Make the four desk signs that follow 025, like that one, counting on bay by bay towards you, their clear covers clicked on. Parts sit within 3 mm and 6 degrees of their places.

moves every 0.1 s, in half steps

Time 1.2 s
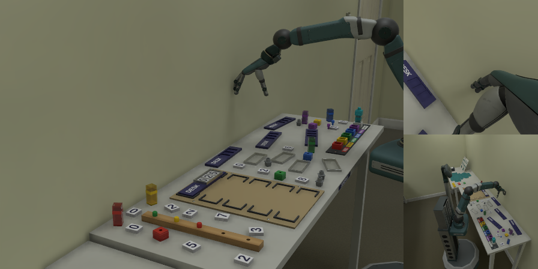C517 R549604722500600500404500528096t515488623i521606624m504606625e662543693

hold
Rm500498500
Ri498500500m500481499
Ri496500500m500456485
Ri495500500m501444462
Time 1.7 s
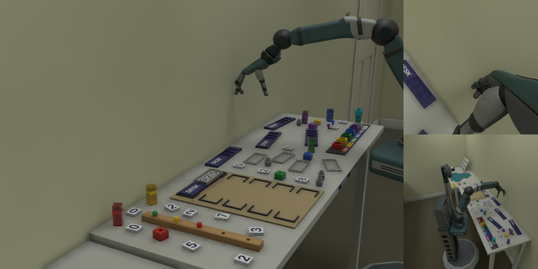C517 R549604722500600500404500528087t515488623i519605624m504574618e662543693

Rm502457456
Ri498500500m502481468
hold
Rm501498493
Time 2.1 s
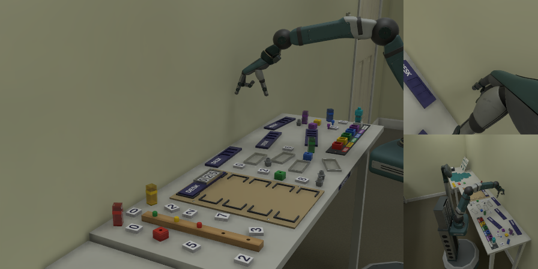C517 R549604722500600500404500528072t515488623i516605624m506544579e662543693

Rt500501500i499499500m500500495
R501504472500496500500t500511501i499489501
R503512428498490500500t500514501
R503516398498484502500t500515501i500485501
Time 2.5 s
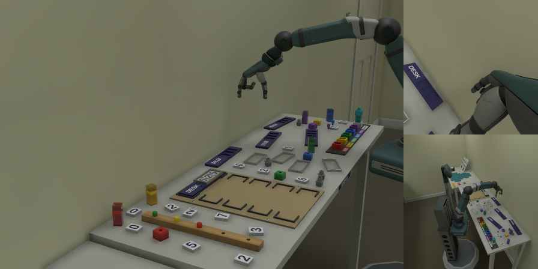C517 R549606713500600499403500524055t515499624i515595625m506544575e663542691

R503518390498482502500t500506501i500496501
R503520390498482500500t500514501i501485501m500500498
R502518386496484500500t500505500i500496500m500500499
R502518384496484500500t500502499i500499499m500499500
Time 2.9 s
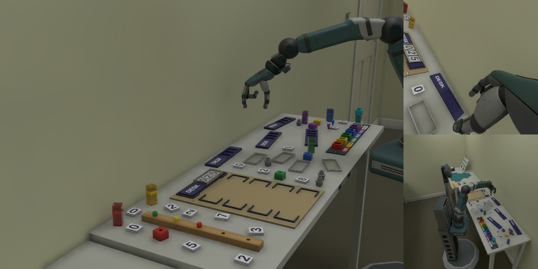C517 R550609690499600498401499511039t515510625i515584626m506544573e666541685

R504520386498482500500t500501499i500499499m500500501
R503520388498482500500t501519498i502480498m500500498
R502518386496482500500t500503500i500496500m500501500
R502520384496482500500t499496500i499505500m500500501
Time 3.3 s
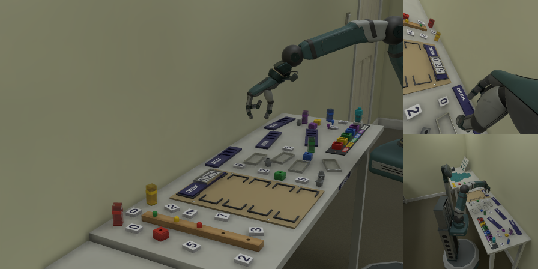C517 R551614666499600496400499498027t516518624i516575625m506544573e666541680

R502520386496482500500t499489500
R504518386496482500500
R504518386496482500500i500502500
R504518386496482500500
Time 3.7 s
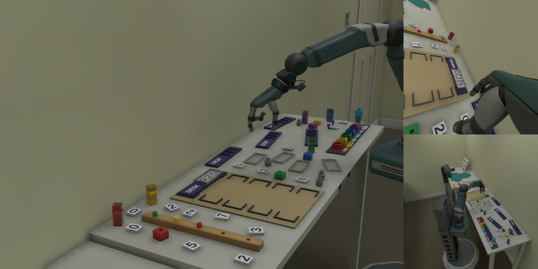C517 R551618643500600494401499485040t515509624i515585625m506544575e663543674

R504518386496484500500
R504518386496484500500
R506520386498484500500
R505540406498486500500
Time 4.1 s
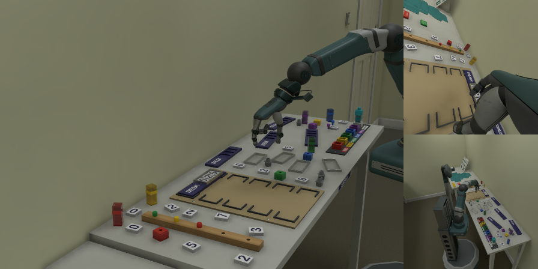C517 R552622620501600493404499473041t515508624i515585625m506544575e658546667

R505570438498492502500
R504566468498496502500
R503532486
hold
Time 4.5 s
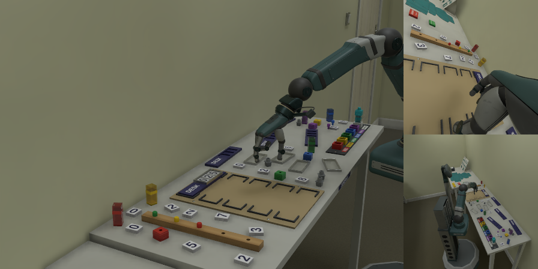C517 R553633614501600492405498470041t515508624i515585625m506544575e655549663

R502498500500500500500
R500500500
hold
B500500499
B500500497
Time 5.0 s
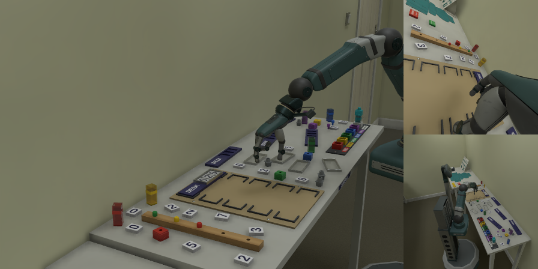C517 R553633614501600492405498470041t515508624i515585625m506544575e655549663

B500500493
B500500489
B500500486
B500500485
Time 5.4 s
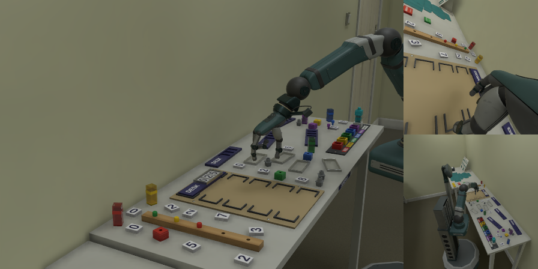C517 R551633619500600492404498473041t515508624i515585625m506544575e654549664

B500500484
B500500483
B500500484
B500500485
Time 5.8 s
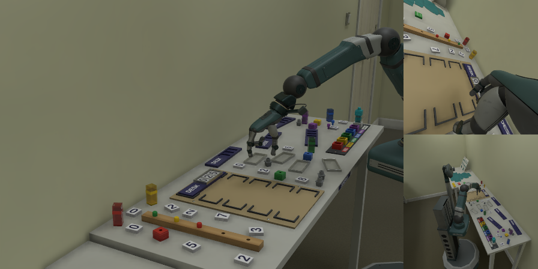C517 R549633627500600492402498478041t515508624i515585625m506544575e654549667

B500500488
B500500490
B500500493
hold
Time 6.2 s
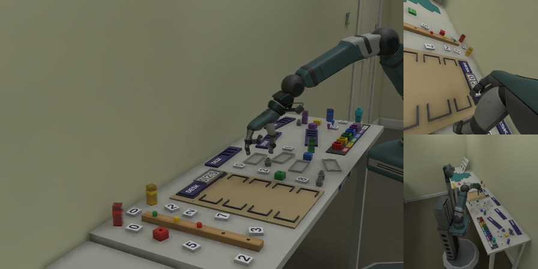C517 R548633631500600492402498481041t515508624i515585625m506544575e654549668

hold
hold
hold
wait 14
R503500480506486502500
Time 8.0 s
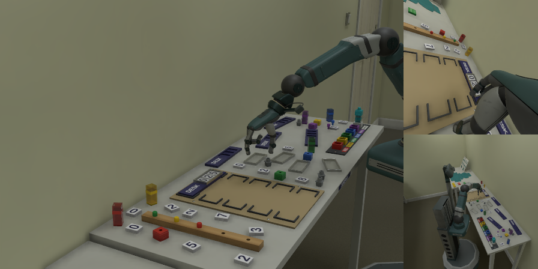C517 R548633631500600492402498481041t515508624i515585625m506544575e654549668

R504504460514474503500
R504528456514472503500
R502550466510480504500
R501540482506488502500
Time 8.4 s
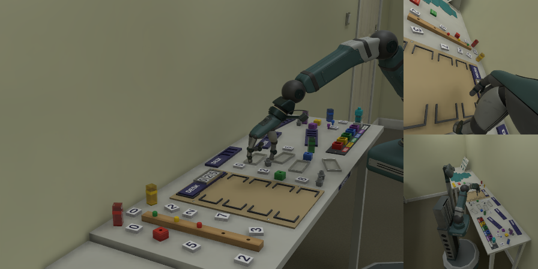C517 R548638624498600501407499464041t515508624i515585625m506544575e651552665

R502514492
hold
hold
B499500500
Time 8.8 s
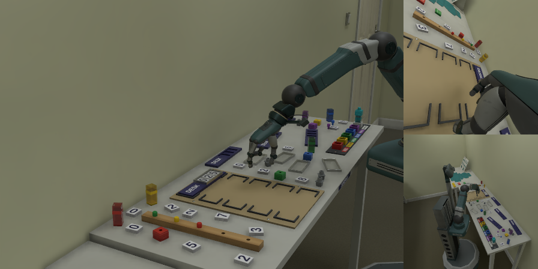C517 R548640623498600502408499462041t515508624i515585625m506544575e651553664

B490500500
B476500500
B462500500
B458500501
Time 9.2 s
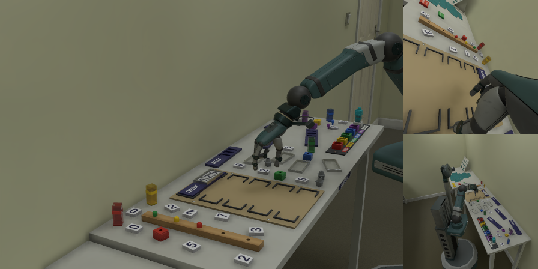C517 R553640615498600502408499462041t515508624i515585625m506544575e656553657

B464500500
B479500500
B493500497
B501500489
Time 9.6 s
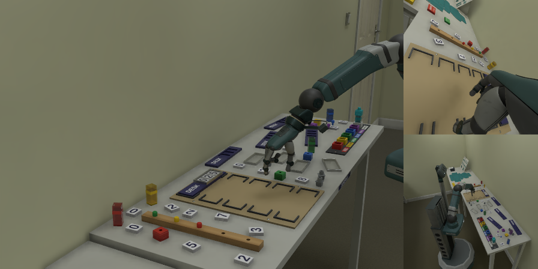C517 R559640607498600502407499462041t515508624i515585625m506544575e661553648

B502500476
R500500500 B500500464
B499500453
R500500502 B500500444
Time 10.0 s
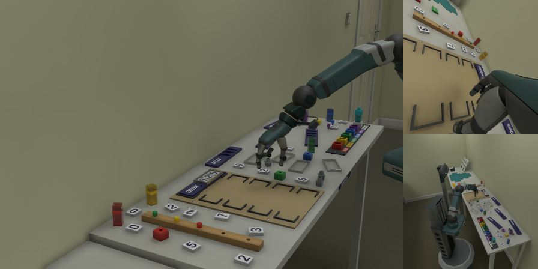C517 R554640623498600502404499471041t515508624i515585625m506544575e661553654

B500500435
B500500429
B500500424
B500500421
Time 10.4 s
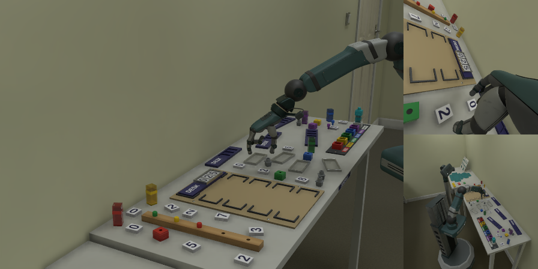C517 R551640657499600503400499491041t515508624i515585625m506544575e662553666

R500500502 B500500420
B500500420
B500500422
B500500427
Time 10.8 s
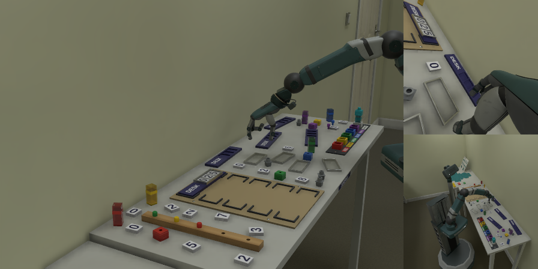C517 R557640696499600503401499515041t515508624i515585625m506544575e666553679

B500500434
B500500441
B500500450
B500500460
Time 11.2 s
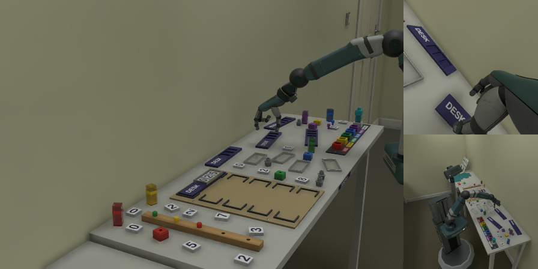C517 R567640725500600503405499532041t515508624i515585625m506544575e671553688

R500500498 B500500472
B500500484
R500498498
hold
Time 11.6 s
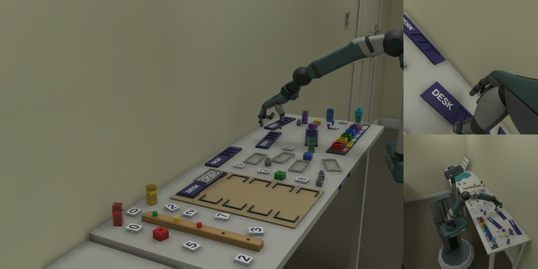C517 R571640733500600503407499537041t515508624i515585625m506544575e673553691

hold
R500500500
hold
hold
hold
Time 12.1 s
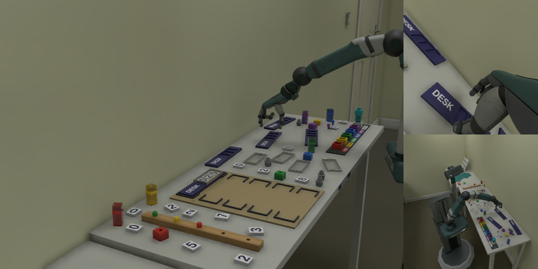C517 R571640732500600503407499537041t515508624i515585625m506544575e673553691

R499518512500502500500
R495536524
R495544528502502500500
R497540522
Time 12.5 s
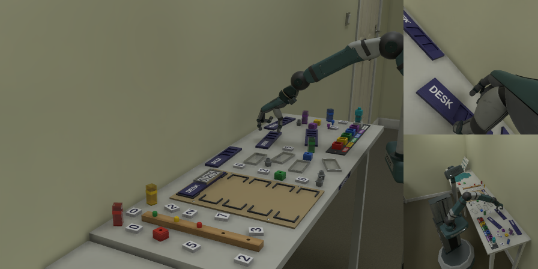C517 R570646736500600503408499538041t515508624i515585625m506544575e670556693

R499536514
R498532510500502500500
R500528504
R502522502
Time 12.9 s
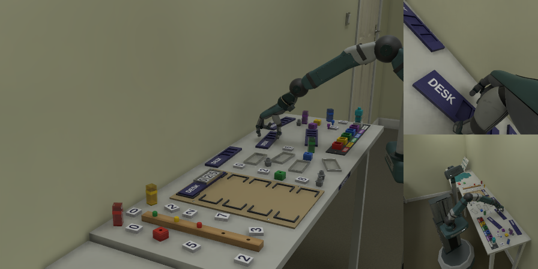C517 R569653738500600504408499539041t515508624i515585625m506544575e668559695

R502520500
R500514500
R500506500
hold
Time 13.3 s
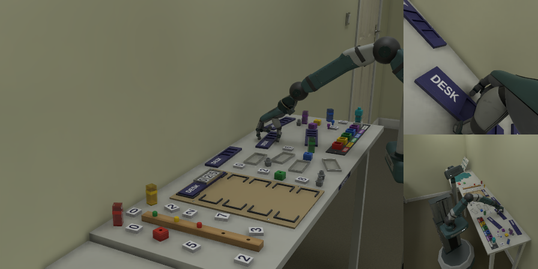C517 R570656738500600504408499539041t515508624i515585625m506544575e667560696

R500502500
Rt500500501
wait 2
R502502500t500504500i500495500
Rt500503500
R500504500i500495500
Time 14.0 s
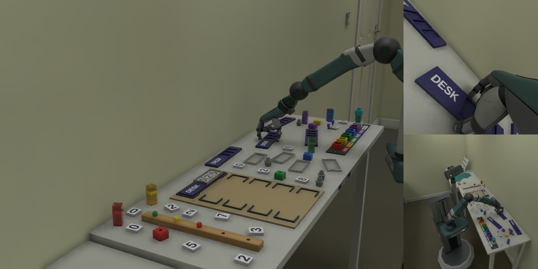C517 R570656738500600503408499539038t515510625i515582625m506544575e667560696

Rt500503500i500495500
R500504500i500495500
Ri500495500
Rt500504500i500495500
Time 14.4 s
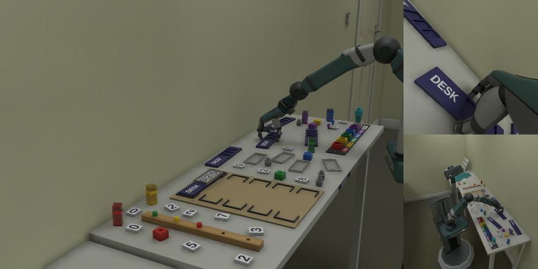C517 R570656738500600503408499539035t515510625i515577625m506544575e667560696

Ri500495500
Ri500498500
Rt501503500i501497500m500500499
Rt501507500i501493499m500500497
R500502500
R500494500i500493499m500500497
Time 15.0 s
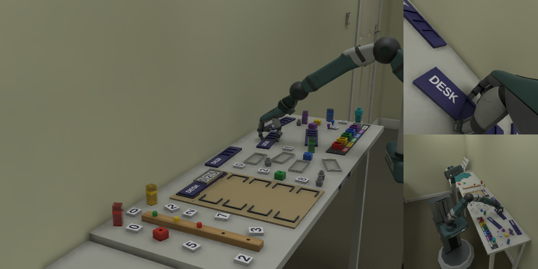C517 R570656738500600503408499539033t515510625i515573625m506544572e667560696

R500484500t500508499m500500497
R500470500
R498460500i501493499m500500497
R486454507
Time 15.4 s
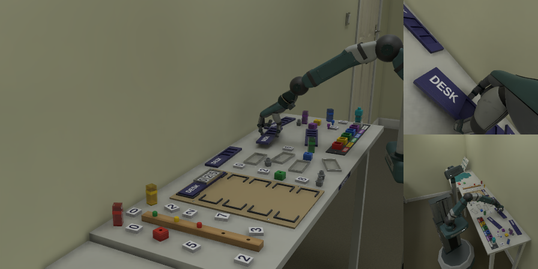C517 R569649739500600504408499539033t515511624i515574626m506544569e669558695

R473454513m500500497
R459464520
R453474522m500500497
R467486514
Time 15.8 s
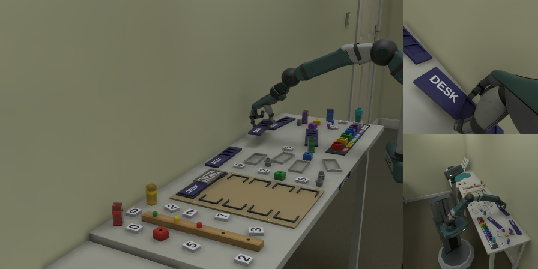C517 R561642743500600503408499539033t515511624i515574626m506544565e665562696

R488494505
R500498500
hold
hold
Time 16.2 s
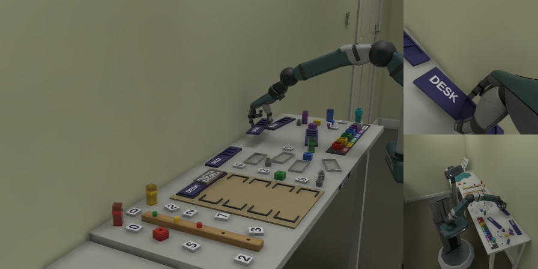C517 R560642743500600504408499539033t515511624i515574626m506544565e664563697

B497500500
B491500499
B483500498
B476500498
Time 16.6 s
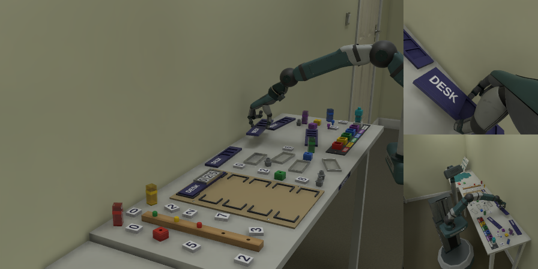C517 R559642739500600503408499539033t515511624i515574626m506544565e664563693

B469500497
B463500496
B457500496
B452500496
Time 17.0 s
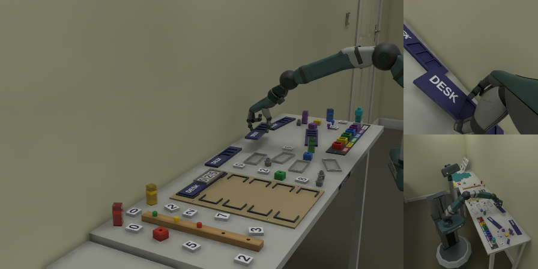C517 R557642724500600503408499540033t515511624i515574626m506544565e661563679

B447500495
B442500494
B438501494
B434501493
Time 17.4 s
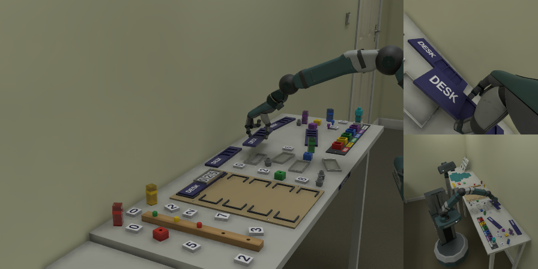C517 R553642703500600504409499542033t515511624i515574626m506544565e657563656

B431501494
B429500495
B427500495
B426500493
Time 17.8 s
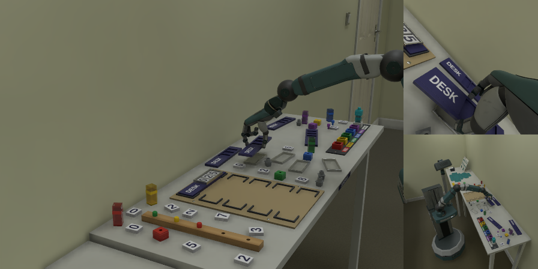C517 R548642675500600504410499543033t515511624i515574626m506544565e650563628

B425501492
B426501493
B427500494
B428500495
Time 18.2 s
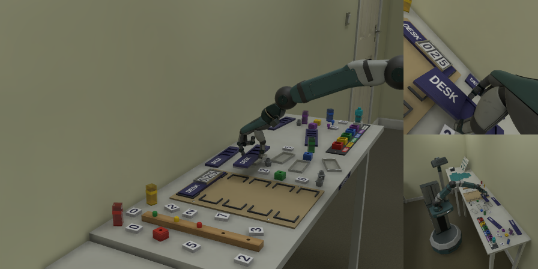C517 R542642648500600504411499545033t515511624i515574626m506544565e643563599

B430501493
B433501493
B437500495
B441500497
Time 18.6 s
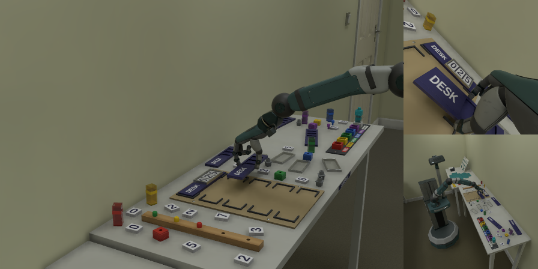C517 R536642623500600504412499547033t515511624i515574626m506544565e636563572

B446500495
B451500495
B456500495
B462500496
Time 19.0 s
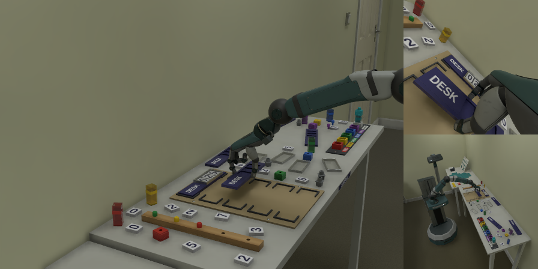C517 R531642606500600504412499548033t515511624i515574626m506544565e631563552

B468500497
B475500498
Rt501507500m500501500 B482500498
B489500499
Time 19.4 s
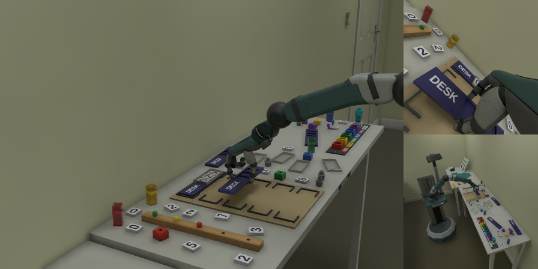C517 R529642598500600504413499549033t515511624i515574626m506544564e628563542

B495500499
hold
hold
hold
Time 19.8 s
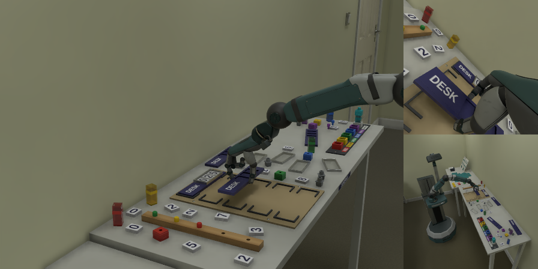C517 R529642597500600504413499549033t515511624i515574626m506545565e628563541

hold
R481502521504500506500
R460506542508500510500
R450510550509500512500
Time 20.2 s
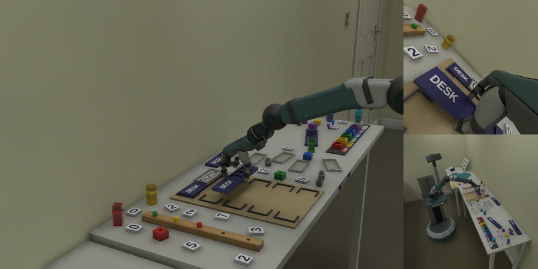C517 R523643603496600507413493549033t515511624i515574626m506545565e625567543

R454510544509500512500
R468516534508500510500
R479528523506500506500
R491530512502500504500
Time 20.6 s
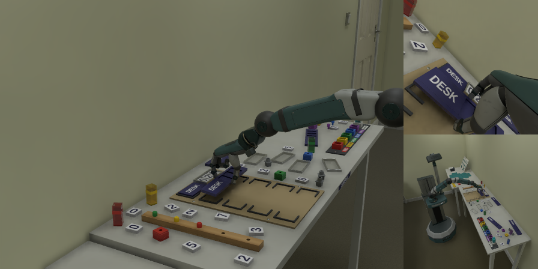C517 R517648610491599512413487548033t515511624i515574626m506545565e621576547

R498524504
R502514500
hold
hold
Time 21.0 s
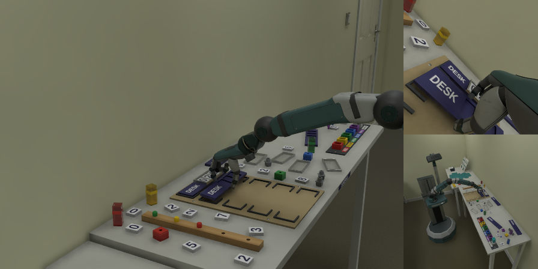C517 R517651610490599512414486548033t515511624i515574626m506545565e620577547

hold
hold
R500498500
hold
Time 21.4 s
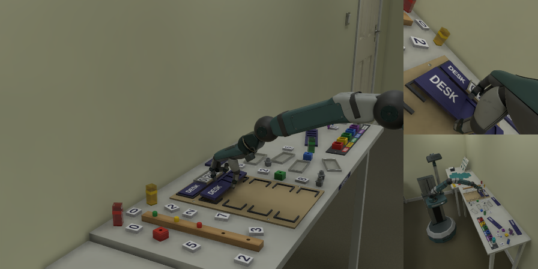C517 R517650610490599512414486548033t515511624i515574626m506545565e620577547

R500500500
R500506500
R500512500
R502512500
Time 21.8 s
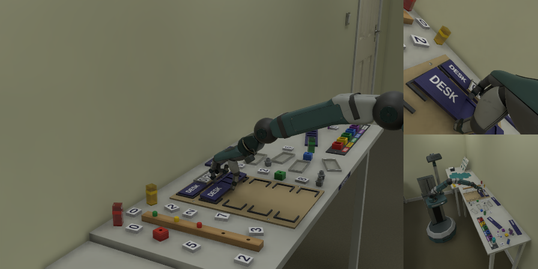C517 R517652610490599512414486548033t515511624i515574626m506545565e620578547

R506506498
R504502498498500494500
R498502502489500483500
R496506504487500481500t500504500i500496500
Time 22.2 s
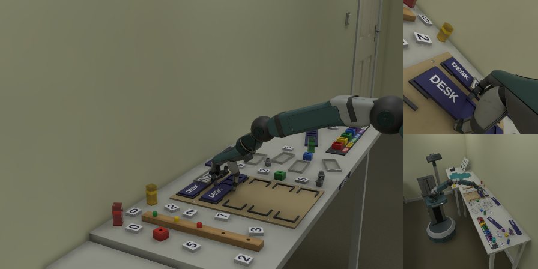C517 R517653610498600507413495549033t515511625i515574626m506545565e618581548

R498504502t499500500i500500501
Rt500498500i500502500
R500496500500500500500t500496500i500504500
Rt500495500i500509499m500499502
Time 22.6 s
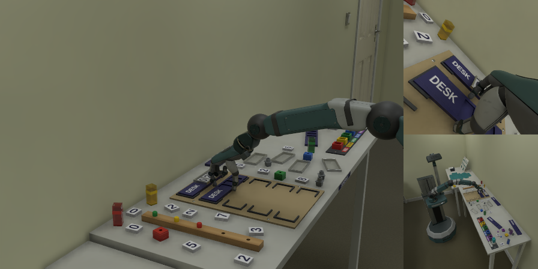C517 R517653610501600505413498549037t515508625i515577626m506545565e617585549

Rt500497500m500499505
Rt500502500m500500506
Rt500504500i500501500m500500506
Rm500500505
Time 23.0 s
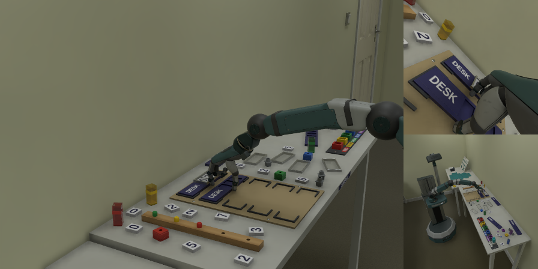C517 R517653610501600505413498549040t515509625i515584625m506544571e617585549

R500492500
R500480500
R502472496498502500500t500498500i500502500m500500501
R504470492494508502500t500498500
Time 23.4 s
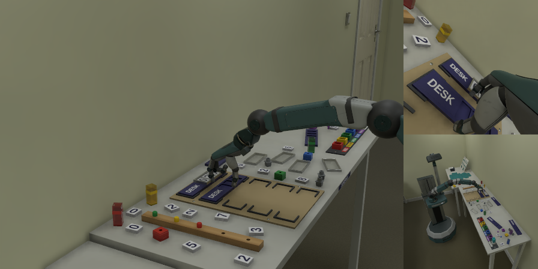C517 R517649609500600504413498550039t515509625i515584626m506544574e617584549

R503476488490514506500
R503488486488518509500
R503496488488516507500
R502500492
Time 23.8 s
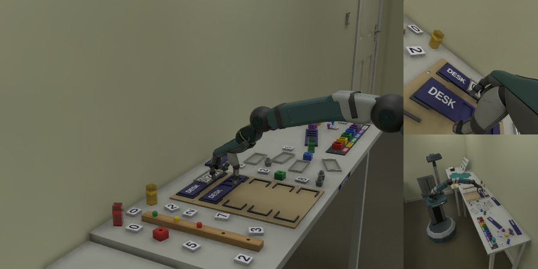C517 R517647607496600497419498559041t515508625i515585626m506543574e619580547

hold
hold
hold
B502500500
B508500501
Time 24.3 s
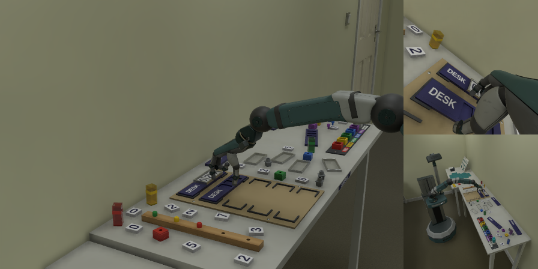C517 R517647607496600497419499559041t515508625i515585626m506544574e619580548

B518500504
B528500506
B537500508
B545500510
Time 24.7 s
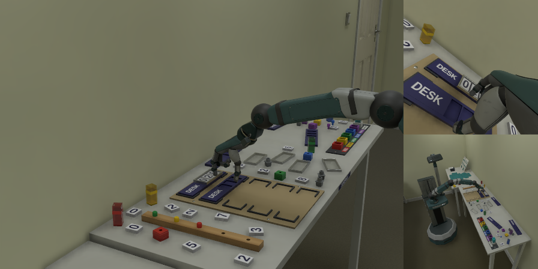C517 R519647616496600497418499558041t515508625i515585626m506544574e621580557

B552501512
B558501513
B563501513
B567501513
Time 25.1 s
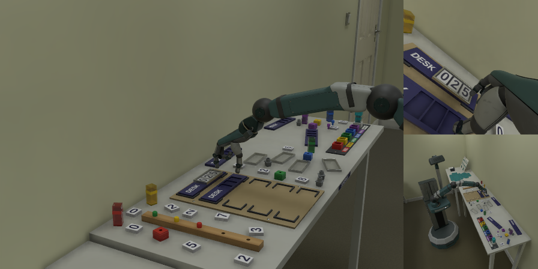C517 R522647634496600496416499555041t515508625i515585626m506544574e626580578

B570501514
B572501514
B571501514
B569501514
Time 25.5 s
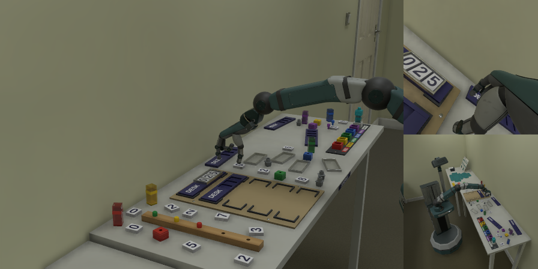C517 R524647656496600496414499551041t515508625i515585626m506544574e630580604

B566501513
B562501513
B557501511
B551500510
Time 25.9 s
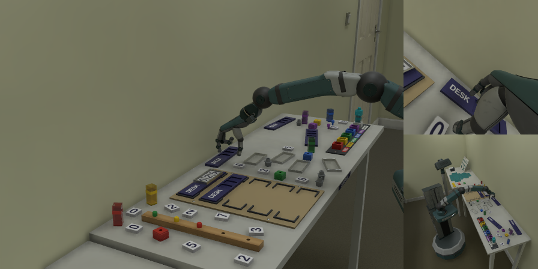C517 R525647675496600496412499548041t515508625i515585626m506544574e633580628

B543500508
B534500508
B525500507
B516500504
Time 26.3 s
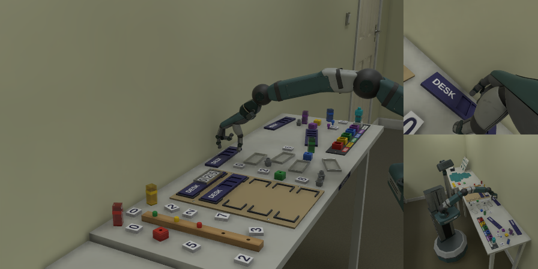C517 R526647685496600496411499546041t515508625i515585626m506544574e635580642

hold
hold
hold
hold
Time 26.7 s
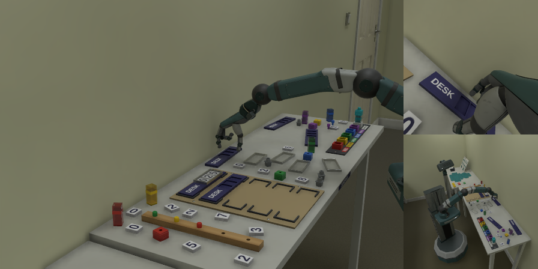C517 R526647685496600496411499546041t515508625i515585626m506544574e635580643

hold
R484510503
R468520506
R474532505
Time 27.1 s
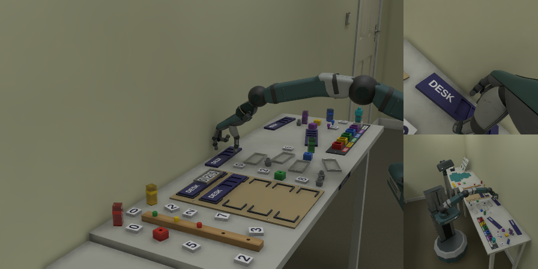C517 R522650686497600496411499546041t515508625i515585626m506544574e632585644

R490532500
R500526500
R500524500t500504500i500496500
R500514500
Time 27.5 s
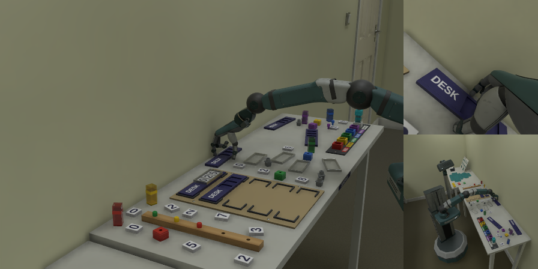C517 R521656686496600496411499546039t515509625i515583626m506544574e631589645

R500506500t500504500i500496500
Rt500504500i500495500
Ri500495500
Ri500495500
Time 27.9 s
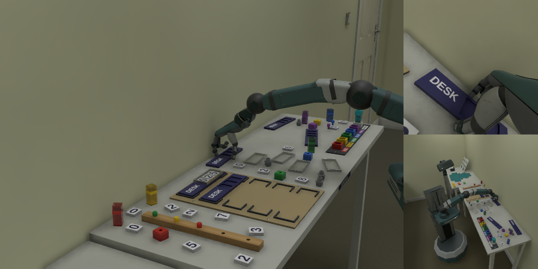C517 R521656686497600496411499546035t515511625i515578626m506544574e631590645

R500502500t500504500i500495500
Rt500504500i500494500
Rt501500500i500499500
Rt501504500i501496499m500500499
Rt501507500i501493499m500500497
hold
R500494500m500500497
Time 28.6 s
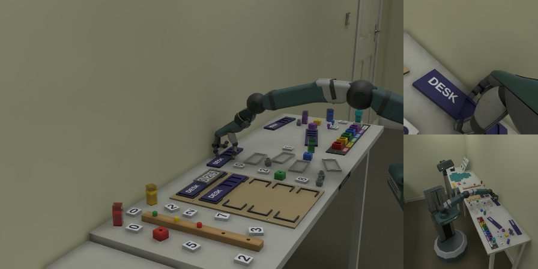C517 R521656686496600496411499546033t515512625i515575625m506544572e631589645

R500484500t500508499i500494499m500500497
R500470500i500493499m500500497
R502460500m500500497
R514456497
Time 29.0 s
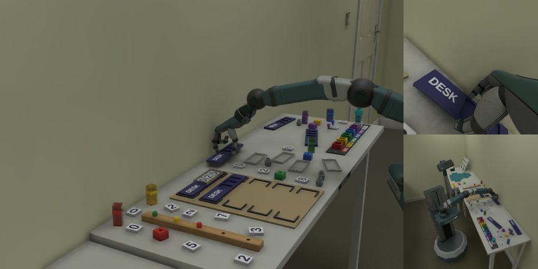C517 R521651686496600496411499546032t515512624i515575625m506544568e632587644

R528458497t501507500m500500497
R548468494500502500500
R566482491500504500500
R580488488500504500500m500501498
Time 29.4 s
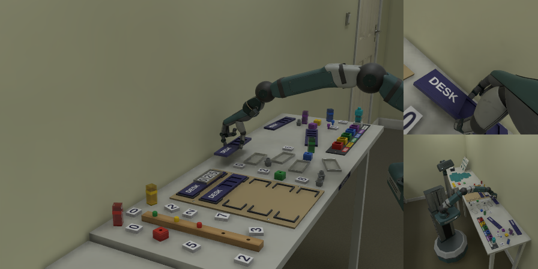C517 R530644685496600496412498547032t515512625i515575625m506544566e639573642

R588488488500504500500
R586490490500504498500
R574492490
R546496494500502498500
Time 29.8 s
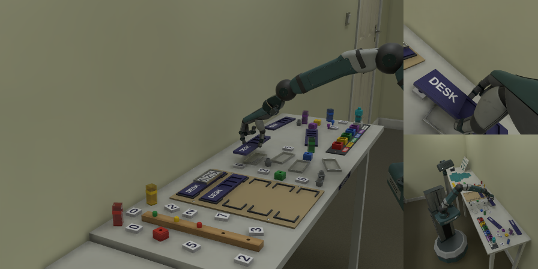C517 R548642683495600496413498549033t515512625i515575625m506545564e651558639

hold
hold
hold
R502498500
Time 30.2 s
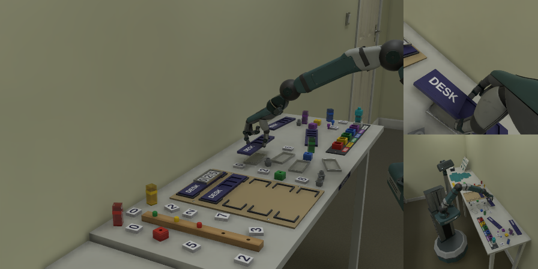C517 R550642683496600496413498550033t515512625i515575625m506545564e652556638

B494500500
Rt499507499i501493499 B484500500
B471500500
B461500501
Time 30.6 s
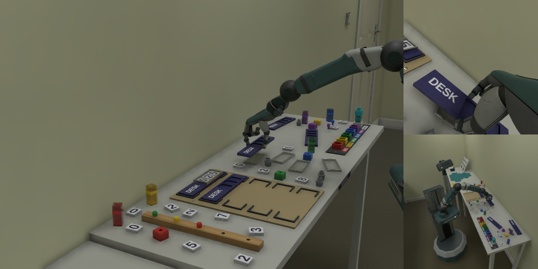C517 R549642676496600496413498549033t514512624i515575625m506545564e652556632

B451500501
B444500500
B438500500
B434500501
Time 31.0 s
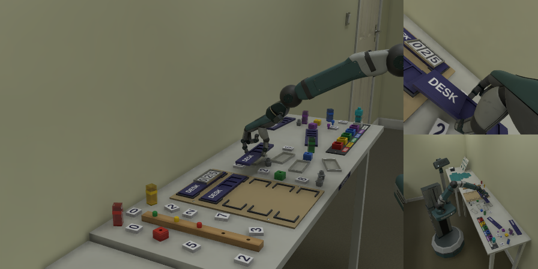C517 R545642653496600496413498549033t514512624i515575625m506545564e648556609

B433500501
B433500501
B436500501
B441500501
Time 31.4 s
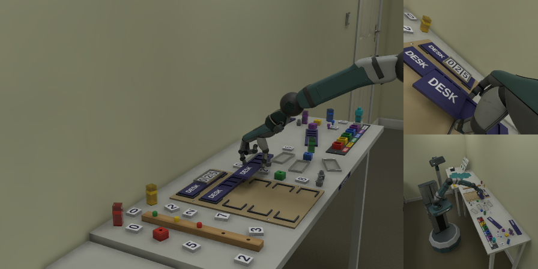C517 R541642625496600496413498549033t514512624i515575625m506545564e644556581

B448500501
B456500501
B466500500
Rt502507500 B478500500
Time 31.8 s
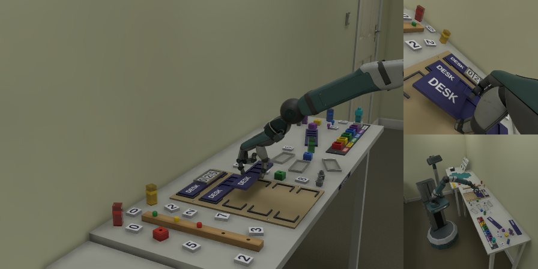C517 R538642605496600496413498549033t514512624i515575625m506545564e641556562

B490500500
R500500502
hold
hold
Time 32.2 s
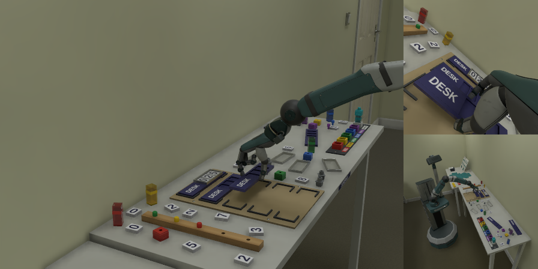C517 R538642603496600496413498549033t516512624i515575625m506545564e641556560

hold
R490508490502500510500t499507499
R481518481507500520500
R485526481505498518500
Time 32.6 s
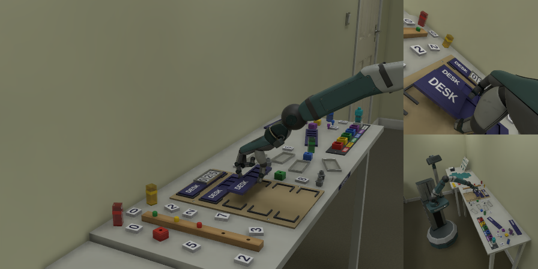C517 R536644601489599498413491549033t515512624i515575625m506545564e641556559

R491530488502500510500
R496528496
R500522498500500502500
R502512500
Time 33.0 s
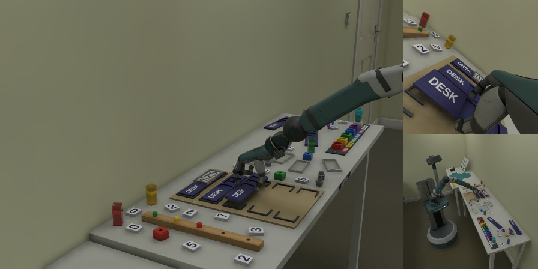C517 R534650600485599499414487548033t514512624i515575625m506545564e639558559

hold
hold
hold
hold
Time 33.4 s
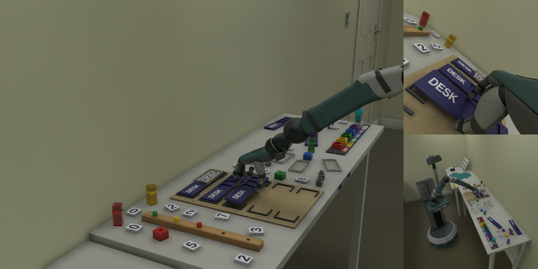C517 R534650600484599499414487548033t514512624i515575625m506545564e639558559

hold
R500502500
R500504500498502502500
R500508500
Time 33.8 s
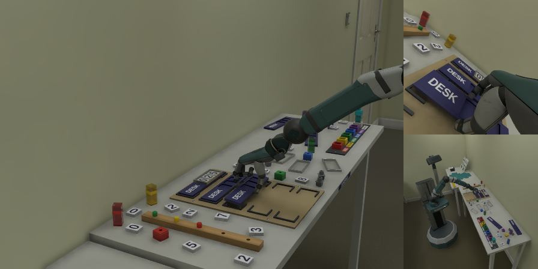C517 R534651600484599499414487549033t514512624i515575625m506545564e639558559

R502510500
R504508498
R506504498500500498500
R500504498495500488500
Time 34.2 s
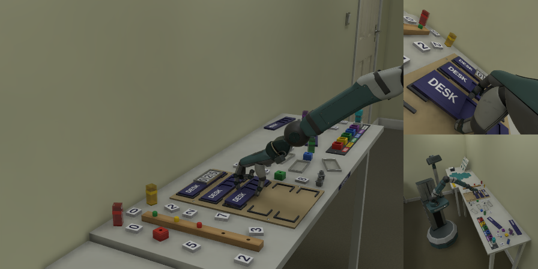C517 R535653600484599499414487549033t514512624i515575625m506545564e639558559

R496506500491500478500t501506500i501495499
R496504502491500482500t500502500i500498500
R498500502t500499500i500501500
Rt500497500i500503500
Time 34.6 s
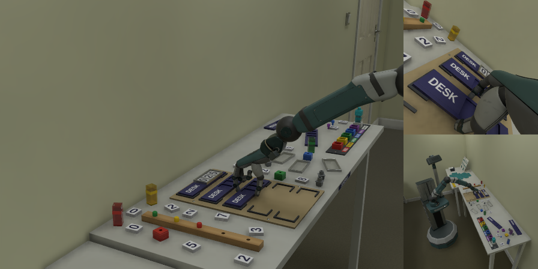C517 R535654600495600494413498550034t515512624i515576626m506545564e636561560

R500498500t500495500i500505500
hold
Rt500499500i500505500m500499503
Rt500502500m500499506
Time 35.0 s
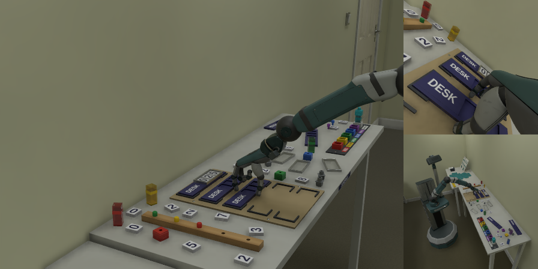C517 R535653600495600494413498550040t514507624i515581625m506544565e636561560

Rm500500506
R500496500t501500500i500503500m500500506
R500480500m500500505
R496462500502498500500
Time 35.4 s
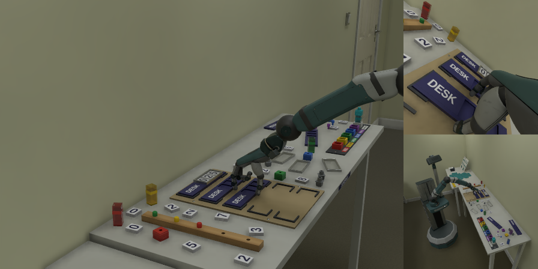C517 R534652600495600494413498550040t515509624i515584625m506544572e636561560

R468458500506490498500
R438468499510480494500
R424492500512476493500
R430508499512478495500
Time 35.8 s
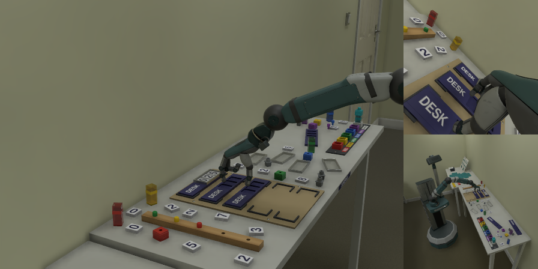C517 R524646600499600500408499539041t515508624i515585625m506544574e631567560

R458508498508486498500
hold
hold
hold
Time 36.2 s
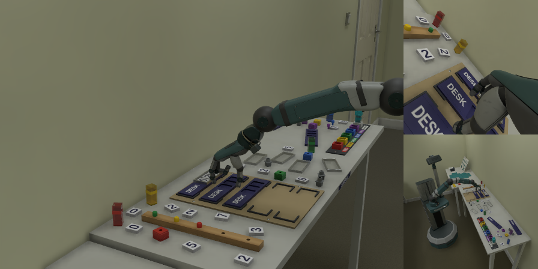C517 R519647600500600503406499533041t515508624i515585625m506544574e627572561

hold
R500500500 B503500499
B509500498
B517500496
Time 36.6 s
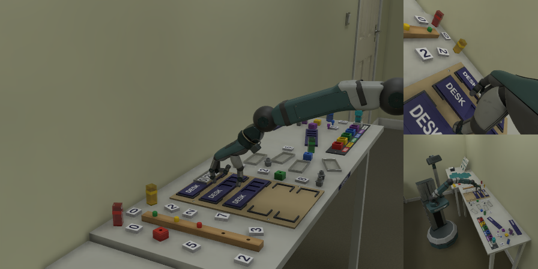C517 R519647602500600503406499534041t515508624i515585625m506544574e627572563

B524500494
B531500492
B537500491
B543500490
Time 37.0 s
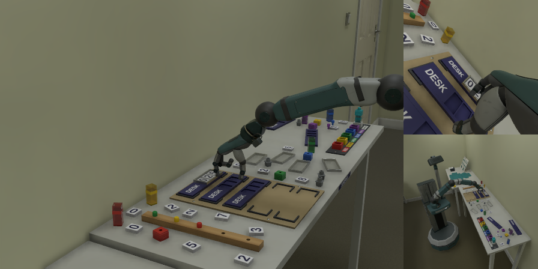C517 R523647618500600503407499536041t515508624i515585625m506544574e630572576

B548499488
B553499486
B558499487
B562499487
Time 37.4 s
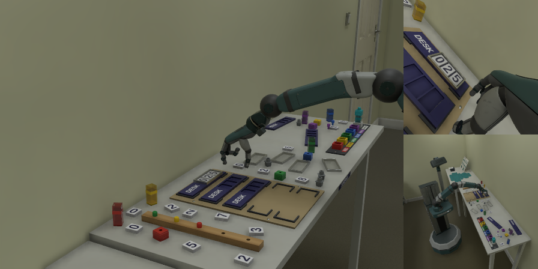C517 R530647646500600503408499539041t515508624i515585625m506544574e636572600

B566499485
B569499484
B572499484
B573499483
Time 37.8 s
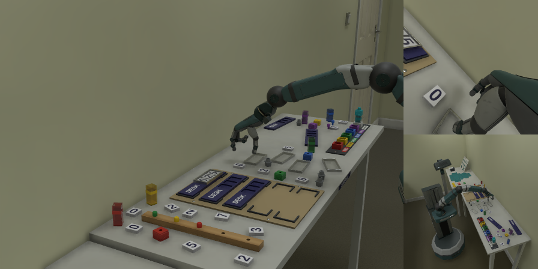C517 R541647682500600503410499543041t515508624i515585625m506544574e644572631

B574499483
B574499482
B574499482
B574499482
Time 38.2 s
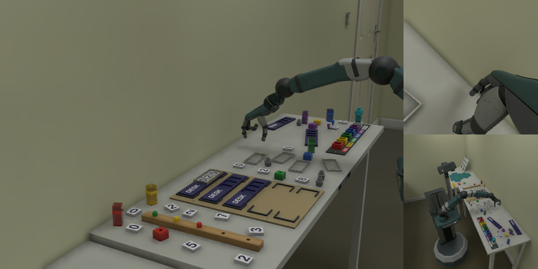C517 R554647721500600503412499548041t515508624i515585625m506544574e655572665

B572499483
B570499484
B566499485
B562499485
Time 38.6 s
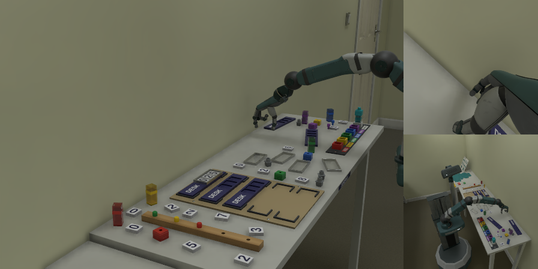C517 R569647756500600503415499552041t515508624i515585625m506544574e667572696

B559499486
B554499488
B549499489
B543499490
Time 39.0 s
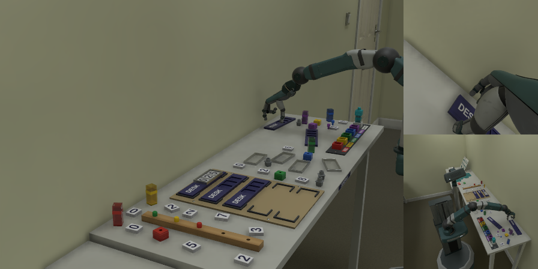C517 R582647784500600503417499556041t515508624i515585625m506544574e677572720

B538499492
B531500494
B525500496
B518500496
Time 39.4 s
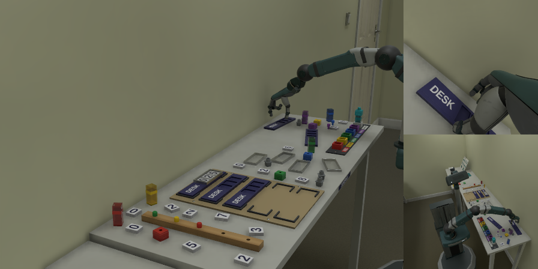C517 R590647800500600503418499557041t515508624i515585625m506544574e684572734

B511500497
hold
hold
hold
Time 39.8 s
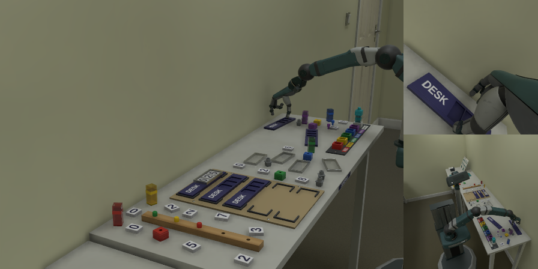C517 R591647803500600503418499557041t515508624i515585625m506544574e685572736

hold
R500514492
R497528486498502502500
R497532488
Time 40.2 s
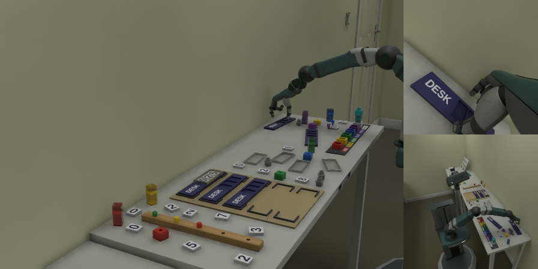C517 R591650802500600502419499558041t515508624i515585625m506544574e685572736

R498530496
R500526498
R500520500t500506500i500495500
R500512500
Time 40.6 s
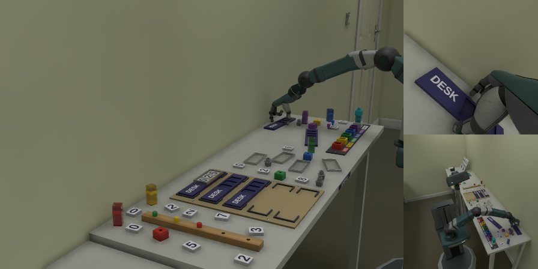C517 R591655801499600502419498558040t515509624i515584625m506544574e684574737

R500506500i500495500
R500504498t500504500i500495500
Rt500504500i500495500
Rt500504500i500495500
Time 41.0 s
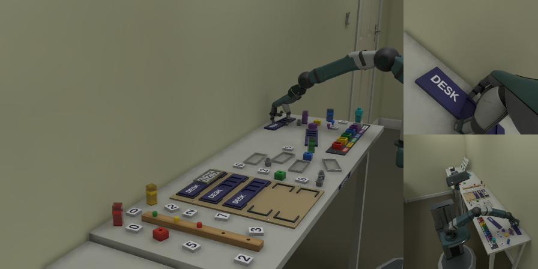C517 R591656801500600502419499558034t515512624i515578626m506544574e684574737

Rt500505500i500495500
R500502500t501502500i501498500
Rt501506500i501495499m500500499
Rt501507500i501494499m500500497
Rt501508500i500493499
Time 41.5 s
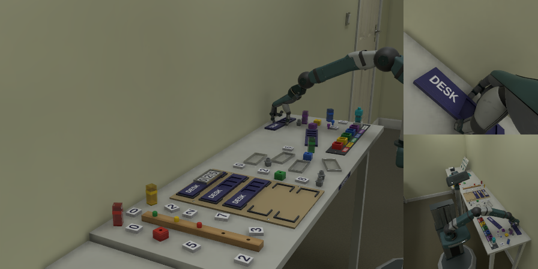C517 R591656801500600502419499558033t515512624i515575625m506544573e684574737

Rm500500497
R500492500m500500497
R500482500m500500497
R500468500t501508499m500500497
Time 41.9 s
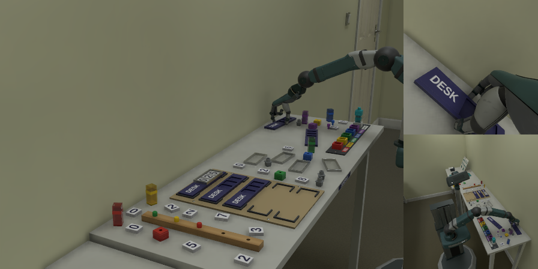C517 R591654801500600502419499558032t515513625i515575625m506544569e684574736

R500458500
R500446500m500500497
R502438500
R509434488
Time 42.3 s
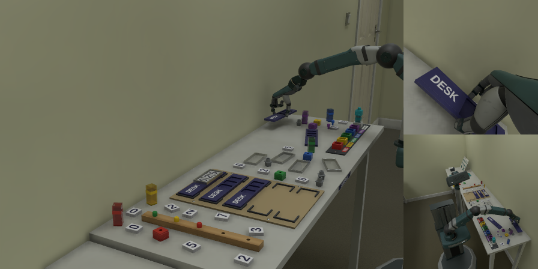C517 R591644801499600502419498558032t515513624i515576625m506544566e686570735

R521438473500498500500
R538458448
R553478431500496500500
R562490421500494500500
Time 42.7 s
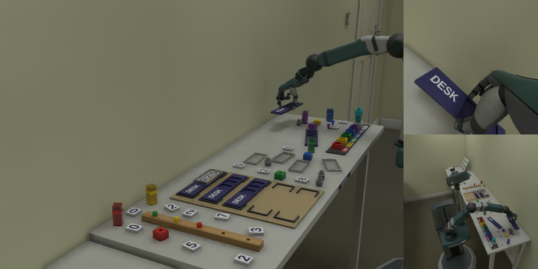C517 R598635791499600502418498557032t515513624i515576625m506544565e694558728

R564494419
R566498419498496498500t499507499i501493499m500501499
R566498421498494498500
R566496421500494498500
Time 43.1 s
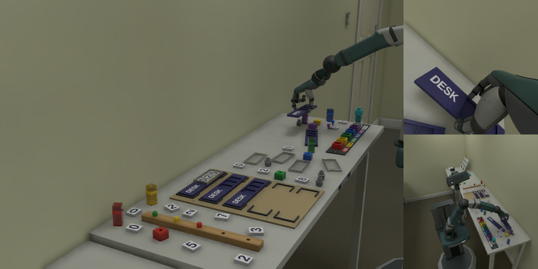C517 R612634775499600502416498554032t515513624i515576625m506545565e707545717

R566496423500494498500
R565496429498496498500
R557498441498496498500
R534498464
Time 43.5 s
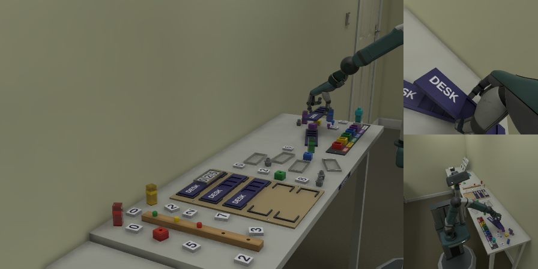C517 R626633760499600502414498551032t514513624i515575625m506545564e719538707

hold
hold
hold
hold
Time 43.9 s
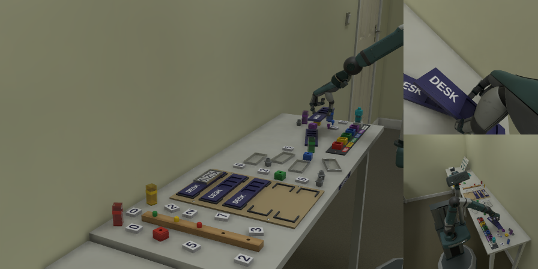C517 R627633758499600502414499550032t514513624i515575625m506545564e720538707

B497500501
R500500502 B491500501
B484500500
B478500500
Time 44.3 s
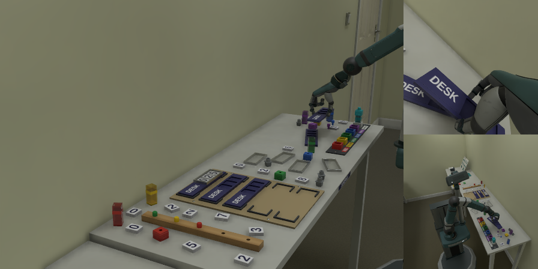C517 R626634755500600502414499550032t514513624i515575625m506545564e719538703

Rt502507500 B472500500
B466500500
R500498498 B460500500
B455500500
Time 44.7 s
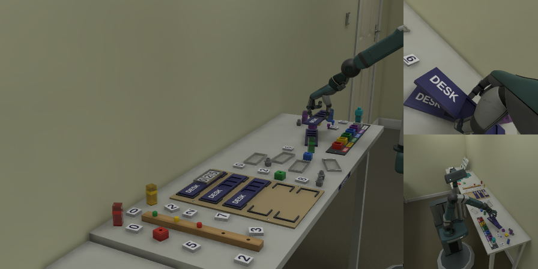C517 R620633743500600502413499550032t515513624i515575625m506545564e713538691

B450500500
B445500500
Rt499508499 B441500500
B437500500
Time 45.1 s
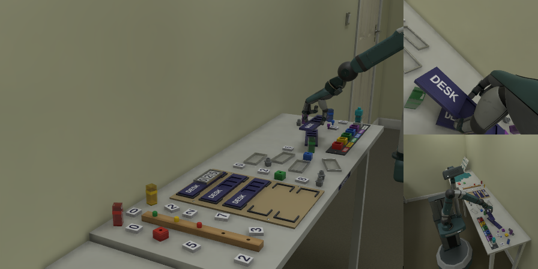C517 R611633722500600502413499550032t515513624i515575625m506545564e704538670

B434500500
B431500501
B428500501
B426500500
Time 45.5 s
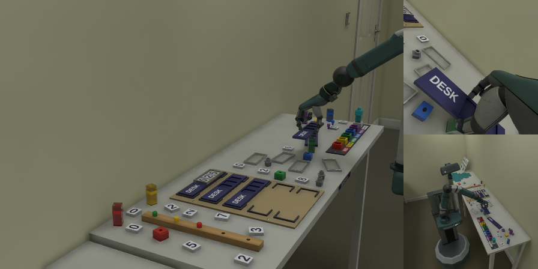C517 R600633695500600502413499550032t514513624i515576625m506545564e693538643

B426500500
B425500500
B425500501
B425500500
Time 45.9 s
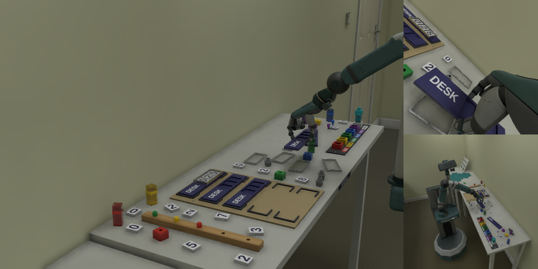C517 R587633665500600502413499550032t514513624i515576625m506545564e680538614

B427500500
B427500500
B430500501
B433500501
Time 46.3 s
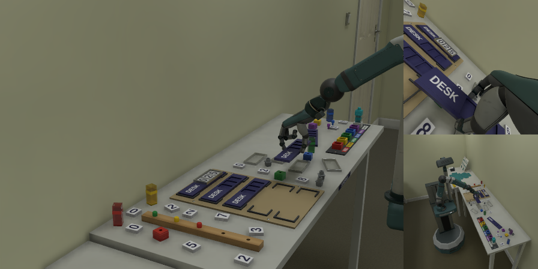C517 R575633637500600502413499550032t514513624i515576625m506545564e668538585

B436500500
B439500500
B443500500
Rt501507500 B448500500
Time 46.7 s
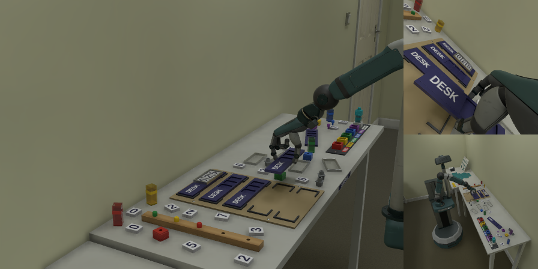C517 R564633613500600502413499550032t514513624i515576625m506545564e657538561

B453500500
B459500500
B464500500
B470500500
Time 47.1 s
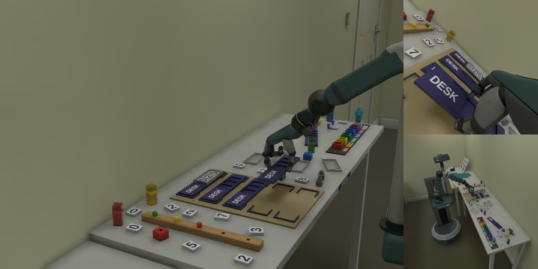C517 R557633596500600502413499550032t515513624i515576625m506545564e650538545

B476500501
B483500501
B489500500
hold
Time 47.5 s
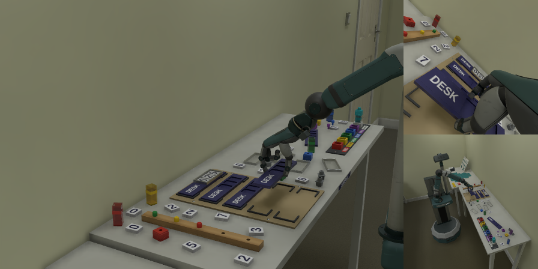C517 R554633589500600502413499550032t515513624i515576625m506545564e647538537

hold
hold
R496530502504500508500
R492560504511500515500
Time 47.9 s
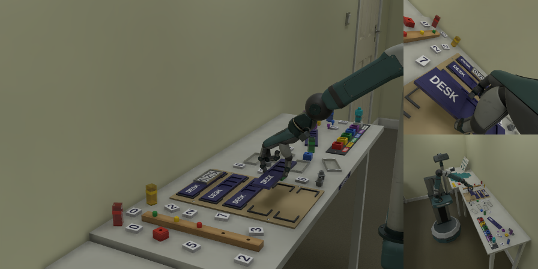C517 R553635589497600503413496550032t515513624i515576625m506545564e646538538

R494570506509500516500
R496560504506500510500
R498546500
R500534500502500502500
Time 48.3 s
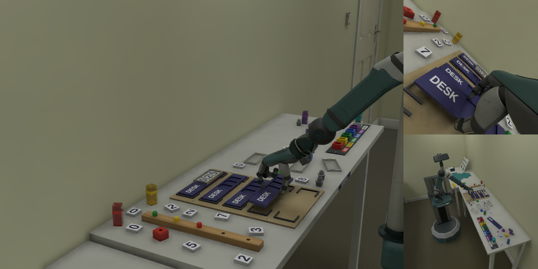C517 R552648590490599508414487549032t515513624i515575625m506545564e640541541

R500518500
hold
hold
hold
hold
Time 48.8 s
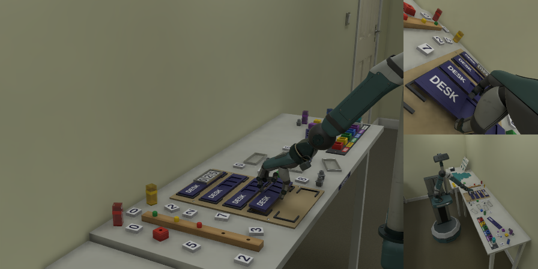C517 R552651590489599508414487549032t515513624i515575625m506545564e639541542

hold
R500498498500500500500
hold
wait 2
R500500500
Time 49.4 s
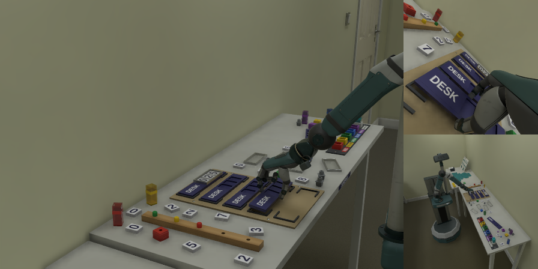C517 R552651590489599508414487549032t515513624i515575625m506545564e639541542

R500502500
R500508500500500498500
R502510500
R504508498
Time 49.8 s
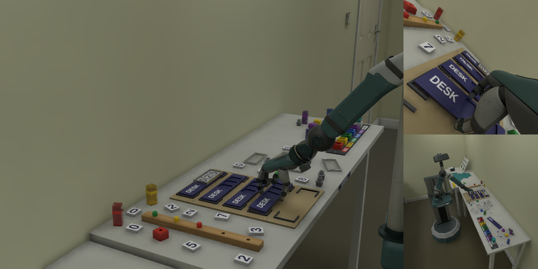C517 R552652590490599508414487549032t515513624i515575625m506545564e638542543

R506504496500500498500
R502502498493500488500
R496504502487500481500t500506500i500495500
R496506502489500485500t500501500i500498500
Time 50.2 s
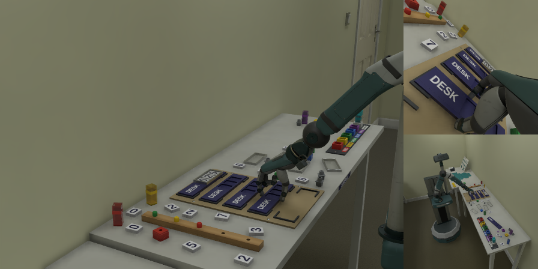C517 R552654590499600502413498549032t515513625i515576626m506545564e637543543

R498502502t500498500i500501500
Rt500496500i500503500
R500498500500500500500t500495500i500504500
hold
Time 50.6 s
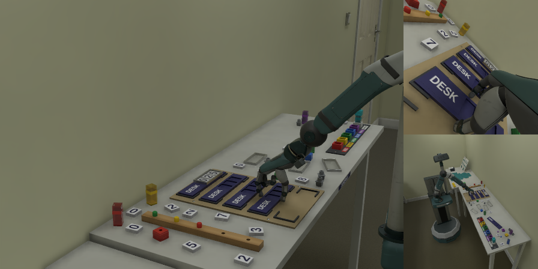C517 R552654590500600502413499549038t515509625i515579626m506545564e636543544

Rt501500500i500504500m500499504
Rt500502500m500500506
Rm500500506
R502496500t500501500m500500506
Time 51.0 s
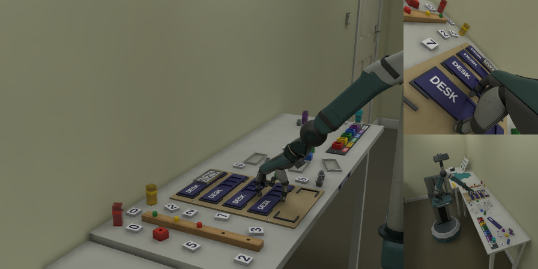C517 R552654590500600502413499549039t515510625i515583626m506544570e636543544

R502484500m500499504
R500468498t500498500i500503500
R496450490500496500500m500500501
R491444476502492500500m500500501
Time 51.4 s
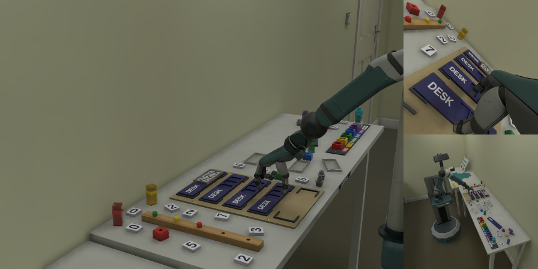C517 R552646588500600502412499548041t515509625i515585626m506544574e639541542

R480450453504484500500
R473460431504478498500
R466466420504474498500
R466468416504474500500
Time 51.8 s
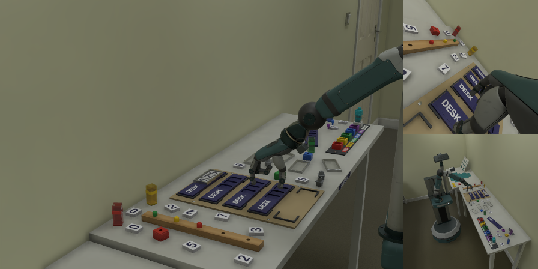C517 R546637575501600506406499533041t515508625i515585626m506543574e643539536

R470472421504476500500
R473476431504480500500
R482484457502488500500
hold
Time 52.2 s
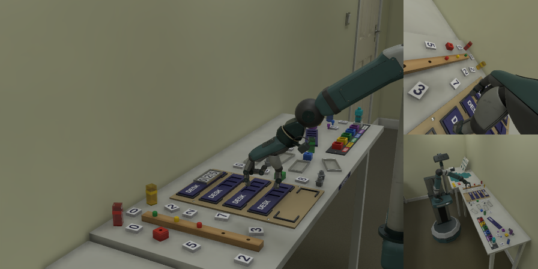C517 R542633564500600508402498521041t515508625i515585626m506543574e644538533

hold
hold
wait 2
R500502498
hold
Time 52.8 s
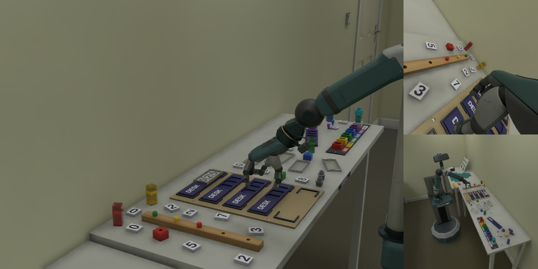C517 R541633563500600508402498522041t515508625i515585626m506543574e644538532

hold
hold
hold
B505500500
B511500500
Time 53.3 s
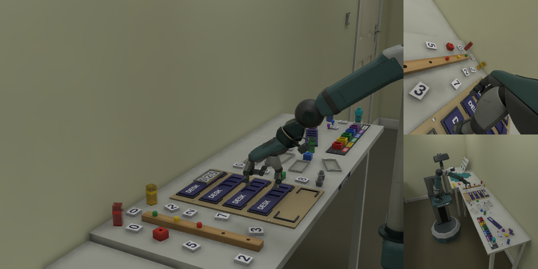C517 R542633564500600508402498521041t515508625i515585626m506543574e644538533

B518500500
B524500500
B530500500
B536500500
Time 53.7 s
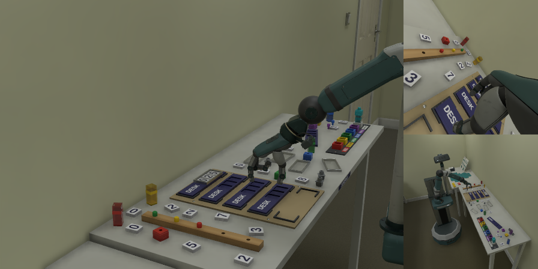C517 R546633574500600508402498521041t515508625i515585626m506543574e648538542

B541500500
B546500500
B551500500
B555500500
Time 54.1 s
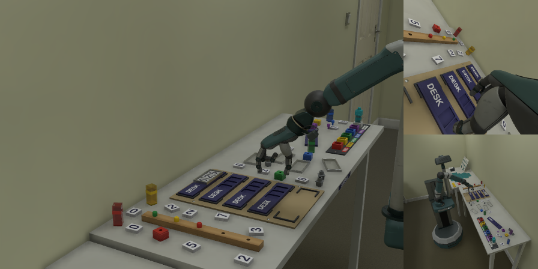C517 R554633593500600508402498521041t515508625i515585626m506543574e655538559

B559500500
B563500501
B567500501
B569500500
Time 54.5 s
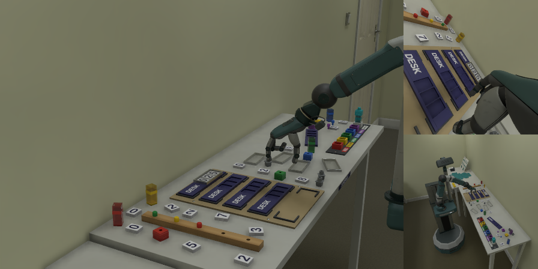C517 R565633618500600508402498521041t515508625i515585626m506543574e666538584

B571500500
B573500500
B575500500
B576500500
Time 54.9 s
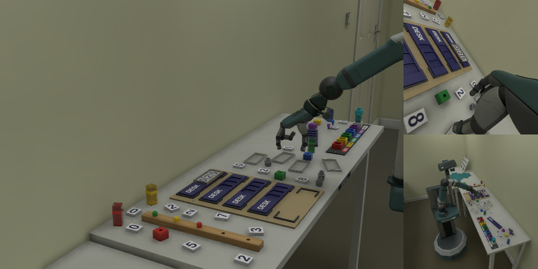C517 R577633646500600508402498521041t515508625i515585626m506543574e678538612

B575500500
B575500501
B575500501
B574500500
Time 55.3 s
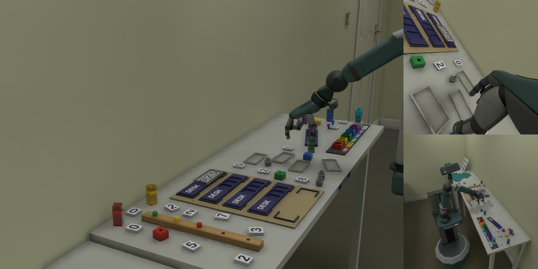C517 R589633676500600508402498521041t515508625i515585626m506543574e690538642

B572500500
B569500500
B566500500
B563500500
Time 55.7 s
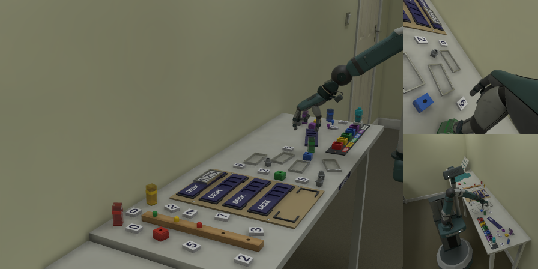C517 R601633702500600508402498521041t515508625i515585626m506543574e702538669

B560500500
B556500500
B552500500
B547500501
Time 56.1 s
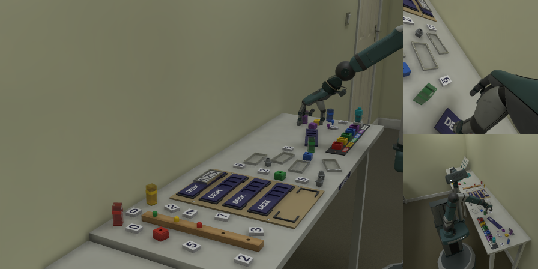C517 R610633724500600508402498521041t515508625i515585626m506543574e711538691

B541500501
B536500500
B530500500
B525500500
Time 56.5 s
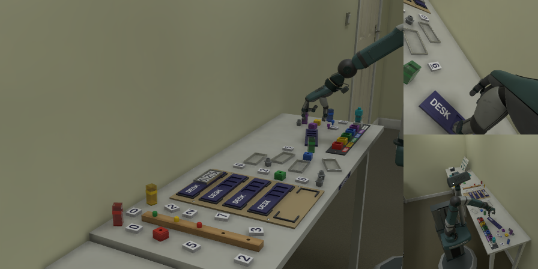C517 R616633737500600508402498521041t515508625i515585626m506543574e718538706

B519500500
B513500500
B506500500
hold
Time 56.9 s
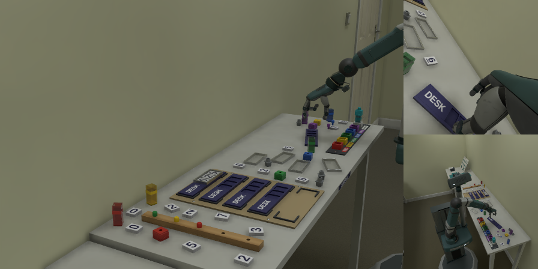C517 R617633741500600508402498521041t515508625i515585626m506543574e720538711

hold
hold
R500504502
R496524510
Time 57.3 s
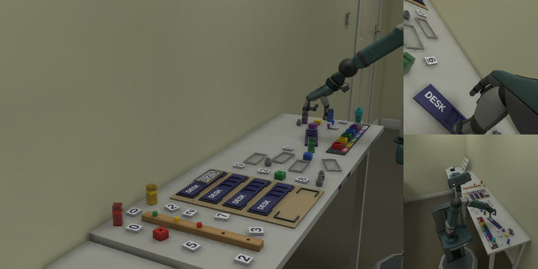C517 R617634742500600508402498521041t515508625i515585626m506543574e720538711

R493546520502500500500
R493558518502500500500
R496560510
R500552504
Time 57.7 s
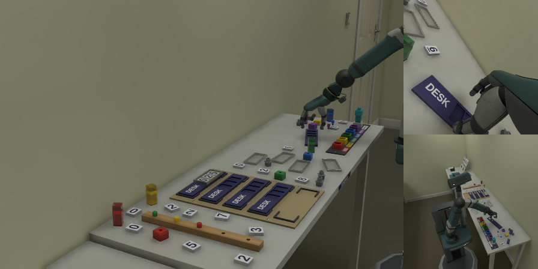C517 R616646745500600509402498521041t515508625i515585626m506543574e713541714

R500538502500500500500
R502520502
hold
hold
hold
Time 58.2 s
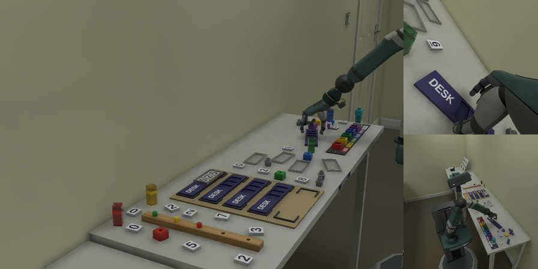C517 R616650745500600509402498521041t515508625i515585626m506543574e710542715

hold
hold
hold
R500498502
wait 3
R502514502500500500500
R502526504
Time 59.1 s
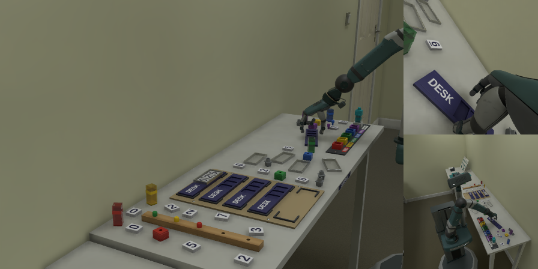C517 R616651745500600509402498522041t515508625i515585626m506543574e710543715

R500528504
R500522502t500504500i500496500
R500514500
R500508500i500496500
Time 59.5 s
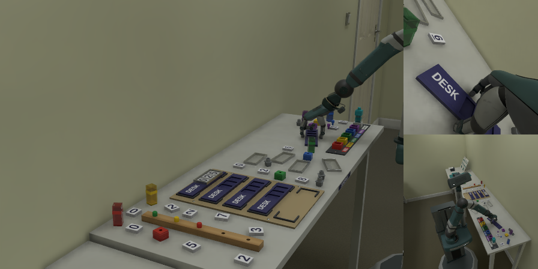C517 R616656746501600509402499522038t515510625i515583626m506543574e707544717

Rt500504500i500495500
Ri500495500
Ri500495500
R500502500i500494500
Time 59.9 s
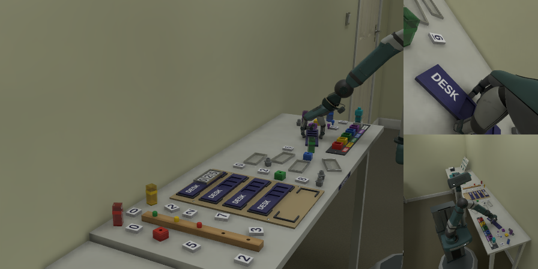C517 R617656746501600509402499522035t515510625i515578626m506543574e707544717

Rt500504500i500494500
Rt501500500i500499500
Rt501504500i501496499m500500499
Rt501507500i501493499m500500497
R500500500
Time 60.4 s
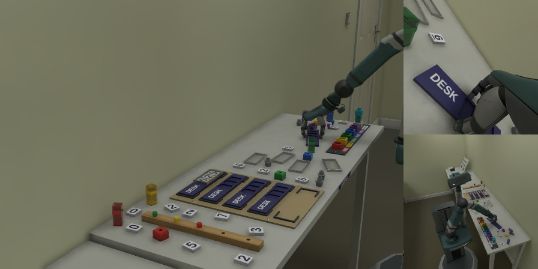C517 R617656746501600509402499522033t515511625i515574625m506543572e707544717

R500492500t501508499m500500497
R500480500i501493499m500500497
R500466500t500508499m500500497
R504456502500502500500m500500497
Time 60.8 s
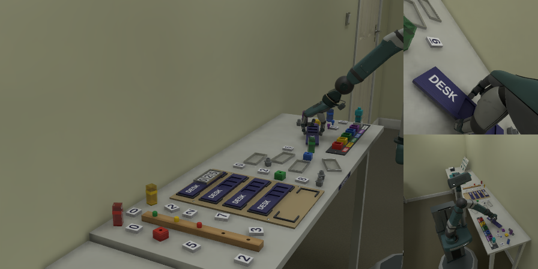C517 R617651746501600509402499522032t515512624i515574626m506544569e709543716

R514452507500504500500
R529448517500506500500t500507500i500493499m500500497
R547450526500508500500
R562454535500512500500
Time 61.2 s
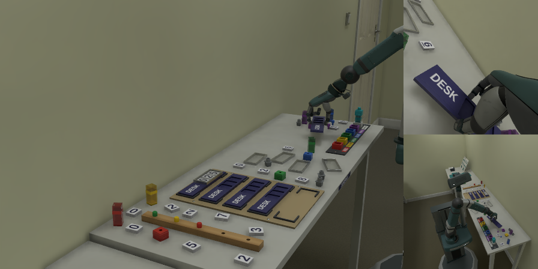C517 R624640750501600509404498527032t515512624i515574626m506544566e718539714

R574452538500514500500m500501498
R580448542500516500500
R584446542500516498500
R584446540500518498500
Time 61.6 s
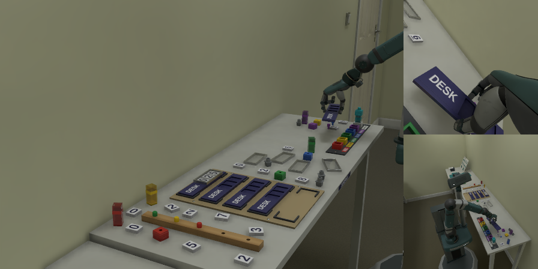C517 R640630758502600509407498538033t515512625i515574626m506545564e733535709

R580448536500516500500
R570454531500514500500
R543470522500508498500
hold
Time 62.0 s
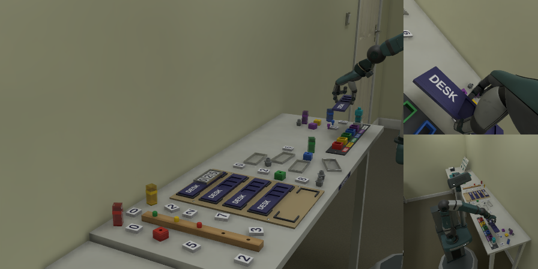C517 R652622763503600509411498545033t515512625i515574626m506545564e745534703

hold
R502500502500500500500
hold
B497500500
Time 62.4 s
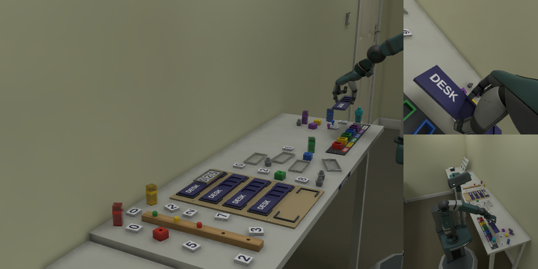C517 R652622763503600509411498545033t515512625i515574626m506545564e745534703

B492500500
B485500500
B479500499
B473500499
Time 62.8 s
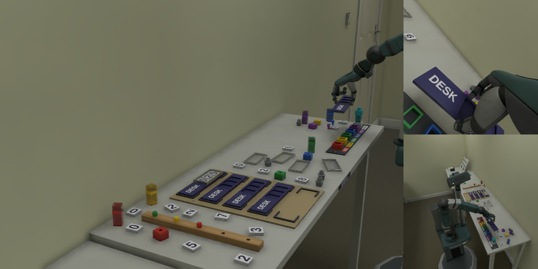C517 R649622757503600509411498546033t515512625i515574626m506545564e743534698

B467500499
B461500499
B456500499
B452500499
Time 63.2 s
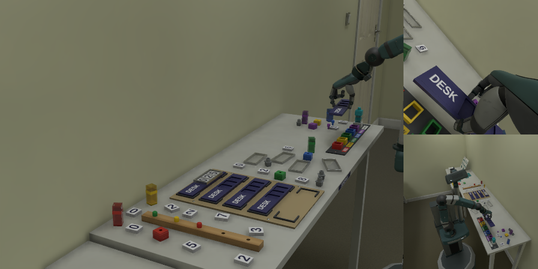C517 R643622741503600509411498546033t515512625i515574626m506545564e737534683

B447500499
B442500499
B438500498
B436500498
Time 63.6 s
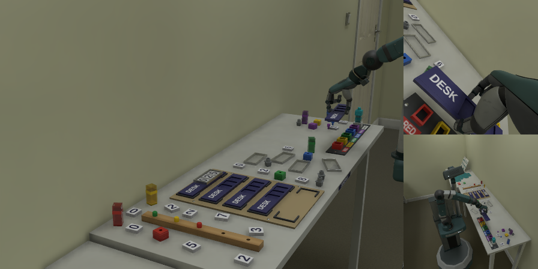C517 R633622719503600509411498546033t515512625i515574626m506545564e727534661

B433500498
B430500498
B427500498
B425500498
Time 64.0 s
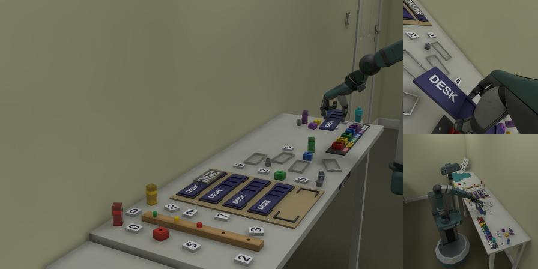C517 R622622691503600509412498547033t515512625i515574626m506545564e715534634

B425500498
B425500498
B425500498
B425500498
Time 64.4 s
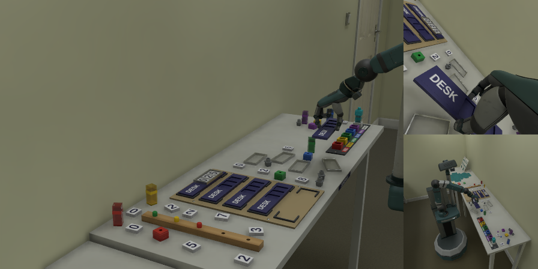C517 R609622663503600509412498547033t515512625i515574626m506545564e703534605

B426500498
B427500498
B430500498
B432500499
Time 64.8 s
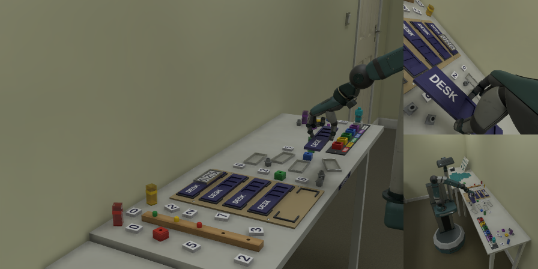C517 R597622635503600509412498547033t515512625i515574626m506545564e690534577

B435500499
B439500498
B443500498
B447500499
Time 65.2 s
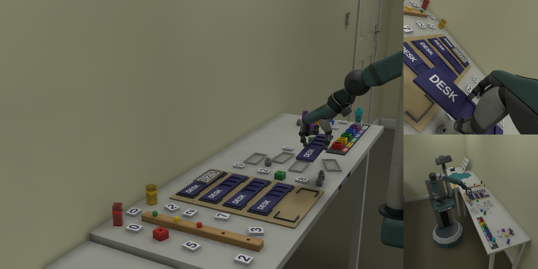C517 R587622612503600509412498548033t515512625i515574626m506545564e679534553

B452500499
B457500499
B462500499
B467500499
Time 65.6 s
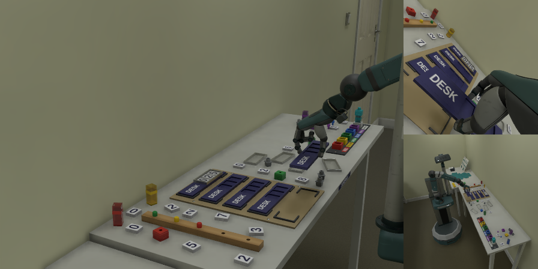C517 R580622596503600509412498548033t515512625i515574626m506545564e671534535

B473500499
B479500500
B486500500
B492500500
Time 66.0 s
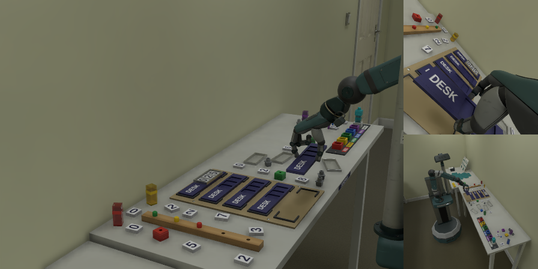C517 R576622589503600509412498548033t515512625i515574626m506545564e668534527

hold
hold
hold
hold
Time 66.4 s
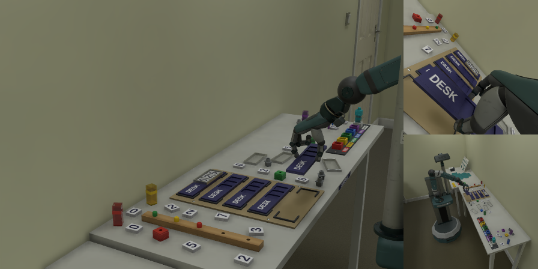C517 R576622589503600509412498548033t515512625i515574626m506545564e667534526

R491526488500500504500
R485554479500500510500
R479568475501500512500
R479570473499500512500
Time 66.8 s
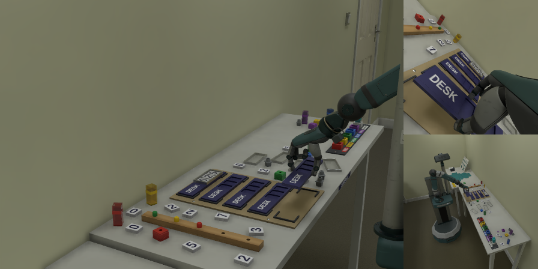C517 R573633585497600509413493548033t515512625i515574626m506545564e664534528

R481566475499500512500
R483560477499500512500
R487552483
R494544490500500504500
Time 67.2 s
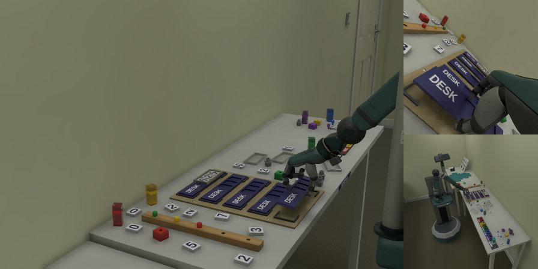C517 R569645581491599508413488548033t515512625i515574626m506545564e656535533

R498534496
R500524500
R500514500
hold
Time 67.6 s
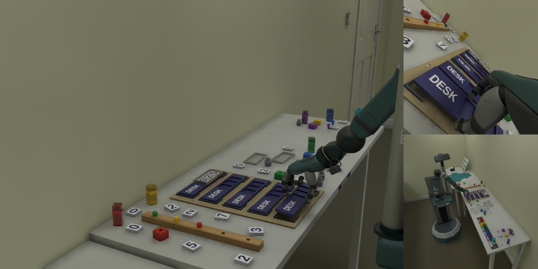C517 R569650581490599509413487548033t515512625i515574626m506545564e652536535

hold
hold
R502504500
R502508498
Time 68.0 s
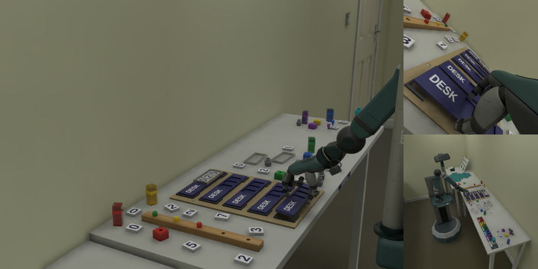C517 R569651581490599509413487548033t515512625i515574626m506545564e652536535

R500512498
R500510498
R502506498
R504502498498500498500
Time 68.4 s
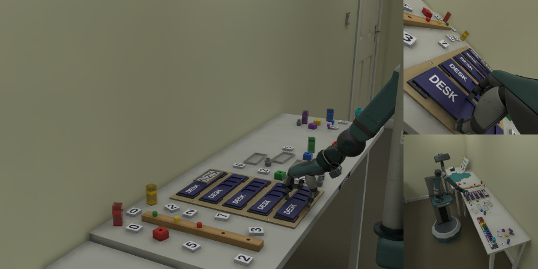C517 R570653580490599508413487548033t515512625i515574626m506545564e650536536

R502502500493500488500
R496504502489500481500t499506499i501495499
R496504502489500485500t500502500i501498500
R498502500t500498500i500501500
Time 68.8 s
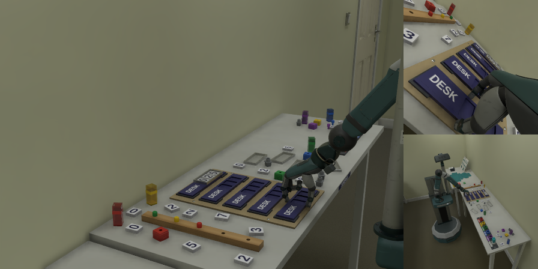C517 R570654580500600502413499549033t515511624i515575626m506545564e648537537

Rt500496500i499503500
R500498500t500495500i499505500
Ri500508500m500499504
Rt501501500i501506500m500500506
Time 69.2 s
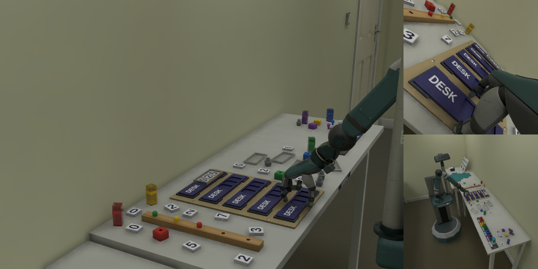C517 R569654580500600502413499549041t515507624i515582626m506544566e648537537

Rm500500506
Rm500500506
R500496500t500505500i500496500m500499505
R500478500t500505500
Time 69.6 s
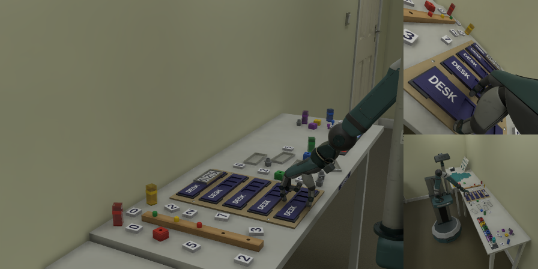C517 R569653580500600502413499549037t515511624i515582626m506543574e648537537

R496462504500500500500i500496500
R481460527502500498500t500499500i500499500
R462468552504498498500t500504500i500495500m500500499
R448482575506498498500t500502500i500499500m500501500
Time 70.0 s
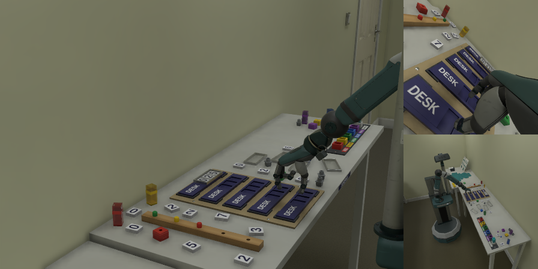C517 R564645588501600504413499548031t515514625i515578626m506543574e649537537

R444494587508498498500t500504500i500496500m500500499
R444500593508500498500t500501500i500501500m500500501
R445500597508500498500
R449500599508498498500t500499500
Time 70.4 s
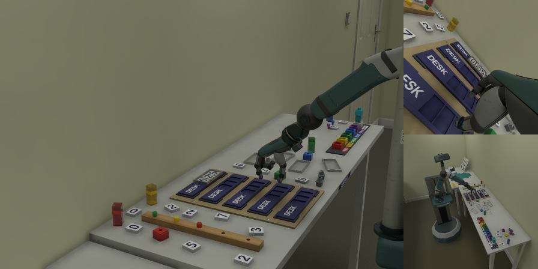C517 R552645607504600509412499548029t515516625i515578626m506543574e637542547

R453500600508498498500
R455500602508500498500
R457500602508500498500
R461500604508500498500
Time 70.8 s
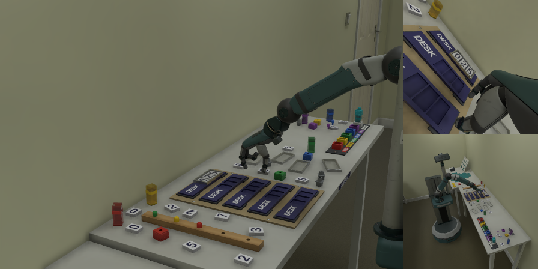C517 R542645629507599514412499547031t515515625i515578626m506543575e627551559

R465500606508500498500
R467502606508500498500
R469502604508500498500
R475502599508500498500
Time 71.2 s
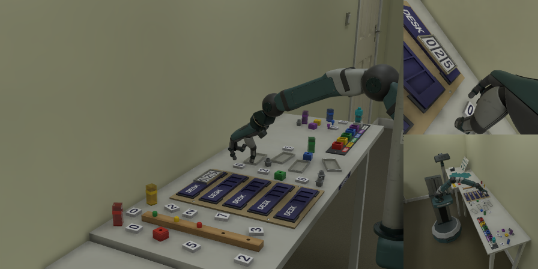C517 R535645651509598518412500547031t515515625i515578626m506543575e619565571

R480506587506500498500
R489522557
R495534524
R500524506
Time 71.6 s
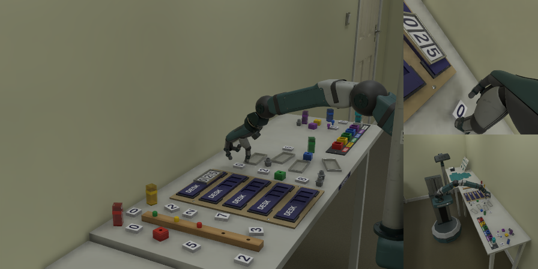C517 R533650661511597520412500547031t515515625i515578626m506543575e615577579

hold
R502500500502498500500
hold
R500500500500500500500
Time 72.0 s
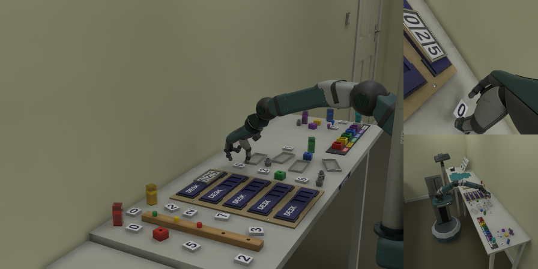C517 R533650661511597521412499547031t515515625i515578626m506543575e615577579

hold
hold
R502510504500502500500
R504518508498504500500
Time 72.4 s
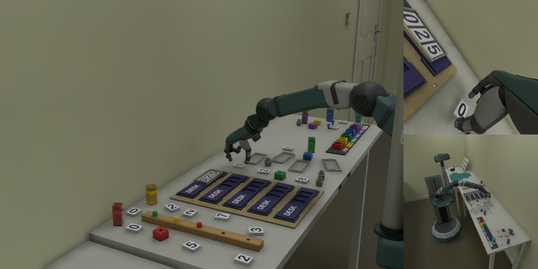C517 R533652661510597520412499548031t515515625i515578626m506543575e615578579

R504522508
R502520504t500505500i500494500
R500512500
R500506500t500505500i500494500
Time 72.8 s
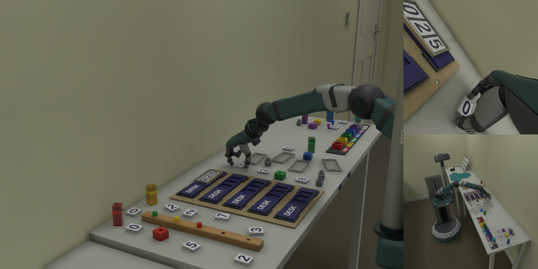C517 R533655662511597520413500548024t515519625i515573626m506543575e614580580

Rt500505500i500494500
Rt500504500i500494500
Rt500501500i500496500
Rt500503499i501495499m500500499
R502502502498502502500t500508499i501491498m500500497
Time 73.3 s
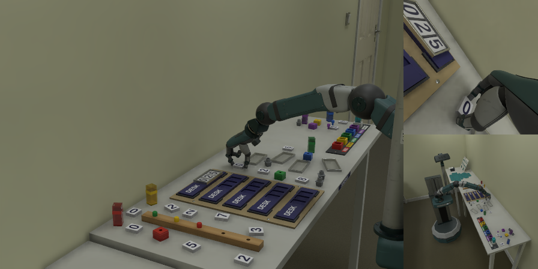C517 R533655662511597520413500548022t515520625i515570626m506543575e614580580

R502504504490516506500
R504506504483528513500t501510498i501491498m500500497
R504506506479536515500m500500497
R504506504479538517500m500500497
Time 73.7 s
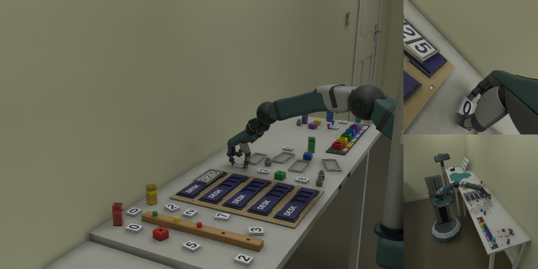C517 R534656663505599508422499563020t514521624i516569626m507543571e615581581

R502506502479538519500m500500497
R504506502481538521500
R504506504483540523500t502509499m500500497
R506502504485536521500
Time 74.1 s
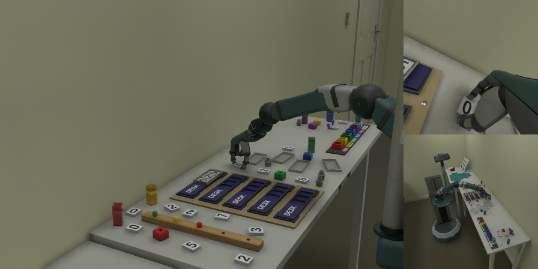C517 R534656663491599495443499582020t514521624i516569626m507543568e616580581

R504486502489522515500m500500497
R500466496
R493448478500496500500t502508499i500493499m500501498
R484446455504488496500t501505499i500495499
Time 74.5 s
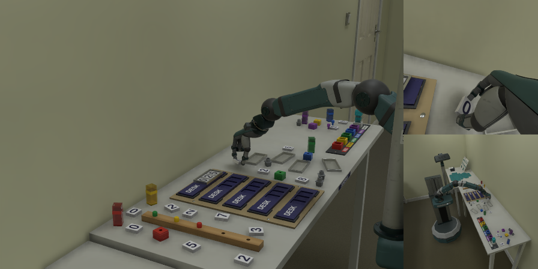C517 R533650661484598492450499587021t516521625i515569626m507544565e617576580

R474464427506478494500m500501501
R467486407506474492500m500500503
R465498398506470492500
R465498394508468492500
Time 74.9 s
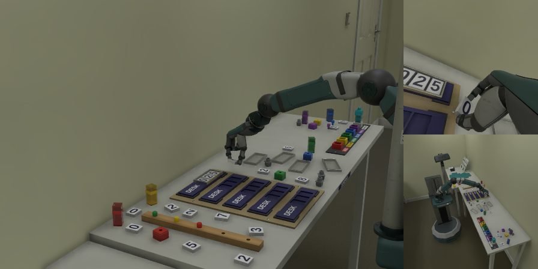C517 R527645643491599494435499576021t516521624i515570626m507544566e617567571

R467498393508468492500
R469498395508470492500
R471500403508470492500
R474502413506474494500
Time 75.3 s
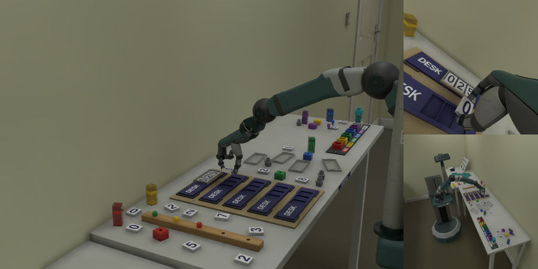C517 R522645622498600499419499559021t516521624i515570626m507544567e616561562

R479508429506478494500
R483516445504484496500
R488522469502492498500
R495524486
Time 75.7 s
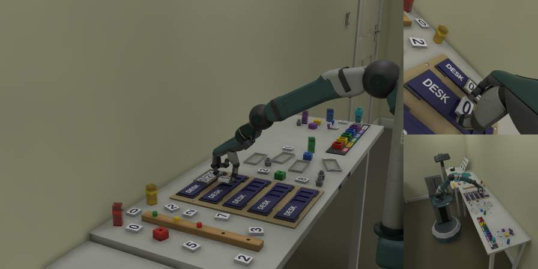C517 R518648611501600502413499549021t516521624i515570626m507544567e615560558

R500516496
R500506498500500500500
hold
hold
hold
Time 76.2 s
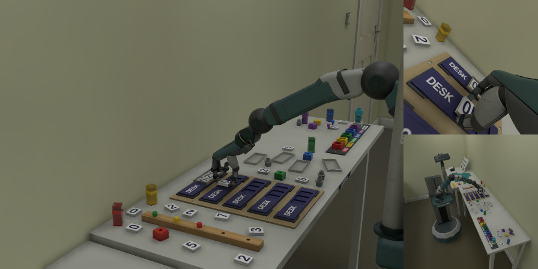C517 R518650611501600502413500549021t516521624i515570626m507544567e614561558

R500500502502498500500t499506499m500500501
R500502504
R502508504
R502510500t500504499i501496499
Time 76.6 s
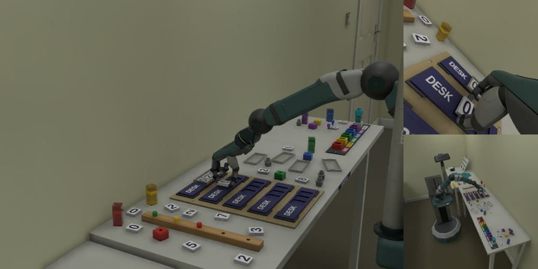C517 R518651611501600503412499548021t515521624i515570626m507544568e614561558

R500508500t500501500i500499500
R500504500t501499500i500501500
Rt501497500i500503500
Rt501495500i500505500
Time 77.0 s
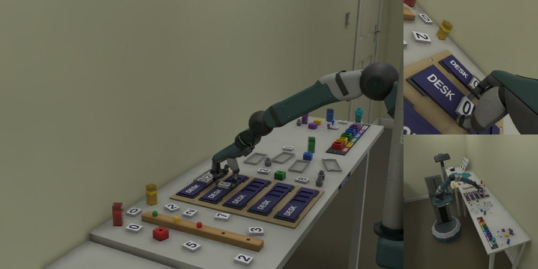C517 R518652611501600503412499548023t515519624i515571626m507544568e613562558

R500498500t500495500i500507500m500499503
Rt500498500i500505500m500499504
Rt499501500i500502500m500500505
hold
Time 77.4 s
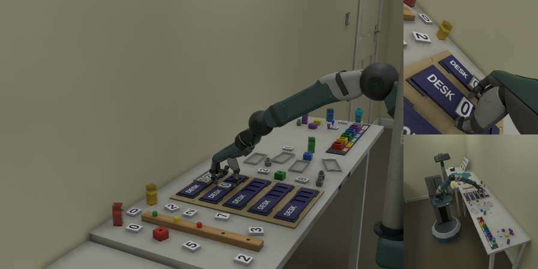C517 R518652611501600503412499548030t516516624i515577626m507543572e613562558

R500496500t499500500i500501500m500500502
R502482500t500499500m500500501
R506466504502500500500
R523466521506498498500m500500501
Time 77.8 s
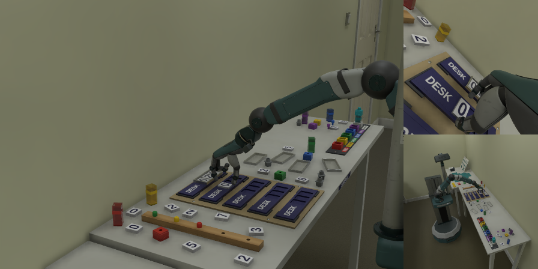C517 R519648611501600503412499548030t515516624i515578626m507544574e615560558

R542476542510496496500
R559488559514494495500
R567496567516494493500
R571498571516494493500
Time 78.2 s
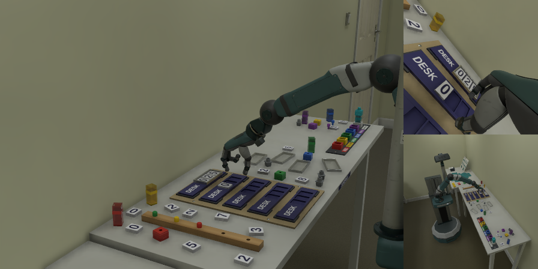C517 R530645623504599513410498544030t515516624i515578626m507543574e620557560

R574500573516494491500
R574500573518494491500
R574502573518494491500
R567506565516496491500
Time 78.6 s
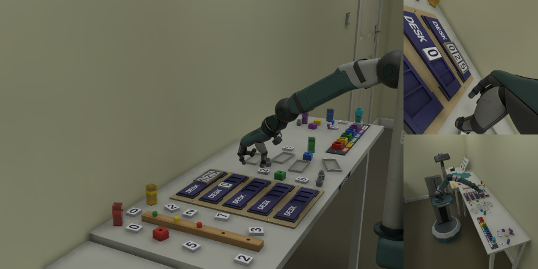C517 R545645638509596525408498540030t515516624i515578626m507543574e626555564

R557510555512496491500
R536522534508498494500
R517532517
R506524506
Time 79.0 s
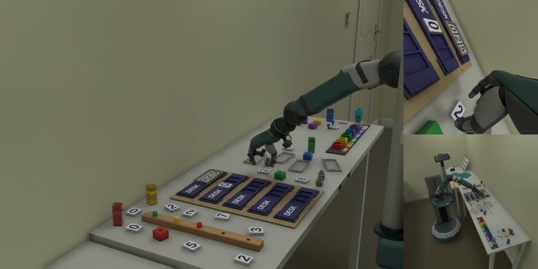C517 R553649646512594531408499538030t515516624i515578626m507543574e628556567

hold
R502500500
hold
hold
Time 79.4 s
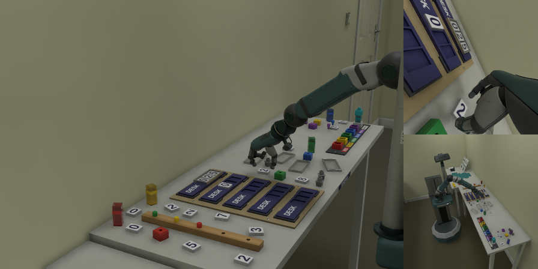C517 R553651647512594531408499538030t515516624i515578626m507543574e628556567

R502508506
R505518512500502500500
R504522510
R502520502t500505500i500494500
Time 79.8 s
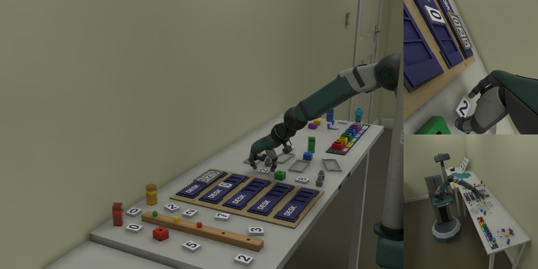C517 R554654648513594531408500539030t515516624i515578626m507543574e627558569

R500512500
R500506500t500505500
Rt500504500i500494500
Rt500504500i500494500
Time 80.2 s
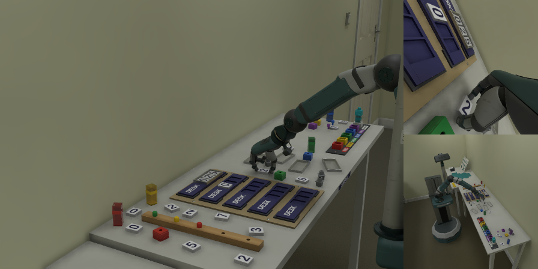C517 R554655648513594531408499539022t515521624i515571626m507543574e627558569

Rt500501500i500497500
Rt500503499i500496499m500500499
Rt501508499i501492498m500500497
hold
Rt501509498i501492498m500500497
R502502500m500500497
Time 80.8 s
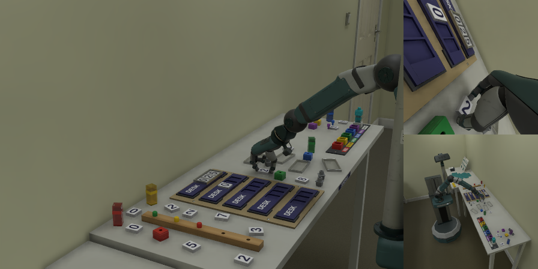C517 R554656648513594531408500539020t515521624i515570625m507544571e627558569

Rm500500497
Rm500500497
hold
Rt500508499m500500497
R500502502494510504500
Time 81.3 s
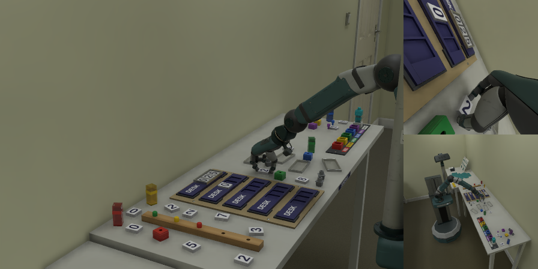C517 R554656648513594531408499539020t515522624i515570625m507544567e627558569

R502506506481526511500m500500497
R502506508473538515500
R502506506471544519500
R504506506471548521500t504509499m500501498
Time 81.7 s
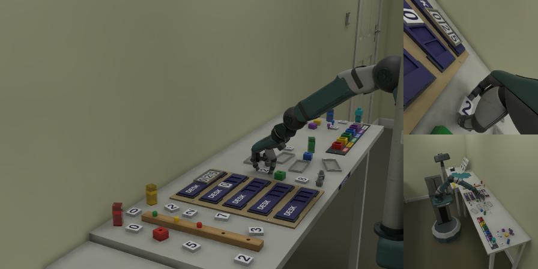C517 R554656648508599513420499560020t512521624i515569625m507544564e626559571

R506506506473548523500
R506508504477548527500
R506508504479548529500
R506496502483538523500
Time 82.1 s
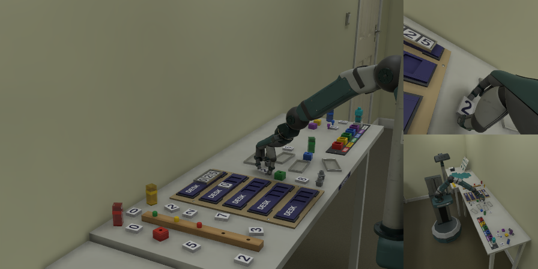C517 R554656649490599495445499584021t513522624i515570625m507545563e628559572

R502478502493520512500
R492456492500502504500t502507499i501493499
R475442477504488498500t500505500i500496500m500500501
R454454456506476492500m500500503
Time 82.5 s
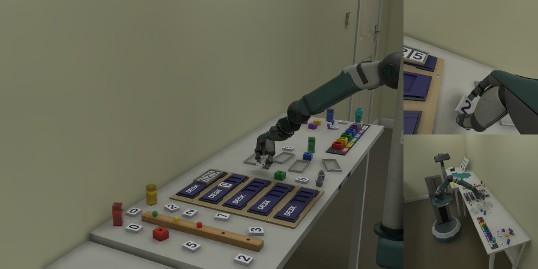C517 R552648646486599493450499586021t516521624i515570625m507545563e629556569

R433478437509466488500t500504499m500499504
R420494426511460487500i501495499
R418500422511458487500
R422498426512460489500
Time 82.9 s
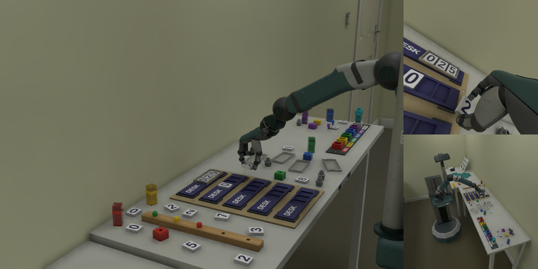C517 R537645633496600498428498569021t516521624i515570626m507544567e624556564

R429498431510464492500
R439504441508470494500
R452512452506478494500
R466518466504484496500
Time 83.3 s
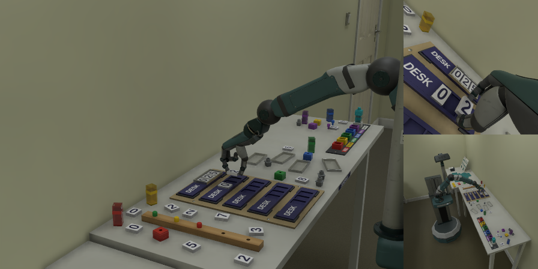C517 R525646621502600505414499551021t516521624i515570625m507544567e618559560

R483526481
R494522492
R500512498
Rt499505499m500500501
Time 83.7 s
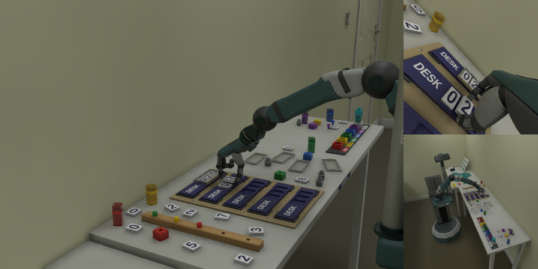C517 R523650618503600506412500548021t516521624i515570625m507544567e616561560

hold
hold
hold
R500498502502500502500
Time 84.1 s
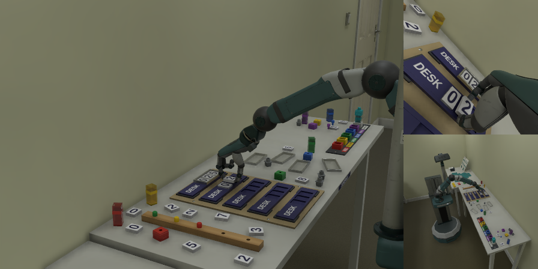C517 R523650618503600505413500549021t515521624i515570625m507544568e616561560

R500500504502500504500
R500506502502500504500
R500510500t500504500i500497500
R500510500t500501500i500499500
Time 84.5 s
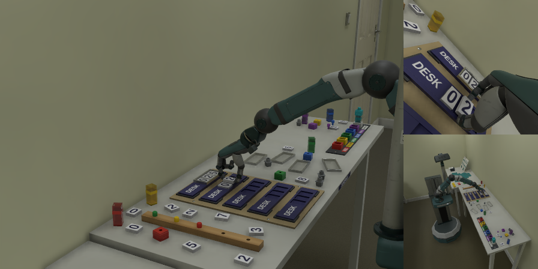C517 R523652619500600507413497549021t515521624i515570626m507544568e616561561

Rt500499500i500501500
Rt500497500i500503500
R500498500t500495500i500505500
R502498500i500504500
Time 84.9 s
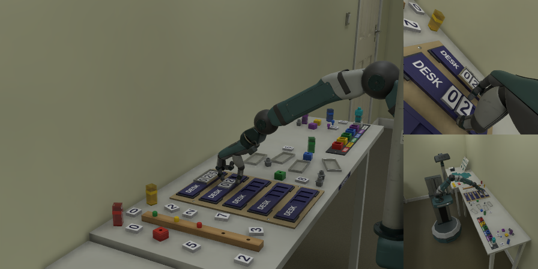C517 R523652619500600507413497549025t515518624i515574626m507544568e615561561

Rt500498500i500504500m500500501
R500500500m500500503
Ri500501500m500500505
R500496500t500499500i500502499
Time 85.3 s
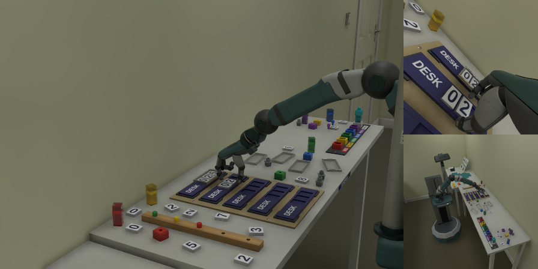C517 R523652619500600507413497549029t515516624i515577626m507543570e615561561

R500480500m500500503
R502462504i500501500m499500502
R511454521506496498500
R520458545514490495500
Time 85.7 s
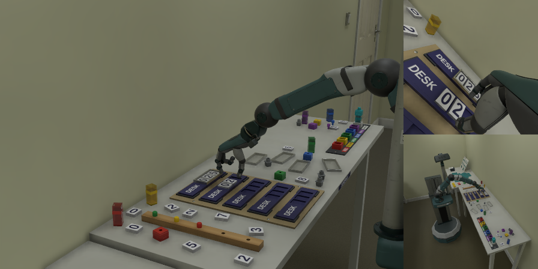C517 R523646621501600509412497548030t515516624i515579625m506543574e617559560

R529474569520486491500
R536492586523484489500
R541502592525482487500
R541502594525482487500
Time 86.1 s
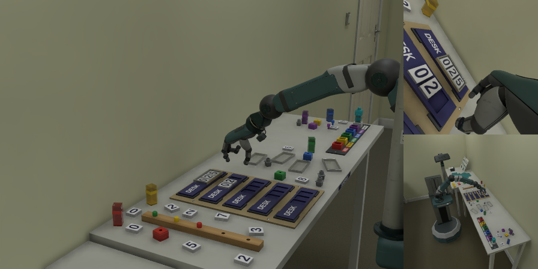C517 R530642638506597525407497536030t515516624i515578626m506543574e619561565

R538500588523484487500
R536500576521486489500
R524500545
hold
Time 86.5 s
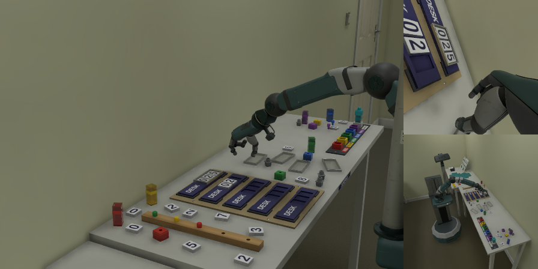C517 R537642653510592539404499527030t515516624i515578626m506543574e621564571

R502500504
R502500502500500500500
B501500498
B509500490
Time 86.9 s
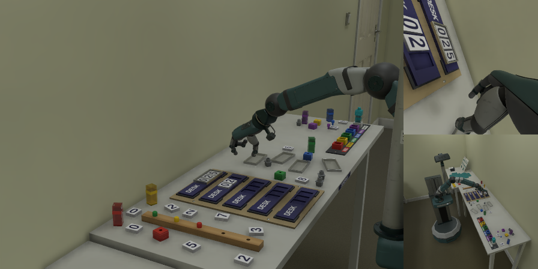C517 R538642654511591539404499527030t515516624i515578626m506543574e621564571

B524499476
R504500506 B540499461
B550498452
B552498449
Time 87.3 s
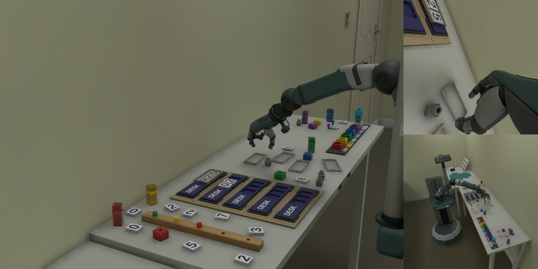C517 R559642679515591538407499537030t515516624i515578626m506543574e634564588

R500500498 B547498453
B536499465
B519499481
R496498496
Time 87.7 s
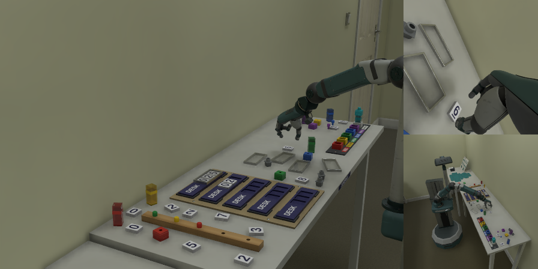C517 R585643703518592536412499547030t515515624i515578626m506543574e649564604

R496496494
hold
hold
hold
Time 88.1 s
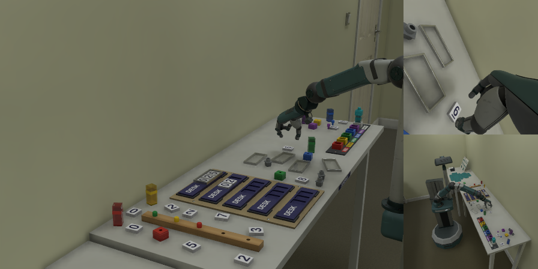C517 R584642702518591536411499546030t515515624i515578626m506543574e649564604

R500502502
R505514520500502500500
R508528538500504500500
R506536538500504500500
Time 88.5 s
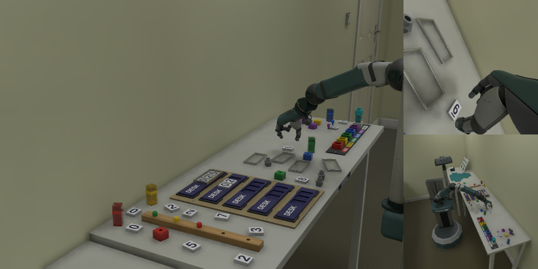C517 R585645706519591536412500548030t515515624i515578626m506543574e648567607

R505536528500504500500
R505534516
R502532508
R500526502
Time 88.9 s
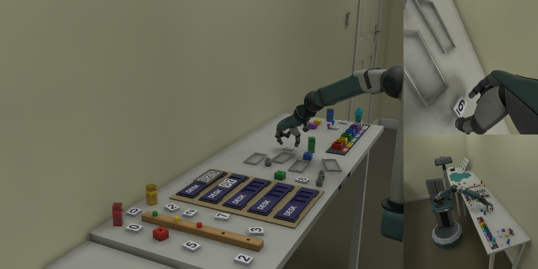C517 R586653710520592535413500549030t515515624i515578626m506543574e647572610

R500518500t500505500i500494500
R500512498
R500506498i500494500
Rt500504500i500494500
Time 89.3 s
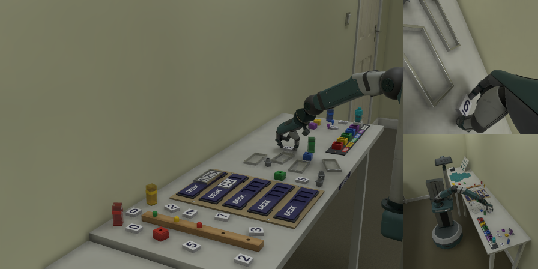C517 R586656710519592535413500549024t515520624i515573626m506543574e647573611

Rt500504500i500494500
Ri500494500
Rt501502500i501496499
R502502500498502502500t501506499i501492498m500500498
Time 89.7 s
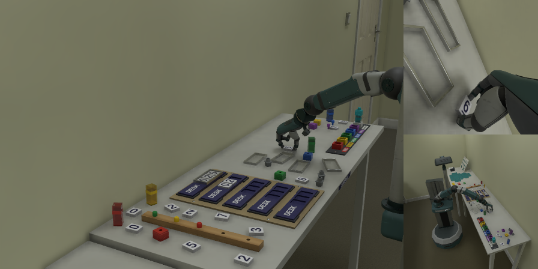C517 R586655710519592535413499549021t515521625i515570626m506543574e647573611

R502504504488514507500t501508499i501492498m501500497
R502506506479526513500t501509498i501491498
R502506506475536519500m500500497
R502506506475540521500m500500497
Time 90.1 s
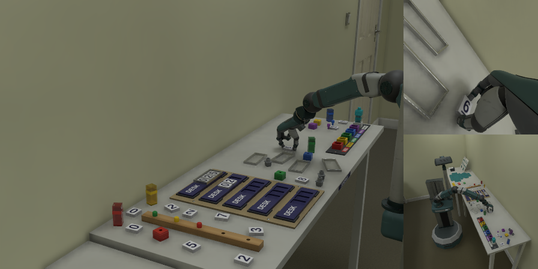C517 R586656710515597518425499566020t514521624i516569625m506543570e646576613

R504506506477540521500m500500497
R506506506479542523500
R506506504481544525500m500500497
R506506504481544527500
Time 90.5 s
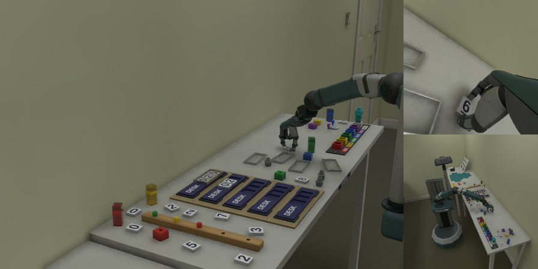C517 R586656710500600501448499585020t514521624i516569625m507544567e647578614

R506506502485544529500
R508506502487544529500t503508499m500500497
R508506502489542531500
R506504500491538528500
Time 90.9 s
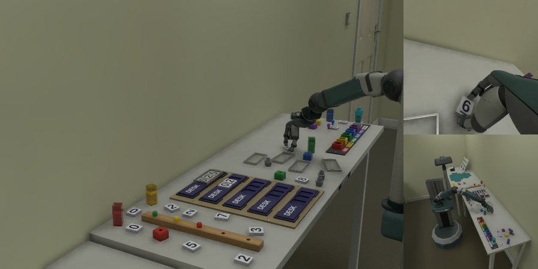C517 R586656711478598496477499597020t514521624i516569625m507544564e649576614

R504488498495524518500m500501499
R500464498
R496436494
R489424485502496500500
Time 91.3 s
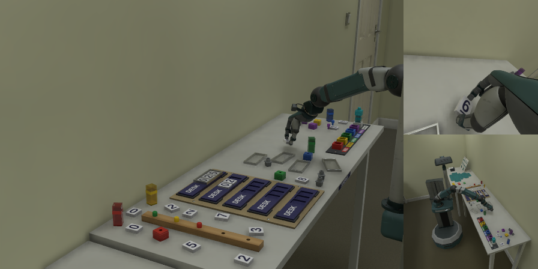C517 R586646710473596496483499599021t516521624i516569625m506544563e650571611

R470440459502488496500
R449464434502480494500
R436484419502478494500
R434494413502476494500t500509499i500492499
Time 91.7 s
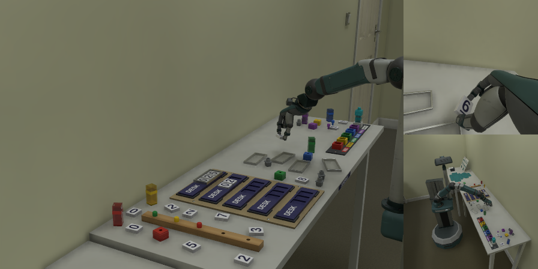C517 R575640696477597494470499595021t516521624i516569625m506544563e649564604

R434500411502474492500
R434500409504472492500
R434500409504472494500
R434498409504474494500
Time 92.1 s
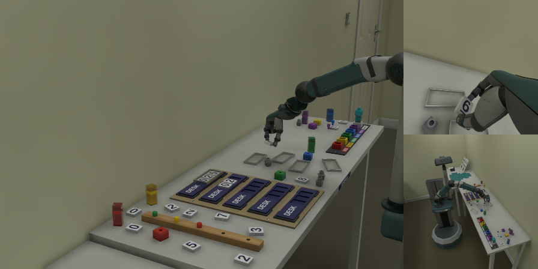C517 R562640677484598493451498587021t516521624i514570626m506544563e645560596

R434500409504474494500
R434498409504472494500
R436498409504472494500
R436500409504472494500
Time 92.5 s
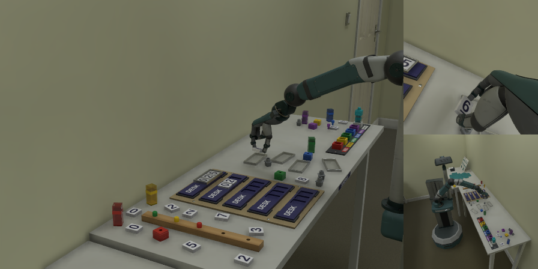C517 R549640658490599494435498576021t516521624i514570626m506544563e640558590

R433500407504472494500
R433498407504472494500t499508498i502491498
R436498409506472494500
R438502411506472496500
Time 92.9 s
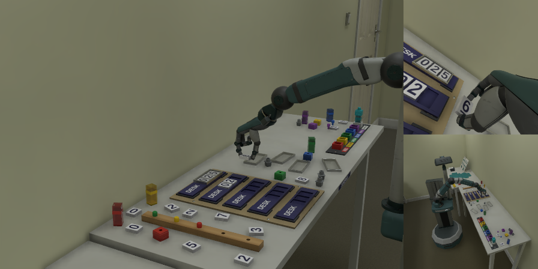C517 R536640640496600496420499560021t515521624i515569626m506544563e635559583

R444506419504476496500
R453514430504480496500
R470530453502486498500
R485542477502494500500
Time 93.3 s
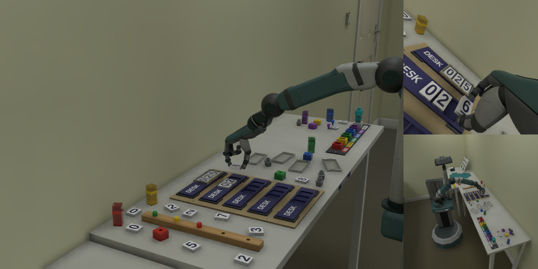C517 R528644628499600498413500549021t515521624i515569626m506544563e630561579

R494542492
R498532496
R500518498500500500500
hold
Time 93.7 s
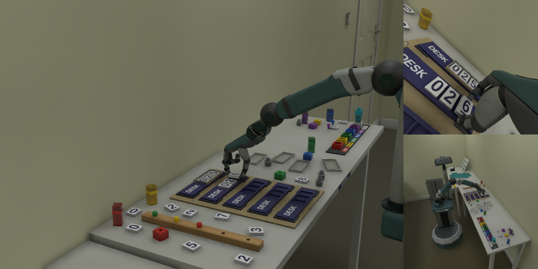C517 R528650627498600498413500549021t515521624i515569626m506544563e628563580

hold
R502500500
hold
hold
R500498500
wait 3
R498500498498502502500
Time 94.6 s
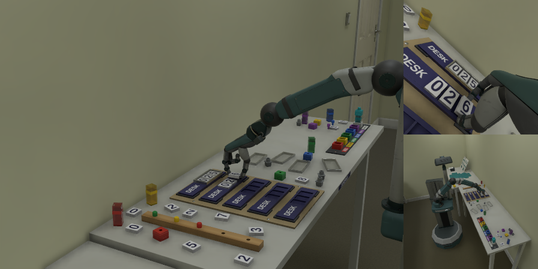C517 R528650627498600498413499549021t515521624i515569626m506544563e628563580

R496502498498504504500
R498508498
R500512500t501506499i501494499
R500508500t500502500i500498500
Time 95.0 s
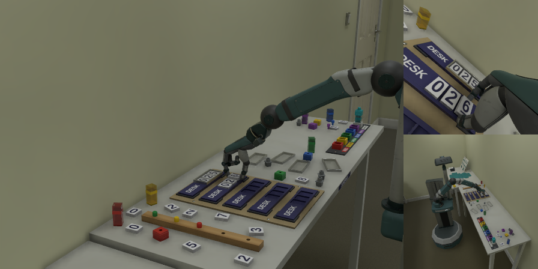C517 R527652627497600497414498551021t515521624i516569626m506544563e628564580

R500504500t500499500i500501500
Rt500497500i500503500
R502498500t500495500i500505500
Rt500494500i500508500m500499505
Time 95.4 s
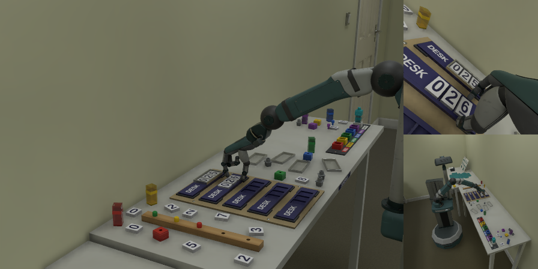C517 R527652627497600497414498551027t514517624i515573626m506544563e627564580

Rt501498500i500505499m500500506
Rt501501500m500500506
Rm500500506
R500496500t500495500i500506500m500500505
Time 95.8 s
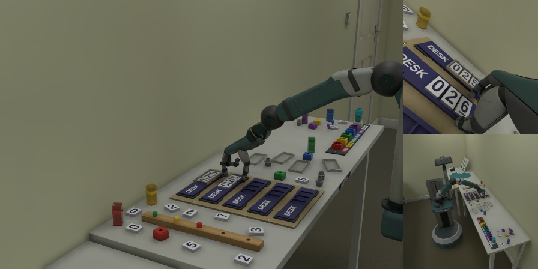C517 R527652627497600497414498551029t515516624i515577625m506544571e628564580

R500480500t500493500i500507500m500500504
R502464504
R519458519502502500500
R538464538504502498500
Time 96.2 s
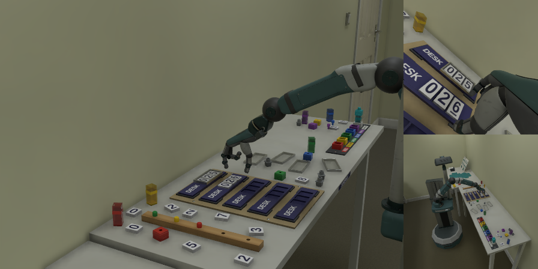C517 R530645630497600498414498551039t515510624i515584625m506544574e630561580

R557478557508502498500
R568492571510504496500
R572498577510504496500
R574500577508504494500
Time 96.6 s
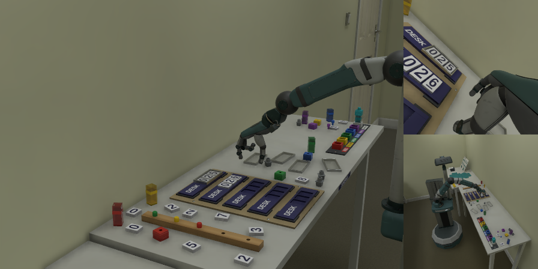C517 R544643644499600505415497553039t515509624i515584625m506544574e636557583

R576500576510504494500
R574500579510504494500
R574500579510504494500
R574500577508504494500
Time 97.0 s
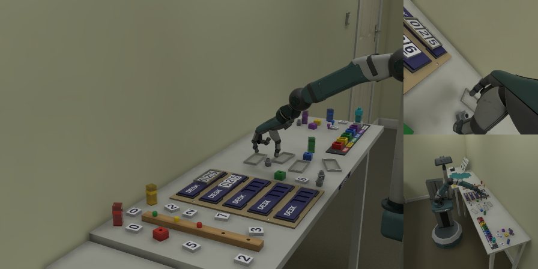C517 R559643661504599511417497555039t515509624i515584625m506544574e642556587

R576500576508504492500
R576500576508504492500
R570500571508502494500
R561500561508502494500
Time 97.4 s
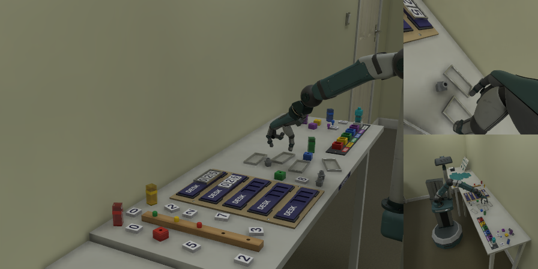C517 R574643676510598517418498557039t515509624i515584625m506544574e647556592

R538500538
hold
hold
hold
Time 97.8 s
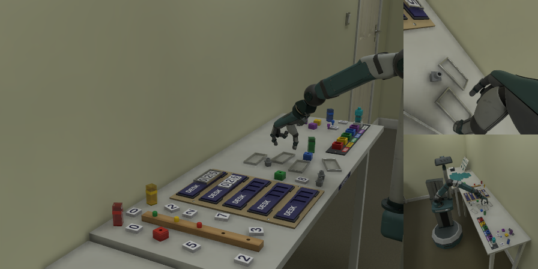C517 R577643679511598518418499557039t515509624i515584625m506544574e649556594

hold
R499514512502500500500
R497530524
R497540522502498498500
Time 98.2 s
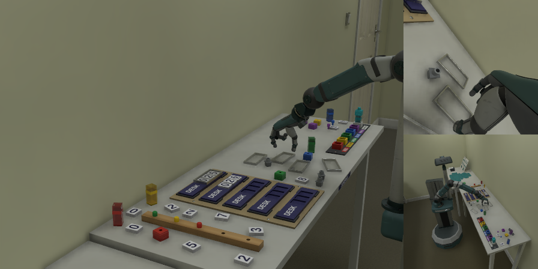C517 R577647683511598519418499557039t515509624i515584625m506544574e648558596

R499538512
R500532504
R500528502
R500522500
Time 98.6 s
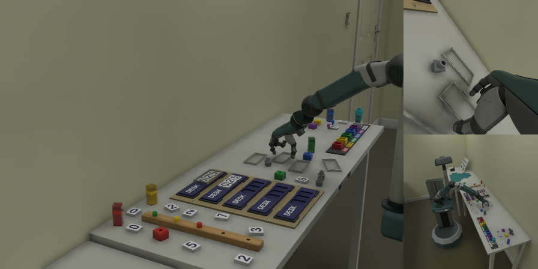C517 R576654684512597519418499557039t515509624i515584625m506544574e646562599

R500516500t500506500i500494500
R500510500
R500506500t500506500
Ri500495500
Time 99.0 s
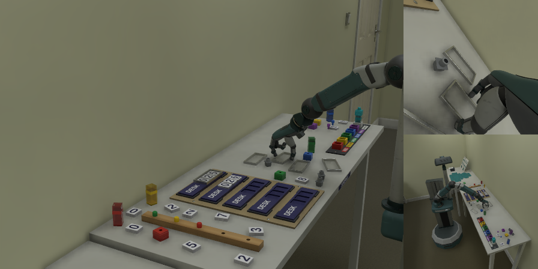C517 R576656684512597519418499557033t515513624i515578625m506544574e645562600

hold
Rt501504500i500496500
Rt501502500i500499500
Rt501507500i501495500m500500498
Rt501508499i501494499m500500497
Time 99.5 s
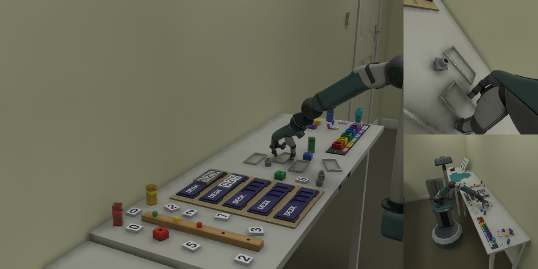C517 R576656684512597519418499557031t515514624i516576625m506544573e645563600

R500500498t500509499i500493499m500500497
R500482498t501509499i500493499m500500497
R498458500m500500497
R498436504m500500497
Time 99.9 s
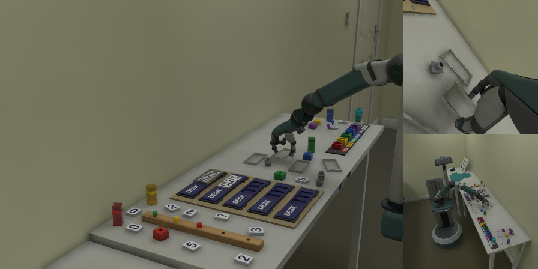C517 R576650684512597519418499557030t515515624i515576625m507544569e646561599

R500430506m500500497
R502454504
R500482502498500500500i501492499m500500497
hold
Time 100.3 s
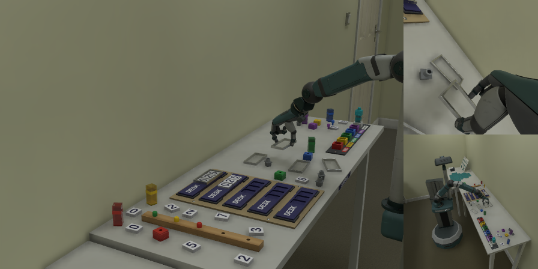C517 R576642685512597519418499557030t515515624i515576625m507544566e648559597

hold
R502500500500500500500t500508499m500501498 B499500500
B493500502
B482500504
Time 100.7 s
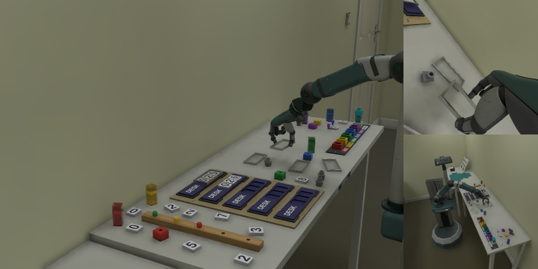C517 R574642682512598519417499556030t515515624i515576625m507545563e647559596

R498498496 B469500504
B457500502
B448501504
B441501507
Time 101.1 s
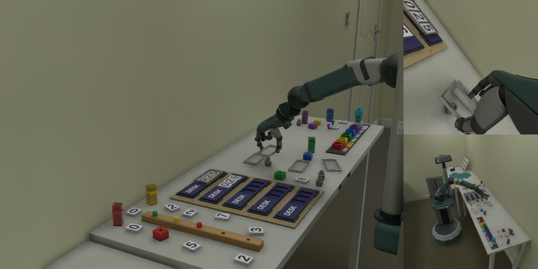C517 R558642663511597519416499554031t515515624i515576625m507545563e635559581

B437501510
B435500513
B436501514
B440501513
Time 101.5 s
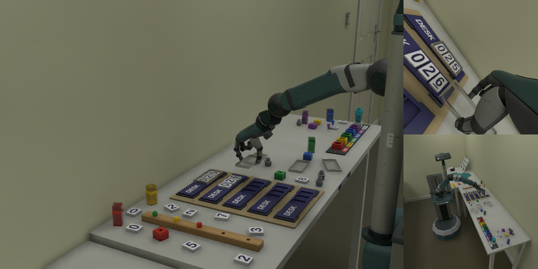C517 R538642636511597520413499550031t515515624i515576625m507545563e618559557

B448501512
B457501512
B468501509
B481501507
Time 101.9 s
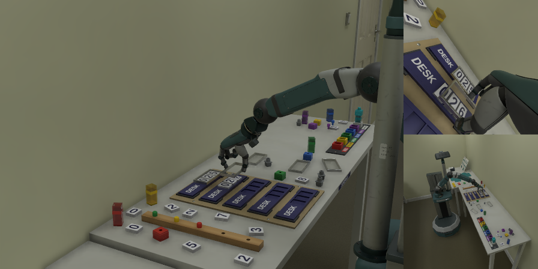C517 R526642618510597520412499548031t515515624i515576625m507545563e607559540

hold
hold
hold
hold
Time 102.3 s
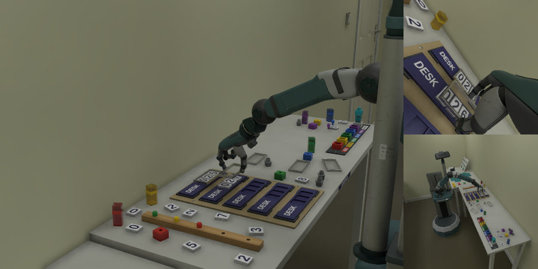C517 R525642617510597520412499547031t515515624i515576625m507545563e605559538

hold
hold
R492516506498502500500 B500500500
R487530513498502502500
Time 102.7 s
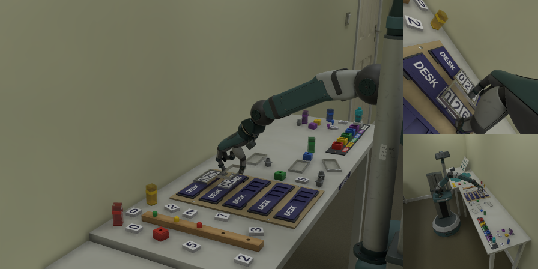C517 R524644618510598519412500548031t515515624i515576625m507545563e605560539

R488536511
R496528504
R500516500
R500506500500500500500
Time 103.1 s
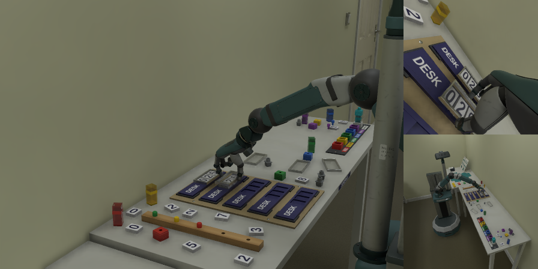C517 R522650619510598519412499548031t515515624i515576625m507545563e602563541

hold
hold
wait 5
R502504500
R502508500
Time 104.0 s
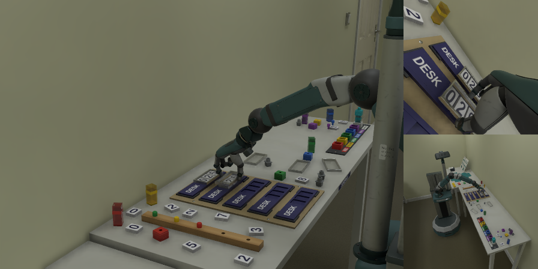C517 R523650619510598519412499548031t515515624i515576625m507545563e602563541

R500510500t499506500i500494500
R500508498t500502500i500498500
Rt500499500i500501500
Rt500497500i500503500
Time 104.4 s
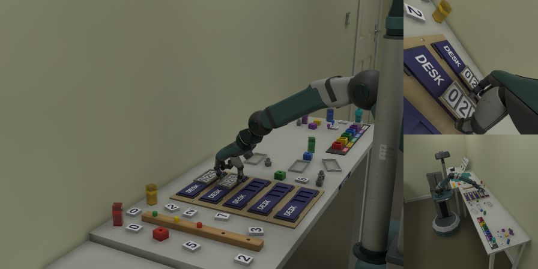C517 R523651619510598519412499548032t514514624i515577625m507545563e602564542

R500498500t500496500i500504500
hold
Ri500504500m500499504
Rt501500500m500500506
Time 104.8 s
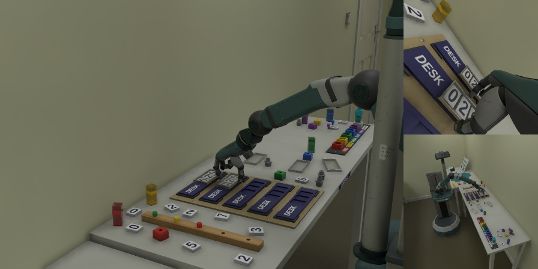C517 R523651619510598519412499548037t514510624i515581625m507545564e602563542

Rm500500506
R500498500m500500506
R500486500m500499505
R502478500498502500500t500507500i500494500m500499504
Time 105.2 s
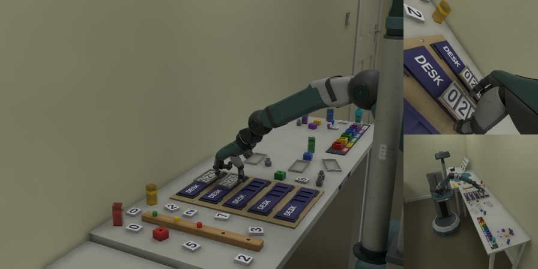C517 R522650619510598519412499548037t515511624i515582625m507544572e602563541

R502482500492512504500t500512500i500488500
R502494502486522509500t500512500i500488500
R502500504485526511500t500510500i500488500
R502500502485526511500t500508500i500495500
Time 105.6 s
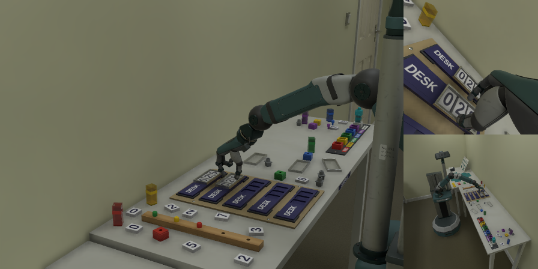C517 R523648619506599510419499559019t515523624i515570625m507544574e603563542

R502498502485526511500t500502500i500496500
R502500502487524511500t500503500i500498500
R502508502492516506500t500501499i500496499
R502516500t500506498i501493498m500500498
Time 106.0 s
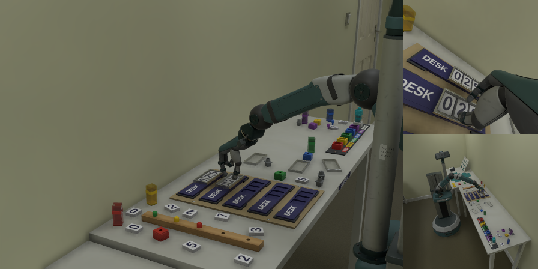C517 R523649619500600500430500571013t515527624i515566625m507544574e603563542

R502520500t500501500i500498500m499500500
R502518500t500504500i500496500m500500499
R502524498t500505499i500495499m500500497
R502530498
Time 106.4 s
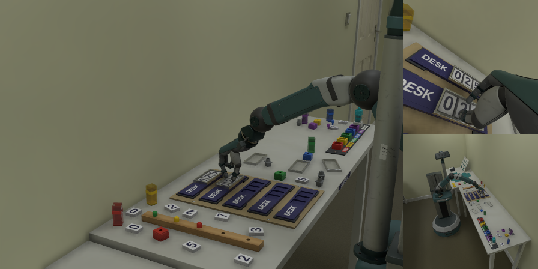C517 R523650619499600500430499572008t515530624i515562625m506544572e603564543

R502536500i501497499m500500497
R504538498t500503500i500498500m500500497
R504540498t501505499i501496499m500500497
Rm500500497
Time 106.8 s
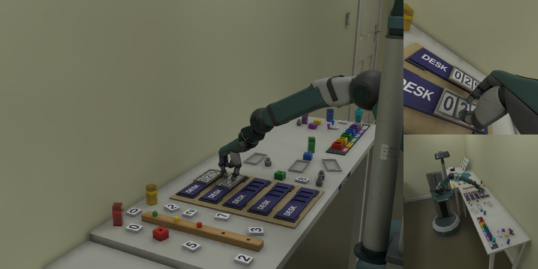C517 R522650619499600501430498572008t515530623i515562625m507544568e602564543

Rm500500497
Rt501505499i501495499m500500497
R504536498m500500497
R504518498
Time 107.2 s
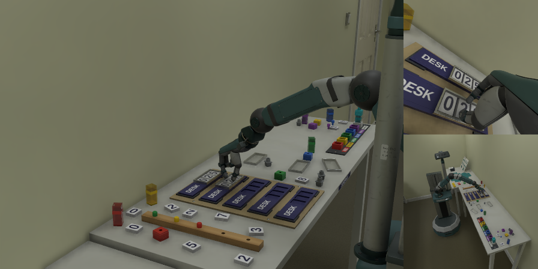C517 R523650619499600501430499572008t515530623i516562624m507544564e603564543

R506494500m500501499
R514460507500498496500t500498501i500501500m500500502
R527430519506496496500t499488502i499512501m500500505
R552438538512494493500t499482502i499519502m500499509
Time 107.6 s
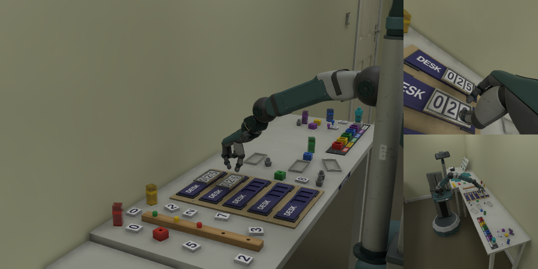C517 R527641622502600503429499570012t515528624i516566625m507544567e605561542

R573464557515492489500t499485501
R585482566517490487500t500491500m499500506
R589488568517490487500
R591488568517490487500
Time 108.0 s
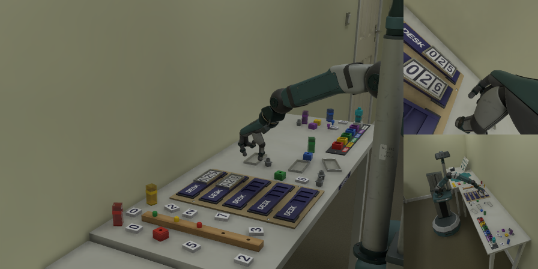C517 R544637636510598515424497565030t515516624i515578626m506543574e612558543

R591488570517492485500
R589488568517492485500
R589490568517492483500
R585490564515492485500
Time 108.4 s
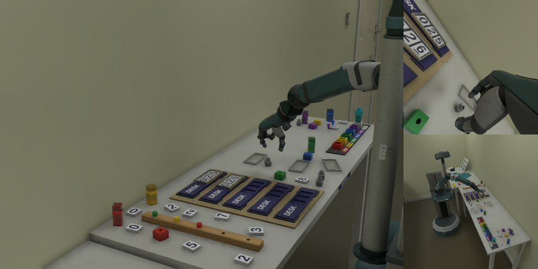C517 R563634650519594528420498560030t515516624i515578626m506543574e619557547

R575492554513494485500
R546494534510496492500
hold
hold
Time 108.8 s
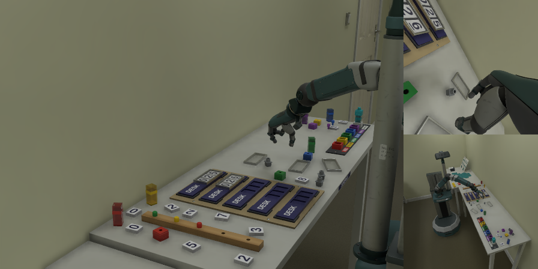C517 R571633656523591534419499558030t515516624i515578626m506543574e622558549

hold
hold
R502500500
B504500500
B511500500
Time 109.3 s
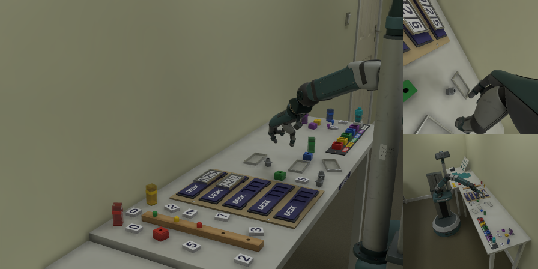C517 R571633657523591534419499558030t515516624i515578626m506543574e622558550

B520500499
B528500498
B535500498
B542500498
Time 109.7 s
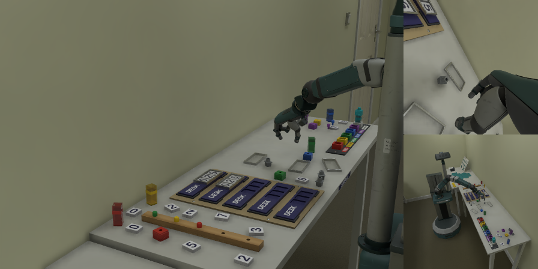C517 R578633668523591534419499558030t515516624i515578626m506543574e628558559

B549500498
B555500497
B560500497
B564500497
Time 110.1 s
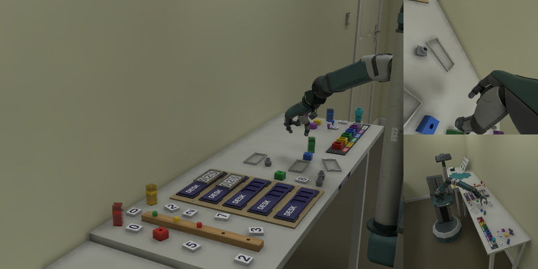C517 R592633690523591534419499559030t515516624i515578626m506543574e640558579

B567500497
B570500497
B572500497
B574499497
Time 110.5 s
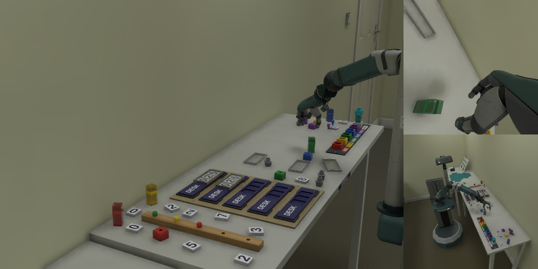C517 R608633716524591533420499560030t515516624i515578626m506543574e655558604

B573499496
B572500498
B569500499
B567500498
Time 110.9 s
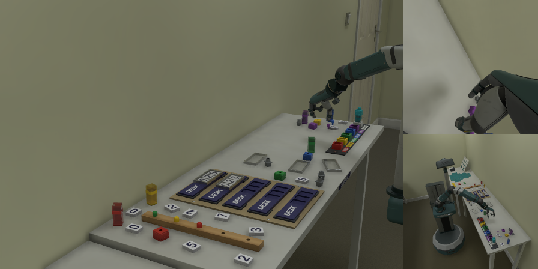C517 R626633742524591533420499560030t515516624i515578626m506543574e672558631

B563500497
B559500498
B553500498
B547500498
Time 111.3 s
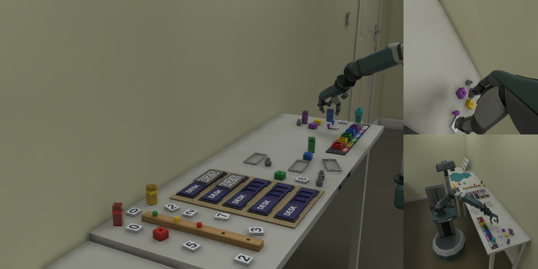C517 R639633763524591533421499561030t515516624i515578626m506543574e685558652

B540500498
B533500498
B525500499
B517500499
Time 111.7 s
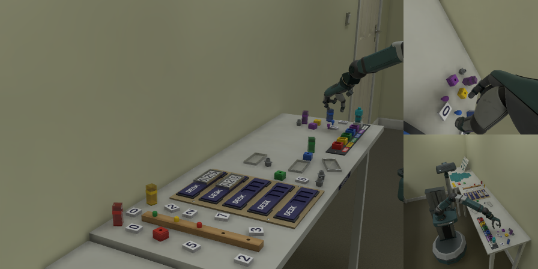C517 R647633775524591533421499561030t515516624i515578626m506543574e693558665

B509500500
hold
hold
hold
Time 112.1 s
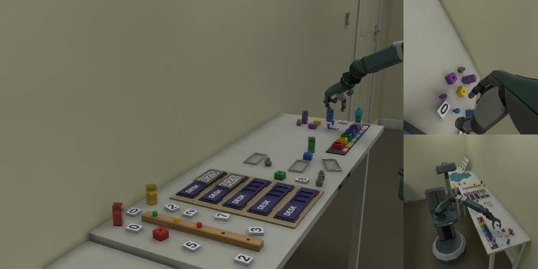C517 R648633776524591533421499561030t515516624i515578626m506543574e695558667

hold
hold
R499524512
R497550522498502500500
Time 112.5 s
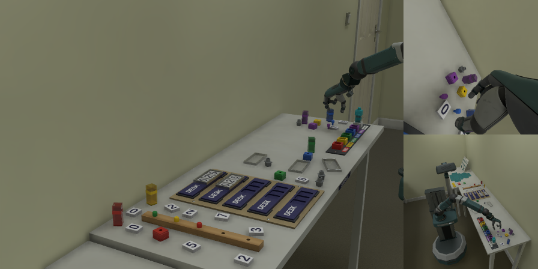C517 R648637777524591533421499561030t515516624i515578626m506543574e694559668

R499566522
R499562512
R500552504
R500540500
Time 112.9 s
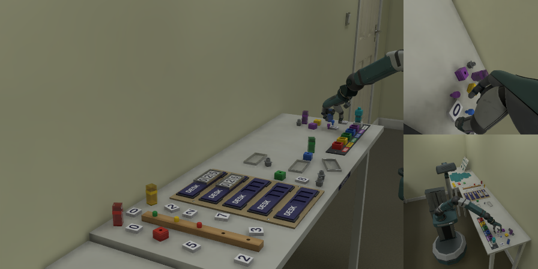C517 R647649780525592532421500562030t515516624i515578626m506543574e692565673

R500522498
R500506498
R500500500
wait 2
R500498500
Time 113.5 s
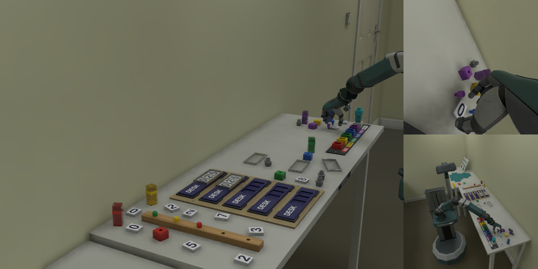C517 R647651780525592532421500562030t515516624i515578626m506543574e692566674

R502504504500502500500
R508512510
R511520512500502500500
R506522506
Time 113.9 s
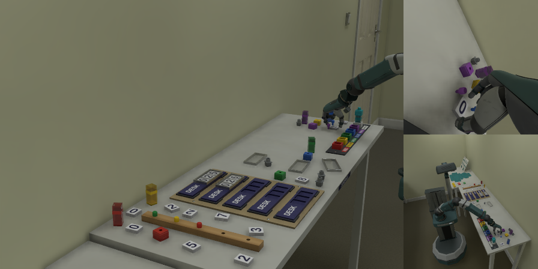C517 R649654782525592531422500563030t515516624i515578626m506543574e692568675

R502518502t500506500i500494499
R500510500
Ri500495500
Rt500504500i500496500
Rt500503500i500496500
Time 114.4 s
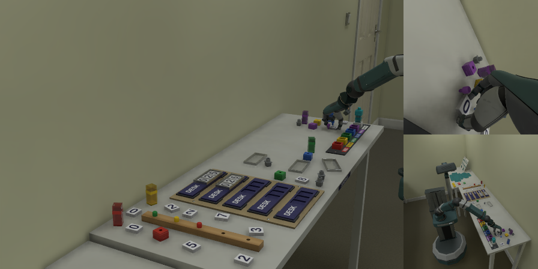C517 R649656782525592532422499563021t515521624i515572625m506543574e692569676

Rt500499500i500499500
Rt500503499i500496499m500500499
R502492500t501507499i501493499m501500497
R502478500
R502458500t500507499i500493499m500500497
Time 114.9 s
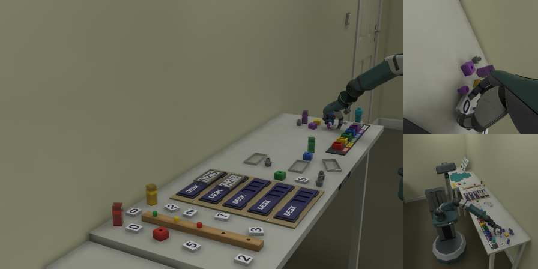C517 R649654782525592531422500563020t515522624i516571625m506543572e692568676

R506440502500502500500t500507499m500500497
R516430507500504500500i500492499m500500497
R529424513500506500500m500500497
R539422516500506500500
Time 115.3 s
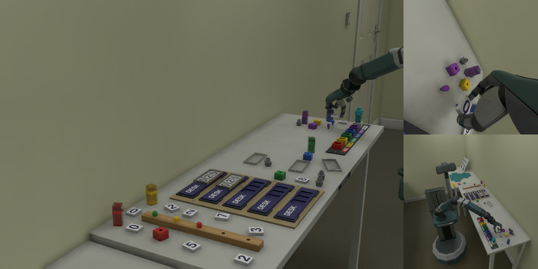C517 R652640783525592531424499565020t515522624i515571625m506543568e695563673

R543420520500508500500t500508499m500500497
R543426518500508500500
R541432518500506500500m500500497
R529450513500504500500
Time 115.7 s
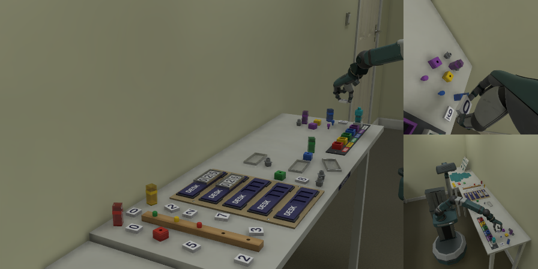C517 R661624787527592530427499568020t515522624i515571626m506544565e699561671

R514476507
Rm500501498
R502500500500500500500
hold
hold
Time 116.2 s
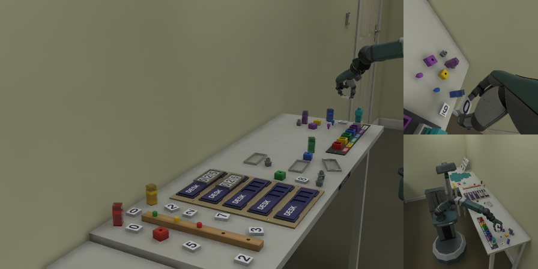C517 R662621788527592529428499569020t515522624i515571626m506544563e699560671

hold
B497500500
B492500501
B485500503
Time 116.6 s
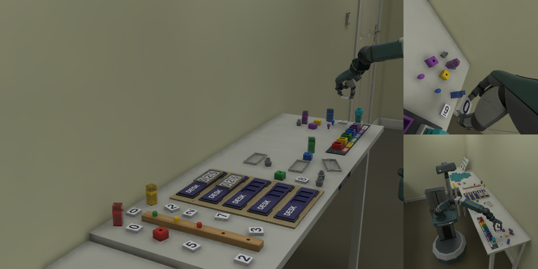C517 R661621786527592529428499569020t515522624i515571626m506544563e699560670

B478500505
B472500507
B467500508
B461500509
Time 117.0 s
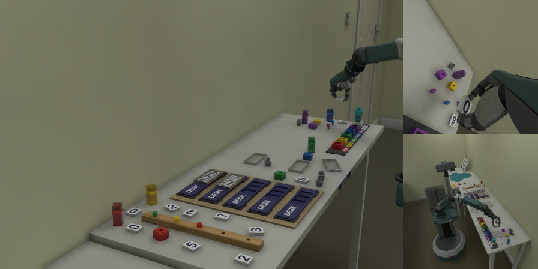C517 R651621774527592530426499568020t515522624i515571626m506544563e691560661

B456499510
B451499512
B446499511
B442499511
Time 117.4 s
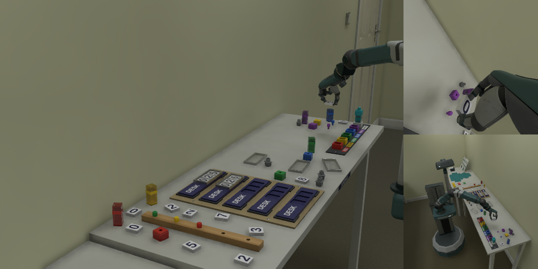C517 R634621754526592531424499565020t515522624i515571626m506544563e679560642

B438499513
B435499514
B432499514
B429499515
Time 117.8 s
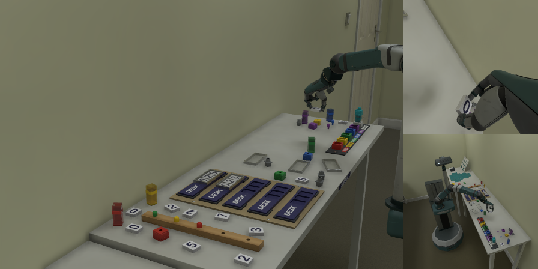C517 R613621726524592532421499562020t515522624i515571626m506544563e663560618

B427499515
B426499516
B425499516
B425499516
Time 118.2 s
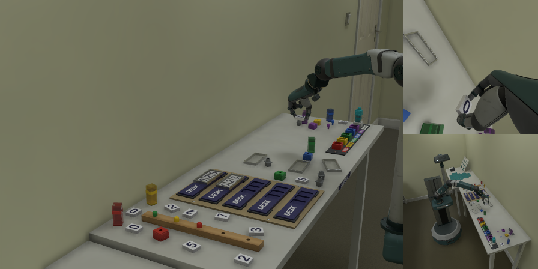C517 R591621694523592533419499558020t515522624i515571626m506544563e646560588

B425499516
B426499516
B427499516
B429499516
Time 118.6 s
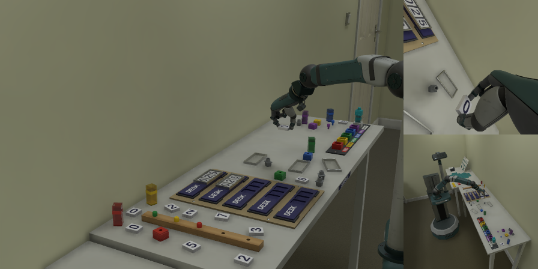C517 R571621661521592534416499554020t515522624i515571626m506544563e631560558

B430499515
B433499514
B437499514
B441499513
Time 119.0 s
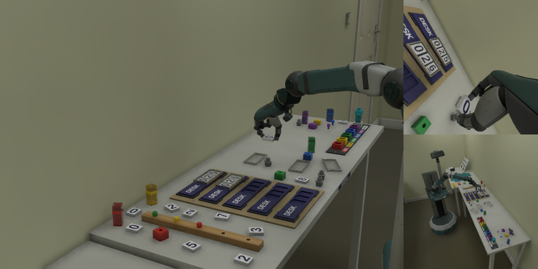C517 R553621631520592535414499550020t515522624i515571626m506544563e618560530

B445499511
B449499510
B454499509
B459499508
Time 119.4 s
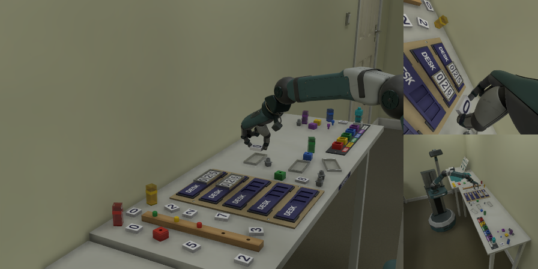C517 R542621608519592536412499548020t515522624i515571626m506544563e609560508

B465499507
B471500505
B477500503
B483500503
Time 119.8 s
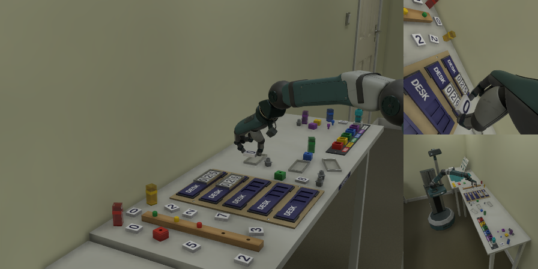C517 R536621596518592536411499546020t515522624i515571626m506544563e604560495

B489500504
hold
hold
hold
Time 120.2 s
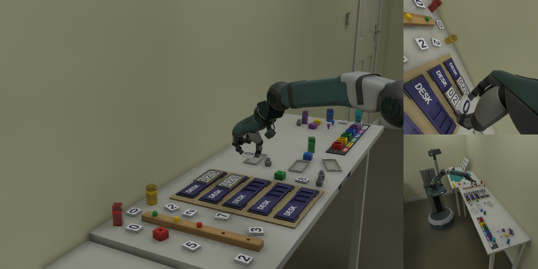C517 R535621594518592536411499546020t515522624i515571626m506544563e603560492

R500528508 B500500500
R503558518500502500500
R503578526
R503576526500502500500
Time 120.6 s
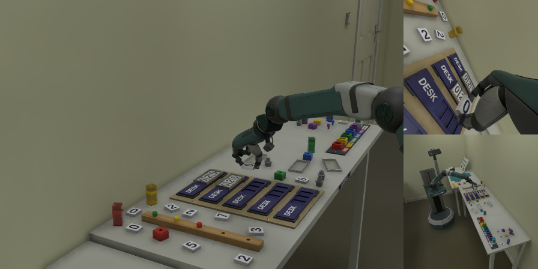C517 R535633597519592535412500547020t515522624i515571626m506544563e602564496

R503570522500502500500
R503564518
R503554512
R500546506
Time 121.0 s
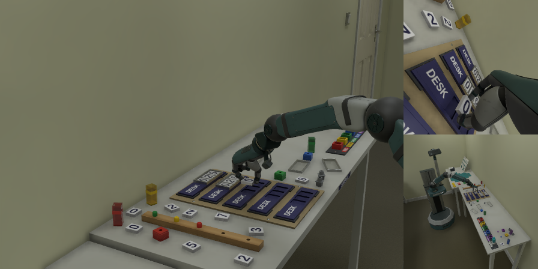C517 R536646601519592535412500548020t515522624i515571626m506544563e600571500

R500536502
R500526500
R502514500
hold
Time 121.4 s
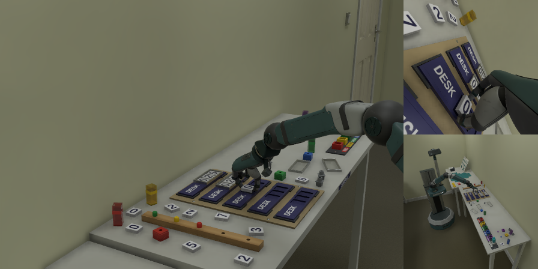C517 R536651601519592535412500548020t515522624i515571626m506544563e599573502

hold
hold
R500498500
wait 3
R500500500500502502500
R500502500
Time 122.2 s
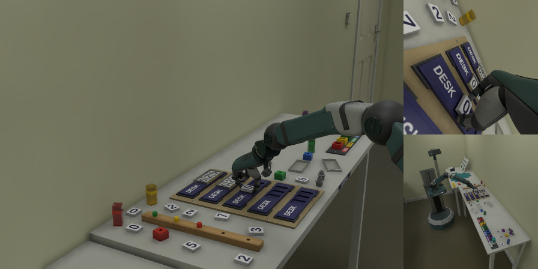C517 R536651601519592535413499549020t515522624i515571626m506544563e599573502

R500504500
R500506498t499506499i501494499
R500506498t500502500i501498500
Rt500499500i500501500
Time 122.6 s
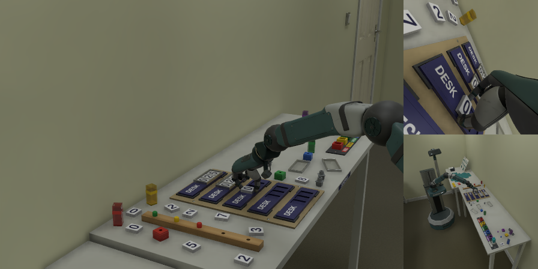C517 R536652601519592535413499549021t514522625i515571626m506544563e599573502

Rt501497500i500503500
R500498500t501495500i500505500
Rt501495500i500506500m500499505
Rt500497500i500503500m500498507
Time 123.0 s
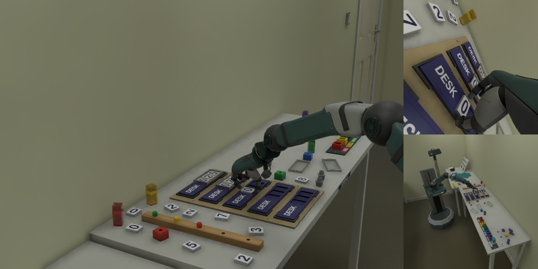C517 R536652601519592535413499549028t515517625i515577626m506544565e599573502

Rt500499500m500499509
hold
R502496500t500502500i500498500m500501505
R500480500t500506499i500494499m500501502
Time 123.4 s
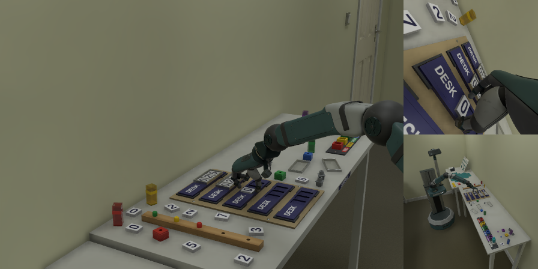C517 R536651601519592535413499549027t515517625i515576626m506543573e599573502

R494464494498500500500t500501500i500498500m500500502
R469464475496500502500t500505499i500495499m499500500
R442478457492500506500t500499500i500501500m500500501
R423490444490500506500
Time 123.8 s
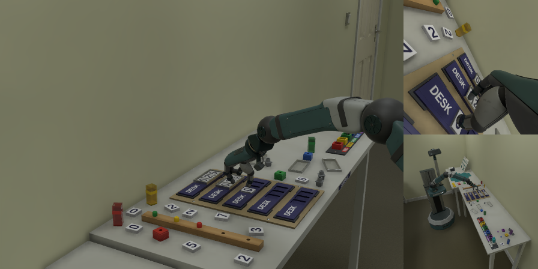C517 R527645594516594531413499549023t515520624i515573625m506543574e597571499

R417498438488500507500
R411498434486500509500
R411500432486500507500
R411498432488500507500
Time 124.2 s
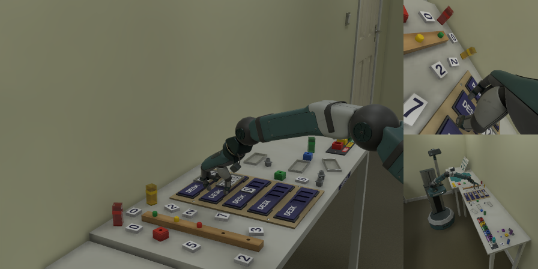C517 R509645581511597522413499549025t515519624i515574625m506543574e590574495

R411500432488500507500
R415500438488500507500
R427508445490500504500
R454522464494500502500
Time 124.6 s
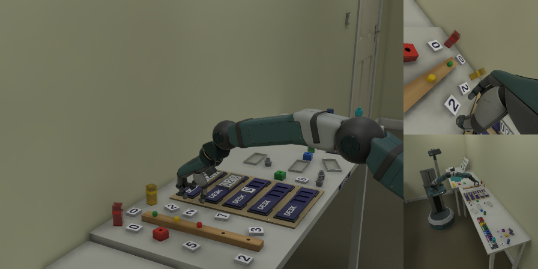C517 R493647568508599515413500549025t515519624i515574625m506543574e582579492

R479534483
R494526494
hold
hold
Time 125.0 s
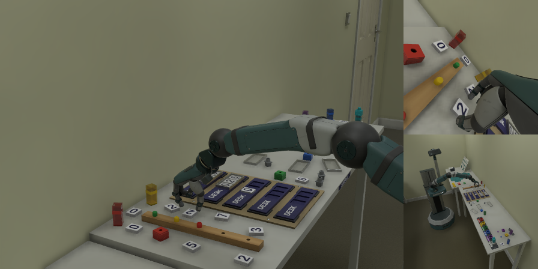C517 R491651567507599514413500548025t515519624i515574625m506543574e580582492

hold
R500510502500502500500
R502520504
R502522504
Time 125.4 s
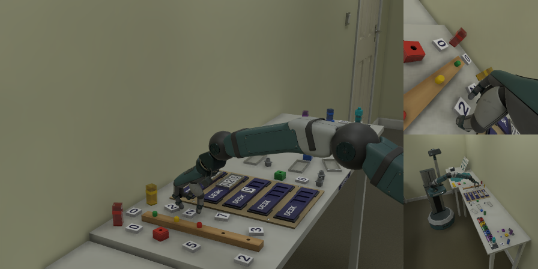C517 R492653568507599514413500549025t515519624i515574625m506543574e580583492

R502520502t500504500i500496500
R500512500
R500506500t500504500i500496500
Rt500504500i500496500
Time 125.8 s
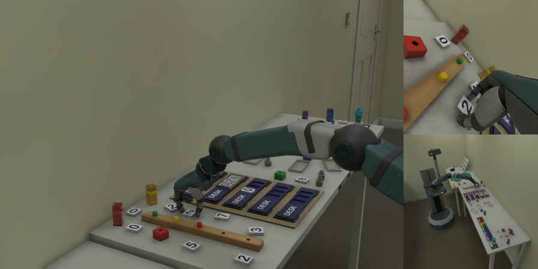C517 R492656568507599514413499549019t515523624i515571625m506543574e580584493

Ri500495500
Rt500503500
Rt500503500i500495500
R502500500498504502500t499500500i500499500
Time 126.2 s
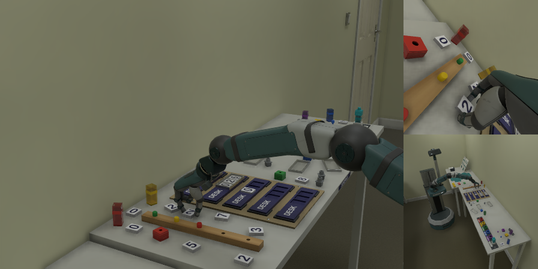C517 R492655568507599514413499549015t515525624i515568626m506543574e580584493

R502502502488518509500t500504499i501495499m500500499
R502502504479534515500t500507499i501492498m500500497
R504502506475544519500t501507499
R506502506475546523500t502508498i501492498m500500497
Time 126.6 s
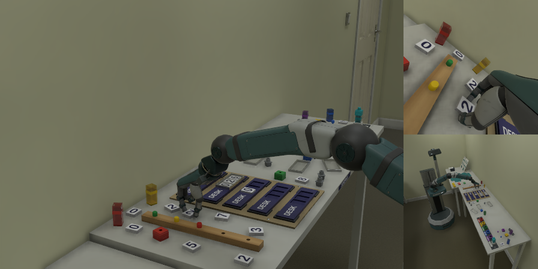C517 R492656568497600499428499570014t514526624i515566625m507544572e580584493

R506502506477546525500m500500497
R506502504479544525500m500500497
R508502504481542527500t501506499i501494499m500500497
R508502502483540529500t501507499i501493498m500500497
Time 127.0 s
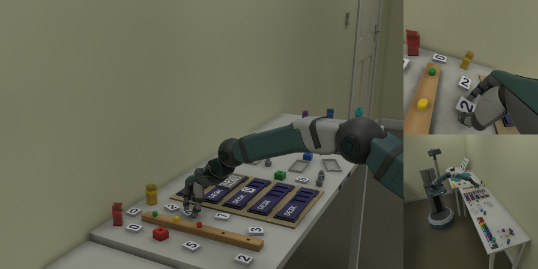C517 R492656568476596488454499589014t515526624i516567625m507544568e583580493

R506504500487536531500t501506499m500500497
R506504500489534531500t501507499m500500497
R506506500489530531500t501506499i500494499
R506506500491526530500t501505499i500495499
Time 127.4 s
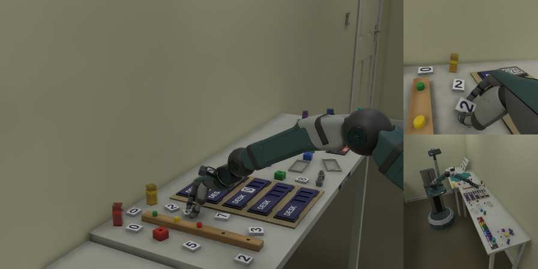C517 R493656568452587489477500597014t516526624i515567625m507544565e585575492

R504504500495516520500t500502500i500498500m500500501
R502502500t500499500i501501500
Rt500497500i501503500
Rt499496500i500503500
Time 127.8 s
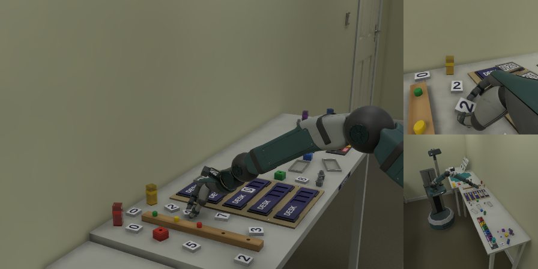C517 R493656568446584490481500598017t516525624i516569625m507544566e586573491

hold
Rt499497500
Rt499497500
hold
R500500500500500500500
R500498500t499493500i500506500m500500501
R500480500t499490500i500509500m500500505
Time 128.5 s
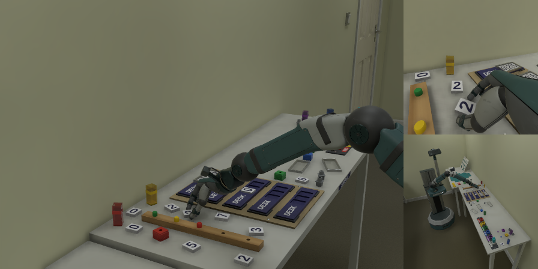C517 R493655568447584490481500598025t515519624i515573625m507544567e586573491

R500458496502498498500i500507500m500500506
R499442480508486492500t500498500m500500506
R496438458515474485500
R493452440523464479500
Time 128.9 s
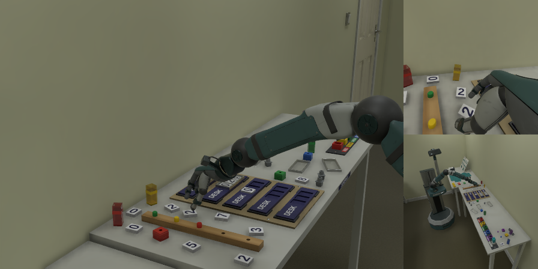C517 R492644562454588491469494595032t515514624i515578625m507544573e588567487

R493466430525458475500m500500501
R492476426527454473500
R494476426529452473500
R496478426529452473500
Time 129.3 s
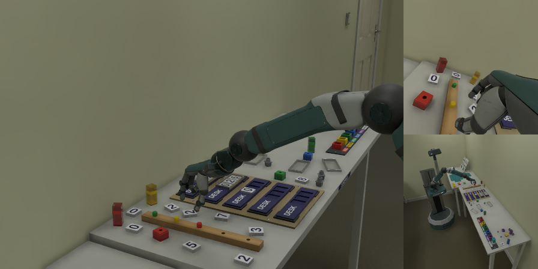C517 R492639547475597499437485576031t515515624i515578625m507543574e590560480

R496478426527454475500
R497480428527454477500
R499480430529452477500
R499478430529452477500
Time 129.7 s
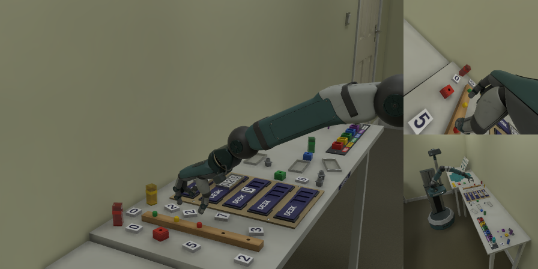C517 R493635533490599514413485547031t515515624i515578625m507543574e593554472

R501478430529452477500
R503480432529452479500
R503482432529452479500
R503482432529452481500
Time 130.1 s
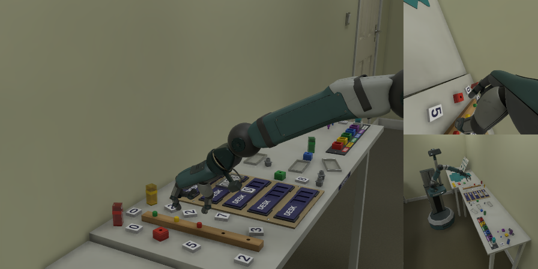C517 R494631520497594534401493511031t515515624i515578625m507543574e596549465

R505482438527456483500
R504488462517472489500
hold
hold
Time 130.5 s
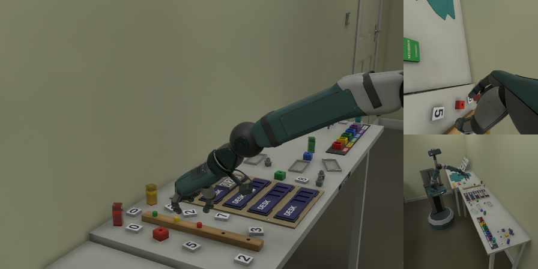C517 R494629514496590543400499493031t515515624i515578625m507543574e599546461

hold
R500498498500500500500
B506500502
R500500500 B517500505
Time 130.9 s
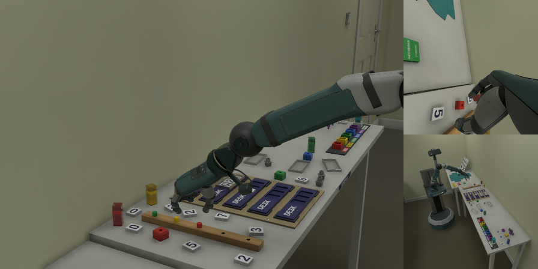C517 R494628514496590543400499493031t515515624i515578625m507543574e599546462

B530500509
B541500513
B550501517
B557501519
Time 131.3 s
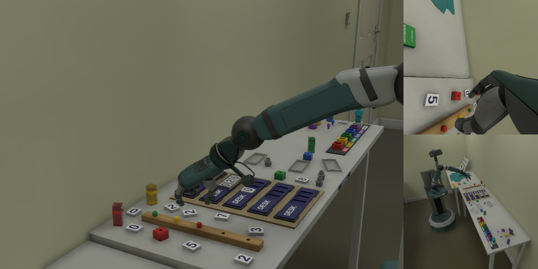C517 R496628527495590543401499489031t515515624i515578625m507543574e602546476

B563501519
B566501519
R500500500 B566501520
B564501519
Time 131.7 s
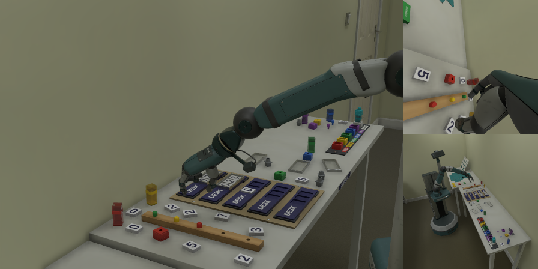C517 R497629546492590542401499483031t515515624i515578625m507543574e606546500

B560501519
B553501517
B543501513
B532501509
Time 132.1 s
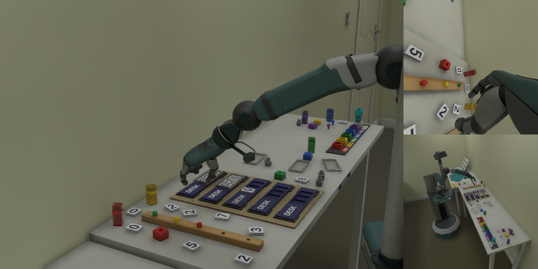C517 R497629559490590542402499479031t515515624i515578625m507543574e608546521

B520500505
B509500501
hold
hold
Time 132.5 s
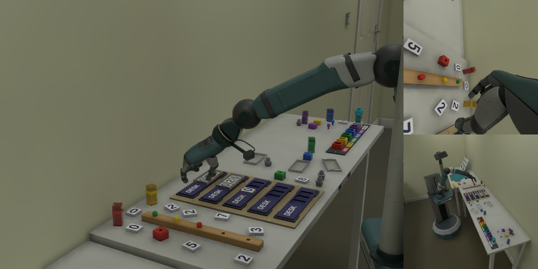C517 R497629562490590542402499478031t515515624i515578625m507543574e608546526

hold
hold
R488532507502498500500
R477564511504498502500
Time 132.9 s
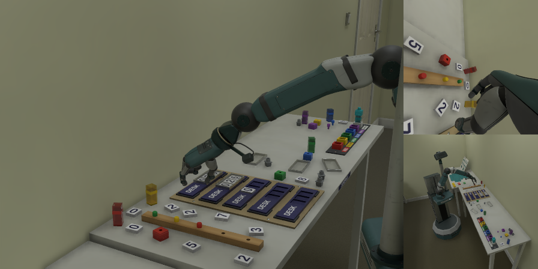C517 R496633563490590543403500477031t515515624i515578625m507543574e607547526

R475584513504498502500
R482582509
R492568504502498500500
R496550500
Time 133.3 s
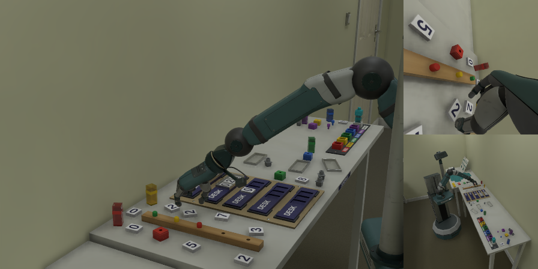C517 R492649565489589544403500476031t515515624i515578625m507543574e598554529

R500526498
R502508498
hold
hold
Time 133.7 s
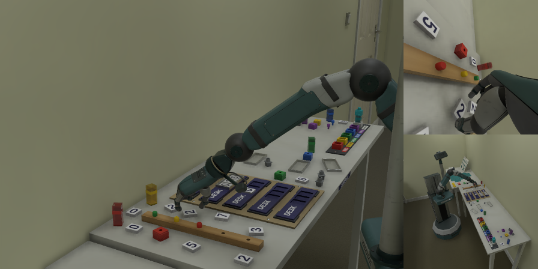C517 R492651564489589544403499476031t515515624i515578625m507543574e597555530

R498504510500502500500
R497508520
R499514516
R500516506
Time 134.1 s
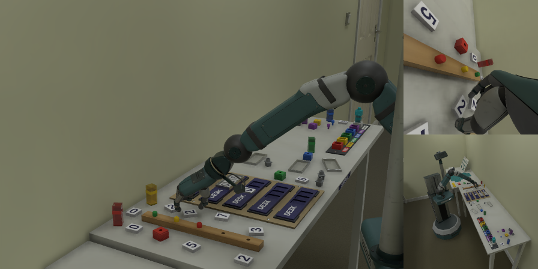C517 R492653567489589544403500477031t515515624i515578625m507543574e595556531

R500516500
R500514500t500505500i499495500
R500510500
Ri500495500
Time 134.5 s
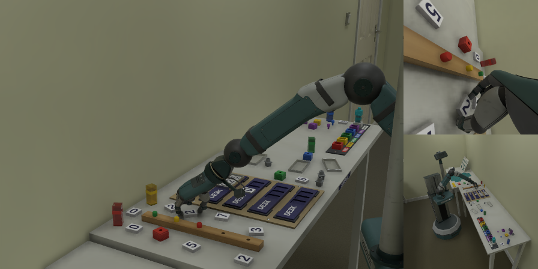C517 R492656567489589544403500477025t515518624i515574625m507543574e594558531

R500502500t500504500i500494500
Ri500494500
R500500500500500500500t500503501i500494500
Rt501500500i501498499
R500500500498502500500t501505499i501494498m500500499
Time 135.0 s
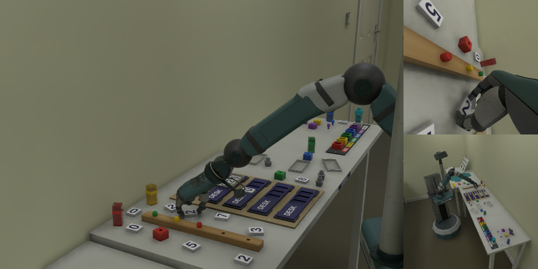C517 R492656567489589545403500477022t515520625i515570626m507543574e594558531

R500504502488512499500t501507499i501493499m500500497
R498504504476524497500t501504500i500497500
R498504504470532497500m500500497
R498506506468536498500t502505499i500497499m500500497
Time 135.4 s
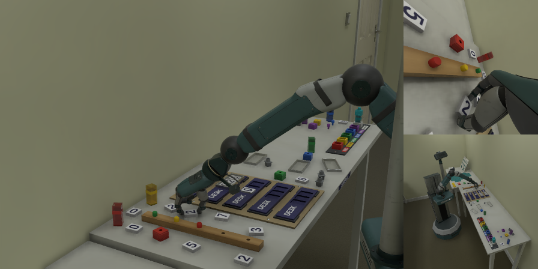C517 R492656567496594533400499492022t513520624i515569625m507544571e593559532

R500506506468538500500t503505499i500496499m500500497
R500506506468540502500t504506499i501495499m500500497
R500506508470542503500t504506499i501494499m500500497
R502506508470542505500t504507499i501493499m500500497
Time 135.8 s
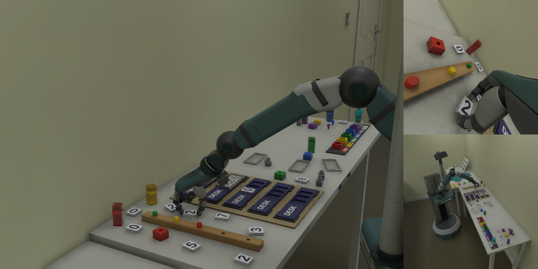C517 R491656568501599511402499521021t514521624i515570625m507544567e592560534

R502506506470542509500m500500497
R504502506473540511500t502507499
R504486504482526507500t501507499m500501498
R504466506
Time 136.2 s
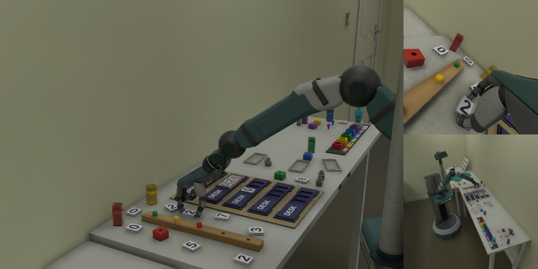C517 R492655568496600493411499545021t516521624i515569625m507544564e593560534

R515448515502502500500t500505499i501496499
R532446531t499503500i500498500m500500501
R554464549506502498500m500500503
R571486563510502496500
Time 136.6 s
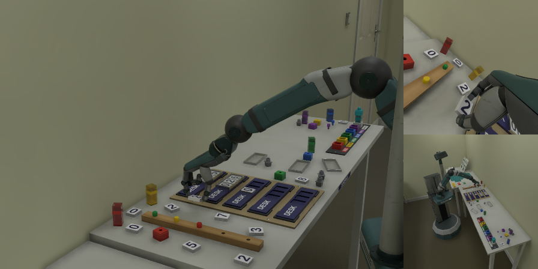C517 R498645574496600495412499547022t515520624i515570626m507544565e600554535

R579498568510500496500t500504499i500495499m500499503
R581500570512502493500
R583500570512502493500
R583500570512502493500
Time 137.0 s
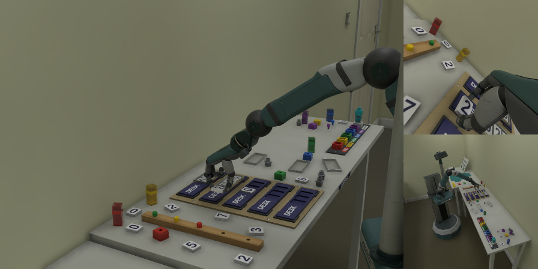C517 R515645588500600503412498547021t515520624i514570625m507543567e608549537

R583500568512502493500
R581500564510502492500
R575500558510502492500
R567500553510502494500
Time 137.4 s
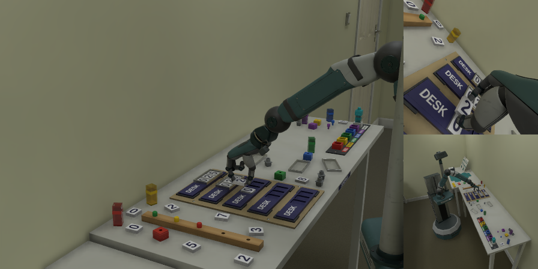C517 R531645602504599511413499548021t515520624i514570625m507543567e616546540

R554508543508500494500
R542516532
R525524519502500498500
R510524510
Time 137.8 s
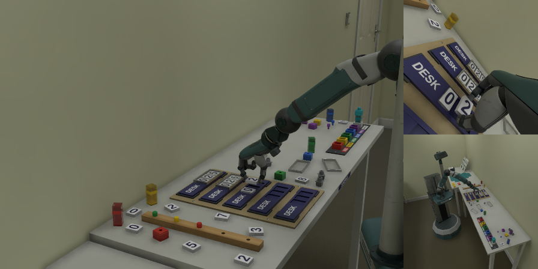C517 R540648608508599515413499549021t515520624i514570625m507543567e618546542

R502516502500500500500
hold
R502500500
hold
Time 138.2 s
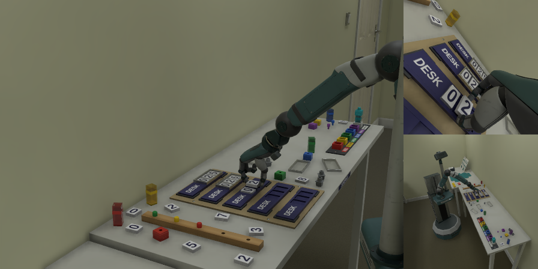C517 R541650609508599515413500549021t515520624i514570625m507543567e617546542

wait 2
R498500500
R496504502502500502500
R498508500
R500510500t500504500
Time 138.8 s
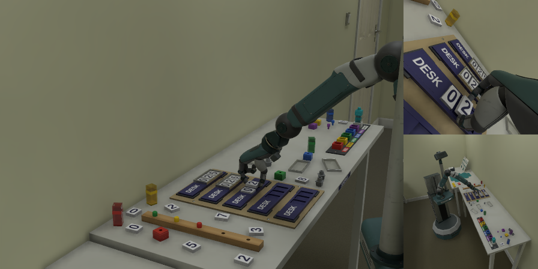C517 R540651609507599516413498549021t515520624i514570625m507543567e617547543

R500508500t500501500i500499500
Rt500499500i500501500
Rt500497500i500504500
Rt500495500i500505500
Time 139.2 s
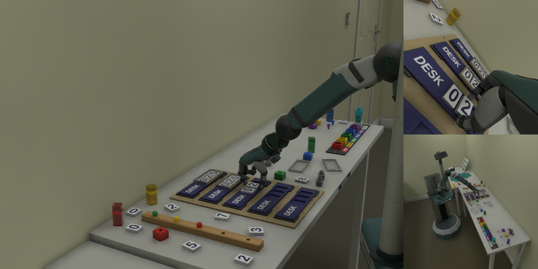C517 R540652609507599516413498549023t515519624i514571626m507543567e616547543

Rt500496500
Rt500499500i500504500m500500503
Rt500501500m500500505
Rm499500505
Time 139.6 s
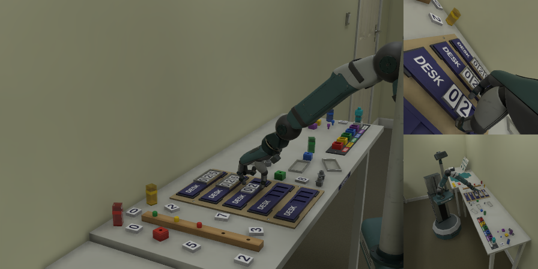C517 R540652609507599516413498549029t515516624i514577626m507543570e616547543

R500496500t500499500i501502500m499500504
R500480498
R498464492500498500500
R484464469498496500500
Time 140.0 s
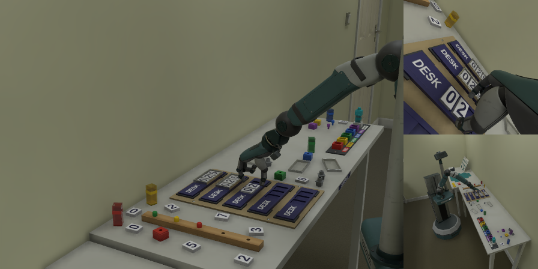C517 R540648608507599516413498548030t515516624i515578626m506543574e618546542

R467476442496492502500
R456488420494490502500
R452496408494488502500
R449500404492488502500
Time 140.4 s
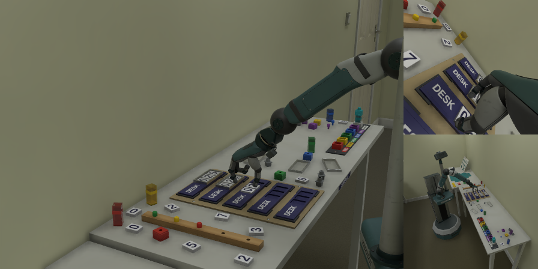C517 R532645593504599513409499542030t515515624i515579626m506543574e617544536

R447500402492488502500
R447500402492488502500
R447500402494488502500
R452502408494488502500
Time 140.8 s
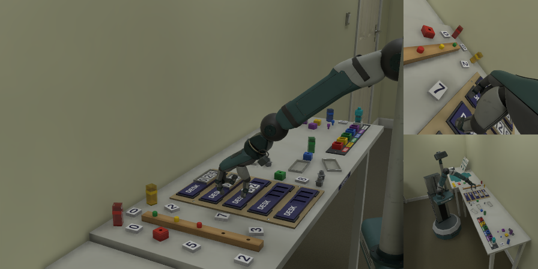C517 R521645573502600508406499534030t515515624i515579626m506543574e614544531

R458508420494490502500
R472522449
R487534477498498500500
R496524492
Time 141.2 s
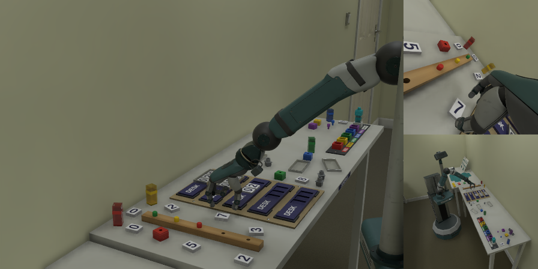C517 R515649562501600505404499529030t515515624i515579626m506543574e610546529

R500508496
hold
hold
R500510500
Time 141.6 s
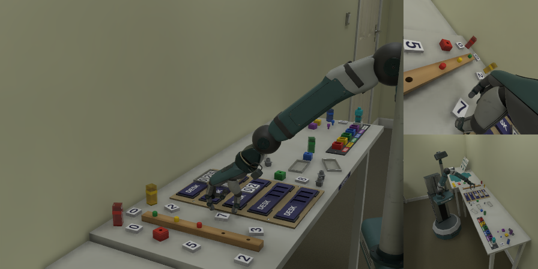C517 R515650562501600505404499529030t515515624i515579626m506543574e610546529

R500520500500502500500
R500524500
R500520500t500505500i500495500
R500512500500500500500
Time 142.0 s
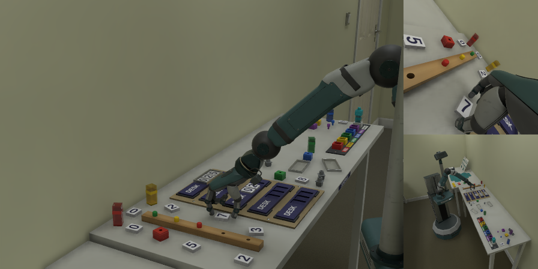C517 R515655562501600505405499530029t515516624i515578626m506543574e607547529

R500506500t500505500i500495500
Rt500504500i500494500
Rt500503500i500494500
Rt500503500i500494500
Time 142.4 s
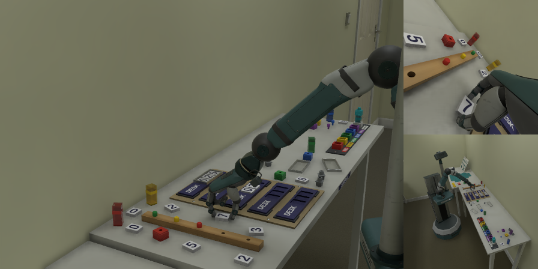C517 R515655562501600505405499530022t515521624i515572626m506543574e607548530

Rt500501500i500497499
R500496500t500505499i500494498m500500499
R500480500t501508499i501492498m501500497
R506460502
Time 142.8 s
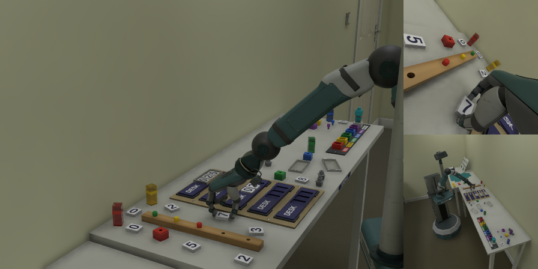C517 R515654562501600505405499530021t515521624i515570625m506543573e608547529

R529454513500504500500t501508499m500500497
R553460523500510500500m500500497
R570476533500512500500m500500497
R574490534500512500500m500500497
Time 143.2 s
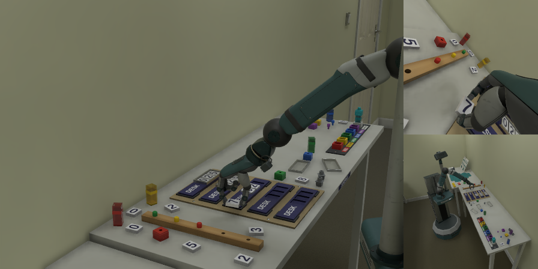C517 R524646566501600505406499535020t515522624i516570625m506543569e617542528

R547498524500508500500
R518500509m500500497
hold
R500500502500500498500
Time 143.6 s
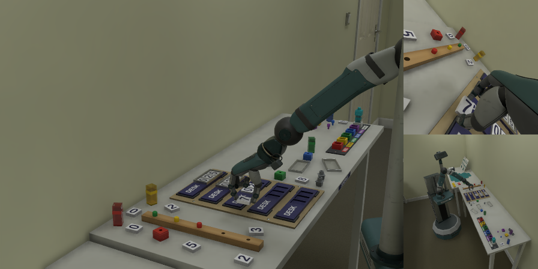C517 R530646569501600505408499538020t515522624i516570625m506543566e621540527

R500500502m500501498
hold
B501500500
B509500496
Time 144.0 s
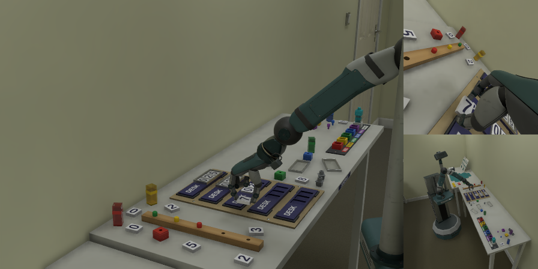C517 R530646569502600505408500538021t515522624i516570625m506544564e621541528

B523500489
B539499481
B550499476
B556499475
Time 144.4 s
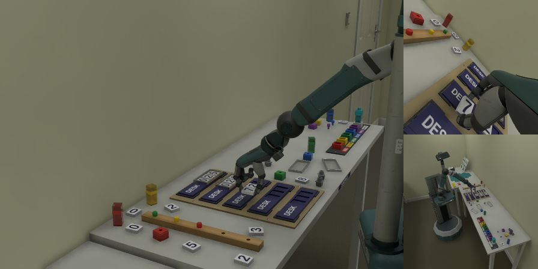C517 R536646589502600505410500543021t515522624i516570625m506544564e624541543

R500500500 B554499476
B547499478
B534499484
R500498496 B517500492
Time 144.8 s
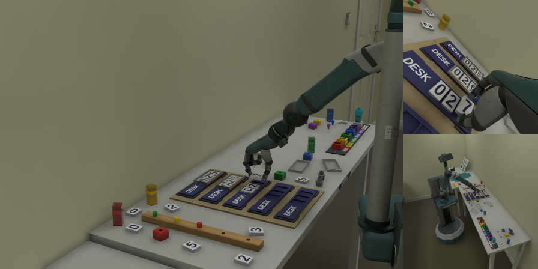C517 R545646616502600504413500549021t515522624i516570625m506544564e630541564

hold
hold
hold
hold
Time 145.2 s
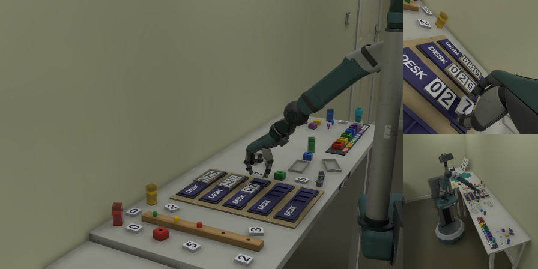C517 R545646617502600505413500549021t515522624i516570625m506544564e631540565

hold
R496510498
R494520498498500498500
R494522498
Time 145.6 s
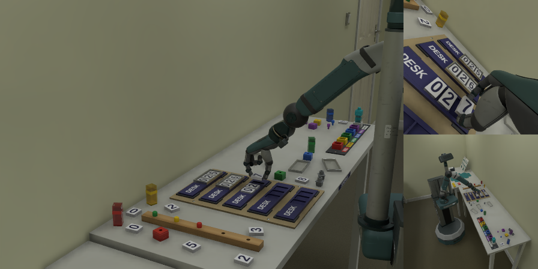C517 R545648617503600504413500549021t515522624i516570625m506544564e629541566

R498518498
R500510498
hold
hold
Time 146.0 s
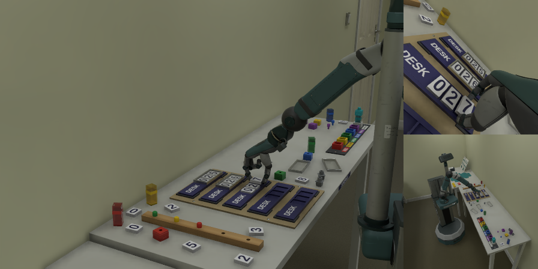C517 R544651616503600504413501549021t515522624i516570625m506544564e628542567

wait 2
R500502500
R502504500498502500500
R502506500
R500506500500500500500t500506499i500495499m500501499
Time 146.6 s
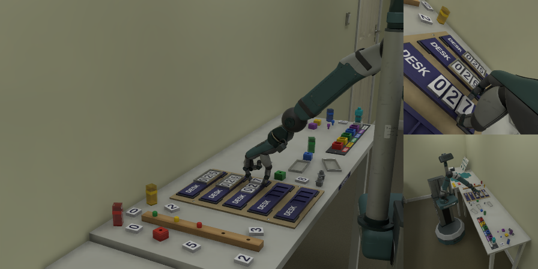C517 R545652616503600503413501549021t515522624i516570625m506544564e627542567

R500506500t500502500i500498500m500500499
Rt500499500i500501500m500499500
Rt500497500i500504500m500499501
R500502500t500496500i500505500
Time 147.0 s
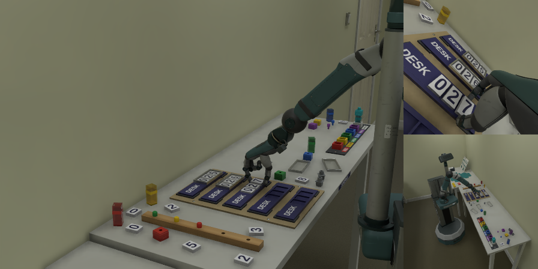C517 R545652616503600503413501549024t515519625i515571625m506544564e627542567

hold
R500500500i500503500m500500502
Ri500502500m500500506
Rm500499507
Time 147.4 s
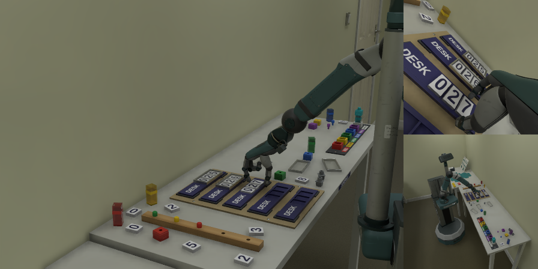C517 R545652616503600503413501549028t515517625i515576625m506544568e627542567

R500496500t500495500i500506500m500500506
R500480500t500493500i500508500m500500505
R500464504
R501458526504500500500
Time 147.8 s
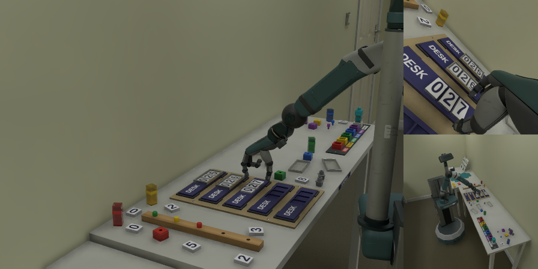C517 R544647617503600504413501549038t515511625i515583625m506543574e629541566

R501464552508500498500
R502480578510498496500t500499500
R505492594512498495500
R507500602514498495500
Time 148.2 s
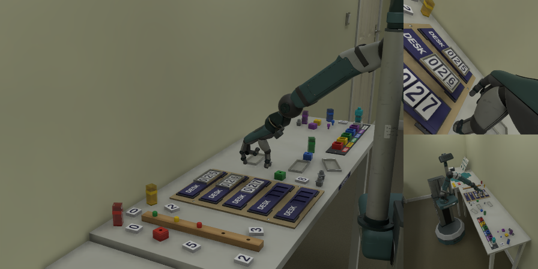C517 R545643634506599511412500548039t515509625i515584625m506543574e628543570

R509500604514498495500
R513500603514498495500
R515500603514500495500
R517500605514500495500
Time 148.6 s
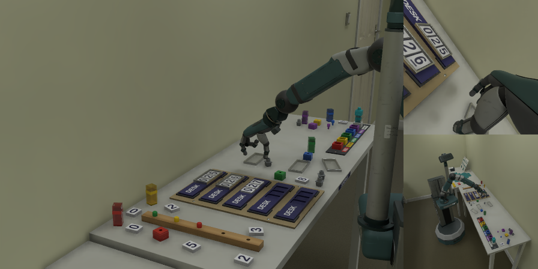C517 R547643656509597520412499547039t515509625i515584625m506543574e625548580

R519500603512500493500
R521500595512500493500
R520500581510498496500
R512500549508500498500
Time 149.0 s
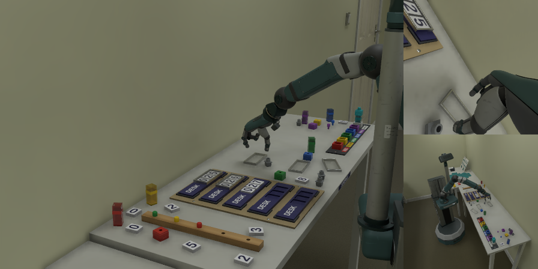C517 R551643675513595527412499547039t515509625i515584625m506543574e623554589

hold
hold
hold
R501514514
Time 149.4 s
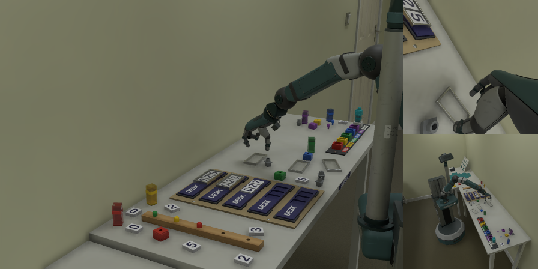C517 R551643676513595528412498547039t515509625i515584625m506543574e623554590

R499530526502500498500
R497538526
R499536518502500500500
R500532508
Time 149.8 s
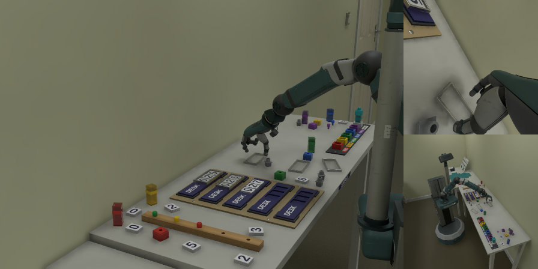C517 R550651681514595529412498547039t515509625i515584625m506543574e620559594

R500530502
R500524500
R500516500t500504500i500494500
R502510500
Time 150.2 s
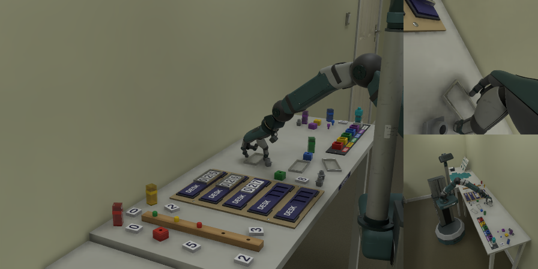C517 R550655681514595529412498547037t515511625i515581625m506543574e619561596

R502506500t500504500
Rt501504500i500495500
Ri500495500
Rt501504500
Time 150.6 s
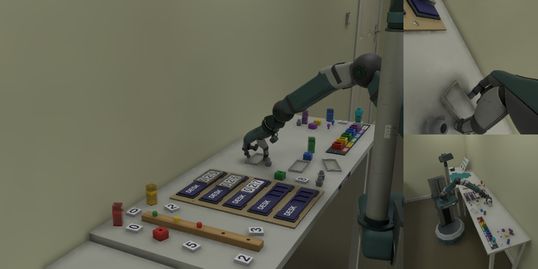C517 R551655681514595529412499547032t515512625i515576625m506543574e619561596

Rt501500500i500500501
Rt500504500i500497500
Rt501508499i501492499m500500497
R498500498
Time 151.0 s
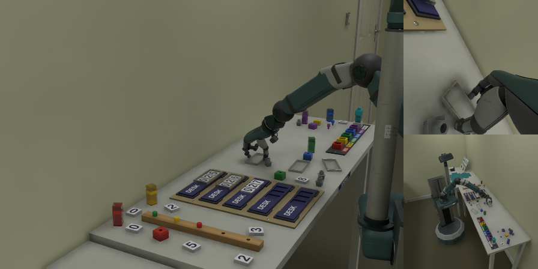C517 R551656681514595529412499547031t515513624i515574625m506544572e619561596

R498488498t501510499i501492499m500500497
R500470498m500500497
R506450494m500500497
R513440485m500500497
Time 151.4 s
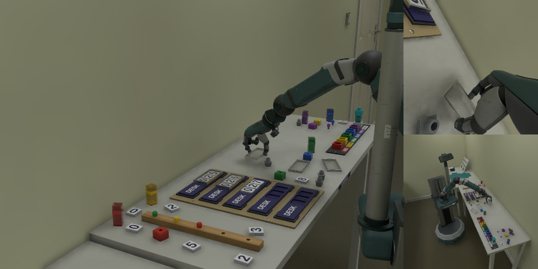C517 R551648680514595529412498547030t515514624i515575626m507544569e620559594

R525450471
R534464460i500491498m500500497
R525482471
R510494490
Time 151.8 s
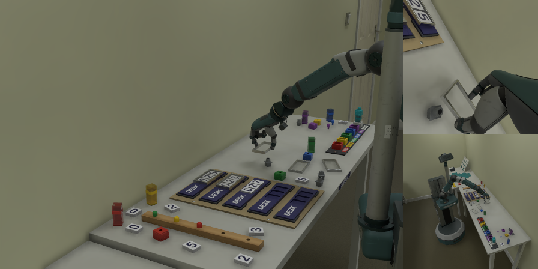C517 R556642674514595530412498547030t515514624i515574625m507544566e626551587

Ri501492499m500501497
hold
hold
B494500500
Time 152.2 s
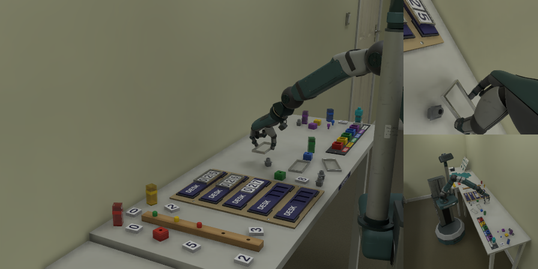C517 R556642674514595529412498547031t515514624i515575625m507545563e626551587

B483500500
B469500500
B458500501
B449500502
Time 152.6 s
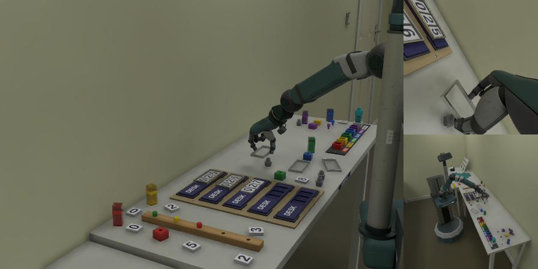C517 R553642661514595529412498547031t515514624i515575625m507545563e623551576

B442500502
B436500501
B434500500
Rt499509499 B434500500
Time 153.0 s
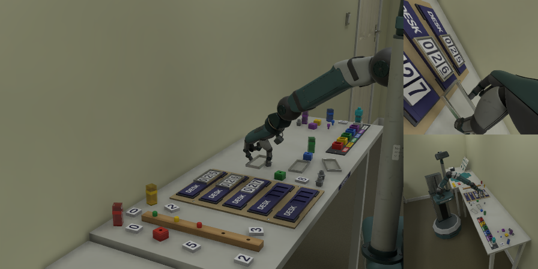C517 R547642634514595529412498547031t515514624i515575625m507545563e617551551

B436500500
B441500500
B449500500
B459500500
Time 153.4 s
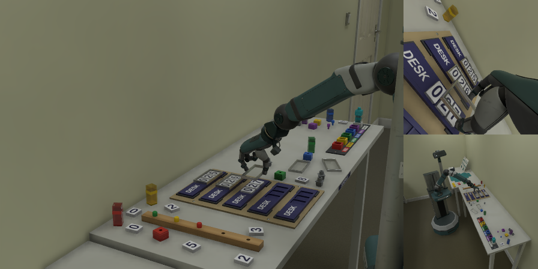C517 R541642611514595529412498547031t514514624i515575625m507545563e611551526

B469500500
B481500500
hold
hold
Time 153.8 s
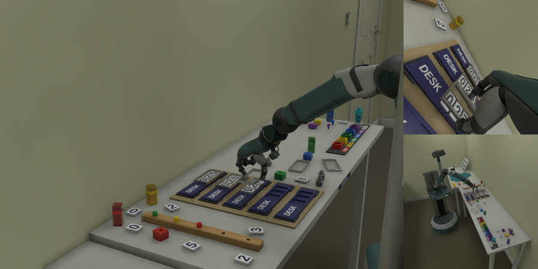C517 R539642604514595529412498547031t514514624i515575625m507545563e609551517

hold
hold
hold
hold
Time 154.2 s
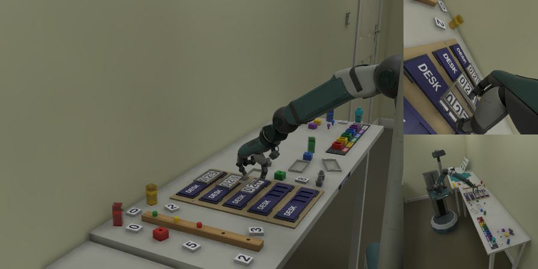C517 R540642605514595529412498547031t514514624i515575625m507545563e609551518

R501514516498502500500 B500500500
R501528530498504500500
R501536524
R500530508
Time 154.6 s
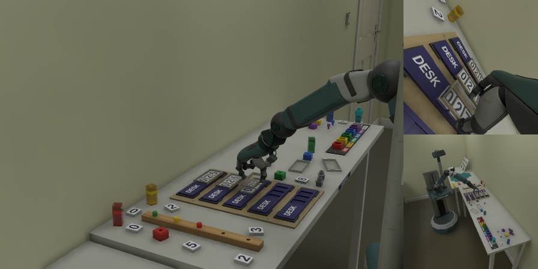C517 R540648609515595528413499549031t514514624i515575625m507545563e607555522

R500518500500500500500
hold
hold
hold
R502500498t501509500i501491499
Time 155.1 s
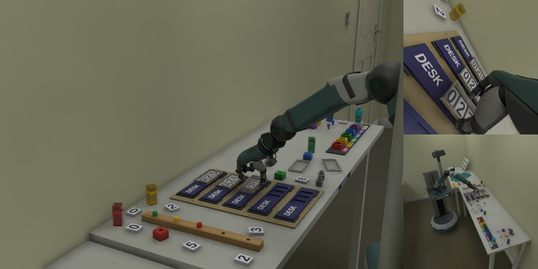C517 R540649609515595528413499549031t514514624i515575625m507545563e606556522

R502504498
R500508500
R500510500t501507499i501493499
R500506500t500502500i500498500
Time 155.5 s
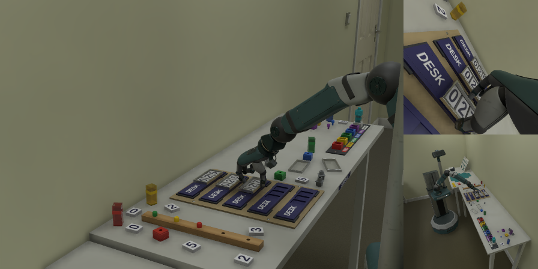C517 R540651609515595528413499549031t514514625i515575625m507545563e606556523

R500502500t500499500i500501500
R500500500t500497500i500503500
Rt500495500i500505500
Rt500495500i500508500m500499505
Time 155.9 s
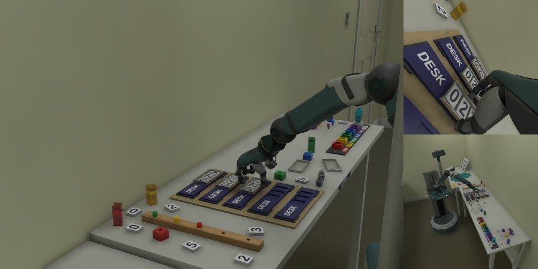C517 R540651609515595528413499549035t514511625i515578626m507545563e606556523

Rt501499500i500506500m500498507
Rt501502500i500503500m500499509
hold
R500496500m500501504
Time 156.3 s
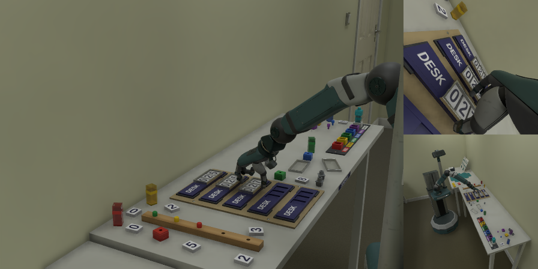C517 R540651609515595528413499549038t515510625i515583626m507543572e606556523

R500488500
R502480500498502502500t500505500i500495500m500500502
R502484502492512506500t500511500i500489500
R502492504487522511500i500489500
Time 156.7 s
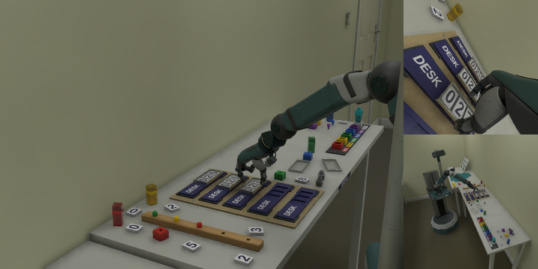C517 R540648609514596525415499552031t515515625i515579626m507543574e607555522

R504498504483528513500t500510500i500487500
R504498504483528513500t500509500i500494500
R504500504483528513500t500504500i500494500
R504500504483528515500t500504500
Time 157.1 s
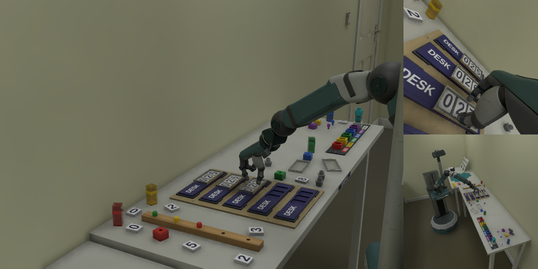C517 R540648609508599510427499568015t515526625i515568626m507543574e607556523

R504500504485530515500t500503499i501494499m500500499
R504500502485526513500i500499500m499500500
R502508502490516506500
R502516502
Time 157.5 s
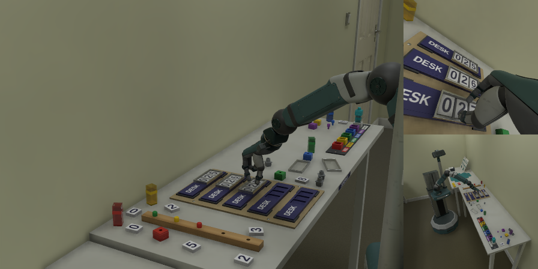C517 R540649609501600499440501580010t515529624i515565626m506543574e607557525

R502520500
R502522498500500500500i500501500
R502526498
R502530498
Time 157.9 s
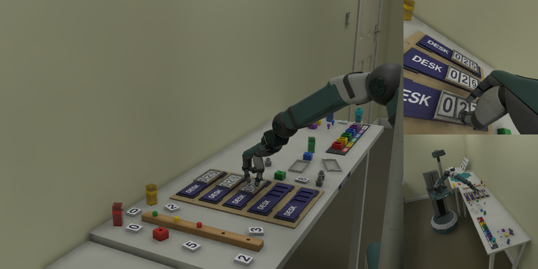C517 R540650609499600500441499581010t515528624i516564625m506543574e607557525

R502536498i499502500
R502542498t500499500i500501500
Rt500503500i500497500m500500499
Rt501507499i501493499m501500497
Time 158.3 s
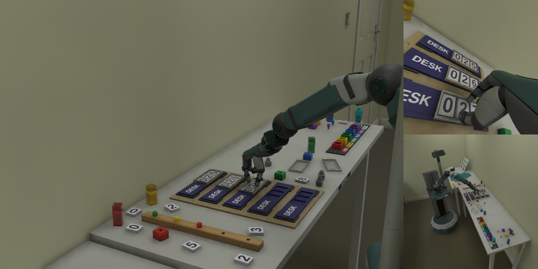C517 R540650609499600501441499581011t515528623i515564625m506543574e607557525

hold
Rm500500497
R504538498m500500497
R504522498
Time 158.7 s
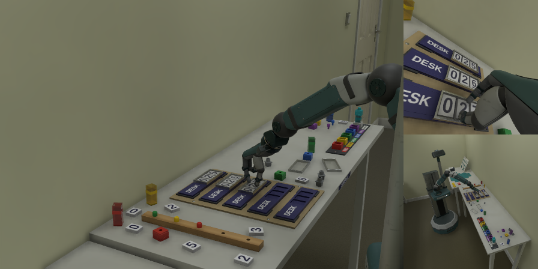C517 R540650609499600500441499581010t515528624i515563625m506544570e607557525

R502500498t501507499i501494499m500500498
R496466492498498498500t500499500i501500500m500500499
R483436483500496500500t499488501i499511501m500500502
R454444464500490500500t499482501i499518501m500501504
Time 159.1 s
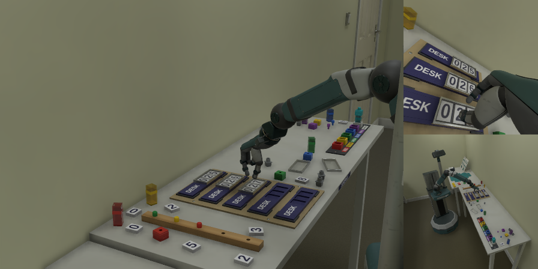C517 R537642607500600500439500580013t515527624i516566625m507543570e608555522

R427474447498486500500t500485501i499516501
R413492438498484500500i500509500m500500502
R411496434500484502500m500499502
R411500432500484502500
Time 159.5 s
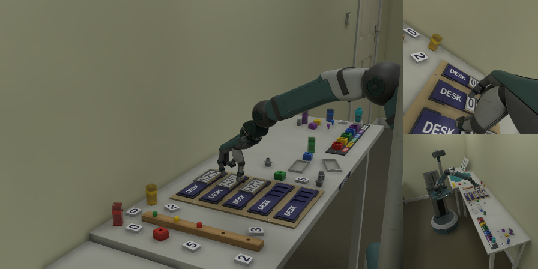C517 R520640594499600499430500572030t515515624i515578625m507543573e602555518

R409502432498484502500
R409500432498484502500
R411500432500484502500
R413500432500484502500
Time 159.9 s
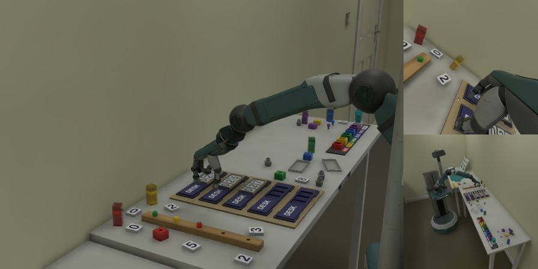C517 R501640580499600498422500563031t515515624i515578625m507543574e594559515

R413500430498486502500
R412500428498486502500
R412500428498486502500
R412500428500486502500
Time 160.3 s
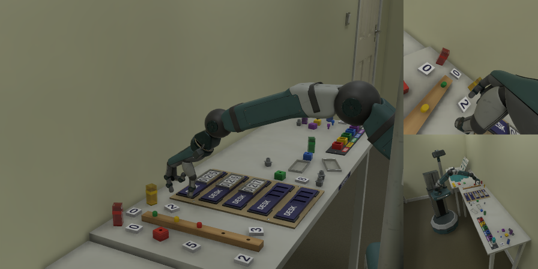C517 R483640565498600497416500555031t515515624i515578625m507543574e585565512

R414500428500486502500
R416500426500486502500
R418502426498488502500
R427512433498490502500
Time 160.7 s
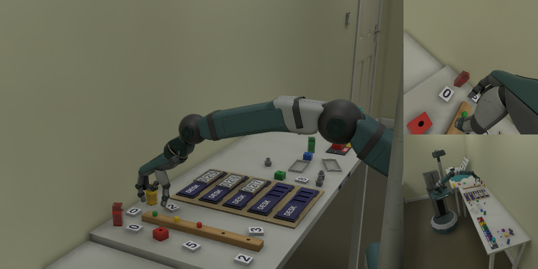C517 R466640550498600496411500546031t515515624i515578625m507543574e576574508

R443524447500490502500
R466536468
R487540487
R498528496
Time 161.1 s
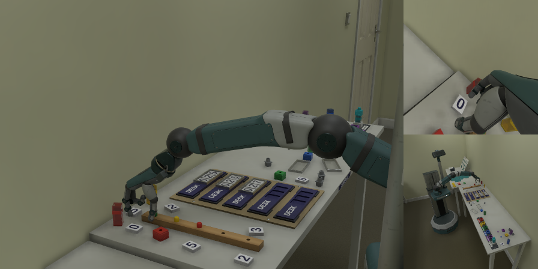C517 R460648545497600496410500543031t515515624i515578625m507543574e570582506

hold
hold
hold
R503506520498504500500t500507500i500494500
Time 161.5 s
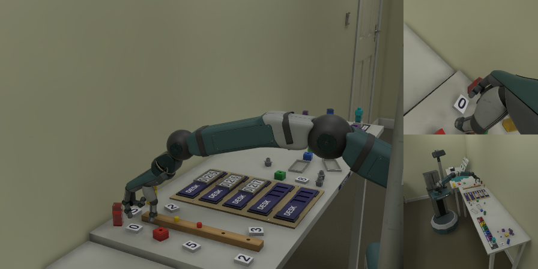C517 R459648545497600495410499543031t515515624i515578625m507543574e570582506

R504510538498508502500t500513500i500488500
R503510530t500513500i500488500
R502502510500502500500t500511500i500489500
Rt500502499i500497499
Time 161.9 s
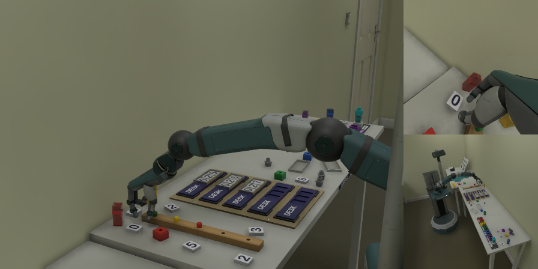C517 R460649549497600495411499546010t515529624i515565626m507543574e570584508

R500500502t500502500i500496500
Ri500497500
Rt500505499i501493499m500500498
Rt500501500i500499500m500501500
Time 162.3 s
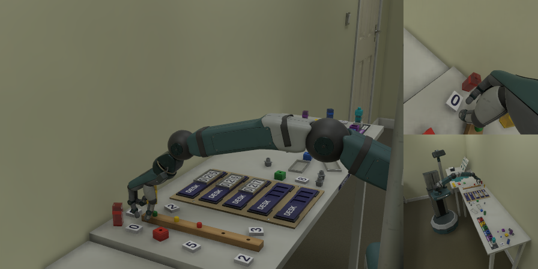C517 R460650550497600495411499546005t516531624i516560625m507543573e570585508

Rt500504499i500496499m500500499
Rt500499500i500501500m500500501
R502502500t500500501i500502501
R502514502500502500500
R500524506
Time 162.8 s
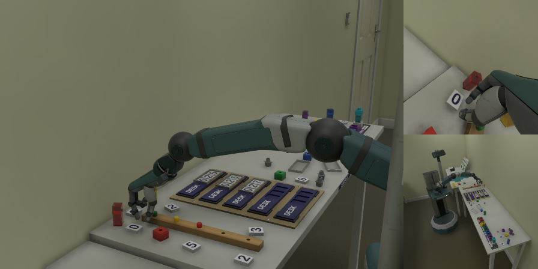C517 R460652550497600495412500547006t515531625i516562626m507543574e570585508

R500526504
R500522500
R500512490500500500500
R497504482500498500500
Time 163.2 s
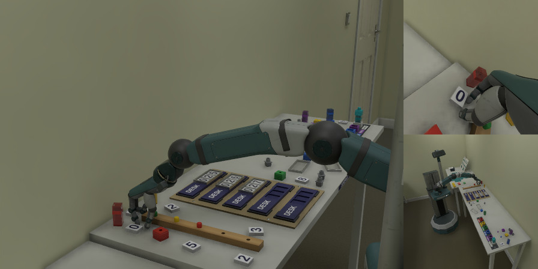C517 R460655549497600494412500547006t515532625i516562626m507543574e569586508

R495498478
R495500478500496500500
R495500478
R497498480500498500500
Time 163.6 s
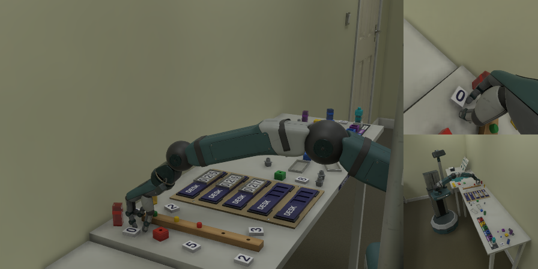C517 R459655545497600494411500545006t515532625i516562626m507543574e569585507

R499494488
R500490496
R500480500
R498474498t500495500i500504500
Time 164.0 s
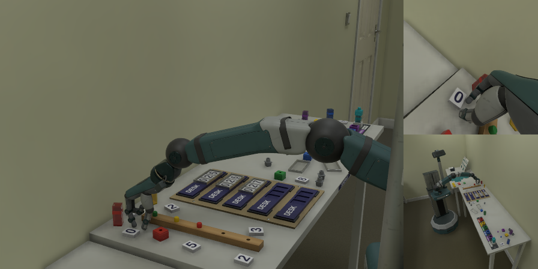C517 R459652544497600494410500544006t515532625i516562626m507543574e569584506

R490480490500498500500t500484500i500516500
R479492483500496500500
R477498481500496500500
R481500483500496500500
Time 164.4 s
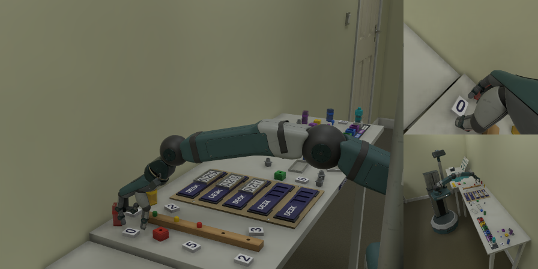C517 R455650540497600494409500542029t515517625i516578626m507543574e567587505

R490498490
hold
hold
hold
R500510500
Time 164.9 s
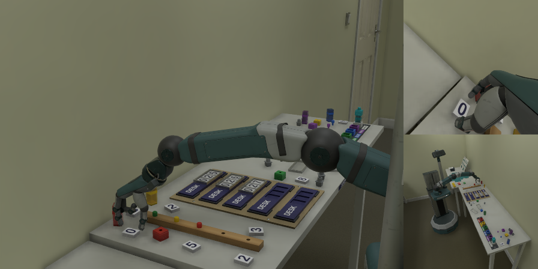C517 R454651540497600494409500542030t515516625i516578626m507543574e566589505

R500520502
R500524502500502500500
R500518502t500507500i500494500
R500512500
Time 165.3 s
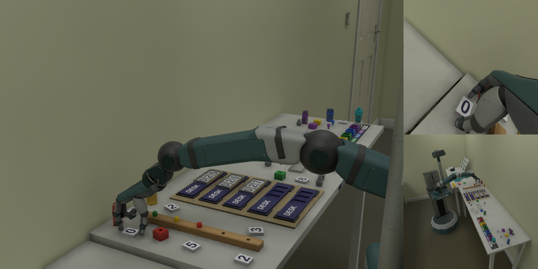C517 R454655540497600494409500542028t515517625i516577626m507543574e566590505

Ri500493500
Rt500505500i500493500
Rt500501499i500497499
R502500500500500500500t500505499i500494499m500500499
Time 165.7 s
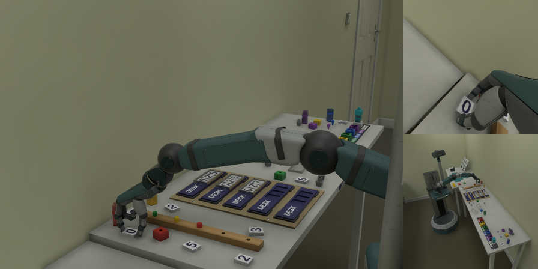C517 R454655540497600494409500542021t515521625i516571626m507543574e566591505

Rt500509498i500492498m500500497
hold
R500496500t501510498i501492498m500500497
R500480500i501491498m500500497
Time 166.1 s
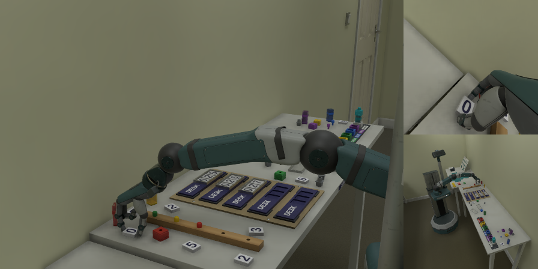C517 R454655540497600494409500542020t515522624i515571625m507543570e566590505

R504464498m500500497
R520450491t500508499m500500497
R539450484
R565464473m500500497
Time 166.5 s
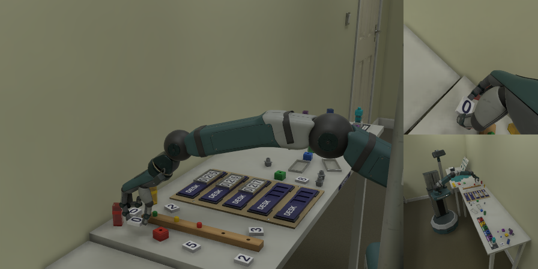C517 R459645538496600494409499542020t515522624i515571625m507543567e570581503

R586486464
R596496459500498500500m500500497
R598498459
R598500459
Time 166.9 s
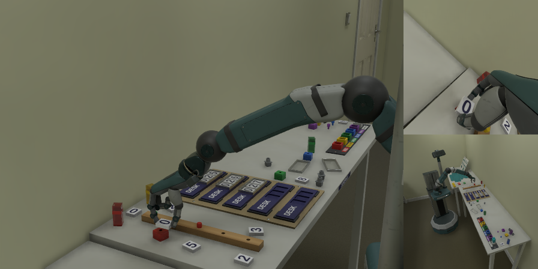C517 R479644530495600494409498541020t515522624i515571625m507543564e584559498

R598500459m500501499
R598498461
R596498461
R596500461
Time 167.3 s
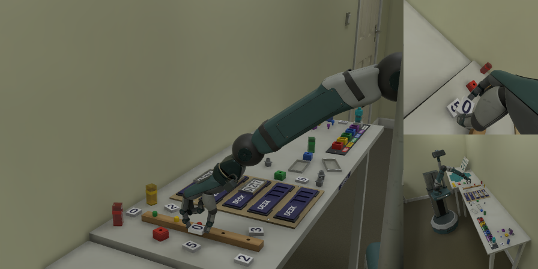C517 R500644521495600494409498541020t515522624i515571625m507544563e599547492

R596500461
R596498463500498496500
R596498463
R591500468
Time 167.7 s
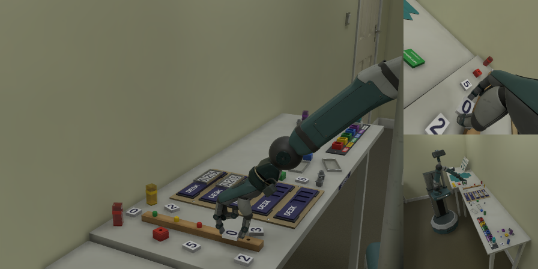C517 R520643514496600494409499540020t515522625i515571625m507544563e615539487

R577500472
R545500484
R516500493
hold
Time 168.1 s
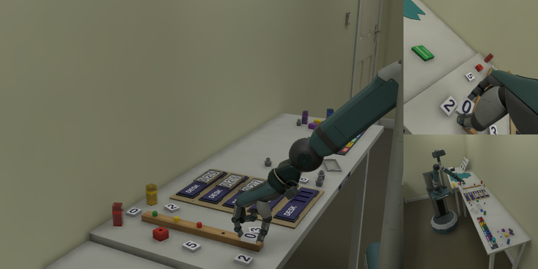C517 R529643511497600494409499540020t515522625i515571625m507544563e623536484

hold
hold
B506500499
B517500497
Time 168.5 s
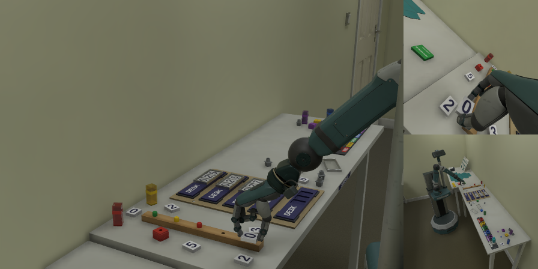C517 R529643512497600494409500540020t515522625i515571625m507544563e623536485

B530500494
B541500490
B550499488
B558499487
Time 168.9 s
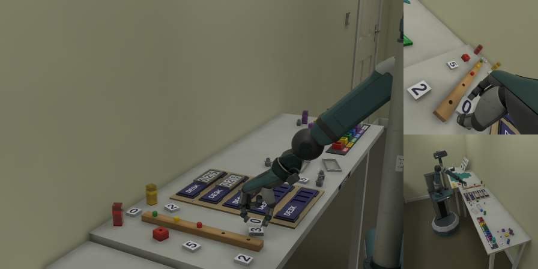C517 R535643534497600494410500543020t515522625i515571625m507544563e628536501

B563499487
B566499487
B566499486
B564499487
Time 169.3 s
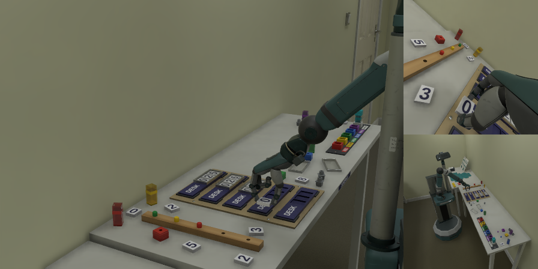C517 R545643565497600494412500547020t515522625i515571625m507544563e636536528

B560499488
B554499489
B545500491
B534500493
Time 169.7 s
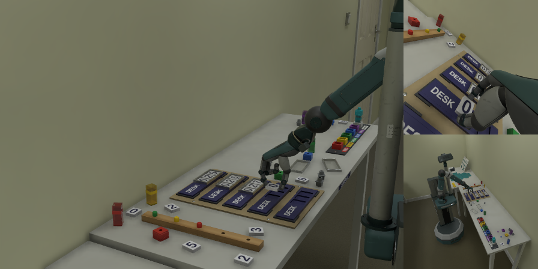C517 R554643588496600494413500549020t515522624i515571625m507544563e644536550

B523500495
B511500497
hold
hold
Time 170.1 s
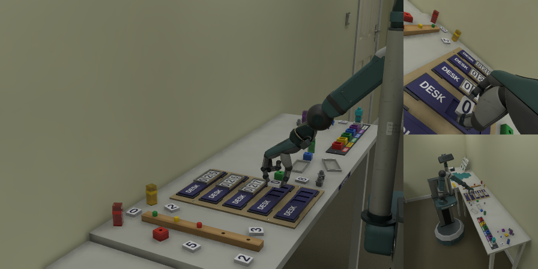C517 R555643593496600494413500550020t515522625i515571625m507544563e647536556

hold
hold
Rt499509498m500501499
hold
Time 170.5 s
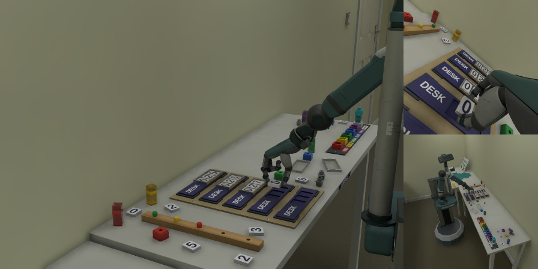C517 R555643593496600494413500550020t514522624i515571625m507545563e647536556

hold
R494516494
R487530489498498500500
R488534491
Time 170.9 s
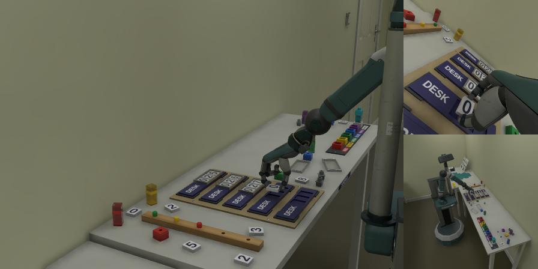C517 R554648591497600493413500549021t513522624i515571625m507545562e644537557

R496528496
R500518498500500502500
hold
Rt502509499
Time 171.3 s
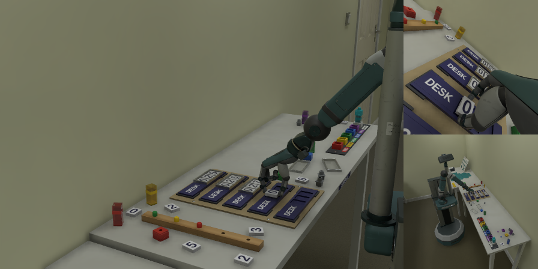C517 R553651591496600493413500549021t513522624i515571625m507545562e641538558

hold
hold
R502502498
R502504498498502500500
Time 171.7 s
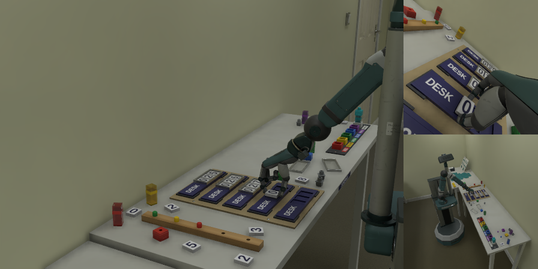C517 R554651591496600493413500550021t515522625i515571625m507545562e641538558

R500504500
R500506500t500507499i501494499
Rt500502500i500498500
Rt500499500i500501500
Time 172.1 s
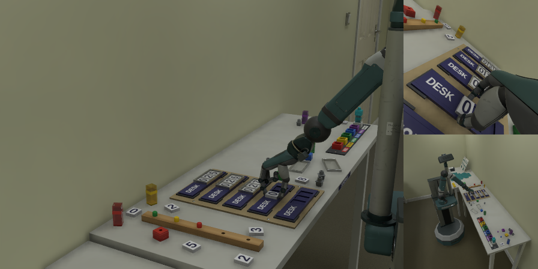C517 R554652591496600493414500550022t514522625i515571626m507545562e640538558

Rt500497500i500503500
Rt500495500i500505500
Rt500495500i500506500m500499505
Ri500503500m500498507
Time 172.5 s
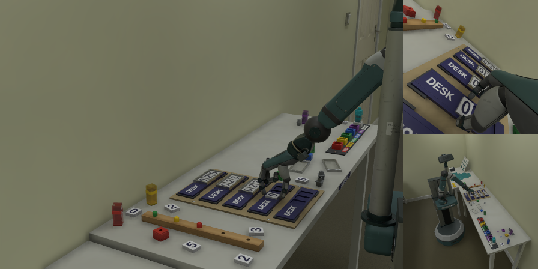C517 R554652591496600493414500550029t514517625i515577626m507545565e640538558

Rt501499500m500499508
Rm500499507
R500496500t501499500i501501500
R500480500i500501500m499500503
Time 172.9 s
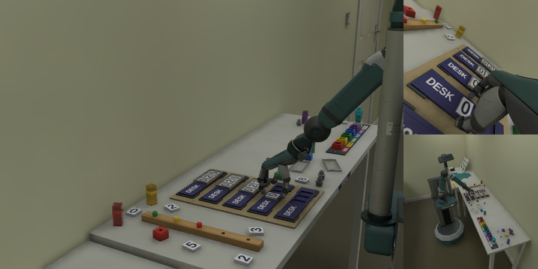C517 R554651591496600493414500550029t515516625i515577626m507543573e640538558

R500464496498502502500i500501500
R497464480492510508500
R492474462485518513500
R490488452479522515500
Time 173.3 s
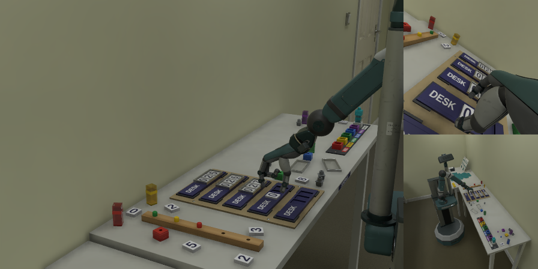C517 R552645585488598486418499558030t515515625i515578626m506544574e646536555

R490496452479520515500
R494500468486512509500
hold
R500500496498502500500
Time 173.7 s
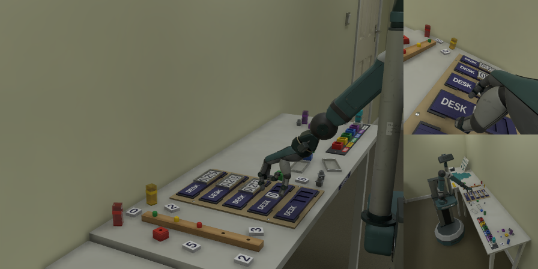C517 R551645580482596479423499564030t515515625i515578626m506544574e647536554

hold
hold
B499500500
B493500502
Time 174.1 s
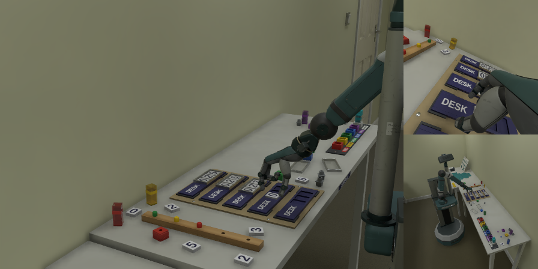C517 R551644580482596478423500564030t515515625i515578626m506544574e647536554

B482500505
B468500509
B456500512
B447499514
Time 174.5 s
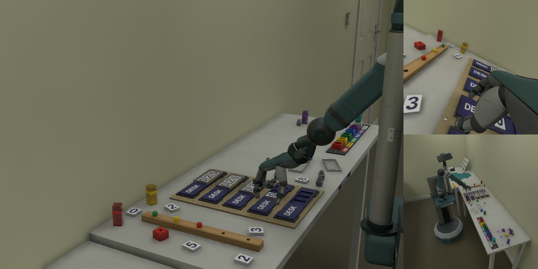C517 R545645563482596478422500562030t515515625i515578626m506544574e642536542

B441499516
R500500500 B437499516
B435499516
B437499516
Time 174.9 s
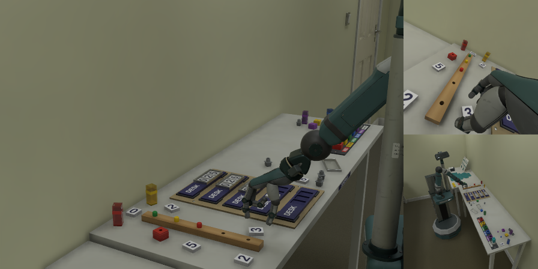C517 R535645532483596477419500558030t515515625i515578626m506544574e634536516

B443499514
B452499512
B462499510
B473500506
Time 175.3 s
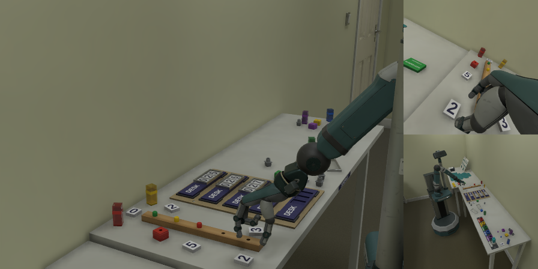C517 R529645509484596477417500555030t515515625i515578626m506544574e627536495

B487500502
hold
hold
R488518497500498500500 B500500500
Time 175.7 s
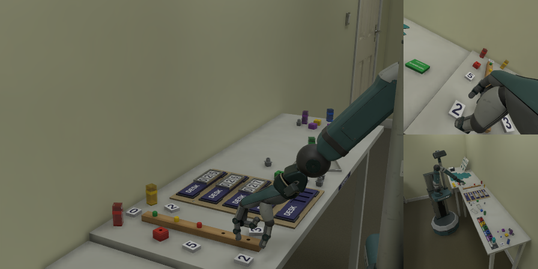C517 R528645507484596476417500555030t515515625i515578626m506544574e627536492

R476534493502496500500
R480542495
R492538498
R500528498
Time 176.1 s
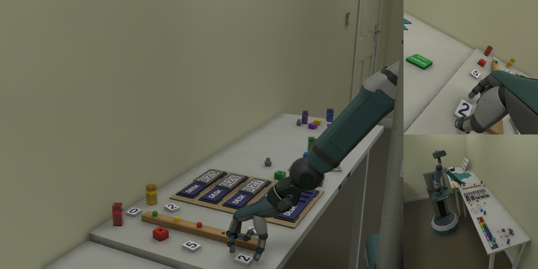C517 R525653506485596477416500554030t515515625i515578626m506544574e618538494

R500522500t500506500i500495500
R500514500
Ri500495500
Rt500506500i500494500
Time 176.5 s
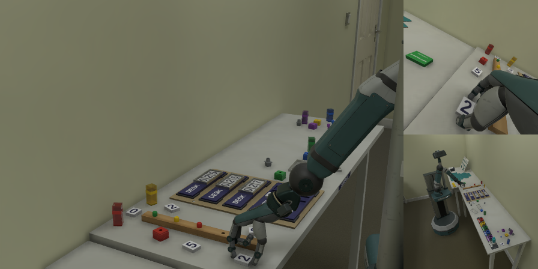C517 R525655506485596477416499554023t515520625i515573626m506543574e615539494

Ri500494500
Rt500506500i500494500
Rt500504499i501496499
R500502500502498500500t500508498i501492498m500500497
R498504498512484495500i501493498
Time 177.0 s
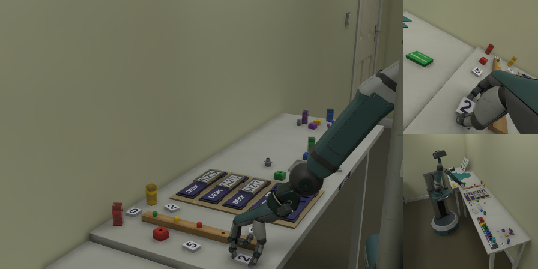C517 R525655506485596477415499553020t516522625i516571626m506544573e615539494

R498506496521468489500t500507499i500494499m501500497
R496506494527460487500t498507499m501500497
R498506494529456489500t497508498i500493498m500500497
R500506496532456490500i501492498m500500497
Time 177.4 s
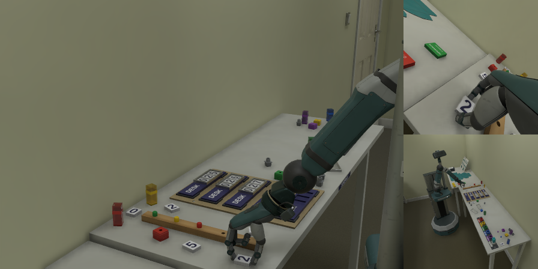C517 R525656506497600492404499529020t518523625i515571625m507544569e614540494

R500506494532454494500m500500497
R500506494532454496500m500500497
R502504494530458499500t497507499m500500497
R502490496518474499500
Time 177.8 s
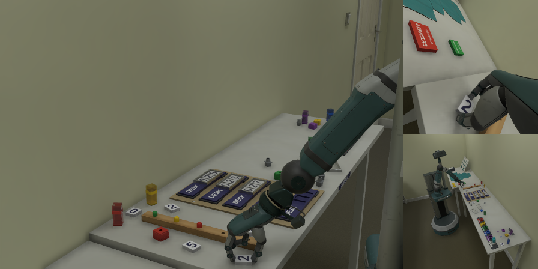C517 R525656506499599514400499498019t516523624i515571625m506544565e614540493

R502470500m500501498
R500450502498504500500t500507499i501493499
R502444504492514502500t501504500i501496500m500501500
R504460510482526503500m500500502
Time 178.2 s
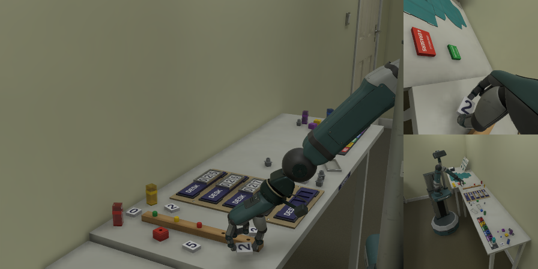C517 R525647506498599514400499498021t514522624i515571625m506545564e621537492

R505478514474538503500m500499503
R505490514470544503500m500499503
R507494514472540503500
R506496510484526501500
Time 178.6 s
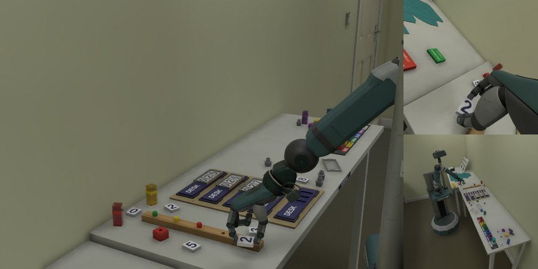C517 R526644508498600495404499527020t515522625i516571626m506544567e624537492

hold
hold
hold
B502500499
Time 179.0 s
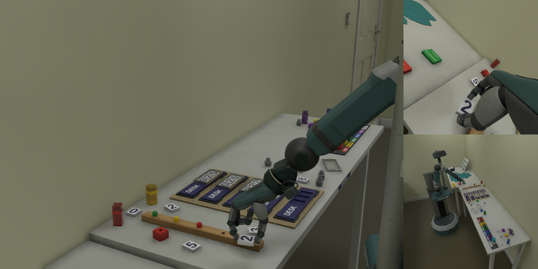C517 R526644508497600493405500531020t515522625i516571626m506544567e624537492

B510500496
B522500491
B535500486
B545499483
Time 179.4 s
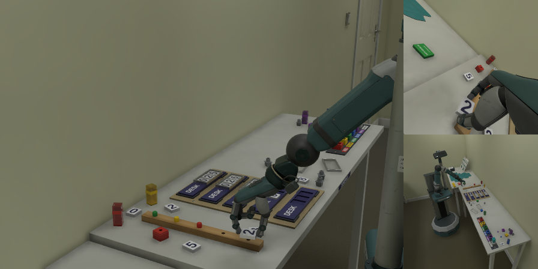C517 R529644519497600493406500533020t515522625i516571626m506544567e626537501

B553499479
R500500502 B560499477
B564499476
B567498474
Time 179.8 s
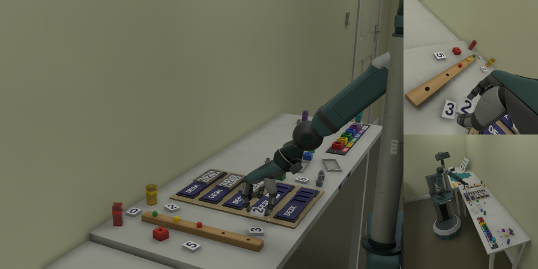C517 R539644550497600493408500539020t515522625i516571626m506544567e634537525

B567498474
Rt502504499i500496499m500500501 B564499477
B560499479
B554499479
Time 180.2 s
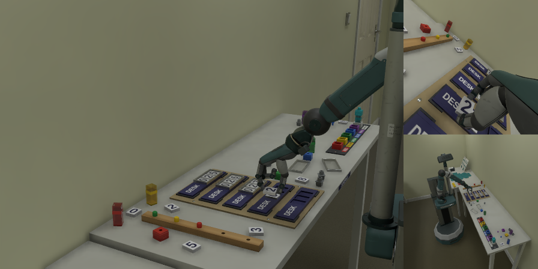C517 R552644583496600493411500546021t516522625i515571625m506544568e646537552

B545499482
B534499487
B523500491
R500500498 B512500496
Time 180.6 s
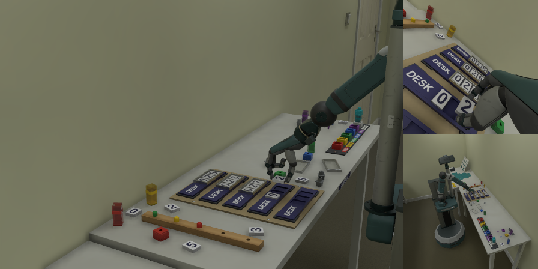C517 R561644603496600493413500549021t516522624i515571625m506544568e653537567

hold
hold
hold
hold
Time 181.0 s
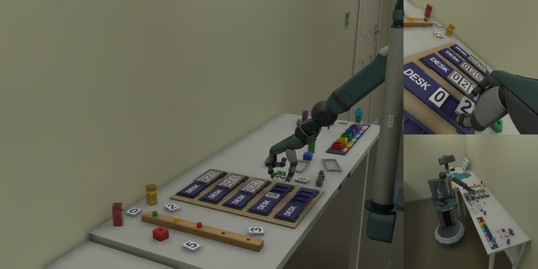C517 R561644603496600493413500550021t516522624i515571625m506544568e653537568

R491504484496502502500
R481510473494504504500
R483522477494502504500
R491528486
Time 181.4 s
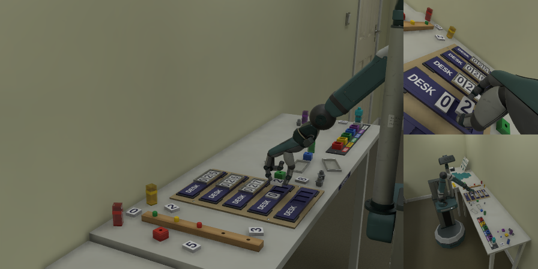C517 R558646599494599490414500551021t516522624i515571625m506544568e651537568

R498528494498500502500
R500522498
hold
Rt499504499
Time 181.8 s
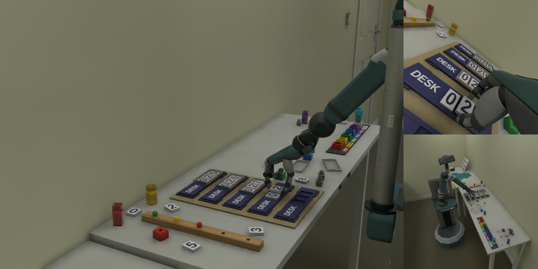C517 R558651599493599490414499551021t516522624i515571625m506544568e648538569

R500500500
hold
R500500500500500500500
hold
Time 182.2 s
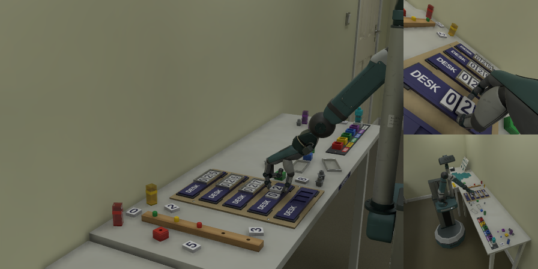C517 R558651599493599490414499551021t515522624i515571625m506544568e648538569

hold
R500502500
R500504498
R500506498
R500506500t500503500i500497500
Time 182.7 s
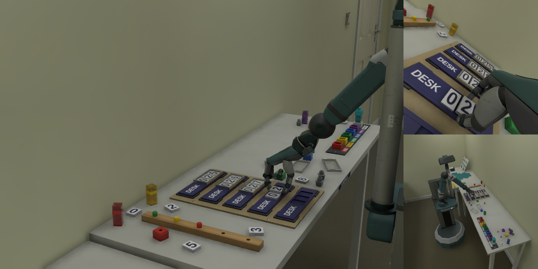C517 R558651598493599490414499551021t515522624i515571625m506544568e647538569

R500504500t500501500i500499500
Rt500499500i500501500
Rt500497500i500503500
Rt500496500i500504500
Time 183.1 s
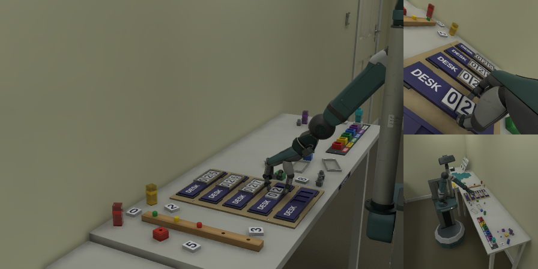C517 R558652599493599490414499551023t515520624i515573625m506544568e647539569

hold
Ri500502500m500500503
Ri500501500m500500504
Ri500501500m500500505
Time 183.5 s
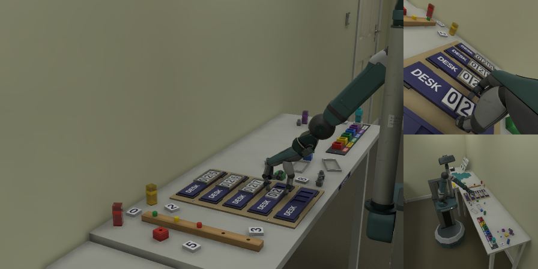C517 R558652599493599490414499551027t515517624i515576625m506544570e647539569

R502496500t500498500i500502500
R502482500i500502500m500500502
R504466504502500500500m500500501
R519466523504502500500
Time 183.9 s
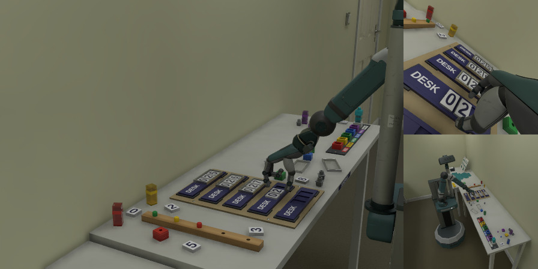C517 R558648599493599490414499551030t515516624i515578625m506543574e649538568

R538476542506504498500
R553488560508506496500
R562494571508508494500
R566498575508510494500
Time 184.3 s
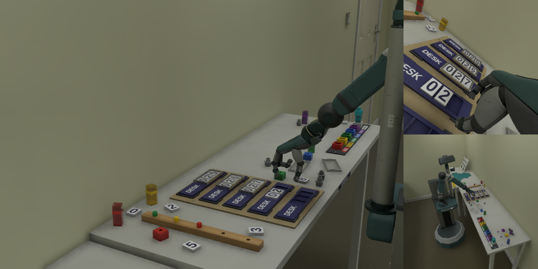C517 R568645610495600495416499555030t515516624i515578625m506543574e656536568

R568500575510510494500
R564500571510508494500
R555502561508506494500
R540512544504506494500
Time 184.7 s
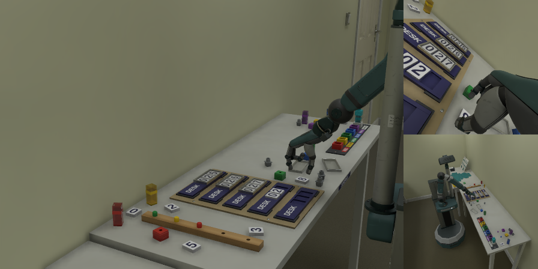C517 R581645624499600501420499560030t515516624i515578625m506543574e660535569

R523520527
R511516513502500498500
hold
hold
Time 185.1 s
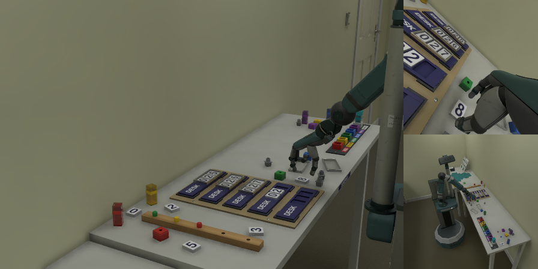C517 R584648628501600502420499561030t515516624i515578625m506543574e659536571

hold
R498510504
R496520508
R496526506
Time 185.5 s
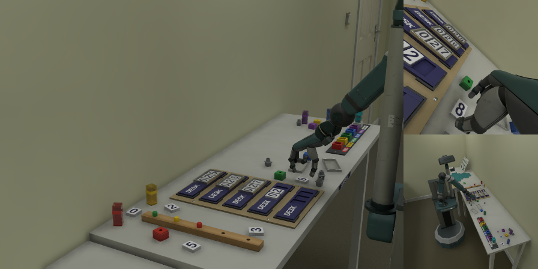C517 R583650628501600503420500561030t515516624i515578625m506543574e657536572

R498524502
R500522500
R500518500t500506500i500495500
R500512500
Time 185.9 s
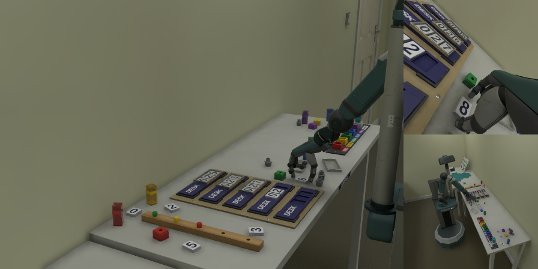C517 R583655629501600503420499561029t515516624i515577625m506543574e654538575

Ri500495500
Rt500504500i500495500
R500500500t500504500i500495500
Rt500499500i500499500
Rt500504499i500496499
R502498500t501508498i501492498m500500497
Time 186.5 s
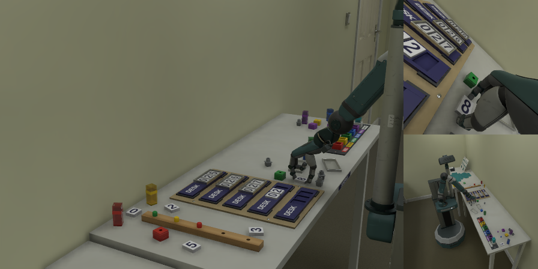C517 R583655629501600503420499561022t515521625i515572626m506543574e653538575

R502486500
R500470500t501508499i501492499m500500497
R492454496500498500500m500500497
R482448493500496500500m500500497
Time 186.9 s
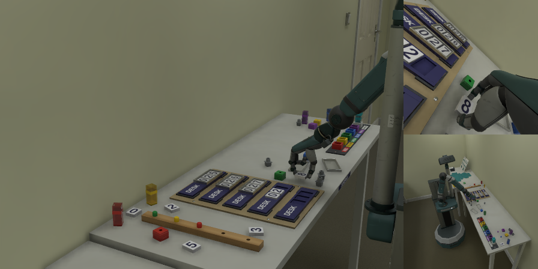C517 R582650628501600503420499560020t515522624i515571626m506544570e657536572

R465458486500492500500m500500497
R455474480500490500500
R465488484500492500500m500500497
hold
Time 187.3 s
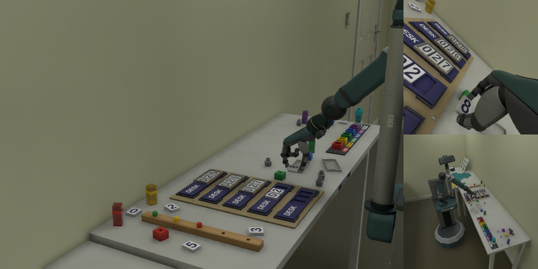C517 R575644626501600503417499555020t515522624i515571626m507544567e657536571

hold
Rm500501497
hold
R500500500
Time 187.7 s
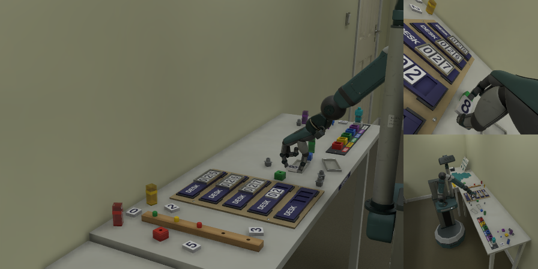C517 R575643625501600503417499555020t515522624i515571626m507544563e657536571

B496500503
B484500512
B470499522
B463499527
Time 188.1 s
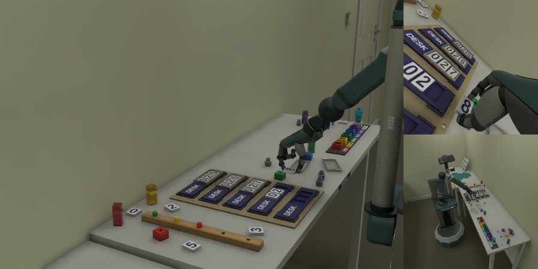C517 R570644617501600503415499553020t515522624i515571626m507545563e653536565

R500500498 B469499522
B484500511
hold
R502500504
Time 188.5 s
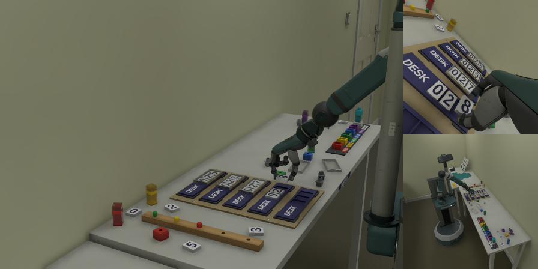C517 R564644605501600503413499549020t515522624i515571626m507545563e649536556

hold
hold
hold
R494516504
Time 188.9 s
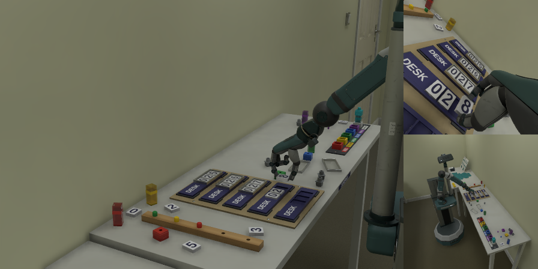C517 R564644605501600503413499549020t515522624i515571626m507545563e649536557

R490530508
R492534508
R496528504
R500516500
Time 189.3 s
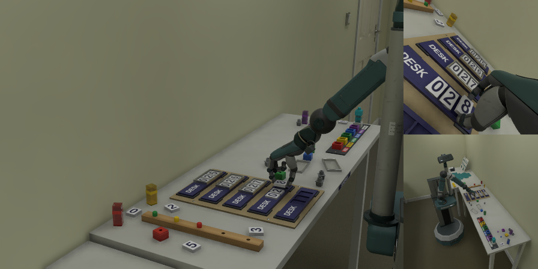C517 R562650607501600503413499549020t515522624i515571626m507545563e644538560

hold
hold
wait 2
R502504498
R502506498
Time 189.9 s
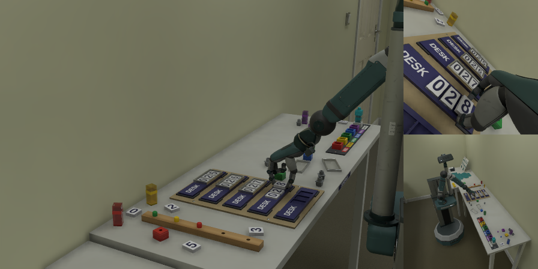C517 R562651607501600503413499549020t515522624i515571626m507545563e644538560

R500506500
R500506500t500506499i501494499
R500504500t500502500i500498500
Rt500499500i500501500
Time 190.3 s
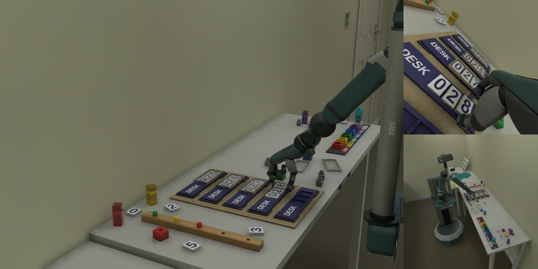C517 R562652606501600503413499549021t515522624i515571626m507545563e643538560

Rt500497500i500503500
Rt500495500i500506500
Rt500495500i500507500m500499505
Rt500497500i500504500m500498507
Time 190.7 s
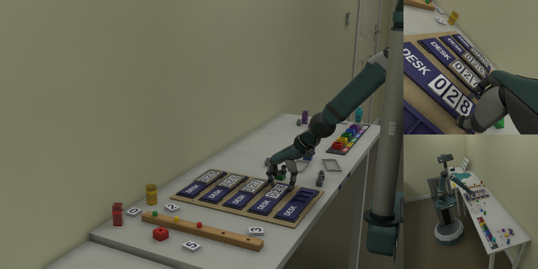C517 R562652606501600503413499549028t515517625i515576626m507544564e643538561

Rt500499500i500501500m500499509
hold
R500496500m500501504
R500484500t500501500
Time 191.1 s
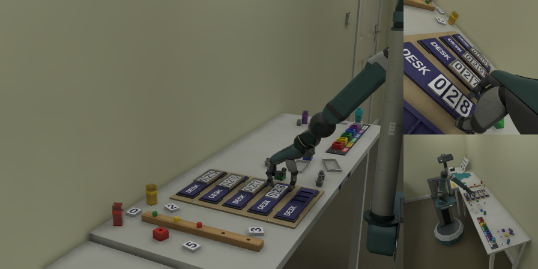C517 R562652606501600503413499549029t515516625i515577626m507543573e643538560

R500470502t500495500i500505500
R500462508506494498500t500493500i500507500m500500501
R499460514512488495500
R497474520516482493500
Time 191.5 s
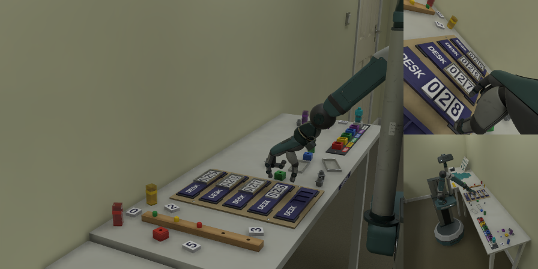C517 R562645608502600507411498545038t515511625i515583626m507544574e647537558

R497490524518480493500
R495498528520478493500
R497500526518478493500
R499500516512486495500
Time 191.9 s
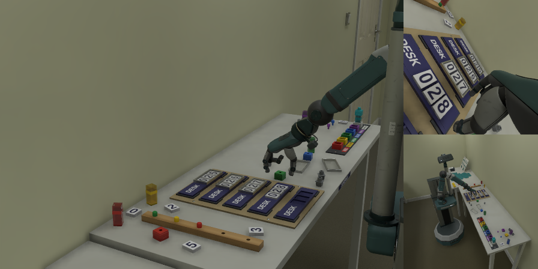C517 R561643614505598521405498531039t515510625i515584626m507544574e646537560

hold
hold
R502500500500500500500
B501500499
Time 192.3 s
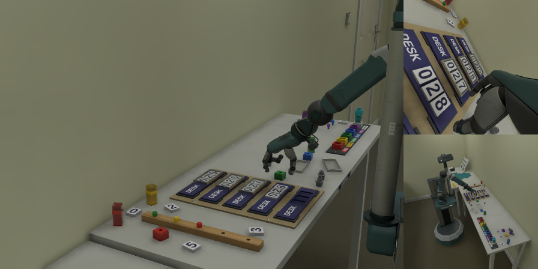C517 R562643615505597523404498528039t515510625i515584626m507544574e646537560

R500500500 B509500494
B524500483
B539499470
R502500506 B549498460
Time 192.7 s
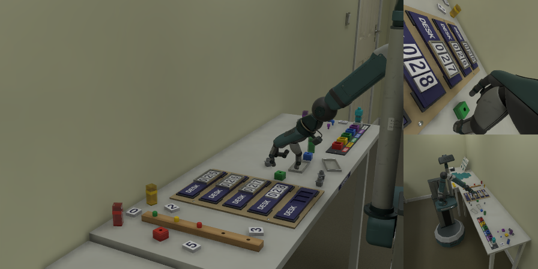C517 R571643631507597523406499534039t515510625i515584626m507544574e650537569

R502500502 B553498459
B549498465
B538499472
B522499483
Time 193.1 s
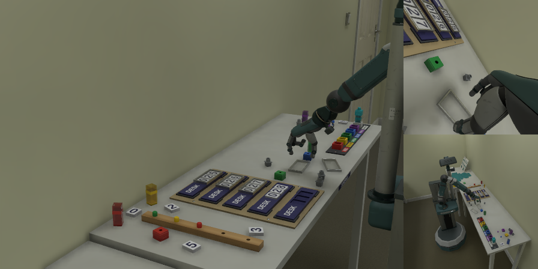C517 R589643657509597522410498543039t515510625i515584626m507544574e662537588

R498498494
R498498496
hold
hold
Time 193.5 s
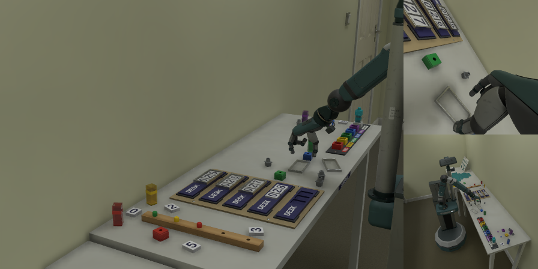C517 R589643657509597522410498543039t515510625i515584626m507544574e663537590

hold
R500500500
hold
hold
R496516510
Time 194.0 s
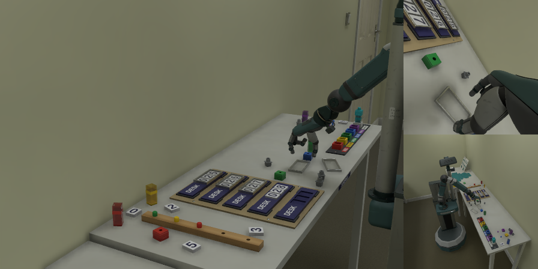C517 R589643657509597522410498543039t515510625i515584626m507544574e663537590

R491532520500502500500
R491538520
R497536512
R500532506
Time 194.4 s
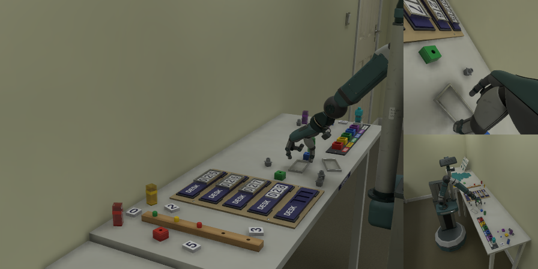C517 R588650661509597522410499544039t515510625i515584626m507544574e658540595

R500528502
R500522500
R500516500t500506500i500496500
R500510500
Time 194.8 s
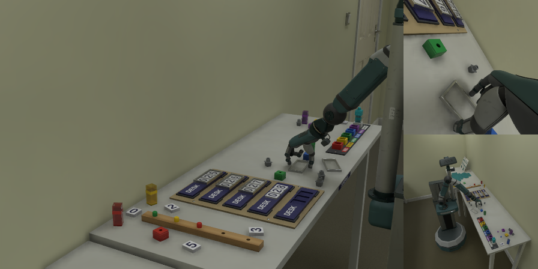C517 R587655661509597522410499544038t515510625i515583626m507544574e656542597

R500506500
Rt501505500i500495500
R500504500t501504500i500495500
Ri500495500
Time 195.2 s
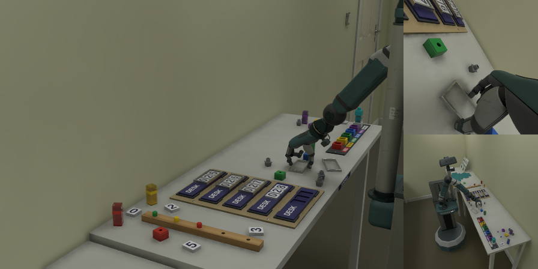C517 R588656661510597522410499544033t514513625i515578626m507544574e655542598

Rt501504500i500494500
Rt501500500i500498500
Rt501505499i501495499m500500499
R500500498t501509499i501492498m500500497
R500486498
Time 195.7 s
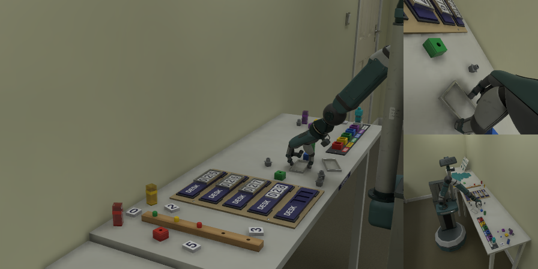C517 R588656661509597522410499544031t514513624i515575625m507544573e656542598

R502466500t501510499i500492499m500500497
R516448505500504500500m500500497
R535442512500508500500m500500497
R561456523500514500500
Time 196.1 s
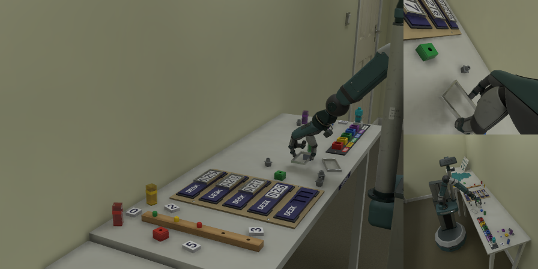C517 R591646662510597521412499547030t515514624i515575625m507544569e661539593

R582476532500518500500t500508500m500500497
R588488534500520498500
R578490530500518498500
R547494520m500500497
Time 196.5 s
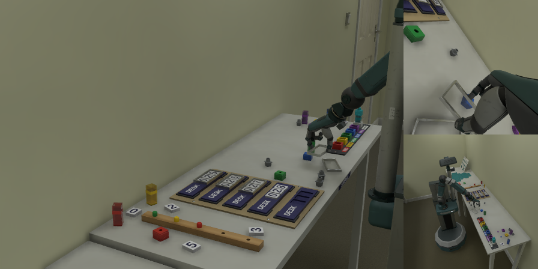C517 R607642668513597520418499558030t515514625i515575625m507544566e669536589

R520498509500504500500
hold
Rt500509499m500501498
hold
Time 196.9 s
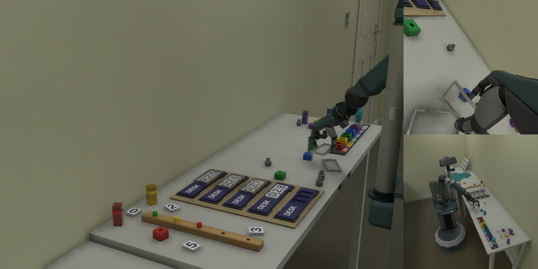C517 R610642669513597520420499559030t514514625i515575625m507544563e670536589

hold
R500500502
R500500502500500500500
hold
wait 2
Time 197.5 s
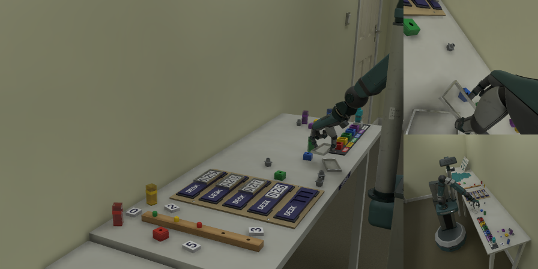C517 R610642670513597520420499560031t514514625i515575625m507545563e669536589

B494500500
B483500500
B470500497
B459501491
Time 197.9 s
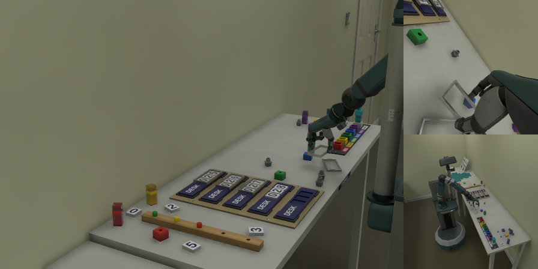C517 R605642663513597520419499558031t514514625i515575625m507545563e666536584

B450501490
B443501492
B437502493
B434502493
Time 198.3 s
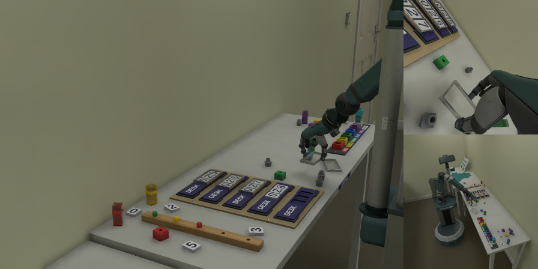C517 R594642643513597520419499559031t514514625i515575625m507545563e654536563

B433502495
B435502498
B439502498
B445502500
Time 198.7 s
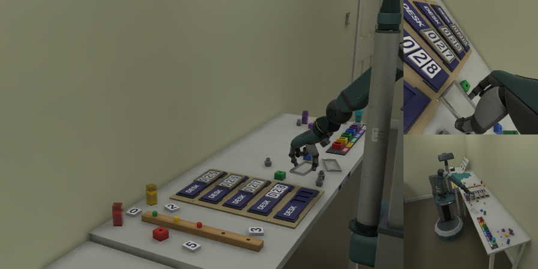C517 R581642620513597520420499560031t514514625i515575625m507545563e641536539

B453502501
B463502502
B475502503
B487501504
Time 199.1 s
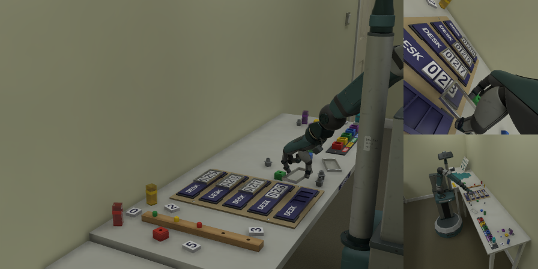C517 R574642606513597520420499560031t514514625i515575625m507545563e633536525

B497501510
B501501522
B501501537
R498500498 B500501545
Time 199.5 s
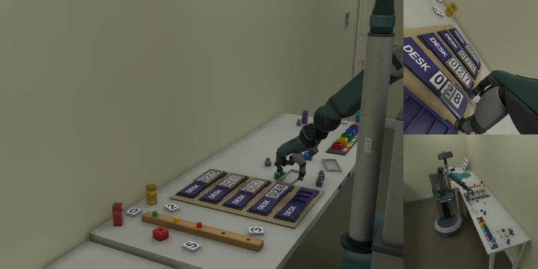C517 R567642602512597520417499555031t514514625i515575625m507545563e631536524

R498500498 B500501542
B500501526
hold
R502500502
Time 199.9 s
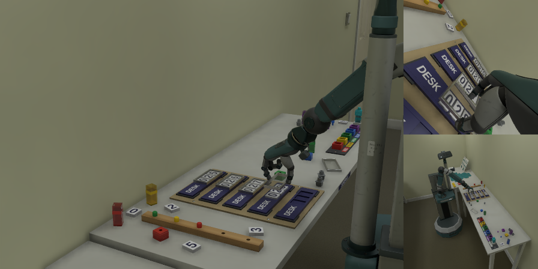C517 R558642595510597521412499548031t514514625i515575625m507545563e628536524

Rt499508499i502491499
hold
hold
R497514512498502498500 B500500500
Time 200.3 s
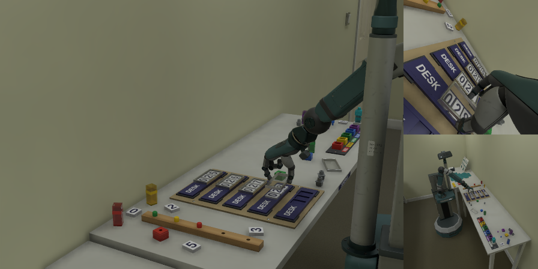C517 R558642596510597521412499548031t513514624i516575626m507545563e628536524

R493528522496502496500
R495534518
R498530508
R502518500t501509499i500492499
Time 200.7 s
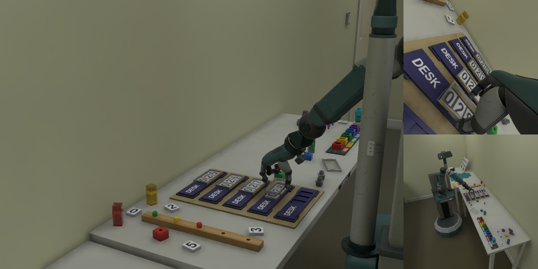C517 R557649599512597519413501549031t513514624i516575626m507545563e623538529

hold
hold
hold
hold
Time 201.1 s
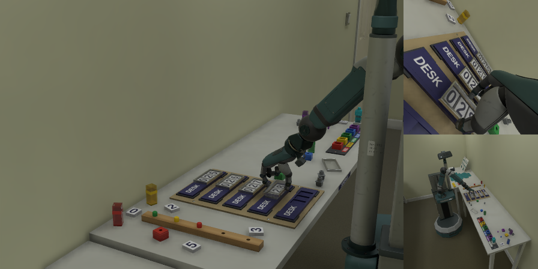C517 R557649599512597519413501549031t513514624i515575626m507545563e623539530

R500500502498504502500t502508499
R500502502498506504500
R500506500
R500510500t501506499i501494499
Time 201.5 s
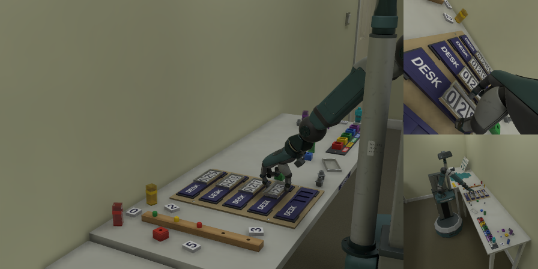C517 R557650599511598518414500551031t514514624i515575626m507545563e623539530

R500508500t500502500i500498500
R500504500t499499500i500501500
Rt500497500i500503500
Rt500495500i500505500
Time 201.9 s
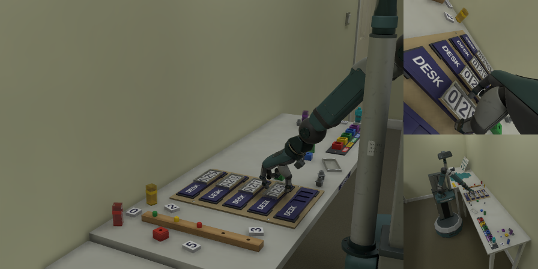C517 R557651599511598518414500551034t514512624i515577626m507545563e622539531

Rt500495500i500508500m500499505
Rt501499500i500505500m500499506
Rt501501500m500501507
Rt501502500m500500506
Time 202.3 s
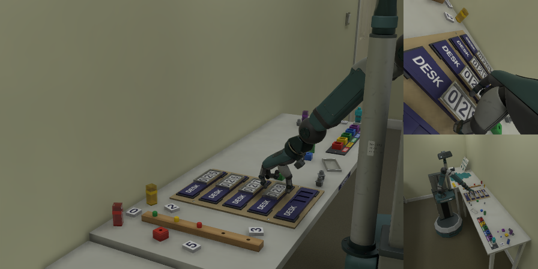C517 R557651599511598518414500551039t515510624i515583626m507544569e622539531

R502496500m500500505
R502488500m500499504
R500480500498502502500t500506500i500495500
R500484500494512506500t500512500i500489500
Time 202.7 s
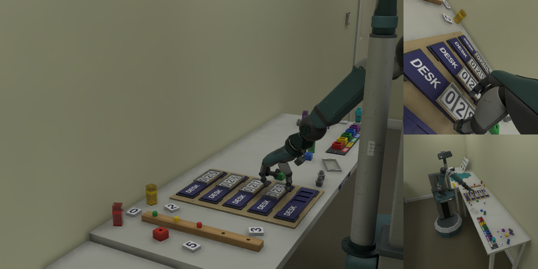C517 R557648599511598517415500553034t515513624i515581626m507544574e623538529

R502492502488522511500i500489500
R504498504485526511500t500510500i500487500
R506500504485528511500t500509500i500494500
R506500502485528511500t500502500i500494500
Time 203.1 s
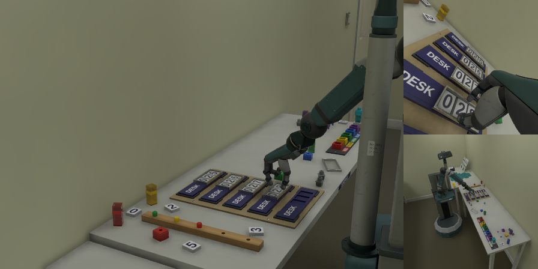C517 R558648599505600505427500568015t515526624i515568626m507543574e624538529

R504500502487526511500t500503500
R502508500492516506500t500500499i500496499
R502518500t500505499i500493498m500500498
R502520500t500502500i500500499m499500500
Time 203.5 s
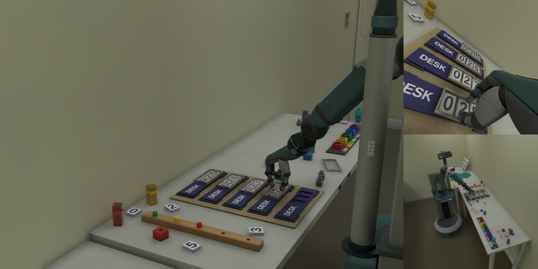C517 R558650599500600500434500575011t515528624i515563625m507544573e624539530

R502520500500500500500t500499500i500501500
R502524498t500502500i500497500
R502530498t500505499i501494499m500500497
R504534498
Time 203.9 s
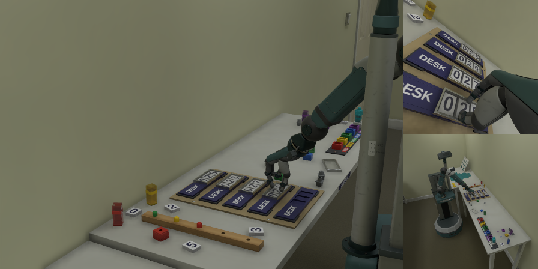C517 R557650599499600500434499575010t515528624i515562625m506544572e623539531

R504540498
Rm500500497
R504540498
hold
Rm500500497
R504538498
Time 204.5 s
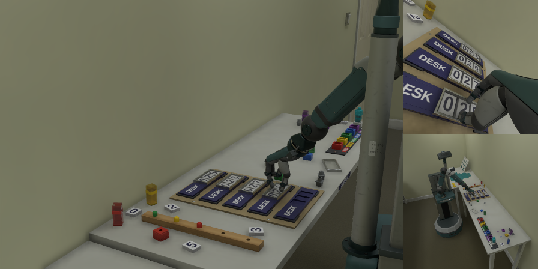C517 R557650599499600500434499575011t515527623i516562624m506544568e623539531

R504520498
R504496498m500500498
R504462498t500502500i500499500m500500501
R496426498t500493501i499509501m500499504
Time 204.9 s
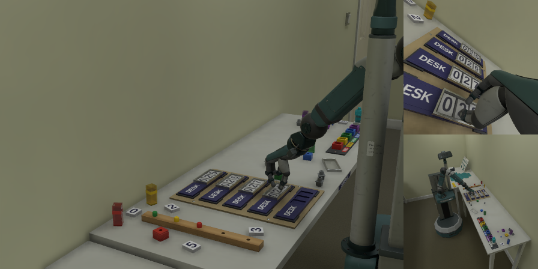C517 R558647599500600499434501575005t515531623i516559624m506544566e625538529

R466422498500496502500t500488501i499515501m500500508
R432444499498492502500
R406472497498490502500i500507501m500501504
R395490491498488504500m500500502
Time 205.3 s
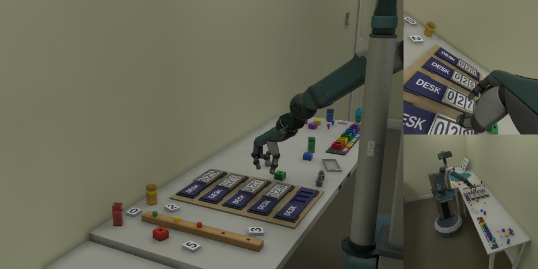C517 R546635598499600498430501572023t515520624i515573625m506544573e623538528

R389498485498488504500
R389500481496490504500
R389502479496490504500
R391502475498490504500
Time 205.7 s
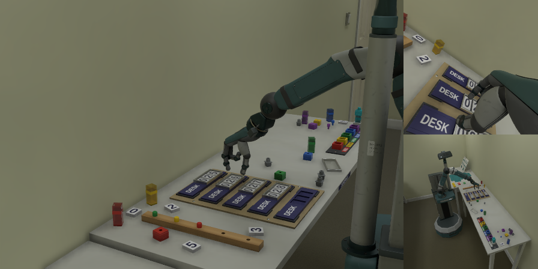C517 R523635595497600496425501566024t515519624i515574626m506543574e611543533

R390500471498490504500
R392500469498490504500
R392500467498490504500
R394500463498492504500
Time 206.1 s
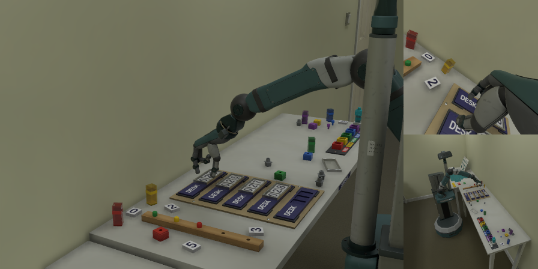C517 R500635589496600494420500560024t515519624i515574626m506543574e598551536

R396500459498492504500
R398500457498492504500
R398500455498492504500
R400502455498492504500
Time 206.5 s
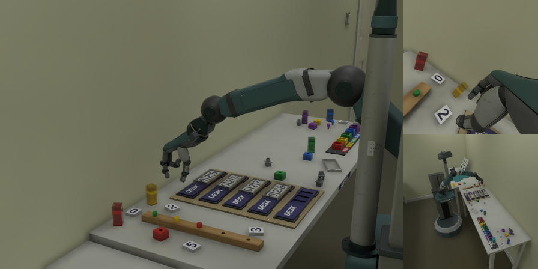C517 R478635581494599491416500554024t515519624i515574626m506543574e585562536

R402504451498492504500
R407508450498492504500
R428530459498494502500
R453554474498496502500
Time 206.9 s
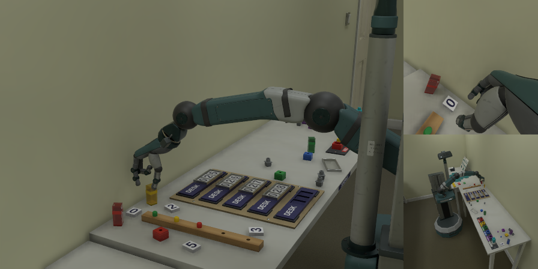C517 R459638571494599489413500550024t515519624i515574626m506543574e572577535

R475560487
R492548494
R500528498
hold
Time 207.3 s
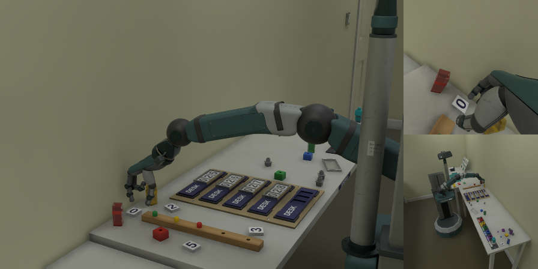C517 R456648569493599489413500549024t515519624i515574626m506543574e569583535

hold
hold
hold
R486506503
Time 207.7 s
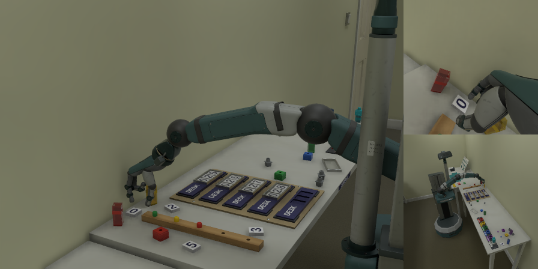C517 R456648570493599489413499549024t515519624i515574626m506543574e569583535

R472514503
R478524503498502500500
R492528500
R498526500
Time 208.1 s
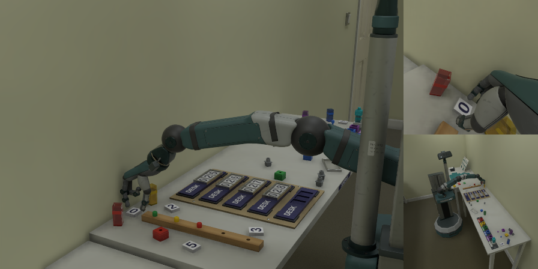C517 R452653570492599488413499550023t515519624i516572626m506543574e566591536

R498526500t500505500i500494499
R500512500i500494500
R500506500
Rt500504500i500496500
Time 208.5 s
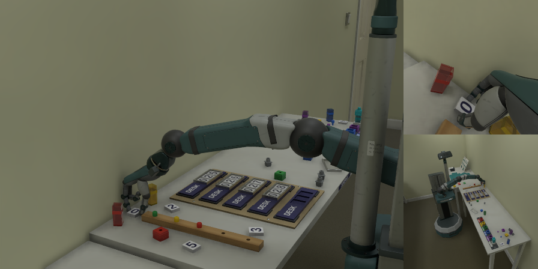C517 R452655570493599488413499550016t515524624i516567626m506543574e566592536

Rt500499500
Rt500502500i500496499m500500499
Rt500506499i500492498m500500497
Rt501508499i501493498
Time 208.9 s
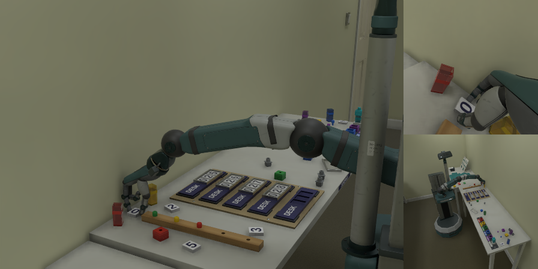C517 R452655570493599488413500550015t515524624i515565625m506543572e566592536

Rt501509498i501492498m500500497
Rt500509498m500500497
R500500498m500500497
Rm500500497
Rt501507498m500500497
hold
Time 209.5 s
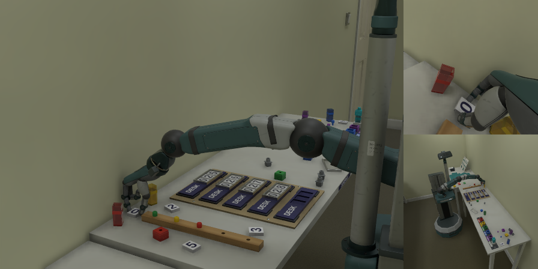C517 R452655570493599488413500550015t515524624i515565625m506543567e566592536

Rm500500497
R500488500
R502470500
R506448500t500508499m500501498
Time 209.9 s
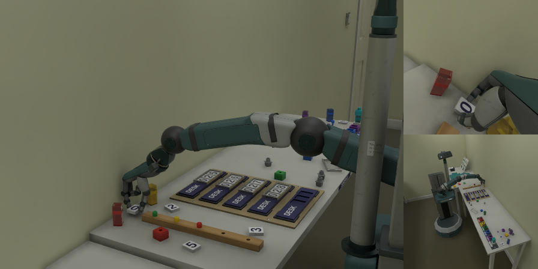C517 R452651570493599488413500550015t515524624i515565625m507543565e566591536

R514428499
R536432496
R570456491500502500500
R596480487500504500500
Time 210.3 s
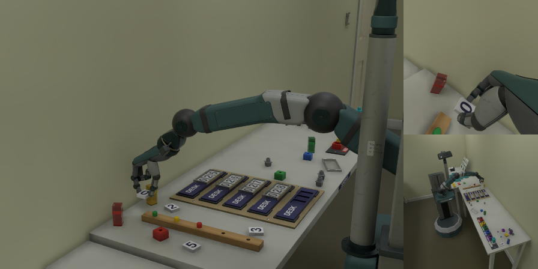C517 R463640568492599488414499551015t515524624i515565625m507544563e573576534

R605494485
R607500485500504498500
R609502483500504498500
R607502483500504498500
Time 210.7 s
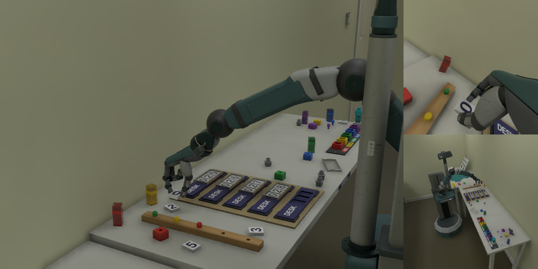C517 R485639565491599489415498553015t515524624i515565625m507544563e590555530

R603502481498504498500
R597502481498504496500
R591502482
R579510484500502498500
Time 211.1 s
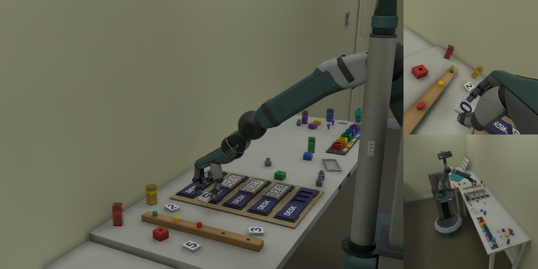C517 R505640561491599489417499555015t515524624i515565625m507544563e604544525

R565524487500502498500
R546538492498502498500
R524546495
R508548498
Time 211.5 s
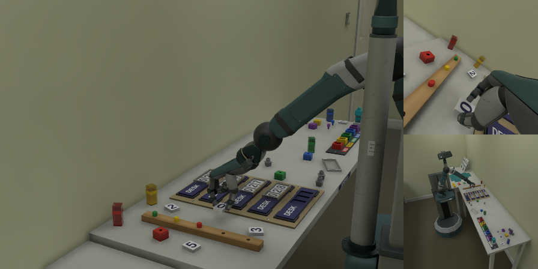C517 R513648559492599488417500556015t515524624i515565625m507544563e608542524

R502542500
R500534502500500500500
R500526502
R500516500
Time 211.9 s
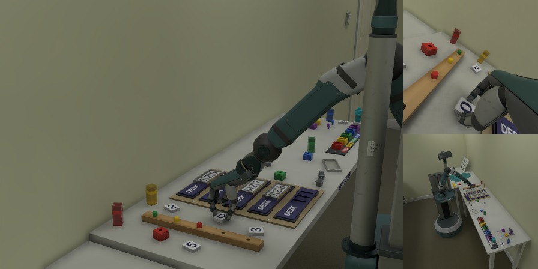C517 R513655560492599488417500556015t515524624i515565625m507544563e604545526

R502508500
hold
hold
hold
R502500502490516508500
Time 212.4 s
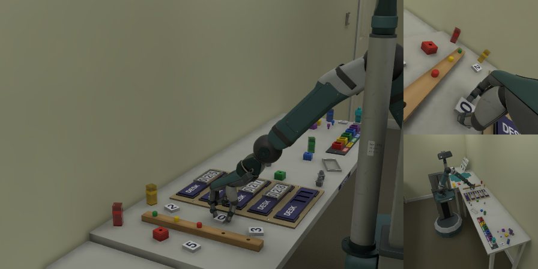C517 R514655560492599488417500556015t515524624i515565625m507544563e604545526

R502502502483530517500
R506502502479536521500
R506502502479534521500
R506502502481532521500
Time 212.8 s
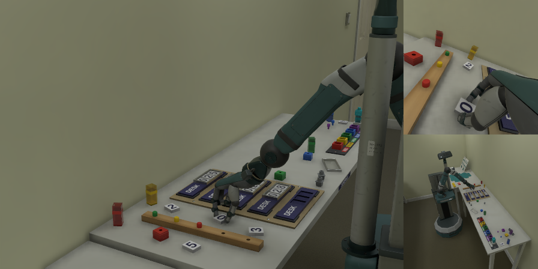C517 R514655560475594479433499574015t515524624i515565625m507544563e605544526

R506504502481530523500
R506504502483528525500
R506504502485524523500t501506499i501495499
R504502502491514514500t500502500i500498500
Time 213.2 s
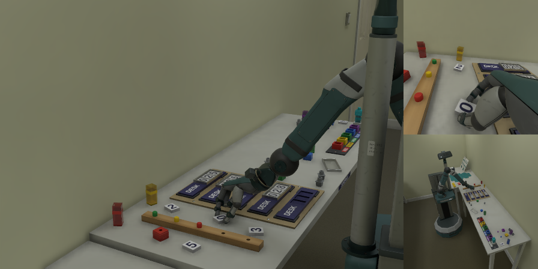C517 R514655560455585474449499586015t515524624i515565625m507544563e605544527

Rt500499500i500501500
Rt500497500i500503500
R500500500t500495500i500504500
hold
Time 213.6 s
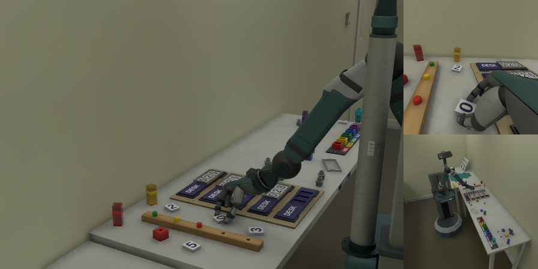C517 R514656560452584474451500587019t515522624i515568626m507544563e605544527

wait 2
Rt499498500
hold
R500496500t499494500i500507500m500500502
R500478500t500492500i500508500m500499506
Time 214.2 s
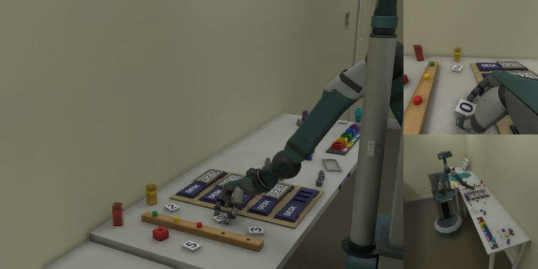C517 R514655560452584474451500587025t515518624i515571626m507544564e605544527

R500460500502498500500t500496500m500498507
R496454496514484491500t501500500m500499507
R490460490527470485500m500500505
R485472489533460480500m500501504
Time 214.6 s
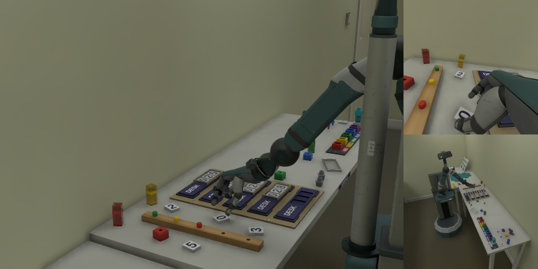C517 R513647559460589477442494581031t515514624i515578626m507543572e610541524

R487484487535458480500t500501500
R487492485535456480500
R487494485535456480500
R487496485535456480500
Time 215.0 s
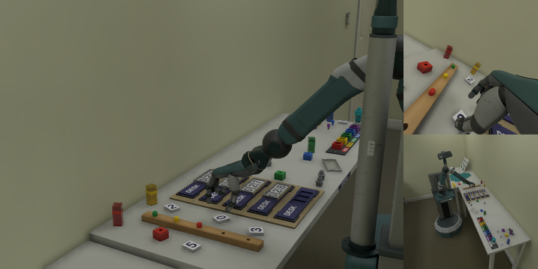C517 R511645557478597492418486556031t515515624i515578626m506544574e610541522

R487496485535456482500
R487498485535456484500
R489498485535454482500
R489500485535454482500
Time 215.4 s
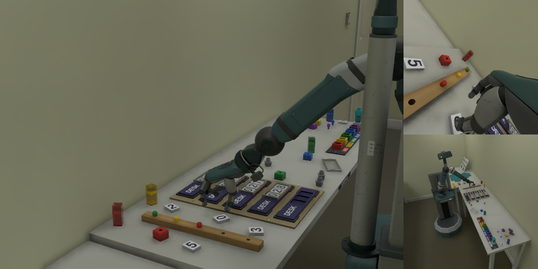C517 R509645555490599513403488522031t515515624i515578626m506544574e609542521

R489500485535454484500
R489500485535454484500
R491500484531458486500
R496500490520474491500
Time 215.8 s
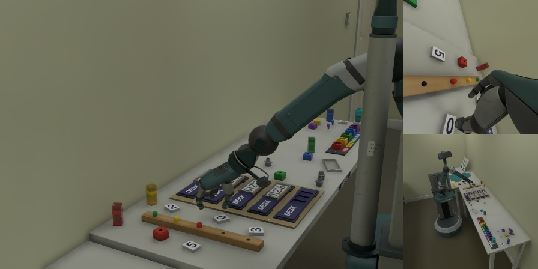C517 R507645553493593535401497488031t515515624i515578626m506544574e607542520

hold
hold
R500500498500500500500
hold
B501500500
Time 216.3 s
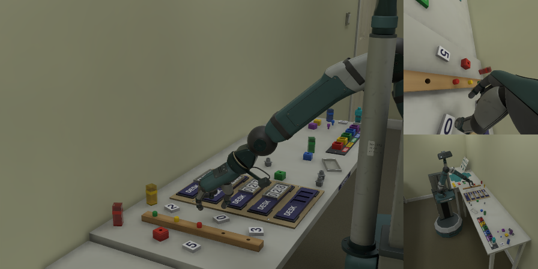C517 R507644552493592538401499483031t515515624i515578626m506544574e607542520

B507500500
B518500500
B532500500
B544500499
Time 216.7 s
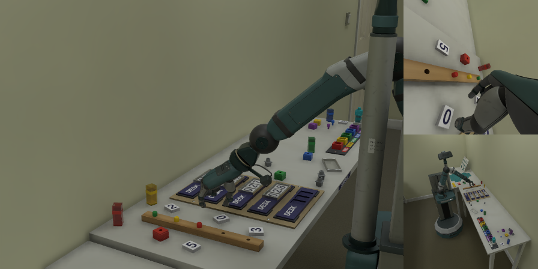C517 R510645559493592538401499483031t515515624i515578626m506544574e609542527

B554500499
B560500499
B563500499
B564500499
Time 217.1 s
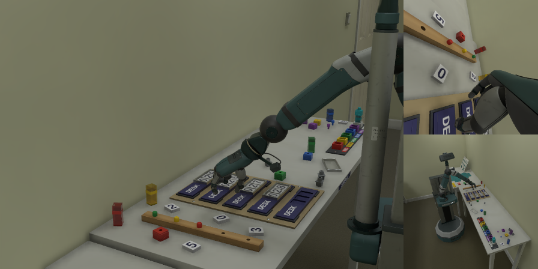C517 R519644582493592538401499484031t515515624i515578626m506544574e619542549

B562500499
B556500500
B546500500
B535500500
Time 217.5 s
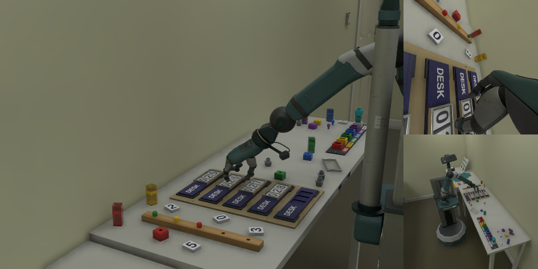C517 R529645604493592537401499484031t515515624i515578626m506544574e628542571

B523500500
hold
B501500509
B499500524
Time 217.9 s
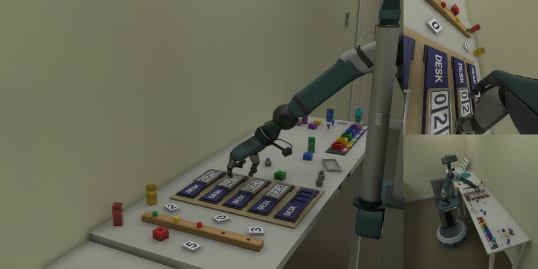C517 R530644609493592537401499483031t515515624i515578626m506544574e630542577

B500500542
R500500500 B500500555
B500500565
B500500569
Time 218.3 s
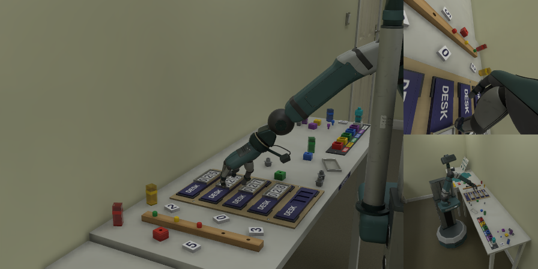C517 R523645588487592536405499468031t515515624i515578626m506544574e627542572

B500500569
B500500564
B500500555
B500500541
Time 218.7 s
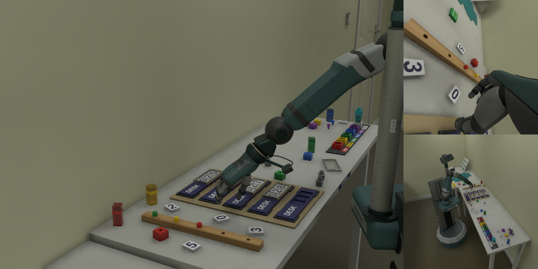C517 R519645562481592533413499451031t515515624i515578626m506544574e623542565

B500500524
R500500502
hold
hold
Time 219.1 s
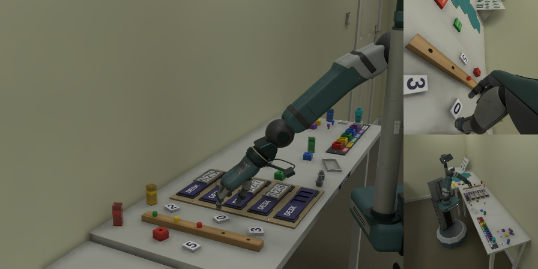C517 R519645556479592532415499447031t515515624i515578626m506544574e623542564

hold
hold
R486510507500502500500
R475522513498504500500
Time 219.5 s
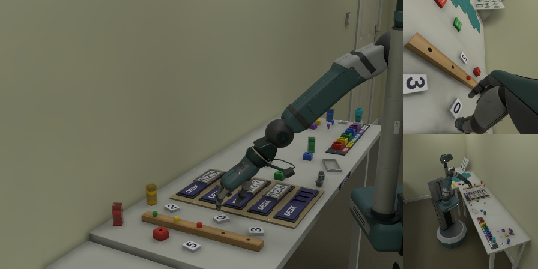C517 R518645557480592532415499448031t515515624i515578626m506544574e622543564

R475532511498504498500
R484532507
R494528504500502500500
R500526502
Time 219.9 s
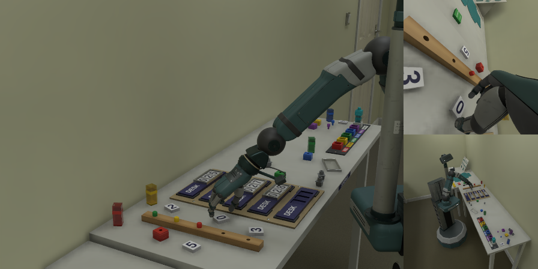C517 R514652559481593532413500450031t515515624i515578626m506544574e616546564

R502522500
R500516500t500505500i500494500
R500510500
Rt500505500i500494500
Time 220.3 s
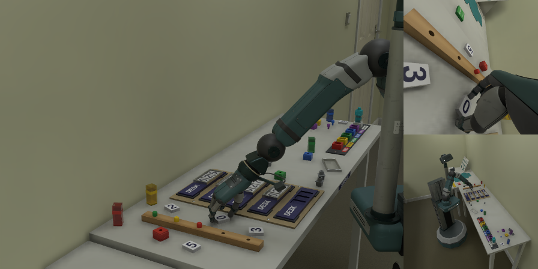C517 R514655559481593532413500450026t515518624i515574626m507544574e614548564

Rt500504500i500494500
Rt500504500i500494500
Rt500501500i500498500
Rt500503500i500495499
R500498500t500507499i501492498m500500497
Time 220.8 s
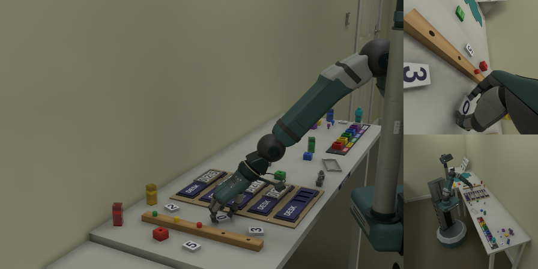C517 R514655559481593532413499450022t515520625i515570626m507544574e614548564

R500480500t500508499i501491498
R502460504i501493499m500500497
R513450527500504500500t500506499i500495499m500500497
R523454553500510500500m500500497
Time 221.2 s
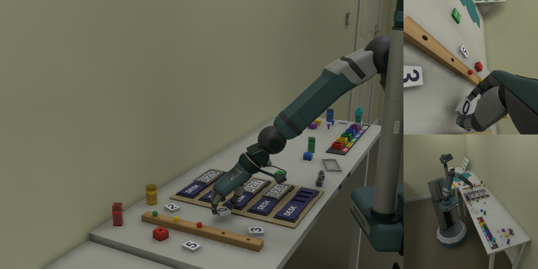C517 R515649561481593532413500451021t515520625i515569626m507544571e618545565

R532472579500516500500t501505499m500500497
R539490596500520500500
R545498606500522500500
R547500606500522500500
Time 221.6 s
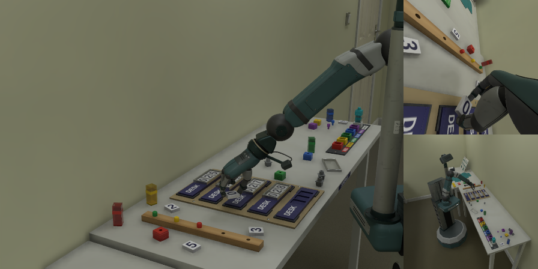C517 R523645579486593534407499463021t515520624i515569626m507544568e626541570

R547500606500524500500t500507499i501493499m500500499
R547500608500524498500t500508499
R549498608500524500500t500509499i501492499m500501498
R549500606502524500500t500510498i501491498m500501497
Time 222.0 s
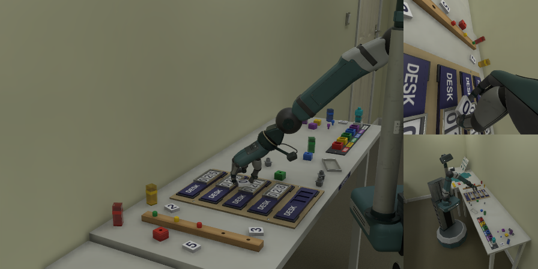C517 R533645600492593536402499480021t515521624i515569626m507544567e631539574

R551500608502524500500
R549500606500524498500m500500498
R547504598500524498500i502491498m500500498
R540506582500520500500
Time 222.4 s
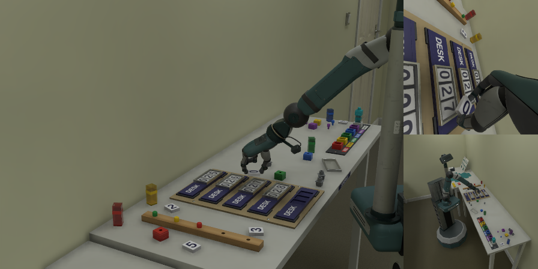C517 R543645621498593536400499497021t515521624i515569626m507545564e634539579

R527504553502512500500
Rt500507499i501492498
Rt500506499i500493498m500500501
Rt500504500i500495499m500500502
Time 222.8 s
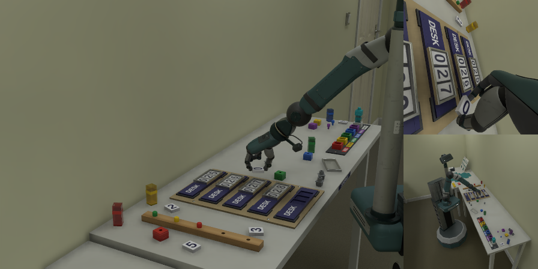C517 R546646627500593537400499502021t515521624i515569625m507545563e635539580

Rt500505499m500499503
Rm500499503
Rm500499503 B498500499
B491500494
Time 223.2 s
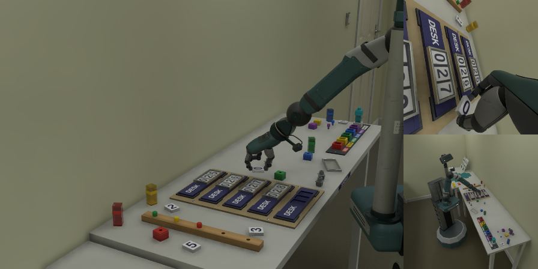C517 R546646628500593537400499503021t515520624i515569626m507544566e635539580

B481500487
B470501479
B461501472
R502500500 B452501467
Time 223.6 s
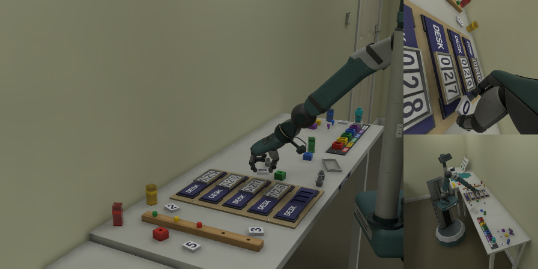C517 R550646623502593537400499508021t515520624i515569626m507543567e636539570

B445502463
R500498500 B439502458
B435503455
R500500500 B431503453
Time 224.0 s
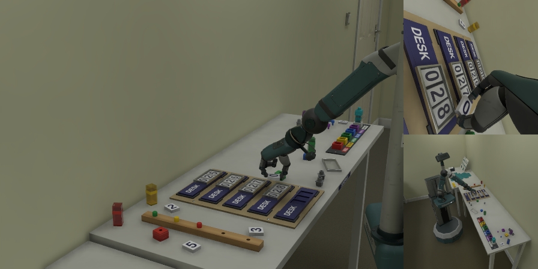C517 R558646610507593536402499520021t515520624i515569626m507543567e637539548

B430503452
B430503453
B433503453
B436503456
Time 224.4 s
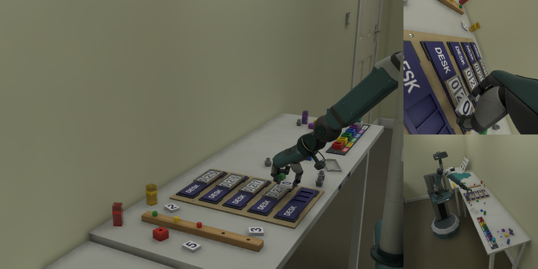C517 R565646595512593535406499534021t515520624i515569626m507543567e634539522

B441502460
B447502465
B454502469
B463501474
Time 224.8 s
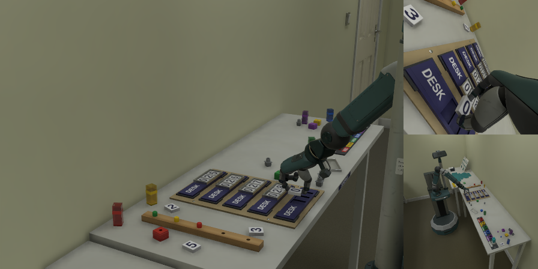C517 R569646582516593534410499544021t515520624i515569626m507543567e629539502

R500500500 B473501482
R498500500 B483501489
hold
hold
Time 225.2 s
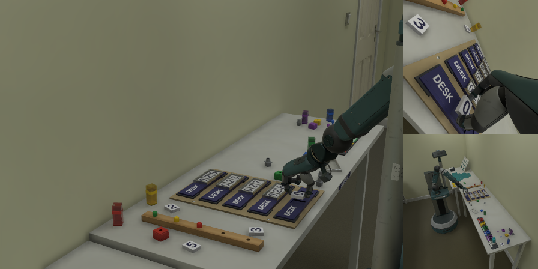C517 R569646577517593533412499547021t515520624i515569626m507543567e627539495

hold
hold
hold
hold
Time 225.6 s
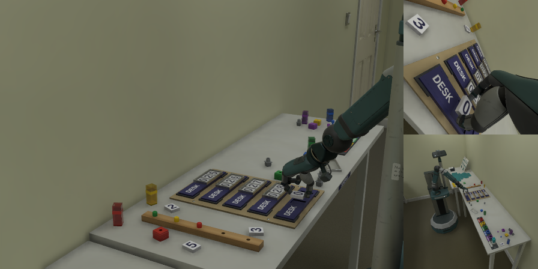C517 R569646577517593533412499547021t515520624i515569626m507543567e627539495

R505508514500502500500 B500500500
R507516526500506500500
R507522522
R502522508
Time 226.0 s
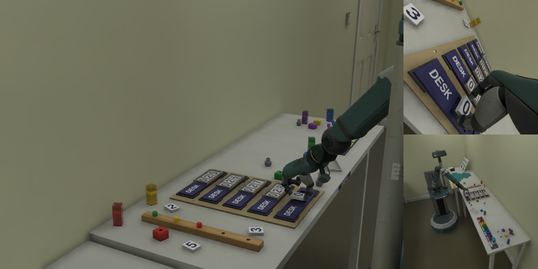C517 R570649581518593532413499549021t515520624i515569626m507543567e625540498

R502514500
hold
hold
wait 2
R500502500
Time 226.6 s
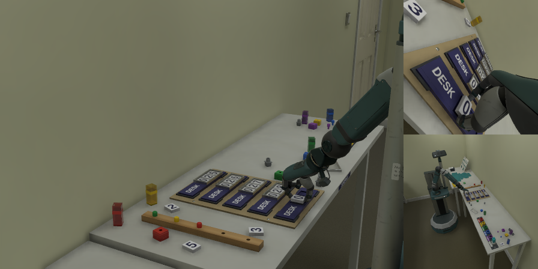C517 R570651581518593532413499549021t515520624i515569626m507543567e625541499

R498504500
R498506500
R500506500t501504500i501496500
Rt500501500i500499500
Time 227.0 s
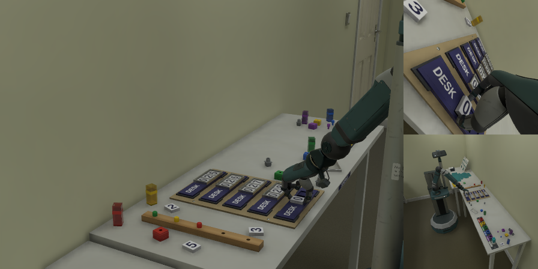C517 R570652581518593532413499549021t515520624i515570626m507543567e624541500

R500502500t500499500i500501500
Rt500497500i500503500
Rt500495500i500505500
R500498500t500495500i500507500m500500503
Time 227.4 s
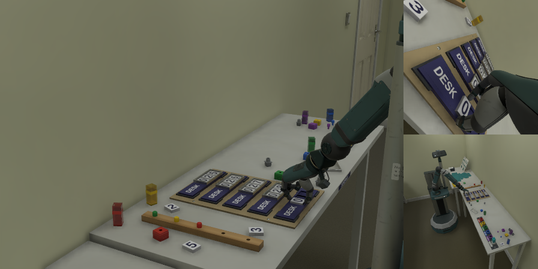C517 R570652581518593532413499549025t515518624i515573626m507543567e624541500

Rt500499500i500505499m500500505
Ri500502499m500500505
Rm499500504
R500496500t500499500i500501500
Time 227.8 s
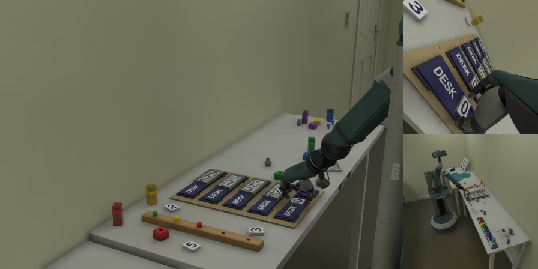C517 R570652581518593532413499549029t515516624i515577625m507543573e624541500

R500480500500502502500
R494462502498502502500
R464464508494506506500
R431478513489510513500
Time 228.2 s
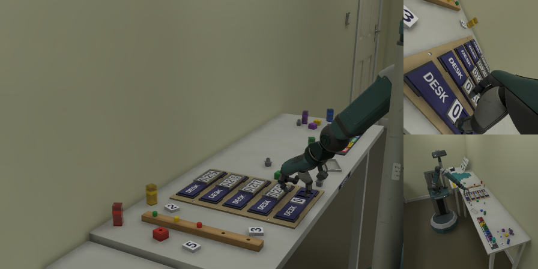C517 R567646581516594530414498551030t515515624i515578625m506543574e625540498

R405492517485512517500
R395496515485514519500
R390498509483514519500
R388500505483514517500
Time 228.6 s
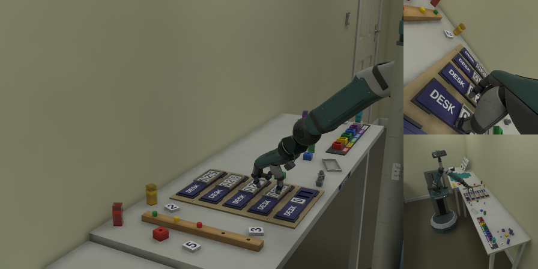C517 R546645584507598518420495560030t515515624i515578625m506543574e616546505

R388500503485512517500
R388500501485512517500
R390500497485512515500
R390500493485512515500
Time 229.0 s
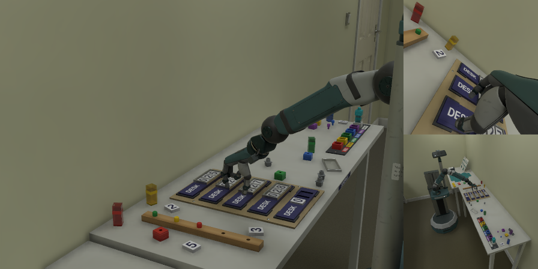C517 R522645584497600505427494568030t515515624i515578625m506543574e604554510

R389500489485512515500
R389500487485512513500
R391500485485512513500
R393500483485510513500
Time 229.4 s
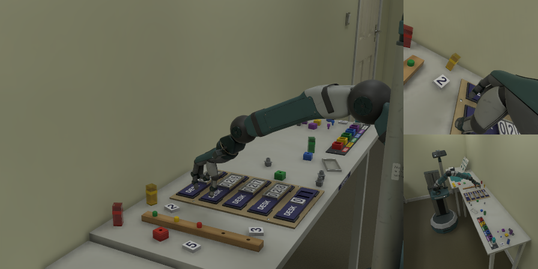C517 R499645582488599494433497575030t515515624i515578625m506543574e592566513

R399502481487510511500
R411508482488508509500
R443522487492506506500
R476532493
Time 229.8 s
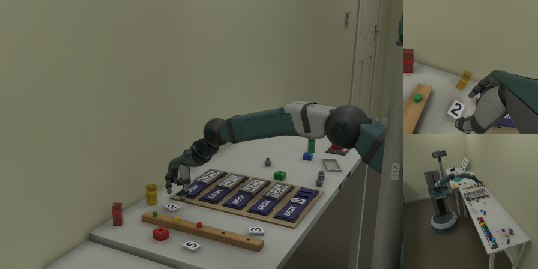C517 R481648578482597486438500579030t515515624i515578625m506543574e582580515

R494522498
hold
hold
hold
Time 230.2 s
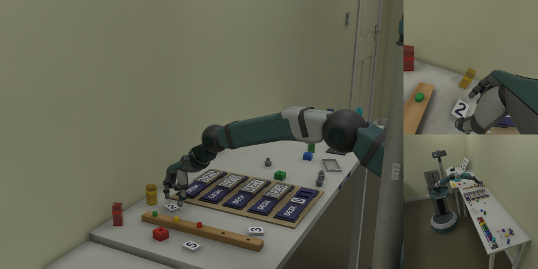C517 R480651578481597486438500579030t515515624i515578625m506543574e581581515

hold
R496510496
R494520494
R494524496
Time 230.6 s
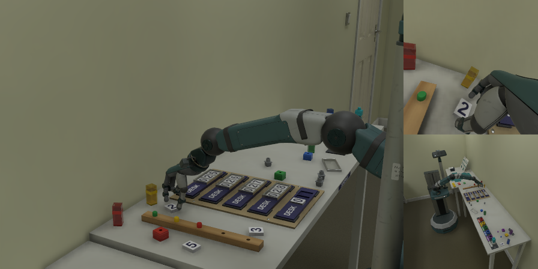C517 R479653577481597486438500579030t515515624i515578625m506543574e580582515

R498520500t500505500i500495500
R500512500
R502506500500500500500t500505500
Rt500504500i500495500
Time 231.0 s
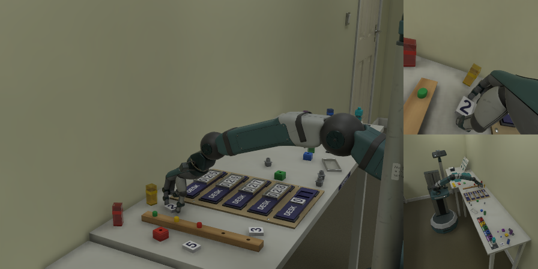C517 R479656577481597486438500579024t515519624i515574625m506543574e580584516

R500500500t500504500
Rt500504500i500496500
Rt500501500i500499500
R500498500t500504499i500495499m500500499
R500482500t501507498i501492498m501500497
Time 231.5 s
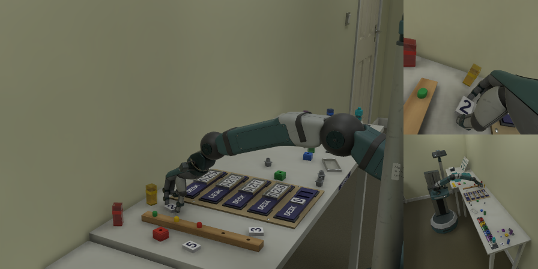C517 R479655577481597486438500579021t515521625i515572625m506543574e580584516

R502460498
R504438492i501493499m500500497
R509430482500498500500t500504500i500497500m500500497
R524444455500496500500m500500497
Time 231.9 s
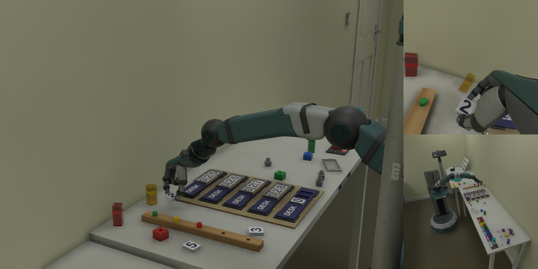C517 R479644576481597486438500578020t515522624i515571625m506543570e582578514

R538466426500494500500
R548484412500492500500m500501499
R552494409500492500500
R554500409500492498500t500505499i501494499
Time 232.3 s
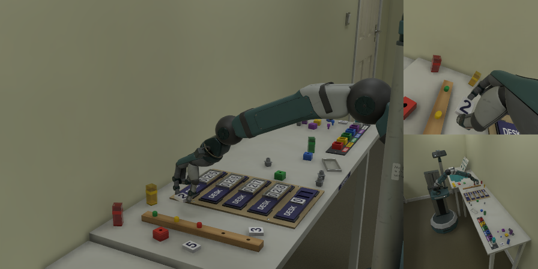C517 R489640559481597485434499575021t515522624i515571625m507544568e591560504

R556500409498492498500m500500499
R558500411498492498500t500506499i501493499m500500498
R560500413500492498500t500507499i501492499m500500497
R562500415500492498500
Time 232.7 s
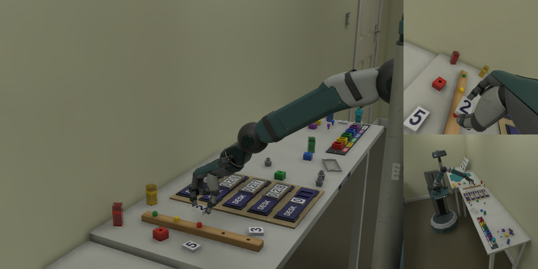C517 R502640540482597484430499571021t515522624i515570625m507544566e602548494

R564500415498492498500t501508499m500501498
R564500417498492498500m500501498
R566500421500492498500
R570500423500492500500
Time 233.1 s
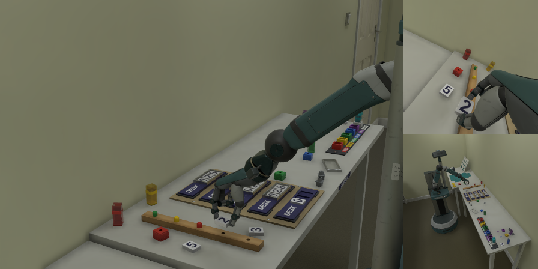C517 R516640523484597483426499567021t515522624i515570626m507545563e615540485

R572500422500492498500
R574500424498492498500
R573502430498492498500
R561514443500492498500
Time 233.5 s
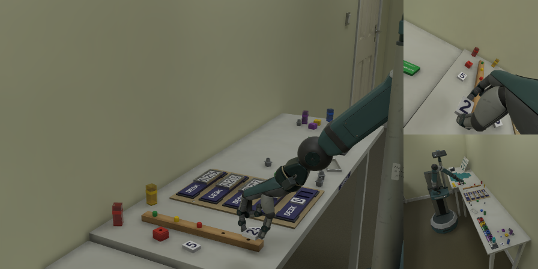C517 R532640508484597482422499562021t515522624i515570626m507545563e629535477

R546524458
R523520477t500506499i500494499
Rt500504499i500496499m500500501
R500500498t500503499m500499503
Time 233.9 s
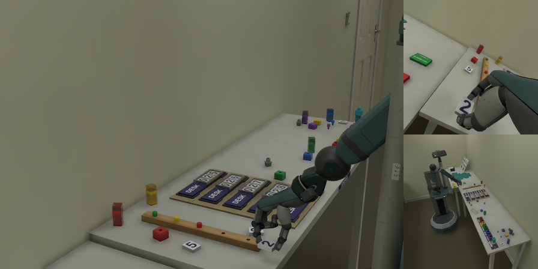C517 R538644503485597481420500561021t515522624i515571626m507545563e633535476

R500500498500500500500
Rm500499503
hold
hold
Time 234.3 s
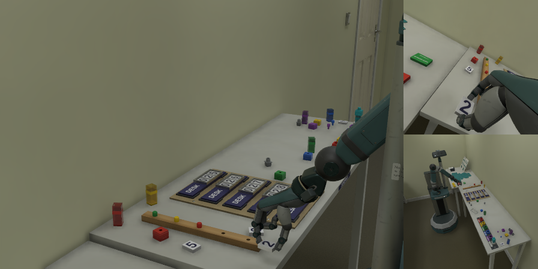C517 R538644502485597481420500560021t515521624i515570625m507544567e633535475

B505500501
B513500502
B523500503
B532500504
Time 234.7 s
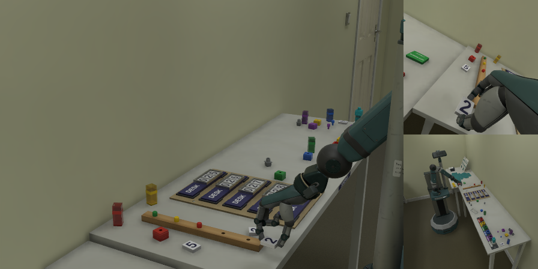C517 R541644508485597481420500560021t515521624i515570625m507544567e635535480

B540500506
B547500507
B554500508
B560501509
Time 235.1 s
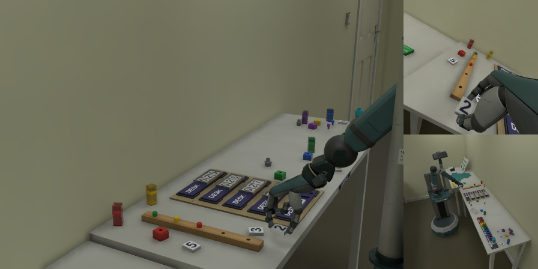C517 R549644524486597481419500558021t515521624i515570625m507544567e643535497

B565501510
B568501509
B571501509
B572501510
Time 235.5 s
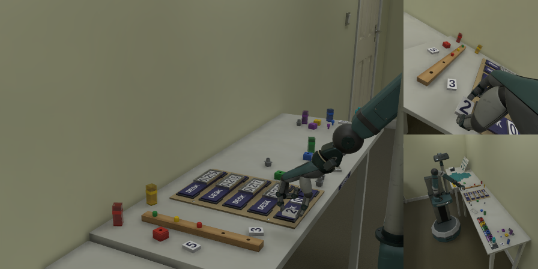C517 R560644548486597480417500556021t515521624i515570625m507544567e655535523

B571501510
B569501510
B566501509
B562500508
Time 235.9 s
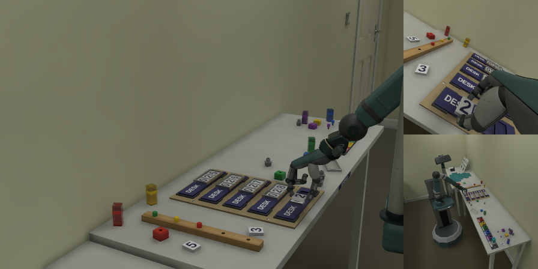C517 R571644571487597480415500553021t515521624i515570625m507544567e666535550

B556500507
B549500508
B542500507
B533500505
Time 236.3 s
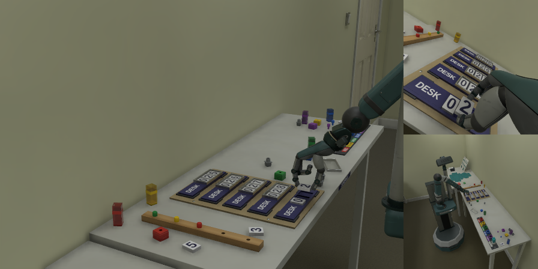C517 R577644588487597480414500552021t515521624i515570625m507544567e674535570

B525500504
B515500503
B507500502
hold
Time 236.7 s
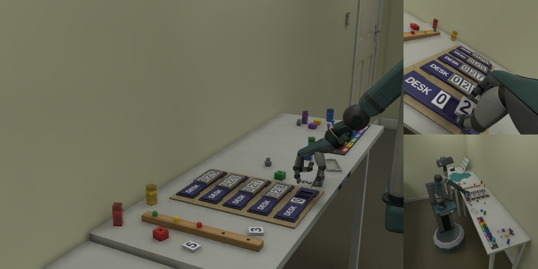C517 R579644593487597480414500551021t515521624i515570625m507544567e676535577

hold
hold
hold
R487506489498498502500
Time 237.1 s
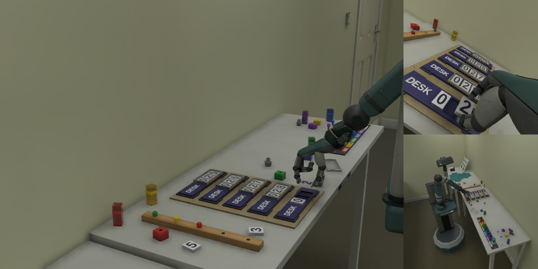C517 R579644592487597480414499551021t515521624i515570625m507544567e676535577

R477512477
R479520481498498502500
R492526490
R498526496
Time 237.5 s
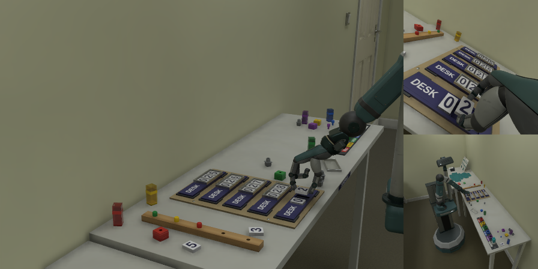C517 R576648589487597478413499550021t515521624i515570625m507544567e671536577

R500522498
R500512500
R502504500
hold
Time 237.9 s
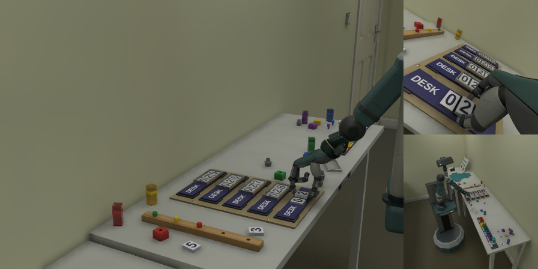C517 R576651589486597478413499550021t515521624i515570625m507544567e668536578

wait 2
R500502500
R498504500
R498506500500500502500
R500506500t500503500i501497500m500500501
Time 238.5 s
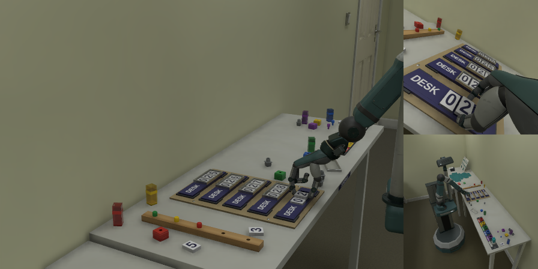C517 R575651589486597478413499550021t515521624i515570625m507544567e667536578

Rt500501500i500499500
R500502500t500499500i500501500m500500499
Rt500497500i500503500m500500499
Rt500495500i500504500
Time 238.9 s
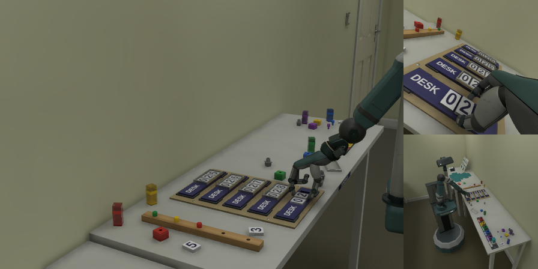C517 R575652589486597478413498550023t515519624i515572626m507544567e667537578

R502498500t500496500
Rt500499500i500504500m500500503
Ri500502500m500500505
Rm500500506
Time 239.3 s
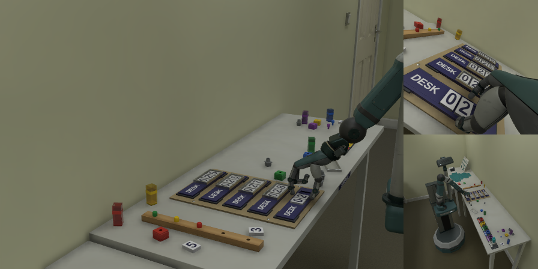C517 R575652589486597478413498550028t515517624i515576626m507544569e667536578

R500498500t500499500i500502500
R500480500m500500503
R500460504502500500500
R507446522506498498500t500499500
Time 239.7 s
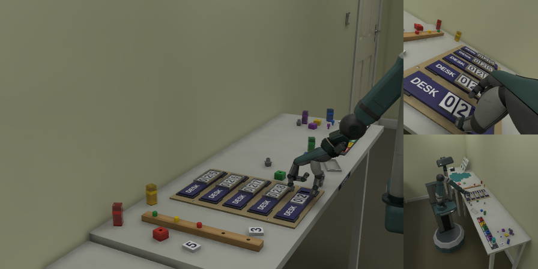C517 R575648589486597479413498550030t515516624i515578626m507544574e670536577

R512442541510498496500
R519450567516498495500
R526462587520496493500
R529468597522496491500
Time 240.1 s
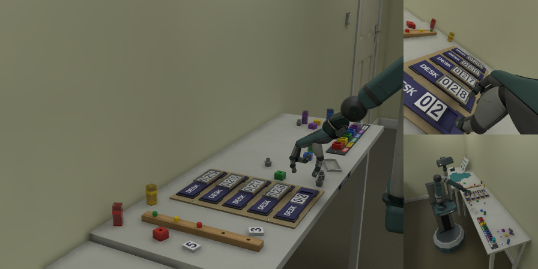C517 R579637603489599489412496548030t515516624i515578626m507544574e679534577

R529470601524496491500
R531470603524496491500
R531470603521496489500
R531470603521496489500
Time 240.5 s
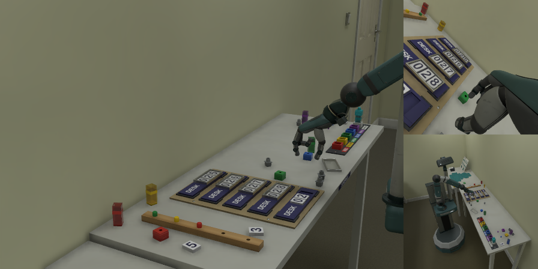C517 R585631623496600504410495544030t515516624i515578626m507544574e682534577

R531472603519496487500
R533472603519496487500
R533472601519496487500
R533476595517496487500
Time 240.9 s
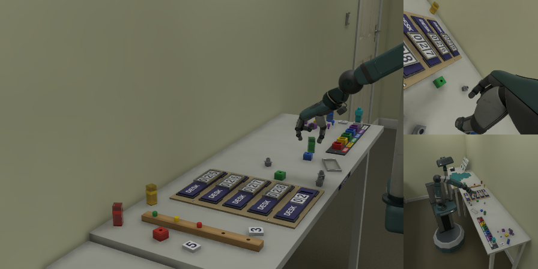C517 R591625644505598518409497540030t515516624i515578626m507544574e680534579

R530480583513496489500
R518488551508498494500
R509496522
hold
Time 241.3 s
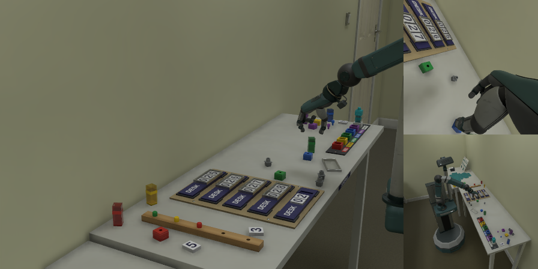C517 R595622656510597524408500539030t515516624i515578626m507544574e679535582

hold
hold
hold
R502498500500500500500 B502500500
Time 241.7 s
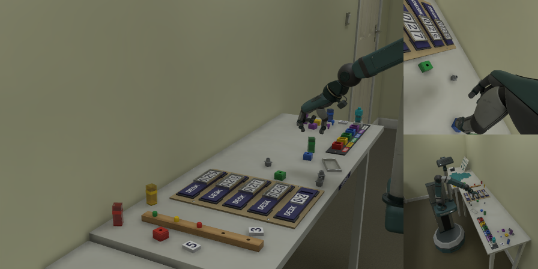C517 R595622656510597524408499539030t515516624i515578626m507544574e679535582

B507500499
R500500500 B514500498
B522500497
B530500496
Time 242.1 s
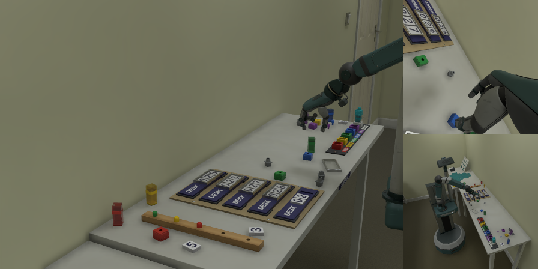C517 R598622663510597524408500539030t515516624i515578626m507544574e681535587

B537500495
B543500494
B549500494
B555500493
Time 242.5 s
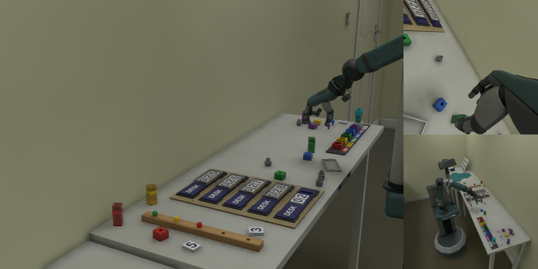C517 R607622682510597524409500541030t515516624i515578626m507544574e688535603

B560500493
B564499492
B567499492
B571499492
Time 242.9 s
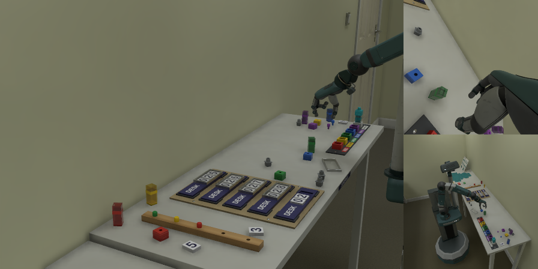C517 R620622709511597523410500543030t515516624i515578626m507544574e698535628

B573500493
B573499492
B573499491
B573499492
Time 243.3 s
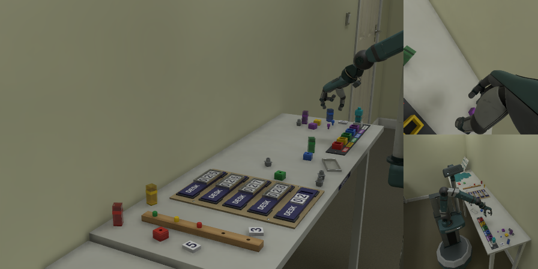C517 R635622740511597523411500545030t515516624i515578626m507544574e711535657

B573500493
B570500492
B567499492
B563499492
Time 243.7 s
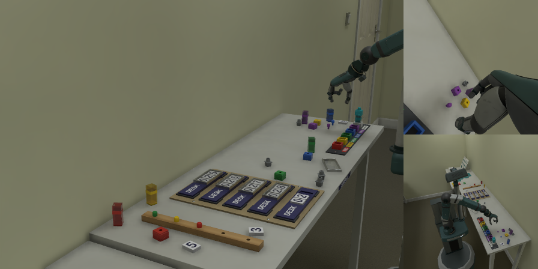C517 R650622769512597523412500548030t515516624i515578626m507544574e724535684

B558500494
B554500495
B548500494
B542500494
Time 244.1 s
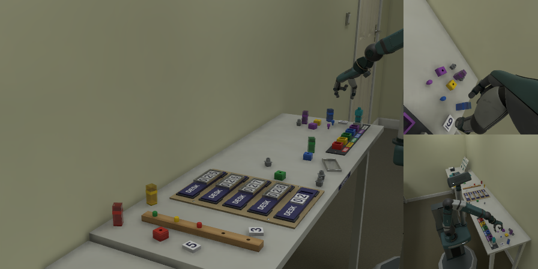C517 R662622790512597522413500549030t515516624i515578626m507544574e735535705

B535500496
B528500496
B520500497
B512500498
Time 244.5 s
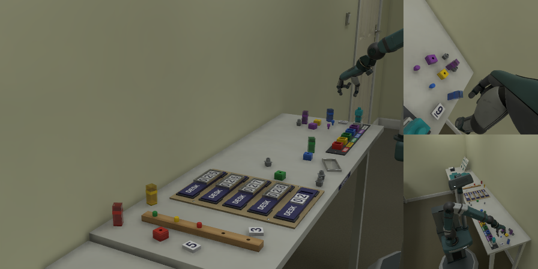C517 R668622800512597522413500550030t515516624i515578626m507544574e741535716

B505500500
hold
hold
hold
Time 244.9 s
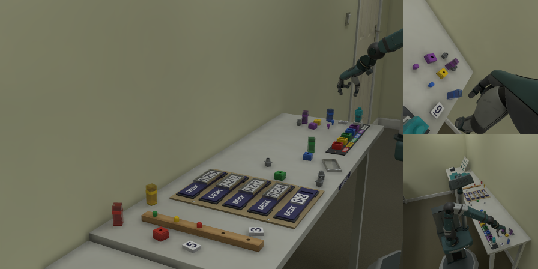C517 R668622800512597523413500550030t515516624i515578626m507544574e742535717

R496530504
R490560508
R489580513
R489584513
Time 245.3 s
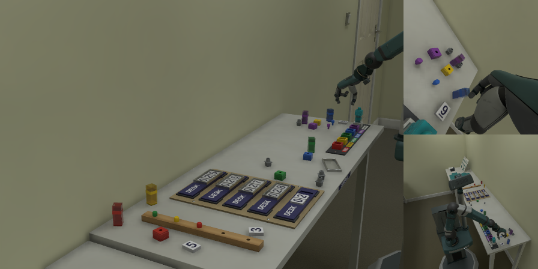C517 R666635802512597522413500550030t515516624i515578626m507544574e737536722

R492580508
R494572504
R498556502
R500540500
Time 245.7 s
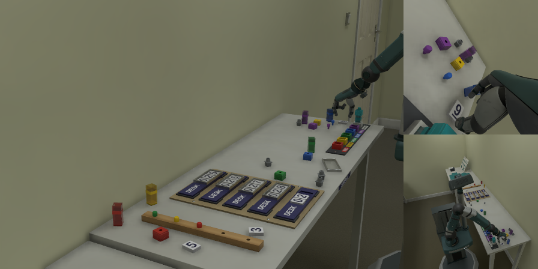C517 R665649804512597522413500550030t515516624i515578626m507544574e730539730

R500522498
hold
R500500500
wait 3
R504510504
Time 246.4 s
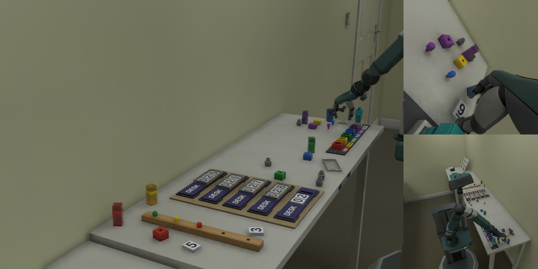C517 R665651803512597522413500550030t515516624i515578626m507544574e729540732

R506520508500502500500
R504522508
R500518504t500505500i500494500
R500512500
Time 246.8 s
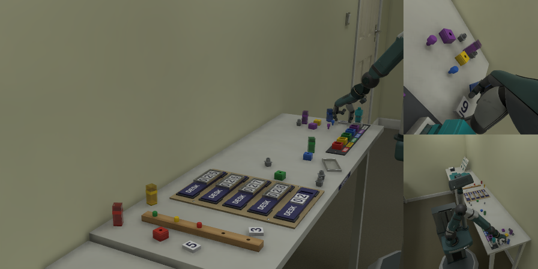C517 R665655805513597522414500550029t515516624i515577626m507544574e727541734

Rt500505500i500494500
R500502500t500504500i500494500
Rt500504500i500494500
Rt500499500i500498500
Rt501503500i501495499m500500499
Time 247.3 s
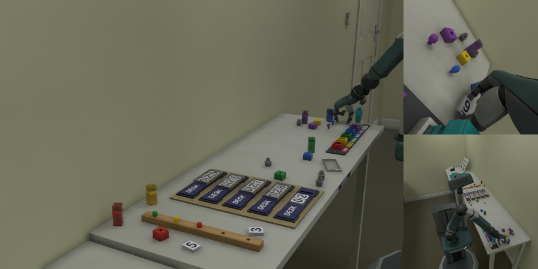C517 R665655805512597523414499550022t515521625i515571626m507544574e726541735

R502498500t501508499i501491498m500500497
R502480500i501492498
R500458500m500500497
R500432500t500506499i500495499m500500497
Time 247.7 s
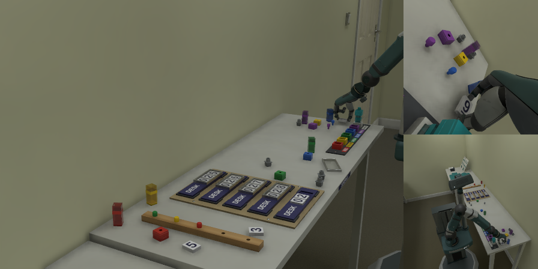C517 R666651805513597522414499550021t515521625i515569625m507544571e728540732

R502414498i500496499m500500497
R510402490m500500497
R517402477t500505499
R536420454
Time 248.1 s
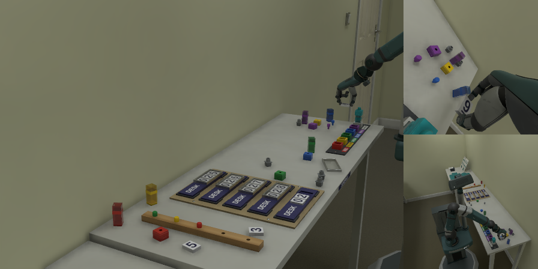C517 R667632802512597523414499550021t515521625i515570625m507544568e738536722

R553442433t500505499i501494499
R557458429t500506499i501493499
R549468436t500507499i501492499m500500499
R530482460t500508499m500501498
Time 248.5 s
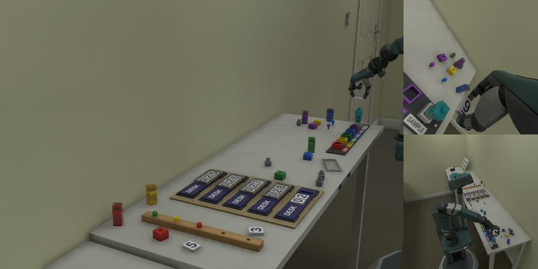C517 R678622789512597523413499550021t515521624i515570625m507544567e752534705

Rt500509498i501491498
Rt500508499i501492499m500501498
R500502502500500498500t501505499i501495499m500500499
R500500500m500499501
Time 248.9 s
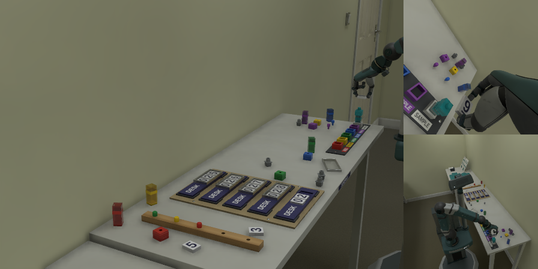C517 R679621787512597522413499550021t515521624i515570626m507545565e754534703

R500500500500500500500m500499502
Rt500505499 B497500500
B492500500
B487500500
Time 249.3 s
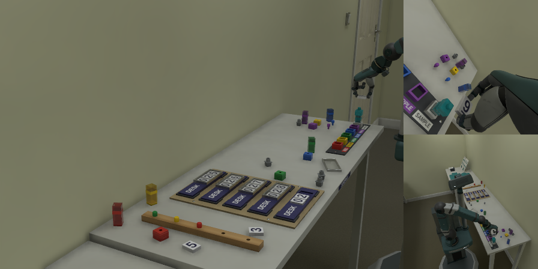C517 R679621786512597522413500550021t515521624i515570625m507544567e753534702

B481500500
Rm500500501 B475500501
B470500501
B465500501
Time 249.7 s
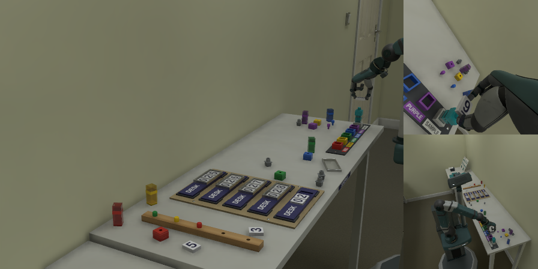C517 R674621777512597522413500550021t515521624i515570625m507544567e748534693

B460500501
B455500502
B450500502
B446500502
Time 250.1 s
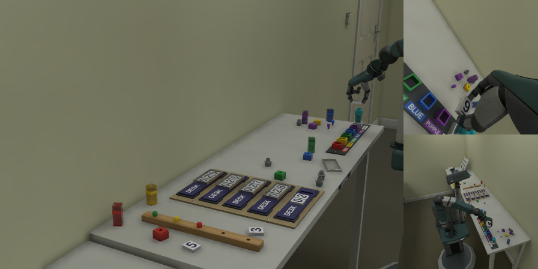C517 R665621760512597522413500549021t515521624i515570625m507544567e740534677

B442500502
B439500502
B436500502
B433500502
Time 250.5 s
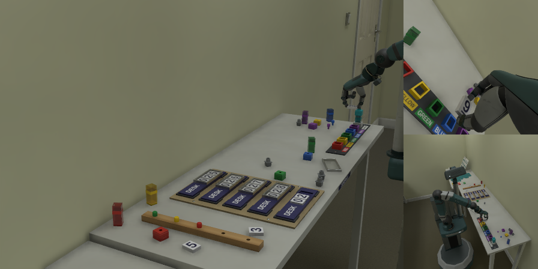C517 R653621737512597522413500549021t515521624i515570625m507544567e728534654

B430500502
B428500502
B426500502
B425500503
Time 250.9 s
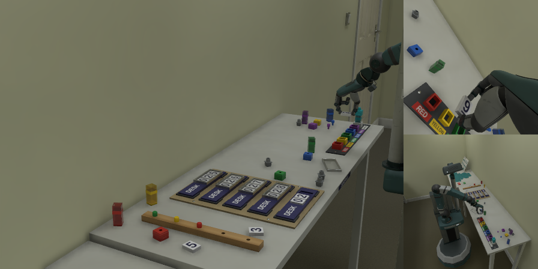C517 R639621709512597522413500549021t515521624i515570625m507544567e714534627

B424500503
B424500503
B424500502
B424500502
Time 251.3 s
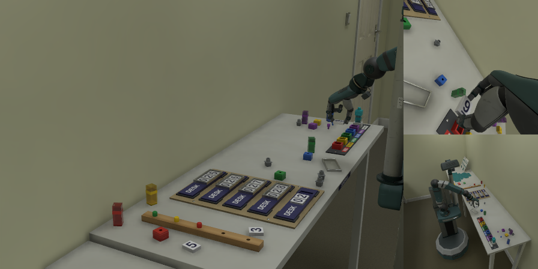C517 R624621680512597522412500548021t515521624i515570625m507544567e700534598

B425500502
B427500503
B429499503
B431499502
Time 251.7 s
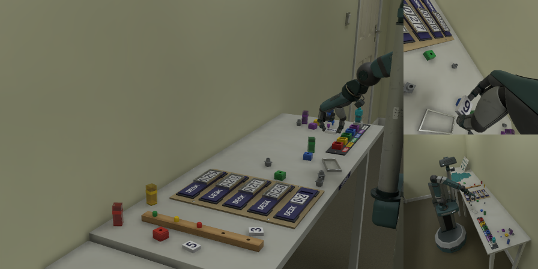C517 R609621651512597523412500547021t515521624i515570625m507544567e686534570

B433500500
B436500499
B439500501
B443500502
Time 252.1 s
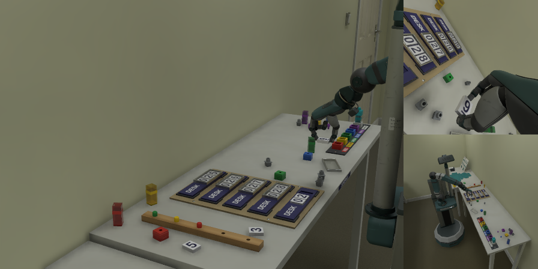C517 R597621626512597523412500547021t515521624i515570625m507544567e674534545

B447500502
B452500502
B456500502
B460500501
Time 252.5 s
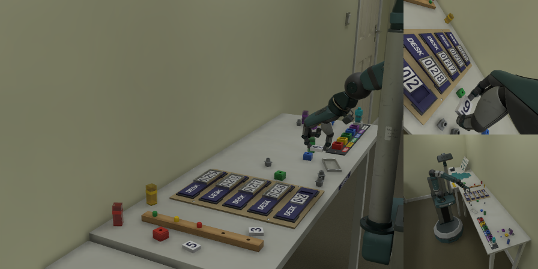C517 R588621607511597523411500547021t515521624i515570625m507544567e665534526

B465500501
B471500501
B476500501
B482500501
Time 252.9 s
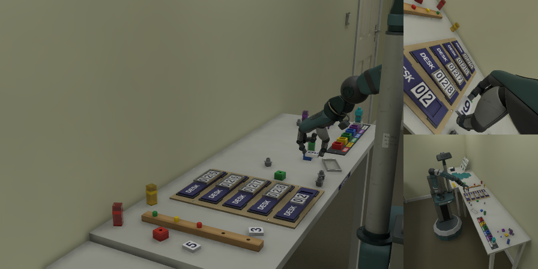C517 R582621595511597523411500546021t515521624i515570625m507544567e660534514

B487500500
B493500500
hold
hold
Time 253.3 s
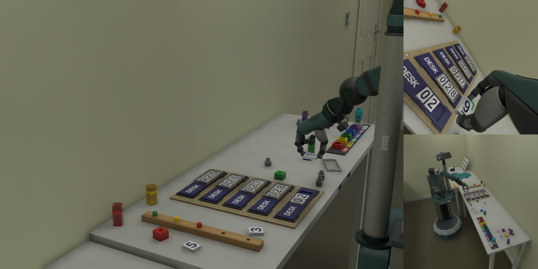C517 R580621591511597523411500546021t515521624i515570625m507544567e658534511

hold
hold
R498528506500502500500
R499558512
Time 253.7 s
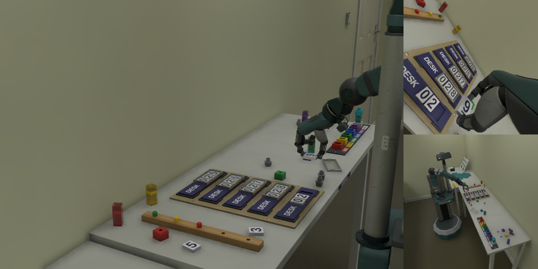C517 R580623592511597523411499547021t515521624i515570625m507544567e657534512

R497576516498504500500
R497576516
R497572514500502500500
R497564512500502500500
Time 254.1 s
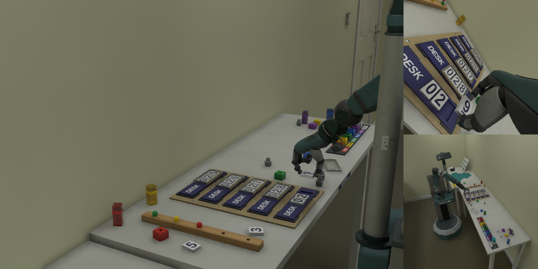C517 R579639595512597521413500548021t515521624i515570625m507544567e648534521

R498554508t501506499i500496499
R500544504
R500534500
R500526500
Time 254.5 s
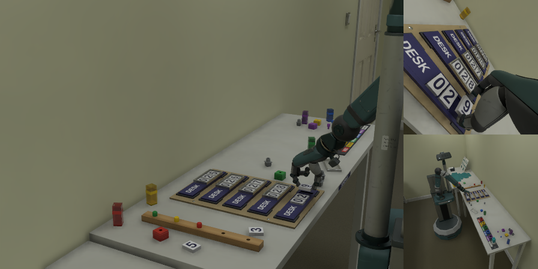C517 R579649596512597521413500549021t515521624i515570625m507544567e643535528

R500514500
hold
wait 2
R500500500
hold
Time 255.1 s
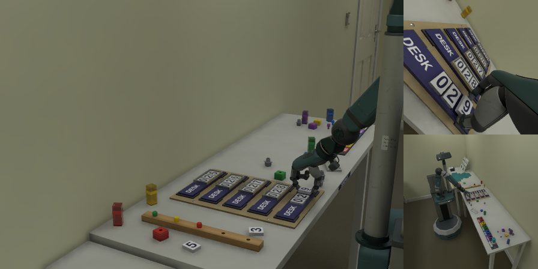C517 R579651596512597521413500549021t515521624i515570625m507544567e642536529

hold
R500502500
R502504500
R502506498
R500506498t500503500
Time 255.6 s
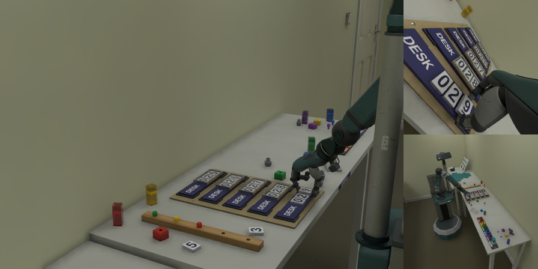C517 R579652596512597521413500549021t515521624i515570625m507544567e641536529

R500506500t500501500i500499500
Rt500499500i500501500
R502502500500500500500t500497500i500504500
R500500500t500496500i500505500
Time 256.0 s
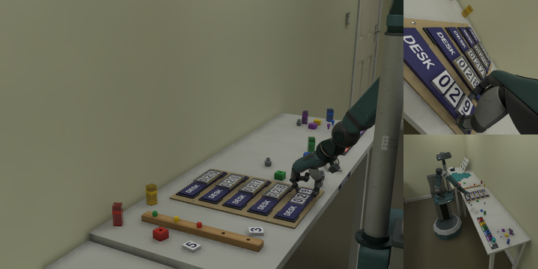C517 R579652596512597522413500549024t515519624i515573625m507544567e641536530

hold
Rt500499500i500503500m500500503
Rm500500505
Rm500500505
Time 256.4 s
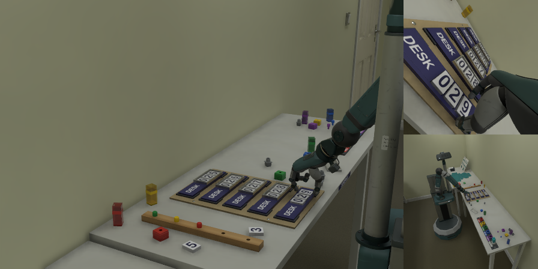C517 R579652596512597522413500549028t515517624i515576625m507544571e641536529

R500496500t500495500i500506500
R500482500t500492500i500508500m500500502
R500466496
R489458481500494500500
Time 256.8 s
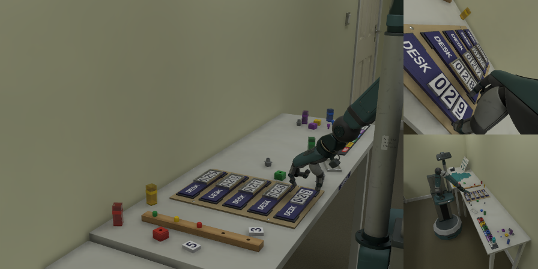C517 R579647595512597522413500549038t515510624i515584625m507544574e643535527

R474462461502488500500
R461476440502480500500
R454492422500476500500
R454500410500474500500
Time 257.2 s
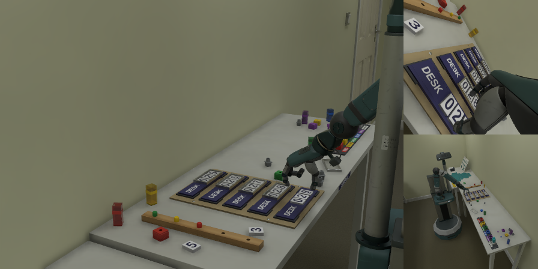C517 R571643582508597524406499535039t515509624i515584625m507544574e647534521

R455500406500474500500
R459500402500472502500
R465502400500472500500
R471502397498472500500
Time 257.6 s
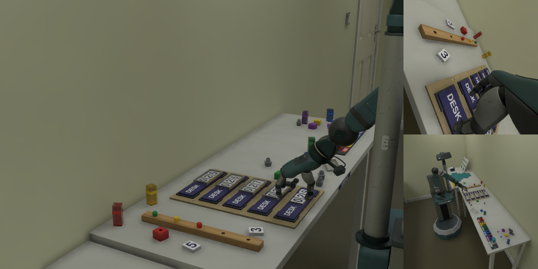C517 R564643563503597526401499515040t515509624i515584625m507544574e650534518

R475500397498472500500
R481500403500474502500
R486500415500476502500
R493502444498486500500
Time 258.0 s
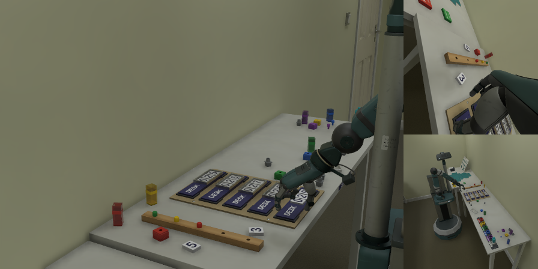C517 R560643546498596527400498497040t515509624i515584625m507544574e653534516

hold
R498500492
hold
hold
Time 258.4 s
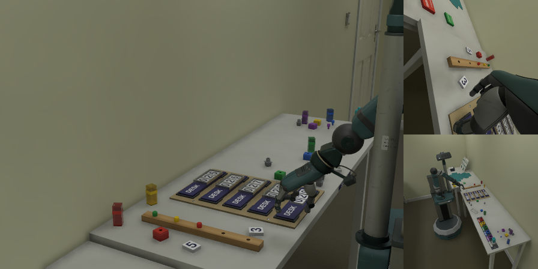C517 R560643544498597526400499497040t515509624i515584625m507544574e654534516

B504500500
B512500499
B522500498
B530500497
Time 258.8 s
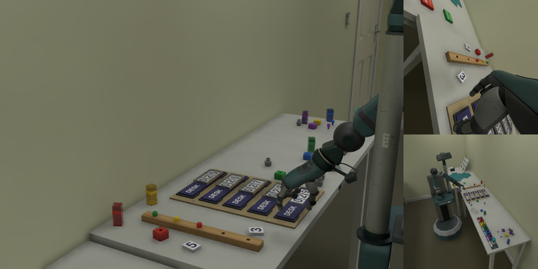C517 R563643550498597526400499497040t515509624i515584625m507544574e656534520

B538500497
B546500496
B552500495
B558500494
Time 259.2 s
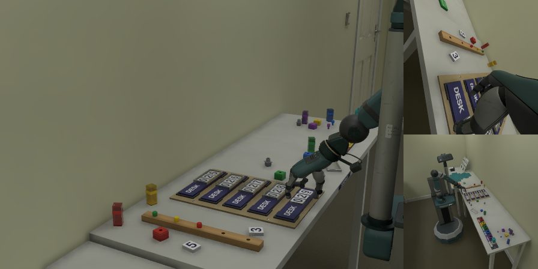C517 R572643569498597526400499498040t515509624i515584625m507544574e664534537

B563500494
B567499494
B570499494
B572500495
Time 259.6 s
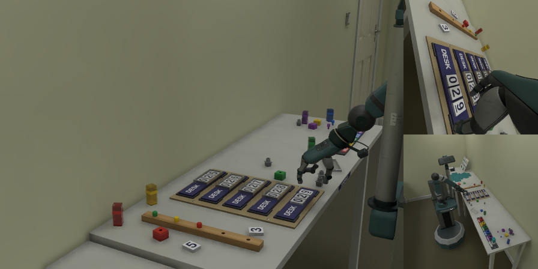C517 R586643596499597526400499500040t515509624i515584625m507544574e676534562

B572500495
B571499493
B570499493
B567500496
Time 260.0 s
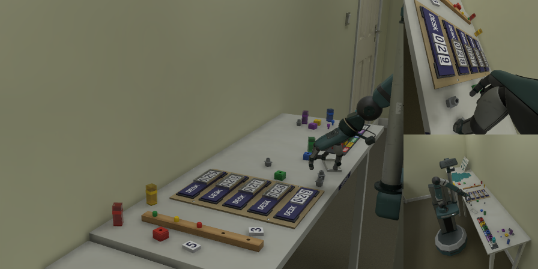C517 R600643625499597526400499502040t515509624i515584625m507544574e691534589

B563500496
B558500495
B553500495
B546500496
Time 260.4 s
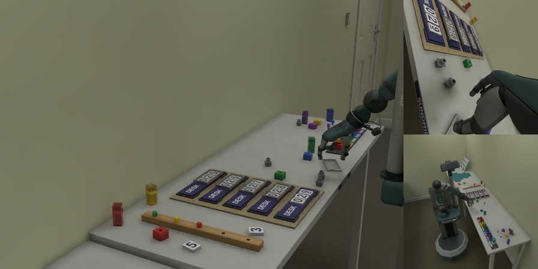C517 R612643647499597525400499503040t515509624i515584625m507544574e703534611

B538500496
B530500497
B522500498
B513500499
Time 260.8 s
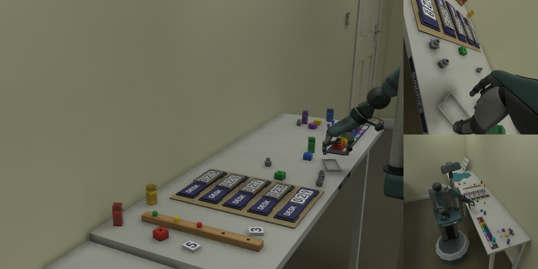C517 R618643658500597526400499504040t515509624i515584625m507544574e709534623

hold
hold
R495514514502502500500 B500500500
R493530528502504500500
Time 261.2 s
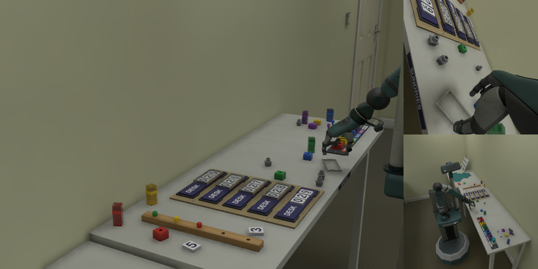C517 R618645660500596526400499505040t515509624i515584625m507544574e708534624

R493538528502504500500
R495536518
R498534510
R500530506
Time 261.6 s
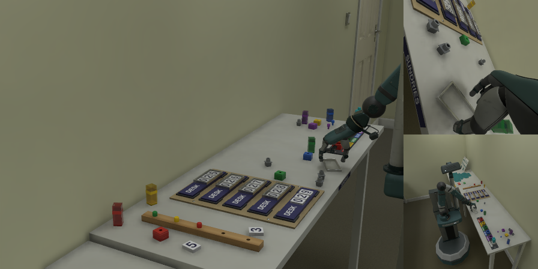C517 R617653664501596527400499506040t515509624i515584625m507544574e700535628

R500524502
R500516500t500506500i500495500
R500510500
R502506500i500495500
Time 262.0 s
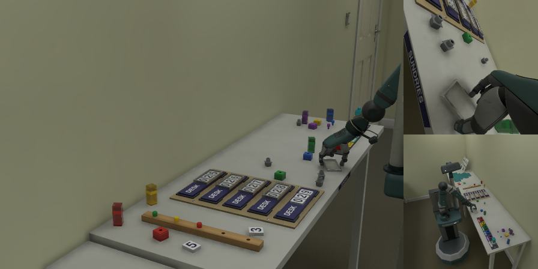C517 R617656664501596527400499506035t514512624i515580625m507544574e696535630

Rt501505500i501495500
R500504500t501504500i501495500
Rt501504500i501495500
Rt501499500i500495500
Rt501502500i500498500
Rt501507499i500495499m500500498
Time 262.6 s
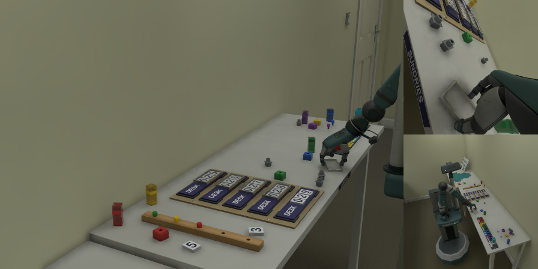C517 R617656664501596527400499506032t514512624i515576625m507544574e696535630

R500500498t501510499i501494499m500500497
R500484500t501509499m500500497
R502464504500500502500t501509500i501492499m500500497
R509448520500506502500m500500497
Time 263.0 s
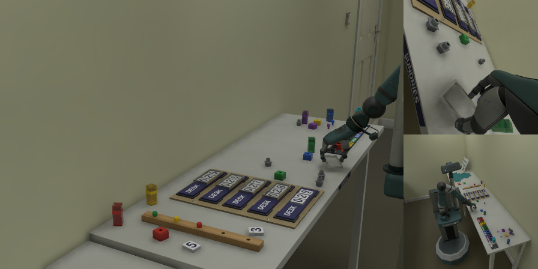C517 R617651665500596528400498507030t515514624i515575625m507544570e699535628

R518444539500512500500
R533460564500520500500m500500497
R548480584500526500500
R556490591500530500500m500500497
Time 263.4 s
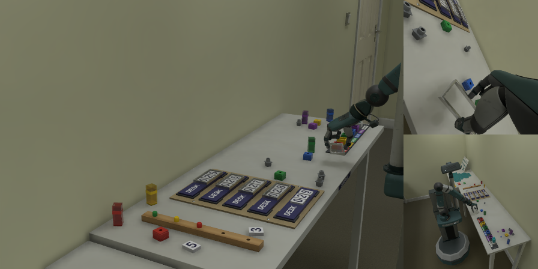C517 R625644678505596527403498523030t515515625i515575625m507544567e707534626

R560492591500530498500
R562492583500528498500m500500497
R558494571500524500500
R540496546502516500500
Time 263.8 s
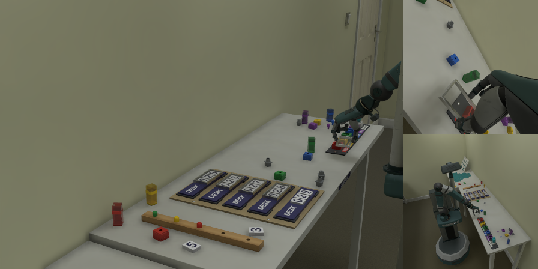C517 R636642693510596525409499541030t515515625i515575625m507544564e708534626

Rm500501499
hold
hold
hold
hold
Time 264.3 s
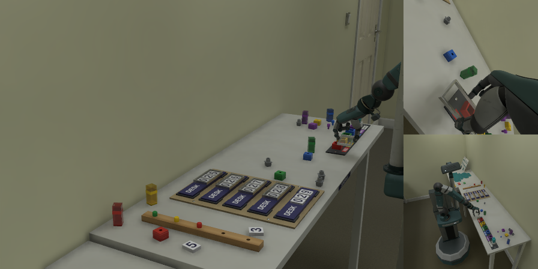C517 R637642695510596525409499542030t515515625i515575625m507545563e708534626

B498500500
B493500499
B485500499
R500500498 B476500498
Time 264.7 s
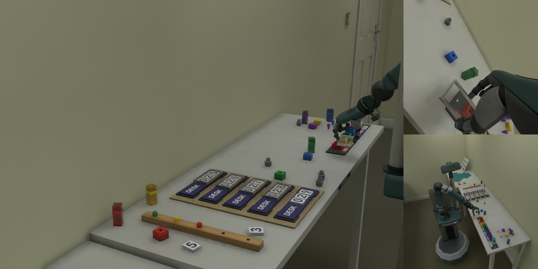C517 R636642693510596525409499542030t515515625i515575625m507545563e707534623

B468500498
B460500497
B453500497
B447500496
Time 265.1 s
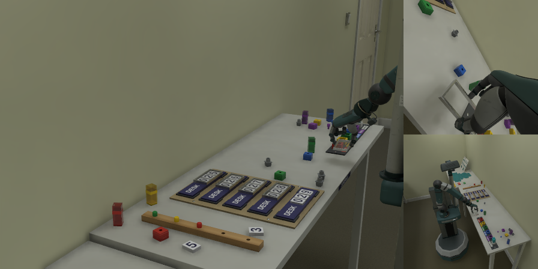C517 R629642679510596525410499543030t515515625i515575625m507545563e699534609

B442500495
B437500495
B433500495
B430500495
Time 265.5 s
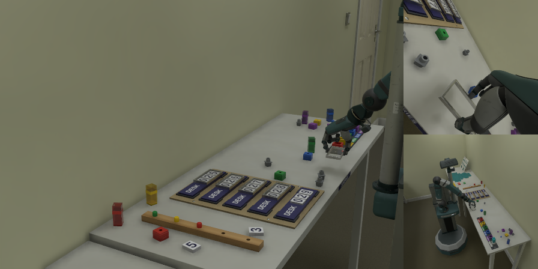C517 R617642657511596525410499544030t515515625i515575625m507545563e686534586

B428501494
B427501494
B427500496
B428500497
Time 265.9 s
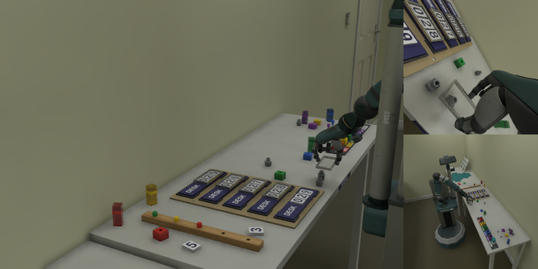C517 R602642631511596525411499545030t515515625i515575625m507545563e670534560

B430500495
B433501494
B437500495
B442500497
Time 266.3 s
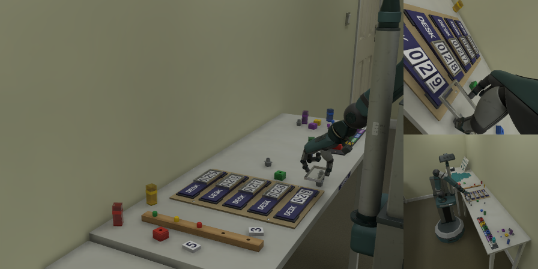C517 R589642608512596525411499547030t515515625i515575625m507545563e655534535

B447500497
B453500496
B460500497
B468500497
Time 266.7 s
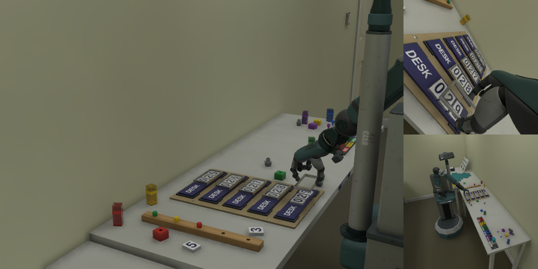C517 R578642591512596525412499547030t515515625i515575625m507545563e645534518

B476500497
B484500499
B492500500
hold
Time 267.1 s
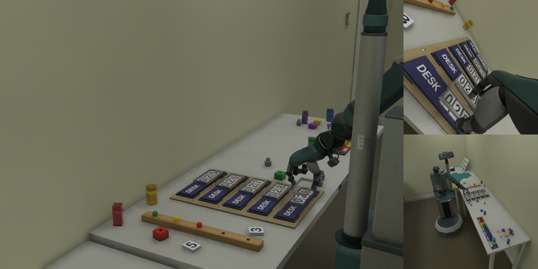C517 R575642585512596525412499548030t515515625i515575625m507545563e640534511

hold
hold
hold
hold
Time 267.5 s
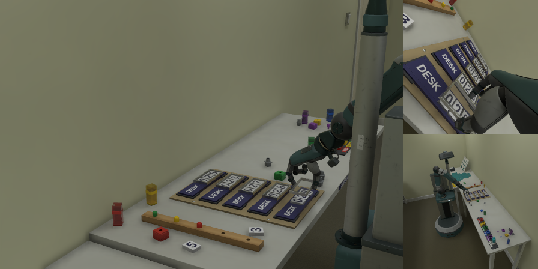C517 R575642585512596525412499548030t515515625i515575625m507545563e641534512

R501514516498504498500
R499530528496506498500
R499536522
R500530508
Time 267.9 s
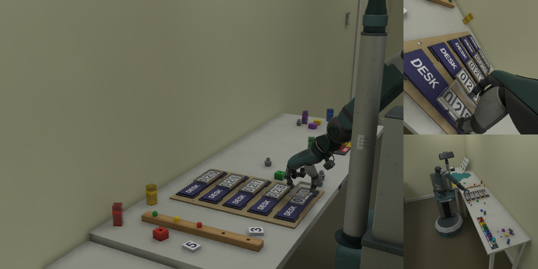C517 R574647589514596522413501550030t515515625i515575625m507545563e636534517

R502516500500500500500
hold
R500500500
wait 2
R500502500
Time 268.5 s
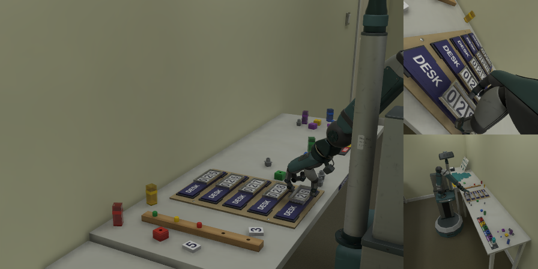C517 R575650589514596522413501550030t515515625i515575625m507545563e634535519

R502504500
R502508502
R500508502t500506499i500494499
R500508500t500502500i500498500
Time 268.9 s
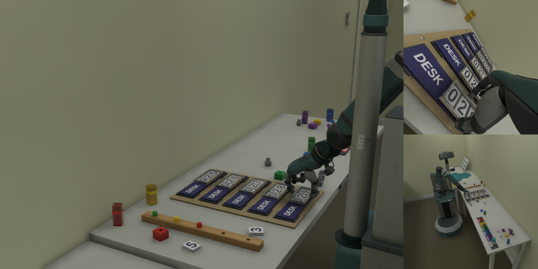C517 R575651589514596523414501550031t515514625i515575625m507545563e634535520

Rt500499500i500501500
Rt500497500i500503500
R500498500t500495500i500505500
hold
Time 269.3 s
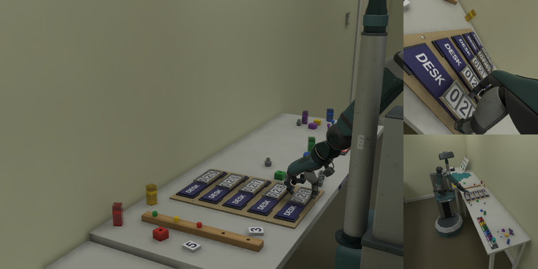C517 R575651589514596522414501550035t515512625i515579625m507545563e633535520

Rt500498500i500504500m500499503
Rm500499506
Rt500501500
R502498500m500500506
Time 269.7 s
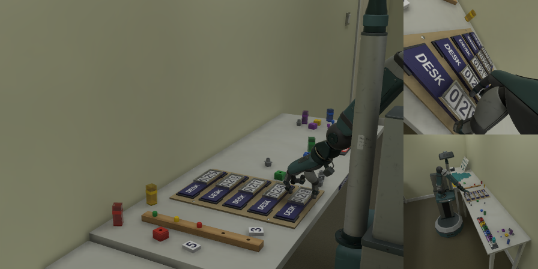C517 R575651589514596523413501550038t515510625i515582625m507544568e633535520

R502488500m499500506
R500478500t500506500i500494500
R500482500494510504500t500512500i500488500m500500503
R502492502488520511500i500488500
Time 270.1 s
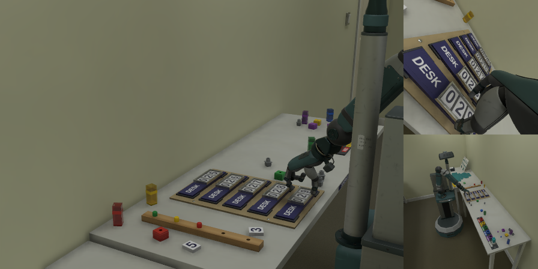C517 R575648589513597521415500552030t515515625i515577625m506543574e635535518

R502500504487526513500t500511500i500488500
R502500502487526513500t500509500i500495500
R504500502487526511500t500503500i500495500
R504500502487526511500t500504500i500498500
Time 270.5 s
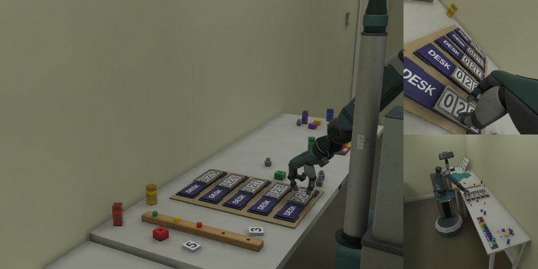C517 R575648589507599509426499567014t515526625i515567625m507543574e635535518

R504500502487526513500t501503499i501495499
R502500502487524511500t500501500i500499500
R502508500492516506500t500501500
R502518500
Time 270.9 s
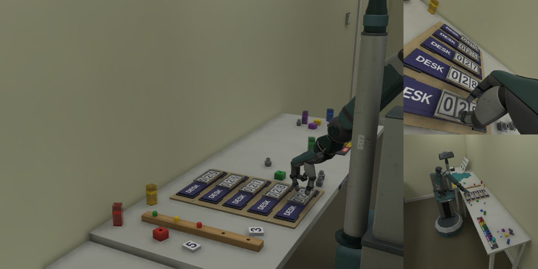C517 R575649589501600499438501579011t515528624i515565625m507543574e635535519

R502518500
R502520500
R502526500
R502530500
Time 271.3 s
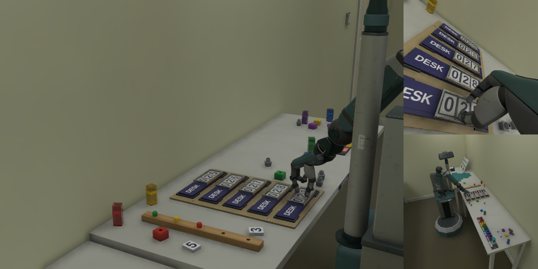C517 R575650589500600500439500579011t515527624i515564625m507543574e634535520

R502536498i499502501
R504542498
R504542498t501502500i500503501
Rt501503500i500504501
hold
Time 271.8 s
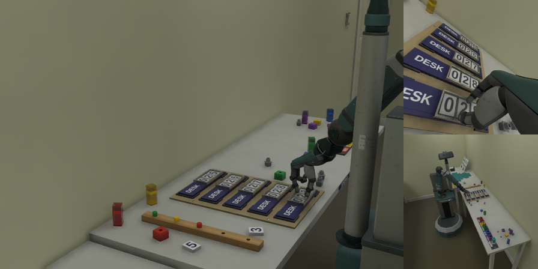C517 R575650589499600500439500579012t515527624i515563625m507543574e634535520

Rt501504500i499505501
R504540498
R504524498i499505501
R504502498t501497501i499512501
R504468498t501482500i500527499
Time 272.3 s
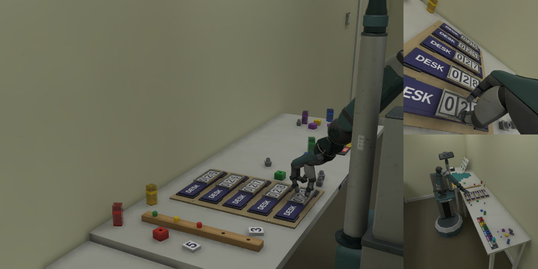C517 R575649589500600499438501579015t515527625i515570626m507544574e635535519

R504432498t500480500i500529499
R510410490t500485499i501513499
R513406485i500499500
R517408481i500493501
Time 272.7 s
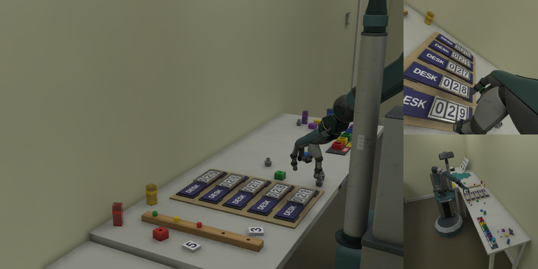C517 R577631586500600500438500579041t515509624i515588625m507544574e644534508

R519414479
R517428479
R513444485
R506470492
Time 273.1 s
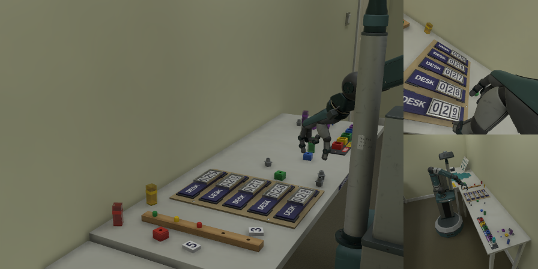C517 R581616583500600500438500579040t516509624i515584626m507544574e652535497

R502490498
hold
hold
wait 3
R500502500
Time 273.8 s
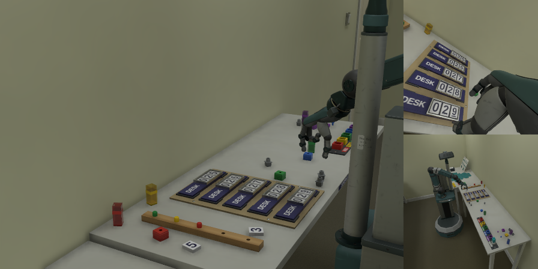C517 R581616583501600500438501579040t516509624i515584626m507544574e653536496

hold
hold
hold
hold
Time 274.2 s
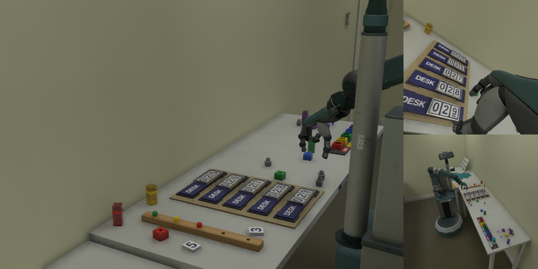C517 R581616583501600500438501579040t516509624i515584626m507544574e653536496

hold
hold
hold
hold
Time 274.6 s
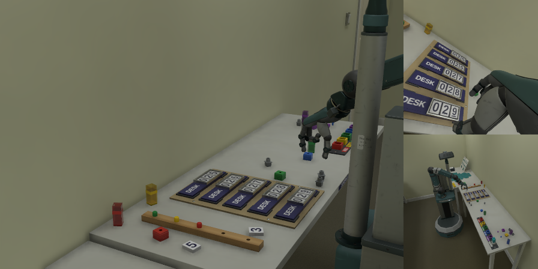C517 R581616583501600500438501579040t516509624i515584626m507544574e653536496

done
